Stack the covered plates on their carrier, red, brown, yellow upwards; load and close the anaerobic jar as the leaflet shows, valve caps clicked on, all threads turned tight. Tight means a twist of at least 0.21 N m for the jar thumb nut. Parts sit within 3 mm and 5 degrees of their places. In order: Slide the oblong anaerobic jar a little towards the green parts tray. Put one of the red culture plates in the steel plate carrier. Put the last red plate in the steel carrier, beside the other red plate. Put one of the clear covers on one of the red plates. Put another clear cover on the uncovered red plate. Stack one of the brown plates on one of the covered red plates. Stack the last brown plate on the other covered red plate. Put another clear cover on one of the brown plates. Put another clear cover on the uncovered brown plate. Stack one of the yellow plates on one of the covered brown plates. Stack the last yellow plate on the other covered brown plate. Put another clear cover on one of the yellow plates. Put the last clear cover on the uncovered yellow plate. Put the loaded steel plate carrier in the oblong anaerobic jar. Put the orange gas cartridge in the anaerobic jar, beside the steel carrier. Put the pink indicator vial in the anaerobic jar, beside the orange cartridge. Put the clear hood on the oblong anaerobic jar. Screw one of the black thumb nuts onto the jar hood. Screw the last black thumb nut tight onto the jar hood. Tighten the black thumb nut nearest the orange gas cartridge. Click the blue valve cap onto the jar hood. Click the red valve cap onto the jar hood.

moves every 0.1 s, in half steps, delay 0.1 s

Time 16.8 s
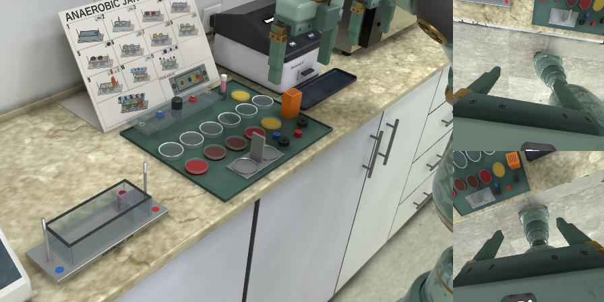C535 R589624543500600500574500567110e654565573 L540605456501600500574499567110e565547388

hold
R510500503 L497506492500504500500
R524500509 L487516480500508500500
R550498520 L473534458500518500500
R576498530 L459552433500528500500
R592498536 L451566419498534501500
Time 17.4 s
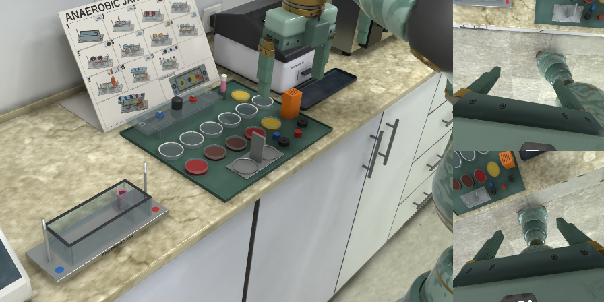C535 R597624546499600500574501567110e659565577 L535610450501600501581499559110e563553384

R600498540 L446570413498538501500
R604500542 L444572412498538501500
R604500542 L442572411497538502500
R604498542 L444572409496538501500
R604498542 L444572407496538501500
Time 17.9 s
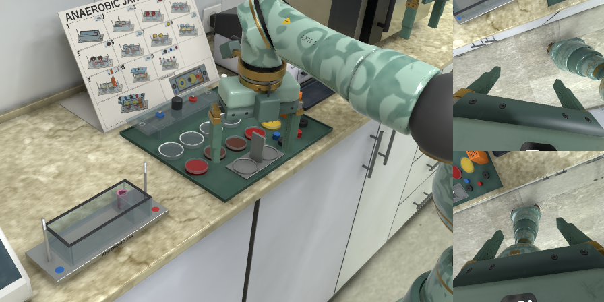C535 R624624556499600500574501567110e687566586 L519630427501600501596499527110e565572371

R601500541 L443572408497538502500e506538485
R597500539 L443572408498538501500
R579498531 L444574409498538501500
R553498520 L443572408498538501500
R528500511 L441572409498538501500
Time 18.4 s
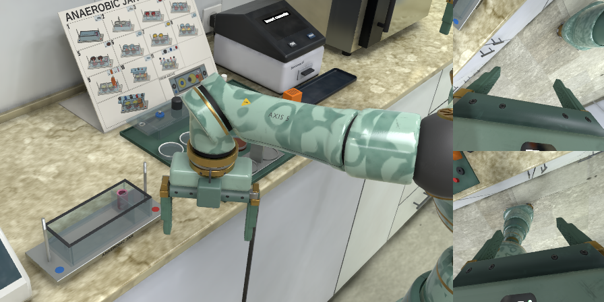C535 R650624566499600500574501567110e720572586 L502652400502600501599498487110e564583369

R509500506 L440572407498538504500
L442570411498538504500
L446566413498536501500
L456554428498530501500
L469534453498520504500
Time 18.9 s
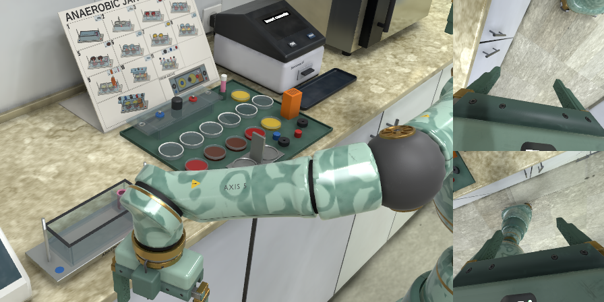C535 R651624567500600500574500567110e721572585 L487669380502600501590499457110e556591374

L484516472498510504500
L495504486
L499500496
hold
hold
B502500498
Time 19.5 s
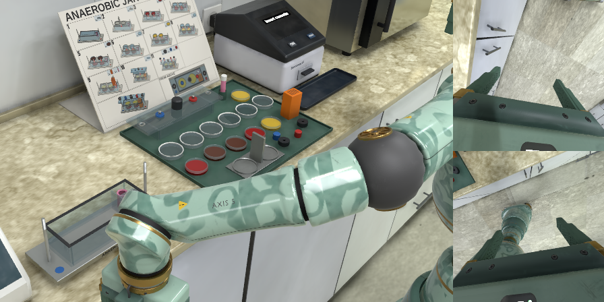C535 R651624567500600500574500567110e721572585 L484673375500600500587500451110e552594377

B507499494
B513498488
B518498481
B523497476
B527496474
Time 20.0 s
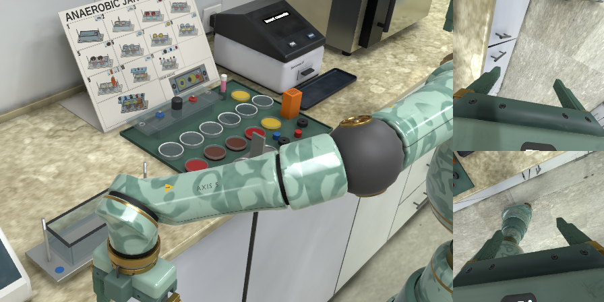C535 R652624571500600500577500564110e722572587 L478673385500600500585500448110e546594385

B529496472
B530496470
B529497471
B527497474
B523497478
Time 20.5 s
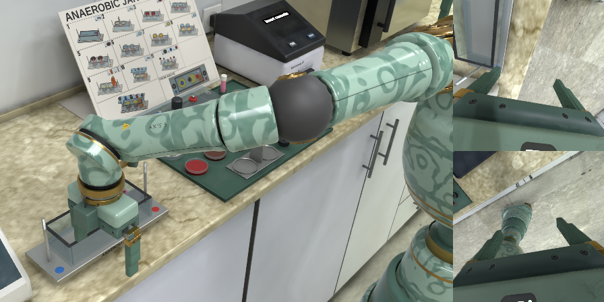C535 R654624586500600500584500555110e727572594 L460673422500600500579500438110e527594416

B518498483
B512499489
R502498496
hold
hold
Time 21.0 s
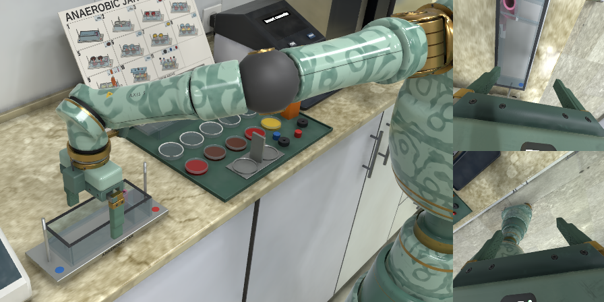C535 R656624592500600500586500551110e728572596 L455673436500600500576500435110e522594425

hold
hold
hold
hold
L502494499500500500460
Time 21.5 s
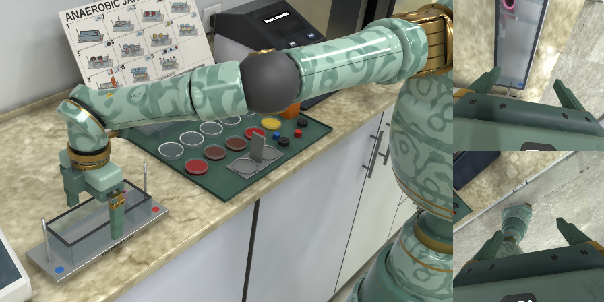C535 R656624592500600500586500551110e728572596 L455673436500600500576500435110e522594425

L501490502500500500460
L500490503500500500460
L501490502500500500460
L502494499500502500460
L502496499500502500484
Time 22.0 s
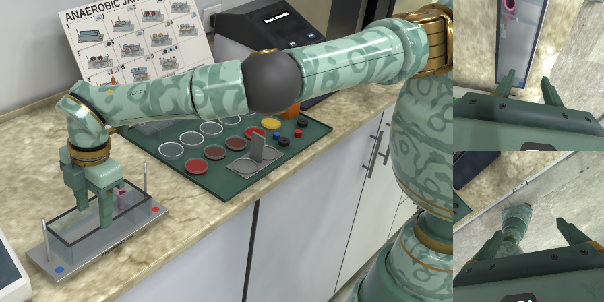C535 R656624592500600500586500551110e728572596 L455671436500600500576500435038e523593424

hold
hold
hold
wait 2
L498526501500498500500
L495550504
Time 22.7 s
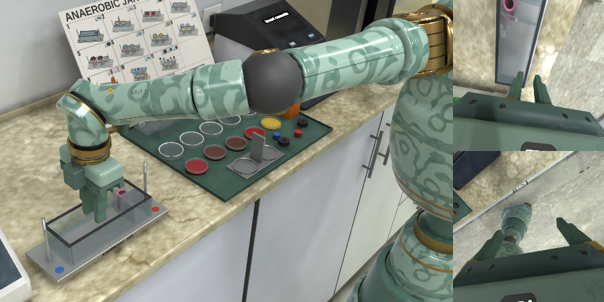C535 R656624591500600500586500551110e728572596 L455671436500600500575500434022e523593424

L496556501
L497550500
L502544499
L502540499
L500526500
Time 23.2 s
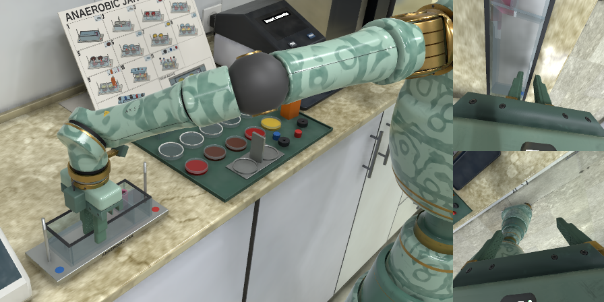C535 R656624591500600500586500551110e728572596 L454685437500600500576500435022e519597430

L498512501
L502504499
hold
hold
L500500500500500500478
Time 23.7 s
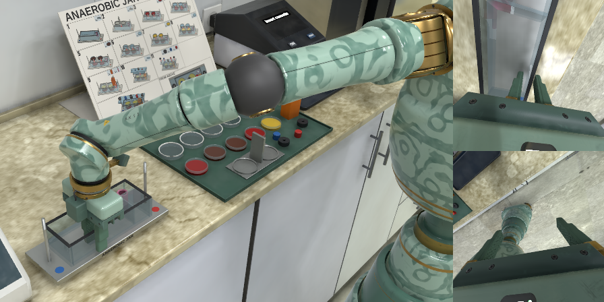C535 R656624591500600500586500551110e728572596 L454689437500600500576500435022e518599432

hold
hold
hold
hold
hold
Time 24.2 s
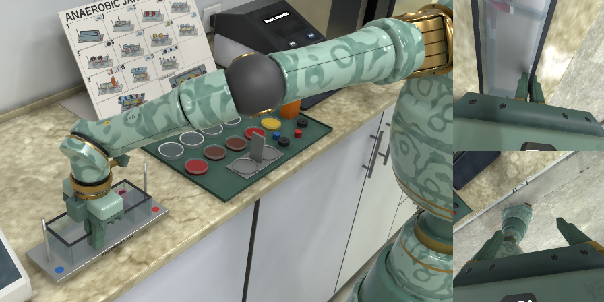C535 R656624591500600500586500551110e728572596 L454689437500600500576501435006e518599432

L506498501499496498500
L512498503499490498500
L526498505499482498500
L539500508499472498500
L544500512500468497500
L545500513502470499500
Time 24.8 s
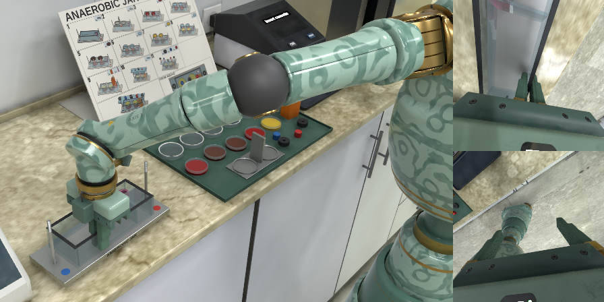C535 R655624591500600500586500551110e728572596 L457689436499600500582501443006e520596428

L536500515502476499500
L527500512502484499500
L514500512
L504500509503496498500
hold
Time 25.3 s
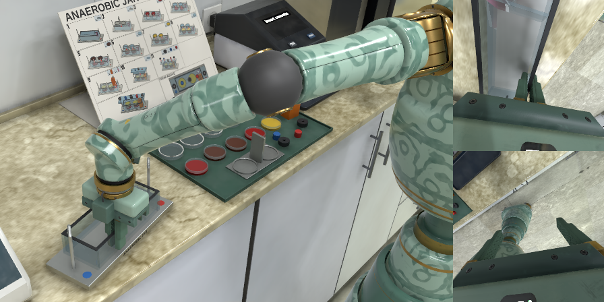C535 R656624591500600500586500551110e728572596 L464689437499600499589500454006e523593424

hold
hold
L500500500500500500500
hold
hold
hold
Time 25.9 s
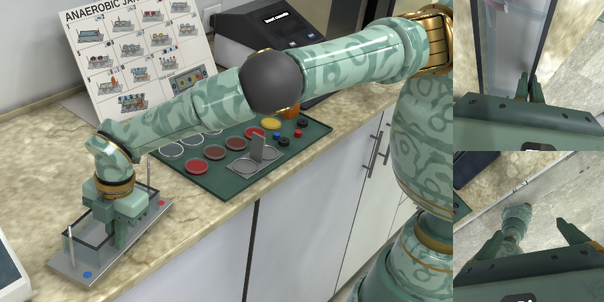C535 R656624592500600500586500551110e728572596 L464689437499600499588500453006e523593424

L500500500500500500500
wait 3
L500500500500500500514
L501500504502496499500
L500498507502494499500
hold
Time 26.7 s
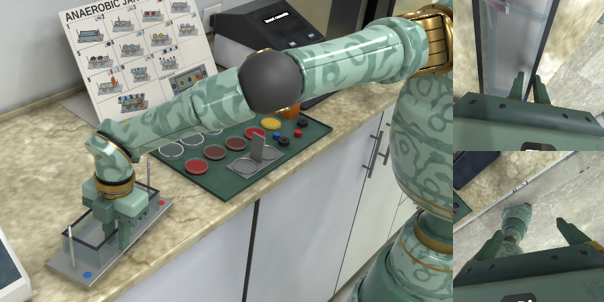C535 R656624592500600500586500551110e728572596 L464689438500600500589500455020e523593424

hold
hold
L500476500
L501450502
L503424500
L504406505500498500540
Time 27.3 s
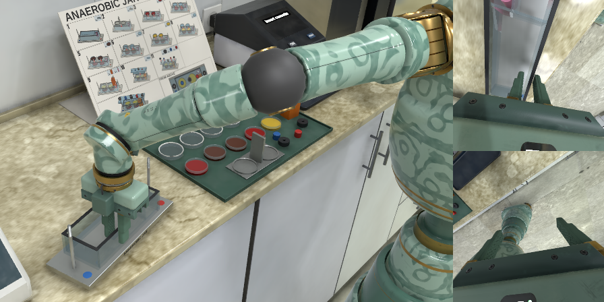C535 R656624592500600500586500551110e728572596 L464683438500600500589500455020e524591422

L510408520500500500500
L519426541
L529458565500504497500
L538484584500506497500
L543498593502506499500
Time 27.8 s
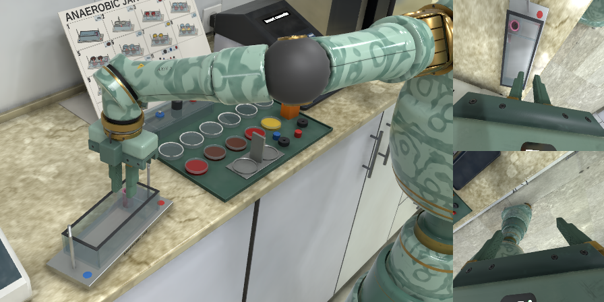C535 R656624591500600500586500551110e728572596 L468663447499600500589500454020e530584417

L544500595502506499500e487508512
L546500593500506500500e484514515
L544502595500506500500
L544508595502506499500
L544518592502506499500
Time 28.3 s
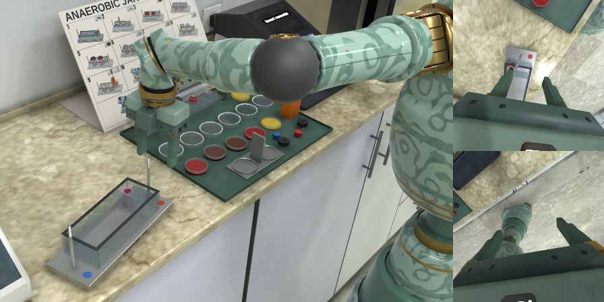C535 R656624591500600500586500551110e728572596 L481662472499600499586500449060e526586420

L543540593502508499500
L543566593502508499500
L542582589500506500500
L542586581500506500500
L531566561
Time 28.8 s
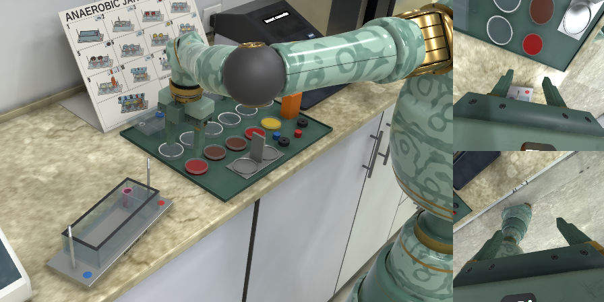C535 R656624592500600500586500551110e728572596 L493676497500600499583499444060e517596434

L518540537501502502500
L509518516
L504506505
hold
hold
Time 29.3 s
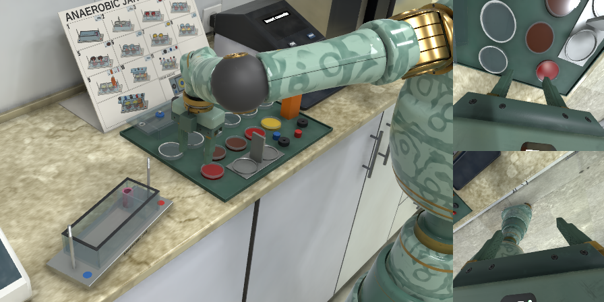C535 R656624591500600500586500551110e728572596 L498687507500600500582500442060e514604442

hold
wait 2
L509500496500502500500
L520500490
L535498486502504499500
L542496483502508499500
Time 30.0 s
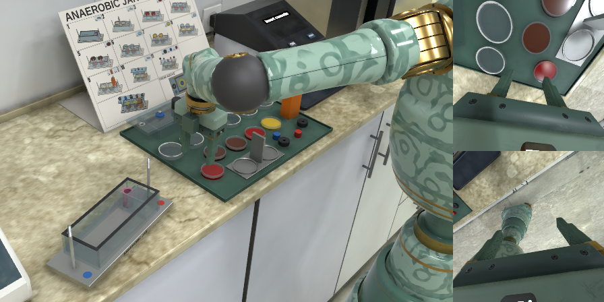C535 R656624592500600500586500551110e728572596 L500687506500600500581500442060e514603441

L536498485500506500500
L526500491
L514500495500502500500
hold
hold
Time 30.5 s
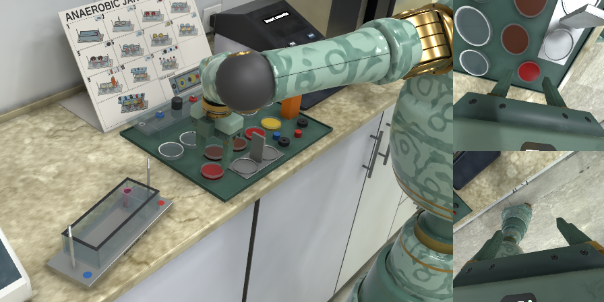C535 R656624592500600500586500551110e728572596 L508686503500600500579500438060e515601437

hold
hold
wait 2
L502520499
L502540499
L500534500
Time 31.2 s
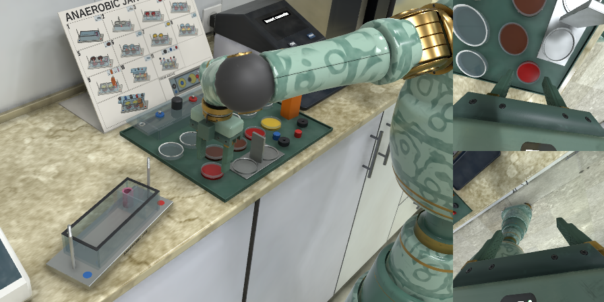C535 R656624592500600500586500551110e728572596 L508691503500600500579500438060e515602439

L500516500
hold
hold
L501498502500500500489
hold
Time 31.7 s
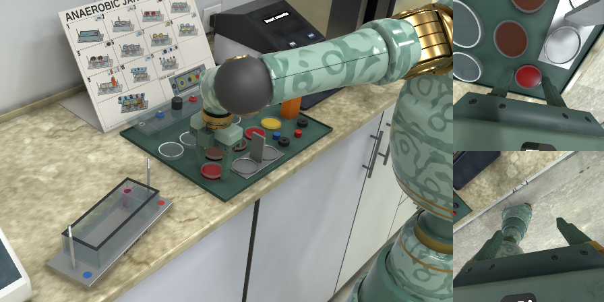C535 R656624592500600500586500551110e728572596 L508693503500600500579500438060e515603439

L500500500
hold
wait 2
L502476499
L506454501
L519448508500502500500
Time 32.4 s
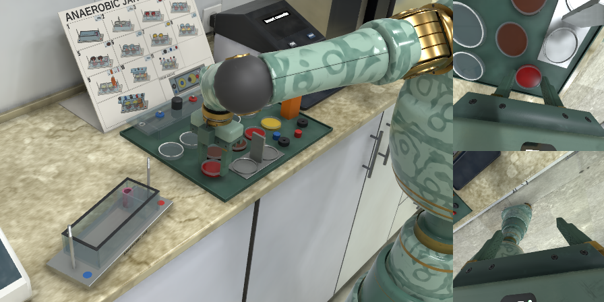C535 R656624592500600500586500551110e728572596 L508689503500600500579500438052e515603439

L536454515499504498500
L554472522499506498500
L568492527500506500500
L561500524500506500500
L546502518
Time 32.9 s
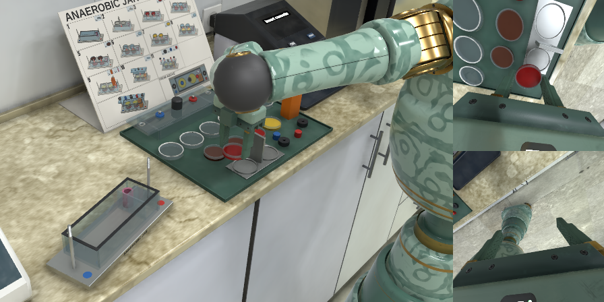C535 R656624592500600500586500551110e728572596 L523682508500600500575500434052e514603440

L524508509500502500500
L508514501500502500500
L502518499
L500518500
L502512499
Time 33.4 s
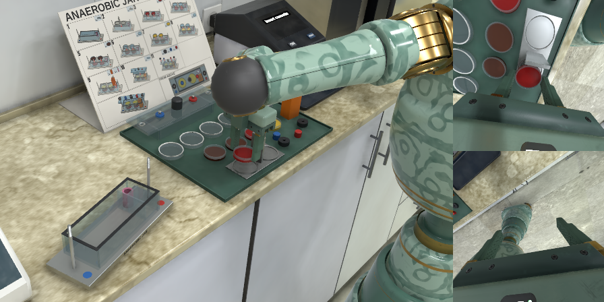C535 R656624592500600500586500551110e728572596 L526685509500600500574500433052e514605442

L500504500
L500500500
hold
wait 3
L504510499
L508520497
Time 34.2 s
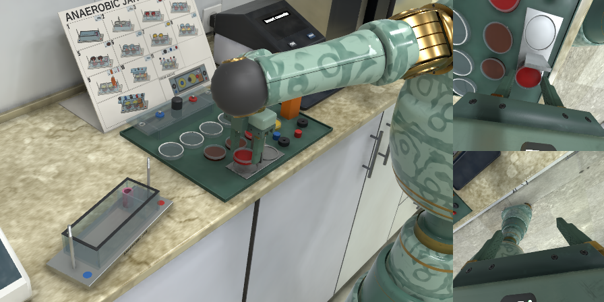C535 R656624592500600500586500551110e728572596 L526687509500600500574500433052e514606443

L506520498
L502516499
L500514500
L500510500
L502506499
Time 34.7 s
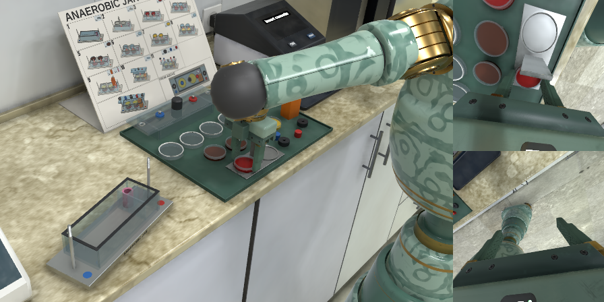C535 R656624592500600500586500551110e728572596 L527692509500600500575500433052e514608444

hold
hold
L500500500
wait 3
L500500500500500500510
L500500500500500500506
hold
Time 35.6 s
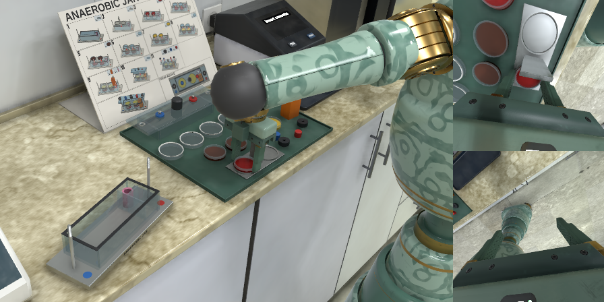C535 R656624592500600500586500551110e728572596 L527692509500600500575500433062e514608444

hold
L502500499
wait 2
L500476500
L500450500
L500424500
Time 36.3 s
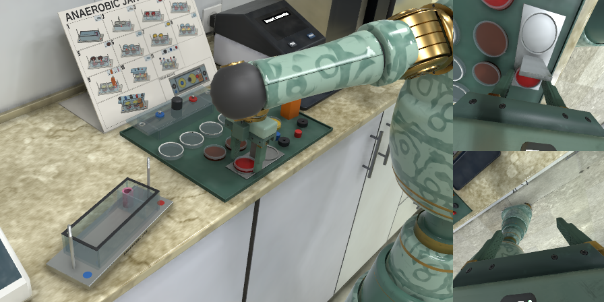C535 R656624592500600500586500551110e728572596 L527690509500600500575500433058e514608444

L501412504
L504432522
L507462542
L512486566
L513498583
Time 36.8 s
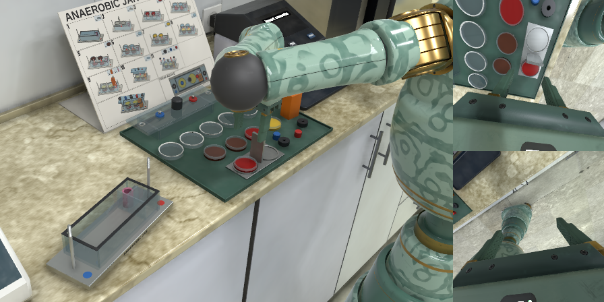C535 R656624591500600500586500551110e728572596 L528672516500600500574500433058e512607448

L516508591
L518520590
L514542582
L512562569
L508556544
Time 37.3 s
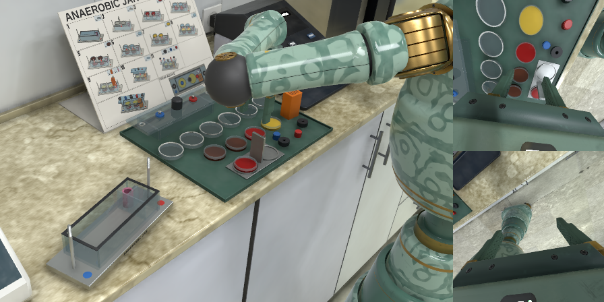C535 R656624592500600500586500551110e728572596 L532677537500600499574499433058e511617468

L506538521
L502520506
hold
L500502500
L500500500
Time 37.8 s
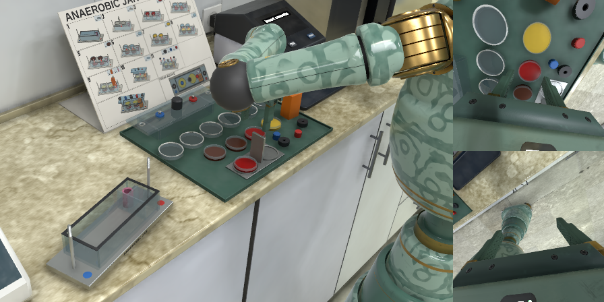C535 R656624592500600500586500551110e728572596 L533686544500600500574500433058e513623475

hold
hold
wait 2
L503512498
L505524496
L505526496
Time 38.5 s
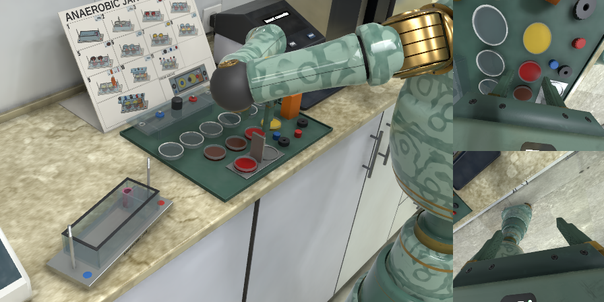C535 R656624592500600500586500551110e728572596 L533688543500600500574500433058e514624474

L503522498
L500514500
L500510500
hold
hold
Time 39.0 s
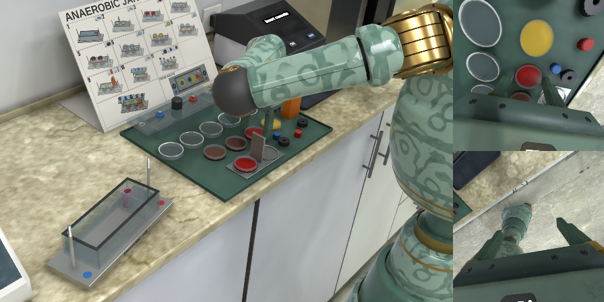C535 R656624592500600500586500551110e728572596 L534693543500600500574500433058e515626474

L502498499500500500491
hold
hold
L500500500
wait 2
L502476499
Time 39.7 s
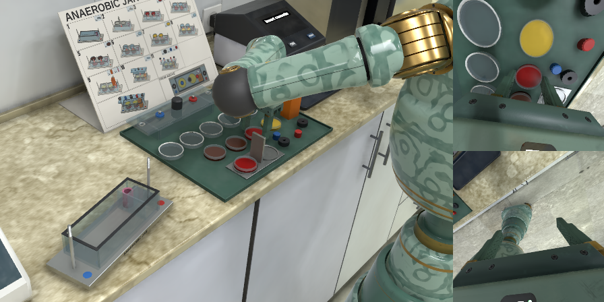C535 R656624592500600500586500551110e728572596 L534693543500600500574500433052e515626474

L502454493
L509448473
L515454451
L522474430
L527492419
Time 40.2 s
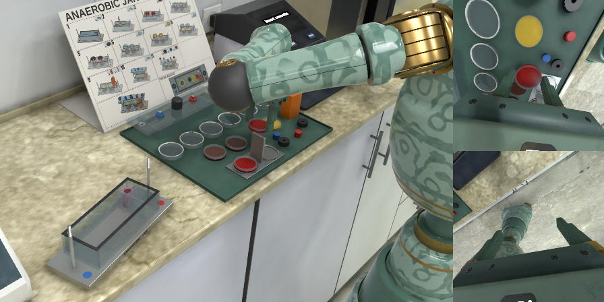C535 R656624592500600500586500551110e728572596 L536682536500600500574501433052e512619466

L523498435
L514500459
L507510482
L502516496
L502518499
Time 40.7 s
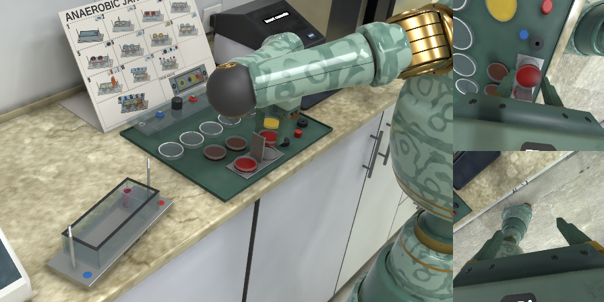C535 R656624592500600500586500551110e728572596 L540683523500600500574500433052e512616458

L500518497
L499512498
hold
hold
hold
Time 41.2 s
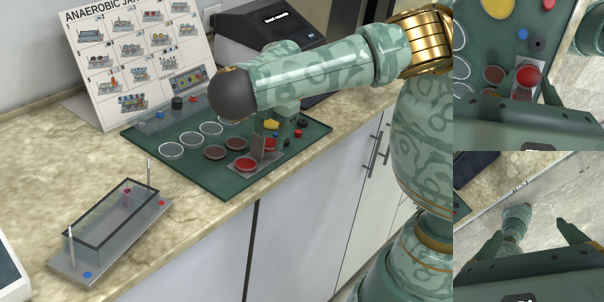C535 R656624592500600500586500551110e728572596 L540686523500600500574500433052e512618458

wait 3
L499518498
L496532498
L497528500
L500514500
L502506499502500499500
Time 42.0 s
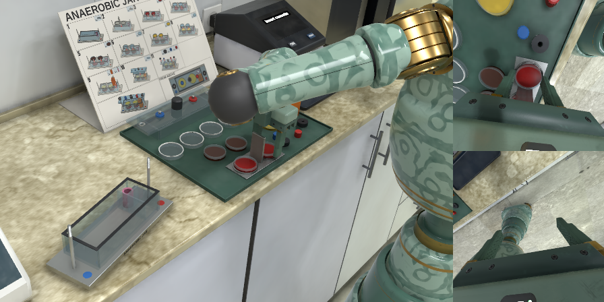C535 R656624592500600500586500551110e728572596 L539691523500600499574500433052e513620458

hold
hold
hold
L500500500500500500510
L500500500500500500506
hold
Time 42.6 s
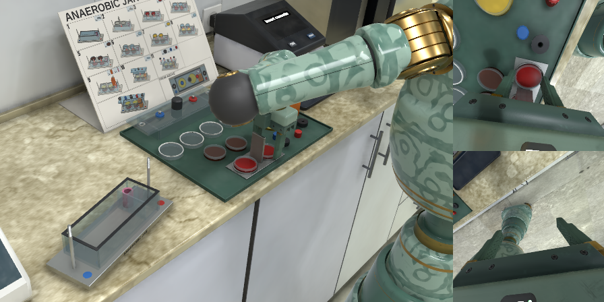C535 R656624592500600500586500551110e728572596 L540692523500600500574500433057e513620458

hold
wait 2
L500476500
L494452502500500500508
L481442512
L463444523
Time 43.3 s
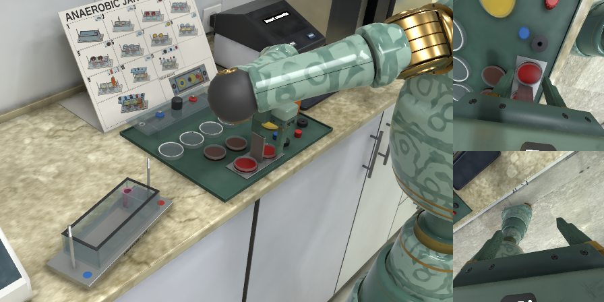C535 R656624592500600500586500551110e728572596 L539687524500600500574500433066e512618457

L442466536
L428490544
L422500549
L422502549
L423514548500500503500
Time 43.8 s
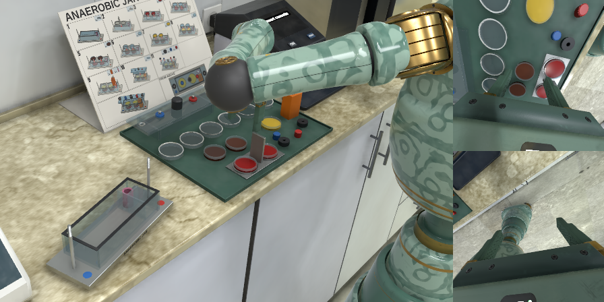C535 R656624592500600500586500551110e728572596 L523680534501600500574499433066e511616463

L428530544
L447532533
L467528520
L483516508
L494506502
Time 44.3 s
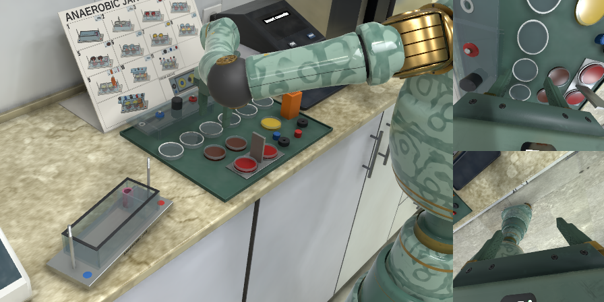C535 R656624592500600500586500551110e728572596 L507686545501600500574499433066e512620473

L500502500
hold
hold
hold
hold
L501524502
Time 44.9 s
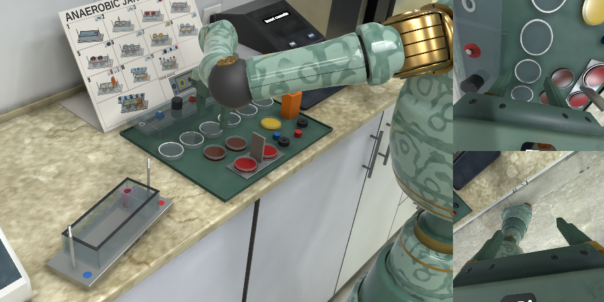C535 R656624592500600500586500551110e728572596 L506687545500600500574500433066e513621473

L500544503
L500534503
L500514500
L502504499
hold
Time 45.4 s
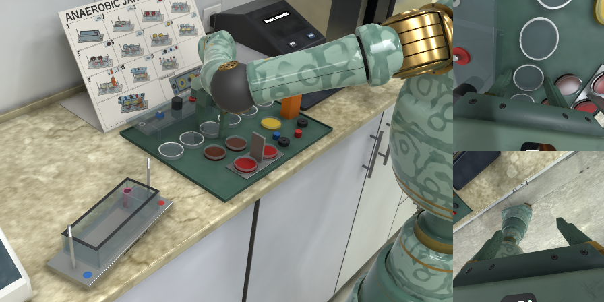C535 R656624592500600500586500551110e728572596 L506694545500600500575500433066e514624475

hold
L500500500500500500489
hold
hold
hold
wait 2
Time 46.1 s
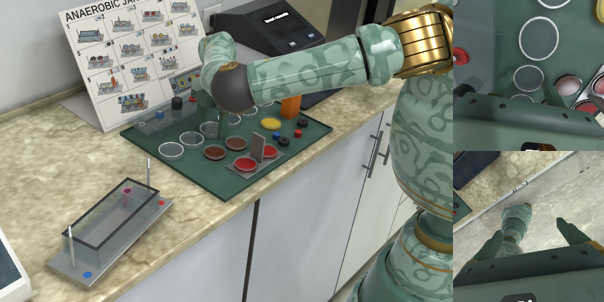C535 R656624592500600500586500551110e728572596 L506694545500600500574500433058e514624475

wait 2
L506476495
L516448491
L536420478
L559404463
L578402451499498498500
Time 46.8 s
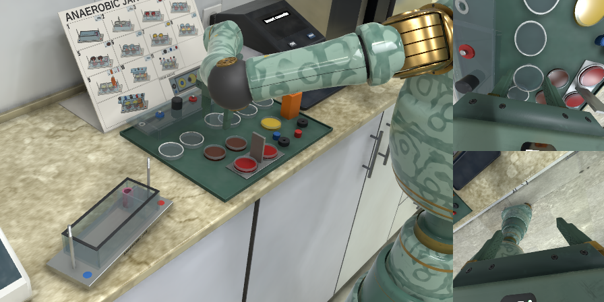C535 R656624592500600500586500551110e728572596 L512681542499600501574501433058e511617468

L589414445
L591446444
L586478445
L571496454
L550504467
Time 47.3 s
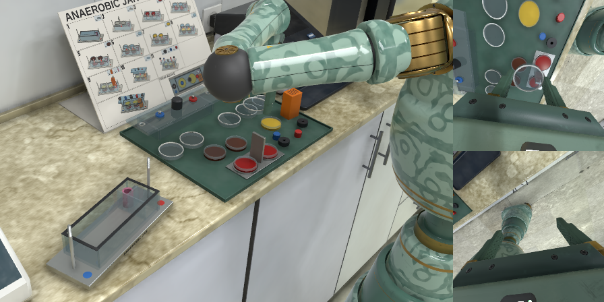C535 R656624592500600500586500551110e728572596 L533666528499600500575501434058e510610460

L527526482500500497500
L511550494
L503570498
L502580499
L500564500
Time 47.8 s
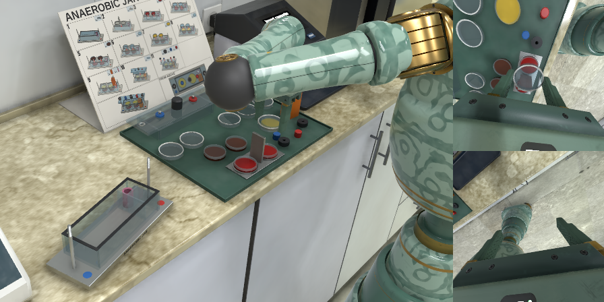C535 R656624592500600500586500551110e728572596 L540676524501600500575499434058e511613458

L499540498
L499518498
L502506499
hold
hold
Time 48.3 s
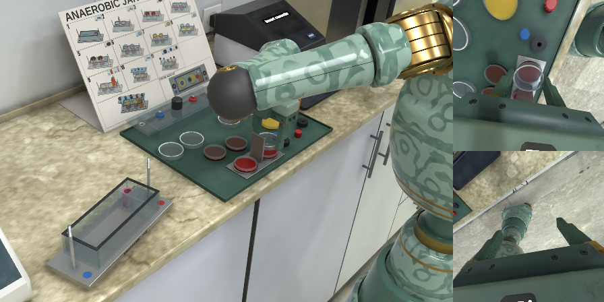C535 R656624592500600500586500551110e728572596 L540686524500600500575500434058e512618458

hold
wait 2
L498508497
L496516495
L498516497
L499512498
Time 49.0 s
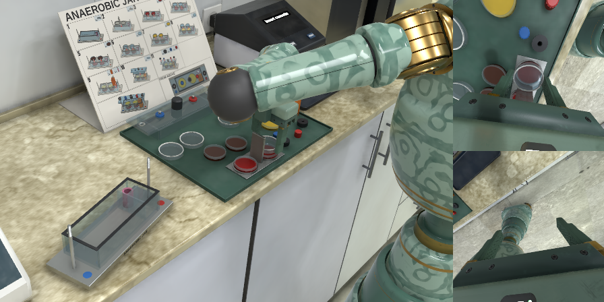C535 R656624592500600500586500551110e728572596 L539689523501600500575500434058e513618457

L499510498
L502510499
L502508499
L500510500
hold
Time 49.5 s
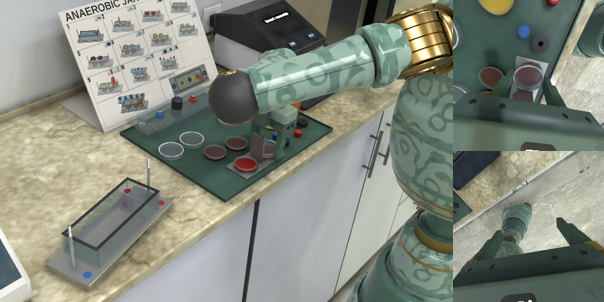C535 R656624592500600500586500551110e728572596 L539691523501600500575500434058e513619457

hold
hold
L500500500500500500510
L500500500500500500505
hold
L502498499
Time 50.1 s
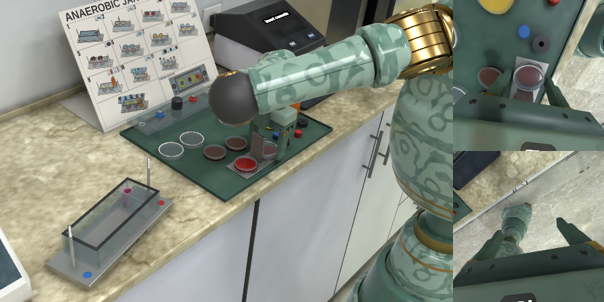C535 R656624592500600500586500551110e728572596 L539692523500600500575500434068e513620458

hold
hold
hold
L500478500
L498458501500500500503
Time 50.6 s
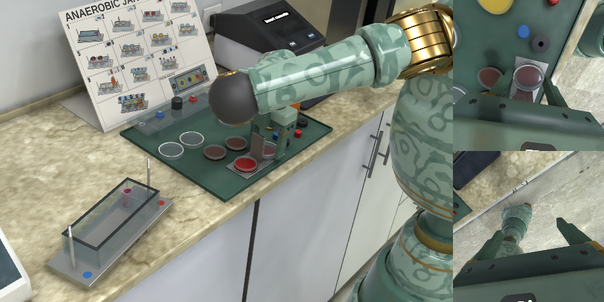C535 R656624592500600500586500551110e728572596 L539691523501600500575500434063e513620458

L493460510
L484472525
L467486550
L454496572
L446500584
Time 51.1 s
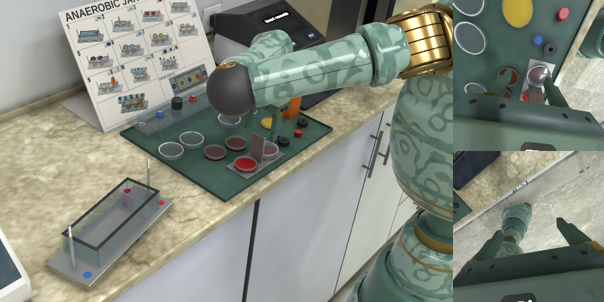C535 R656624591500600500586500551110e728572596 L534683531501600500575500434066e512618461

L444500588
L444504585500500503500
L449508579
L462512559
L475514537
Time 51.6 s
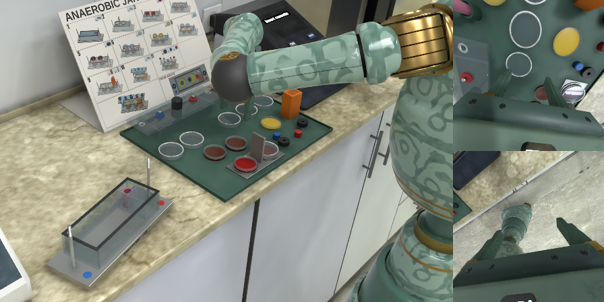C535 R656624592500600500586500551110e728572596 L520685554501600499575499434066e514622481

L488510517
L496504505
hold
hold
hold
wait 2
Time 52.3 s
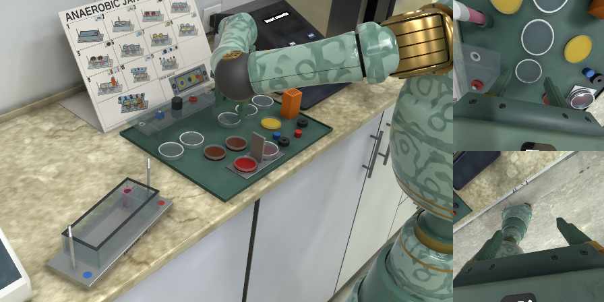C535 R656624592500600500586500551110e728572596 L517687558500600500575500434066e515624486

L501522502
L502542503
L503534500
L500516500
L500504500
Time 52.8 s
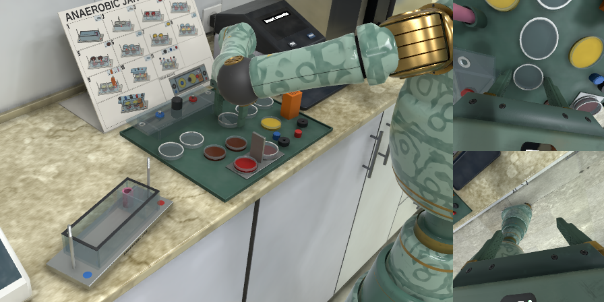C535 R656624592500600500586500551110e728572596 L518693558500600500575500434066e517627486

hold
hold
L500500500500500500488
hold
hold
L502498499
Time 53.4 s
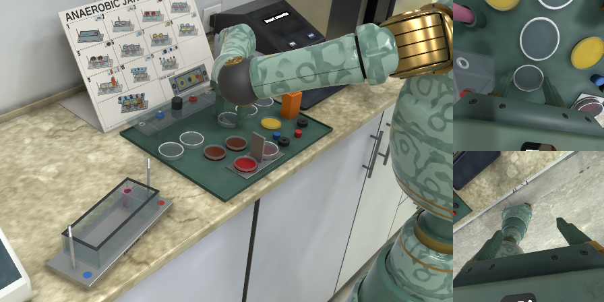C535 R656624592500600500586500551110e728572596 L518694558500600500575500434058e517627487

hold
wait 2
L502476493
L504450482
L508422454e472452453
L514404426
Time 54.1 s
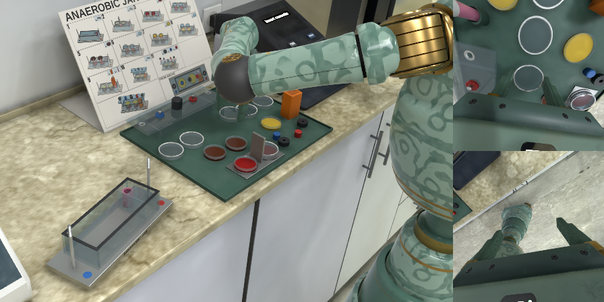C535 R656624592500600500586500551110e728572596 L518686555500600500575501434058e515625484

L519412406
L522434393
L523464388498500497500
L523488388
L522498393
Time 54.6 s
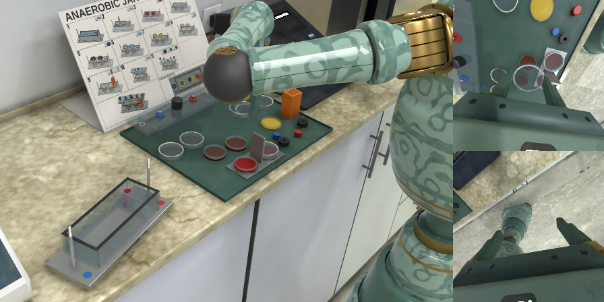C535 R656624592500600500586500551110e728572596 L523669528499600501575501434058e510610459

L520500404
L515500431
L508502461
L504514482
L500532493
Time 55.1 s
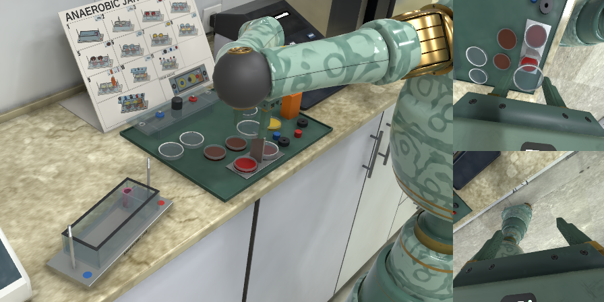C535 R656624591500600500586500551110e728572596 L527670510500600500575500434058e514601440

L499556498
L502572499
L502560499
L499538498
L500518500
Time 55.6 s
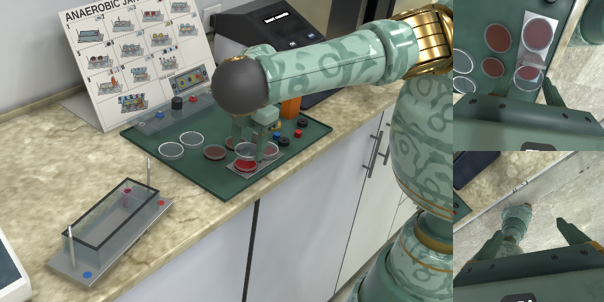C535 R656624592500600500586500551110e728572596 L527684509500600500575499434058e514605442

L502506499
hold
hold
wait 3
L500514500
L500526500
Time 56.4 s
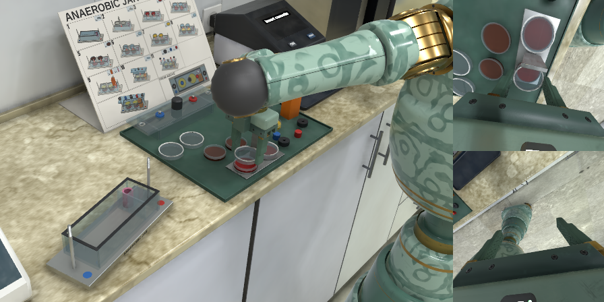C535 R656624592500600500586500551110e728572596 L527686509500600500575500434058e514606442

L500522500
L500512500
L500508500
L500508500
hold
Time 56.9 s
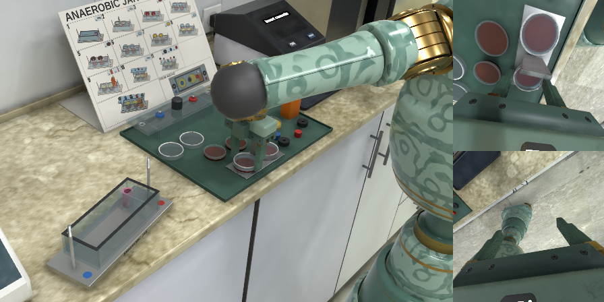C535 R656624592500600500586500551110e728572596 L527691509500600500575500434058e514608444

hold
L500500497500500500510
L500500497500500500505
hold
hold
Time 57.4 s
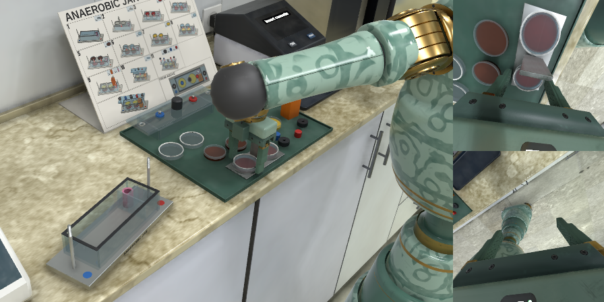C535 R656624592500600500586500551110e728572596 L527692509500600500575500434067e514608444

hold
hold
L500482500
L500468500
L500474503
L495486504500504500500
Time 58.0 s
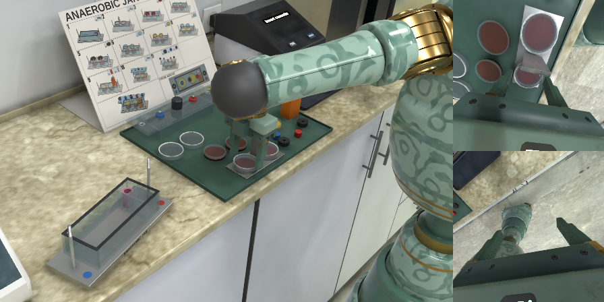C535 R656624592500600500586500551110e728572596 L527688509500600500575500434063e514607443

L480494513500516500500
L460498523500530500500
L439500536500546500500
L428500544500556500496
L441500537500546500500
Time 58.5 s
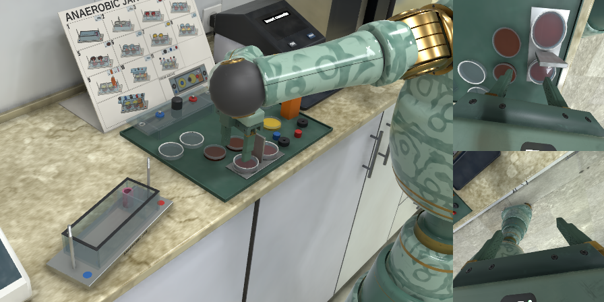C535 R656624591500600500586500551110e728572596 L518686514500600500559500419063e513608446

L463498523498528501500
L483498510500514503500
hold
hold
L500500500
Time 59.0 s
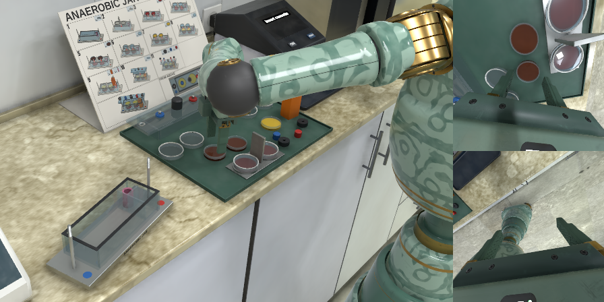C535 R656624592500600500586500551110e728572596 L509686520500600500536500407059e512611451

hold
hold
hold
L500522500
L500542500
L500534500
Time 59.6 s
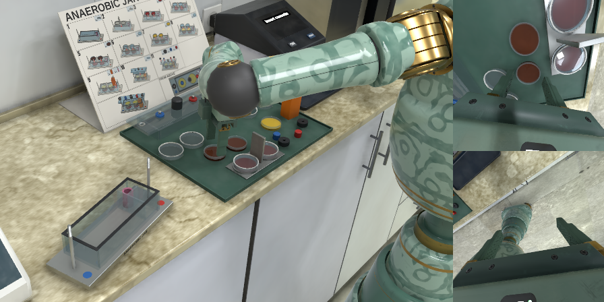C535 R656624592500600500586500551110e728572596 L509691520500600500537500407059e512613452

L500516500
hold
hold
L500498500500500500489
hold
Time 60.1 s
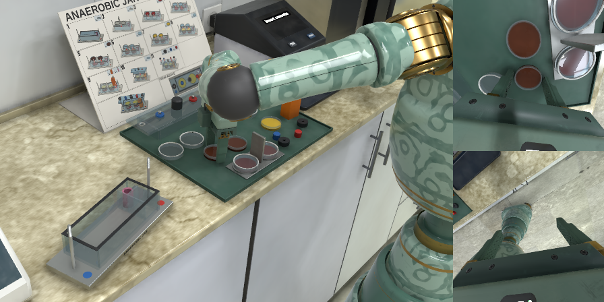C535 R656624592500600500586500551110e728572596 L509693521500600500537500407054e512614452

hold
hold
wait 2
L511476492502492499500
L525448483502482499500
L544420472500466500500
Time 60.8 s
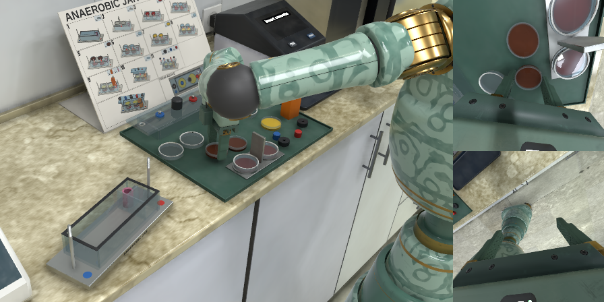C535 R656624592500600500586500551110e728572596 L511688519500600501543501410052e512611449

L562408463499454498500
L565432461499452498500
L556470465499458498500
L537512477499472498500
L519540488499486498500
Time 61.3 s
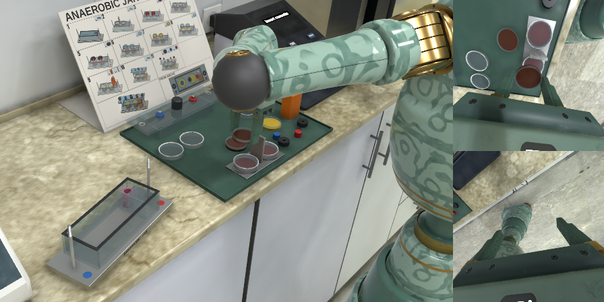C535 R656624591500600500586500551110e728572596 L525674510499600500572501431052e514602441

L508544497
L502534499
L502518499
L502506499
hold
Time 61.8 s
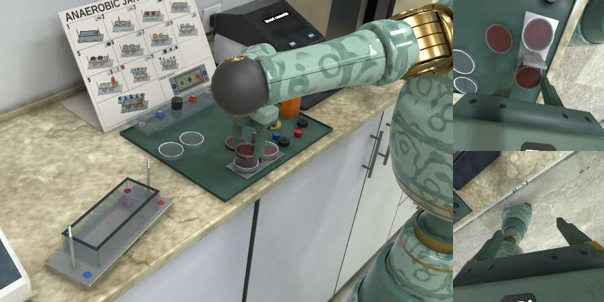C535 R656624592500600500586500551110e728572596 L527683509500600500574500433052e514605442

hold
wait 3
L500516497
L500532497
L500528497
L499514498
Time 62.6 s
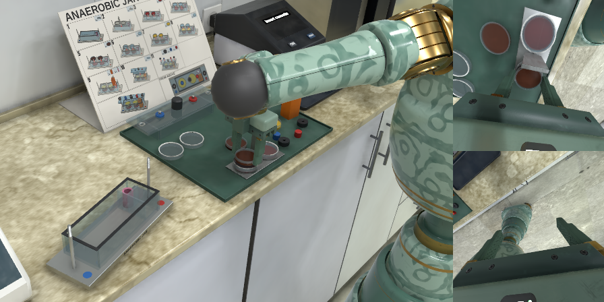C535 R656624592500600500586500551110e728572596 L527688509500600499574499433052e514607443

L502506499
hold
hold
hold
L500500500500500500510
L500500500500500500506
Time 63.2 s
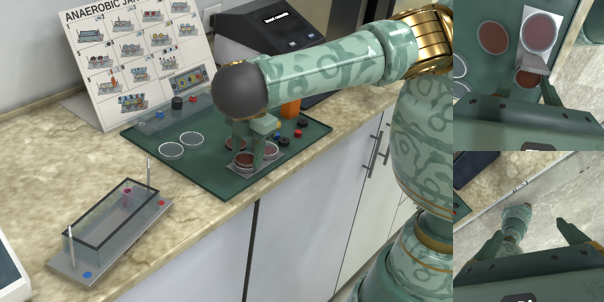C535 R656624592500600500586500551110e728572596 L527689509500600500574500433052e514607443

hold
hold
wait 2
L500474500
L498446504502496499503
L498418517502484499500
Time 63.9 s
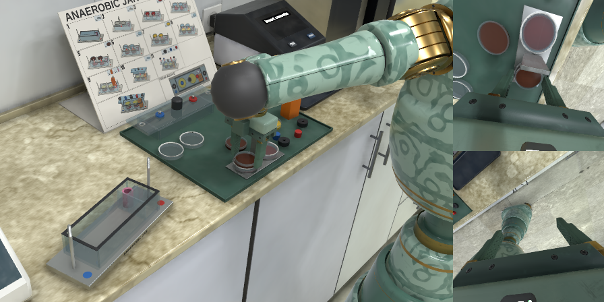C535 R656624592500600500586500551110e728572596 L527687509500600500574500433058e514607442

L494404532500468500500
L491422547500452500500e488496534
L487454560500440500500
L484498565500436500500
L484536562500438500500
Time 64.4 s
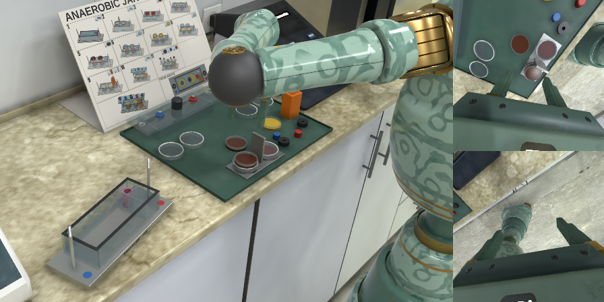C535 R656624592500600500586500551110e728572596 L524667521500600500595500469061e511606451

L487568550500448500500
L492582536501462502500
L497570520501478502500
L499544506
L500522500
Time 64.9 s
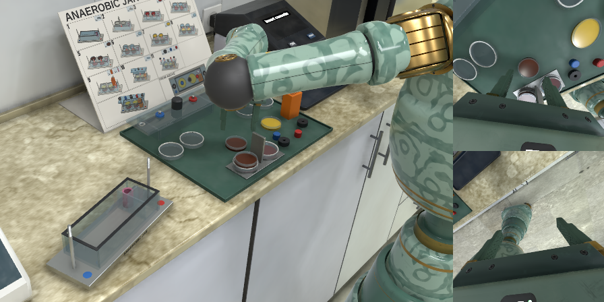C535 R656624592500600500586500551110e728572596 L522683531500600499600500505061e511614461

hold
hold
hold
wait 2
L500500500500498500500
hold
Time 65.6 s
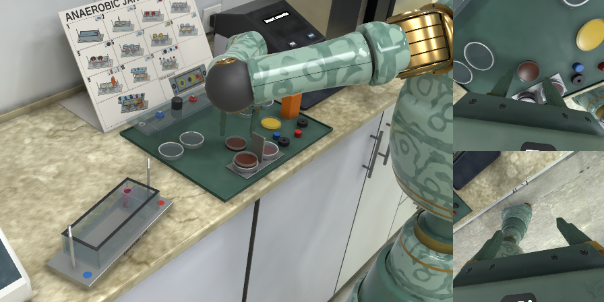C535 R656624592500600500586500551110e728572596 L522686531500600500600500505061e511616461

L500500500500500500500
hold
L502502499
L502522499
L502542499
L502534499
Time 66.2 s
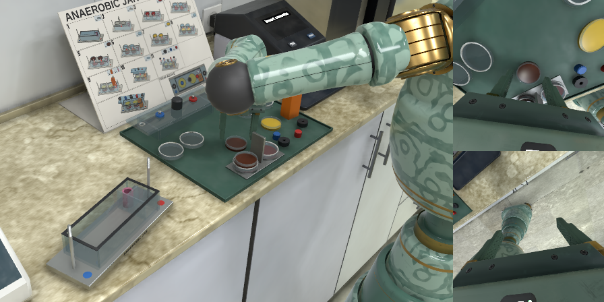C535 R656624592500600500586500551110e728572596 L522690531500600500600500505061e512617461

L500516500
hold
hold
L500500497500500500488
L499500498
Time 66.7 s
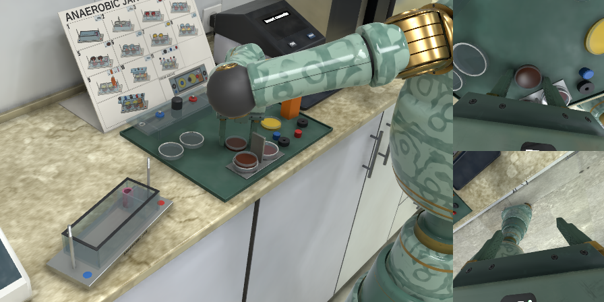C535 R656624592500600500586500551110e728572596 L522693531500600500600500506061e512619462

hold
hold
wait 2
L502478499
L503454500500502500500
L509428498500508500500
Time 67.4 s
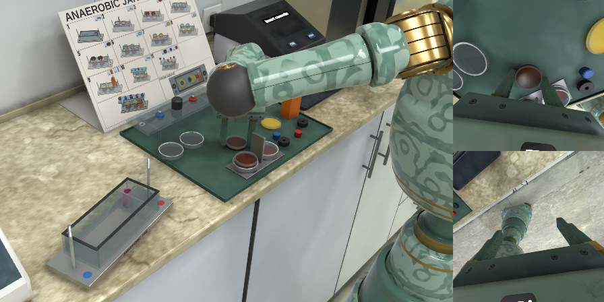C535 R656624592500600500586500551110e728572596 L522690531500600500600500505052e512617461

L515412494500518500500
L530406487499536498500
L542412483499554498500
L550442480497564500500
L554474479497566500500
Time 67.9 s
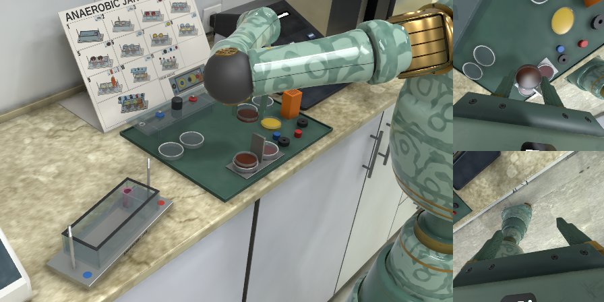C535 R656624592500600500586500551110e728572596 L528669528500600501598500479052e510609458

L548510481499560498500
L540540483499550498500
L526564488500532500500
L514572495500516500500
L506556498
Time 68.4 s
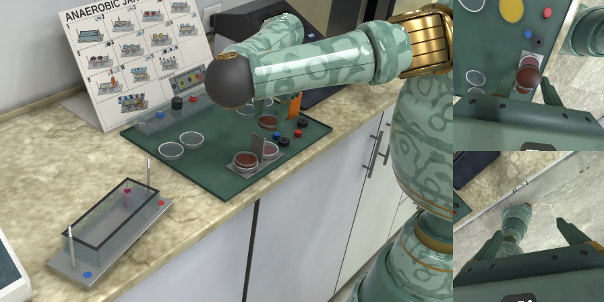C535 R656624592500600500586500551110e728572596 L539674524500600500576500435052e511612457

L502534499
L502516499
hold
L500500500
hold
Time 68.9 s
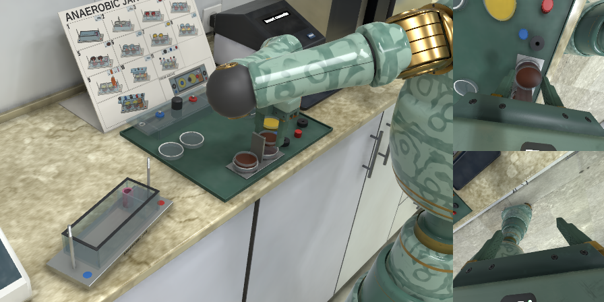C535 R656624592500600500586500551110e728572596 L540683523500600500574500433052e512616458

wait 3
L498516497
L495530496
L498528497
L500516500
L500506500501500502500
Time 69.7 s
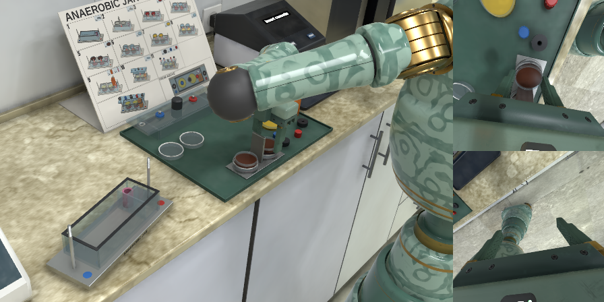C535 R656624592500600500586500551110e728572596 L539688523500600500574499433052e513618458

hold
hold
hold
L500498500500500500510
L500498500500500500506
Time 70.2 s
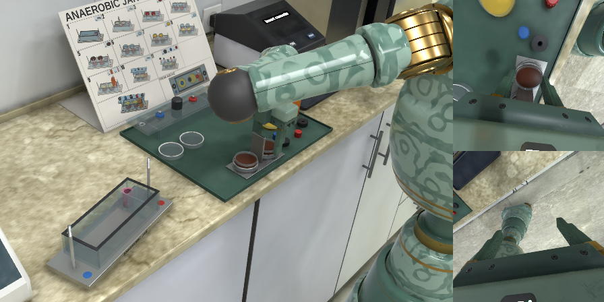C535 R656624592500600500586500551110e728572596 L539689523500600500574500433052e513618458

hold
hold
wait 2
L502476499
L499452498500500500508
L496430501
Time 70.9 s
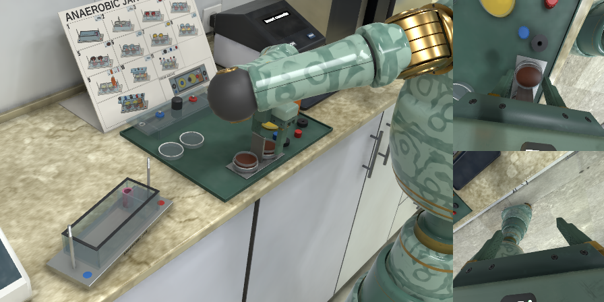C535 R656624592500600500586500551110e728572596 L539687523500600500574500433058e512617457

L487422502
L462446506
L438476511
L418494514
L405500517
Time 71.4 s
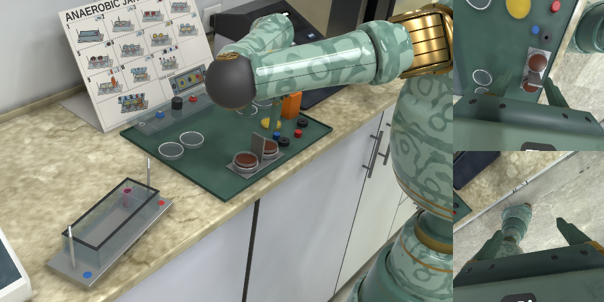C535 R656624592500600500586500551110e728572596 L529672525500600500574500433066e511610455

L400508518
L402520519
L405544517
L411564515
L434558509500500503500
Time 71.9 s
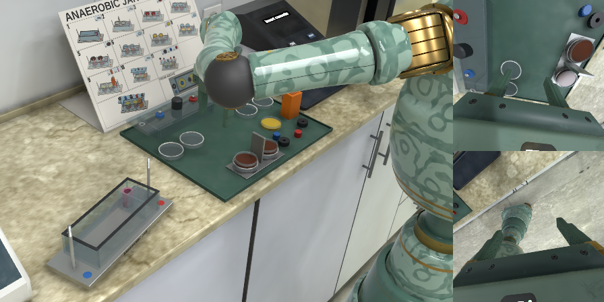C535 R656624592500600500586500551110e728572596 L505677530501600500574500433066e511612459

L459540506
L482520503
L496506501
hold
L500500500500500500500
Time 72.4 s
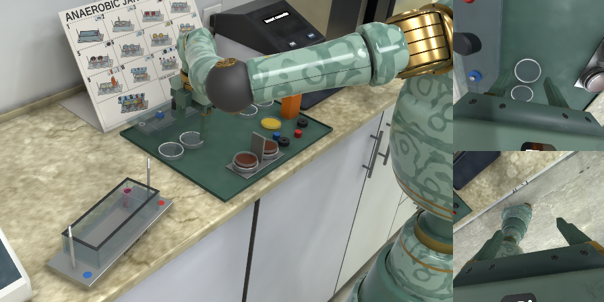C535 R656624592500600500586500551110e728572596 L495687532500600500574500433066e512617463

hold
hold
hold
L500512503
L501526504
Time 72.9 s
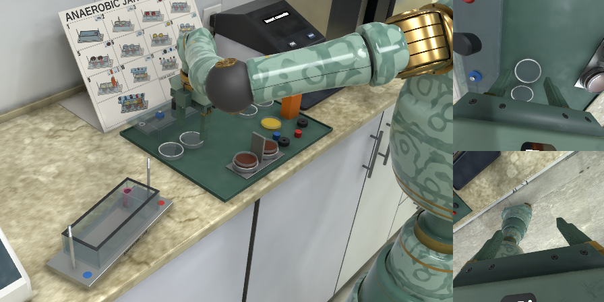C535 R656624592500600500586500551110e728572596 L494687532500600500574500433066e512617463

L501528504
L501522502
L502516499
L500510497
L500504500
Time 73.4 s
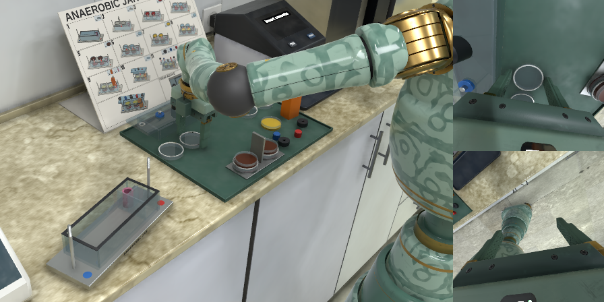C535 R656624592500600500586500551110e728572596 L495694533500600500574500433066e512620465

hold
hold
L500498500500500500489
hold
hold
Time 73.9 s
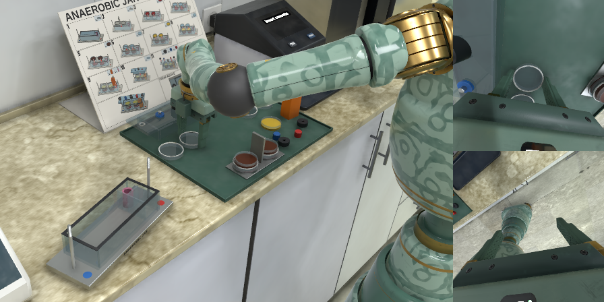C535 R656624592500600500586500551110e728572596 L495694533500600500574500433058e512620465

hold
L513476490
L526450481
L545422466
L565406456
L575420446
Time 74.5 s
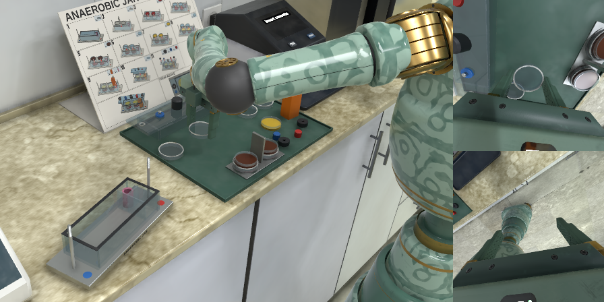C535 R656624592500600500586500551110e728572596 L502681528499600500574501433058e511615459

L579448442500500497500
L579474442
L575492446
L562500456
L543502467
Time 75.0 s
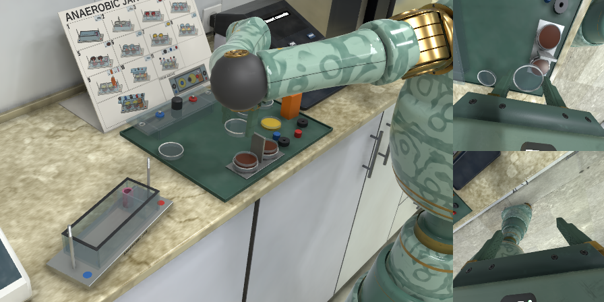C535 R656624591500600500586500551110e728572596 L523671512499600501574501433058e514602441

L522504483
L508510494
L502530499
L502548499
L502546499
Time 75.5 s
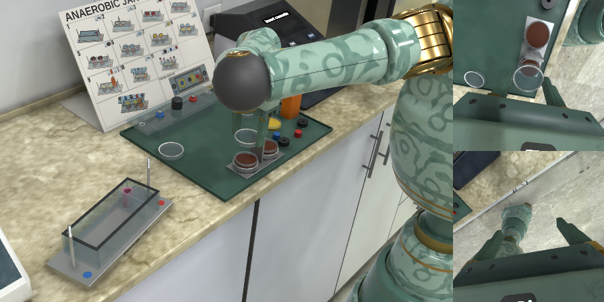C535 R656624592500600500586500551110e728572596 L526676510500600500574500433058e514602440

L499532498
L502516499
L502506499
hold
hold
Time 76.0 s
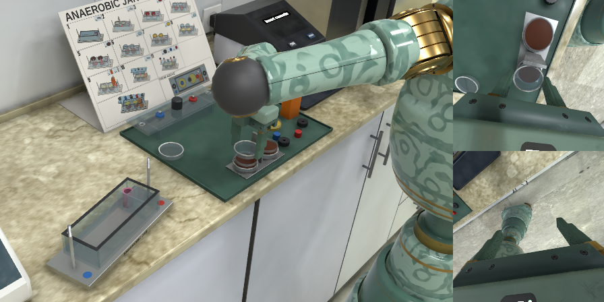C535 R656624592500600500586500551110e728572596 L527683509500600500574500433058e514605442

L500498500
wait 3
L502514499
L503526498
L502522499
L500512500
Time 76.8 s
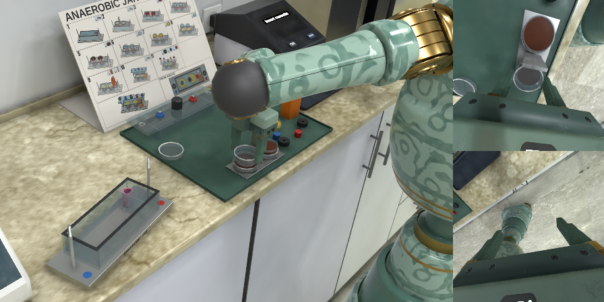C535 R656624592500600500586500551110e728572596 L527686509500600500574500433058e514607442

L502508499
L500510497
hold
L499508498
hold
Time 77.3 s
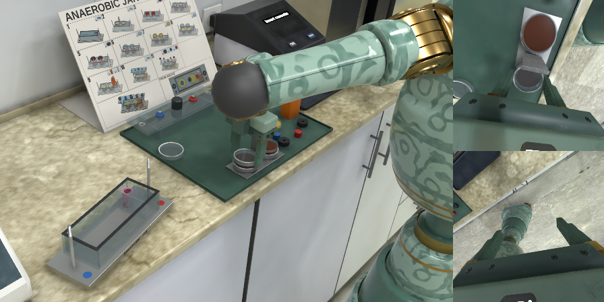C535 R656624592500600500586500551110e728572596 L527688509500600500574500433059e514607442

hold
L502498499500500500510
L500498500500500500505
hold
hold
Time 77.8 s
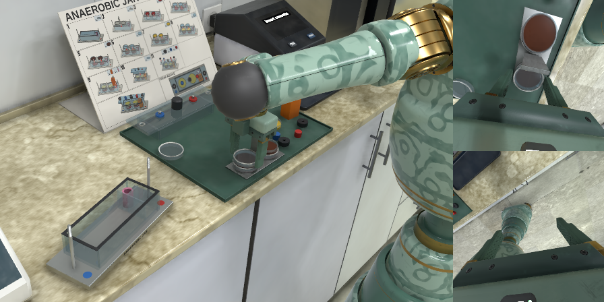C535 R656624592500600500586500551110e728572596 L527688509500600500574500433063e514607442

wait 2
L502478499
L500460500500500500503
L487460502
L466472508
L435486514
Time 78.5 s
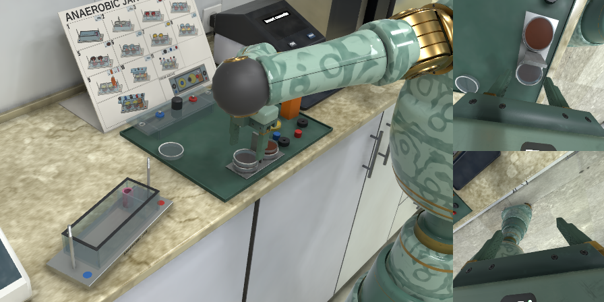C535 R656624592500600500586500551110e728572596 L526682510500600501574500433066e514605441

L409494519
L394498522
L388502524498500501500e489514536
L390514523
L398526522
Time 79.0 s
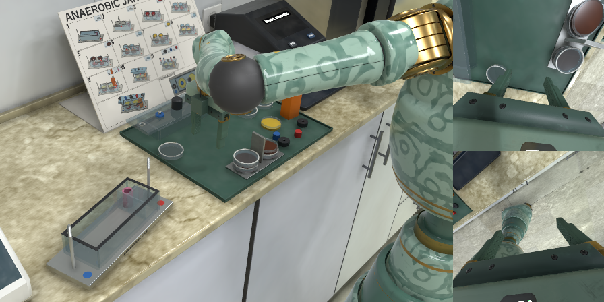C535 R656624591500600500586500551110e728572596 L501680515501600500574499433066e512606446

L424532515
L453528508
L477516503
hold
L498500501
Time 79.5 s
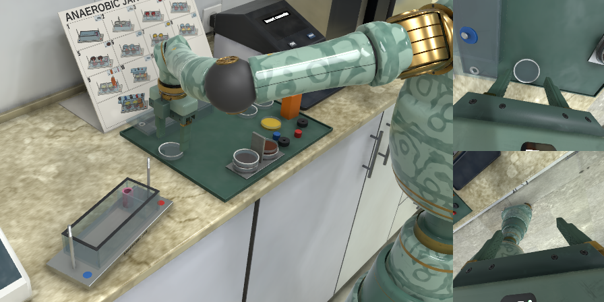C535 R656624592500600500586500551110e728572596 L483687519501600500574500433066e511612455

hold
hold
hold
hold
L501512502
L500526503
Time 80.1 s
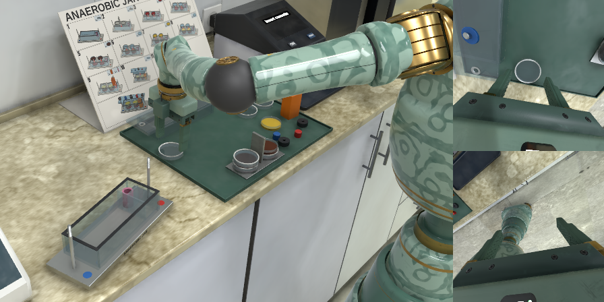C535 R656624592500600500586500551110e728572596 L483687520500600500574500433066e511612456

L500528503
L501522502
L502516499
L500510500
hold
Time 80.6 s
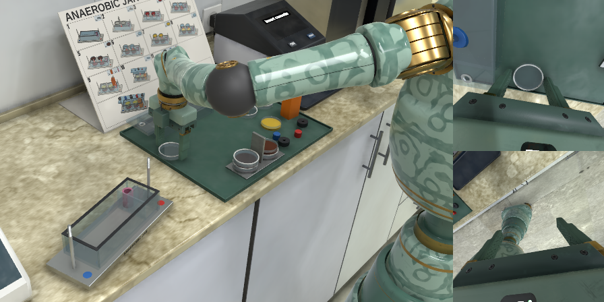C535 R656624592500600500586500551110e728572596 L483694520500600500574500433066e512615457

hold
L502498499500500500488
hold
hold
L500500500
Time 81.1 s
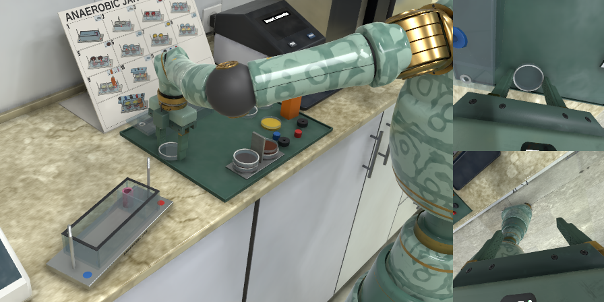C535 R656624592500600500586500551110e728572596 L483694520500600500574500433058e512616458

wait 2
L500476500
L503450500
L516422501
L535406503
L566420505
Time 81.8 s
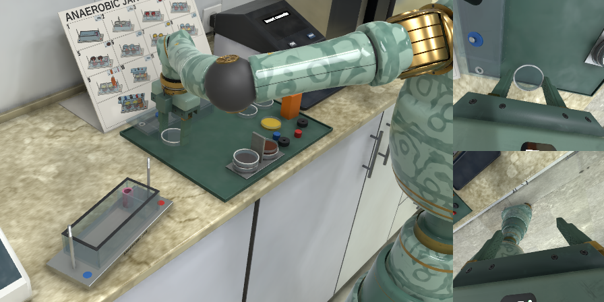C535 R656624592500600500586500551110e728572596 L487678521499600501574501433058e511609453

L594448509
L611474511
L618492511
L620500509500498497500
L620502509
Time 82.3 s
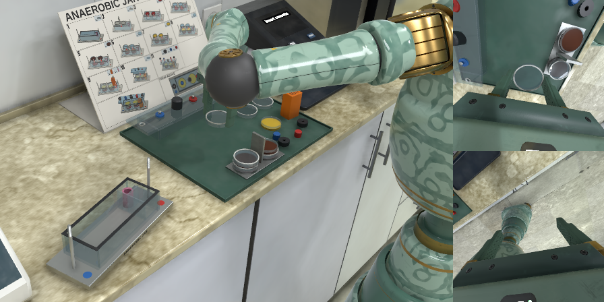C535 R656624592500600500586500551110e728572596 L516671523499600500575501433058e511607451

L616502510
L604500509
L575500506
L545502503
L521504502
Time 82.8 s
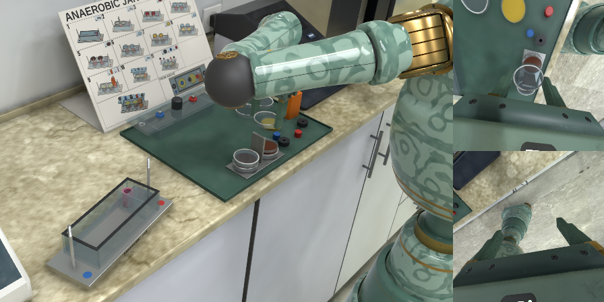C535 R656624592500600500586500551110e728572596 L538671524499600500575500434058e511611457

L506510501
L500530500
L500546500
L500544497
L500532497
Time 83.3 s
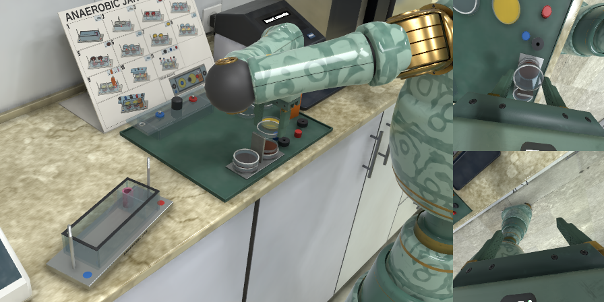C535 R656624592500600500586500551110e728572596 L540679524500600500575500434058e511614458

L500518500
L500506500
hold
hold
L500500500
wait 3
L501508494
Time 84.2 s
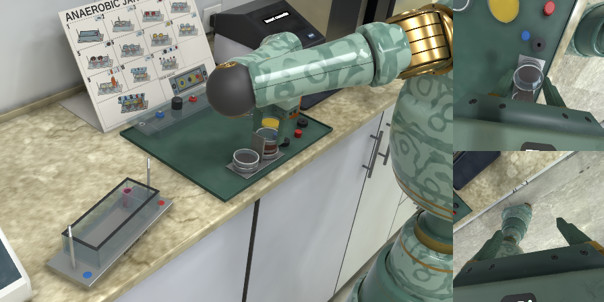C535 R656624592500600500586500551110e728572596 L540682524500600500575500434058e512616458

L501516492
L501516494
L500514497
L500512500
L500510500
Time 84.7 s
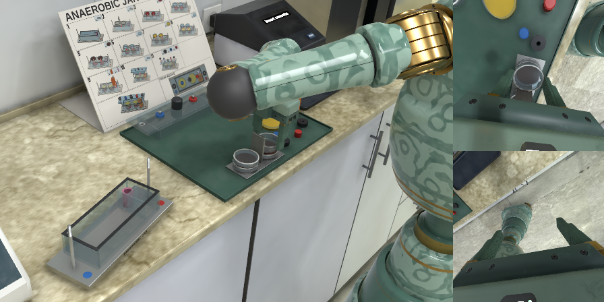C535 R656624592500600500586500551110e728572596 L540686523500600500575500434058e512617458

L502508499
L502508499
hold
hold
L500500500500500500510
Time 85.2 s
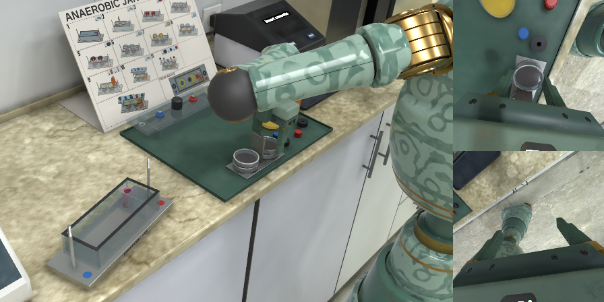C535 R656624592500600500586500551110e728572596 L540688523500600500575500434058e512618458

L500500500500500500505
hold
hold
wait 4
L499490498
L500480500
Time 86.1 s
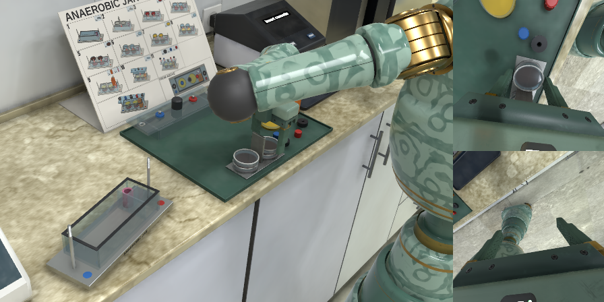C535 R656624592500600500586500551110e728572596 L540688523500600500575500434063e513618458

L501474502
L502474506500500500496e495484506
L504482525
L507494550
L511502577
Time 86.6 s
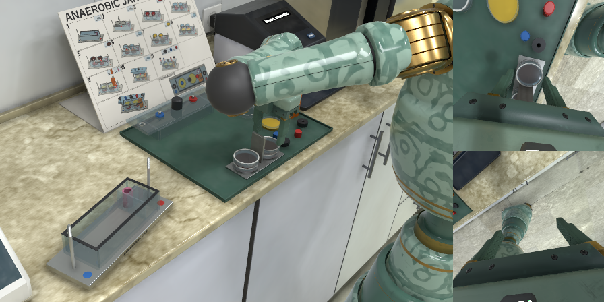C535 R656624591500600500586500551110e728572596 L540682526500600500575500434059e512616460

L514504598
L516510604
L515516596
L510514570
L505508544
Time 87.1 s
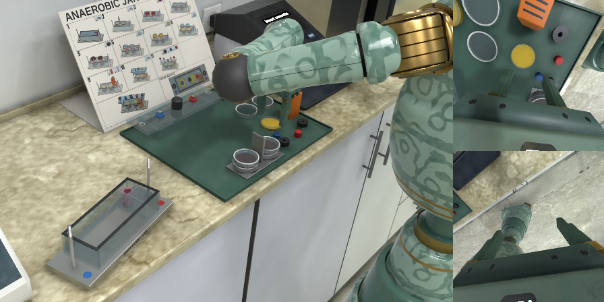C535 R656624592500600500586500551110e728572596 L544685550501600499575499434059e515624484

L503504520
L500502507
hold
hold
hold
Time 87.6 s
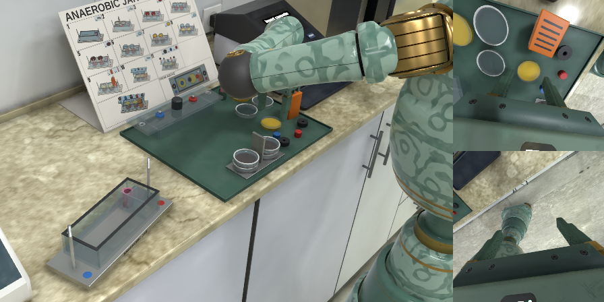C535 R656624592500600500586500551110e728572596 L545686557500600500575500434059e517625490

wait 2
L502522499
L503542498
L503536498
L502516499
L500504500
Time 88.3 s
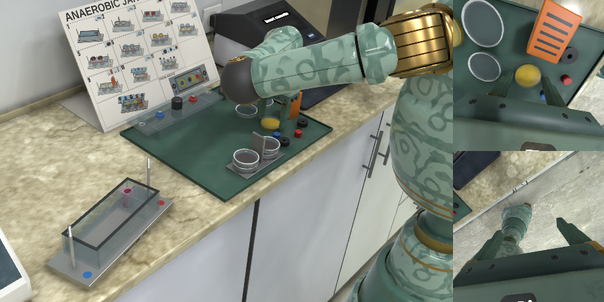C535 R656624592500600500586500551110e728572596 L545693556500600500575500434059e519628489

hold
hold
L500500500501500502489
hold
hold
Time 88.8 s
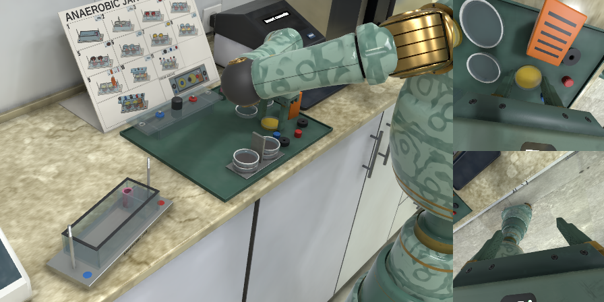C535 R656624592500600500586500551110e728572596 L545693556500600500575500434052e519629489

hold
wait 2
L500476493
L498448481
L493420455
L490406427499500498500
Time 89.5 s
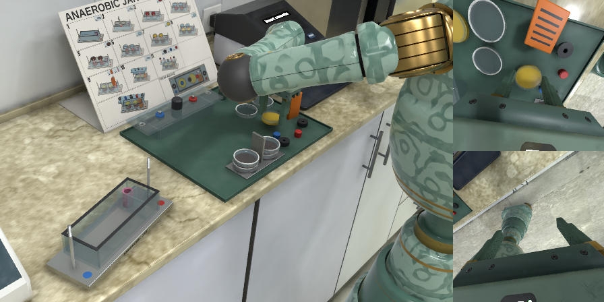C535 R656624592500600500586500551110e728572596 L544686553499600501575501434052e517626488

L489416406
L486440395
L486470402
L489498416497502500500
L493528445
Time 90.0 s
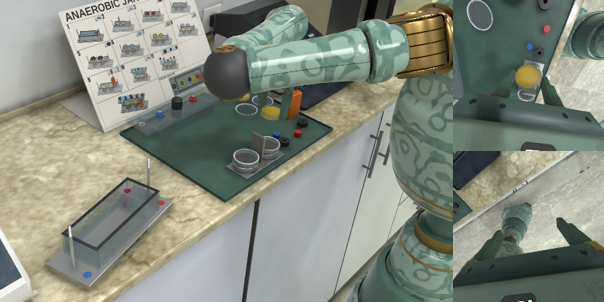C535 R656624591500600500586500551110e728572596 L541670529500600501574501433052e510612465

L497546472
L498544491
L499532498
L500516500
L502506499
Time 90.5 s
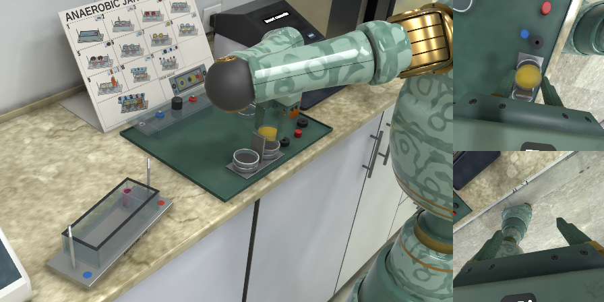C535 R656624592500600500586500551110e728572596 L540680523500600500574500433052e511613458

hold
hold
hold
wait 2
L499516498
L499530498
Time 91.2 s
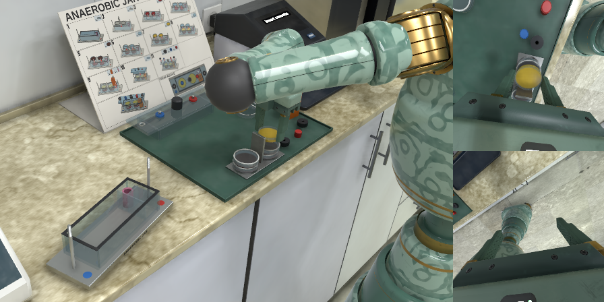C535 R656624592500600500586500551110e728572596 L540681523500600500574500433052e511614458

L502526499
L502516499
hold
hold
hold
L500500500500500500510
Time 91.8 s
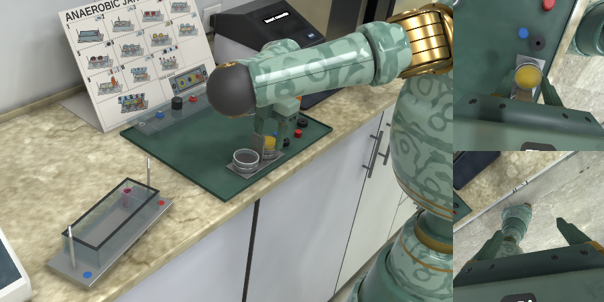C535 R656624592500600500586500551110e728572596 L540685523500600500574500433052e512616458

L500500500500500500506
hold
hold
hold
hold
L500478500
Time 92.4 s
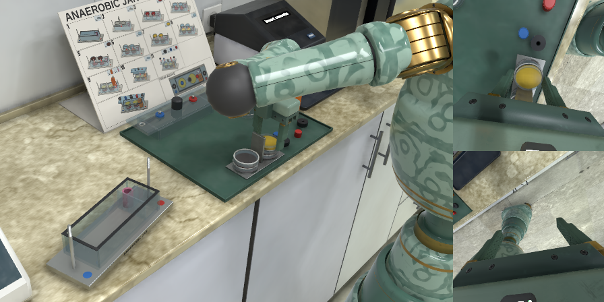C535 R656624592500600500586500551110e728572596 L540686523500600500574500433058e512616458

L500458503
L498460514500504500500
L493472530500508500500
L486486561500514500500
L481496587500522500500
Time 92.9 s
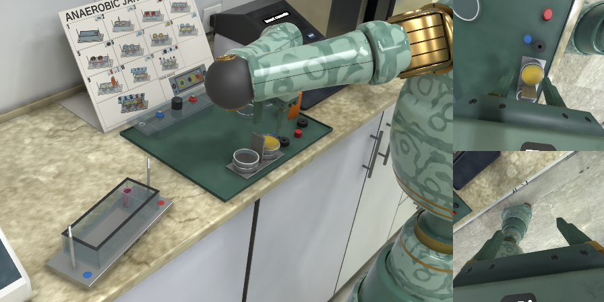C535 R656624591500600500586500551110e728572596 L538677531500600500570500428058e511615464

L478500604498526501500
L478498610498526501500
L476498611500528500500
L476500611501528502500
L475500609501528502500
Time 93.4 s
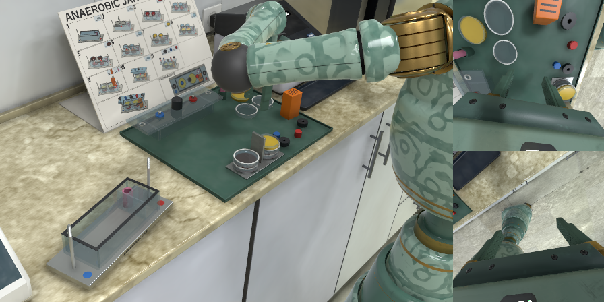C535 R656624592500600500586500551110e728572596 L533677557501600499552499414058e514619485

L476504611503528500500
L477520605501526502500
L478536597501524502500
L484538572502518503500
L489530546502512503500
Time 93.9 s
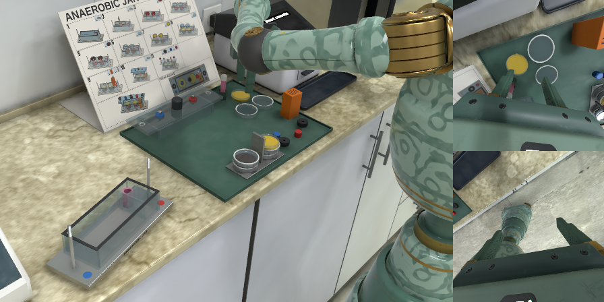C535 R656624592500600500586500551110e728572596 L527683586501600499530498404058e527622512

L494516522
L498506507
hold
hold
hold
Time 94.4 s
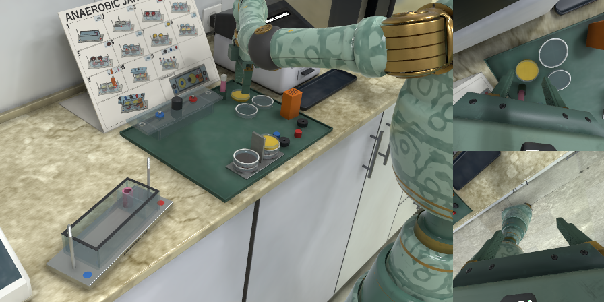C535 R656624592500600500586500551110e728572596 L526686590500600500526500403058e533623518

hold
hold
L498512501
L498526504
L500528503500502500500
L501524502
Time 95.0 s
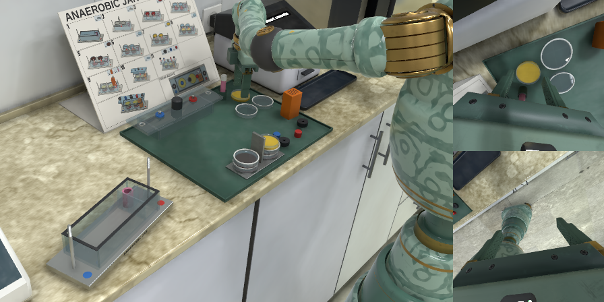C535 R656624592500600500586500551110e728572596 L526690591500600500526500403058e534624519

L500516500
L500510500
hold
hold
L500498500500500500491
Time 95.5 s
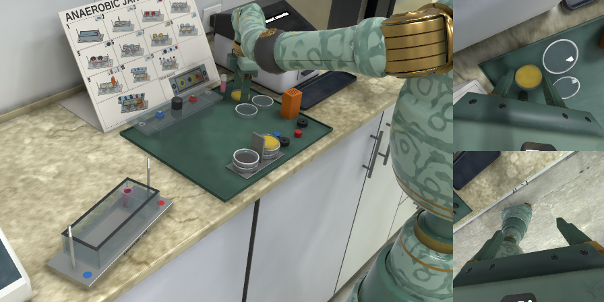C535 R656624592500600500586500551110e728572596 L526693591500600500526500403058e536626520

hold
hold
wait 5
L500498497
hold
hold
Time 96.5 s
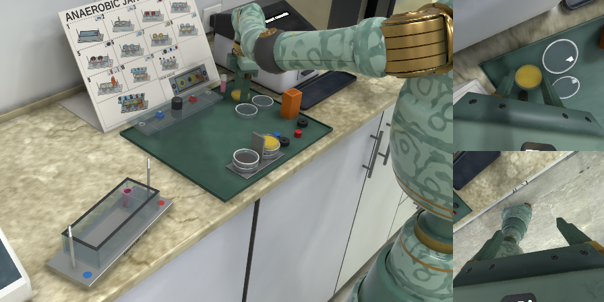C535 R656624592500600500586500551110e728572596 L526693591500600500526500403052e536626520

hold
L502476499
L500450497
L499422486501496502500
L502406466500492500500
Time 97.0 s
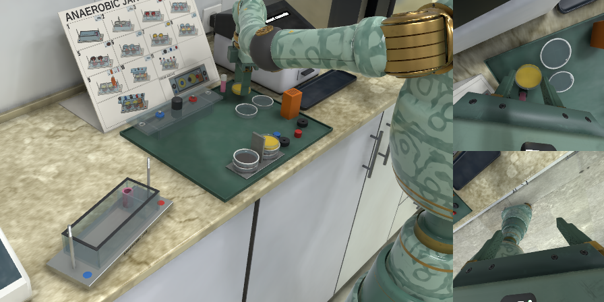C535 R656624592500600500586500551110e728572596 L526683589500600500527500404052e531623517

L502412436500486500500
L501434409499480498500
L501466389499478498500
L502490383499478498500
L503500382498476497500
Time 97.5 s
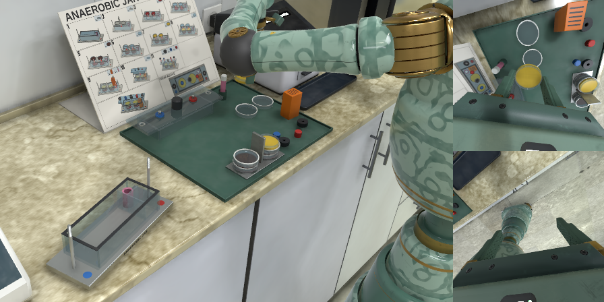C535 R656624592500600500586500551110e728572596 L526669565498600501543502410052e515617493

L503500382498476497500
L502502380498476497500
L502502380499476498500
L504500379499476498500
L503500382499476498500
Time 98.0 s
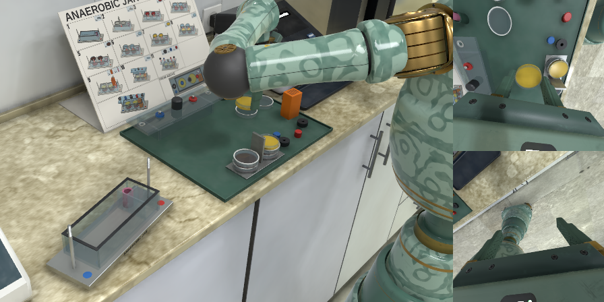C535 R656624592500600500586500551110e728572596 L526669536499600501560501420052e510613468

L503500388499476498500
L503500398499478498500
L503504425498486497500
L502512456499492498500
L500532480
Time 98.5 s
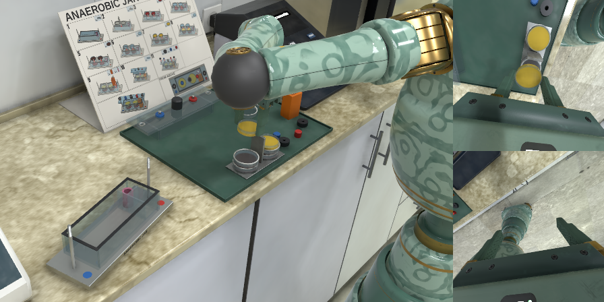C535 R656624591500600500586500551110e728572596 L527669511500600501573501432052e514601441

L500550493
L499546498
L499532498
L502518499
hold
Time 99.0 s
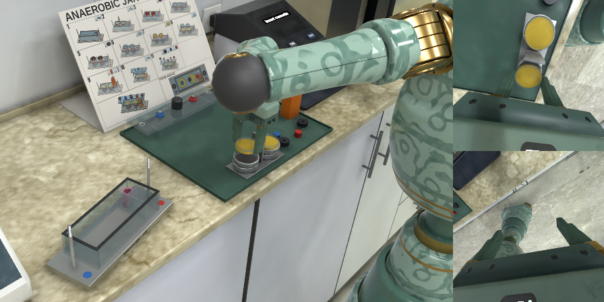C535 R656624592500600500586500551110e728572596 L526680509500600500574500433052e514603441

L500500500
hold
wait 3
L500516497
L500530497499500498500
L500526497
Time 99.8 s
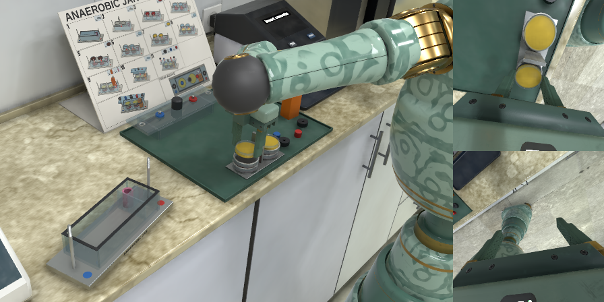C535 R656624592500600500586500551110e728572596 L526683509500600500574500433052e514604441

L500514500
hold
hold
hold
L500500500500500500506
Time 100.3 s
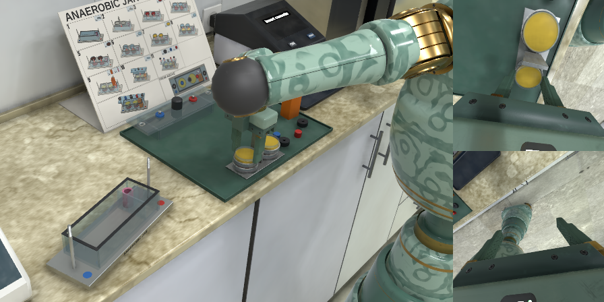C535 R656624592500600500586500551110e728572596 L526685509501600500574499433052e514605442

hold
hold
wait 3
L500476497
L500452500500500500508
L502438506
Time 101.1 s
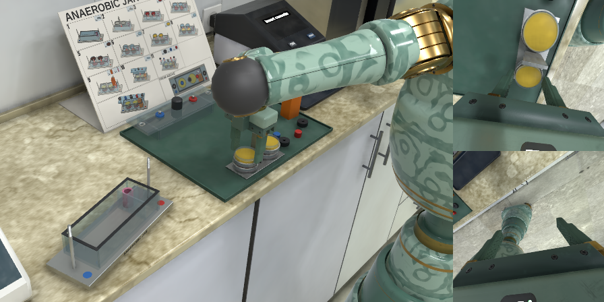C535 R656624592500600500586500551110e728572596 L526684509501600500574499433058e514605441

L502440516
L500462543
L502488572
L503500593e482546592
L504500605e486542604
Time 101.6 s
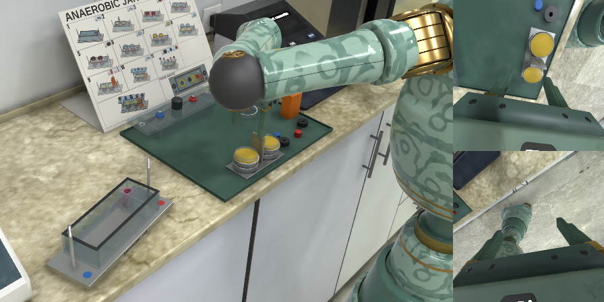C535 R656624591500600500586500551110e728572596 L527672518501600500574499433066e512606448

L505500609e492534609
L506502611501498502500
L503508610
L505520609501500502500
L502544606
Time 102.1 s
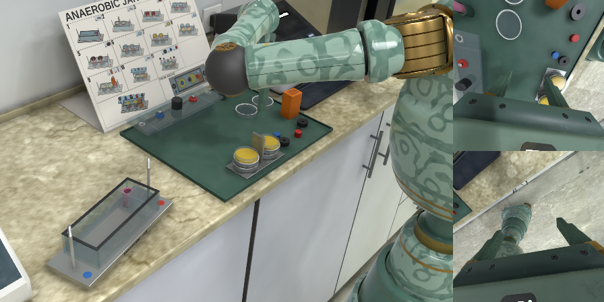C535 R656624592500600500586500551110e728572596 L528673547501600499575499433066e511616477

L504562598
L503556570
L503540543
L500520520
L499506506
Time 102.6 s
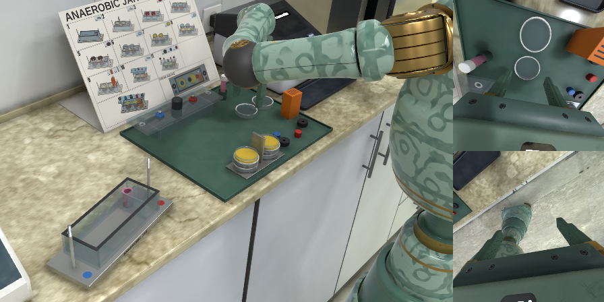C535 R656624592500600500586500551110e728572596 L529685570501600499575499433066e520624499

L497502500501500502500
hold
hold
hold
hold
L502522499
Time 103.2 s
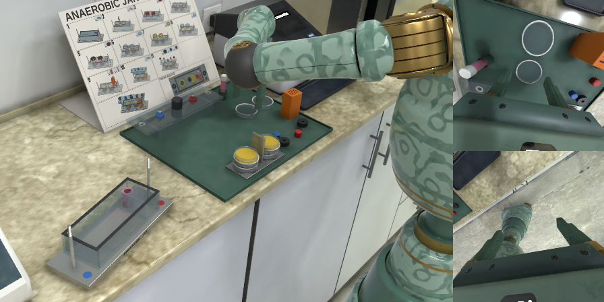C535 R656624592500600500586500551110e728572596 L529687571500600500574500433066e520625499

L502544499
L502536499
L502516499
L502504499
hold
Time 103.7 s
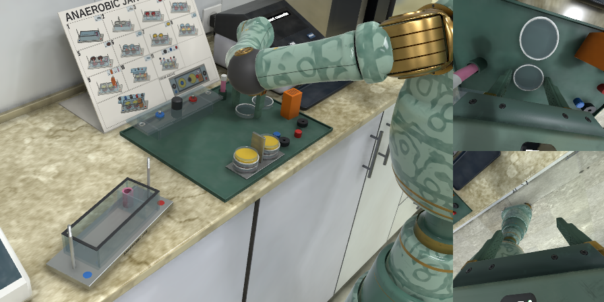C535 R656624592500600500586500551110e728572596 L529694571500600500575500433066e522628499

hold
L500500500500500500489
hold
hold
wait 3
L504486482
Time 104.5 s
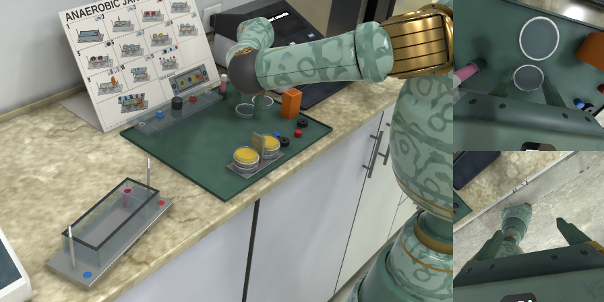C535 R656624592500600500586500551110e728572596 L529694571500600500575500433058e522628500

L509472463
L517456432
L522444406
L524440389499498498500
L527444384
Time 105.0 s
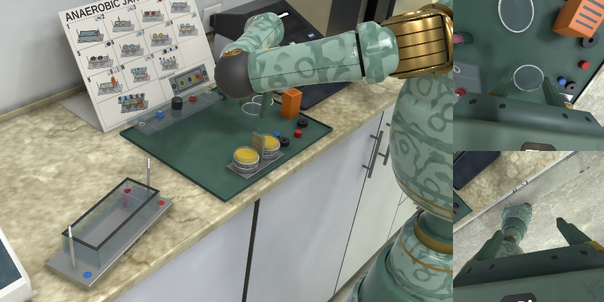C535 R656624592500600500586500551110e728572596 L533683554499600501575501433058e515623486

L527456384
L527470389
L522486410499498498500
L516496435
L509502466
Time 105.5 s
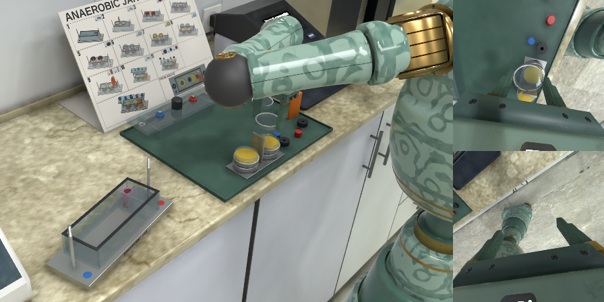C535 R656624591500600500586500551110e728572596 L539675525499600501576501434058e511612459

L503506488
L500514497
L499520498
L500516500
L502508499500500500500
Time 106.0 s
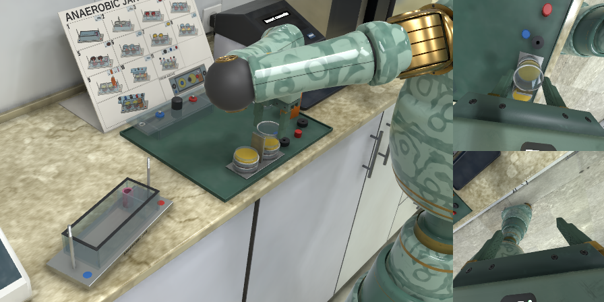C535 R656624592500600500586500551110e728572596 L540678523500600500576500434058e511613457

L502504499
L500504500
hold
hold
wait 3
L500512497
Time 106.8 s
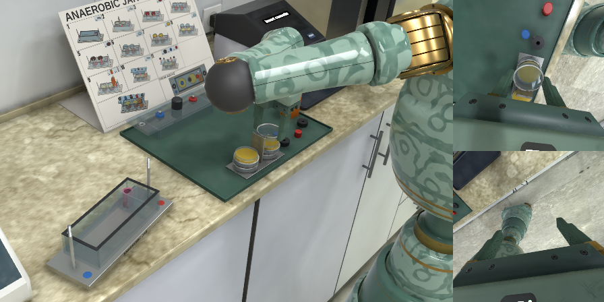C535 R656624592500600500586500551110e728572596 L540679524500600500576500434058e511614458

L499524496
L500522497
L502514499
L500508500
L502506499
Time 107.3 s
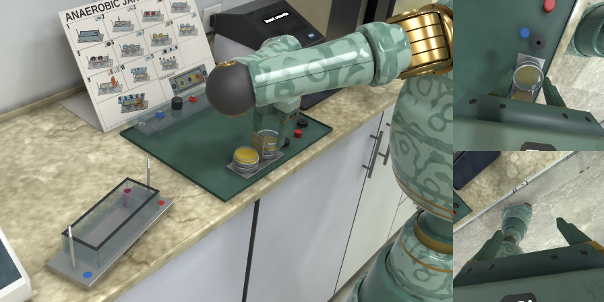C535 R656624592500600500586500551110e728572596 L540684523500600500576500435058e512615458

L502504499
hold
hold
L500500500500500500510
L500500500500500500505
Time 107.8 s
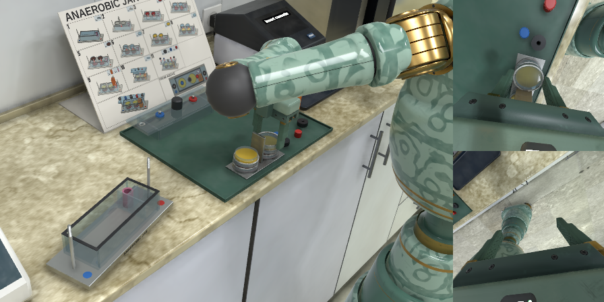C535 R656624592500600500586500551110e728572596 L540685523500600500576500435058e512616458

hold
hold
hold
hold
L500476500
L501452502
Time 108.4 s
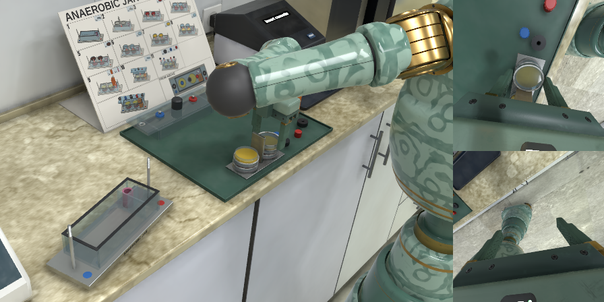C535 R656624592500600500586500551110e728572596 L540685523500600500576500435063e512616458

L501444514500500500503
L500448533
L501468564
L500490593
L501500607
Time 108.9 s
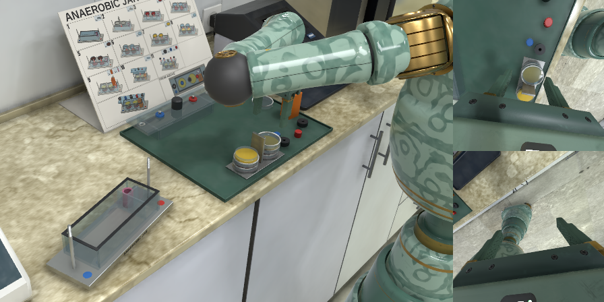C535 R656624591500600500586500551110e728572596 L540673531500600500576500434066e510613465

L501500614
L503500616
L503500616
L501500614
L500500610
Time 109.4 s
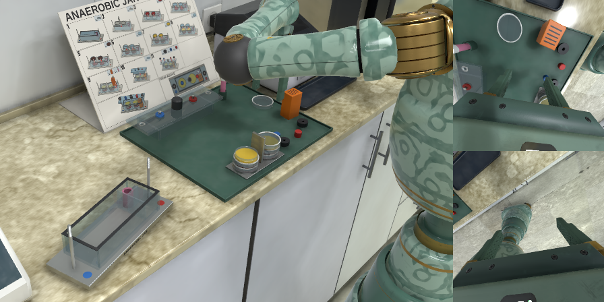C535 R656624592500600500586500551110e728572596 L540673562501600499575499434066e516618494

L500506590
L501518564
L500542533
L498560511
L498556501501500502500
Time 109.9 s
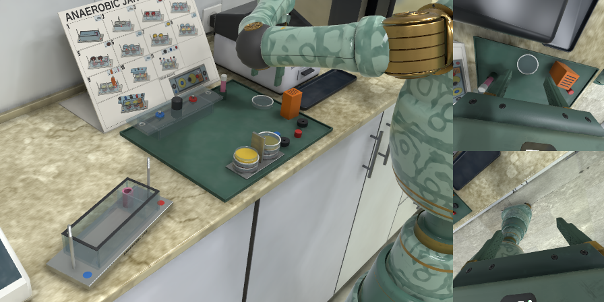C535 R656624592500600500586500551110e728572596 L541677583501600499575499434066e526621512

L499540498
L499520498
L500508497
hold
hold
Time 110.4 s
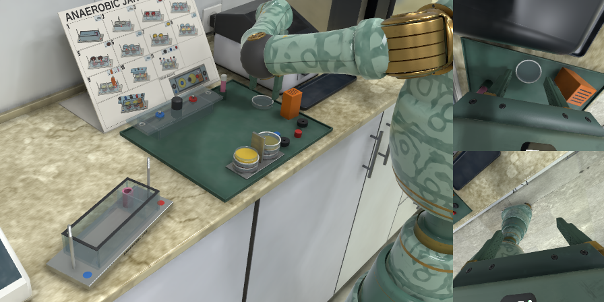C535 R656624592500600500586500551110e728572596 L541686583500600500576500434066e528626512

hold
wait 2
L500522500
L500544500
L502536499
L501514502
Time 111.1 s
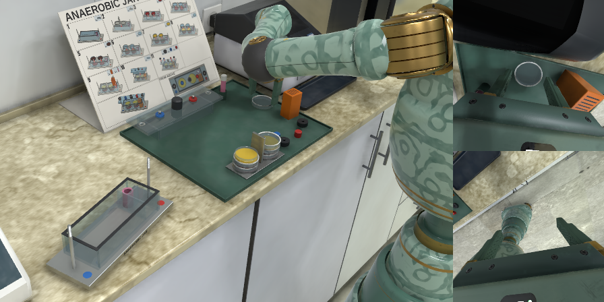C535 R656624592500600500586500551110e728572596 L541691583500600499576499435066e530628512

L500504500
hold
hold
L500500500500500500488
hold
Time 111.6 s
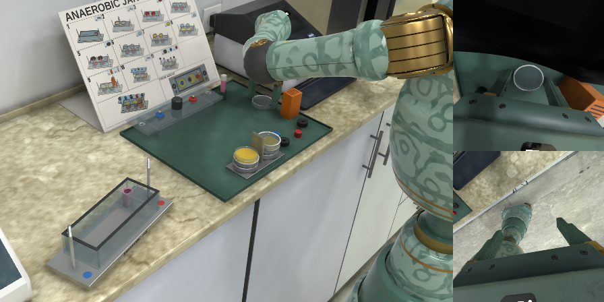C535 R656624592500600500586500551110e728572596 L541694584500600500576500435066e530629513

hold
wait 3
L502476499
L500448497
L495422484
L493408465500500500500
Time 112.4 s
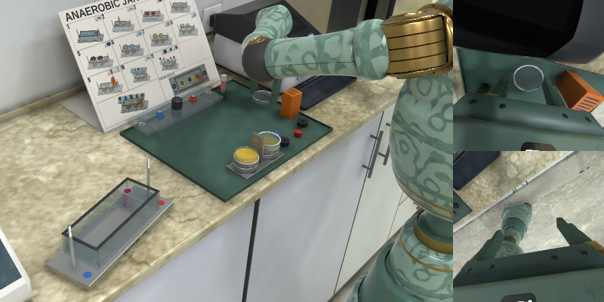C535 R656624592500600500586500551110e728572596 L541688583500600500576500434058e529627512

L489424433
L483450405
L480476387
L478492378
L479500376
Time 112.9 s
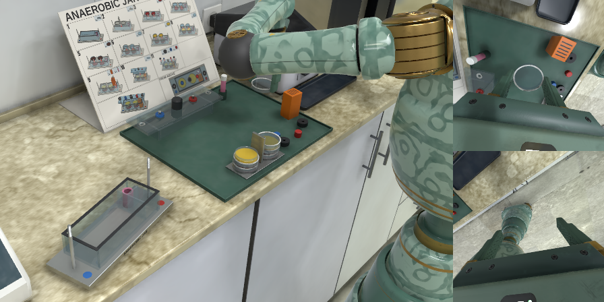C535 R656624592500600500586500551110e728572596 L537672564499600501575501434058e516618494

L480500377499502498500
L480500377
L478500378
L478500378
L479500383497502500500
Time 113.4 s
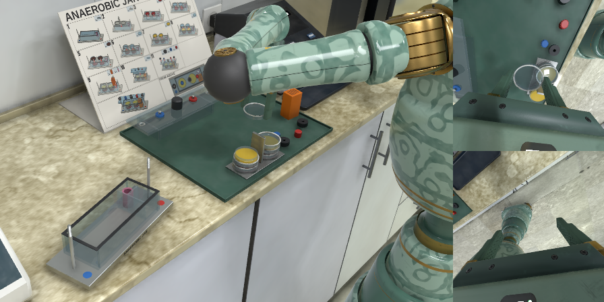C535 R656624592500600500586500551110e728572596 L531671531499600501575501434058e510611461

L484500406
L489500433
L493500465
L496504488
L500518497
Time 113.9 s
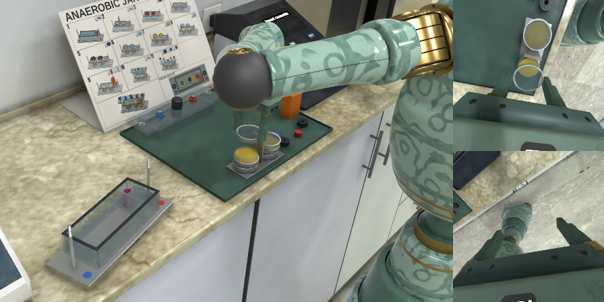C535 R656624591500600500586500551110e728572596 L527672509500600500574501433058e514601439

L502530499
L500530500
L500526500
L500516500
L500506500
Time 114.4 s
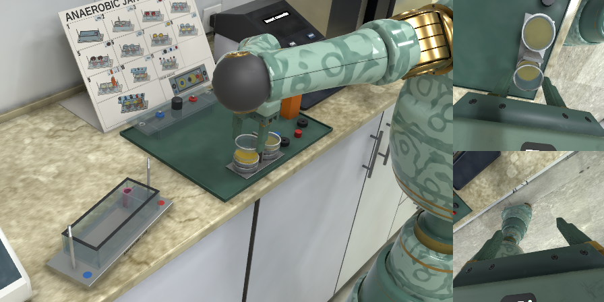C535 R656624592500600500586500551110e728572596 L527678509500600500574500433058e514603441

hold
hold
hold
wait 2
L500512500
L500524500
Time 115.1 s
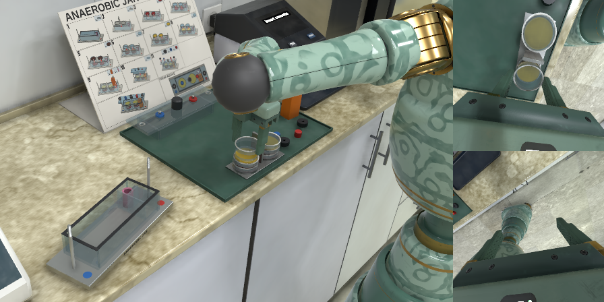C535 R656624592500600500586500551110e728572596 L527679509500600500574500433058e514603441

L500522500
L502512499
L502508499
L502508499
hold
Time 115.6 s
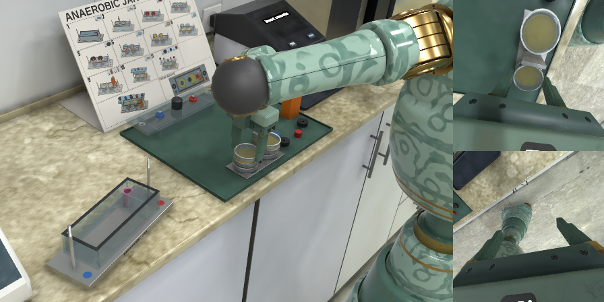C535 R656624592500600500586500551110e728572596 L527684509500600500574500433058e514605442

hold
hold
L500500500500500500510
L500500500500500500506
hold
hold
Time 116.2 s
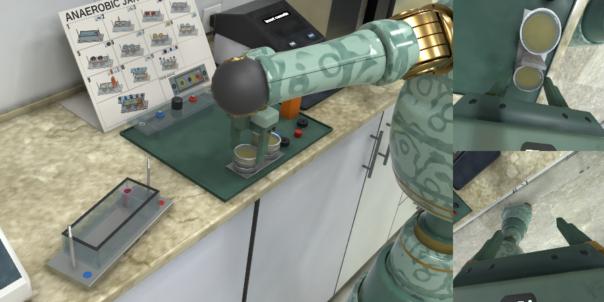C535 R656624592500600500586500551110e728572596 L527685509500600500574500433064e514605442

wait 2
L500476500
L501452502500496500460
L504438502500482500460
L504436505500466500460
L507458510500450500481
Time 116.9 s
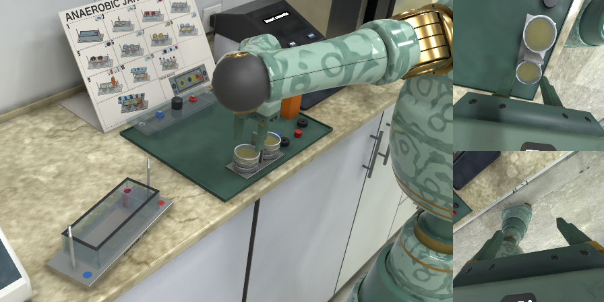C535 R656624592500600500586500551110e728572596 L527676509500600500578500438034e514602440

L510486510502436499500
L511498512502430499500
L511500512500430500500
L511500512500430500500
L511500512502430499500
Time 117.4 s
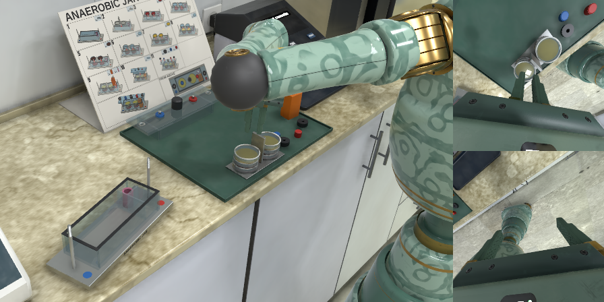C535 R656624592500600500586500551110e728572596 L530671512500600500600500498015e513603443

L510498510502430499500
L510498510500428500500
L510500513500432500500
L508500511500438500500
L506500508500454500500
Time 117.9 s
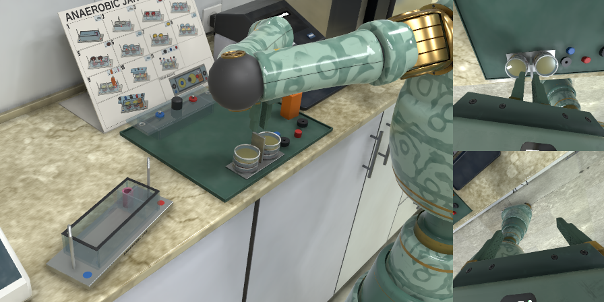C535 R656624592500600500586500551110e728572596 L532671515500600500584500555015e512605446

L505500504502472499500
L503498500502486499500
L502498499500494500500
hold
hold
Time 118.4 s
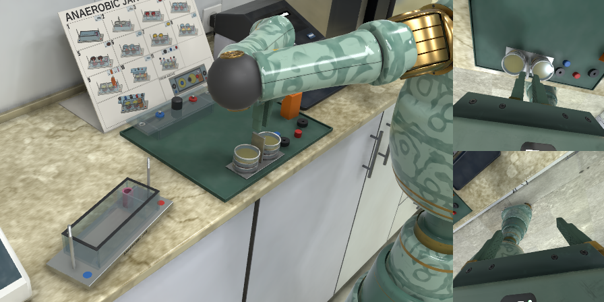C535 R656624592500600500586500551110e728572596 L533671516500600500567500575015e512606448

L500500500
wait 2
L500520500
L499542498
L500544497
L502536499501500502500
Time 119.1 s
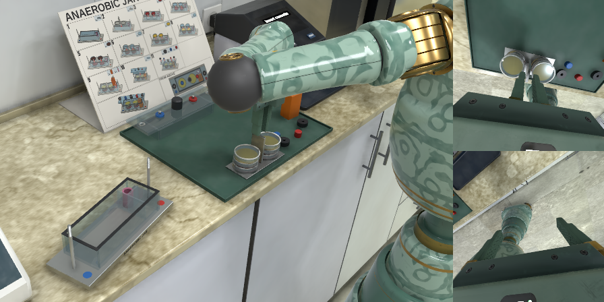C535 R656624592500600500586500551110e728572596 L533675516500600500567500574015e512608448

L502524499
L500512500
hold
hold
L499500498500500500484
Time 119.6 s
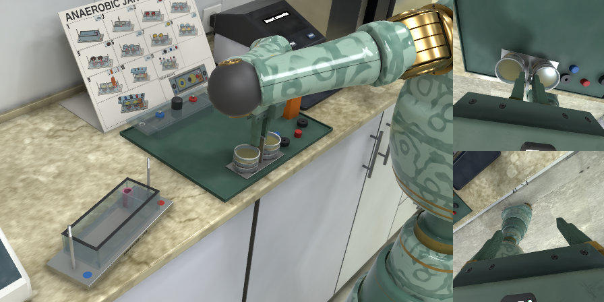C535 R656624592500600500586500551110e728572596 L533681516500600500567500574015e512610449

hold
hold
hold
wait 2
L500494500
L500486500
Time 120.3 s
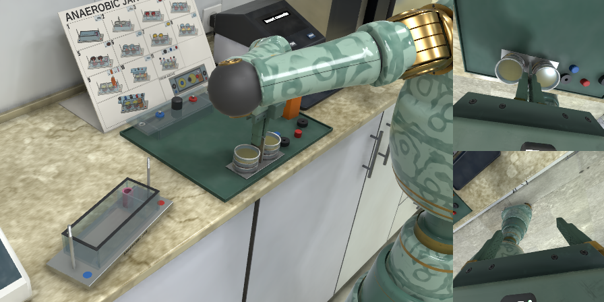C535 R656624592500600500586500551110e728572596 L533681516500600500567500574005e512610448

L500478500
L500472497500502500500
L499470496500504500500
L496470495500504500500
L494474492500506500500
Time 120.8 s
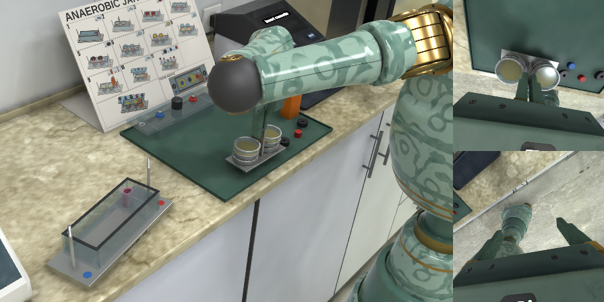C535 R656624592500600500586500551110e728572596 L533675515500600500568500573005e512608447

L490478487500506500500
L488482484500506500500
L485486484500506500500
L485490484500508500500
L485494484500508500500
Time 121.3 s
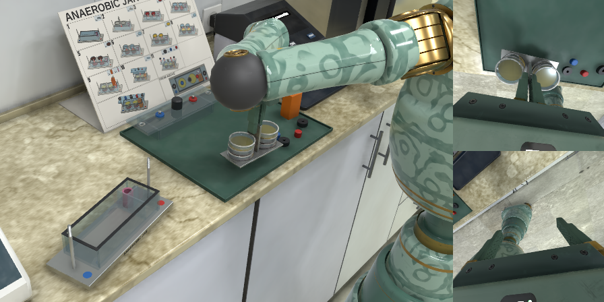C535 R656624592500600500586500551110e728572596 L529670512500600500572500569005e513603443

L488496484500506500500
L488498484498506501500
L488500484498506501500
L488500484500506500500
L488500484500506500500
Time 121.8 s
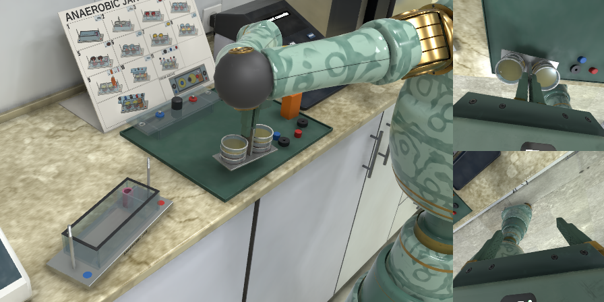C535 R656624592500600500586500551110e728572596 L526671508500600500577500564005e515600438

L488500484500506500500
L488500484500508500500
L488500484500508500500
L488502484500506500500
L486502485500506500500
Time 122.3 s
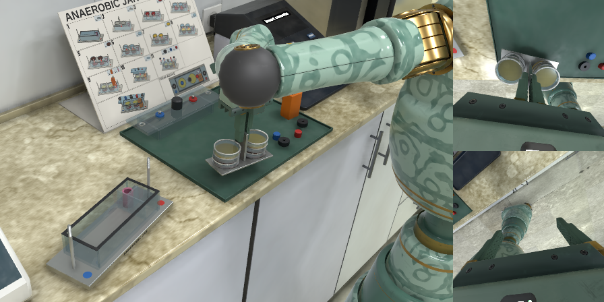C535 R656624592500600500586500551110e728572596 L522671504500600500581500559005e516597434

L488502487498508501500
L489502486498508501500
L489504486500506500500
L489506486500504500500
L492506489500504500500
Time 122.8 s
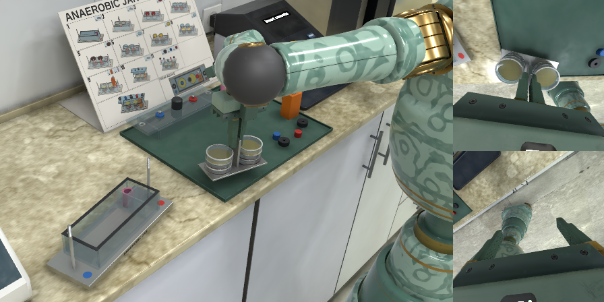C535 R656624592500600500586500551110e728572596 L519673500500600500584500554005e518594432

L497504492500504500500
hold
L500498500500502500500
hold
hold
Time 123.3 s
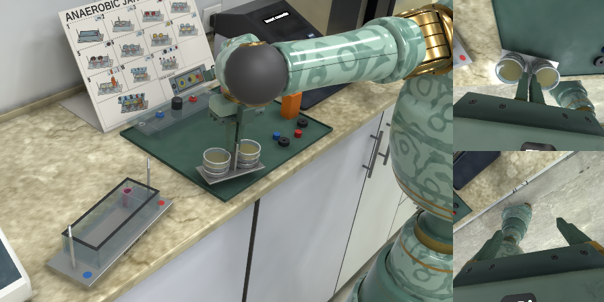C535 R656624592500600500586500551110e728572596 L518674499500600500586500551005e518594431

B500501500
B500507497
B500518493
B501527490
B501529490
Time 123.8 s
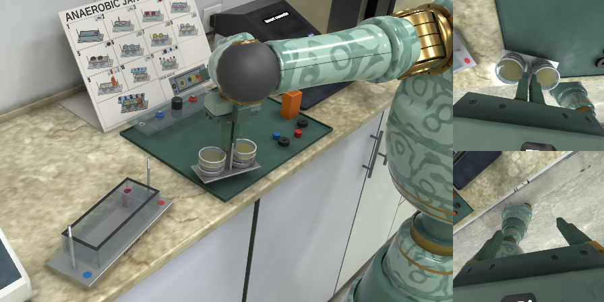C535 R654624589499600500587501550110e726572593 L514674498500600500587500550005e514594430

B500523492
B500511496
hold
hold
hold
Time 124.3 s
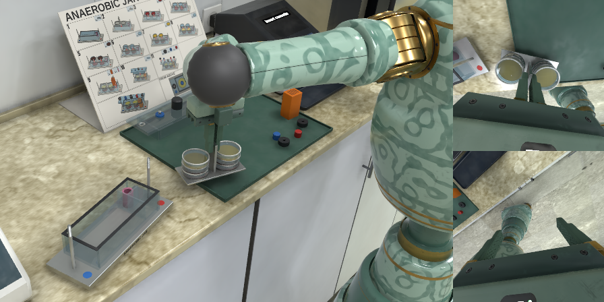C535 R649624585500600500588500548110e720572587 L507674497500600500588500548005e505594429

hold
hold
hold
hold
hold
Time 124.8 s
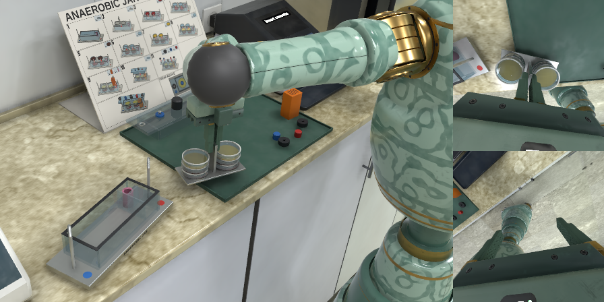C535 R648624585500600500588500548110e720572587 L507674497500600500588500548005e505594429

hold
L500490500
L502480499
L502476499
L502474499
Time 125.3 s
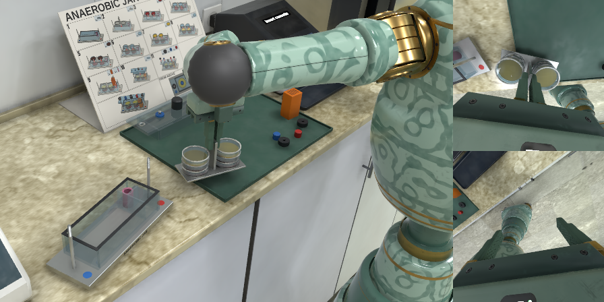C535 R648624585500600500588500548110e720572587 L507672496500600500588500548005e505593428

L500472500
L500472500500498500500
L499472498
L498470497500498500500
L496472495500498500500
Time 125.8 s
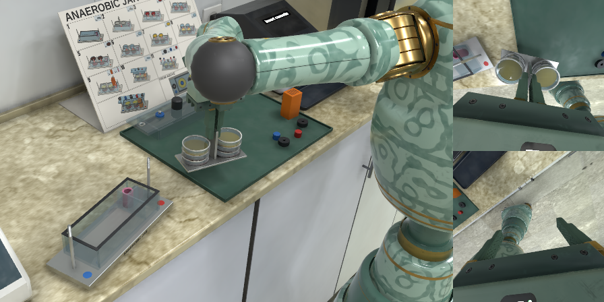C535 R648624585500600500588500548110e720572587 L506665496500600500587500549005e506591427

L495472494
L494472492500498500500
L494472492
L493472490500496500500
L489472488
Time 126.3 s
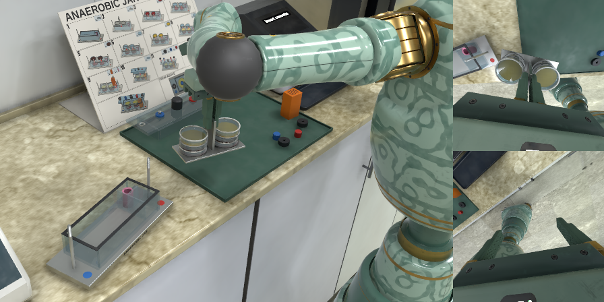C535 R648624585500600500588500548110e720572587 L505657494500600500586500550005e508588424

L486472485500494500500
L483474480500492500500
L480476477500492500500
L479478476500492500500
L478484474500492500500
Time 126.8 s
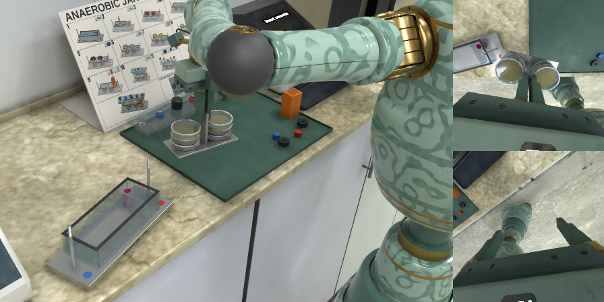C535 R648624585500600500588500548110e720572587 L500651490501600500583499556005e511584420

L474490472498492501500
L473494471500492503500e515496484
L475498471501490502500
L474498469500490500500
L474496469498490501500
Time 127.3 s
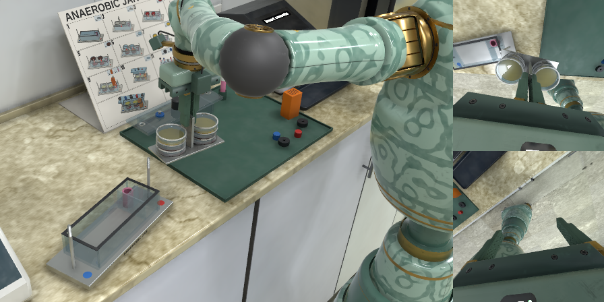C535 R648624585500600500588500548110e720572587 L493650482500600500578500563005e516581415

L473496468498490501500
L472498466500490500500
L470498467500488500500
L470496467500488500500
L472498466500490500500
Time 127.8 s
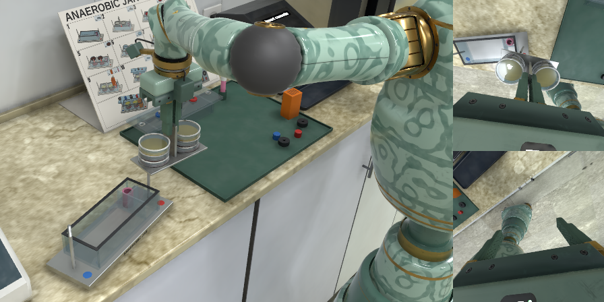C535 R648624585500600500588500548110e720572587 L485649474500600500571500571005e519579412

L471498465498490501500
L469496466498488501500e505504494
L470496467500488500500
L470498467500488500500
L472498466500490500500
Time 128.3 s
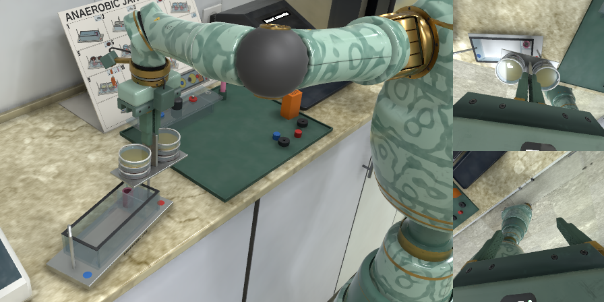C535 R648624585500600500588500548110e720572587 L476649464500600500563500578005e521578410

L472498466500490503500
L472496466500488503500
L472496466500488500500
L470498467500490500500
L473498471500490500500
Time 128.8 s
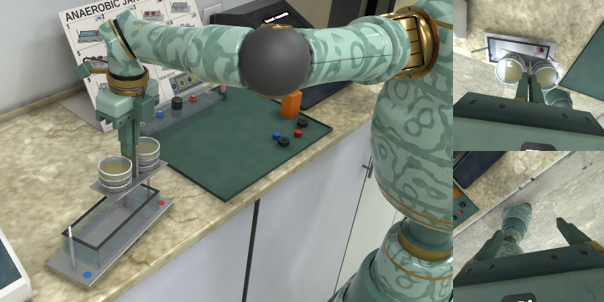C535 R648624585500600500588500548110e720572587 L468650455500600500554500584005e522578410

L475498471498490501500
L475502471498492501500
L477506473500492500500
L482512479500492500500e494514502
L489518486
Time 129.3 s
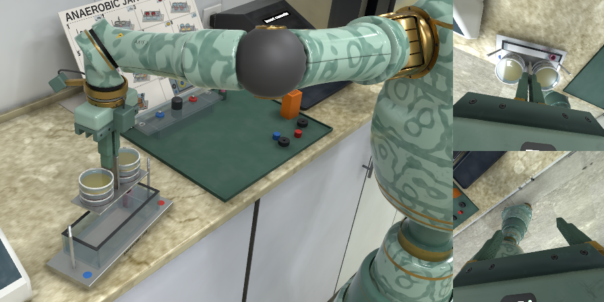C535 R648624585500600500588500548110e720572587 L460651448500600500547500588005e520579411

L494524492498498501500
L496526495498498501500
L499526498500498500500
L499526498
L500526497
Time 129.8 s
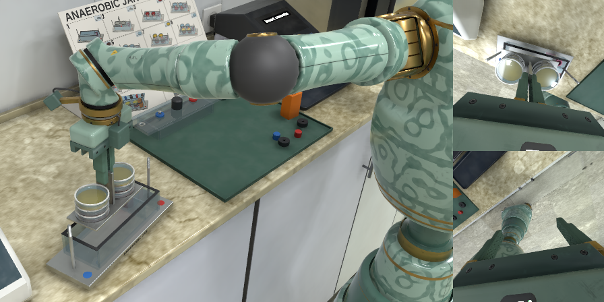C535 R648624585500600500588500548110e720572587 L459659446500600500545500589005e519582412

L502520499
L503510500
L502502499
hold
L500498500
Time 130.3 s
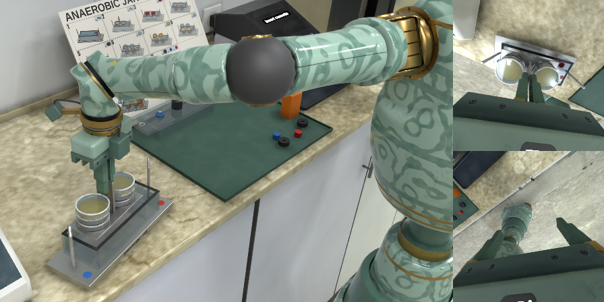C535 R648624585500600500588500548110e720572587 L459663446500600500545500589005e518583412

hold
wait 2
L501502502500502500500
L502508503501506502500
L501510502
L502510499
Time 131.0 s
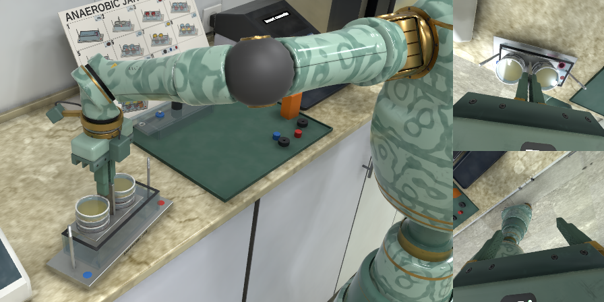C535 R648624585500600500588500548110e720572587 L459665446499600500547500588005e517583413

L503508500
L501506502
L500502500
hold
hold
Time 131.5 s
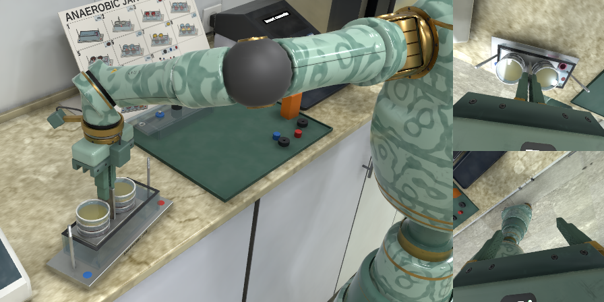C535 R648624585500600500588500548110e720572587 L459667447500600500547500588005e517584413

hold
L500504500
L501512502
L501518502
L501524502
L502526499
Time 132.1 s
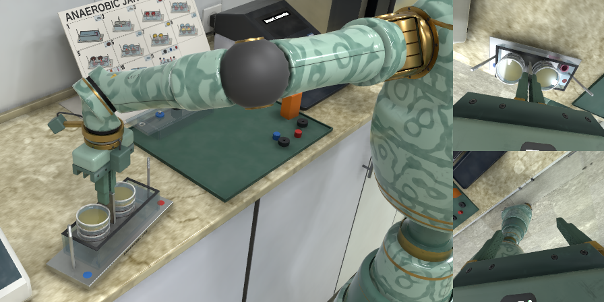C535 R648624585500600500588500548110e720572587 L459671447499600500547500588005e516585414

L502526499
L502524499
L503520500
L501512502
L500504500
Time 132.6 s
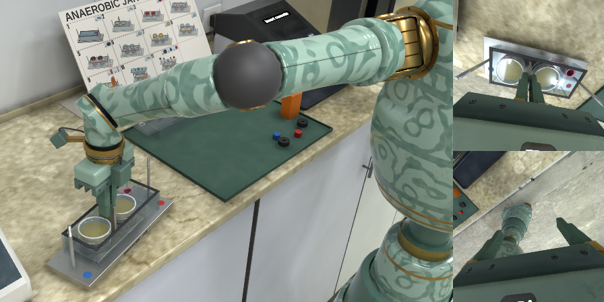C535 R648624585500600500588500548110e720572587 L459678447499600500547500588005e514587416

L500500500
hold
hold
L503500500499500498510
L503500500499500498506
hold
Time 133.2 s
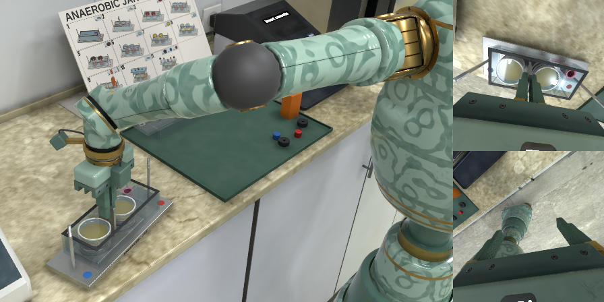C535 R648624585500600500588500548110e720572587 L459679447500600500547500588010e514587416

L500498500
hold
hold
hold
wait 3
L500488500
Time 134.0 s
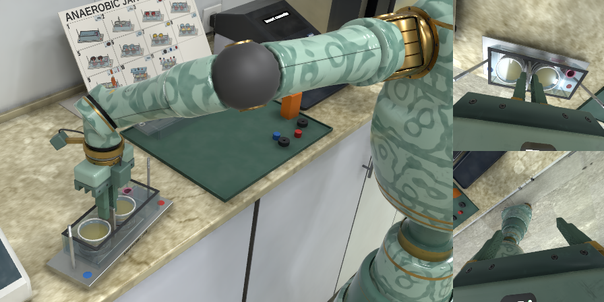C535 R648624585500600500588500548110e720572587 L459678447500600500547500588011e514587416

L500474500
L502458499
L505446504500500500539e517490482
L517444522503502500500
L533450543502504499500
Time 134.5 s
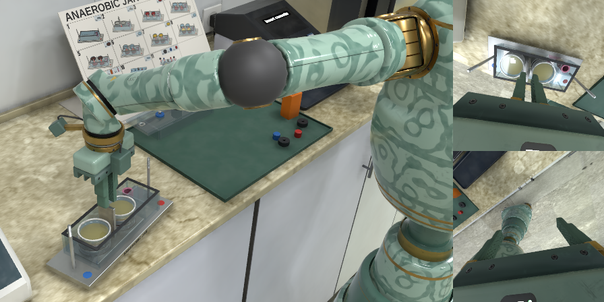C535 R648624585500600500588500548110e720572587 L459670447500600500547500588026e516585414

L553468567500506500500
L566486588500506500500
L572494596500508500500
L576498598502508499500e482508519
L576502598502508499500e475520524
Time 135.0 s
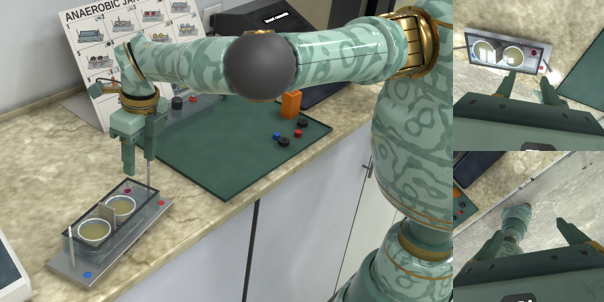C535 R648624585500600500588500548110e720572587 L474662466499600500552500586050e517581413

L575500599502508499500
L576500600500508497500
L578502599500508497500
L576500598502508499500
L575500596502508499500
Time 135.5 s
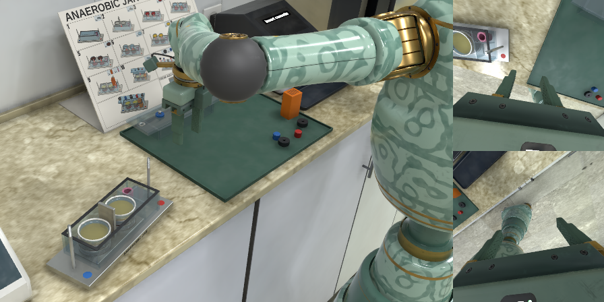C535 R648624585500600500588500548110e720572587 L495662492500600500558500581050e508589424

L576500598502508499500
L576500598500508500500
L576500598500508500500e472560609
L576498598502506499500
L578498596502506499500
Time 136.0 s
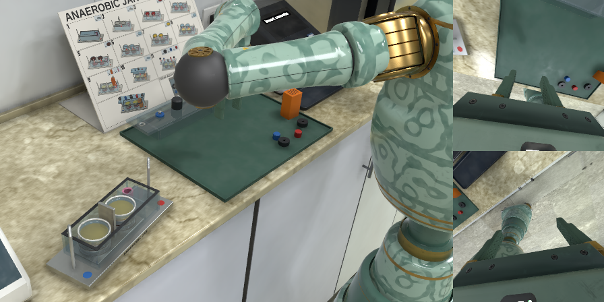C535 R648624585500600500588500548110e720572587 L516662519500600500564500576050e499606449

L577500595500508500500
L575500596501508502500
L577502595503508500500
L577510595502508499500
L577520595502508499500
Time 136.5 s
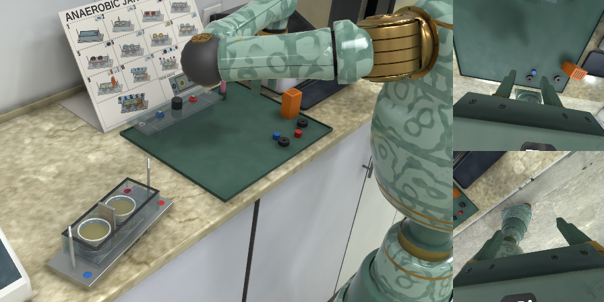C535 R648624585500600500588500548110e720572587 L540663547500600500570500571050e503615490

L574530592502508499500e556532601
L567534585503508500500e561534587
L549526561e547526559
L531516537502502499500
L513508518502502499500
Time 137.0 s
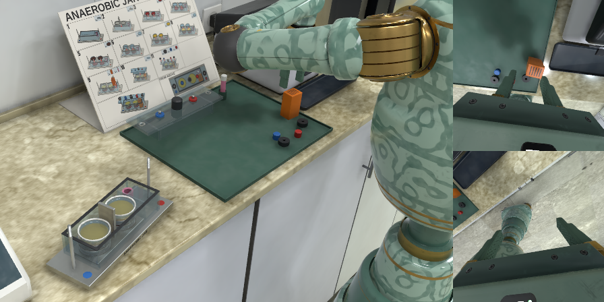C535 R648624585500600500588500548110e720572587 L556669568500600500574501567050e515621509

L504504505
hold
hold
hold
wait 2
L499520496
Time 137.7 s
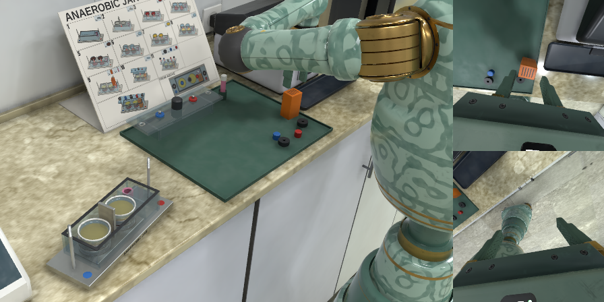C535 R648624585500600500588500548110e720572587 L558670570500600500575500566050e517622511

L499538496500502500500
L500540497
L500534497
L500522497
L502512499
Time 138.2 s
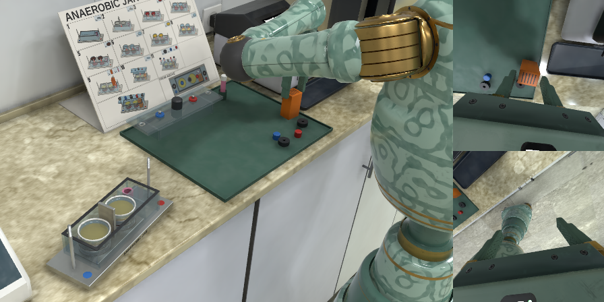C535 R648624585500600500588500548110e720572587 L558679570500600500575500566050e518628509

L500504500
hold
hold
L500500500500500500485
hold
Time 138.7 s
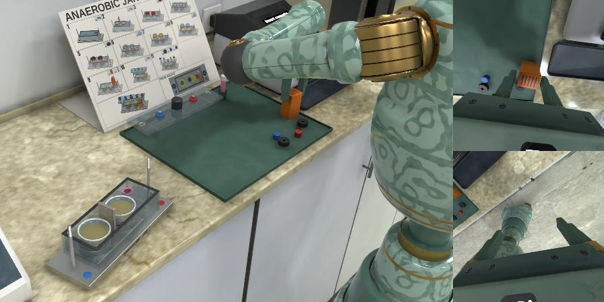C535 R648624585500600500588500548110e720572587 L558680570500600500575500566050e518628509

hold
hold
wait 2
L502476499
L500448497
L496420495500502500500
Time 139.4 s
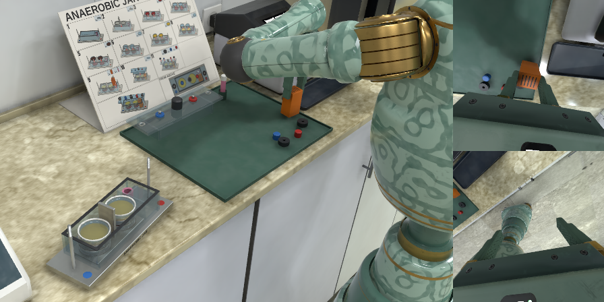C535 R648624585500600500588500548110e720572587 L558677570500600501575500566039e518627509

L490402487500504500500e477440503
L471394465497512500500e462434479
L451402439497520500500e448434451
L436430418497526500500e445458421
L426462406497530500500
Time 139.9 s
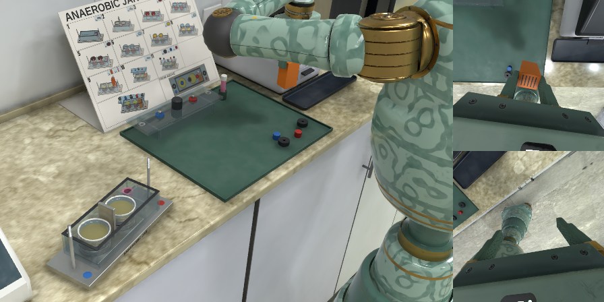C535 R648624585500600500588500548110e720572587 L550652560500600501582499557039e509611505

L424484402497530500500
L422496404497532500500
L422500404498532501500
L422500401498532501500e487496370
L421500399497532500500e499490373
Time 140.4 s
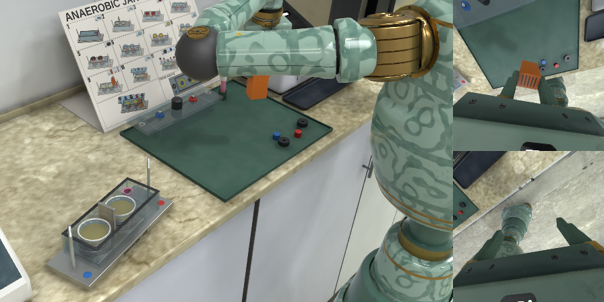C535 R648624585500600500588500548110e720572587 L529649534500600501595499530039e498608473

L421500399497532500500
L422500401498532501500
L422500401498532501500
L422498401498530501500
L421498402498530501500
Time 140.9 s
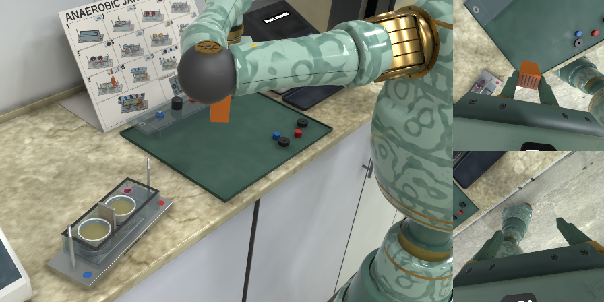C535 R648624585500600500588500548110e720572587 L507649508501600500600499500039e501598438

L422498404498532501500
L424498402498534501500e547454437
L424498402498532501500e545472443
L424498402498532501500
L429500406498530501500
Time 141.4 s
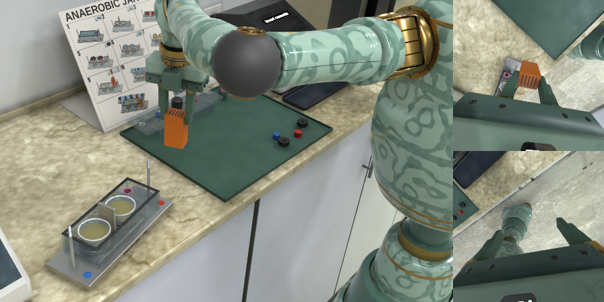C535 R648624585500600500588500548110e720572587 L486649482501600500596499471039e513583417

L436502415498528501500
L454506439498520501500
L472514466498512501500
L488538487
L498558497
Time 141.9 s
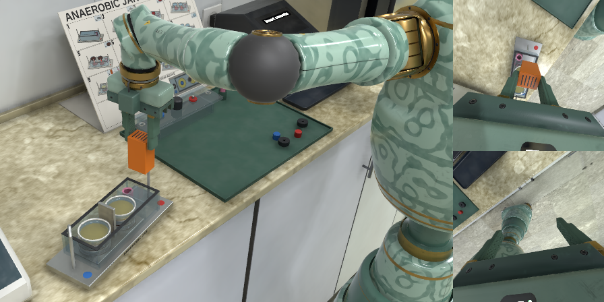C535 R648624585500600500588500548110e720572587 L472653465500600500588500453039e518582412

L503552500500502500500
L503536500
L502518499
L500506500
hold
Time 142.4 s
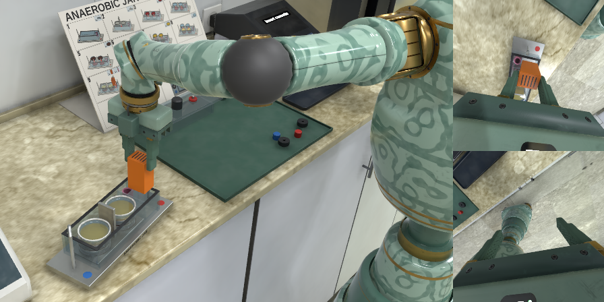C535 R648624585500600500588500548110e720572587 L472662465500600500588500453039e517583413

hold
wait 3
L503506500e502508496
L506512501501498502500
L503512500
L502512499500500500500
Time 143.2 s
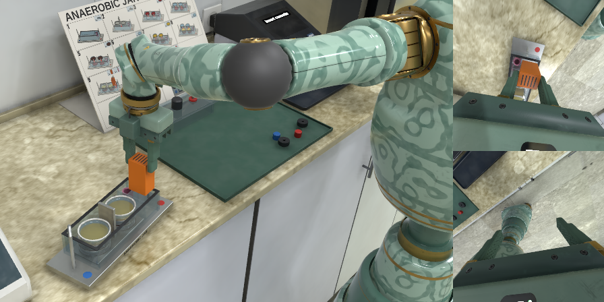C535 R648624585500600500588500548110e720572587 L473664465500600500588500453039e517584413

L502510499
L500510500
hold
hold
hold
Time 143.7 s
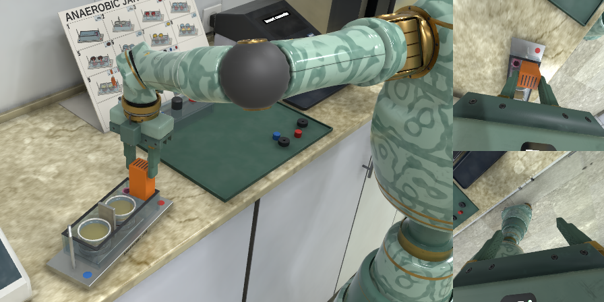C535 R648624585500600500588500548110e720572587 L473667465500600500588500453039e516585413

L502514499
L502530499
L500534500
L500530500
L501526502
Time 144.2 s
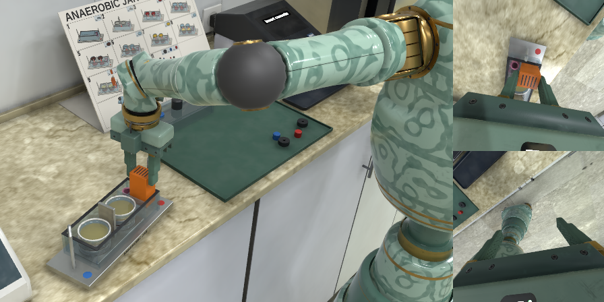C535 R648624585500600500588500548110e720572587 L473672465500600500588500453039e515586415

L501522502
L503518500
L503512500
L501506502
hold
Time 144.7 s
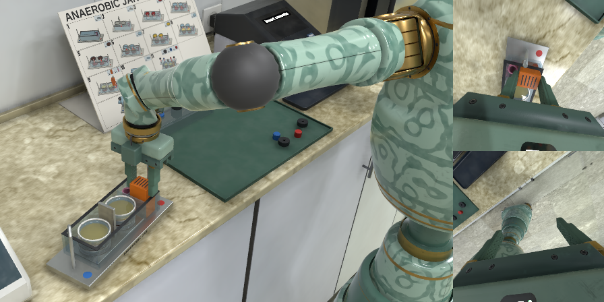C535 R648624585500600500588500548110e720572587 L473678465500600500588500453039e513587416

hold
hold
L500500500
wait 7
L500500500500500500510
L500500500500500500506
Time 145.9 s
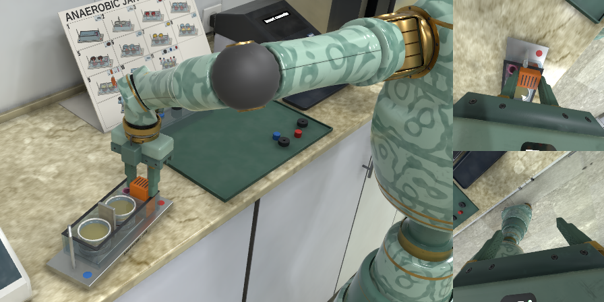C535 R648624585500600500588500548110e720572587 L473678465500600500588500453039e513587416

L501500502
hold
L500500500
hold
hold
L500496500
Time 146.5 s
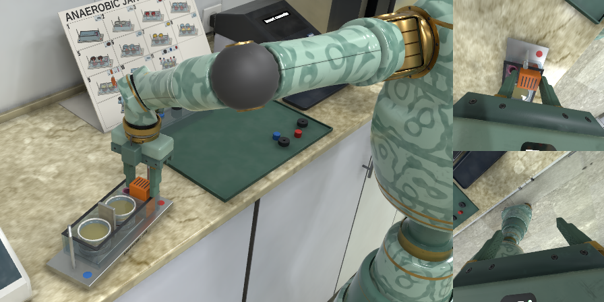C535 R648624585500600500588500548110e720572587 L473678465500600500588500453045e513588417

L500476500
L500452500
L504434505
L506428515500498500481
L513450540500492500500
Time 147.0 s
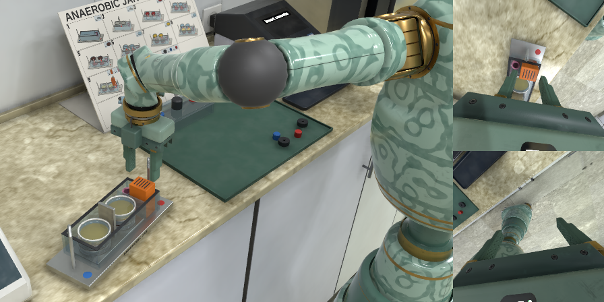C535 R648624585500600500588500548110e720572587 L473665467500600501589501454037e516584414

L523480570500486500500
L530498595500482500500
L532500606502480499500
L535500609502480499500
L536500611500480500500
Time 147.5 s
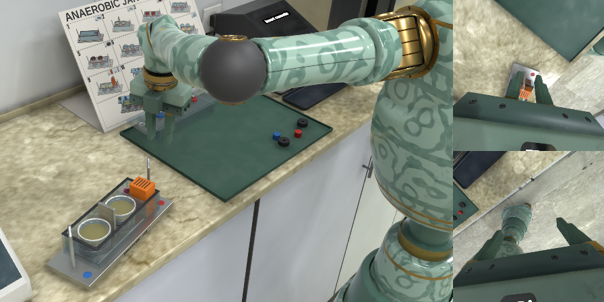C535 R648624585500600500588500548110e720572587 L481662488500600501595500467026e509588422

L536500611500480500500
L536500611502480499500
L535500609502480499500
L535500609501480502500e476538598
L536498611501480502500
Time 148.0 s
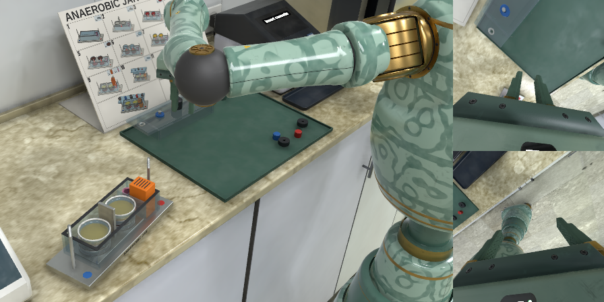C535 R648624585500600500588500548110e720572587 L492663522500600500599500488026e498604449

L535498609501480502500
L536500608500480500500
L535500609500480500500
L535498609501480502500
L536500608503480500500
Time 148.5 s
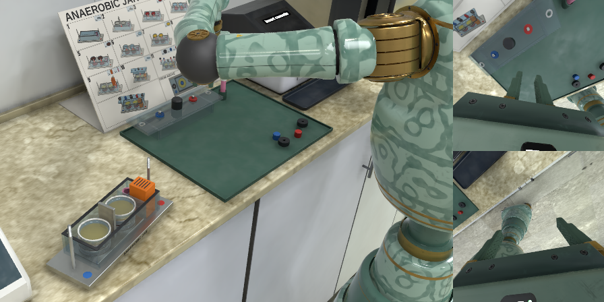C535 R648624585500600500588500548110e720572587 L502662552500600499600500507026e499610480

L536500608503480500500
L534504607501480502500
L534520605501480502500
L532536596503482500500
L523538570503486500500
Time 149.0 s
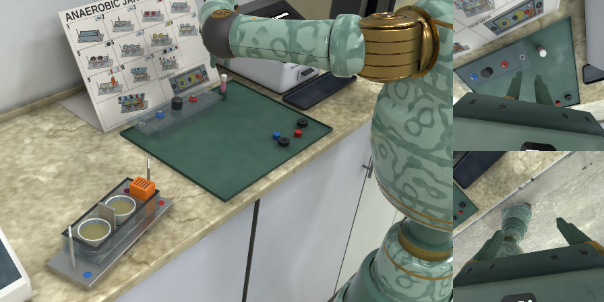C535 R648624585500600500588500548110e720572587 L511665578500600499597500524026e508611504

L513530540503492500500
L504518519503496500500
L499508506
L500502500501500502500
hold
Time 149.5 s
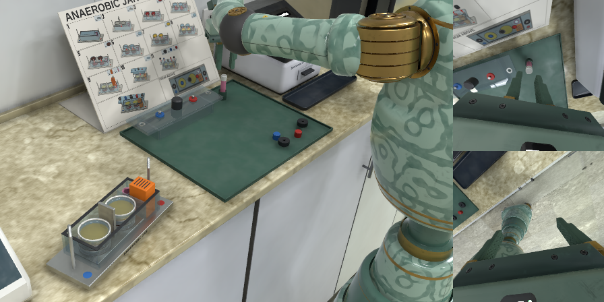C535 R648624585500600500588500548110e720572587 L513671587500600500596500529026e517614515

hold
hold
hold
L498520501
L500538503
L502540503
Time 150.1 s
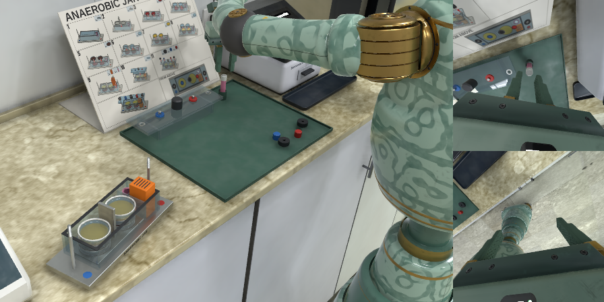C535 R648624585500600500588500548110e720572587 L513674587500600500596500529026e517614515

L501532502
L500522500
L499510498
L500504497
hold
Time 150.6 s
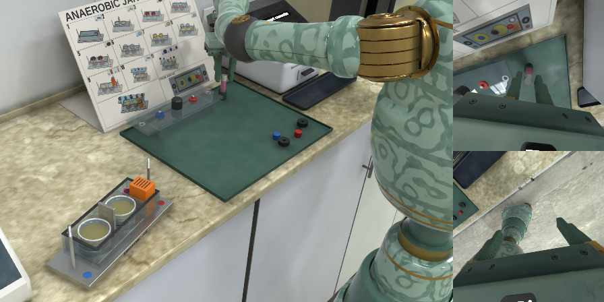C535 R648624585500600500588500548110e720572587 L513680588500600500596500529026e519618516

L500500500
L500498500500500500486
hold
hold
hold
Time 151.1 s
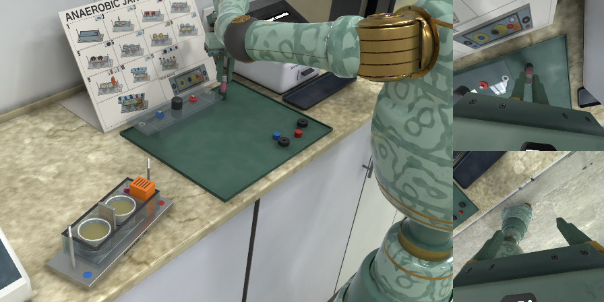C535 R648624585500600500588500548110e720572587 L513680588500600500596500529015e519618516

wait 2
L500486500
L500470500
L502454499
L500442497
L495436486500498500500
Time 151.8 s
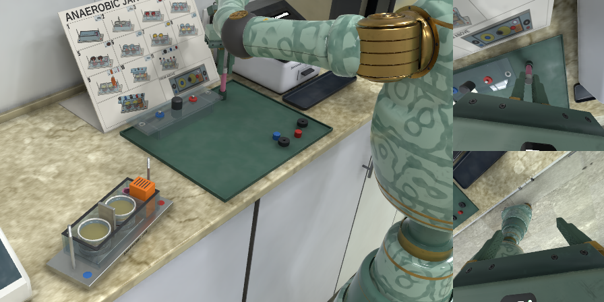C535 R648624585500600500588500548110e720572587 L513673587500600500596500529015e518616515

L487434470500494500500
L476436438499488498500
L465436411499482498500
L458440391499480498500
L456446383499478498500
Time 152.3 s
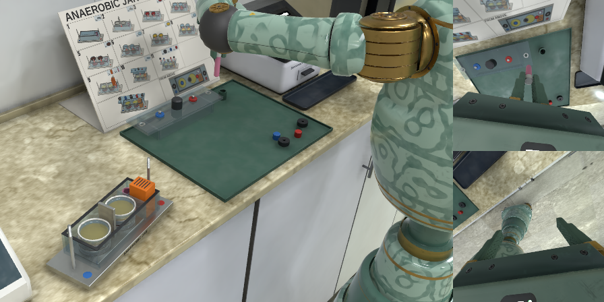C535 R648624585500600500588500548110e720572587 L507655572499600501592500539015e507608502

L455464381499478498500
L455484384499478498500
L455496384499478498500
L455500381499478498500
L454500379499478498500
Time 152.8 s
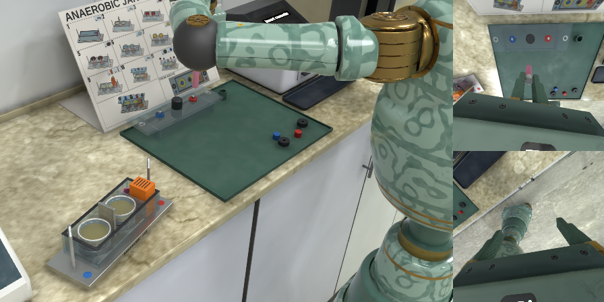C535 R648624585500600500588500548110e720572587 L494649541499600501582500557015e497602471

L454500379499478498500
L455500381499476498500
L453500382499476498500
L453500382497478500500
L455500381497478500500
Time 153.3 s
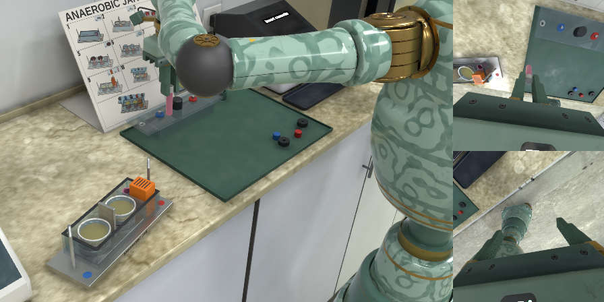C535 R648624585500600500588500548110e720572587 L481649508500600501568499574015e500597441

L456500383500478500500
L455504384500480500500
L457514390497480500500e538486441
L462526401497480500500e532494456
L473540428500486500500
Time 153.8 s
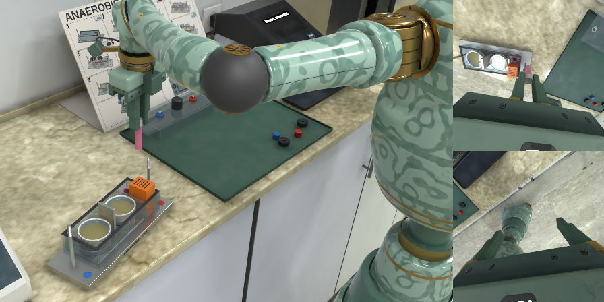C535 R648624585500600500588500548110e720572587 L469651478500600500552500586015e510591420

L483548455498492501500
L493546480
L499542496
L500530500
L500518500
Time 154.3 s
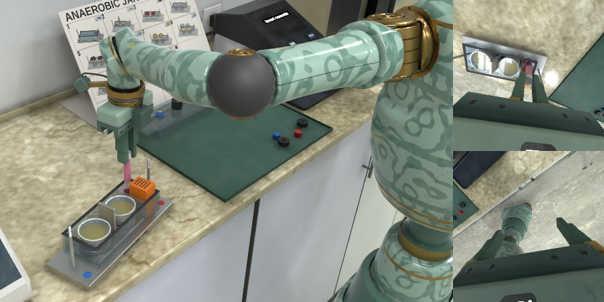C535 R648624585500600500588500548110e720572587 L465664469500600500547500588015e512591417

L500508500
L500502500
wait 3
L502500499
hold
hold
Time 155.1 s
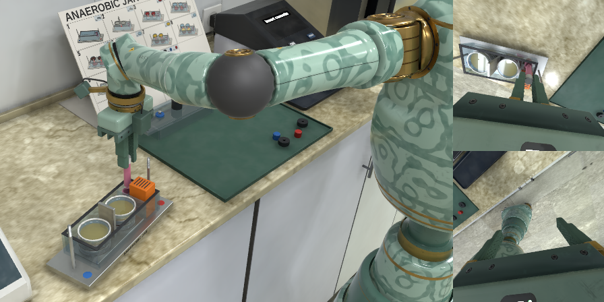C535 R648624585500600500588500548110e720572587 L465666469500600500547500588015e512591418

hold
L500506500
L502514499502500499500
L502514499
L502512499
L500510500
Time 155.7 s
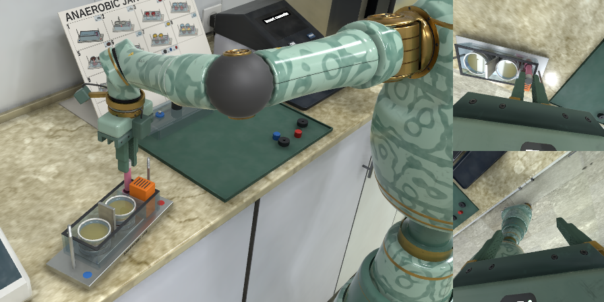C535 R648624585500600500588500548110e720572587 L465668469500600501547499588015e512591418

L500510500
hold
hold
hold
L502516499
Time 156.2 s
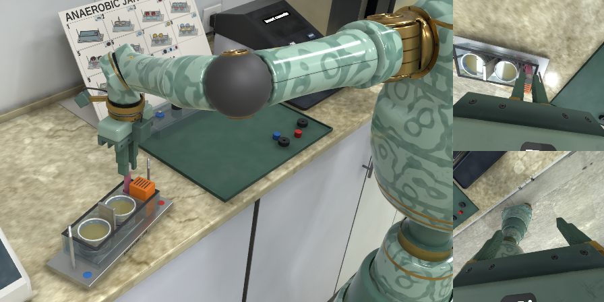C535 R648624585500600500588500548110e720572587 L465670469500600500547499588015e511592418

L502530499
L500532500
L500528500
L500520500
L500512500
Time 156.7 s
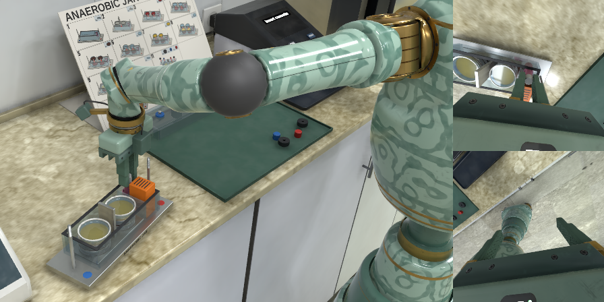C535 R648624585500600500588500548110e720572587 L465678469500600500547499588015e510593421

hold
L502504499
hold
hold
L500500500
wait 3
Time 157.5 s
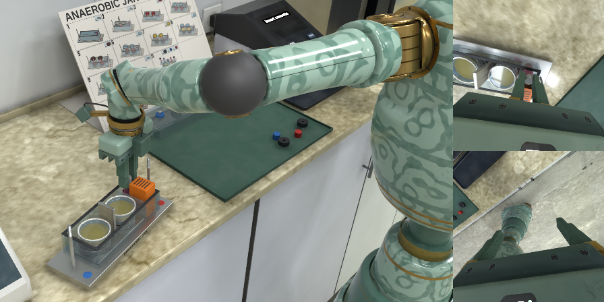C535 R648624585500600500588500548110e720572587 L465678469500600500547499588015e510593421

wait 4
L500500500500500500506
L502502499
hold
hold
L500500500
hold
hold
L500496500
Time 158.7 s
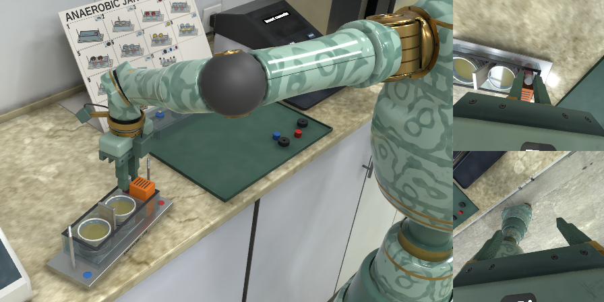C535 R648624585500600500588500548110e720572587 L465678469500600500547499588021e510593421

L500478500
L502462499
L503462500
L502474506500500500519
L505486526500502500500
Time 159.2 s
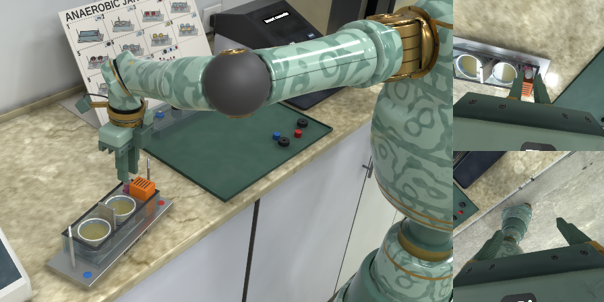C535 R648624585500600500588500548110e720572587 L465672469500600500547500588021e511592419

L510496553500506500500
L516500584500508500500
L521500604500508500500
L524500615500508500500
L525500619500508500500
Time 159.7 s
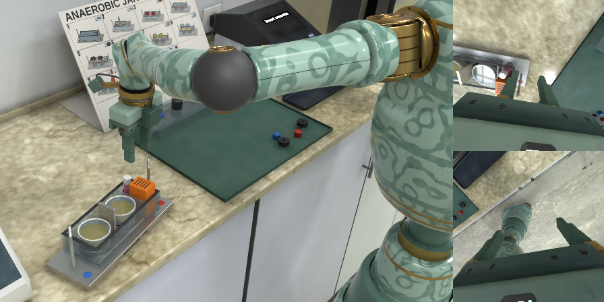C535 R648624585500600500588500548110e720572587 L469671486500600500551500586040e506595427

L524498617500510500500
L524498617500510500500
L524500617501510502500e477520595
L524500617501510502500
L524496617501510502500
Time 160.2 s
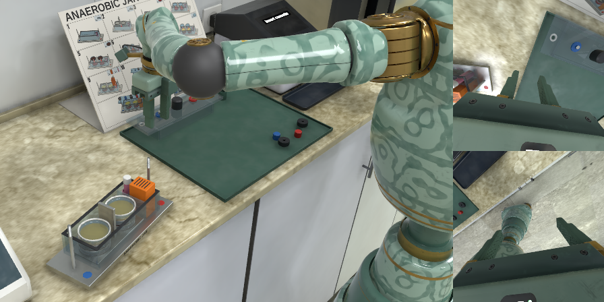C535 R648624585500600500588500548110e720572587 L476671519500600500559500581040e498602451

L526500613500508500500
L523502610501508502500
L520506603501508502500
L517510575501506502500
L511512547501504502500
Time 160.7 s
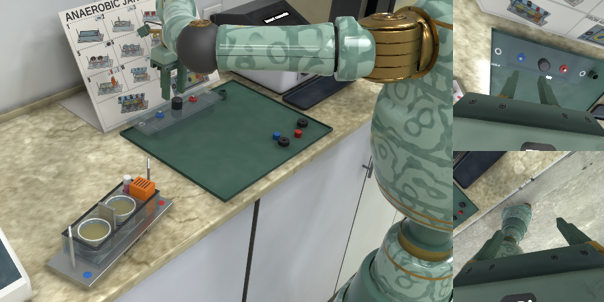C535 R648624585500600500588500548110e720572587 L483671552500600499566500575040e499607483

L503508520
L501504504
hold
hold
hold
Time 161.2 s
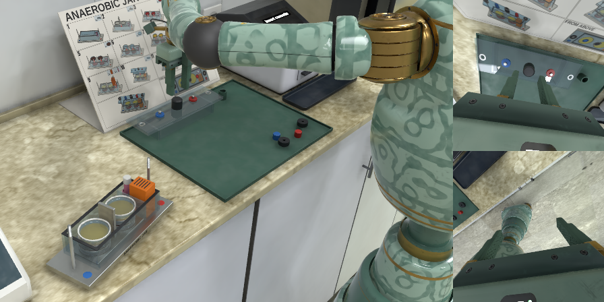C535 R648624585500600500588500548110e720572587 L484673556500600500567500575040e500608486

hold
hold
L500522500
L500544503
L500546503
L501538502
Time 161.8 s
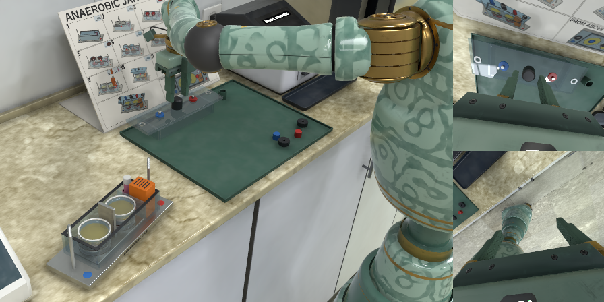C535 R648624585500600500588500548110e720572587 L484679556500600500567500575040e501610487

L502524499
L500512497
hold
L501500502
L501498502500502500476
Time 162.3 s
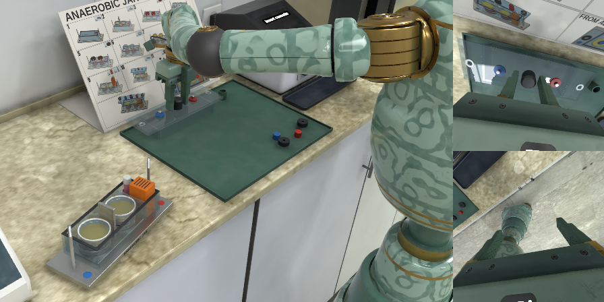C535 R648624585500600500588500548110e720572587 L484684556500600500567500575040e502613488

L500498500
hold
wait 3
L500486500
L500470497
L498450484502498499500
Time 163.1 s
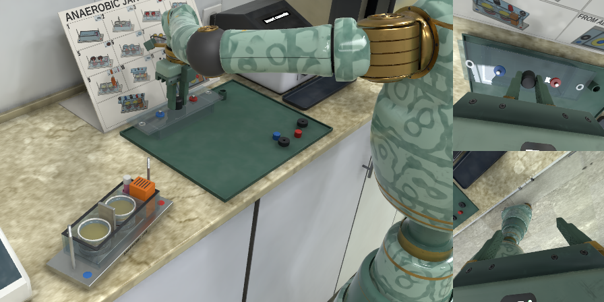C535 R648624585500600500588500548110e720572587 L484683557500600500567500574027e501612487

L493436465500496500500
L488430434500496500500
L482432406499494498500
L477434390499492498500
L477436384499492498500
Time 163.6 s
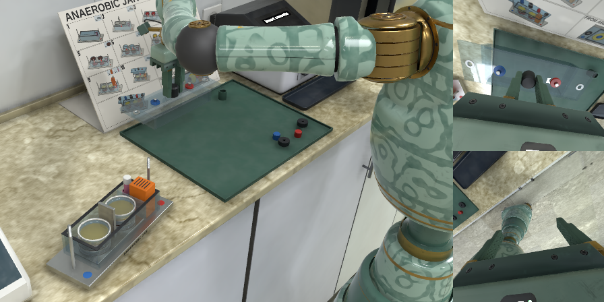C535 R648624585500600500588500548110e720572587 L481668543500600500565500576027e497605473

L478436381499492498500
L478442381499492498500
L476462383500492500500
L477482380500492500500
L477492380499492498500
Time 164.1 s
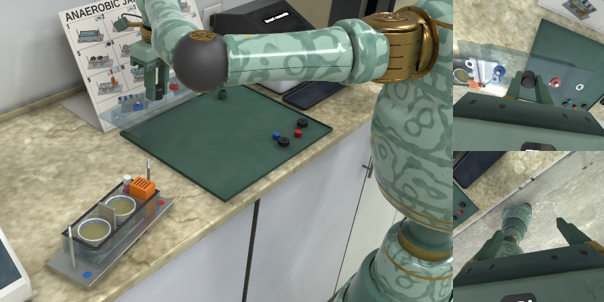C535 R648624585500600500588500548110e720572587 L474653512500600501559500581027e499597443

L478496381499492498500
L478496381500492500500
L478496381498492501500e542490430
L478498381497492500500
L477498384499492498500
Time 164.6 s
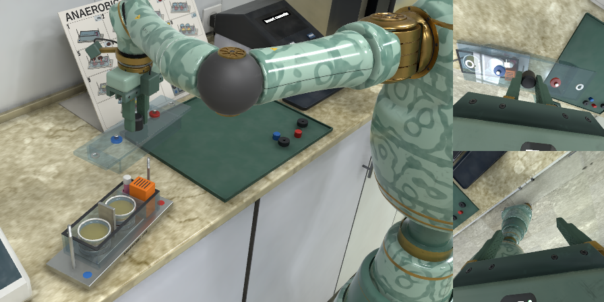C535 R648624585500600500588500548110e720572587 L467652479500600501553499585027e510593420

L478498388500492500500
L482498400498494501500
L488498431498496501500e523502478
L494498462e512504489
L498506484500498500500e505506494
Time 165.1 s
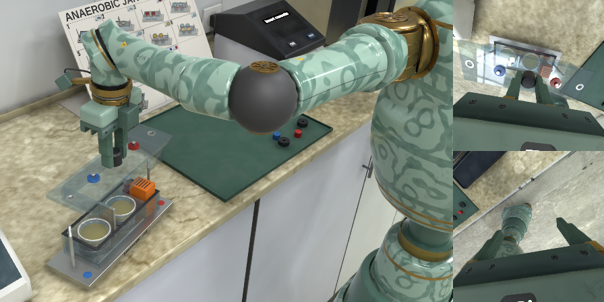C535 R648624584500600500588500548110e720573587 L462653452500600501548499588027e520592409

L499516496
L500524500
L502528499
L501520502
L501510502
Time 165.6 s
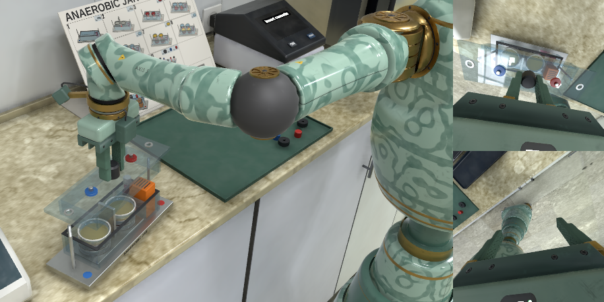C535 R648624585500600500588500548110e720572587 L461659450500600501547499588027e520593409

L502504499
L502500499
hold
hold
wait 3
L500506500497500500500
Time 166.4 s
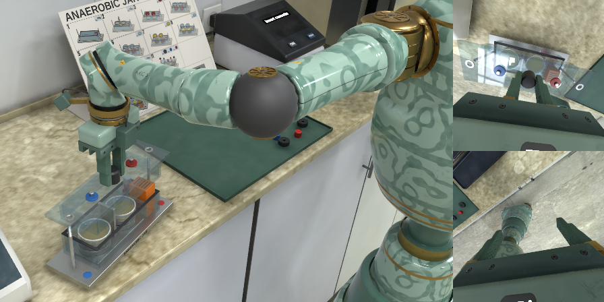C535 R648624585500600500588500548110e720572587 L461660450500600501547499588027e520593409

L499512498497502500500
L499512498
L502508499
L502508499
L500506500
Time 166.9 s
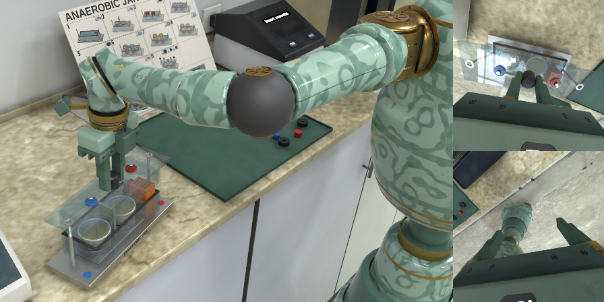C535 R648624585500600500588500548110e720572587 L461664450500600500548500588027e519593410

L500502500
hold
L503498500
hold
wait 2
L500510500
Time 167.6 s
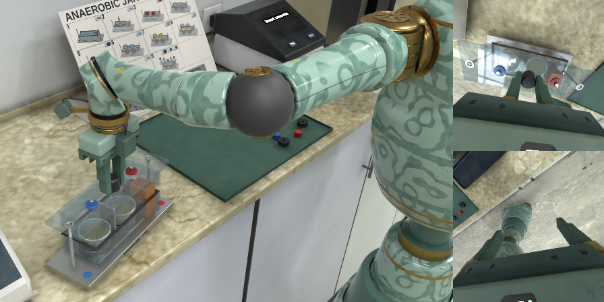C535 R648624585500600500588500548110e720572587 L461665450500600500548500588027e519593410

L502520499
L502518499
L500510500
hold
L502500499
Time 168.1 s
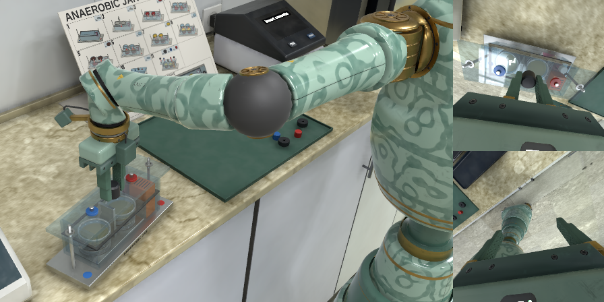C535 R648624585500600500588500548110e720572587 L461669450500600500548500588027e518594411

hold
hold
L502502499499500498510
L500502500499500498506
L500500500
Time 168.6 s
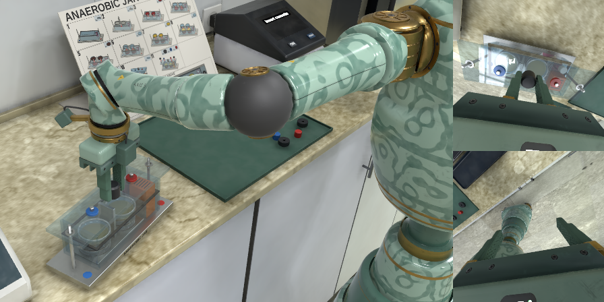C535 R648624585500600500588500548110e720572587 L461669450500600500548500588037e518594411

hold
hold
hold
L500488500
L500474500e508500494
L500460500e508504491
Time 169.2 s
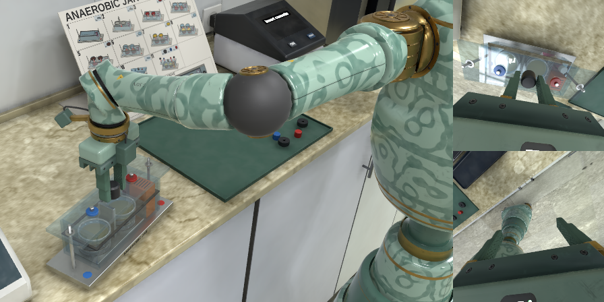C535 R648624585500600500588500548110e720572587 L461668450501600500548500588033e518594411

L501452502500500500503e508500491
L505458504e505488496
L512474509e505494496
L530484533500500500500
L553494553
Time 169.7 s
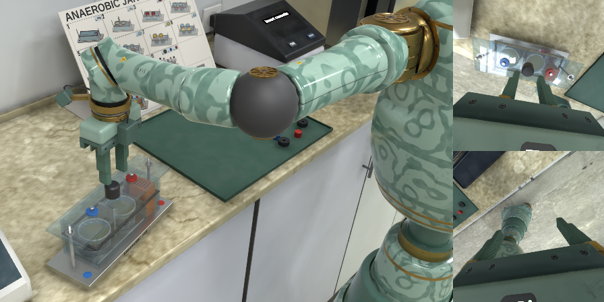C535 R648624585500600500588500548110e720572587 L462658451500600500548500588036e520593409

L575500569
L586500583e498496501
L589500588e488498511
L589500588502500499500e480500520
L590500590e472502526
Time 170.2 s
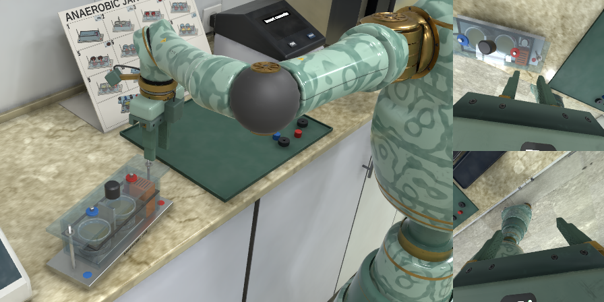C535 R648624585500600500588500548110e720572587 L482657470500600499548501588036e519591409

L590500590e463506538
L592506588502500499500
L592516588
L590532590
L592546588
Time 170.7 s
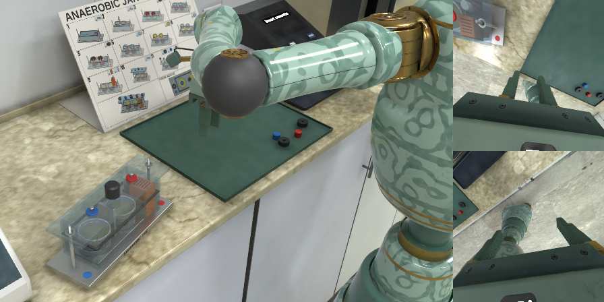C535 R648624585500600500588500548110e720572587 L510660496499600499548501588036e506595428

L592552588
L592554588
L594556587504502499500e476548634
L592556586
L588552584
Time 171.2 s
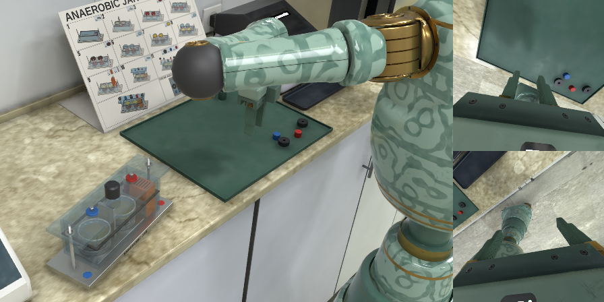C535 R648624585500600500588500548110e720572587 L532673517500600499548501588036e497605455

L584550577
L562538559
L538522537
L518510517
L506504505
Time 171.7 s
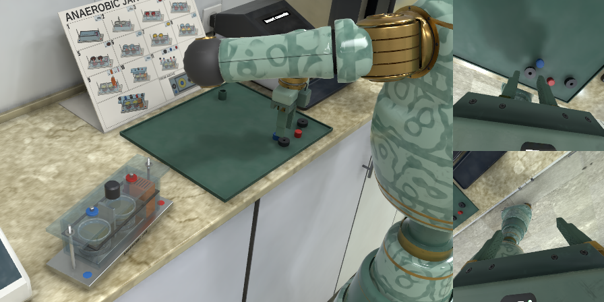C535 R648624585500600500588500548110e720572587 L550684534500600500548500588036e501616483

hold
hold
hold
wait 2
L500518497
L500534493
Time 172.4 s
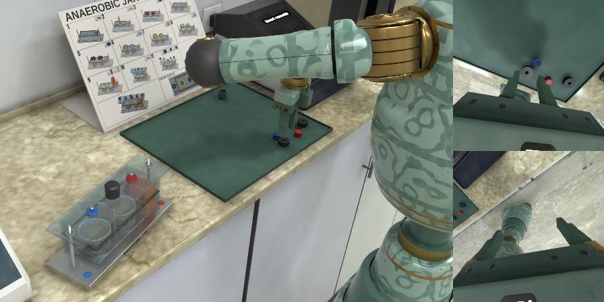C535 R648624585500600500588500548110e720572587 L551685535500600500548500588036e501617484

L501534494
L500528497
L500520500
L500512500
hold
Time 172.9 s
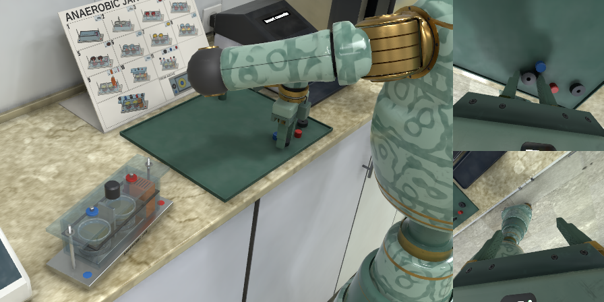C535 R648624585500600500588500548110e720572587 L551693534500600500548500588036e503621483

hold
L502500499500500500478
hold
hold
hold
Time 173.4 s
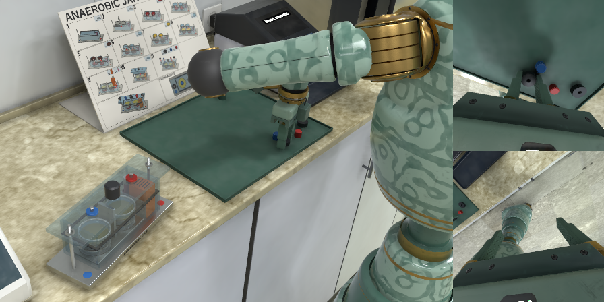C535 R648624585500600500588500548110e720572587 L551694534500600500548500588026e503621483

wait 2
L500476500
L499448498
L495422496500496500500
L487402490500490500500
L464392472498476501500
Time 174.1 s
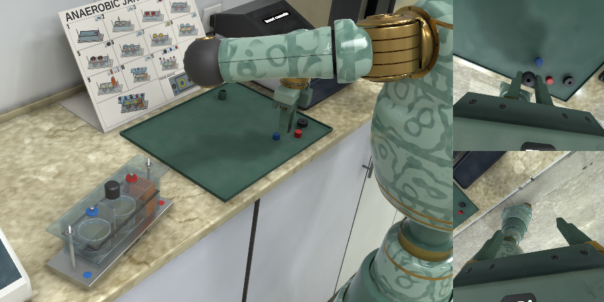C535 R648624585500600500588500548110e720572587 L550681534500600501546499589026e501616482

L439394453497462500500
L422408436499450498500
L410428428499442498500
L406458426497438500500
L405486424498438501500
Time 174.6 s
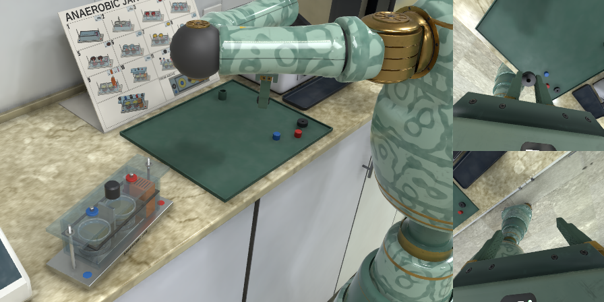C535 R648624585500600500588500548110e720572587 L531657519501600501505499600026e496599458

L405498424498438501500
L404500422498438501500
L404500422498438501500
L404500422498438501500
L404500422498438501500
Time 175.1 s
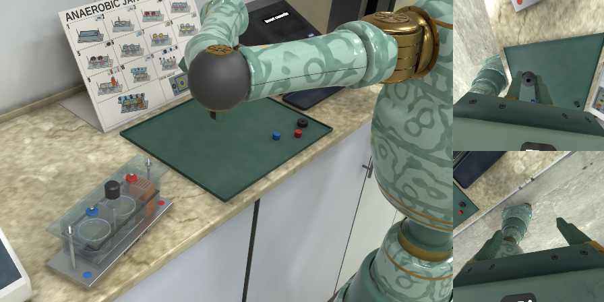C535 R648624585500600500588500548110e720572587 L505656499501600500450500586026e505595429

L404500422498440501500e533496450
L405500424500440503500e528500461
L410500428500442503500e521502472
L426500438500452503500e512498486
L446502455498466501500
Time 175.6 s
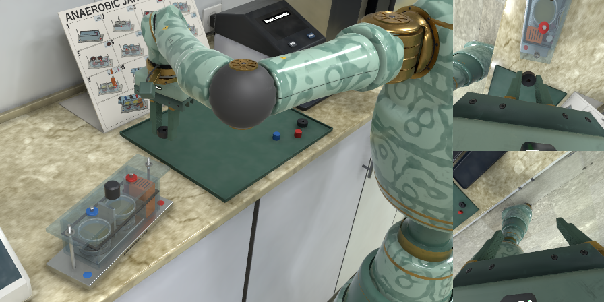C535 R648624585500600500588500548110e720572587 L480656480501600500412500547026e513594416

L471516475498480501500
L488528491
L496528498
L499524498
L502516499
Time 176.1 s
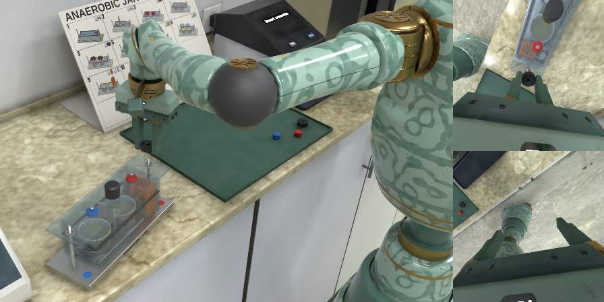C535 R648624585500600500588500548110e720572587 L474662476500600500407500536026e513594416

hold
hold
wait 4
L502504499
L503508500
L503510500
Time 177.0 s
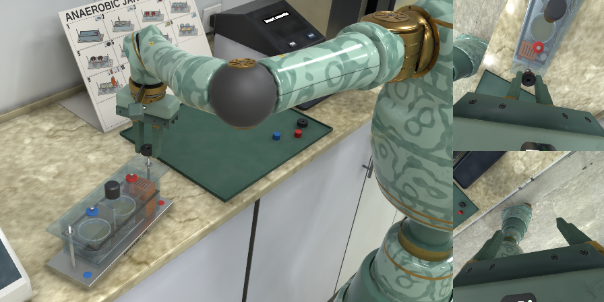C535 R648624585500600500588500548110e720572587 L475664475500600500407500536026e513594416

L502510499
L500510500
L500510500
hold
hold
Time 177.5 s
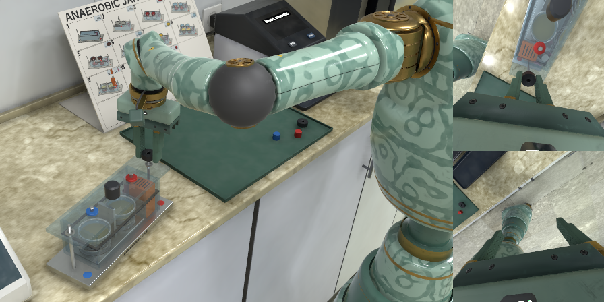C535 R648624585500600500588500548110e720572587 L475667475500600500407500536026e513594417

hold
L500506500
L500512500
L500510500
hold
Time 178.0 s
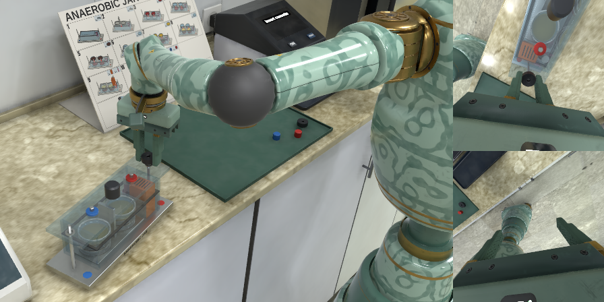C535 R648624585500600500588500548110e720572587 L475668475500600500407500536026e513594417

hold
hold
L500502500502502499500
L500502500502512499500
L500502500500548500500e502510496
L500502500500586500500
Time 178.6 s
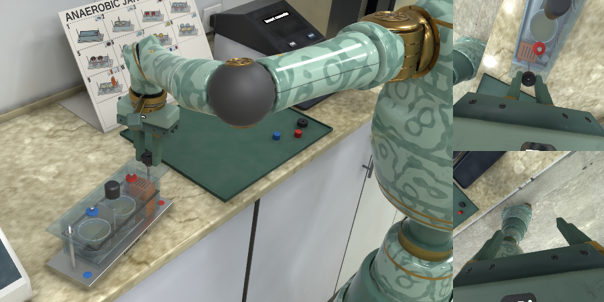C535 R648624585500600500588500548110e720572587 L475668475501600500410501544026e513594417

L500502500500602500500
L500502500499606498500
L500502500499606498500
L500502500499606498500e499510498
L500502500497608500500
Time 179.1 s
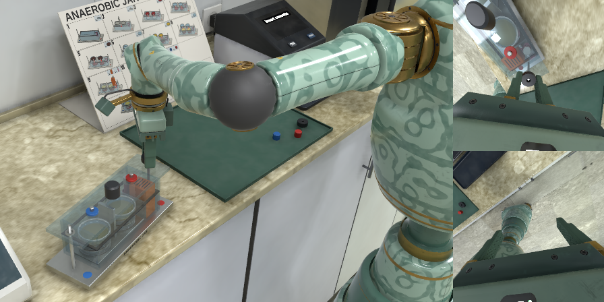C535 R648624585500600500588500548110e720572587 L475668475500600500485500599026e513595416

L500502500497608500500
L500502500497606500500
L501502502497606500500e499506498
L501502502497606500500
L501502502499606498500e500508497
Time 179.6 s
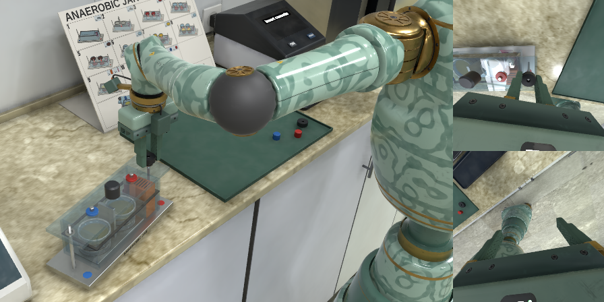C535 R648624585500600500588500548110e720572587 L475668475500600500581500558026e513597416

L501502502500608500500
L501502502500608500500
Re498500501 L501502502499606498500e500508500
L501502502499606498500
L501502502499606498500
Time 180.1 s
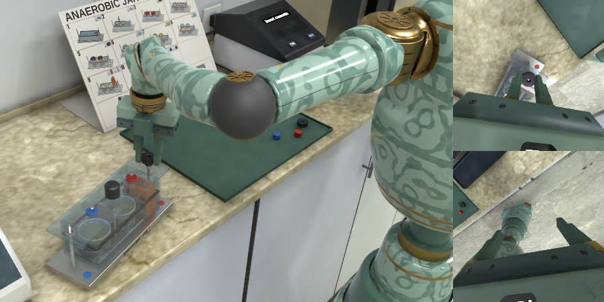C535 R648624585500600500588500548110e720573587 L475668475500600500596500471025e514599416

L501502502500606500500e503508498
L501502502499606498500
L501502502499608498500
L501502502499606498500e503508500
L501502502499606498500
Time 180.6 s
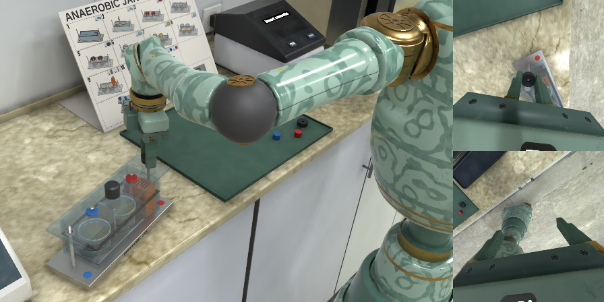C535 R648624585500600500588500548110e720573587 L475668475500600501517501401025e514601415

L501502502499606498500
L501502502499606498500e501510502
L501502502500606500500
L501502502500606500500
L501502502499606498500e502506499
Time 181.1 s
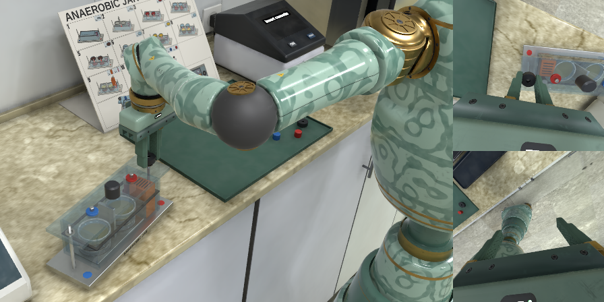C535 R648624585500600500588500548110e720572587 L475668475500600501433501426025e514602415

L501502502499600498500
L501502502500562500500
L501502502500522500500
hold
hold
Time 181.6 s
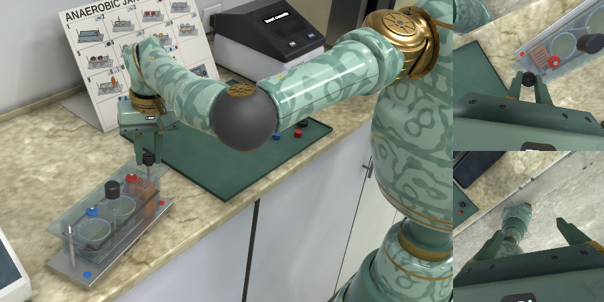C535 R648624585500600500588500548110e720573587 L475668475500600500403500474025e514603415

L500500500
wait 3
L501500502500498500513
L501502502500486500500
L501502502500448500500
L500500500500408500500
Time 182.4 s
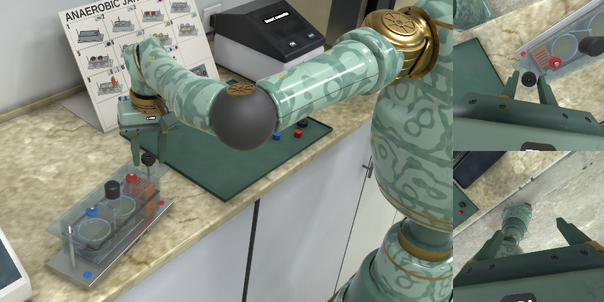C535 R648624585500600500588500548110e720573587 L475669475500600501406500465038e514603415

L500498500501388502500e500496500
L500498500501384502500
L502500499501384502500
L502500499500386500500e500496500
L500500500500386500500
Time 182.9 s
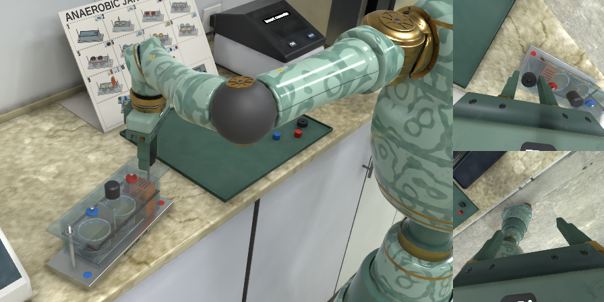C535 R648624585500600500588500548110e720573587 L475669475500600501485500401038e514600415

L500498500501386502500
L500498500501384502500e500494500
L502500499501384502500
L500500500500386500500
L500500500500386500500e498494504
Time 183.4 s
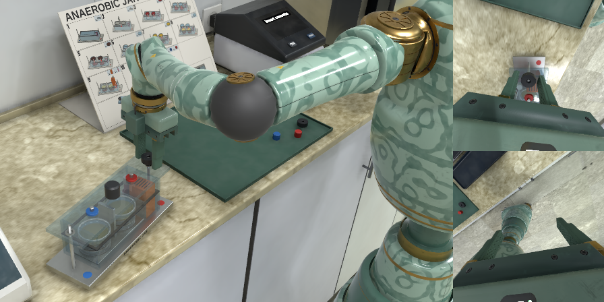C535 R648624585500600500588500548110e720573587 L475669475499600500587500450038e513598416

L500500500501386502500
L502498499501386502500
L502498499500386500500e497496500
L500500500501384502500
L500500500501384502500
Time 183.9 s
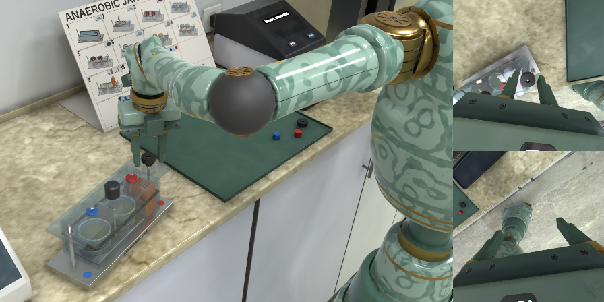C535 R648624585500600500588500548110e720573587 L475669475500600499589501545038e513597416

L500500500503386500500e499500498
L500498500503386500500
L500498500501386502500
L502500499500386500500
L502500499500386500500e498498501
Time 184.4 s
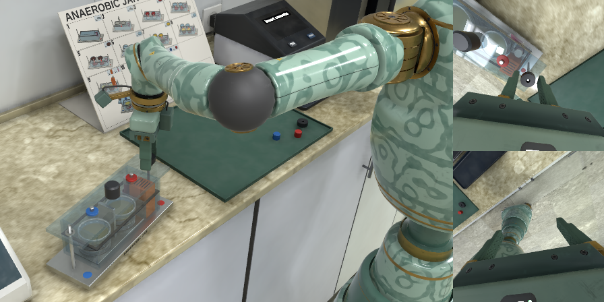C535 R648624585500600500588500548110e720573587 L475669475500600499490501599038e513595417

L500500500501384502500
L500498500501384502500
L502498499501386502500
L500500500501394502500e502498496
L500500500501434502500
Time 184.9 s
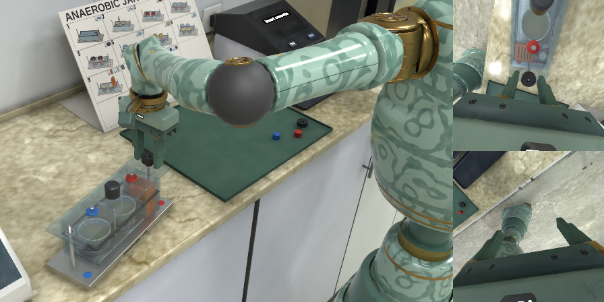C535 R648624585500600500588500548110e720573587 L475669475500600500412501547038e513594417

L500498500500476500500
hold
hold
L502500499
L502500496500502500476
L500500497500504500500
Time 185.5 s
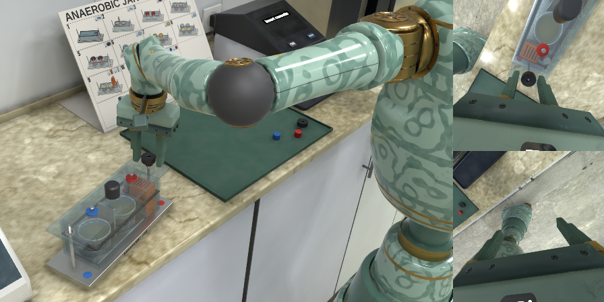C535 R648624585500600500588500548110e720573587 L475669475501600500404501528035e513594417

L502500499500514500500
L502500499500550500500
L502500499500586500500
L502500499499602498500e502508496
L502500499499606498500
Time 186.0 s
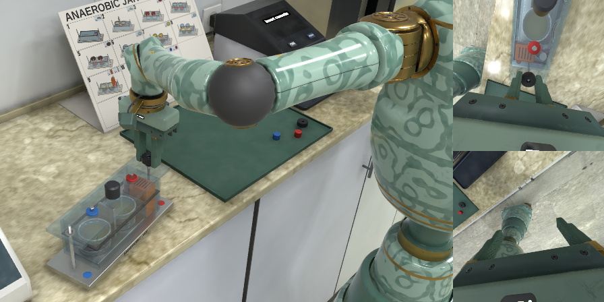C535 R648624585500600500588500548110e720573587 L475669475500600500427500568026e513595416

L502500499499608498500
L502500499499608498500
L502500499499606498500e498506501
L502500499496606498500
L502500499496608498500e497510500
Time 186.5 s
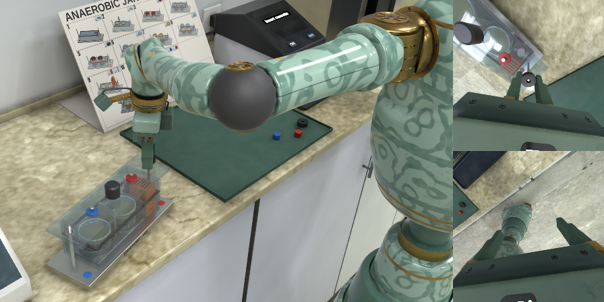C535 R648624585500600500588500548110e720573587 L475669475500600501510499599026e513596416

L502500499497608500500
L502500499497606500500
L502500499497606500500
L500500500497608500500e500506497
L500500500499608498500
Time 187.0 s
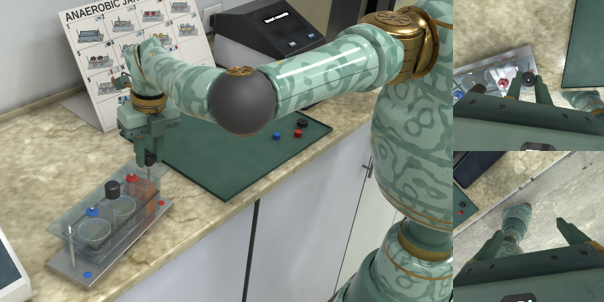C535 R648624585500600500588500548110e720573587 L475669475500600500590500543026e513597416

L500500500500606500500
Re500498500 L500500500500606500500e502510499
L500500500499608498500
L501500502499608498500
L501500502499606498500e503508500
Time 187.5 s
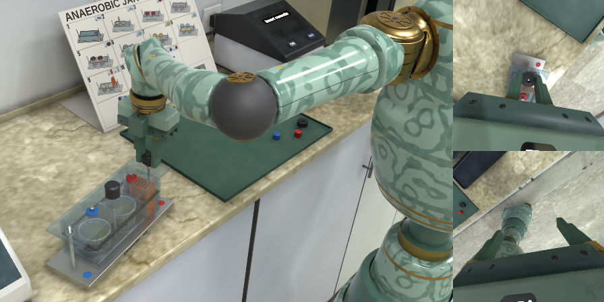C535 R648624585500600500588500548110e720573587 L475669475500600500578501437025e514599416

L501500502499606498500
L503500500499606498500
L503500500499606498500e501508502
L503500500499608498500
L502500499499608498500
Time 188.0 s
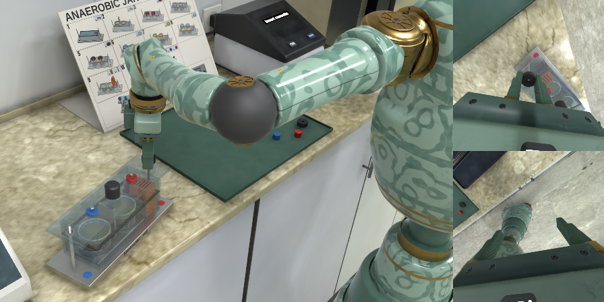C535 R648624585500600500588500548110e720573587 L475669475500600501498501400025e514601415

L502500499497606500500e502506499
L502500499497606500500
L502500499497608500500e500510503
L502500499497600500500
L502500499497560500500
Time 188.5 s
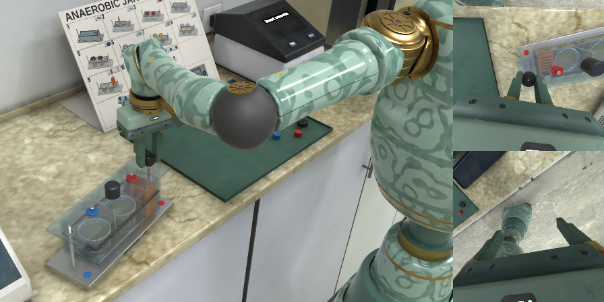C535 R648624585500600500588500548110e720573587 L475669475500600501413501450025e514603415

L502500499497520500500
hold
hold
L500500497500498500513
L500500497498488501500
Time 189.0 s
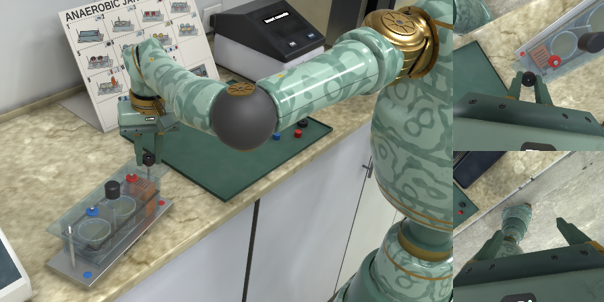C535 R648624585500600500588500548110e720573587 L475669475501600501403501475025e514603415

L500498500498446501500
L500498500500406500500e500498500
L500500500501388502500
L500500500501384502500
L500498500501384502500e498494501
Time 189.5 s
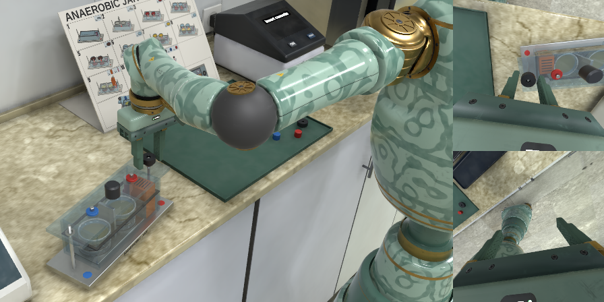C535 R648624585500600500588500548110e720573587 L475669475500600501434501424038e514602415

L500498500500386500500
L500498500500384500500
L500500500501384502500e502494499
L502500499501386502500
L502500499501386502500
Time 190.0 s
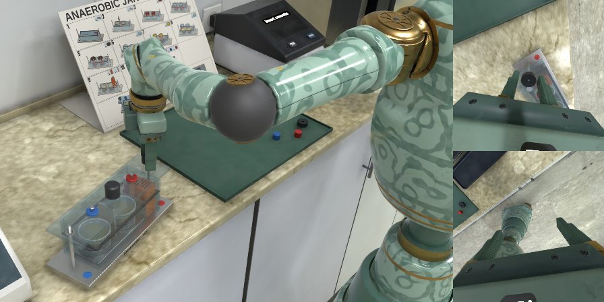C535 R648624585500600500588500548110e720573587 L475669475500600500538501408038e514600415

L502500499500384500500e498496504
L500498500500384500500
L500498500501386502500
L502500499501386502500e499494498
L502500499501384502500
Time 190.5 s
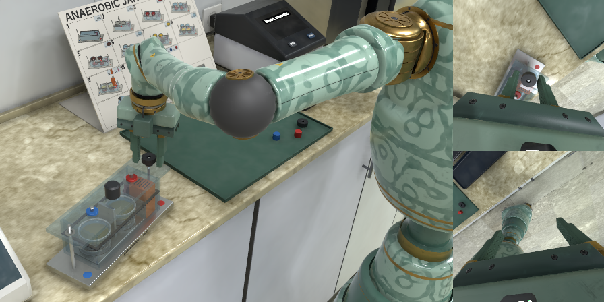C535 R648624585500600500588500548110e720573587 L475669475499600500600501503038e513598416

L500498500503384500500e498498501
L500500500502386499500
L500500500500384500500
L500498500501384502500e498496501
L500498500501386502500
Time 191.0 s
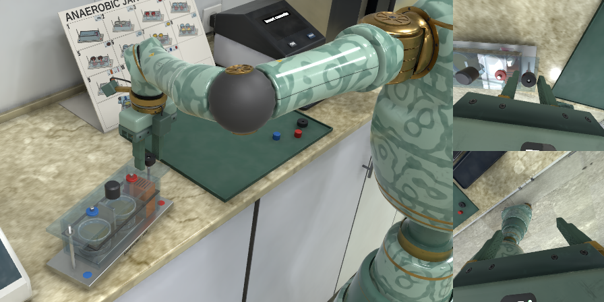C535 R648624585500600500588500548110e720573587 L475669475500600499542501591038e513596416

L502500499501386502500
L502500499501384502500e498498501
L500498500501384502500
L500498500503386500500
L502500499503386500500
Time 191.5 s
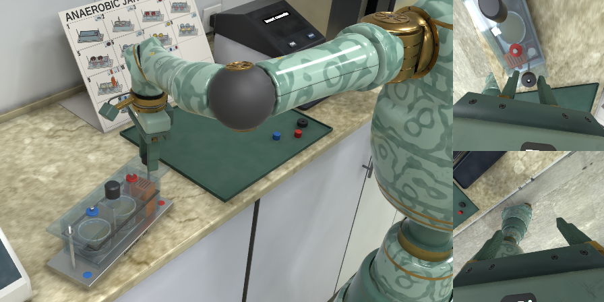C535 R648624585500600500588500548110e720573587 L475669475500600499447500585038e513595417

L502500499500392500500e498502501
L501498502500434500500
L500498503501478502500
hold
L500500497500500500500
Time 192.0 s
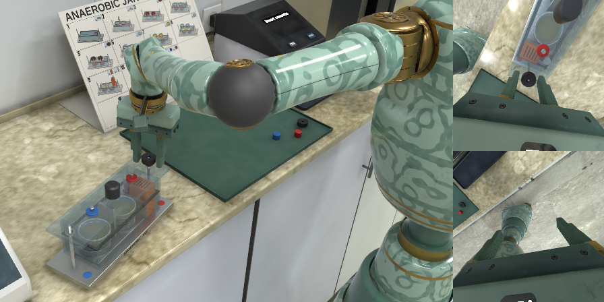C535 R648624585500600500588500548110e720573587 L475669475500600500404500528038e513595417

L500500497500500500476
L500500500500504500500
L500500500500514500500
L500500500500550500500
L500500500499586498500
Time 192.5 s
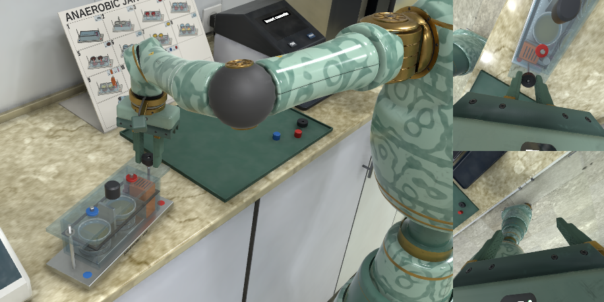C535 R648624585500600500588500548110e720573587 L475669475500600500405500532026e513594416

L500500500499604498500
L500500500499606498500e498506501
L502500499497606500500
L502500499497606500500
L502500499496608498500e497506502
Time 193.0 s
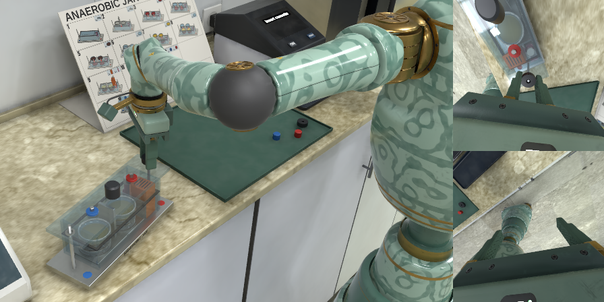C535 R648624585500600500588500548110e720573587 L475669475500600501469499595026e513595416

L502500499496608498500
L502500499496606498500e499508498
L500500497497606500500
L500500497497608500500
L500500497497608500500e499506498
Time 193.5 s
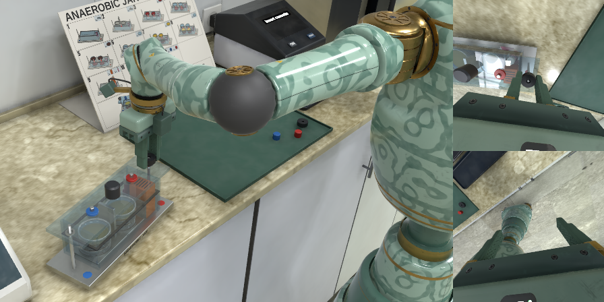C535 R648624585500600500588500548110e720573587 L475669475500600501565500576026e513597416

L500500497497606500500
L500500497497606500500
Re500500500 L500500497497606500500e500508500
L499500498498606501500
L499500498498608501500
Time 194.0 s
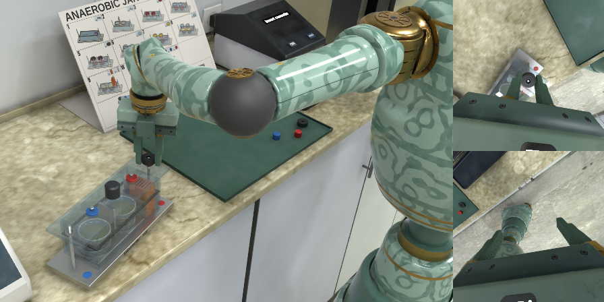C535 R648624585500600500588500548110e720573587 L475669475500600500599500484026e513598416

L498500497498608501500e503506500
L498500497498606501500
L498500497498606501500
L497500500497606500500e503508500
L497500500497606500500
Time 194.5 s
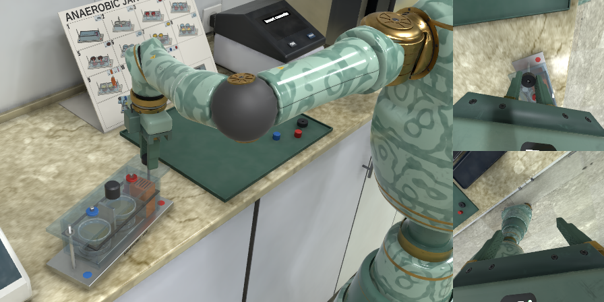C535 R648624585500600500588500548110e720573587 L475669475500600501528501404026e514600415

L497500500499606498500
L497500500499606498500e503510500
L497500500498608501500
L497500500498608501500
L497500500500606500500
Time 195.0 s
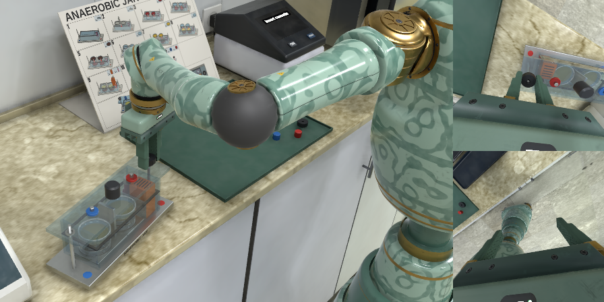C535 R648624585500600500588500548110e720573587 L475669475500600501441501419026e514602415

L498500501497598500500e500510503
L498500501498562501500
L498500501500522500500
hold
hold
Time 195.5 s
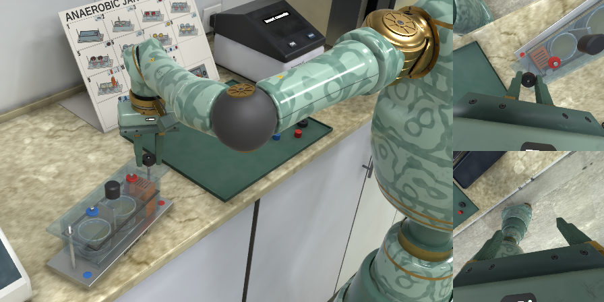C535 R648624585500600500588500548110e720573587 L475669475501600500403501475026e514603415

L498500501500496500512
L498500501501486502500
L498500501501446502500
L500498500500406500500
L503498500500388500500e498494501
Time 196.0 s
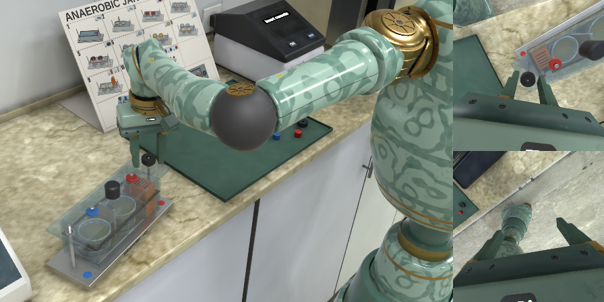C535 R648624585500600500588500548110e720573587 L474669475500600500414500448038e514602416

L503500500501386502500
L500500500501386502500
L499500498501384502500e500494500
L500498500501384502500
L502498499500386500500
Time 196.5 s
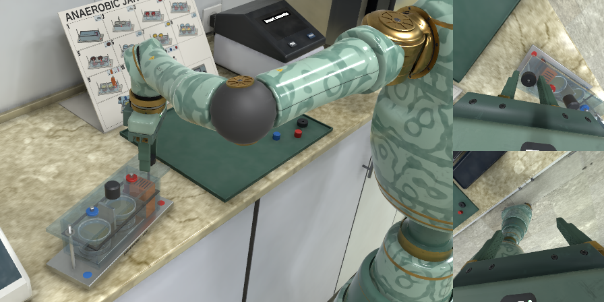C535 R648624585500600500588500548110e720573587 L475669475500600501496501400038e514600415

L502500499500386500500e498494501
L500500500501384502500
L500498500501384502500
L502500499500386500500e498496501
L502500499500386500500
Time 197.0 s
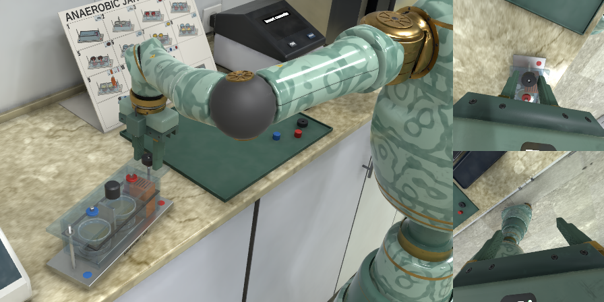C535 R648624585500600500588500548110e720573587 L475669475499600500592501461038e513598416

L500498500501386502500
L500498500501386502500e499496498
L500500500501384502500
L500500500501384502500
L502500499503386500500e499500498
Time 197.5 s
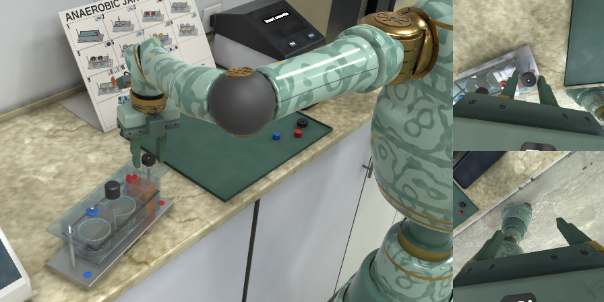C535 R648624585500600500588500548110e720573587 L475669475499600499583501555038e513597416

L502498499503386500500
L500498500500386500500
L500500500500384500500
L500500500501384502500e498498501
L502500499501386502500
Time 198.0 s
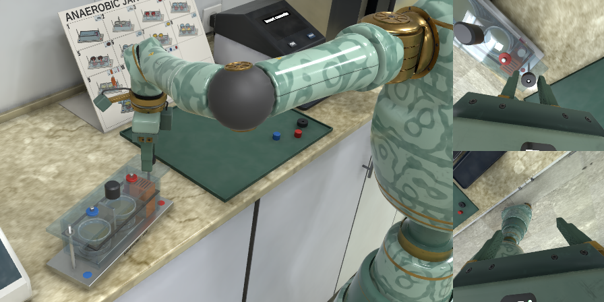C535 R648624585500600500588500548110e720573587 L475669475500600499488501599038e513595417

L502498499501386502500
L500498500501386502500e500496500
L500498500501394502500
L500500500501434502500
L500500500500476500500
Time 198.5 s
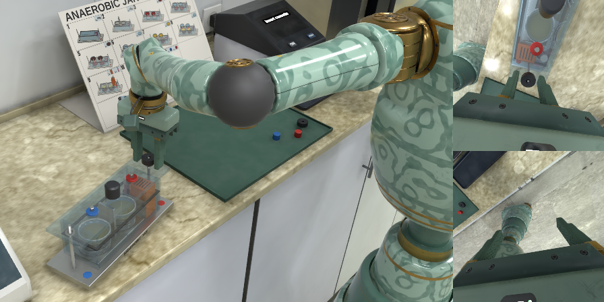C535 R648624585500600500588500548110e720573587 L475669475500600500407500537038e513594417

hold
hold
L503500500
L503498500500502500475
L502498499500504500500
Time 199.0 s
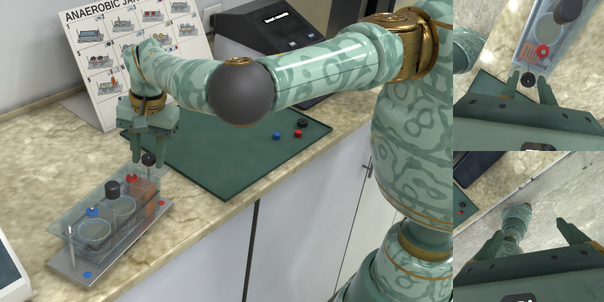C535 R648624585500600500588500548110e720573587 L475669475501600500404501527038e513594417

L502500499500512500500
L502500499500548500500
L502500499500588500500e502508496
L502500499499604498500
L502500499499608498500
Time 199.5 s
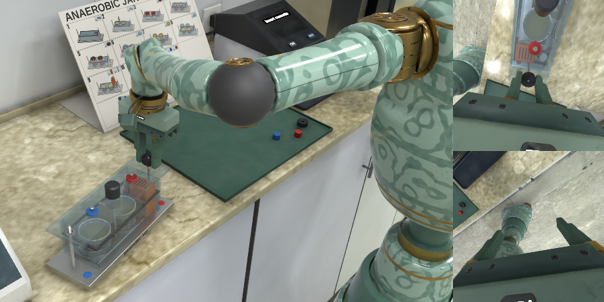C535 R648624585500600500588500548110e720573587 L475669475500600500420500560026e513595417

L502500499499608498500
L502500499499606498500e500510497
L502500499498606497500
L502500499496606498500
L502500499497608500500
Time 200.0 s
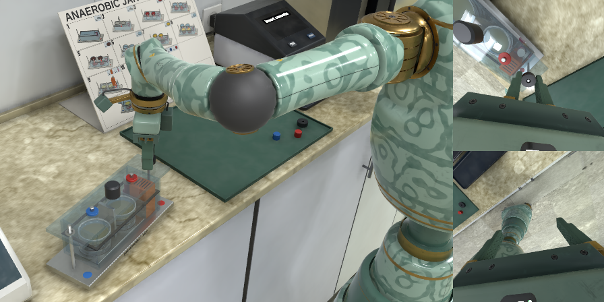C535 R648624585500600500588500548110e720573587 L475669475500600501509499600026e513596416

L502500499497608500500e499508498
L500500497497606500500
L500500497497606500500
L500500497497606500500e499506498
L500500497498606501500
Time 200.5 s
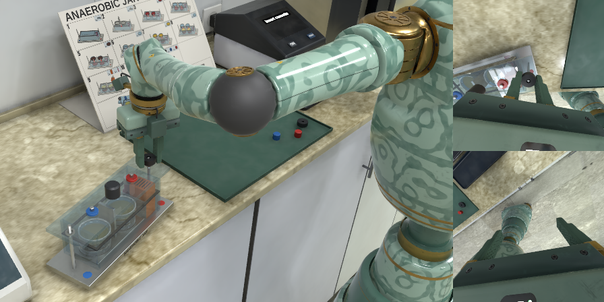C535 R648624585500600500588500548110e720573587 L475669475500600501594500535026e513598416

L500500497498606501500
Re500498500 L500500497498608501500e502508499
L499500498498608501500
L499500498498606501500
L499500498498606501500e503508500
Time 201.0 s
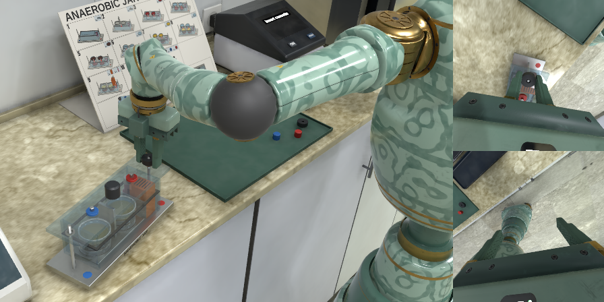C535 R648624585500600500588500548110e720573587 L475669475500600501584500446026e514599416

L499500498497606500500
L499500498497606500500
L499500498497606500500e501508502
L499500498497608500500
L499500498497608500500
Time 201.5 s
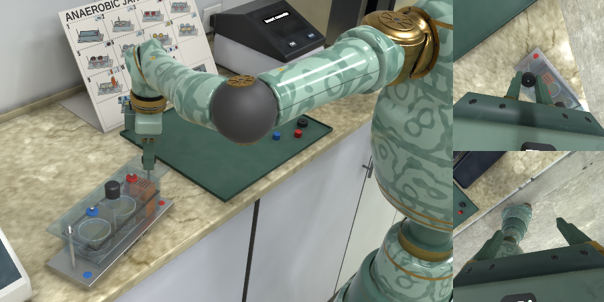C535 R648624585500600500588500548110e720573587 L475669475500600501499501400026e514601415

L499500498497606500500e500508503
L499500498497606500500
L500500500500606500500
L500500500500600500500e502506499
L500500500500562500500
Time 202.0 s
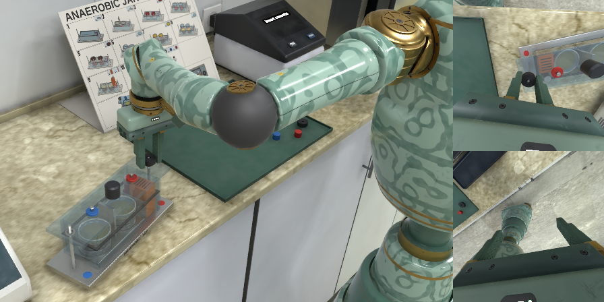C535 R648624585500600500588500548110e720573587 L475669475500600501410501457026e514603415

L500500500500522500500
hold
hold
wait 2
L500500500498498501510
hold
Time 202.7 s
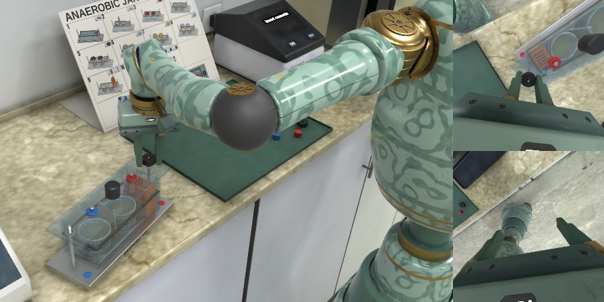C535 R648624585500600500588500548110e720573587 L475669475500600501403501475026e514603415

L500500500500500500500
hold
hold
hold
L500476500
L501452502500498500500
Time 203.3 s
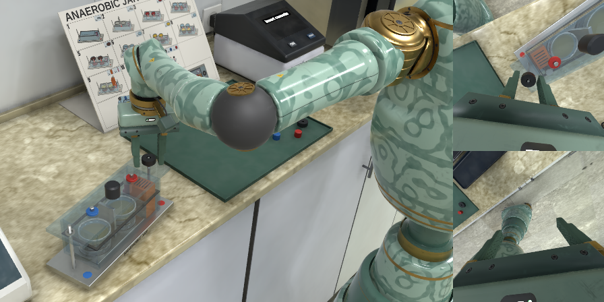C535 R648624585500600500588500548110e720573587 L475669475500600500403500474036e514603415

L510442507500490500500
L522444519500480500500
L539464538500460500500e493496508
L555488553499442498500
L564498562500432500500
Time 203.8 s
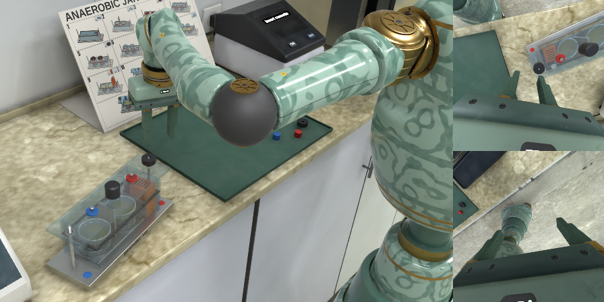C535 R648624585500600500588500548110e720573587 L481656481500600501412500452036e514601415

L569500565502430499500
L572498566502428499500
L572498568502426499500
L571500567502426499500
L571500567502428499500
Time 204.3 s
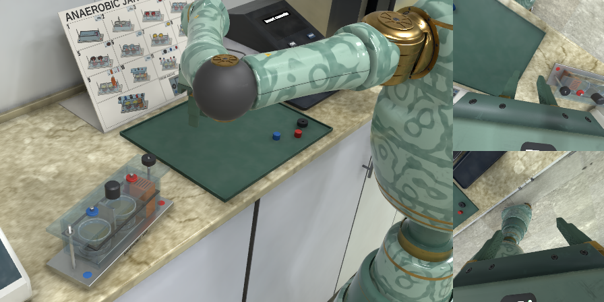C535 R648624585500600500588500548110e720573587 L501656499500600500462500408036e507597425

L571498567502428499500
L571498567502426499500
L572500566502426499500e471484587
L572500566502426499500
L571498567502426499500
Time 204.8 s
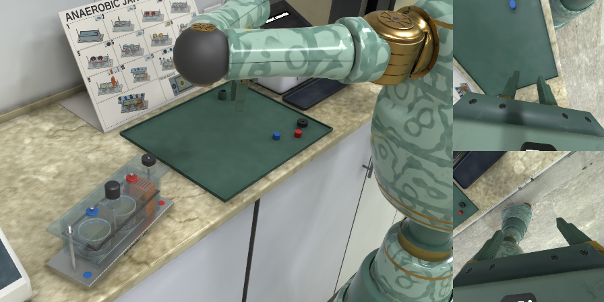C535 R648624585500600500588500548110e720573587 L521656517500600500530500404036e499595446

L571498567502426499500
L571498567502428499500
L571502567502428499500
L571514567502426499500e515480609
L571532567502426499500
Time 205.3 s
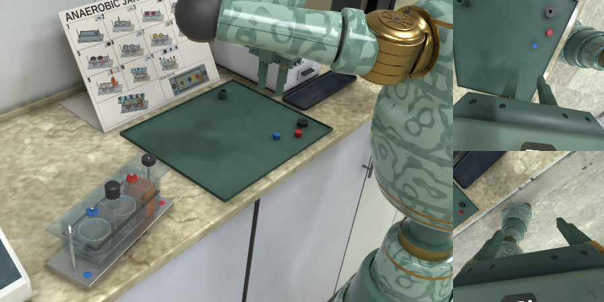C535 R648624585500600500588500548110e720572587 L540657535500600500584500446036e497590475

L571558567502428499500
L569582565502428499500
L567592562504430499500
L562588559504434499500
L547566545504450499500
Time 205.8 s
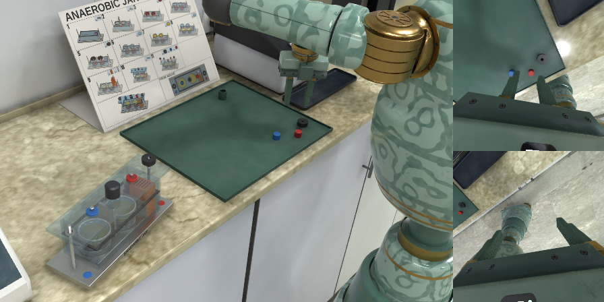C535 R648624585500600500588500548110e720572587 L560677552500600499599500511036e507594506

L528542527503470500500
L512520513502486499500
L504508505502494499500
L498500501
hold
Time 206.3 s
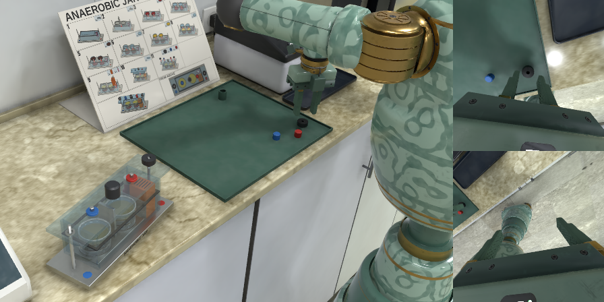C535 R648624585500600500588500548110e720572587 L566685557500600500595500531036e515601515

hold
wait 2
L500518497
L500534497
L500536497
L499528498
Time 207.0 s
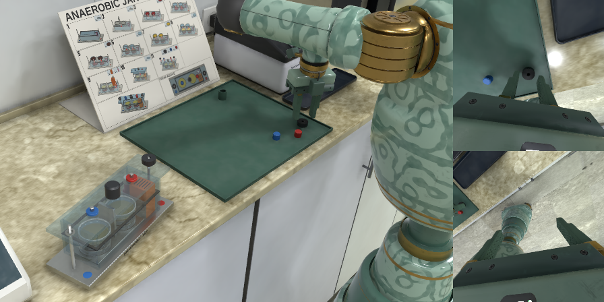C535 R648624585500600500588500548110e720572587 L565689557500600500595500531036e515603515

L500520497
L502512499
hold
hold
L500498500500500500477
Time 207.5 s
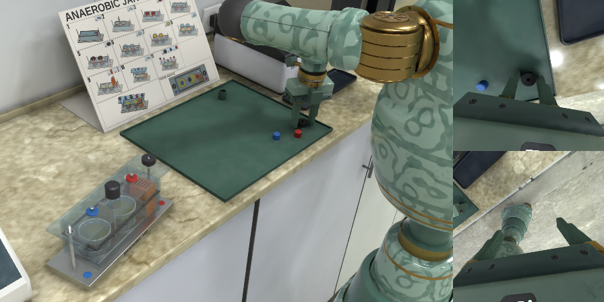C535 R648624585500600500588500548110e720572587 L565694557500600500595500531036e515607515

hold
hold
hold
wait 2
L495486494500498500500
L488470484500490500500
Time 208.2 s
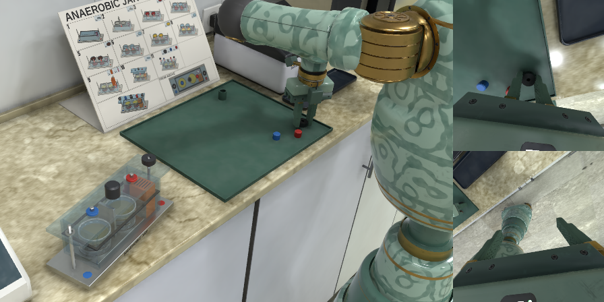C535 R648624585500600500588500548110e720572587 L565693557500600500595500531025e515607515

L467452460500474500500
L445440437500458500500
L430436420500444500500
L421436409499438498500
L420436405499436498500
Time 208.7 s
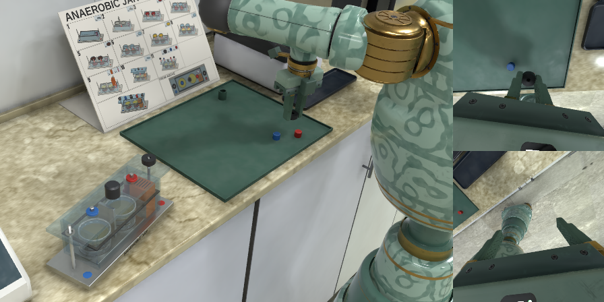C535 R648624585500600500588500548110e720573587 L554680545500600501581500558025e504596500

L418434404498434501500
L418434404497434500500
L419436403497434500500
L419446403497434500500
L419458403497434500500
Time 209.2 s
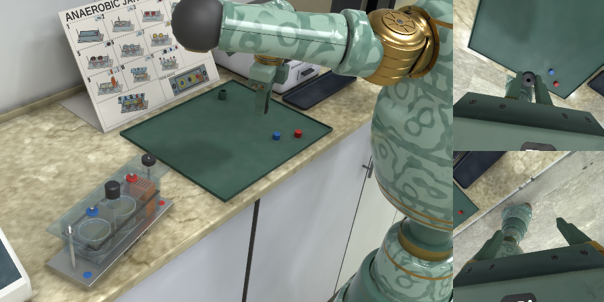C535 R648624585500600500588500548110e720573587 L531662519500600501533498594025e497589457

L419478403496434501500
L419494403496434501500
L418500404498434501500e564560399
L416500403498434501500e566554415
L418500402496434501500e561544434
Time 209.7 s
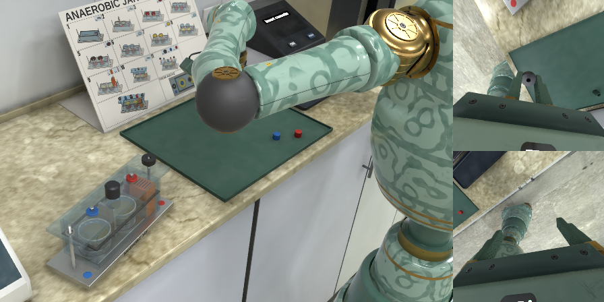C535 R648624585500600500588500548110e720573587 L507657491501600501466499594025e514606416

L419500403496434501500e553526447
L418502404498434501500e546514458
L416502403498434501500e537512469
L418500402498434501500e527508479
L419500403498434501500e518504487
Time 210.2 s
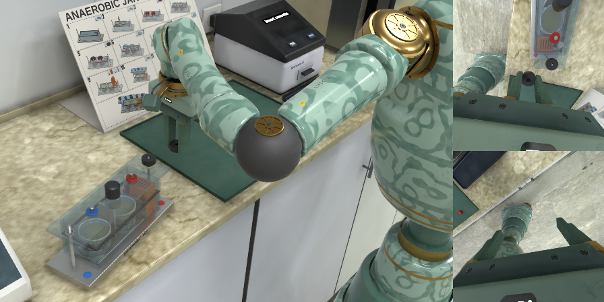C535 R648624585500600500588500548110e720573587 L486657469501600501421500561025e524611407

L418500402497434502500e506500495
L418498402497434502500e499492498
L418498402498434501500e489490506
L419500403498436501500e481494514
L423500408497438502500e473490521
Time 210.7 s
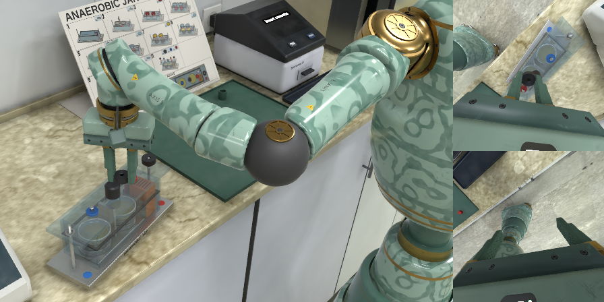C535 R648624585500600500588500548110e720573587 L464657443501600501400501504025e525610406

L430502418497444502500e471490525
L450506440497460502500
L469512463497476502500
L487522482498488504500
L495526494500496503500
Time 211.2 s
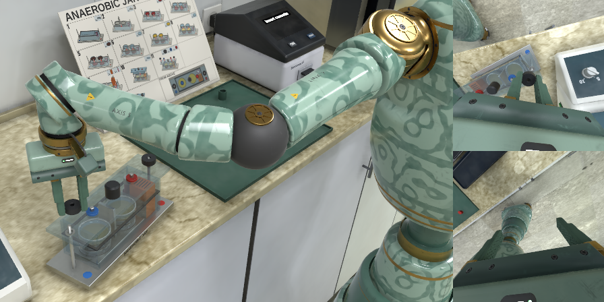C535 R648624585500600500588500548110e720573587 L447659425501600500408501460025e519608412

L499520498
L500512500
L502506499
L502504499
hold
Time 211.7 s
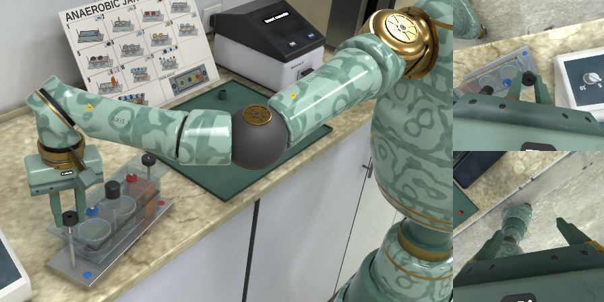C535 R648624585500600500588500548110e720573587 L447663424500600500409500459025e519609412

hold
hold
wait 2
L496500501
L494502502
L497502502502500499500
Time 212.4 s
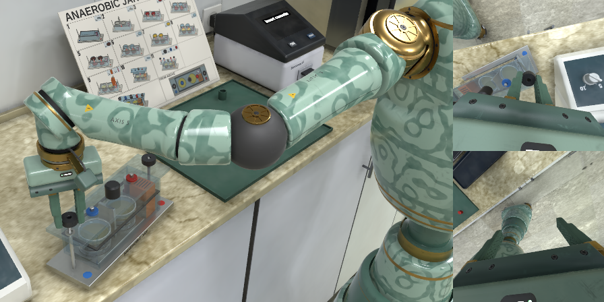C535 R648624585500600500588500548110e720573587 L447664424500600500409500459025e518608412

L498502501
L500504500500500500500
L500508500
L500510500
L500510500
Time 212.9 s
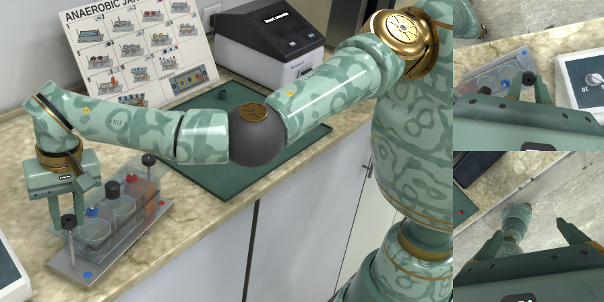C535 R648624585500600500588500548110e720573587 L446666425501600501409501459025e517608413

hold
hold
hold
L502506499
L502514499
hold
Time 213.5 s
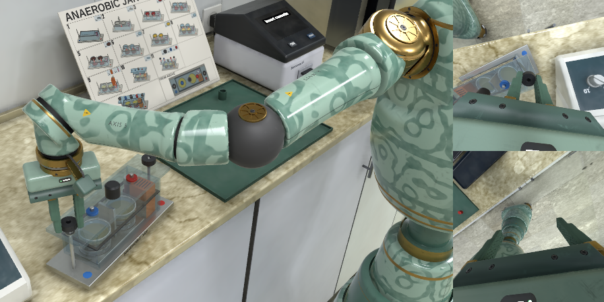C535 R648624585500600500588500548110e720573587 L446667425500600501409501459025e518609413

hold
hold
L500504500500502500500
L500504500500512500500e503508500
L500502500500550500500
L500502500499588498500e498510504
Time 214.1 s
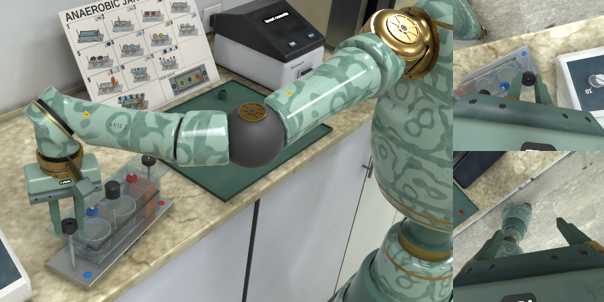C535 R648624585500600500588500548110e720573587 L446668425500600501407501463025e517609413

L500502500499604498500
L500502500500608497500e498516507
L500502500500608497500
L500502500500608497500
L500502500500606497500e498514507
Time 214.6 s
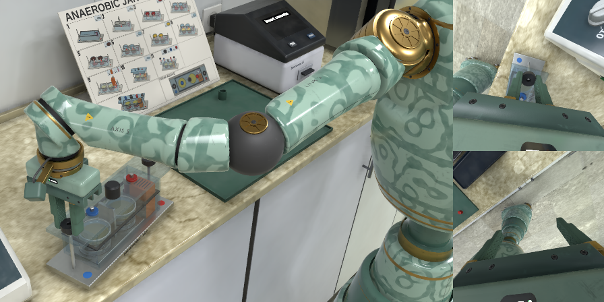C535 R648624585500600500588500548110e720573587 L446668425500600500421500561025e518613414

L500504500499606496500
L500504500498608497500
L500504500498608497500e498512507
L500504500498608497500
L500504500499608498500e496512505
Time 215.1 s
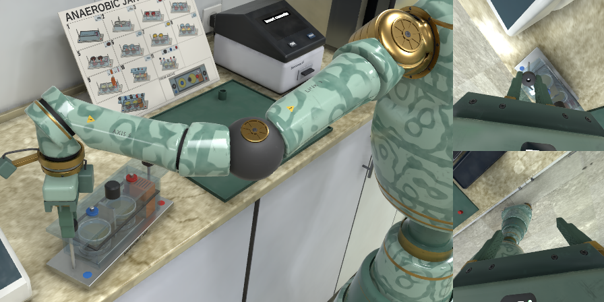C535 R648624585500600500588500548110e720573587 L446668424500600500500500600025e518616415

L500504500499608498500
L500504500499606498500e498514507
L498504501498606497500
L498504501498608497500e497512510
L498504501499608498500
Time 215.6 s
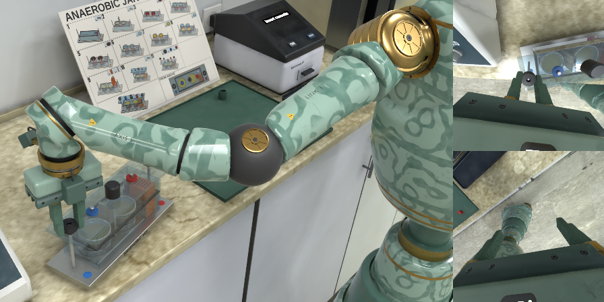C535 R648624585500600500588500548110e720573587 L446668424499600500585501553025e518619416

L498504501500606497500e500512507
L500504503500608497500
L500504503500608497500e500512507
L501504502500608497500
L501504502500608497500
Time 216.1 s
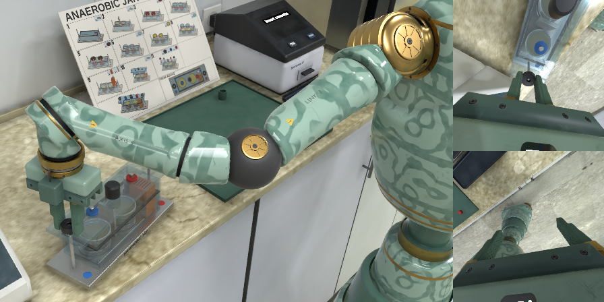C535 R648624585500600500588500548110e720573587 L446668424499600500589501455025e518622417

L501504502500606497500
L501504502500606497500
L501504502500608497500
L501504502499608496500
L501504502499608496500
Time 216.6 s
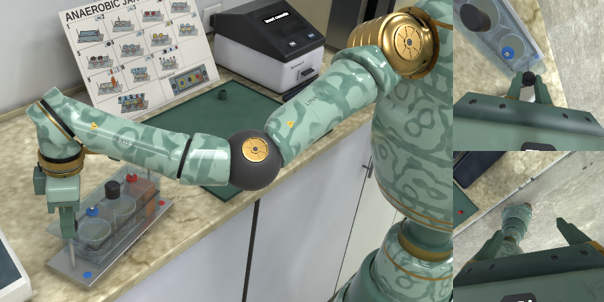C535 R648624585500600500588500548110e720573587 L446668424498600501509501400025e518623417

L501504502500600497500
L501504502500562497500
hold
hold
hold
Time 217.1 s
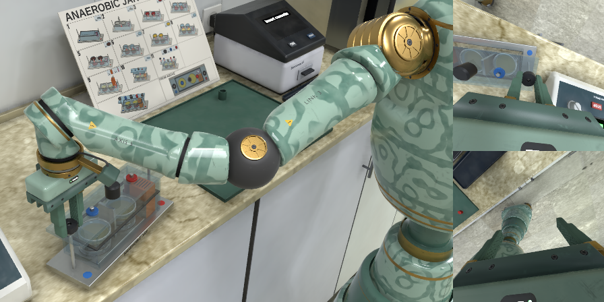C535 R648624585500600500588500548110e720573587 L446668424500600501444500417025e518622418

L500500500500500500500
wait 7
L500502500500498500513
L501502502500488500500
L500502500500448500500
L500500500500406500500e499492496
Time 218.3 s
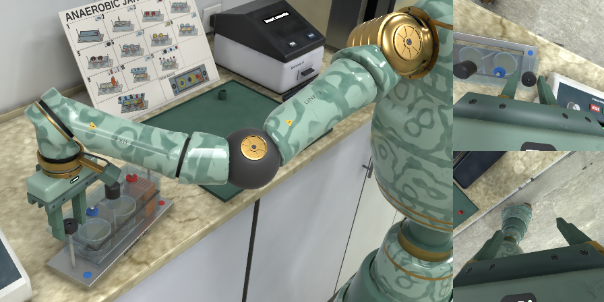C535 R648624585500600500588500548110e720573587 L446668425500600501452501412038e518622418

L502500499500388500500
L500500500498386501500e501490494
L499498498498386501500
L500498500500386503500e501490494
L502498499500386503500
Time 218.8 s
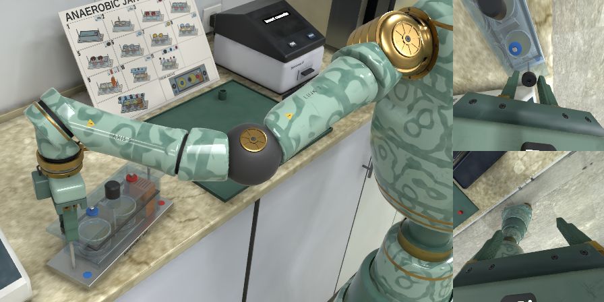C535 R648624585500600500588500548110e720573587 L446668425500600500553500415038e518619416

L502500499501386502500e501490494
L500500500500386500500
L500498500498386501500e498490497
L500498500500386503500
L502500499501386502500
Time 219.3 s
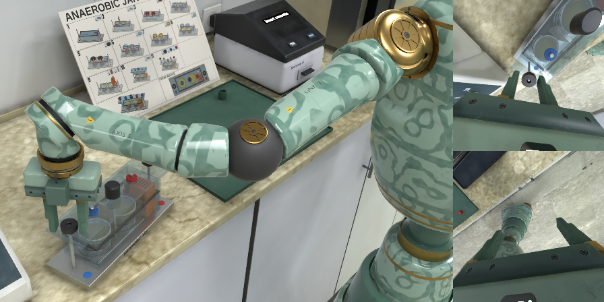C535 R648624585500600500588500548110e720573587 L446668425499600499600501507038e518616414

L502500499500386500500e497488500
L500498500500386500500
L500498500500386503500
L502500499500386503500e499488496
L502500499501386502500
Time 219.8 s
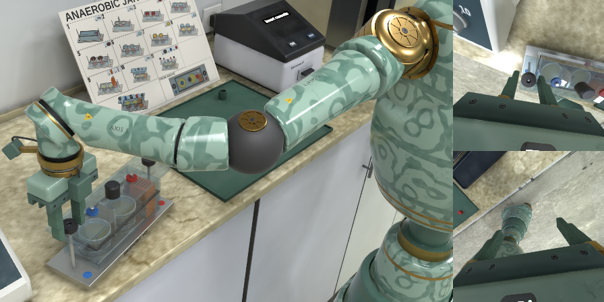C535 R648624585500600500588500548110e720573587 L446668424500600499539501592038e518612413

L500498500501386502500e497490500
L500498500500386500500
L500498500500388500500
L502500499500386503500e498488497
L502500499500386503500
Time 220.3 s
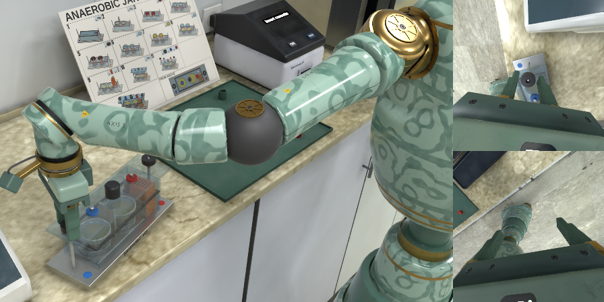C535 R648624585500600500588500548110e720573587 L446668425501600500437501578038e517608413

L500498500500386503500e499492498
L500498500501386502500
L500500500501386502500
L500500500498394501500e500492500
L500498500498436501500
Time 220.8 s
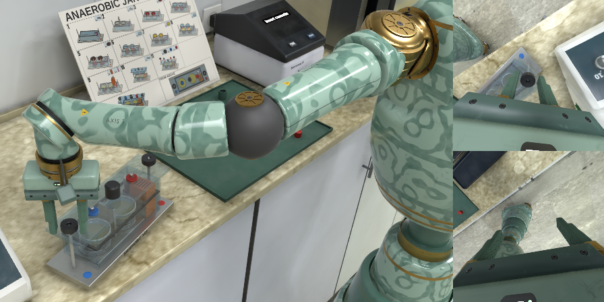C535 R648624585500600500588500548110e720573587 L446669425501600501402501480038e517604413

L500498500500478500500
hold
hold
L502500499
L504500499500500500476
L504500499500504500500
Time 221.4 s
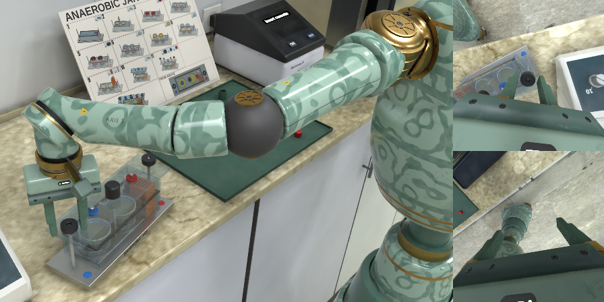C535 R648624585500600500588500548110e720573587 L446668425501600500408501462035e517604412

L502500499500514500500
L502500499500548500500
L502500499500586500500
L502500499500602497500e504514502
L502500499500604497500
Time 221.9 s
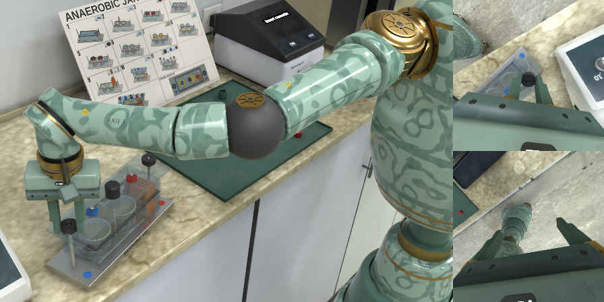C535 R648624585500600500588500548110e720573587 L446668425500600500400500497026e517605412

L502500499500606497500
L502500499500606497500e500514503
L502500499499606496500
L502500499499606496500e499512506
L502500499499604498500
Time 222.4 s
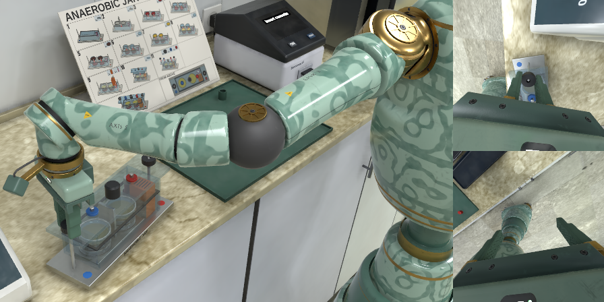C535 R648624585500600500588500548110e720573587 L446668425500600500444500583026e518609413

L502500499499604498500e500512503
L500500497498606497500
L500500497498606497500e499512506
L500500497499604498500
L500500497499604498500e502514503
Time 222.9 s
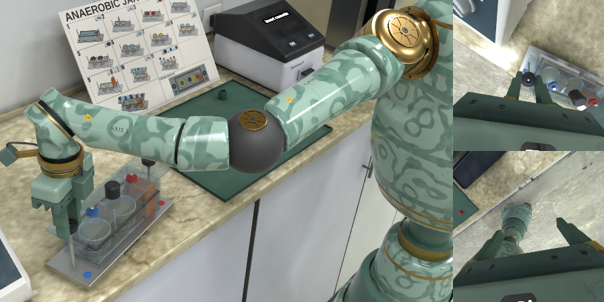C535 R648624585500600500588500548110e720573587 L446668425500600500549500587026e518613414

L500500497499606498500
L500500497499606498500e502512503
L500500497500606500500
L500500497500606500500e502516503
L500500497499604498500
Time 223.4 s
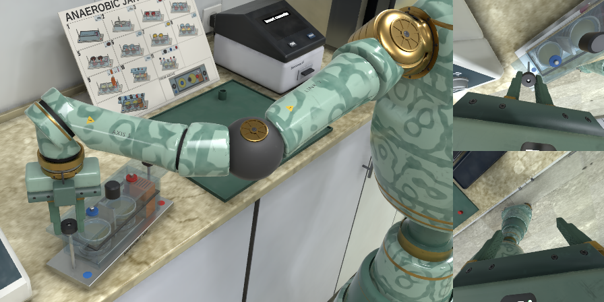C535 R648624585500600500588500548110e720573587 L446668424499600500600501505026e518616414

L500500500499604498500e499512506
L500500500500606497500
L500500500500606497500e498508507
L500500500500606497500
L502500499500606497500e499512508
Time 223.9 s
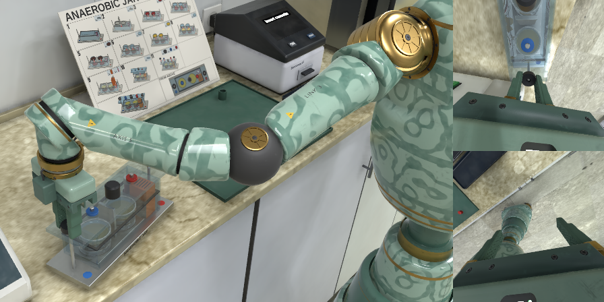C535 R648624585500600500588500548110e720573587 L446668424499600500566501425025e518619415

L502500499500606497500
L502500499499604498500
L502500499499604498500e498510507
L502500499500598497500
L502500499499560498500
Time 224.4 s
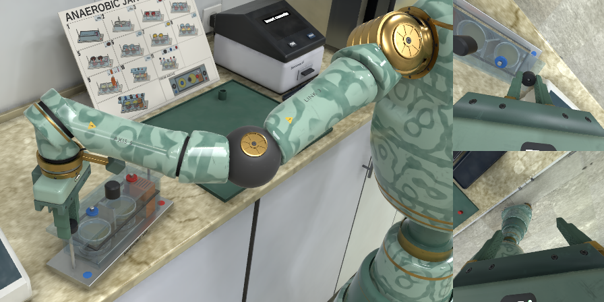C535 R648624585500600500588500548110e720573587 L446668424500600501462501407025e518622417

L502500499499520498500
L502500499499504498500
hold
L500500497500500500513
L500500497500496500500
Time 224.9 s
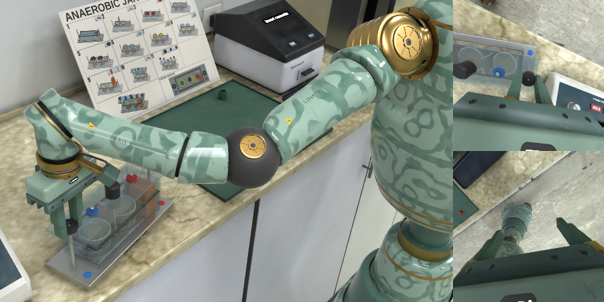C535 R648624585500600500588500548110e720573587 L446668425500600501446501416026e518622417

L502500499499486498500
L500500500498448501500e500500500
L500498500498408501500
L501498502498390501500e502490493
L500500500500386503500
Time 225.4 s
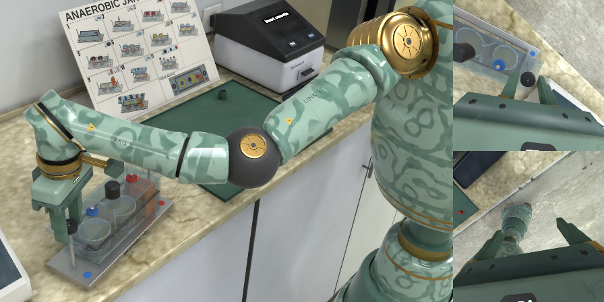C535 R648624585500600500588500548110e720573587 L446669424500600501482501402038e518621417

L500500500500386503500e502494493
L502498499500386500500
L500498500500386500500e500490497
L500498500500386503500
L500500500500386503500
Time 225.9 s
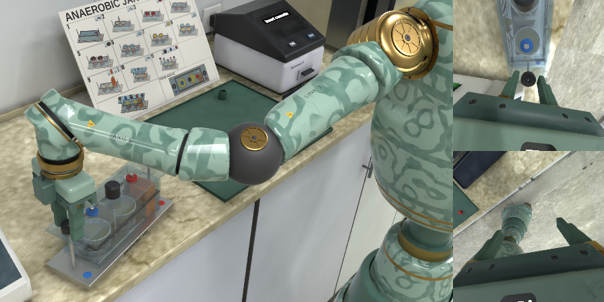C535 R648624585500600500588500548110e720573587 L446669424499600500585501448038e518618415

L502500499500388500500e498486497
L502498499500388500500
L500498500500386503500e502492496
L500498500500386503500
L502500499500386500500e499488498
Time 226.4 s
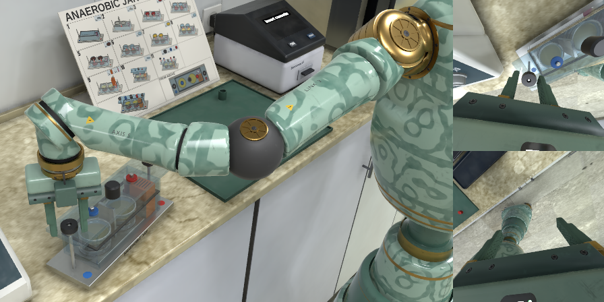C535 R648624585500600500588500548110e720573587 L446669424499600499591501541038e518615414

L502500499500386500500
L500498500501386502500
L500498500500388503500e499490498
L502498499498388501500
L503500500501386502500
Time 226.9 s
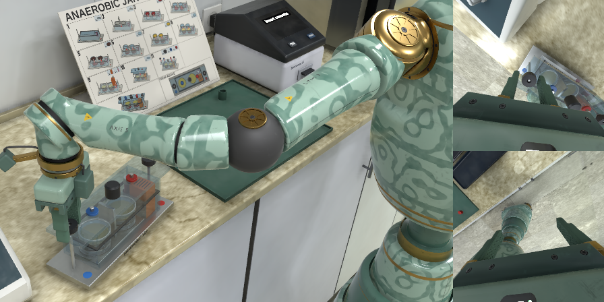C535 R648624585500600500588500548110e720573587 L446669424500600499495501600038e518610413

L500500500501386502500e497490500
L500498500500386503500
L501498502500388503500
L503500500501388502500e500492497
L500498500501386502500
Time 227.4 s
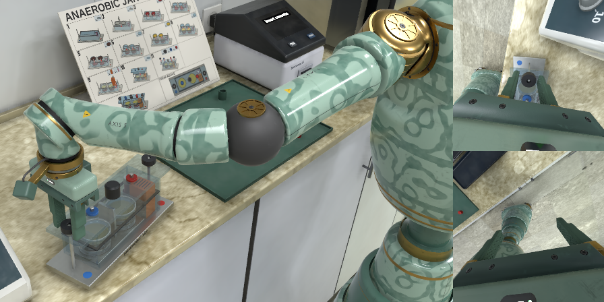C535 R648624585500600500588500548110e720573587 L447669425501600500415501552038e517607413

L500500500501386502500
L500500500498394501500e500492500
L500498500498436501500
L500498500501478502500
hold
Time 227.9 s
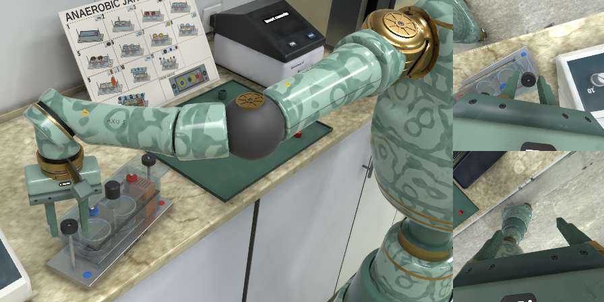C535 R648624585500600500588500548110e720573587 L447669425501600500407501463038e517605412

hold
L500500500500504500476
L502500499499514498500
L502498499499548498500
L500498500500586500500
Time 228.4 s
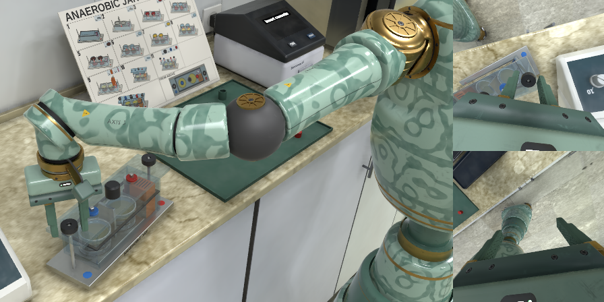C535 R648624585500600500588500548110e720573587 L447669424501600500406501465038e517605412

L500500500502602499500e501514502
L500500500500606497500
L501500502500606497500
L503500500500606497500e501514502
L503500500500604497500
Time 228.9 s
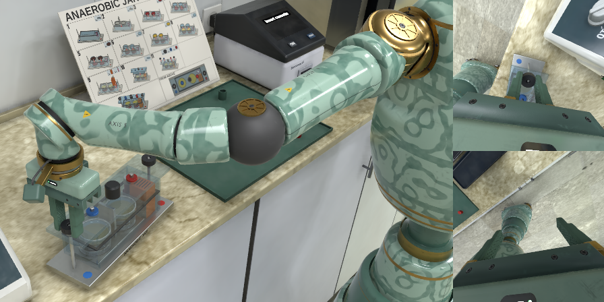C535 R648624585500600500588500548110e720573587 L446669424500600500422500562025e518608412

L503500500499606496500
L503500500499606496500e498512507
L502500499499606496500
L503500498498606497500e498512504
L503500498498606497500
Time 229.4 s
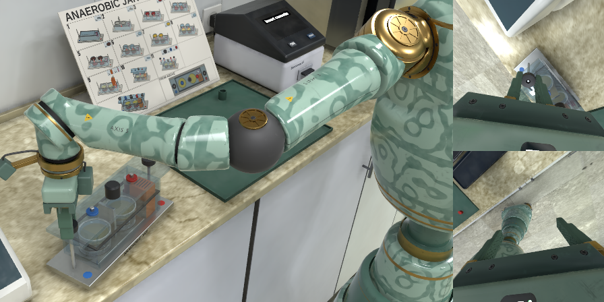C535 R648624585500600500588500548110e720573587 L446669425499600500501500600025e518611413

L503500498498604497500e499514506
L503500498498604497500
L500500497499606498500
L500500497499606498500e501512504
L500500497499606498500
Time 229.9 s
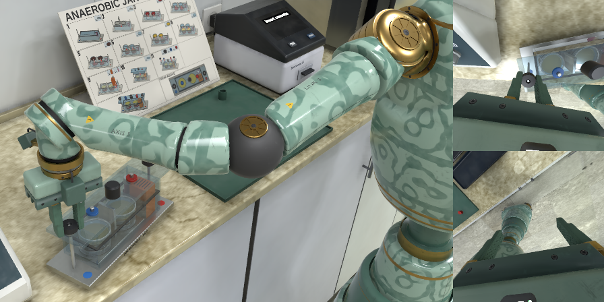C535 R648624585500600500588500548110e720573587 L446669425499600501585500553025e518614414

L500500497499606498500e499514506
L499500496499604498500
L499500496499604498500
L498500497499606498500e498508507
L498500497499606498500
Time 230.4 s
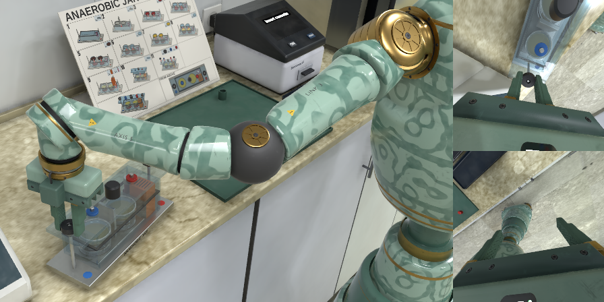C535 R648624585500600500588500548110e720573587 L447669425499600501585501448025e519618415

L498500497499606498500e497512510
L498500497499606498500
L496500498499606498500e494508509
L496500498499604498500
L496500498499604498500e496506508
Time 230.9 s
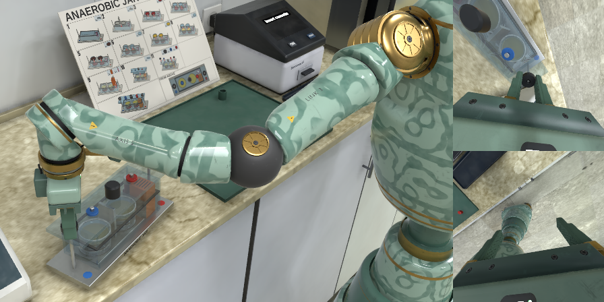C535 R648624585500600500588500548110e720573587 L447669424500600501510501401025e518621416

L496500498499598498500
L496500501500562500500
hold
hold
hold
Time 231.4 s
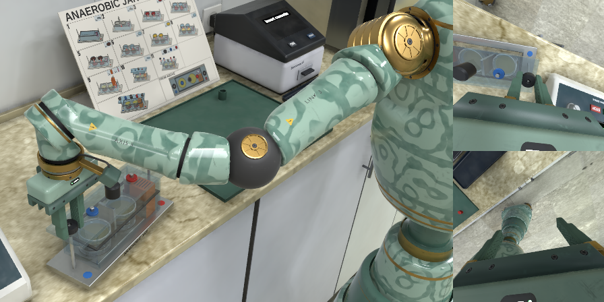C535 R648624585500600500588500548110e720573587 L447669424500600501446501416025e518622417

L498500501500500500500
hold
hold
hold
L500500500500500500500
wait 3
L498500501500496500513
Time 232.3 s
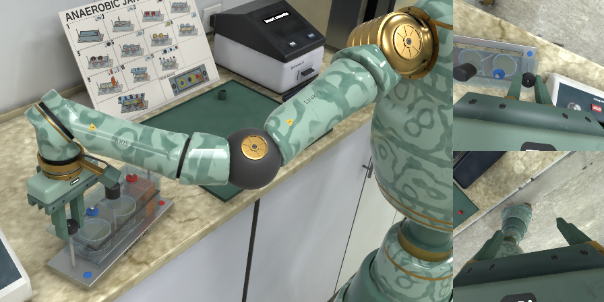C535 R648624585500600500588500548110e720573587 L447669424500600501445501416025e518622417

L497500502500484500500
L496500501500446500500
L497500500498406501500e502492496
L500500500498390501500
L503500500500386503500e504494492
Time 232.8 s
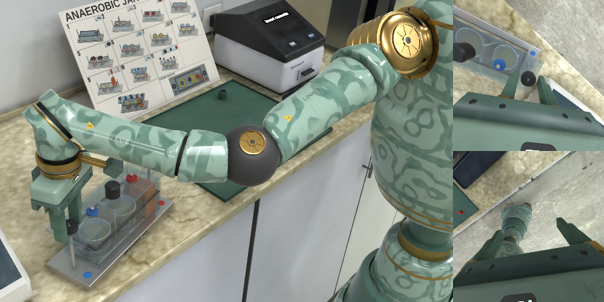C535 R648624585500600500588500548110e720573587 L446669424500600501482501402038e518620417

L502498499500386503500
L500498500501386502500e501490494
L500498500500386500500
L500500500498386501500e500492497
L502500499498386501500
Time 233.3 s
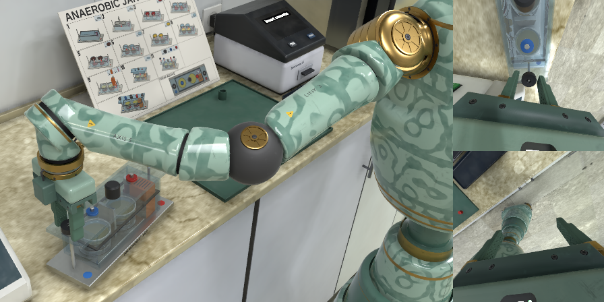C535 R648624585500600500588500548110e720573587 L446669425499600501579501438038e518617415

L502498499501386502500
L502498499501386502500e499488496
L502500499498386501500
L500500500498386501500e499490498
L500498500501388502500
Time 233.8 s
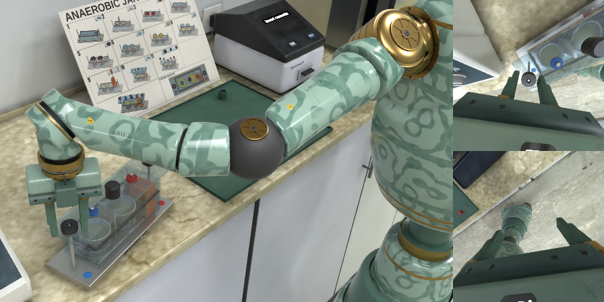C535 R648624585500600500588500548110e720573587 L446669424500600499591501541038e518614414

L500498500501388502500
L502498499498386501500e499486498
L502498499498386501500
L500500500501386502500
L500500500501386502500e497488500
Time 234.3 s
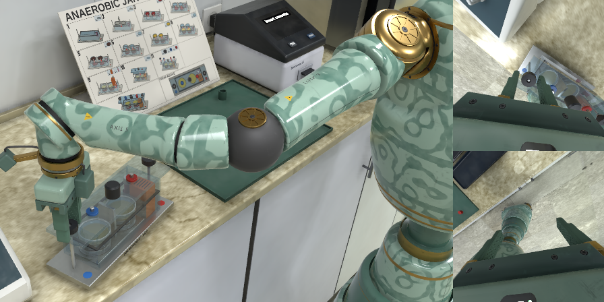C535 R648624585500600500588500548110e720573587 L446669424500600499506501600038e518610413

L502498499500386503500
L502498499500386503500e502490496
L500500500501386502500
L500500500501388502500e497490500
L501498502500388503500
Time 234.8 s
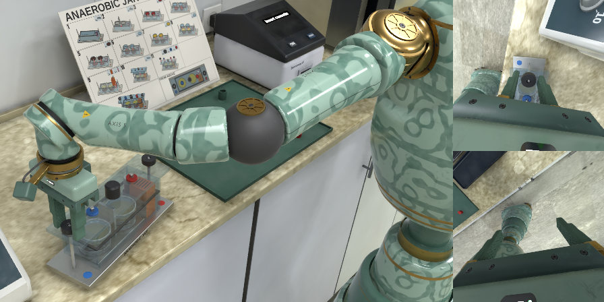C535 R648624585500600500588500548110e720573587 L446669424501600500414501551038e517606413

L501498502500386503500e500492497
L500498500501394502500
L502500499500434500500
L502500499500478500500
hold
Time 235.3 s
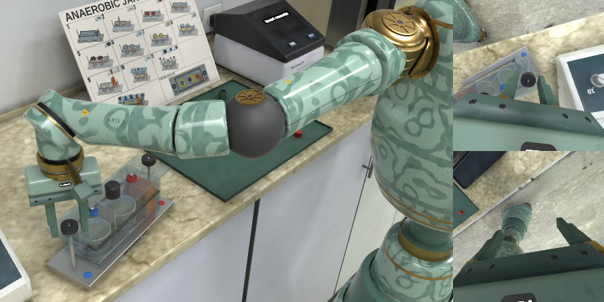C535 R648624585500600500588500548110e720573587 L447669424501600500408501462038e517604412

hold
L500500500500504500476
L500500500500512500500
L500498500500548500500
L500498500499586498500e501512502
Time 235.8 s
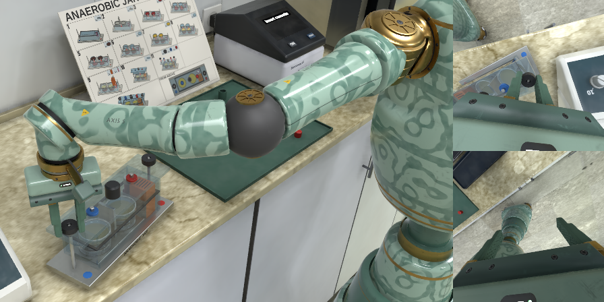C535 R648624585500600500588500548110e720573587 L447669424501600501405501469026e517604412

L501498502499602498500
L501498502500606497500
L503500500500606497500e501514502
L503500500500606497500
L503500500500606497500e500516503
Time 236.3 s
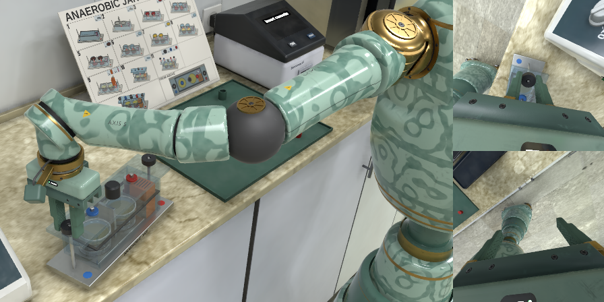C535 R648624585500600500588500548110e720573587 L446669424500600500415500553026e518607412

L503500500499604496500
L503500500499606496500
L503500500499606496500e501512504
L504500499498606497500
L503500498499604498500e501514502
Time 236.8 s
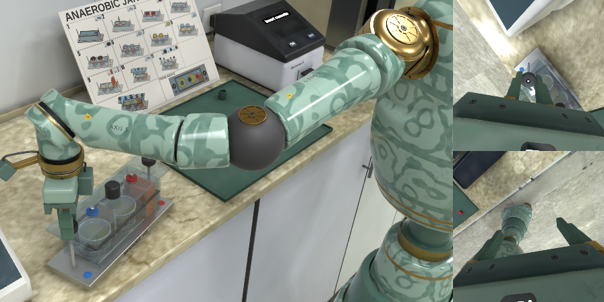C535 R648624585500600500588500548110e720573587 L446669425500600500500500600026e518610413

L502500499499604498500
L502500499499606498500e502514503
L502500499499606498500
L502500499499606498500e501516504
L502500499499606498500
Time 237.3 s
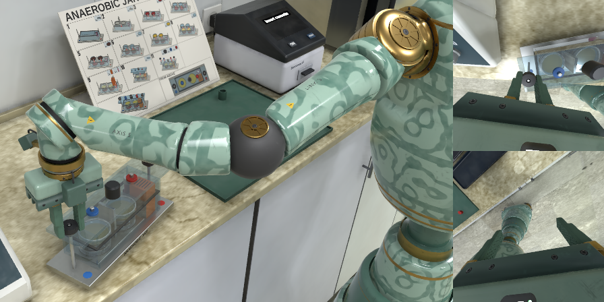C535 R648624585500600500588500548110e720573587 L446669424499600500584501554025e519614413

L502500499499604498500
L502500499499604498500e501512504
L502500499499606498500
L503500500500606497500e498512507
L503500500499604496500
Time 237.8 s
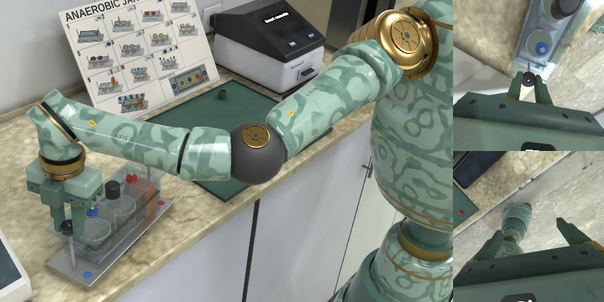C535 R648624585500600500588500548110e720573587 L446669424498600501586502448025e519618415

L503500500499606496500e494508509
L503500500500606497500
L503500500500606497500e499512508
L503500500500606497500
L503500500500604497500
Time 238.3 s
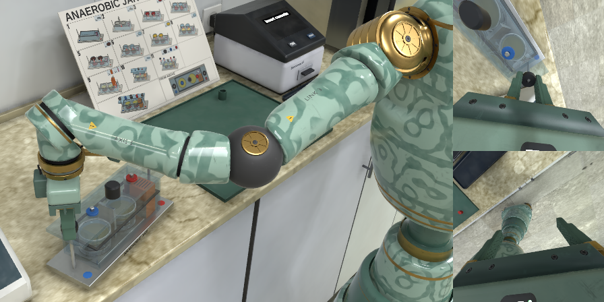C535 R648624585500600500588500548110e720573587 L446669424499600501512501401025e519620416

L503500500499598498500e498510507
L503500500499562498500
hold
hold
hold
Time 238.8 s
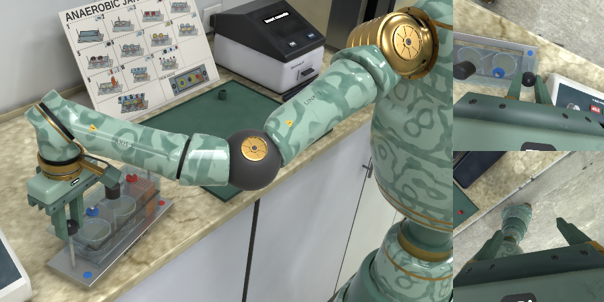C535 R648624585500600500588500548110e720573587 L446669424500600501447501415025e518622417

L500498500500500500500
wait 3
L503500500500496500513
L503500500499486498500
L502500499499446498500
L500498500498406501500e501492494
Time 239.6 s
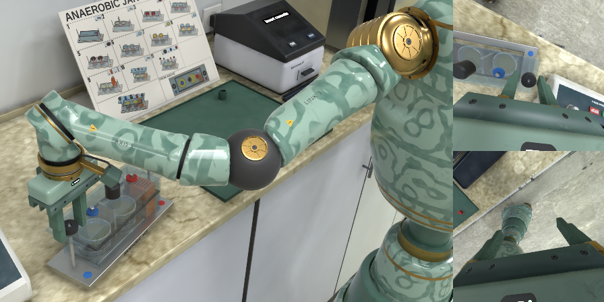C535 R648624585500600500588500548110e720573587 L447669424500600501456501410038e518621417

L500498500500388503500
L500500500500384503500e502492493
L502500499500384500500
L502500499500386500500e499488496
L500498500500386503500
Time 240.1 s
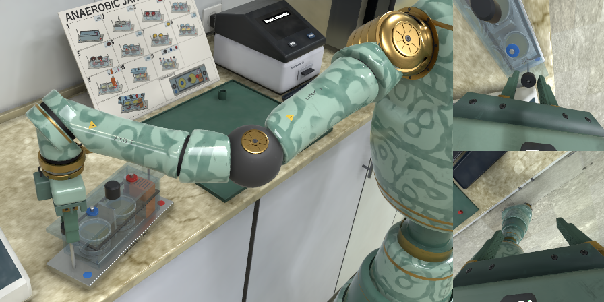C535 R648624585500600500588500548110e720573587 L447669424500600501548501412038e519619415

L500498500500386503500e498488494
L500498500498384501500
L500498500500384500500e497490500
L500500500501386502500
L502500499500386503500
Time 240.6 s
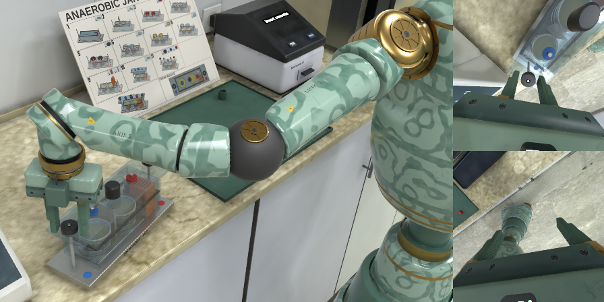C535 R648624585500600500588500548110e720573587 L446669425500600500600500503038e518615414

L502498499498386501500e496486498
L500498500500384500500
L500500500501384502500e499490498
L502500499500386503500
L502498499500386503500
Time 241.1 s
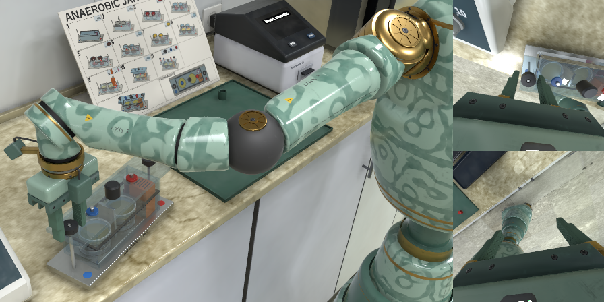C535 R648624585500600500588500548110e720573587 L446669425500600499543501590038e518612413

L500498500501384502500e497488500
L500498500501384502500
L500500500501386502500
L500500500501386502500e497490500
L502498499498394501500
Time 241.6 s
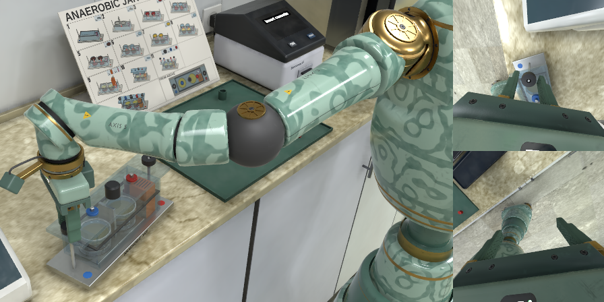C535 R648624585500600500588500548110e720573587 L447669425501600500439500579038e517607413

L500498500498434501500
L500500500500476500500
hold
hold
L500498500500504500476
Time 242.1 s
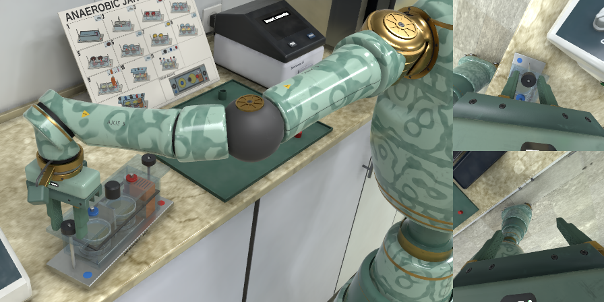C535 R648624585500600500588500548110e720573587 L447669424501600500408501538038e517606413

L500498500500514500500
L500498500500550500500e504512499
L500500500500588500500
L500500500502604499500
L500500500500608497500e502514503
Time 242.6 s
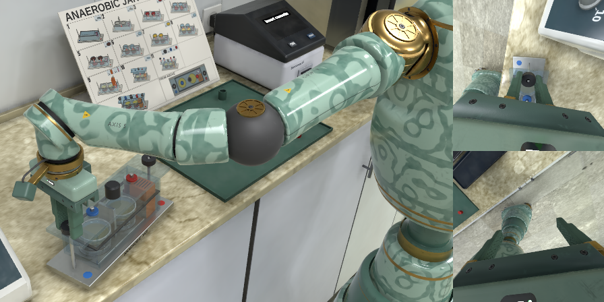C535 R648624585500600500588500548110e720573587 L446669425500600500428501569026e517608413

L500500500500608497500
L500500500499606498500
L502500499499606498500e500514503
L502500499499606498500
L500500497499608498500
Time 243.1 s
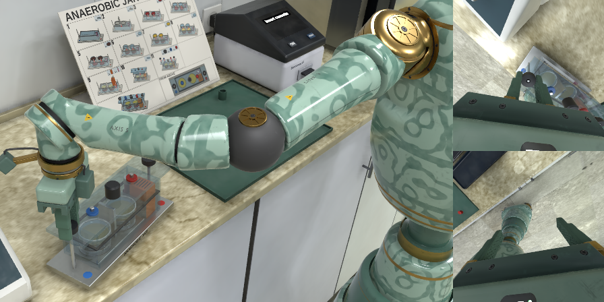C535 R648624585500600500588500548110e720573587 L446669425500600500531500595026e518612413

L499500498499608498500e499514506
L499500498499606498500
L499500498499602498500
L499500498499584498500e502510503
L499500498500564500500
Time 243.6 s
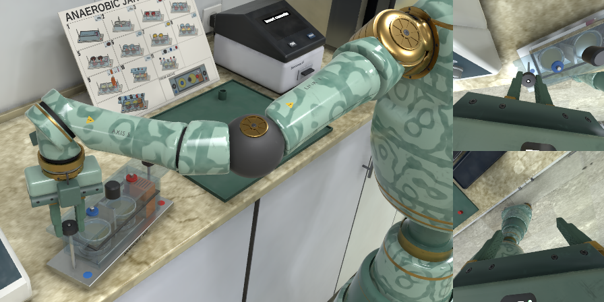C535 R648624585500600500588500548110e720573587 L446669425500600500594500534025e518614414

L499500498500554500500
L499500498499552498500
L499500498499552498500e499508506
L499500498500552500500
L499500498502552499500
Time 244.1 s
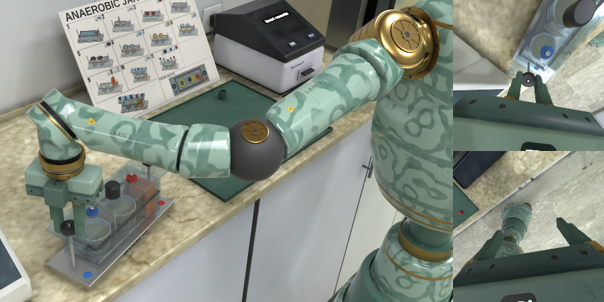C535 R648624585500600500588500548110e720573587 L446669425499600500598501479025e518616414

L498500497500552497500
L499500498499552498500e498506504
L499500498500550500500
L499500498500538500500
L498500497500526500500
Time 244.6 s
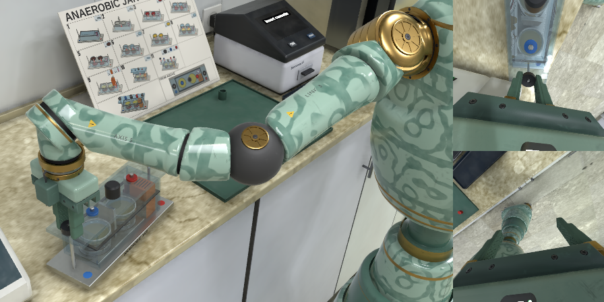C535 R648624585500600500588500548110e720573587 L446669425499600501576501435025e519618415

L498500497500520500500
L499500498500498500500
hold
hold
hold
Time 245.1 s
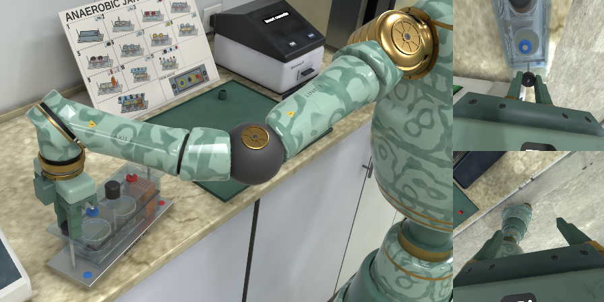C535 R648624585500600500588500548110e720573587 L446669425499600501569501428025e519618415

hold
L499500498500506500500
L499500498500512500500
L499500498500510500500
hold
hold
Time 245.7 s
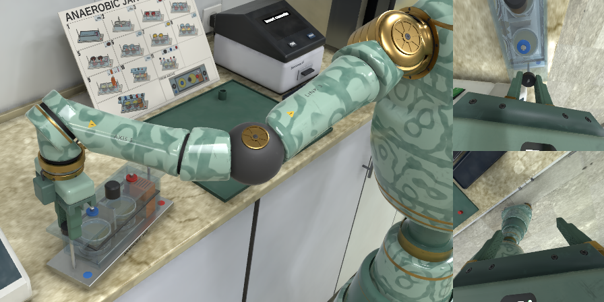C535 R648624585500600500588500548110e720573587 L446669425499600501566501424025e519618415

L499500498500502500512
hold
hold
hold
hold
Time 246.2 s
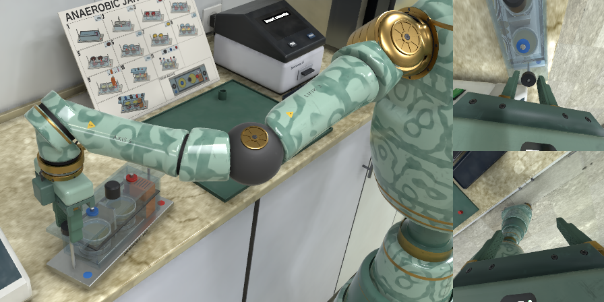C535 R648624585500600500588500548110e720573587 L446669424499600501565501424037e518618415

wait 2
L500476500500500500503
L501452502500498500500
L503446508500490500500e498484497
L508452514500480500500e498488497
L514470525500460500500e502492493
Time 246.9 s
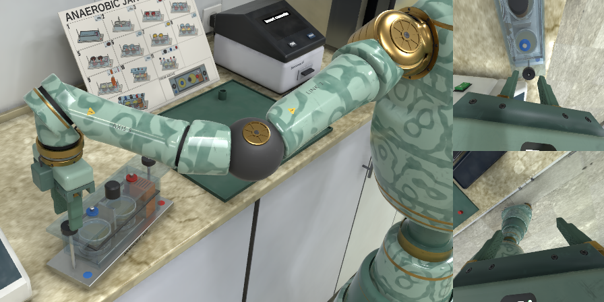C535 R648624585500600500588500548110e720573587 L447661425499600501567502426040e518615414

L518490534500442500500
L521498542502434499500
L523500543502430499500
L522500546500428500500e504488492
L522500546502428499500e504492495
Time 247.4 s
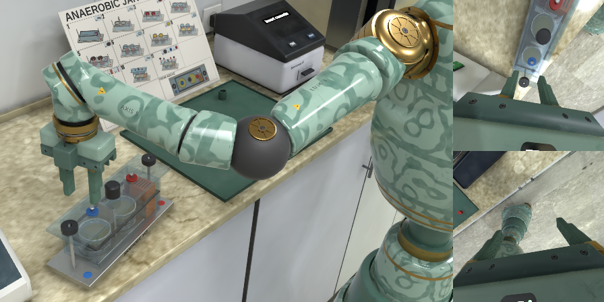C535 R648624585500600500588500548110e720573587 L452657436499600500597501476040e520611411

L523500543502428499500e504490495
L524500545502428499500e498482497
L522500546500428500500e499484498
L521498544501428502500
L521498544503428500500
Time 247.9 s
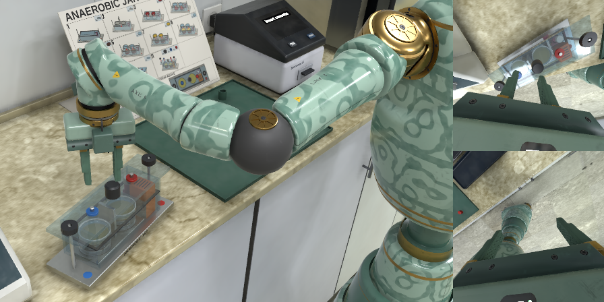C535 R648624585500600500588500548110e720572587 L459657448499600500590501544040e520607410

L524500545502428499500
L522500546502428499500e490488507
L524500545500428500500
L523498543501428502500
L523498543503428500500
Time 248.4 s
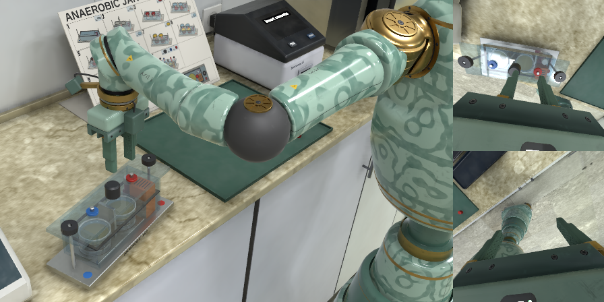C535 R648624585500600500588500548110e720572587 L465658460500600499541501591040e518602411

L522498546502428499500e487490512
L522500546500428500500e487494512
L521506544501430502500
L520512540501436502500
L516516528502452499500
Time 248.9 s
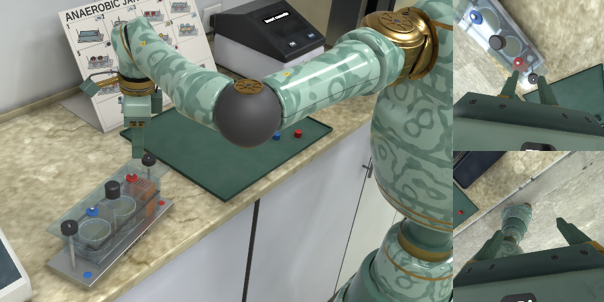C535 R648624585500600500588500548110e720573587 L471658471500600500481500598040e515600414

L510518517502470499500
L503512508500486500500
L501504502
hold
hold
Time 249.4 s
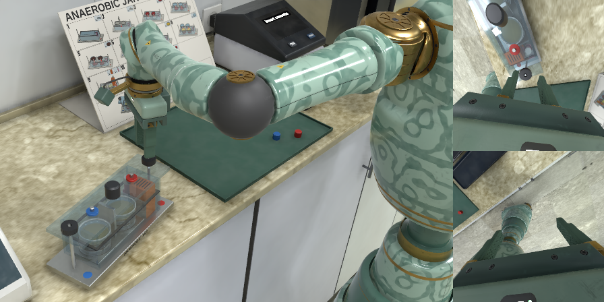C535 R648624585500600500588500548110e720573587 L473662476500600499457501590040e513599416

hold
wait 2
L508514497
L514528495
L509528496
L503524498
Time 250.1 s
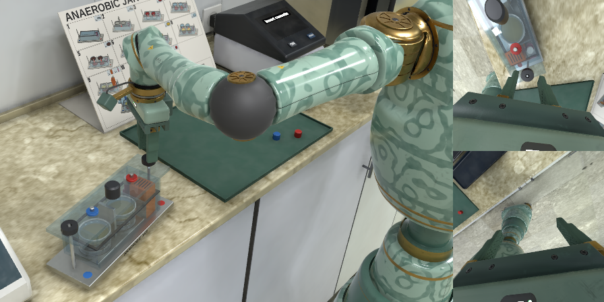C535 R648624585500600500588500548110e720573587 L475666475500600499457501590040e514599416

L500518500
L500510500e501506502
L500504500e503506498
Le502504499
hold
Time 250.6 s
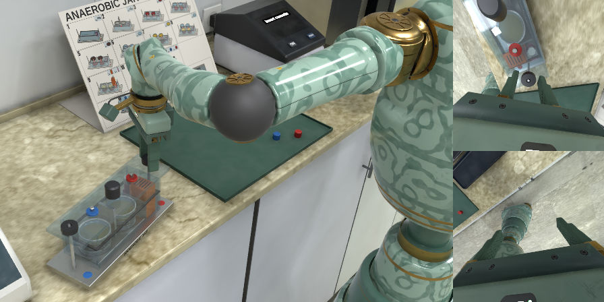C535 R648624585500600500588500548110e720573587 L475669475500600500457500590040e514600416

hold
L500500500500502500474
L500498500500512500500
L502498499500546500500
L500498500500582500500
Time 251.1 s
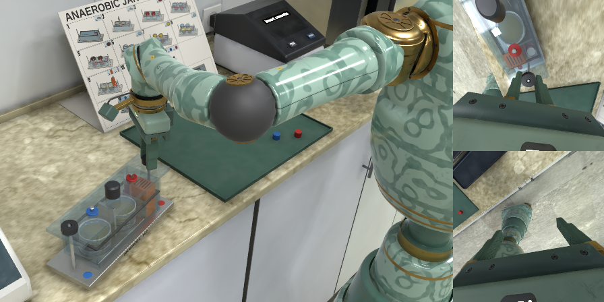C535 R648624585500600500588500548110e720573587 L475669475500600500465500594025e514600416

L500498500500598500500e501508502
L500498500499600498500
L500498500499600498500
L500498500498602501500e503506498
L500498500498602501500
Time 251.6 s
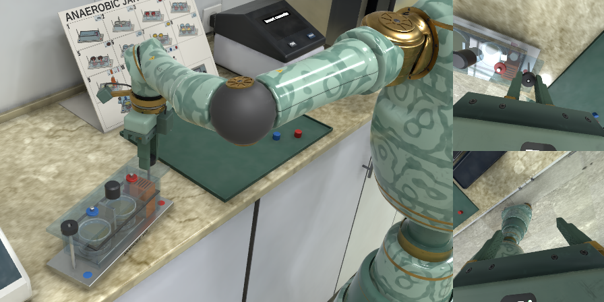C535 R648624585500600500588500548110e720573587 L475669475500600500545500589025e514601416

L500498500498600501500e503508498
L500498500498600501500
L500498500498602501500e501512502
L500498500498602501500
L501498502498598501500
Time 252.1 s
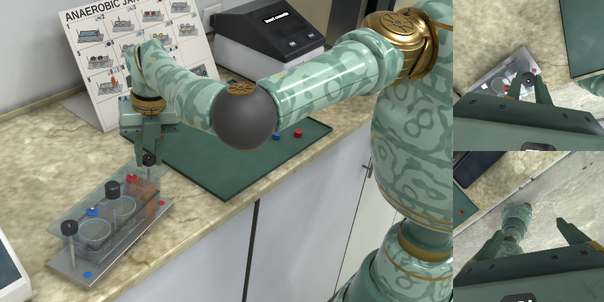C535 R648624585500600500588500548110e720573587 L475669475499600500600501504025e515603415

L500498500498580501500e503508498
L500498500500560500500
L500498500500540500500
L500498500500526500500
L500500500500500500500
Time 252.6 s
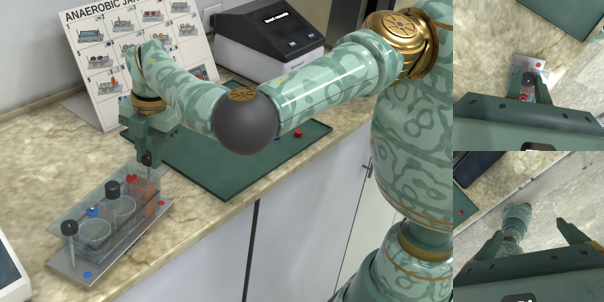C535 R648624585500600500588500548110e720573587 L475669475499600501586501449025e515604415

hold
hold
hold
hold
hold
L500500500500508500500
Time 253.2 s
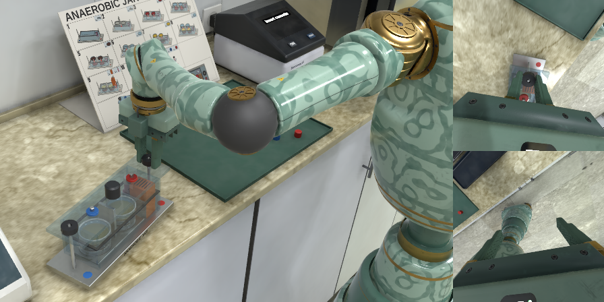C535 R648624585500600500588500548110e720573587 L475669475499600501586501449025e515604415

L500500500500516500500
hold
L500500500500506500500
hold
hold
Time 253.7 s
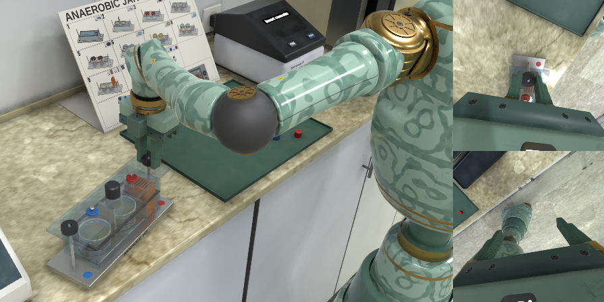C535 R648624585500600500588500548110e720573587 L475669475499600501583501444025e515604415

L500500500500502500512
hold
L500498500
hold
hold
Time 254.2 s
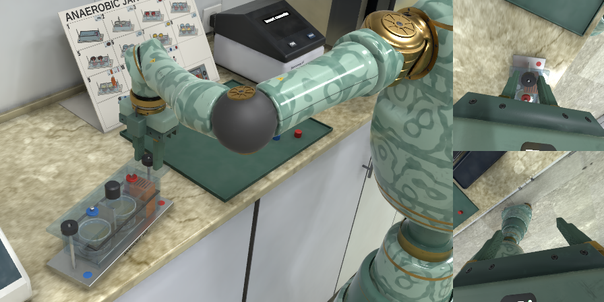C535 R648624585500600500588500548110e720573587 L475669475500600501582501443037e515604415

hold
L500490500
L500480500
L502472499
L503468500500500500489
L512478509500496500500
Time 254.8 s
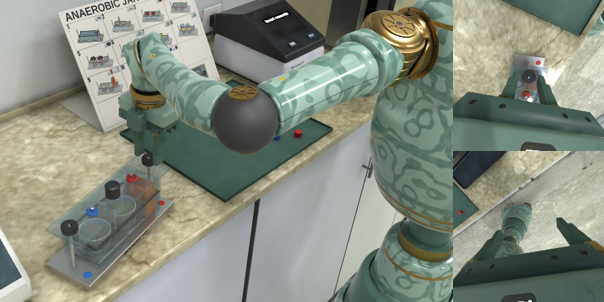C535 R648624585500600500588500548110e720573587 L475665475499600501582501443037e515604415

L524492522500492500500e496504505
L545498543500484500500
L567498565500478500500
L581498577500474500500
L587500582502472499500
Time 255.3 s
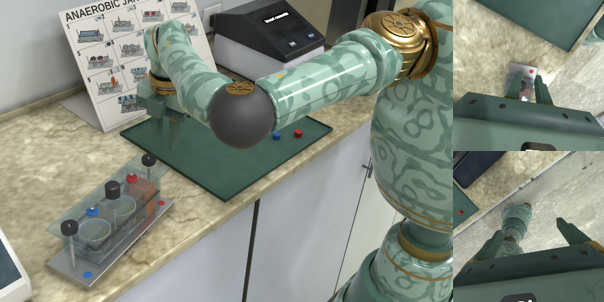C535 R648624585500600500588500548110e720573587 L487662486499600500589501455026e511601419

L587500582502470499500
L588502584502470499500
L590512582502470499500
L590524582502472499500e456482601
L588536584503472498500e464482618
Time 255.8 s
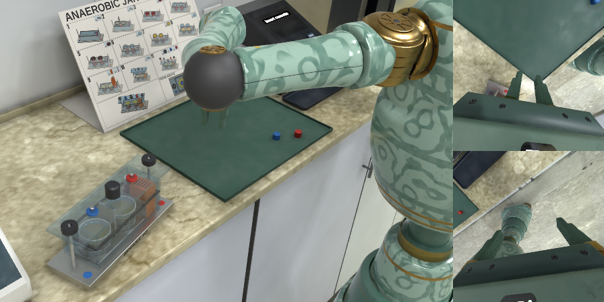C535 R648624585500600500588500548110e720573587 L509664506499600500598501479026e502597435

L587546585503470498500
L590554582502470499500
L590554582502472499500
L587550582503472498500
L580546575504474499500
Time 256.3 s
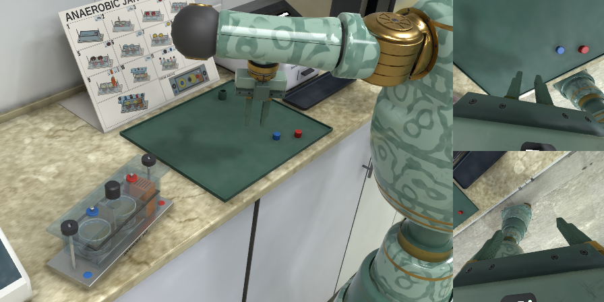C535 R648624585500600500588500548110e720573587 L533677528499600499600501507026e496596472

L559536555503480500500
L538522534502488499500
L518510517
L505502506
hold
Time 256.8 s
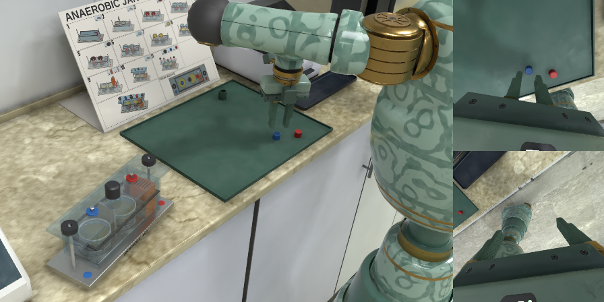C535 R648624585500600500588500548110e720573587 L547685541500600499597500522026e501600494

L500500500
hold
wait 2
L500516500
L500534500
L499536498
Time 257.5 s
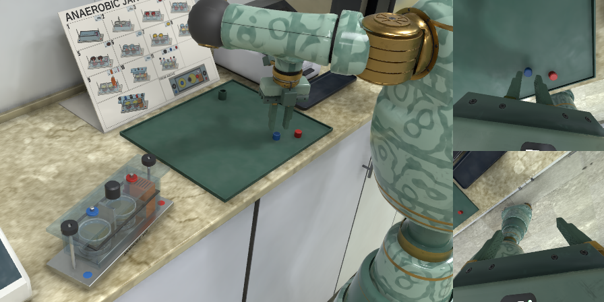C535 R648624585500600500588500548110e720573587 L547688541500600500598500522026e502601494

L499528498
L502518499
L502512499
hold
hold
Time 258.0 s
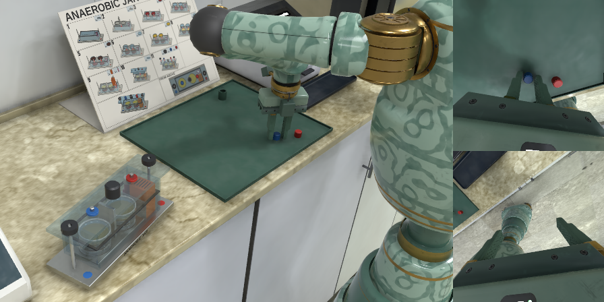C535 R648624585500600500588500548110e720573587 L547694541500600500598500522026e502606495

L500498500501498502482
hold
L500500500500500500500
hold
hold
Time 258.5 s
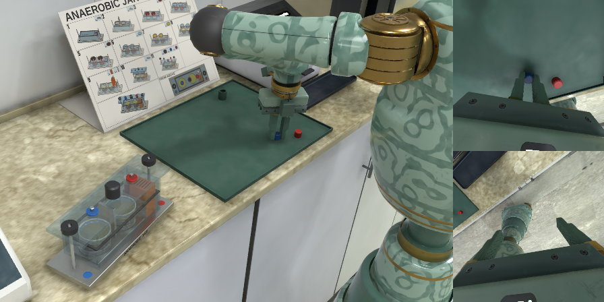C535 R648624585500600500588500548110e720573587 L547694541500600500597500523016e502606495

hold
L489484486500498500500
L474468469500494500500
L453452445500488500500
L436442423500482500500
L425436411499478498500
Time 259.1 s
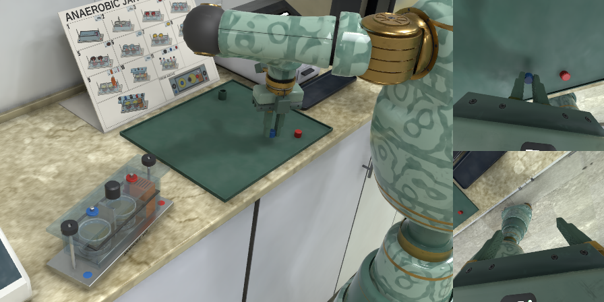C535 R648624585500600500588500548110e720573587 L541687535499600501596500528016e499602485

L422434406497478500500
L420434405497478500500
L420436405497478500500
L422436406498478501500
L420436405498478501500
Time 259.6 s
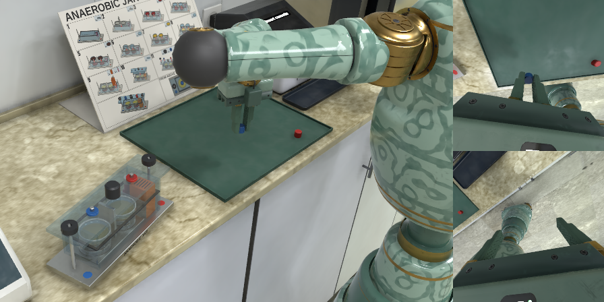C535 R648624585500600500588500548110e720573587 L518668508500600501588499548016e502598434

L420438405497478500500
L419444406497478500500e558528418
L419462406496478501500e551528439
L419482406496478501500e545520451
L419494406497478500500e541518459
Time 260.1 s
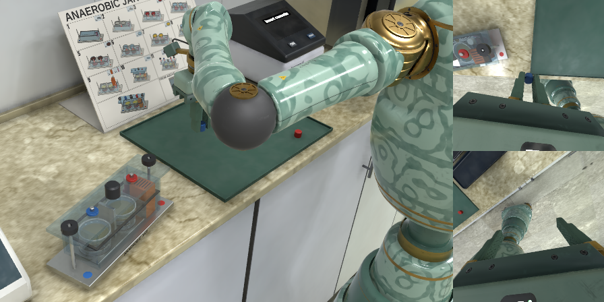C535 R648624585500600500588500548110e720573587 L496654483500600501576499565016e518605412

L419498406498478501500e534514469
L420500405498478501500e527510477
L420500405498478501500e518510487
L419498406498478501500e508512497
L419500406498478501500e500510503
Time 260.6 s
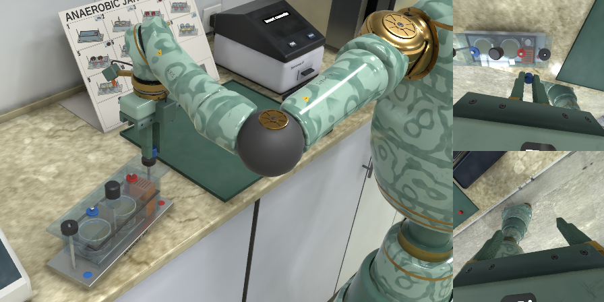C535 R648624585500600500588500548110e720573587 L476654460501600501563499578016e524607406

L424504410497480502500e490502507
L431508419497482502500e490504510
L451516442498486501500e488504511
L469528463498492501500e492506509
L484536482e499516506
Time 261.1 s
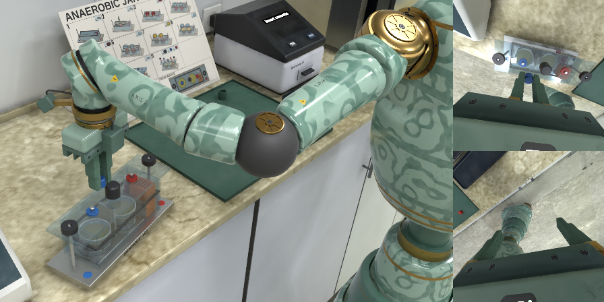C535 R648624585500600500588500548110e720573587 L456657438501600501548499588016e522610409

L495536496e500512503
L500528500e503510500
L500516500e503508500
L500506500e502500499
hold
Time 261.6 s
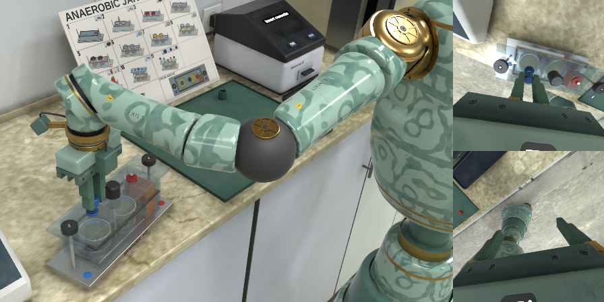C535 R648624585500600500588500548110e720573587 L455664437500600501547499588016e522612409

L500500500
hold
hold
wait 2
L497502502
L492502506
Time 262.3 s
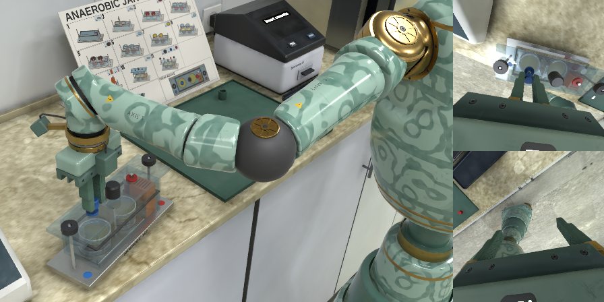C535 R648624585500600500588500548110e720573587 L454665437500600501547499588016e521612409

L494502505
L498504501
L502506499
L502506499
L500510500
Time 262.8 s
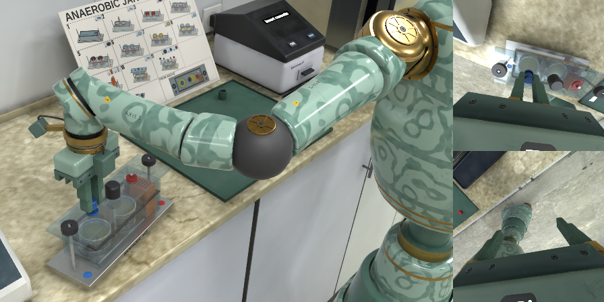C535 R648624585500600500588500548110e720573587 L454666437500600500547500588016e521611410

L500512500
L500512500
L500514500
L500514500
L500514500
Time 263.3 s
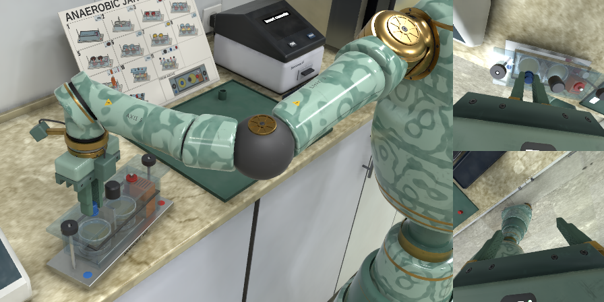C535 R649624585500600500588500548110e720573587 L454668437499600501547500588016e521612410

hold
hold
L500506500
L500498500
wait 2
L498496501498500501500
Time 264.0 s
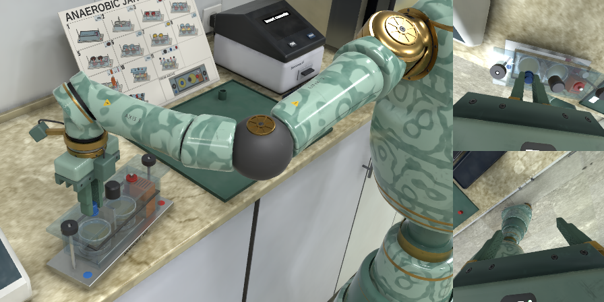C535 R648624585500600500588500548110e720573587 L454668437500600501547499588016e521611410

hold
hold
L500500500500500500500
hold
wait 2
L500500500500500500510
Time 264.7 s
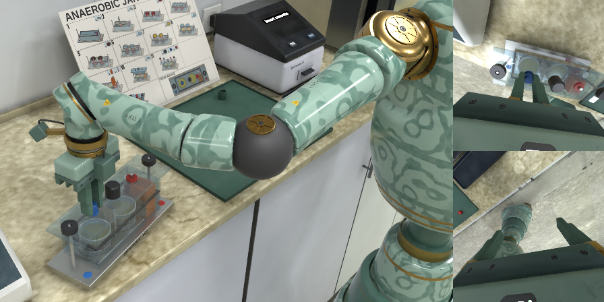C535 R648624585500600500588500548110e720573587 L454668437500600501547499588016e521611410

L500498500498500501507
L500496500
hold
hold
L500500500
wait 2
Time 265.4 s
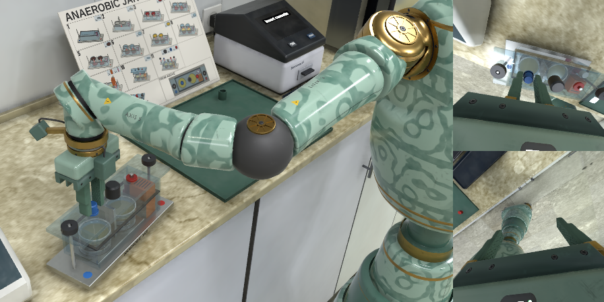C535 R648624585500600500588500548110e720573587 L454667438500600500547500588023e521611410

L500488500
L500478500
L503468500
L505466504500500500503
L519476518
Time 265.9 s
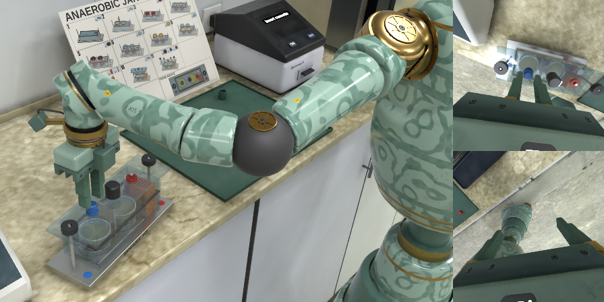C535 R648624585500600500588500548110e720573587 L454661438500600500547500588023e521609409

L535488536e508500491
L555496559e518506487
L572500576502502499500e515498486
L581500584e510494490
L582500586502502499500e504492495
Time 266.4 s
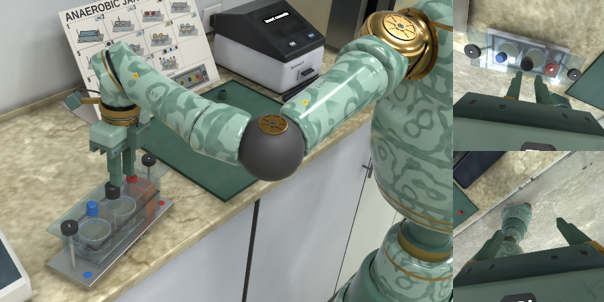C535 R648624585500600500588500548110e720573587 L468660452500600500548500588026e524609407

L582500586502504499500e496486501
L582500586e484488512
L584498587502502499500e478488517
L584500587502502499500e468482527
L584500587502502499500e459480539
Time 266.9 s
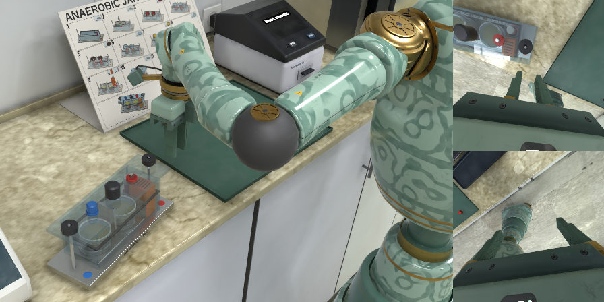C535 R648624585500600500588500548110e720573587 L491660475499600500550501587026e522606408

L584500587502504499500e451482552
L584500587e445478564
L582500586e442476576
L581502587502502499500
L582506588502504499500
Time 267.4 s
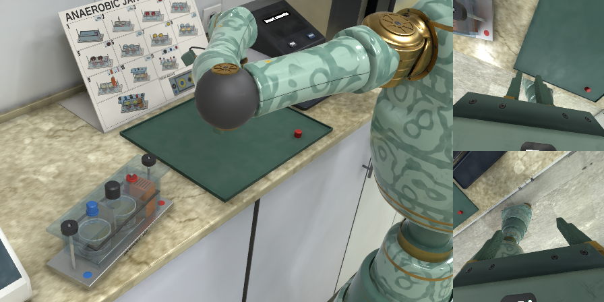C535 R648624585500600500588500548110e720573587 L516660500499600499552501585026e505598429

L585520589
L584534587503502498500e461478637
L584544587503504498500
L584550587
L585556586503502500500
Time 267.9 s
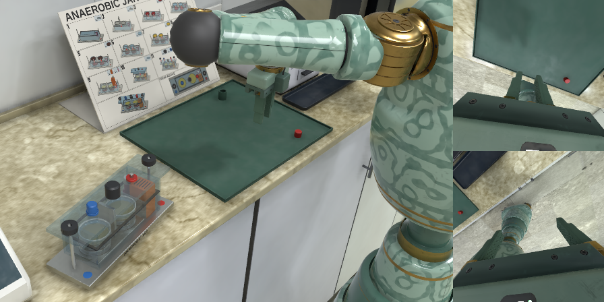C535 R648624585500600500588500548110e720573587 L536668521500600499554501584026e496594460

L584554584503502500500
L581552584503504498500
L576548578
L556536558
L535522536
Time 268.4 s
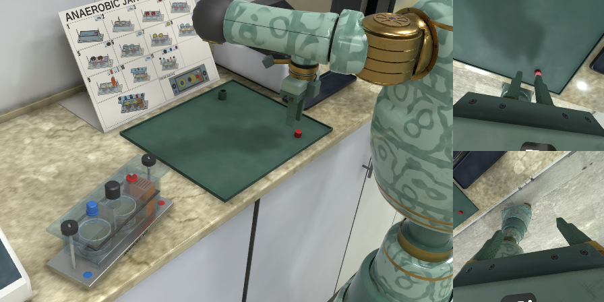C535 R648624585500600500588500548110e720573587 L559683543500600499556501583026e505602502

L516510518503502500500
L505504506
hold
hold
hold
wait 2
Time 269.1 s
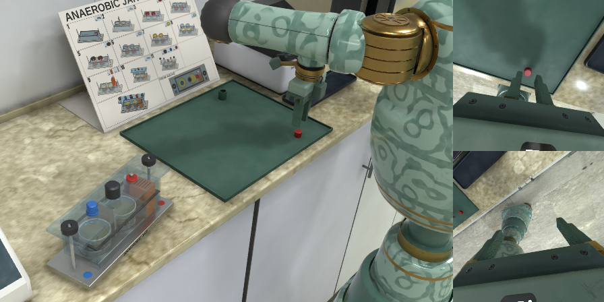C535 R648624585500600500588500548110e720573587 L561685545500600500556500583026e507604505

L503518498
L504534495
L502536496
L500530500
L502522499
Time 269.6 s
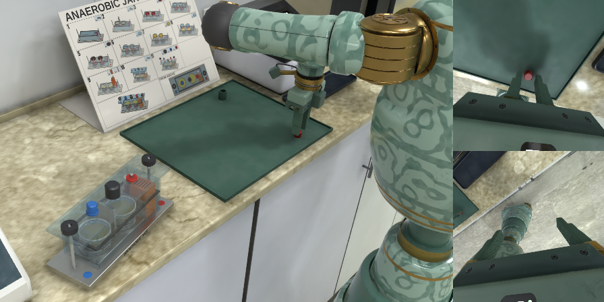C535 R648624585500600500588500548110e720573587 L561692545500600500556500583026e508609505

L502512499
hold
hold
L500498500500500500482
hold
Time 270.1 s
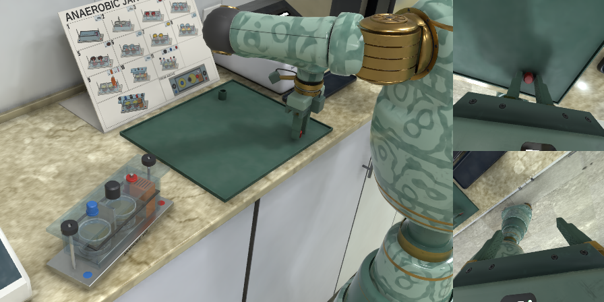C535 R648624585500600500588500548110e720573587 L561694545500600500556500583026e508610505

hold
hold
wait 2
L488486487
L472470473500498500500
L449454453
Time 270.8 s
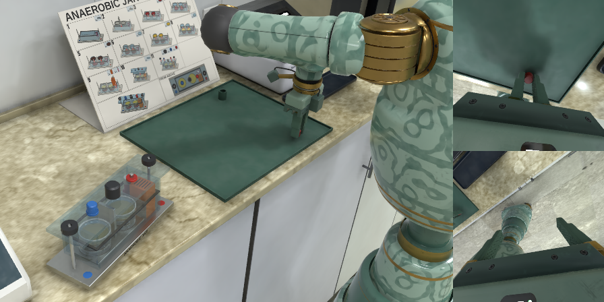C535 R648624585500600500588500548110e720573587 L559692543500600500556500583017e507609504

L429442436500498500500
L416436426499496498500
L412436421497496500500
L414436420
L414436420497498502500
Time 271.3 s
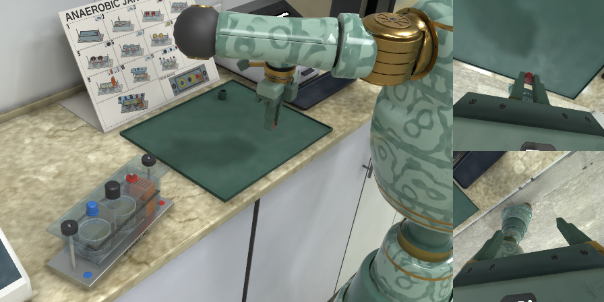C535 R648624585500600500588500548110e720573587 L536674523501600501554499584017e496597466

L412436421497496502500
L411440419497496500500
L411456419497496500500
L412474421
L411488419497498502500
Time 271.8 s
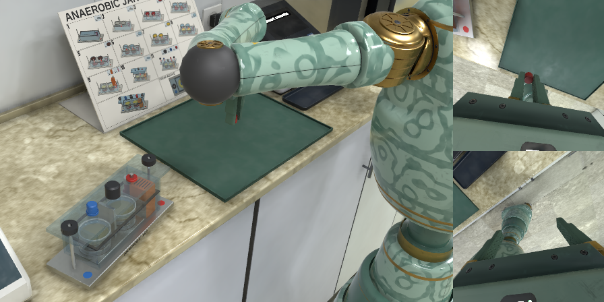C535 R648624585500600500588500548110e720573587 L515661504501600501552499586017e502597435

L411496419498496501500e549526425
L411500419e544524439
L413502418498498501500e539520453
L413502418497496502500e534518462
L411500419e527516472
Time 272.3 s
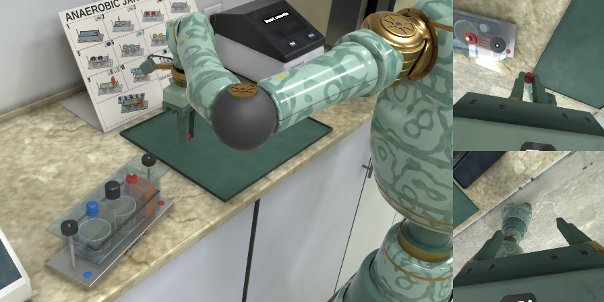C535 R648624585500600500588500548110e720573587 L491660483500600501550499587017e514603415

L412500421497498500500e518510481
L418500424497498500500e512506489
L433500438498496501500e505506496
L453500455e503504498
L475502477
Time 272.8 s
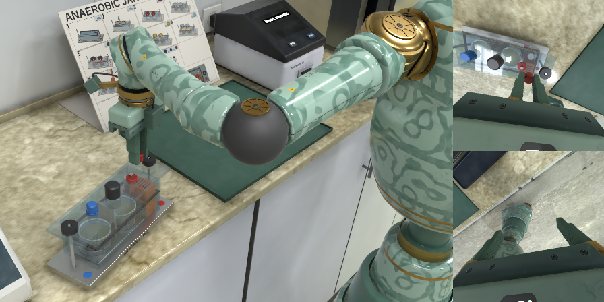C535 R648624585500600500588500548110e720573587 L469660464501600501547499588017e519606411

L490506493
L496512498
L499518498
L502516499
L502508499
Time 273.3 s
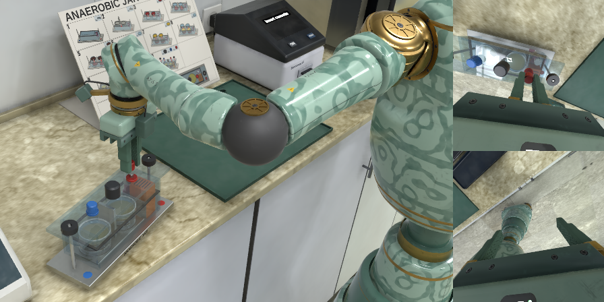C535 R648624585500600500588500548110e720573587 L468664463500600500547500588017e518606411

L500504500
L500502500
hold
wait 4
L502504499
L504508499
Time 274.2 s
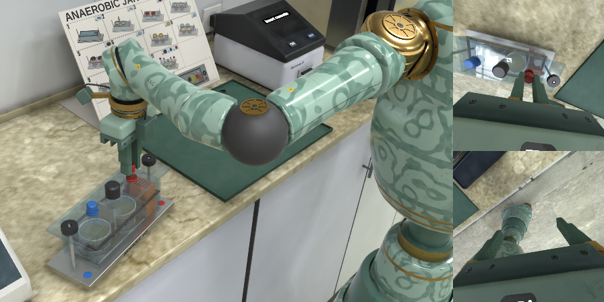C535 R648624585500600500588500548110e720573587 L468664463500600500547500588017e518606411

L504508499
L502508499
L500510500
L500512500498500501500
L500514500
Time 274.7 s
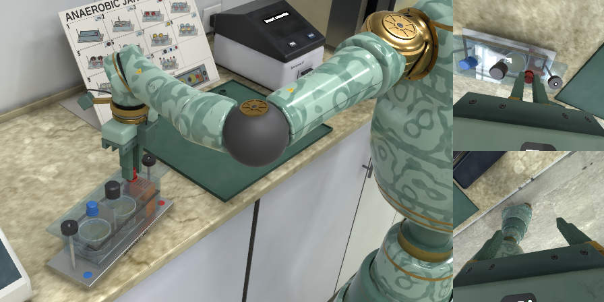C535 R648624585500600500588500548110e720573587 L468668463500600500547500588017e519607411

L500514500e500512503
L500514500e501512502
Le500502500
hold
hold
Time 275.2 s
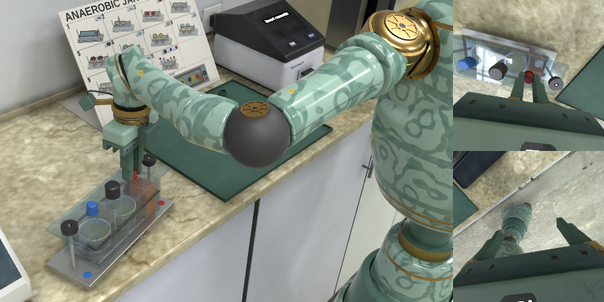C535 R648624585500600500588500548110e720573587 L468668463499600500547501588017e519607411

L500506500
L500498500
hold
hold
hold
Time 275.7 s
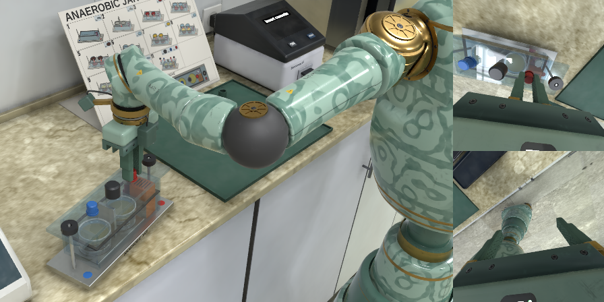C535 R648624585500600500588500548110e720573587 L468668463500600500547501588017e519607411

hold
L500496500500500500510
L500496500500500500506
hold
hold
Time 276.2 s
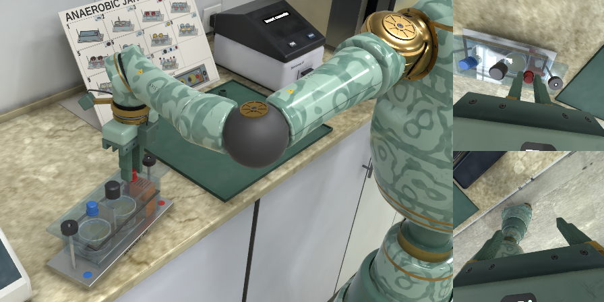C535 R648624585500600500588500548110e720573587 L468667463499600500547501588023e519607411

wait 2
L500476500
L503450500
L516424501e504490495
L531408501502500499540e510486487
L557420502502500499540e518488481
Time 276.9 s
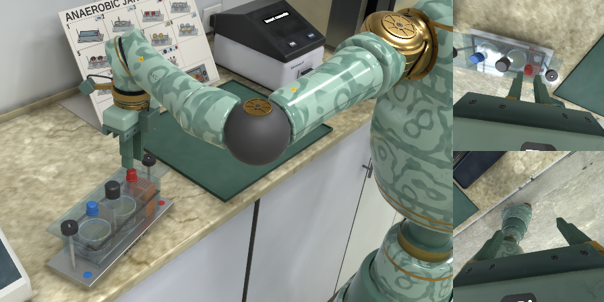C535 R648624585500600500588500548110e720573587 L469657463499600500547501588023e519606410

L575448503499500498540
L567474502499500498518
L546492501
L523500500
hold
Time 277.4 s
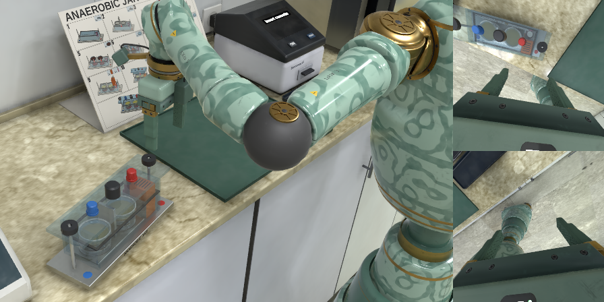C535 R648624585500600500588500548110e720573587 L485645463499600500547501588080e525603404

hold
hold
hold
hold
hold
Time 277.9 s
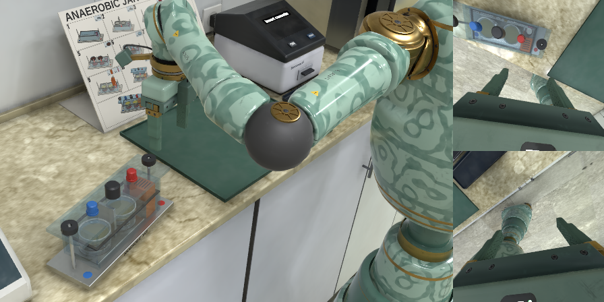C535 R648624585500600500588500548110e720573587 L486645463500600500547500588080e526603404

hold
hold
hold
hold
hold
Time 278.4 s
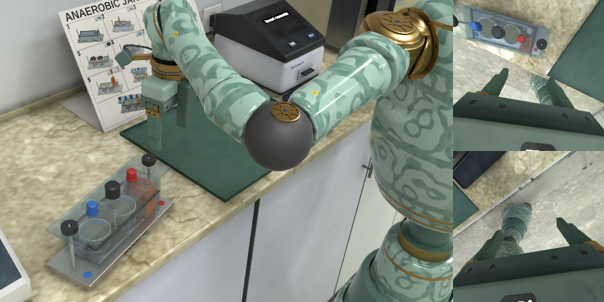C535 R648624585500600500588500548110e720573587 L486645463500600500547500588080e526603404

done
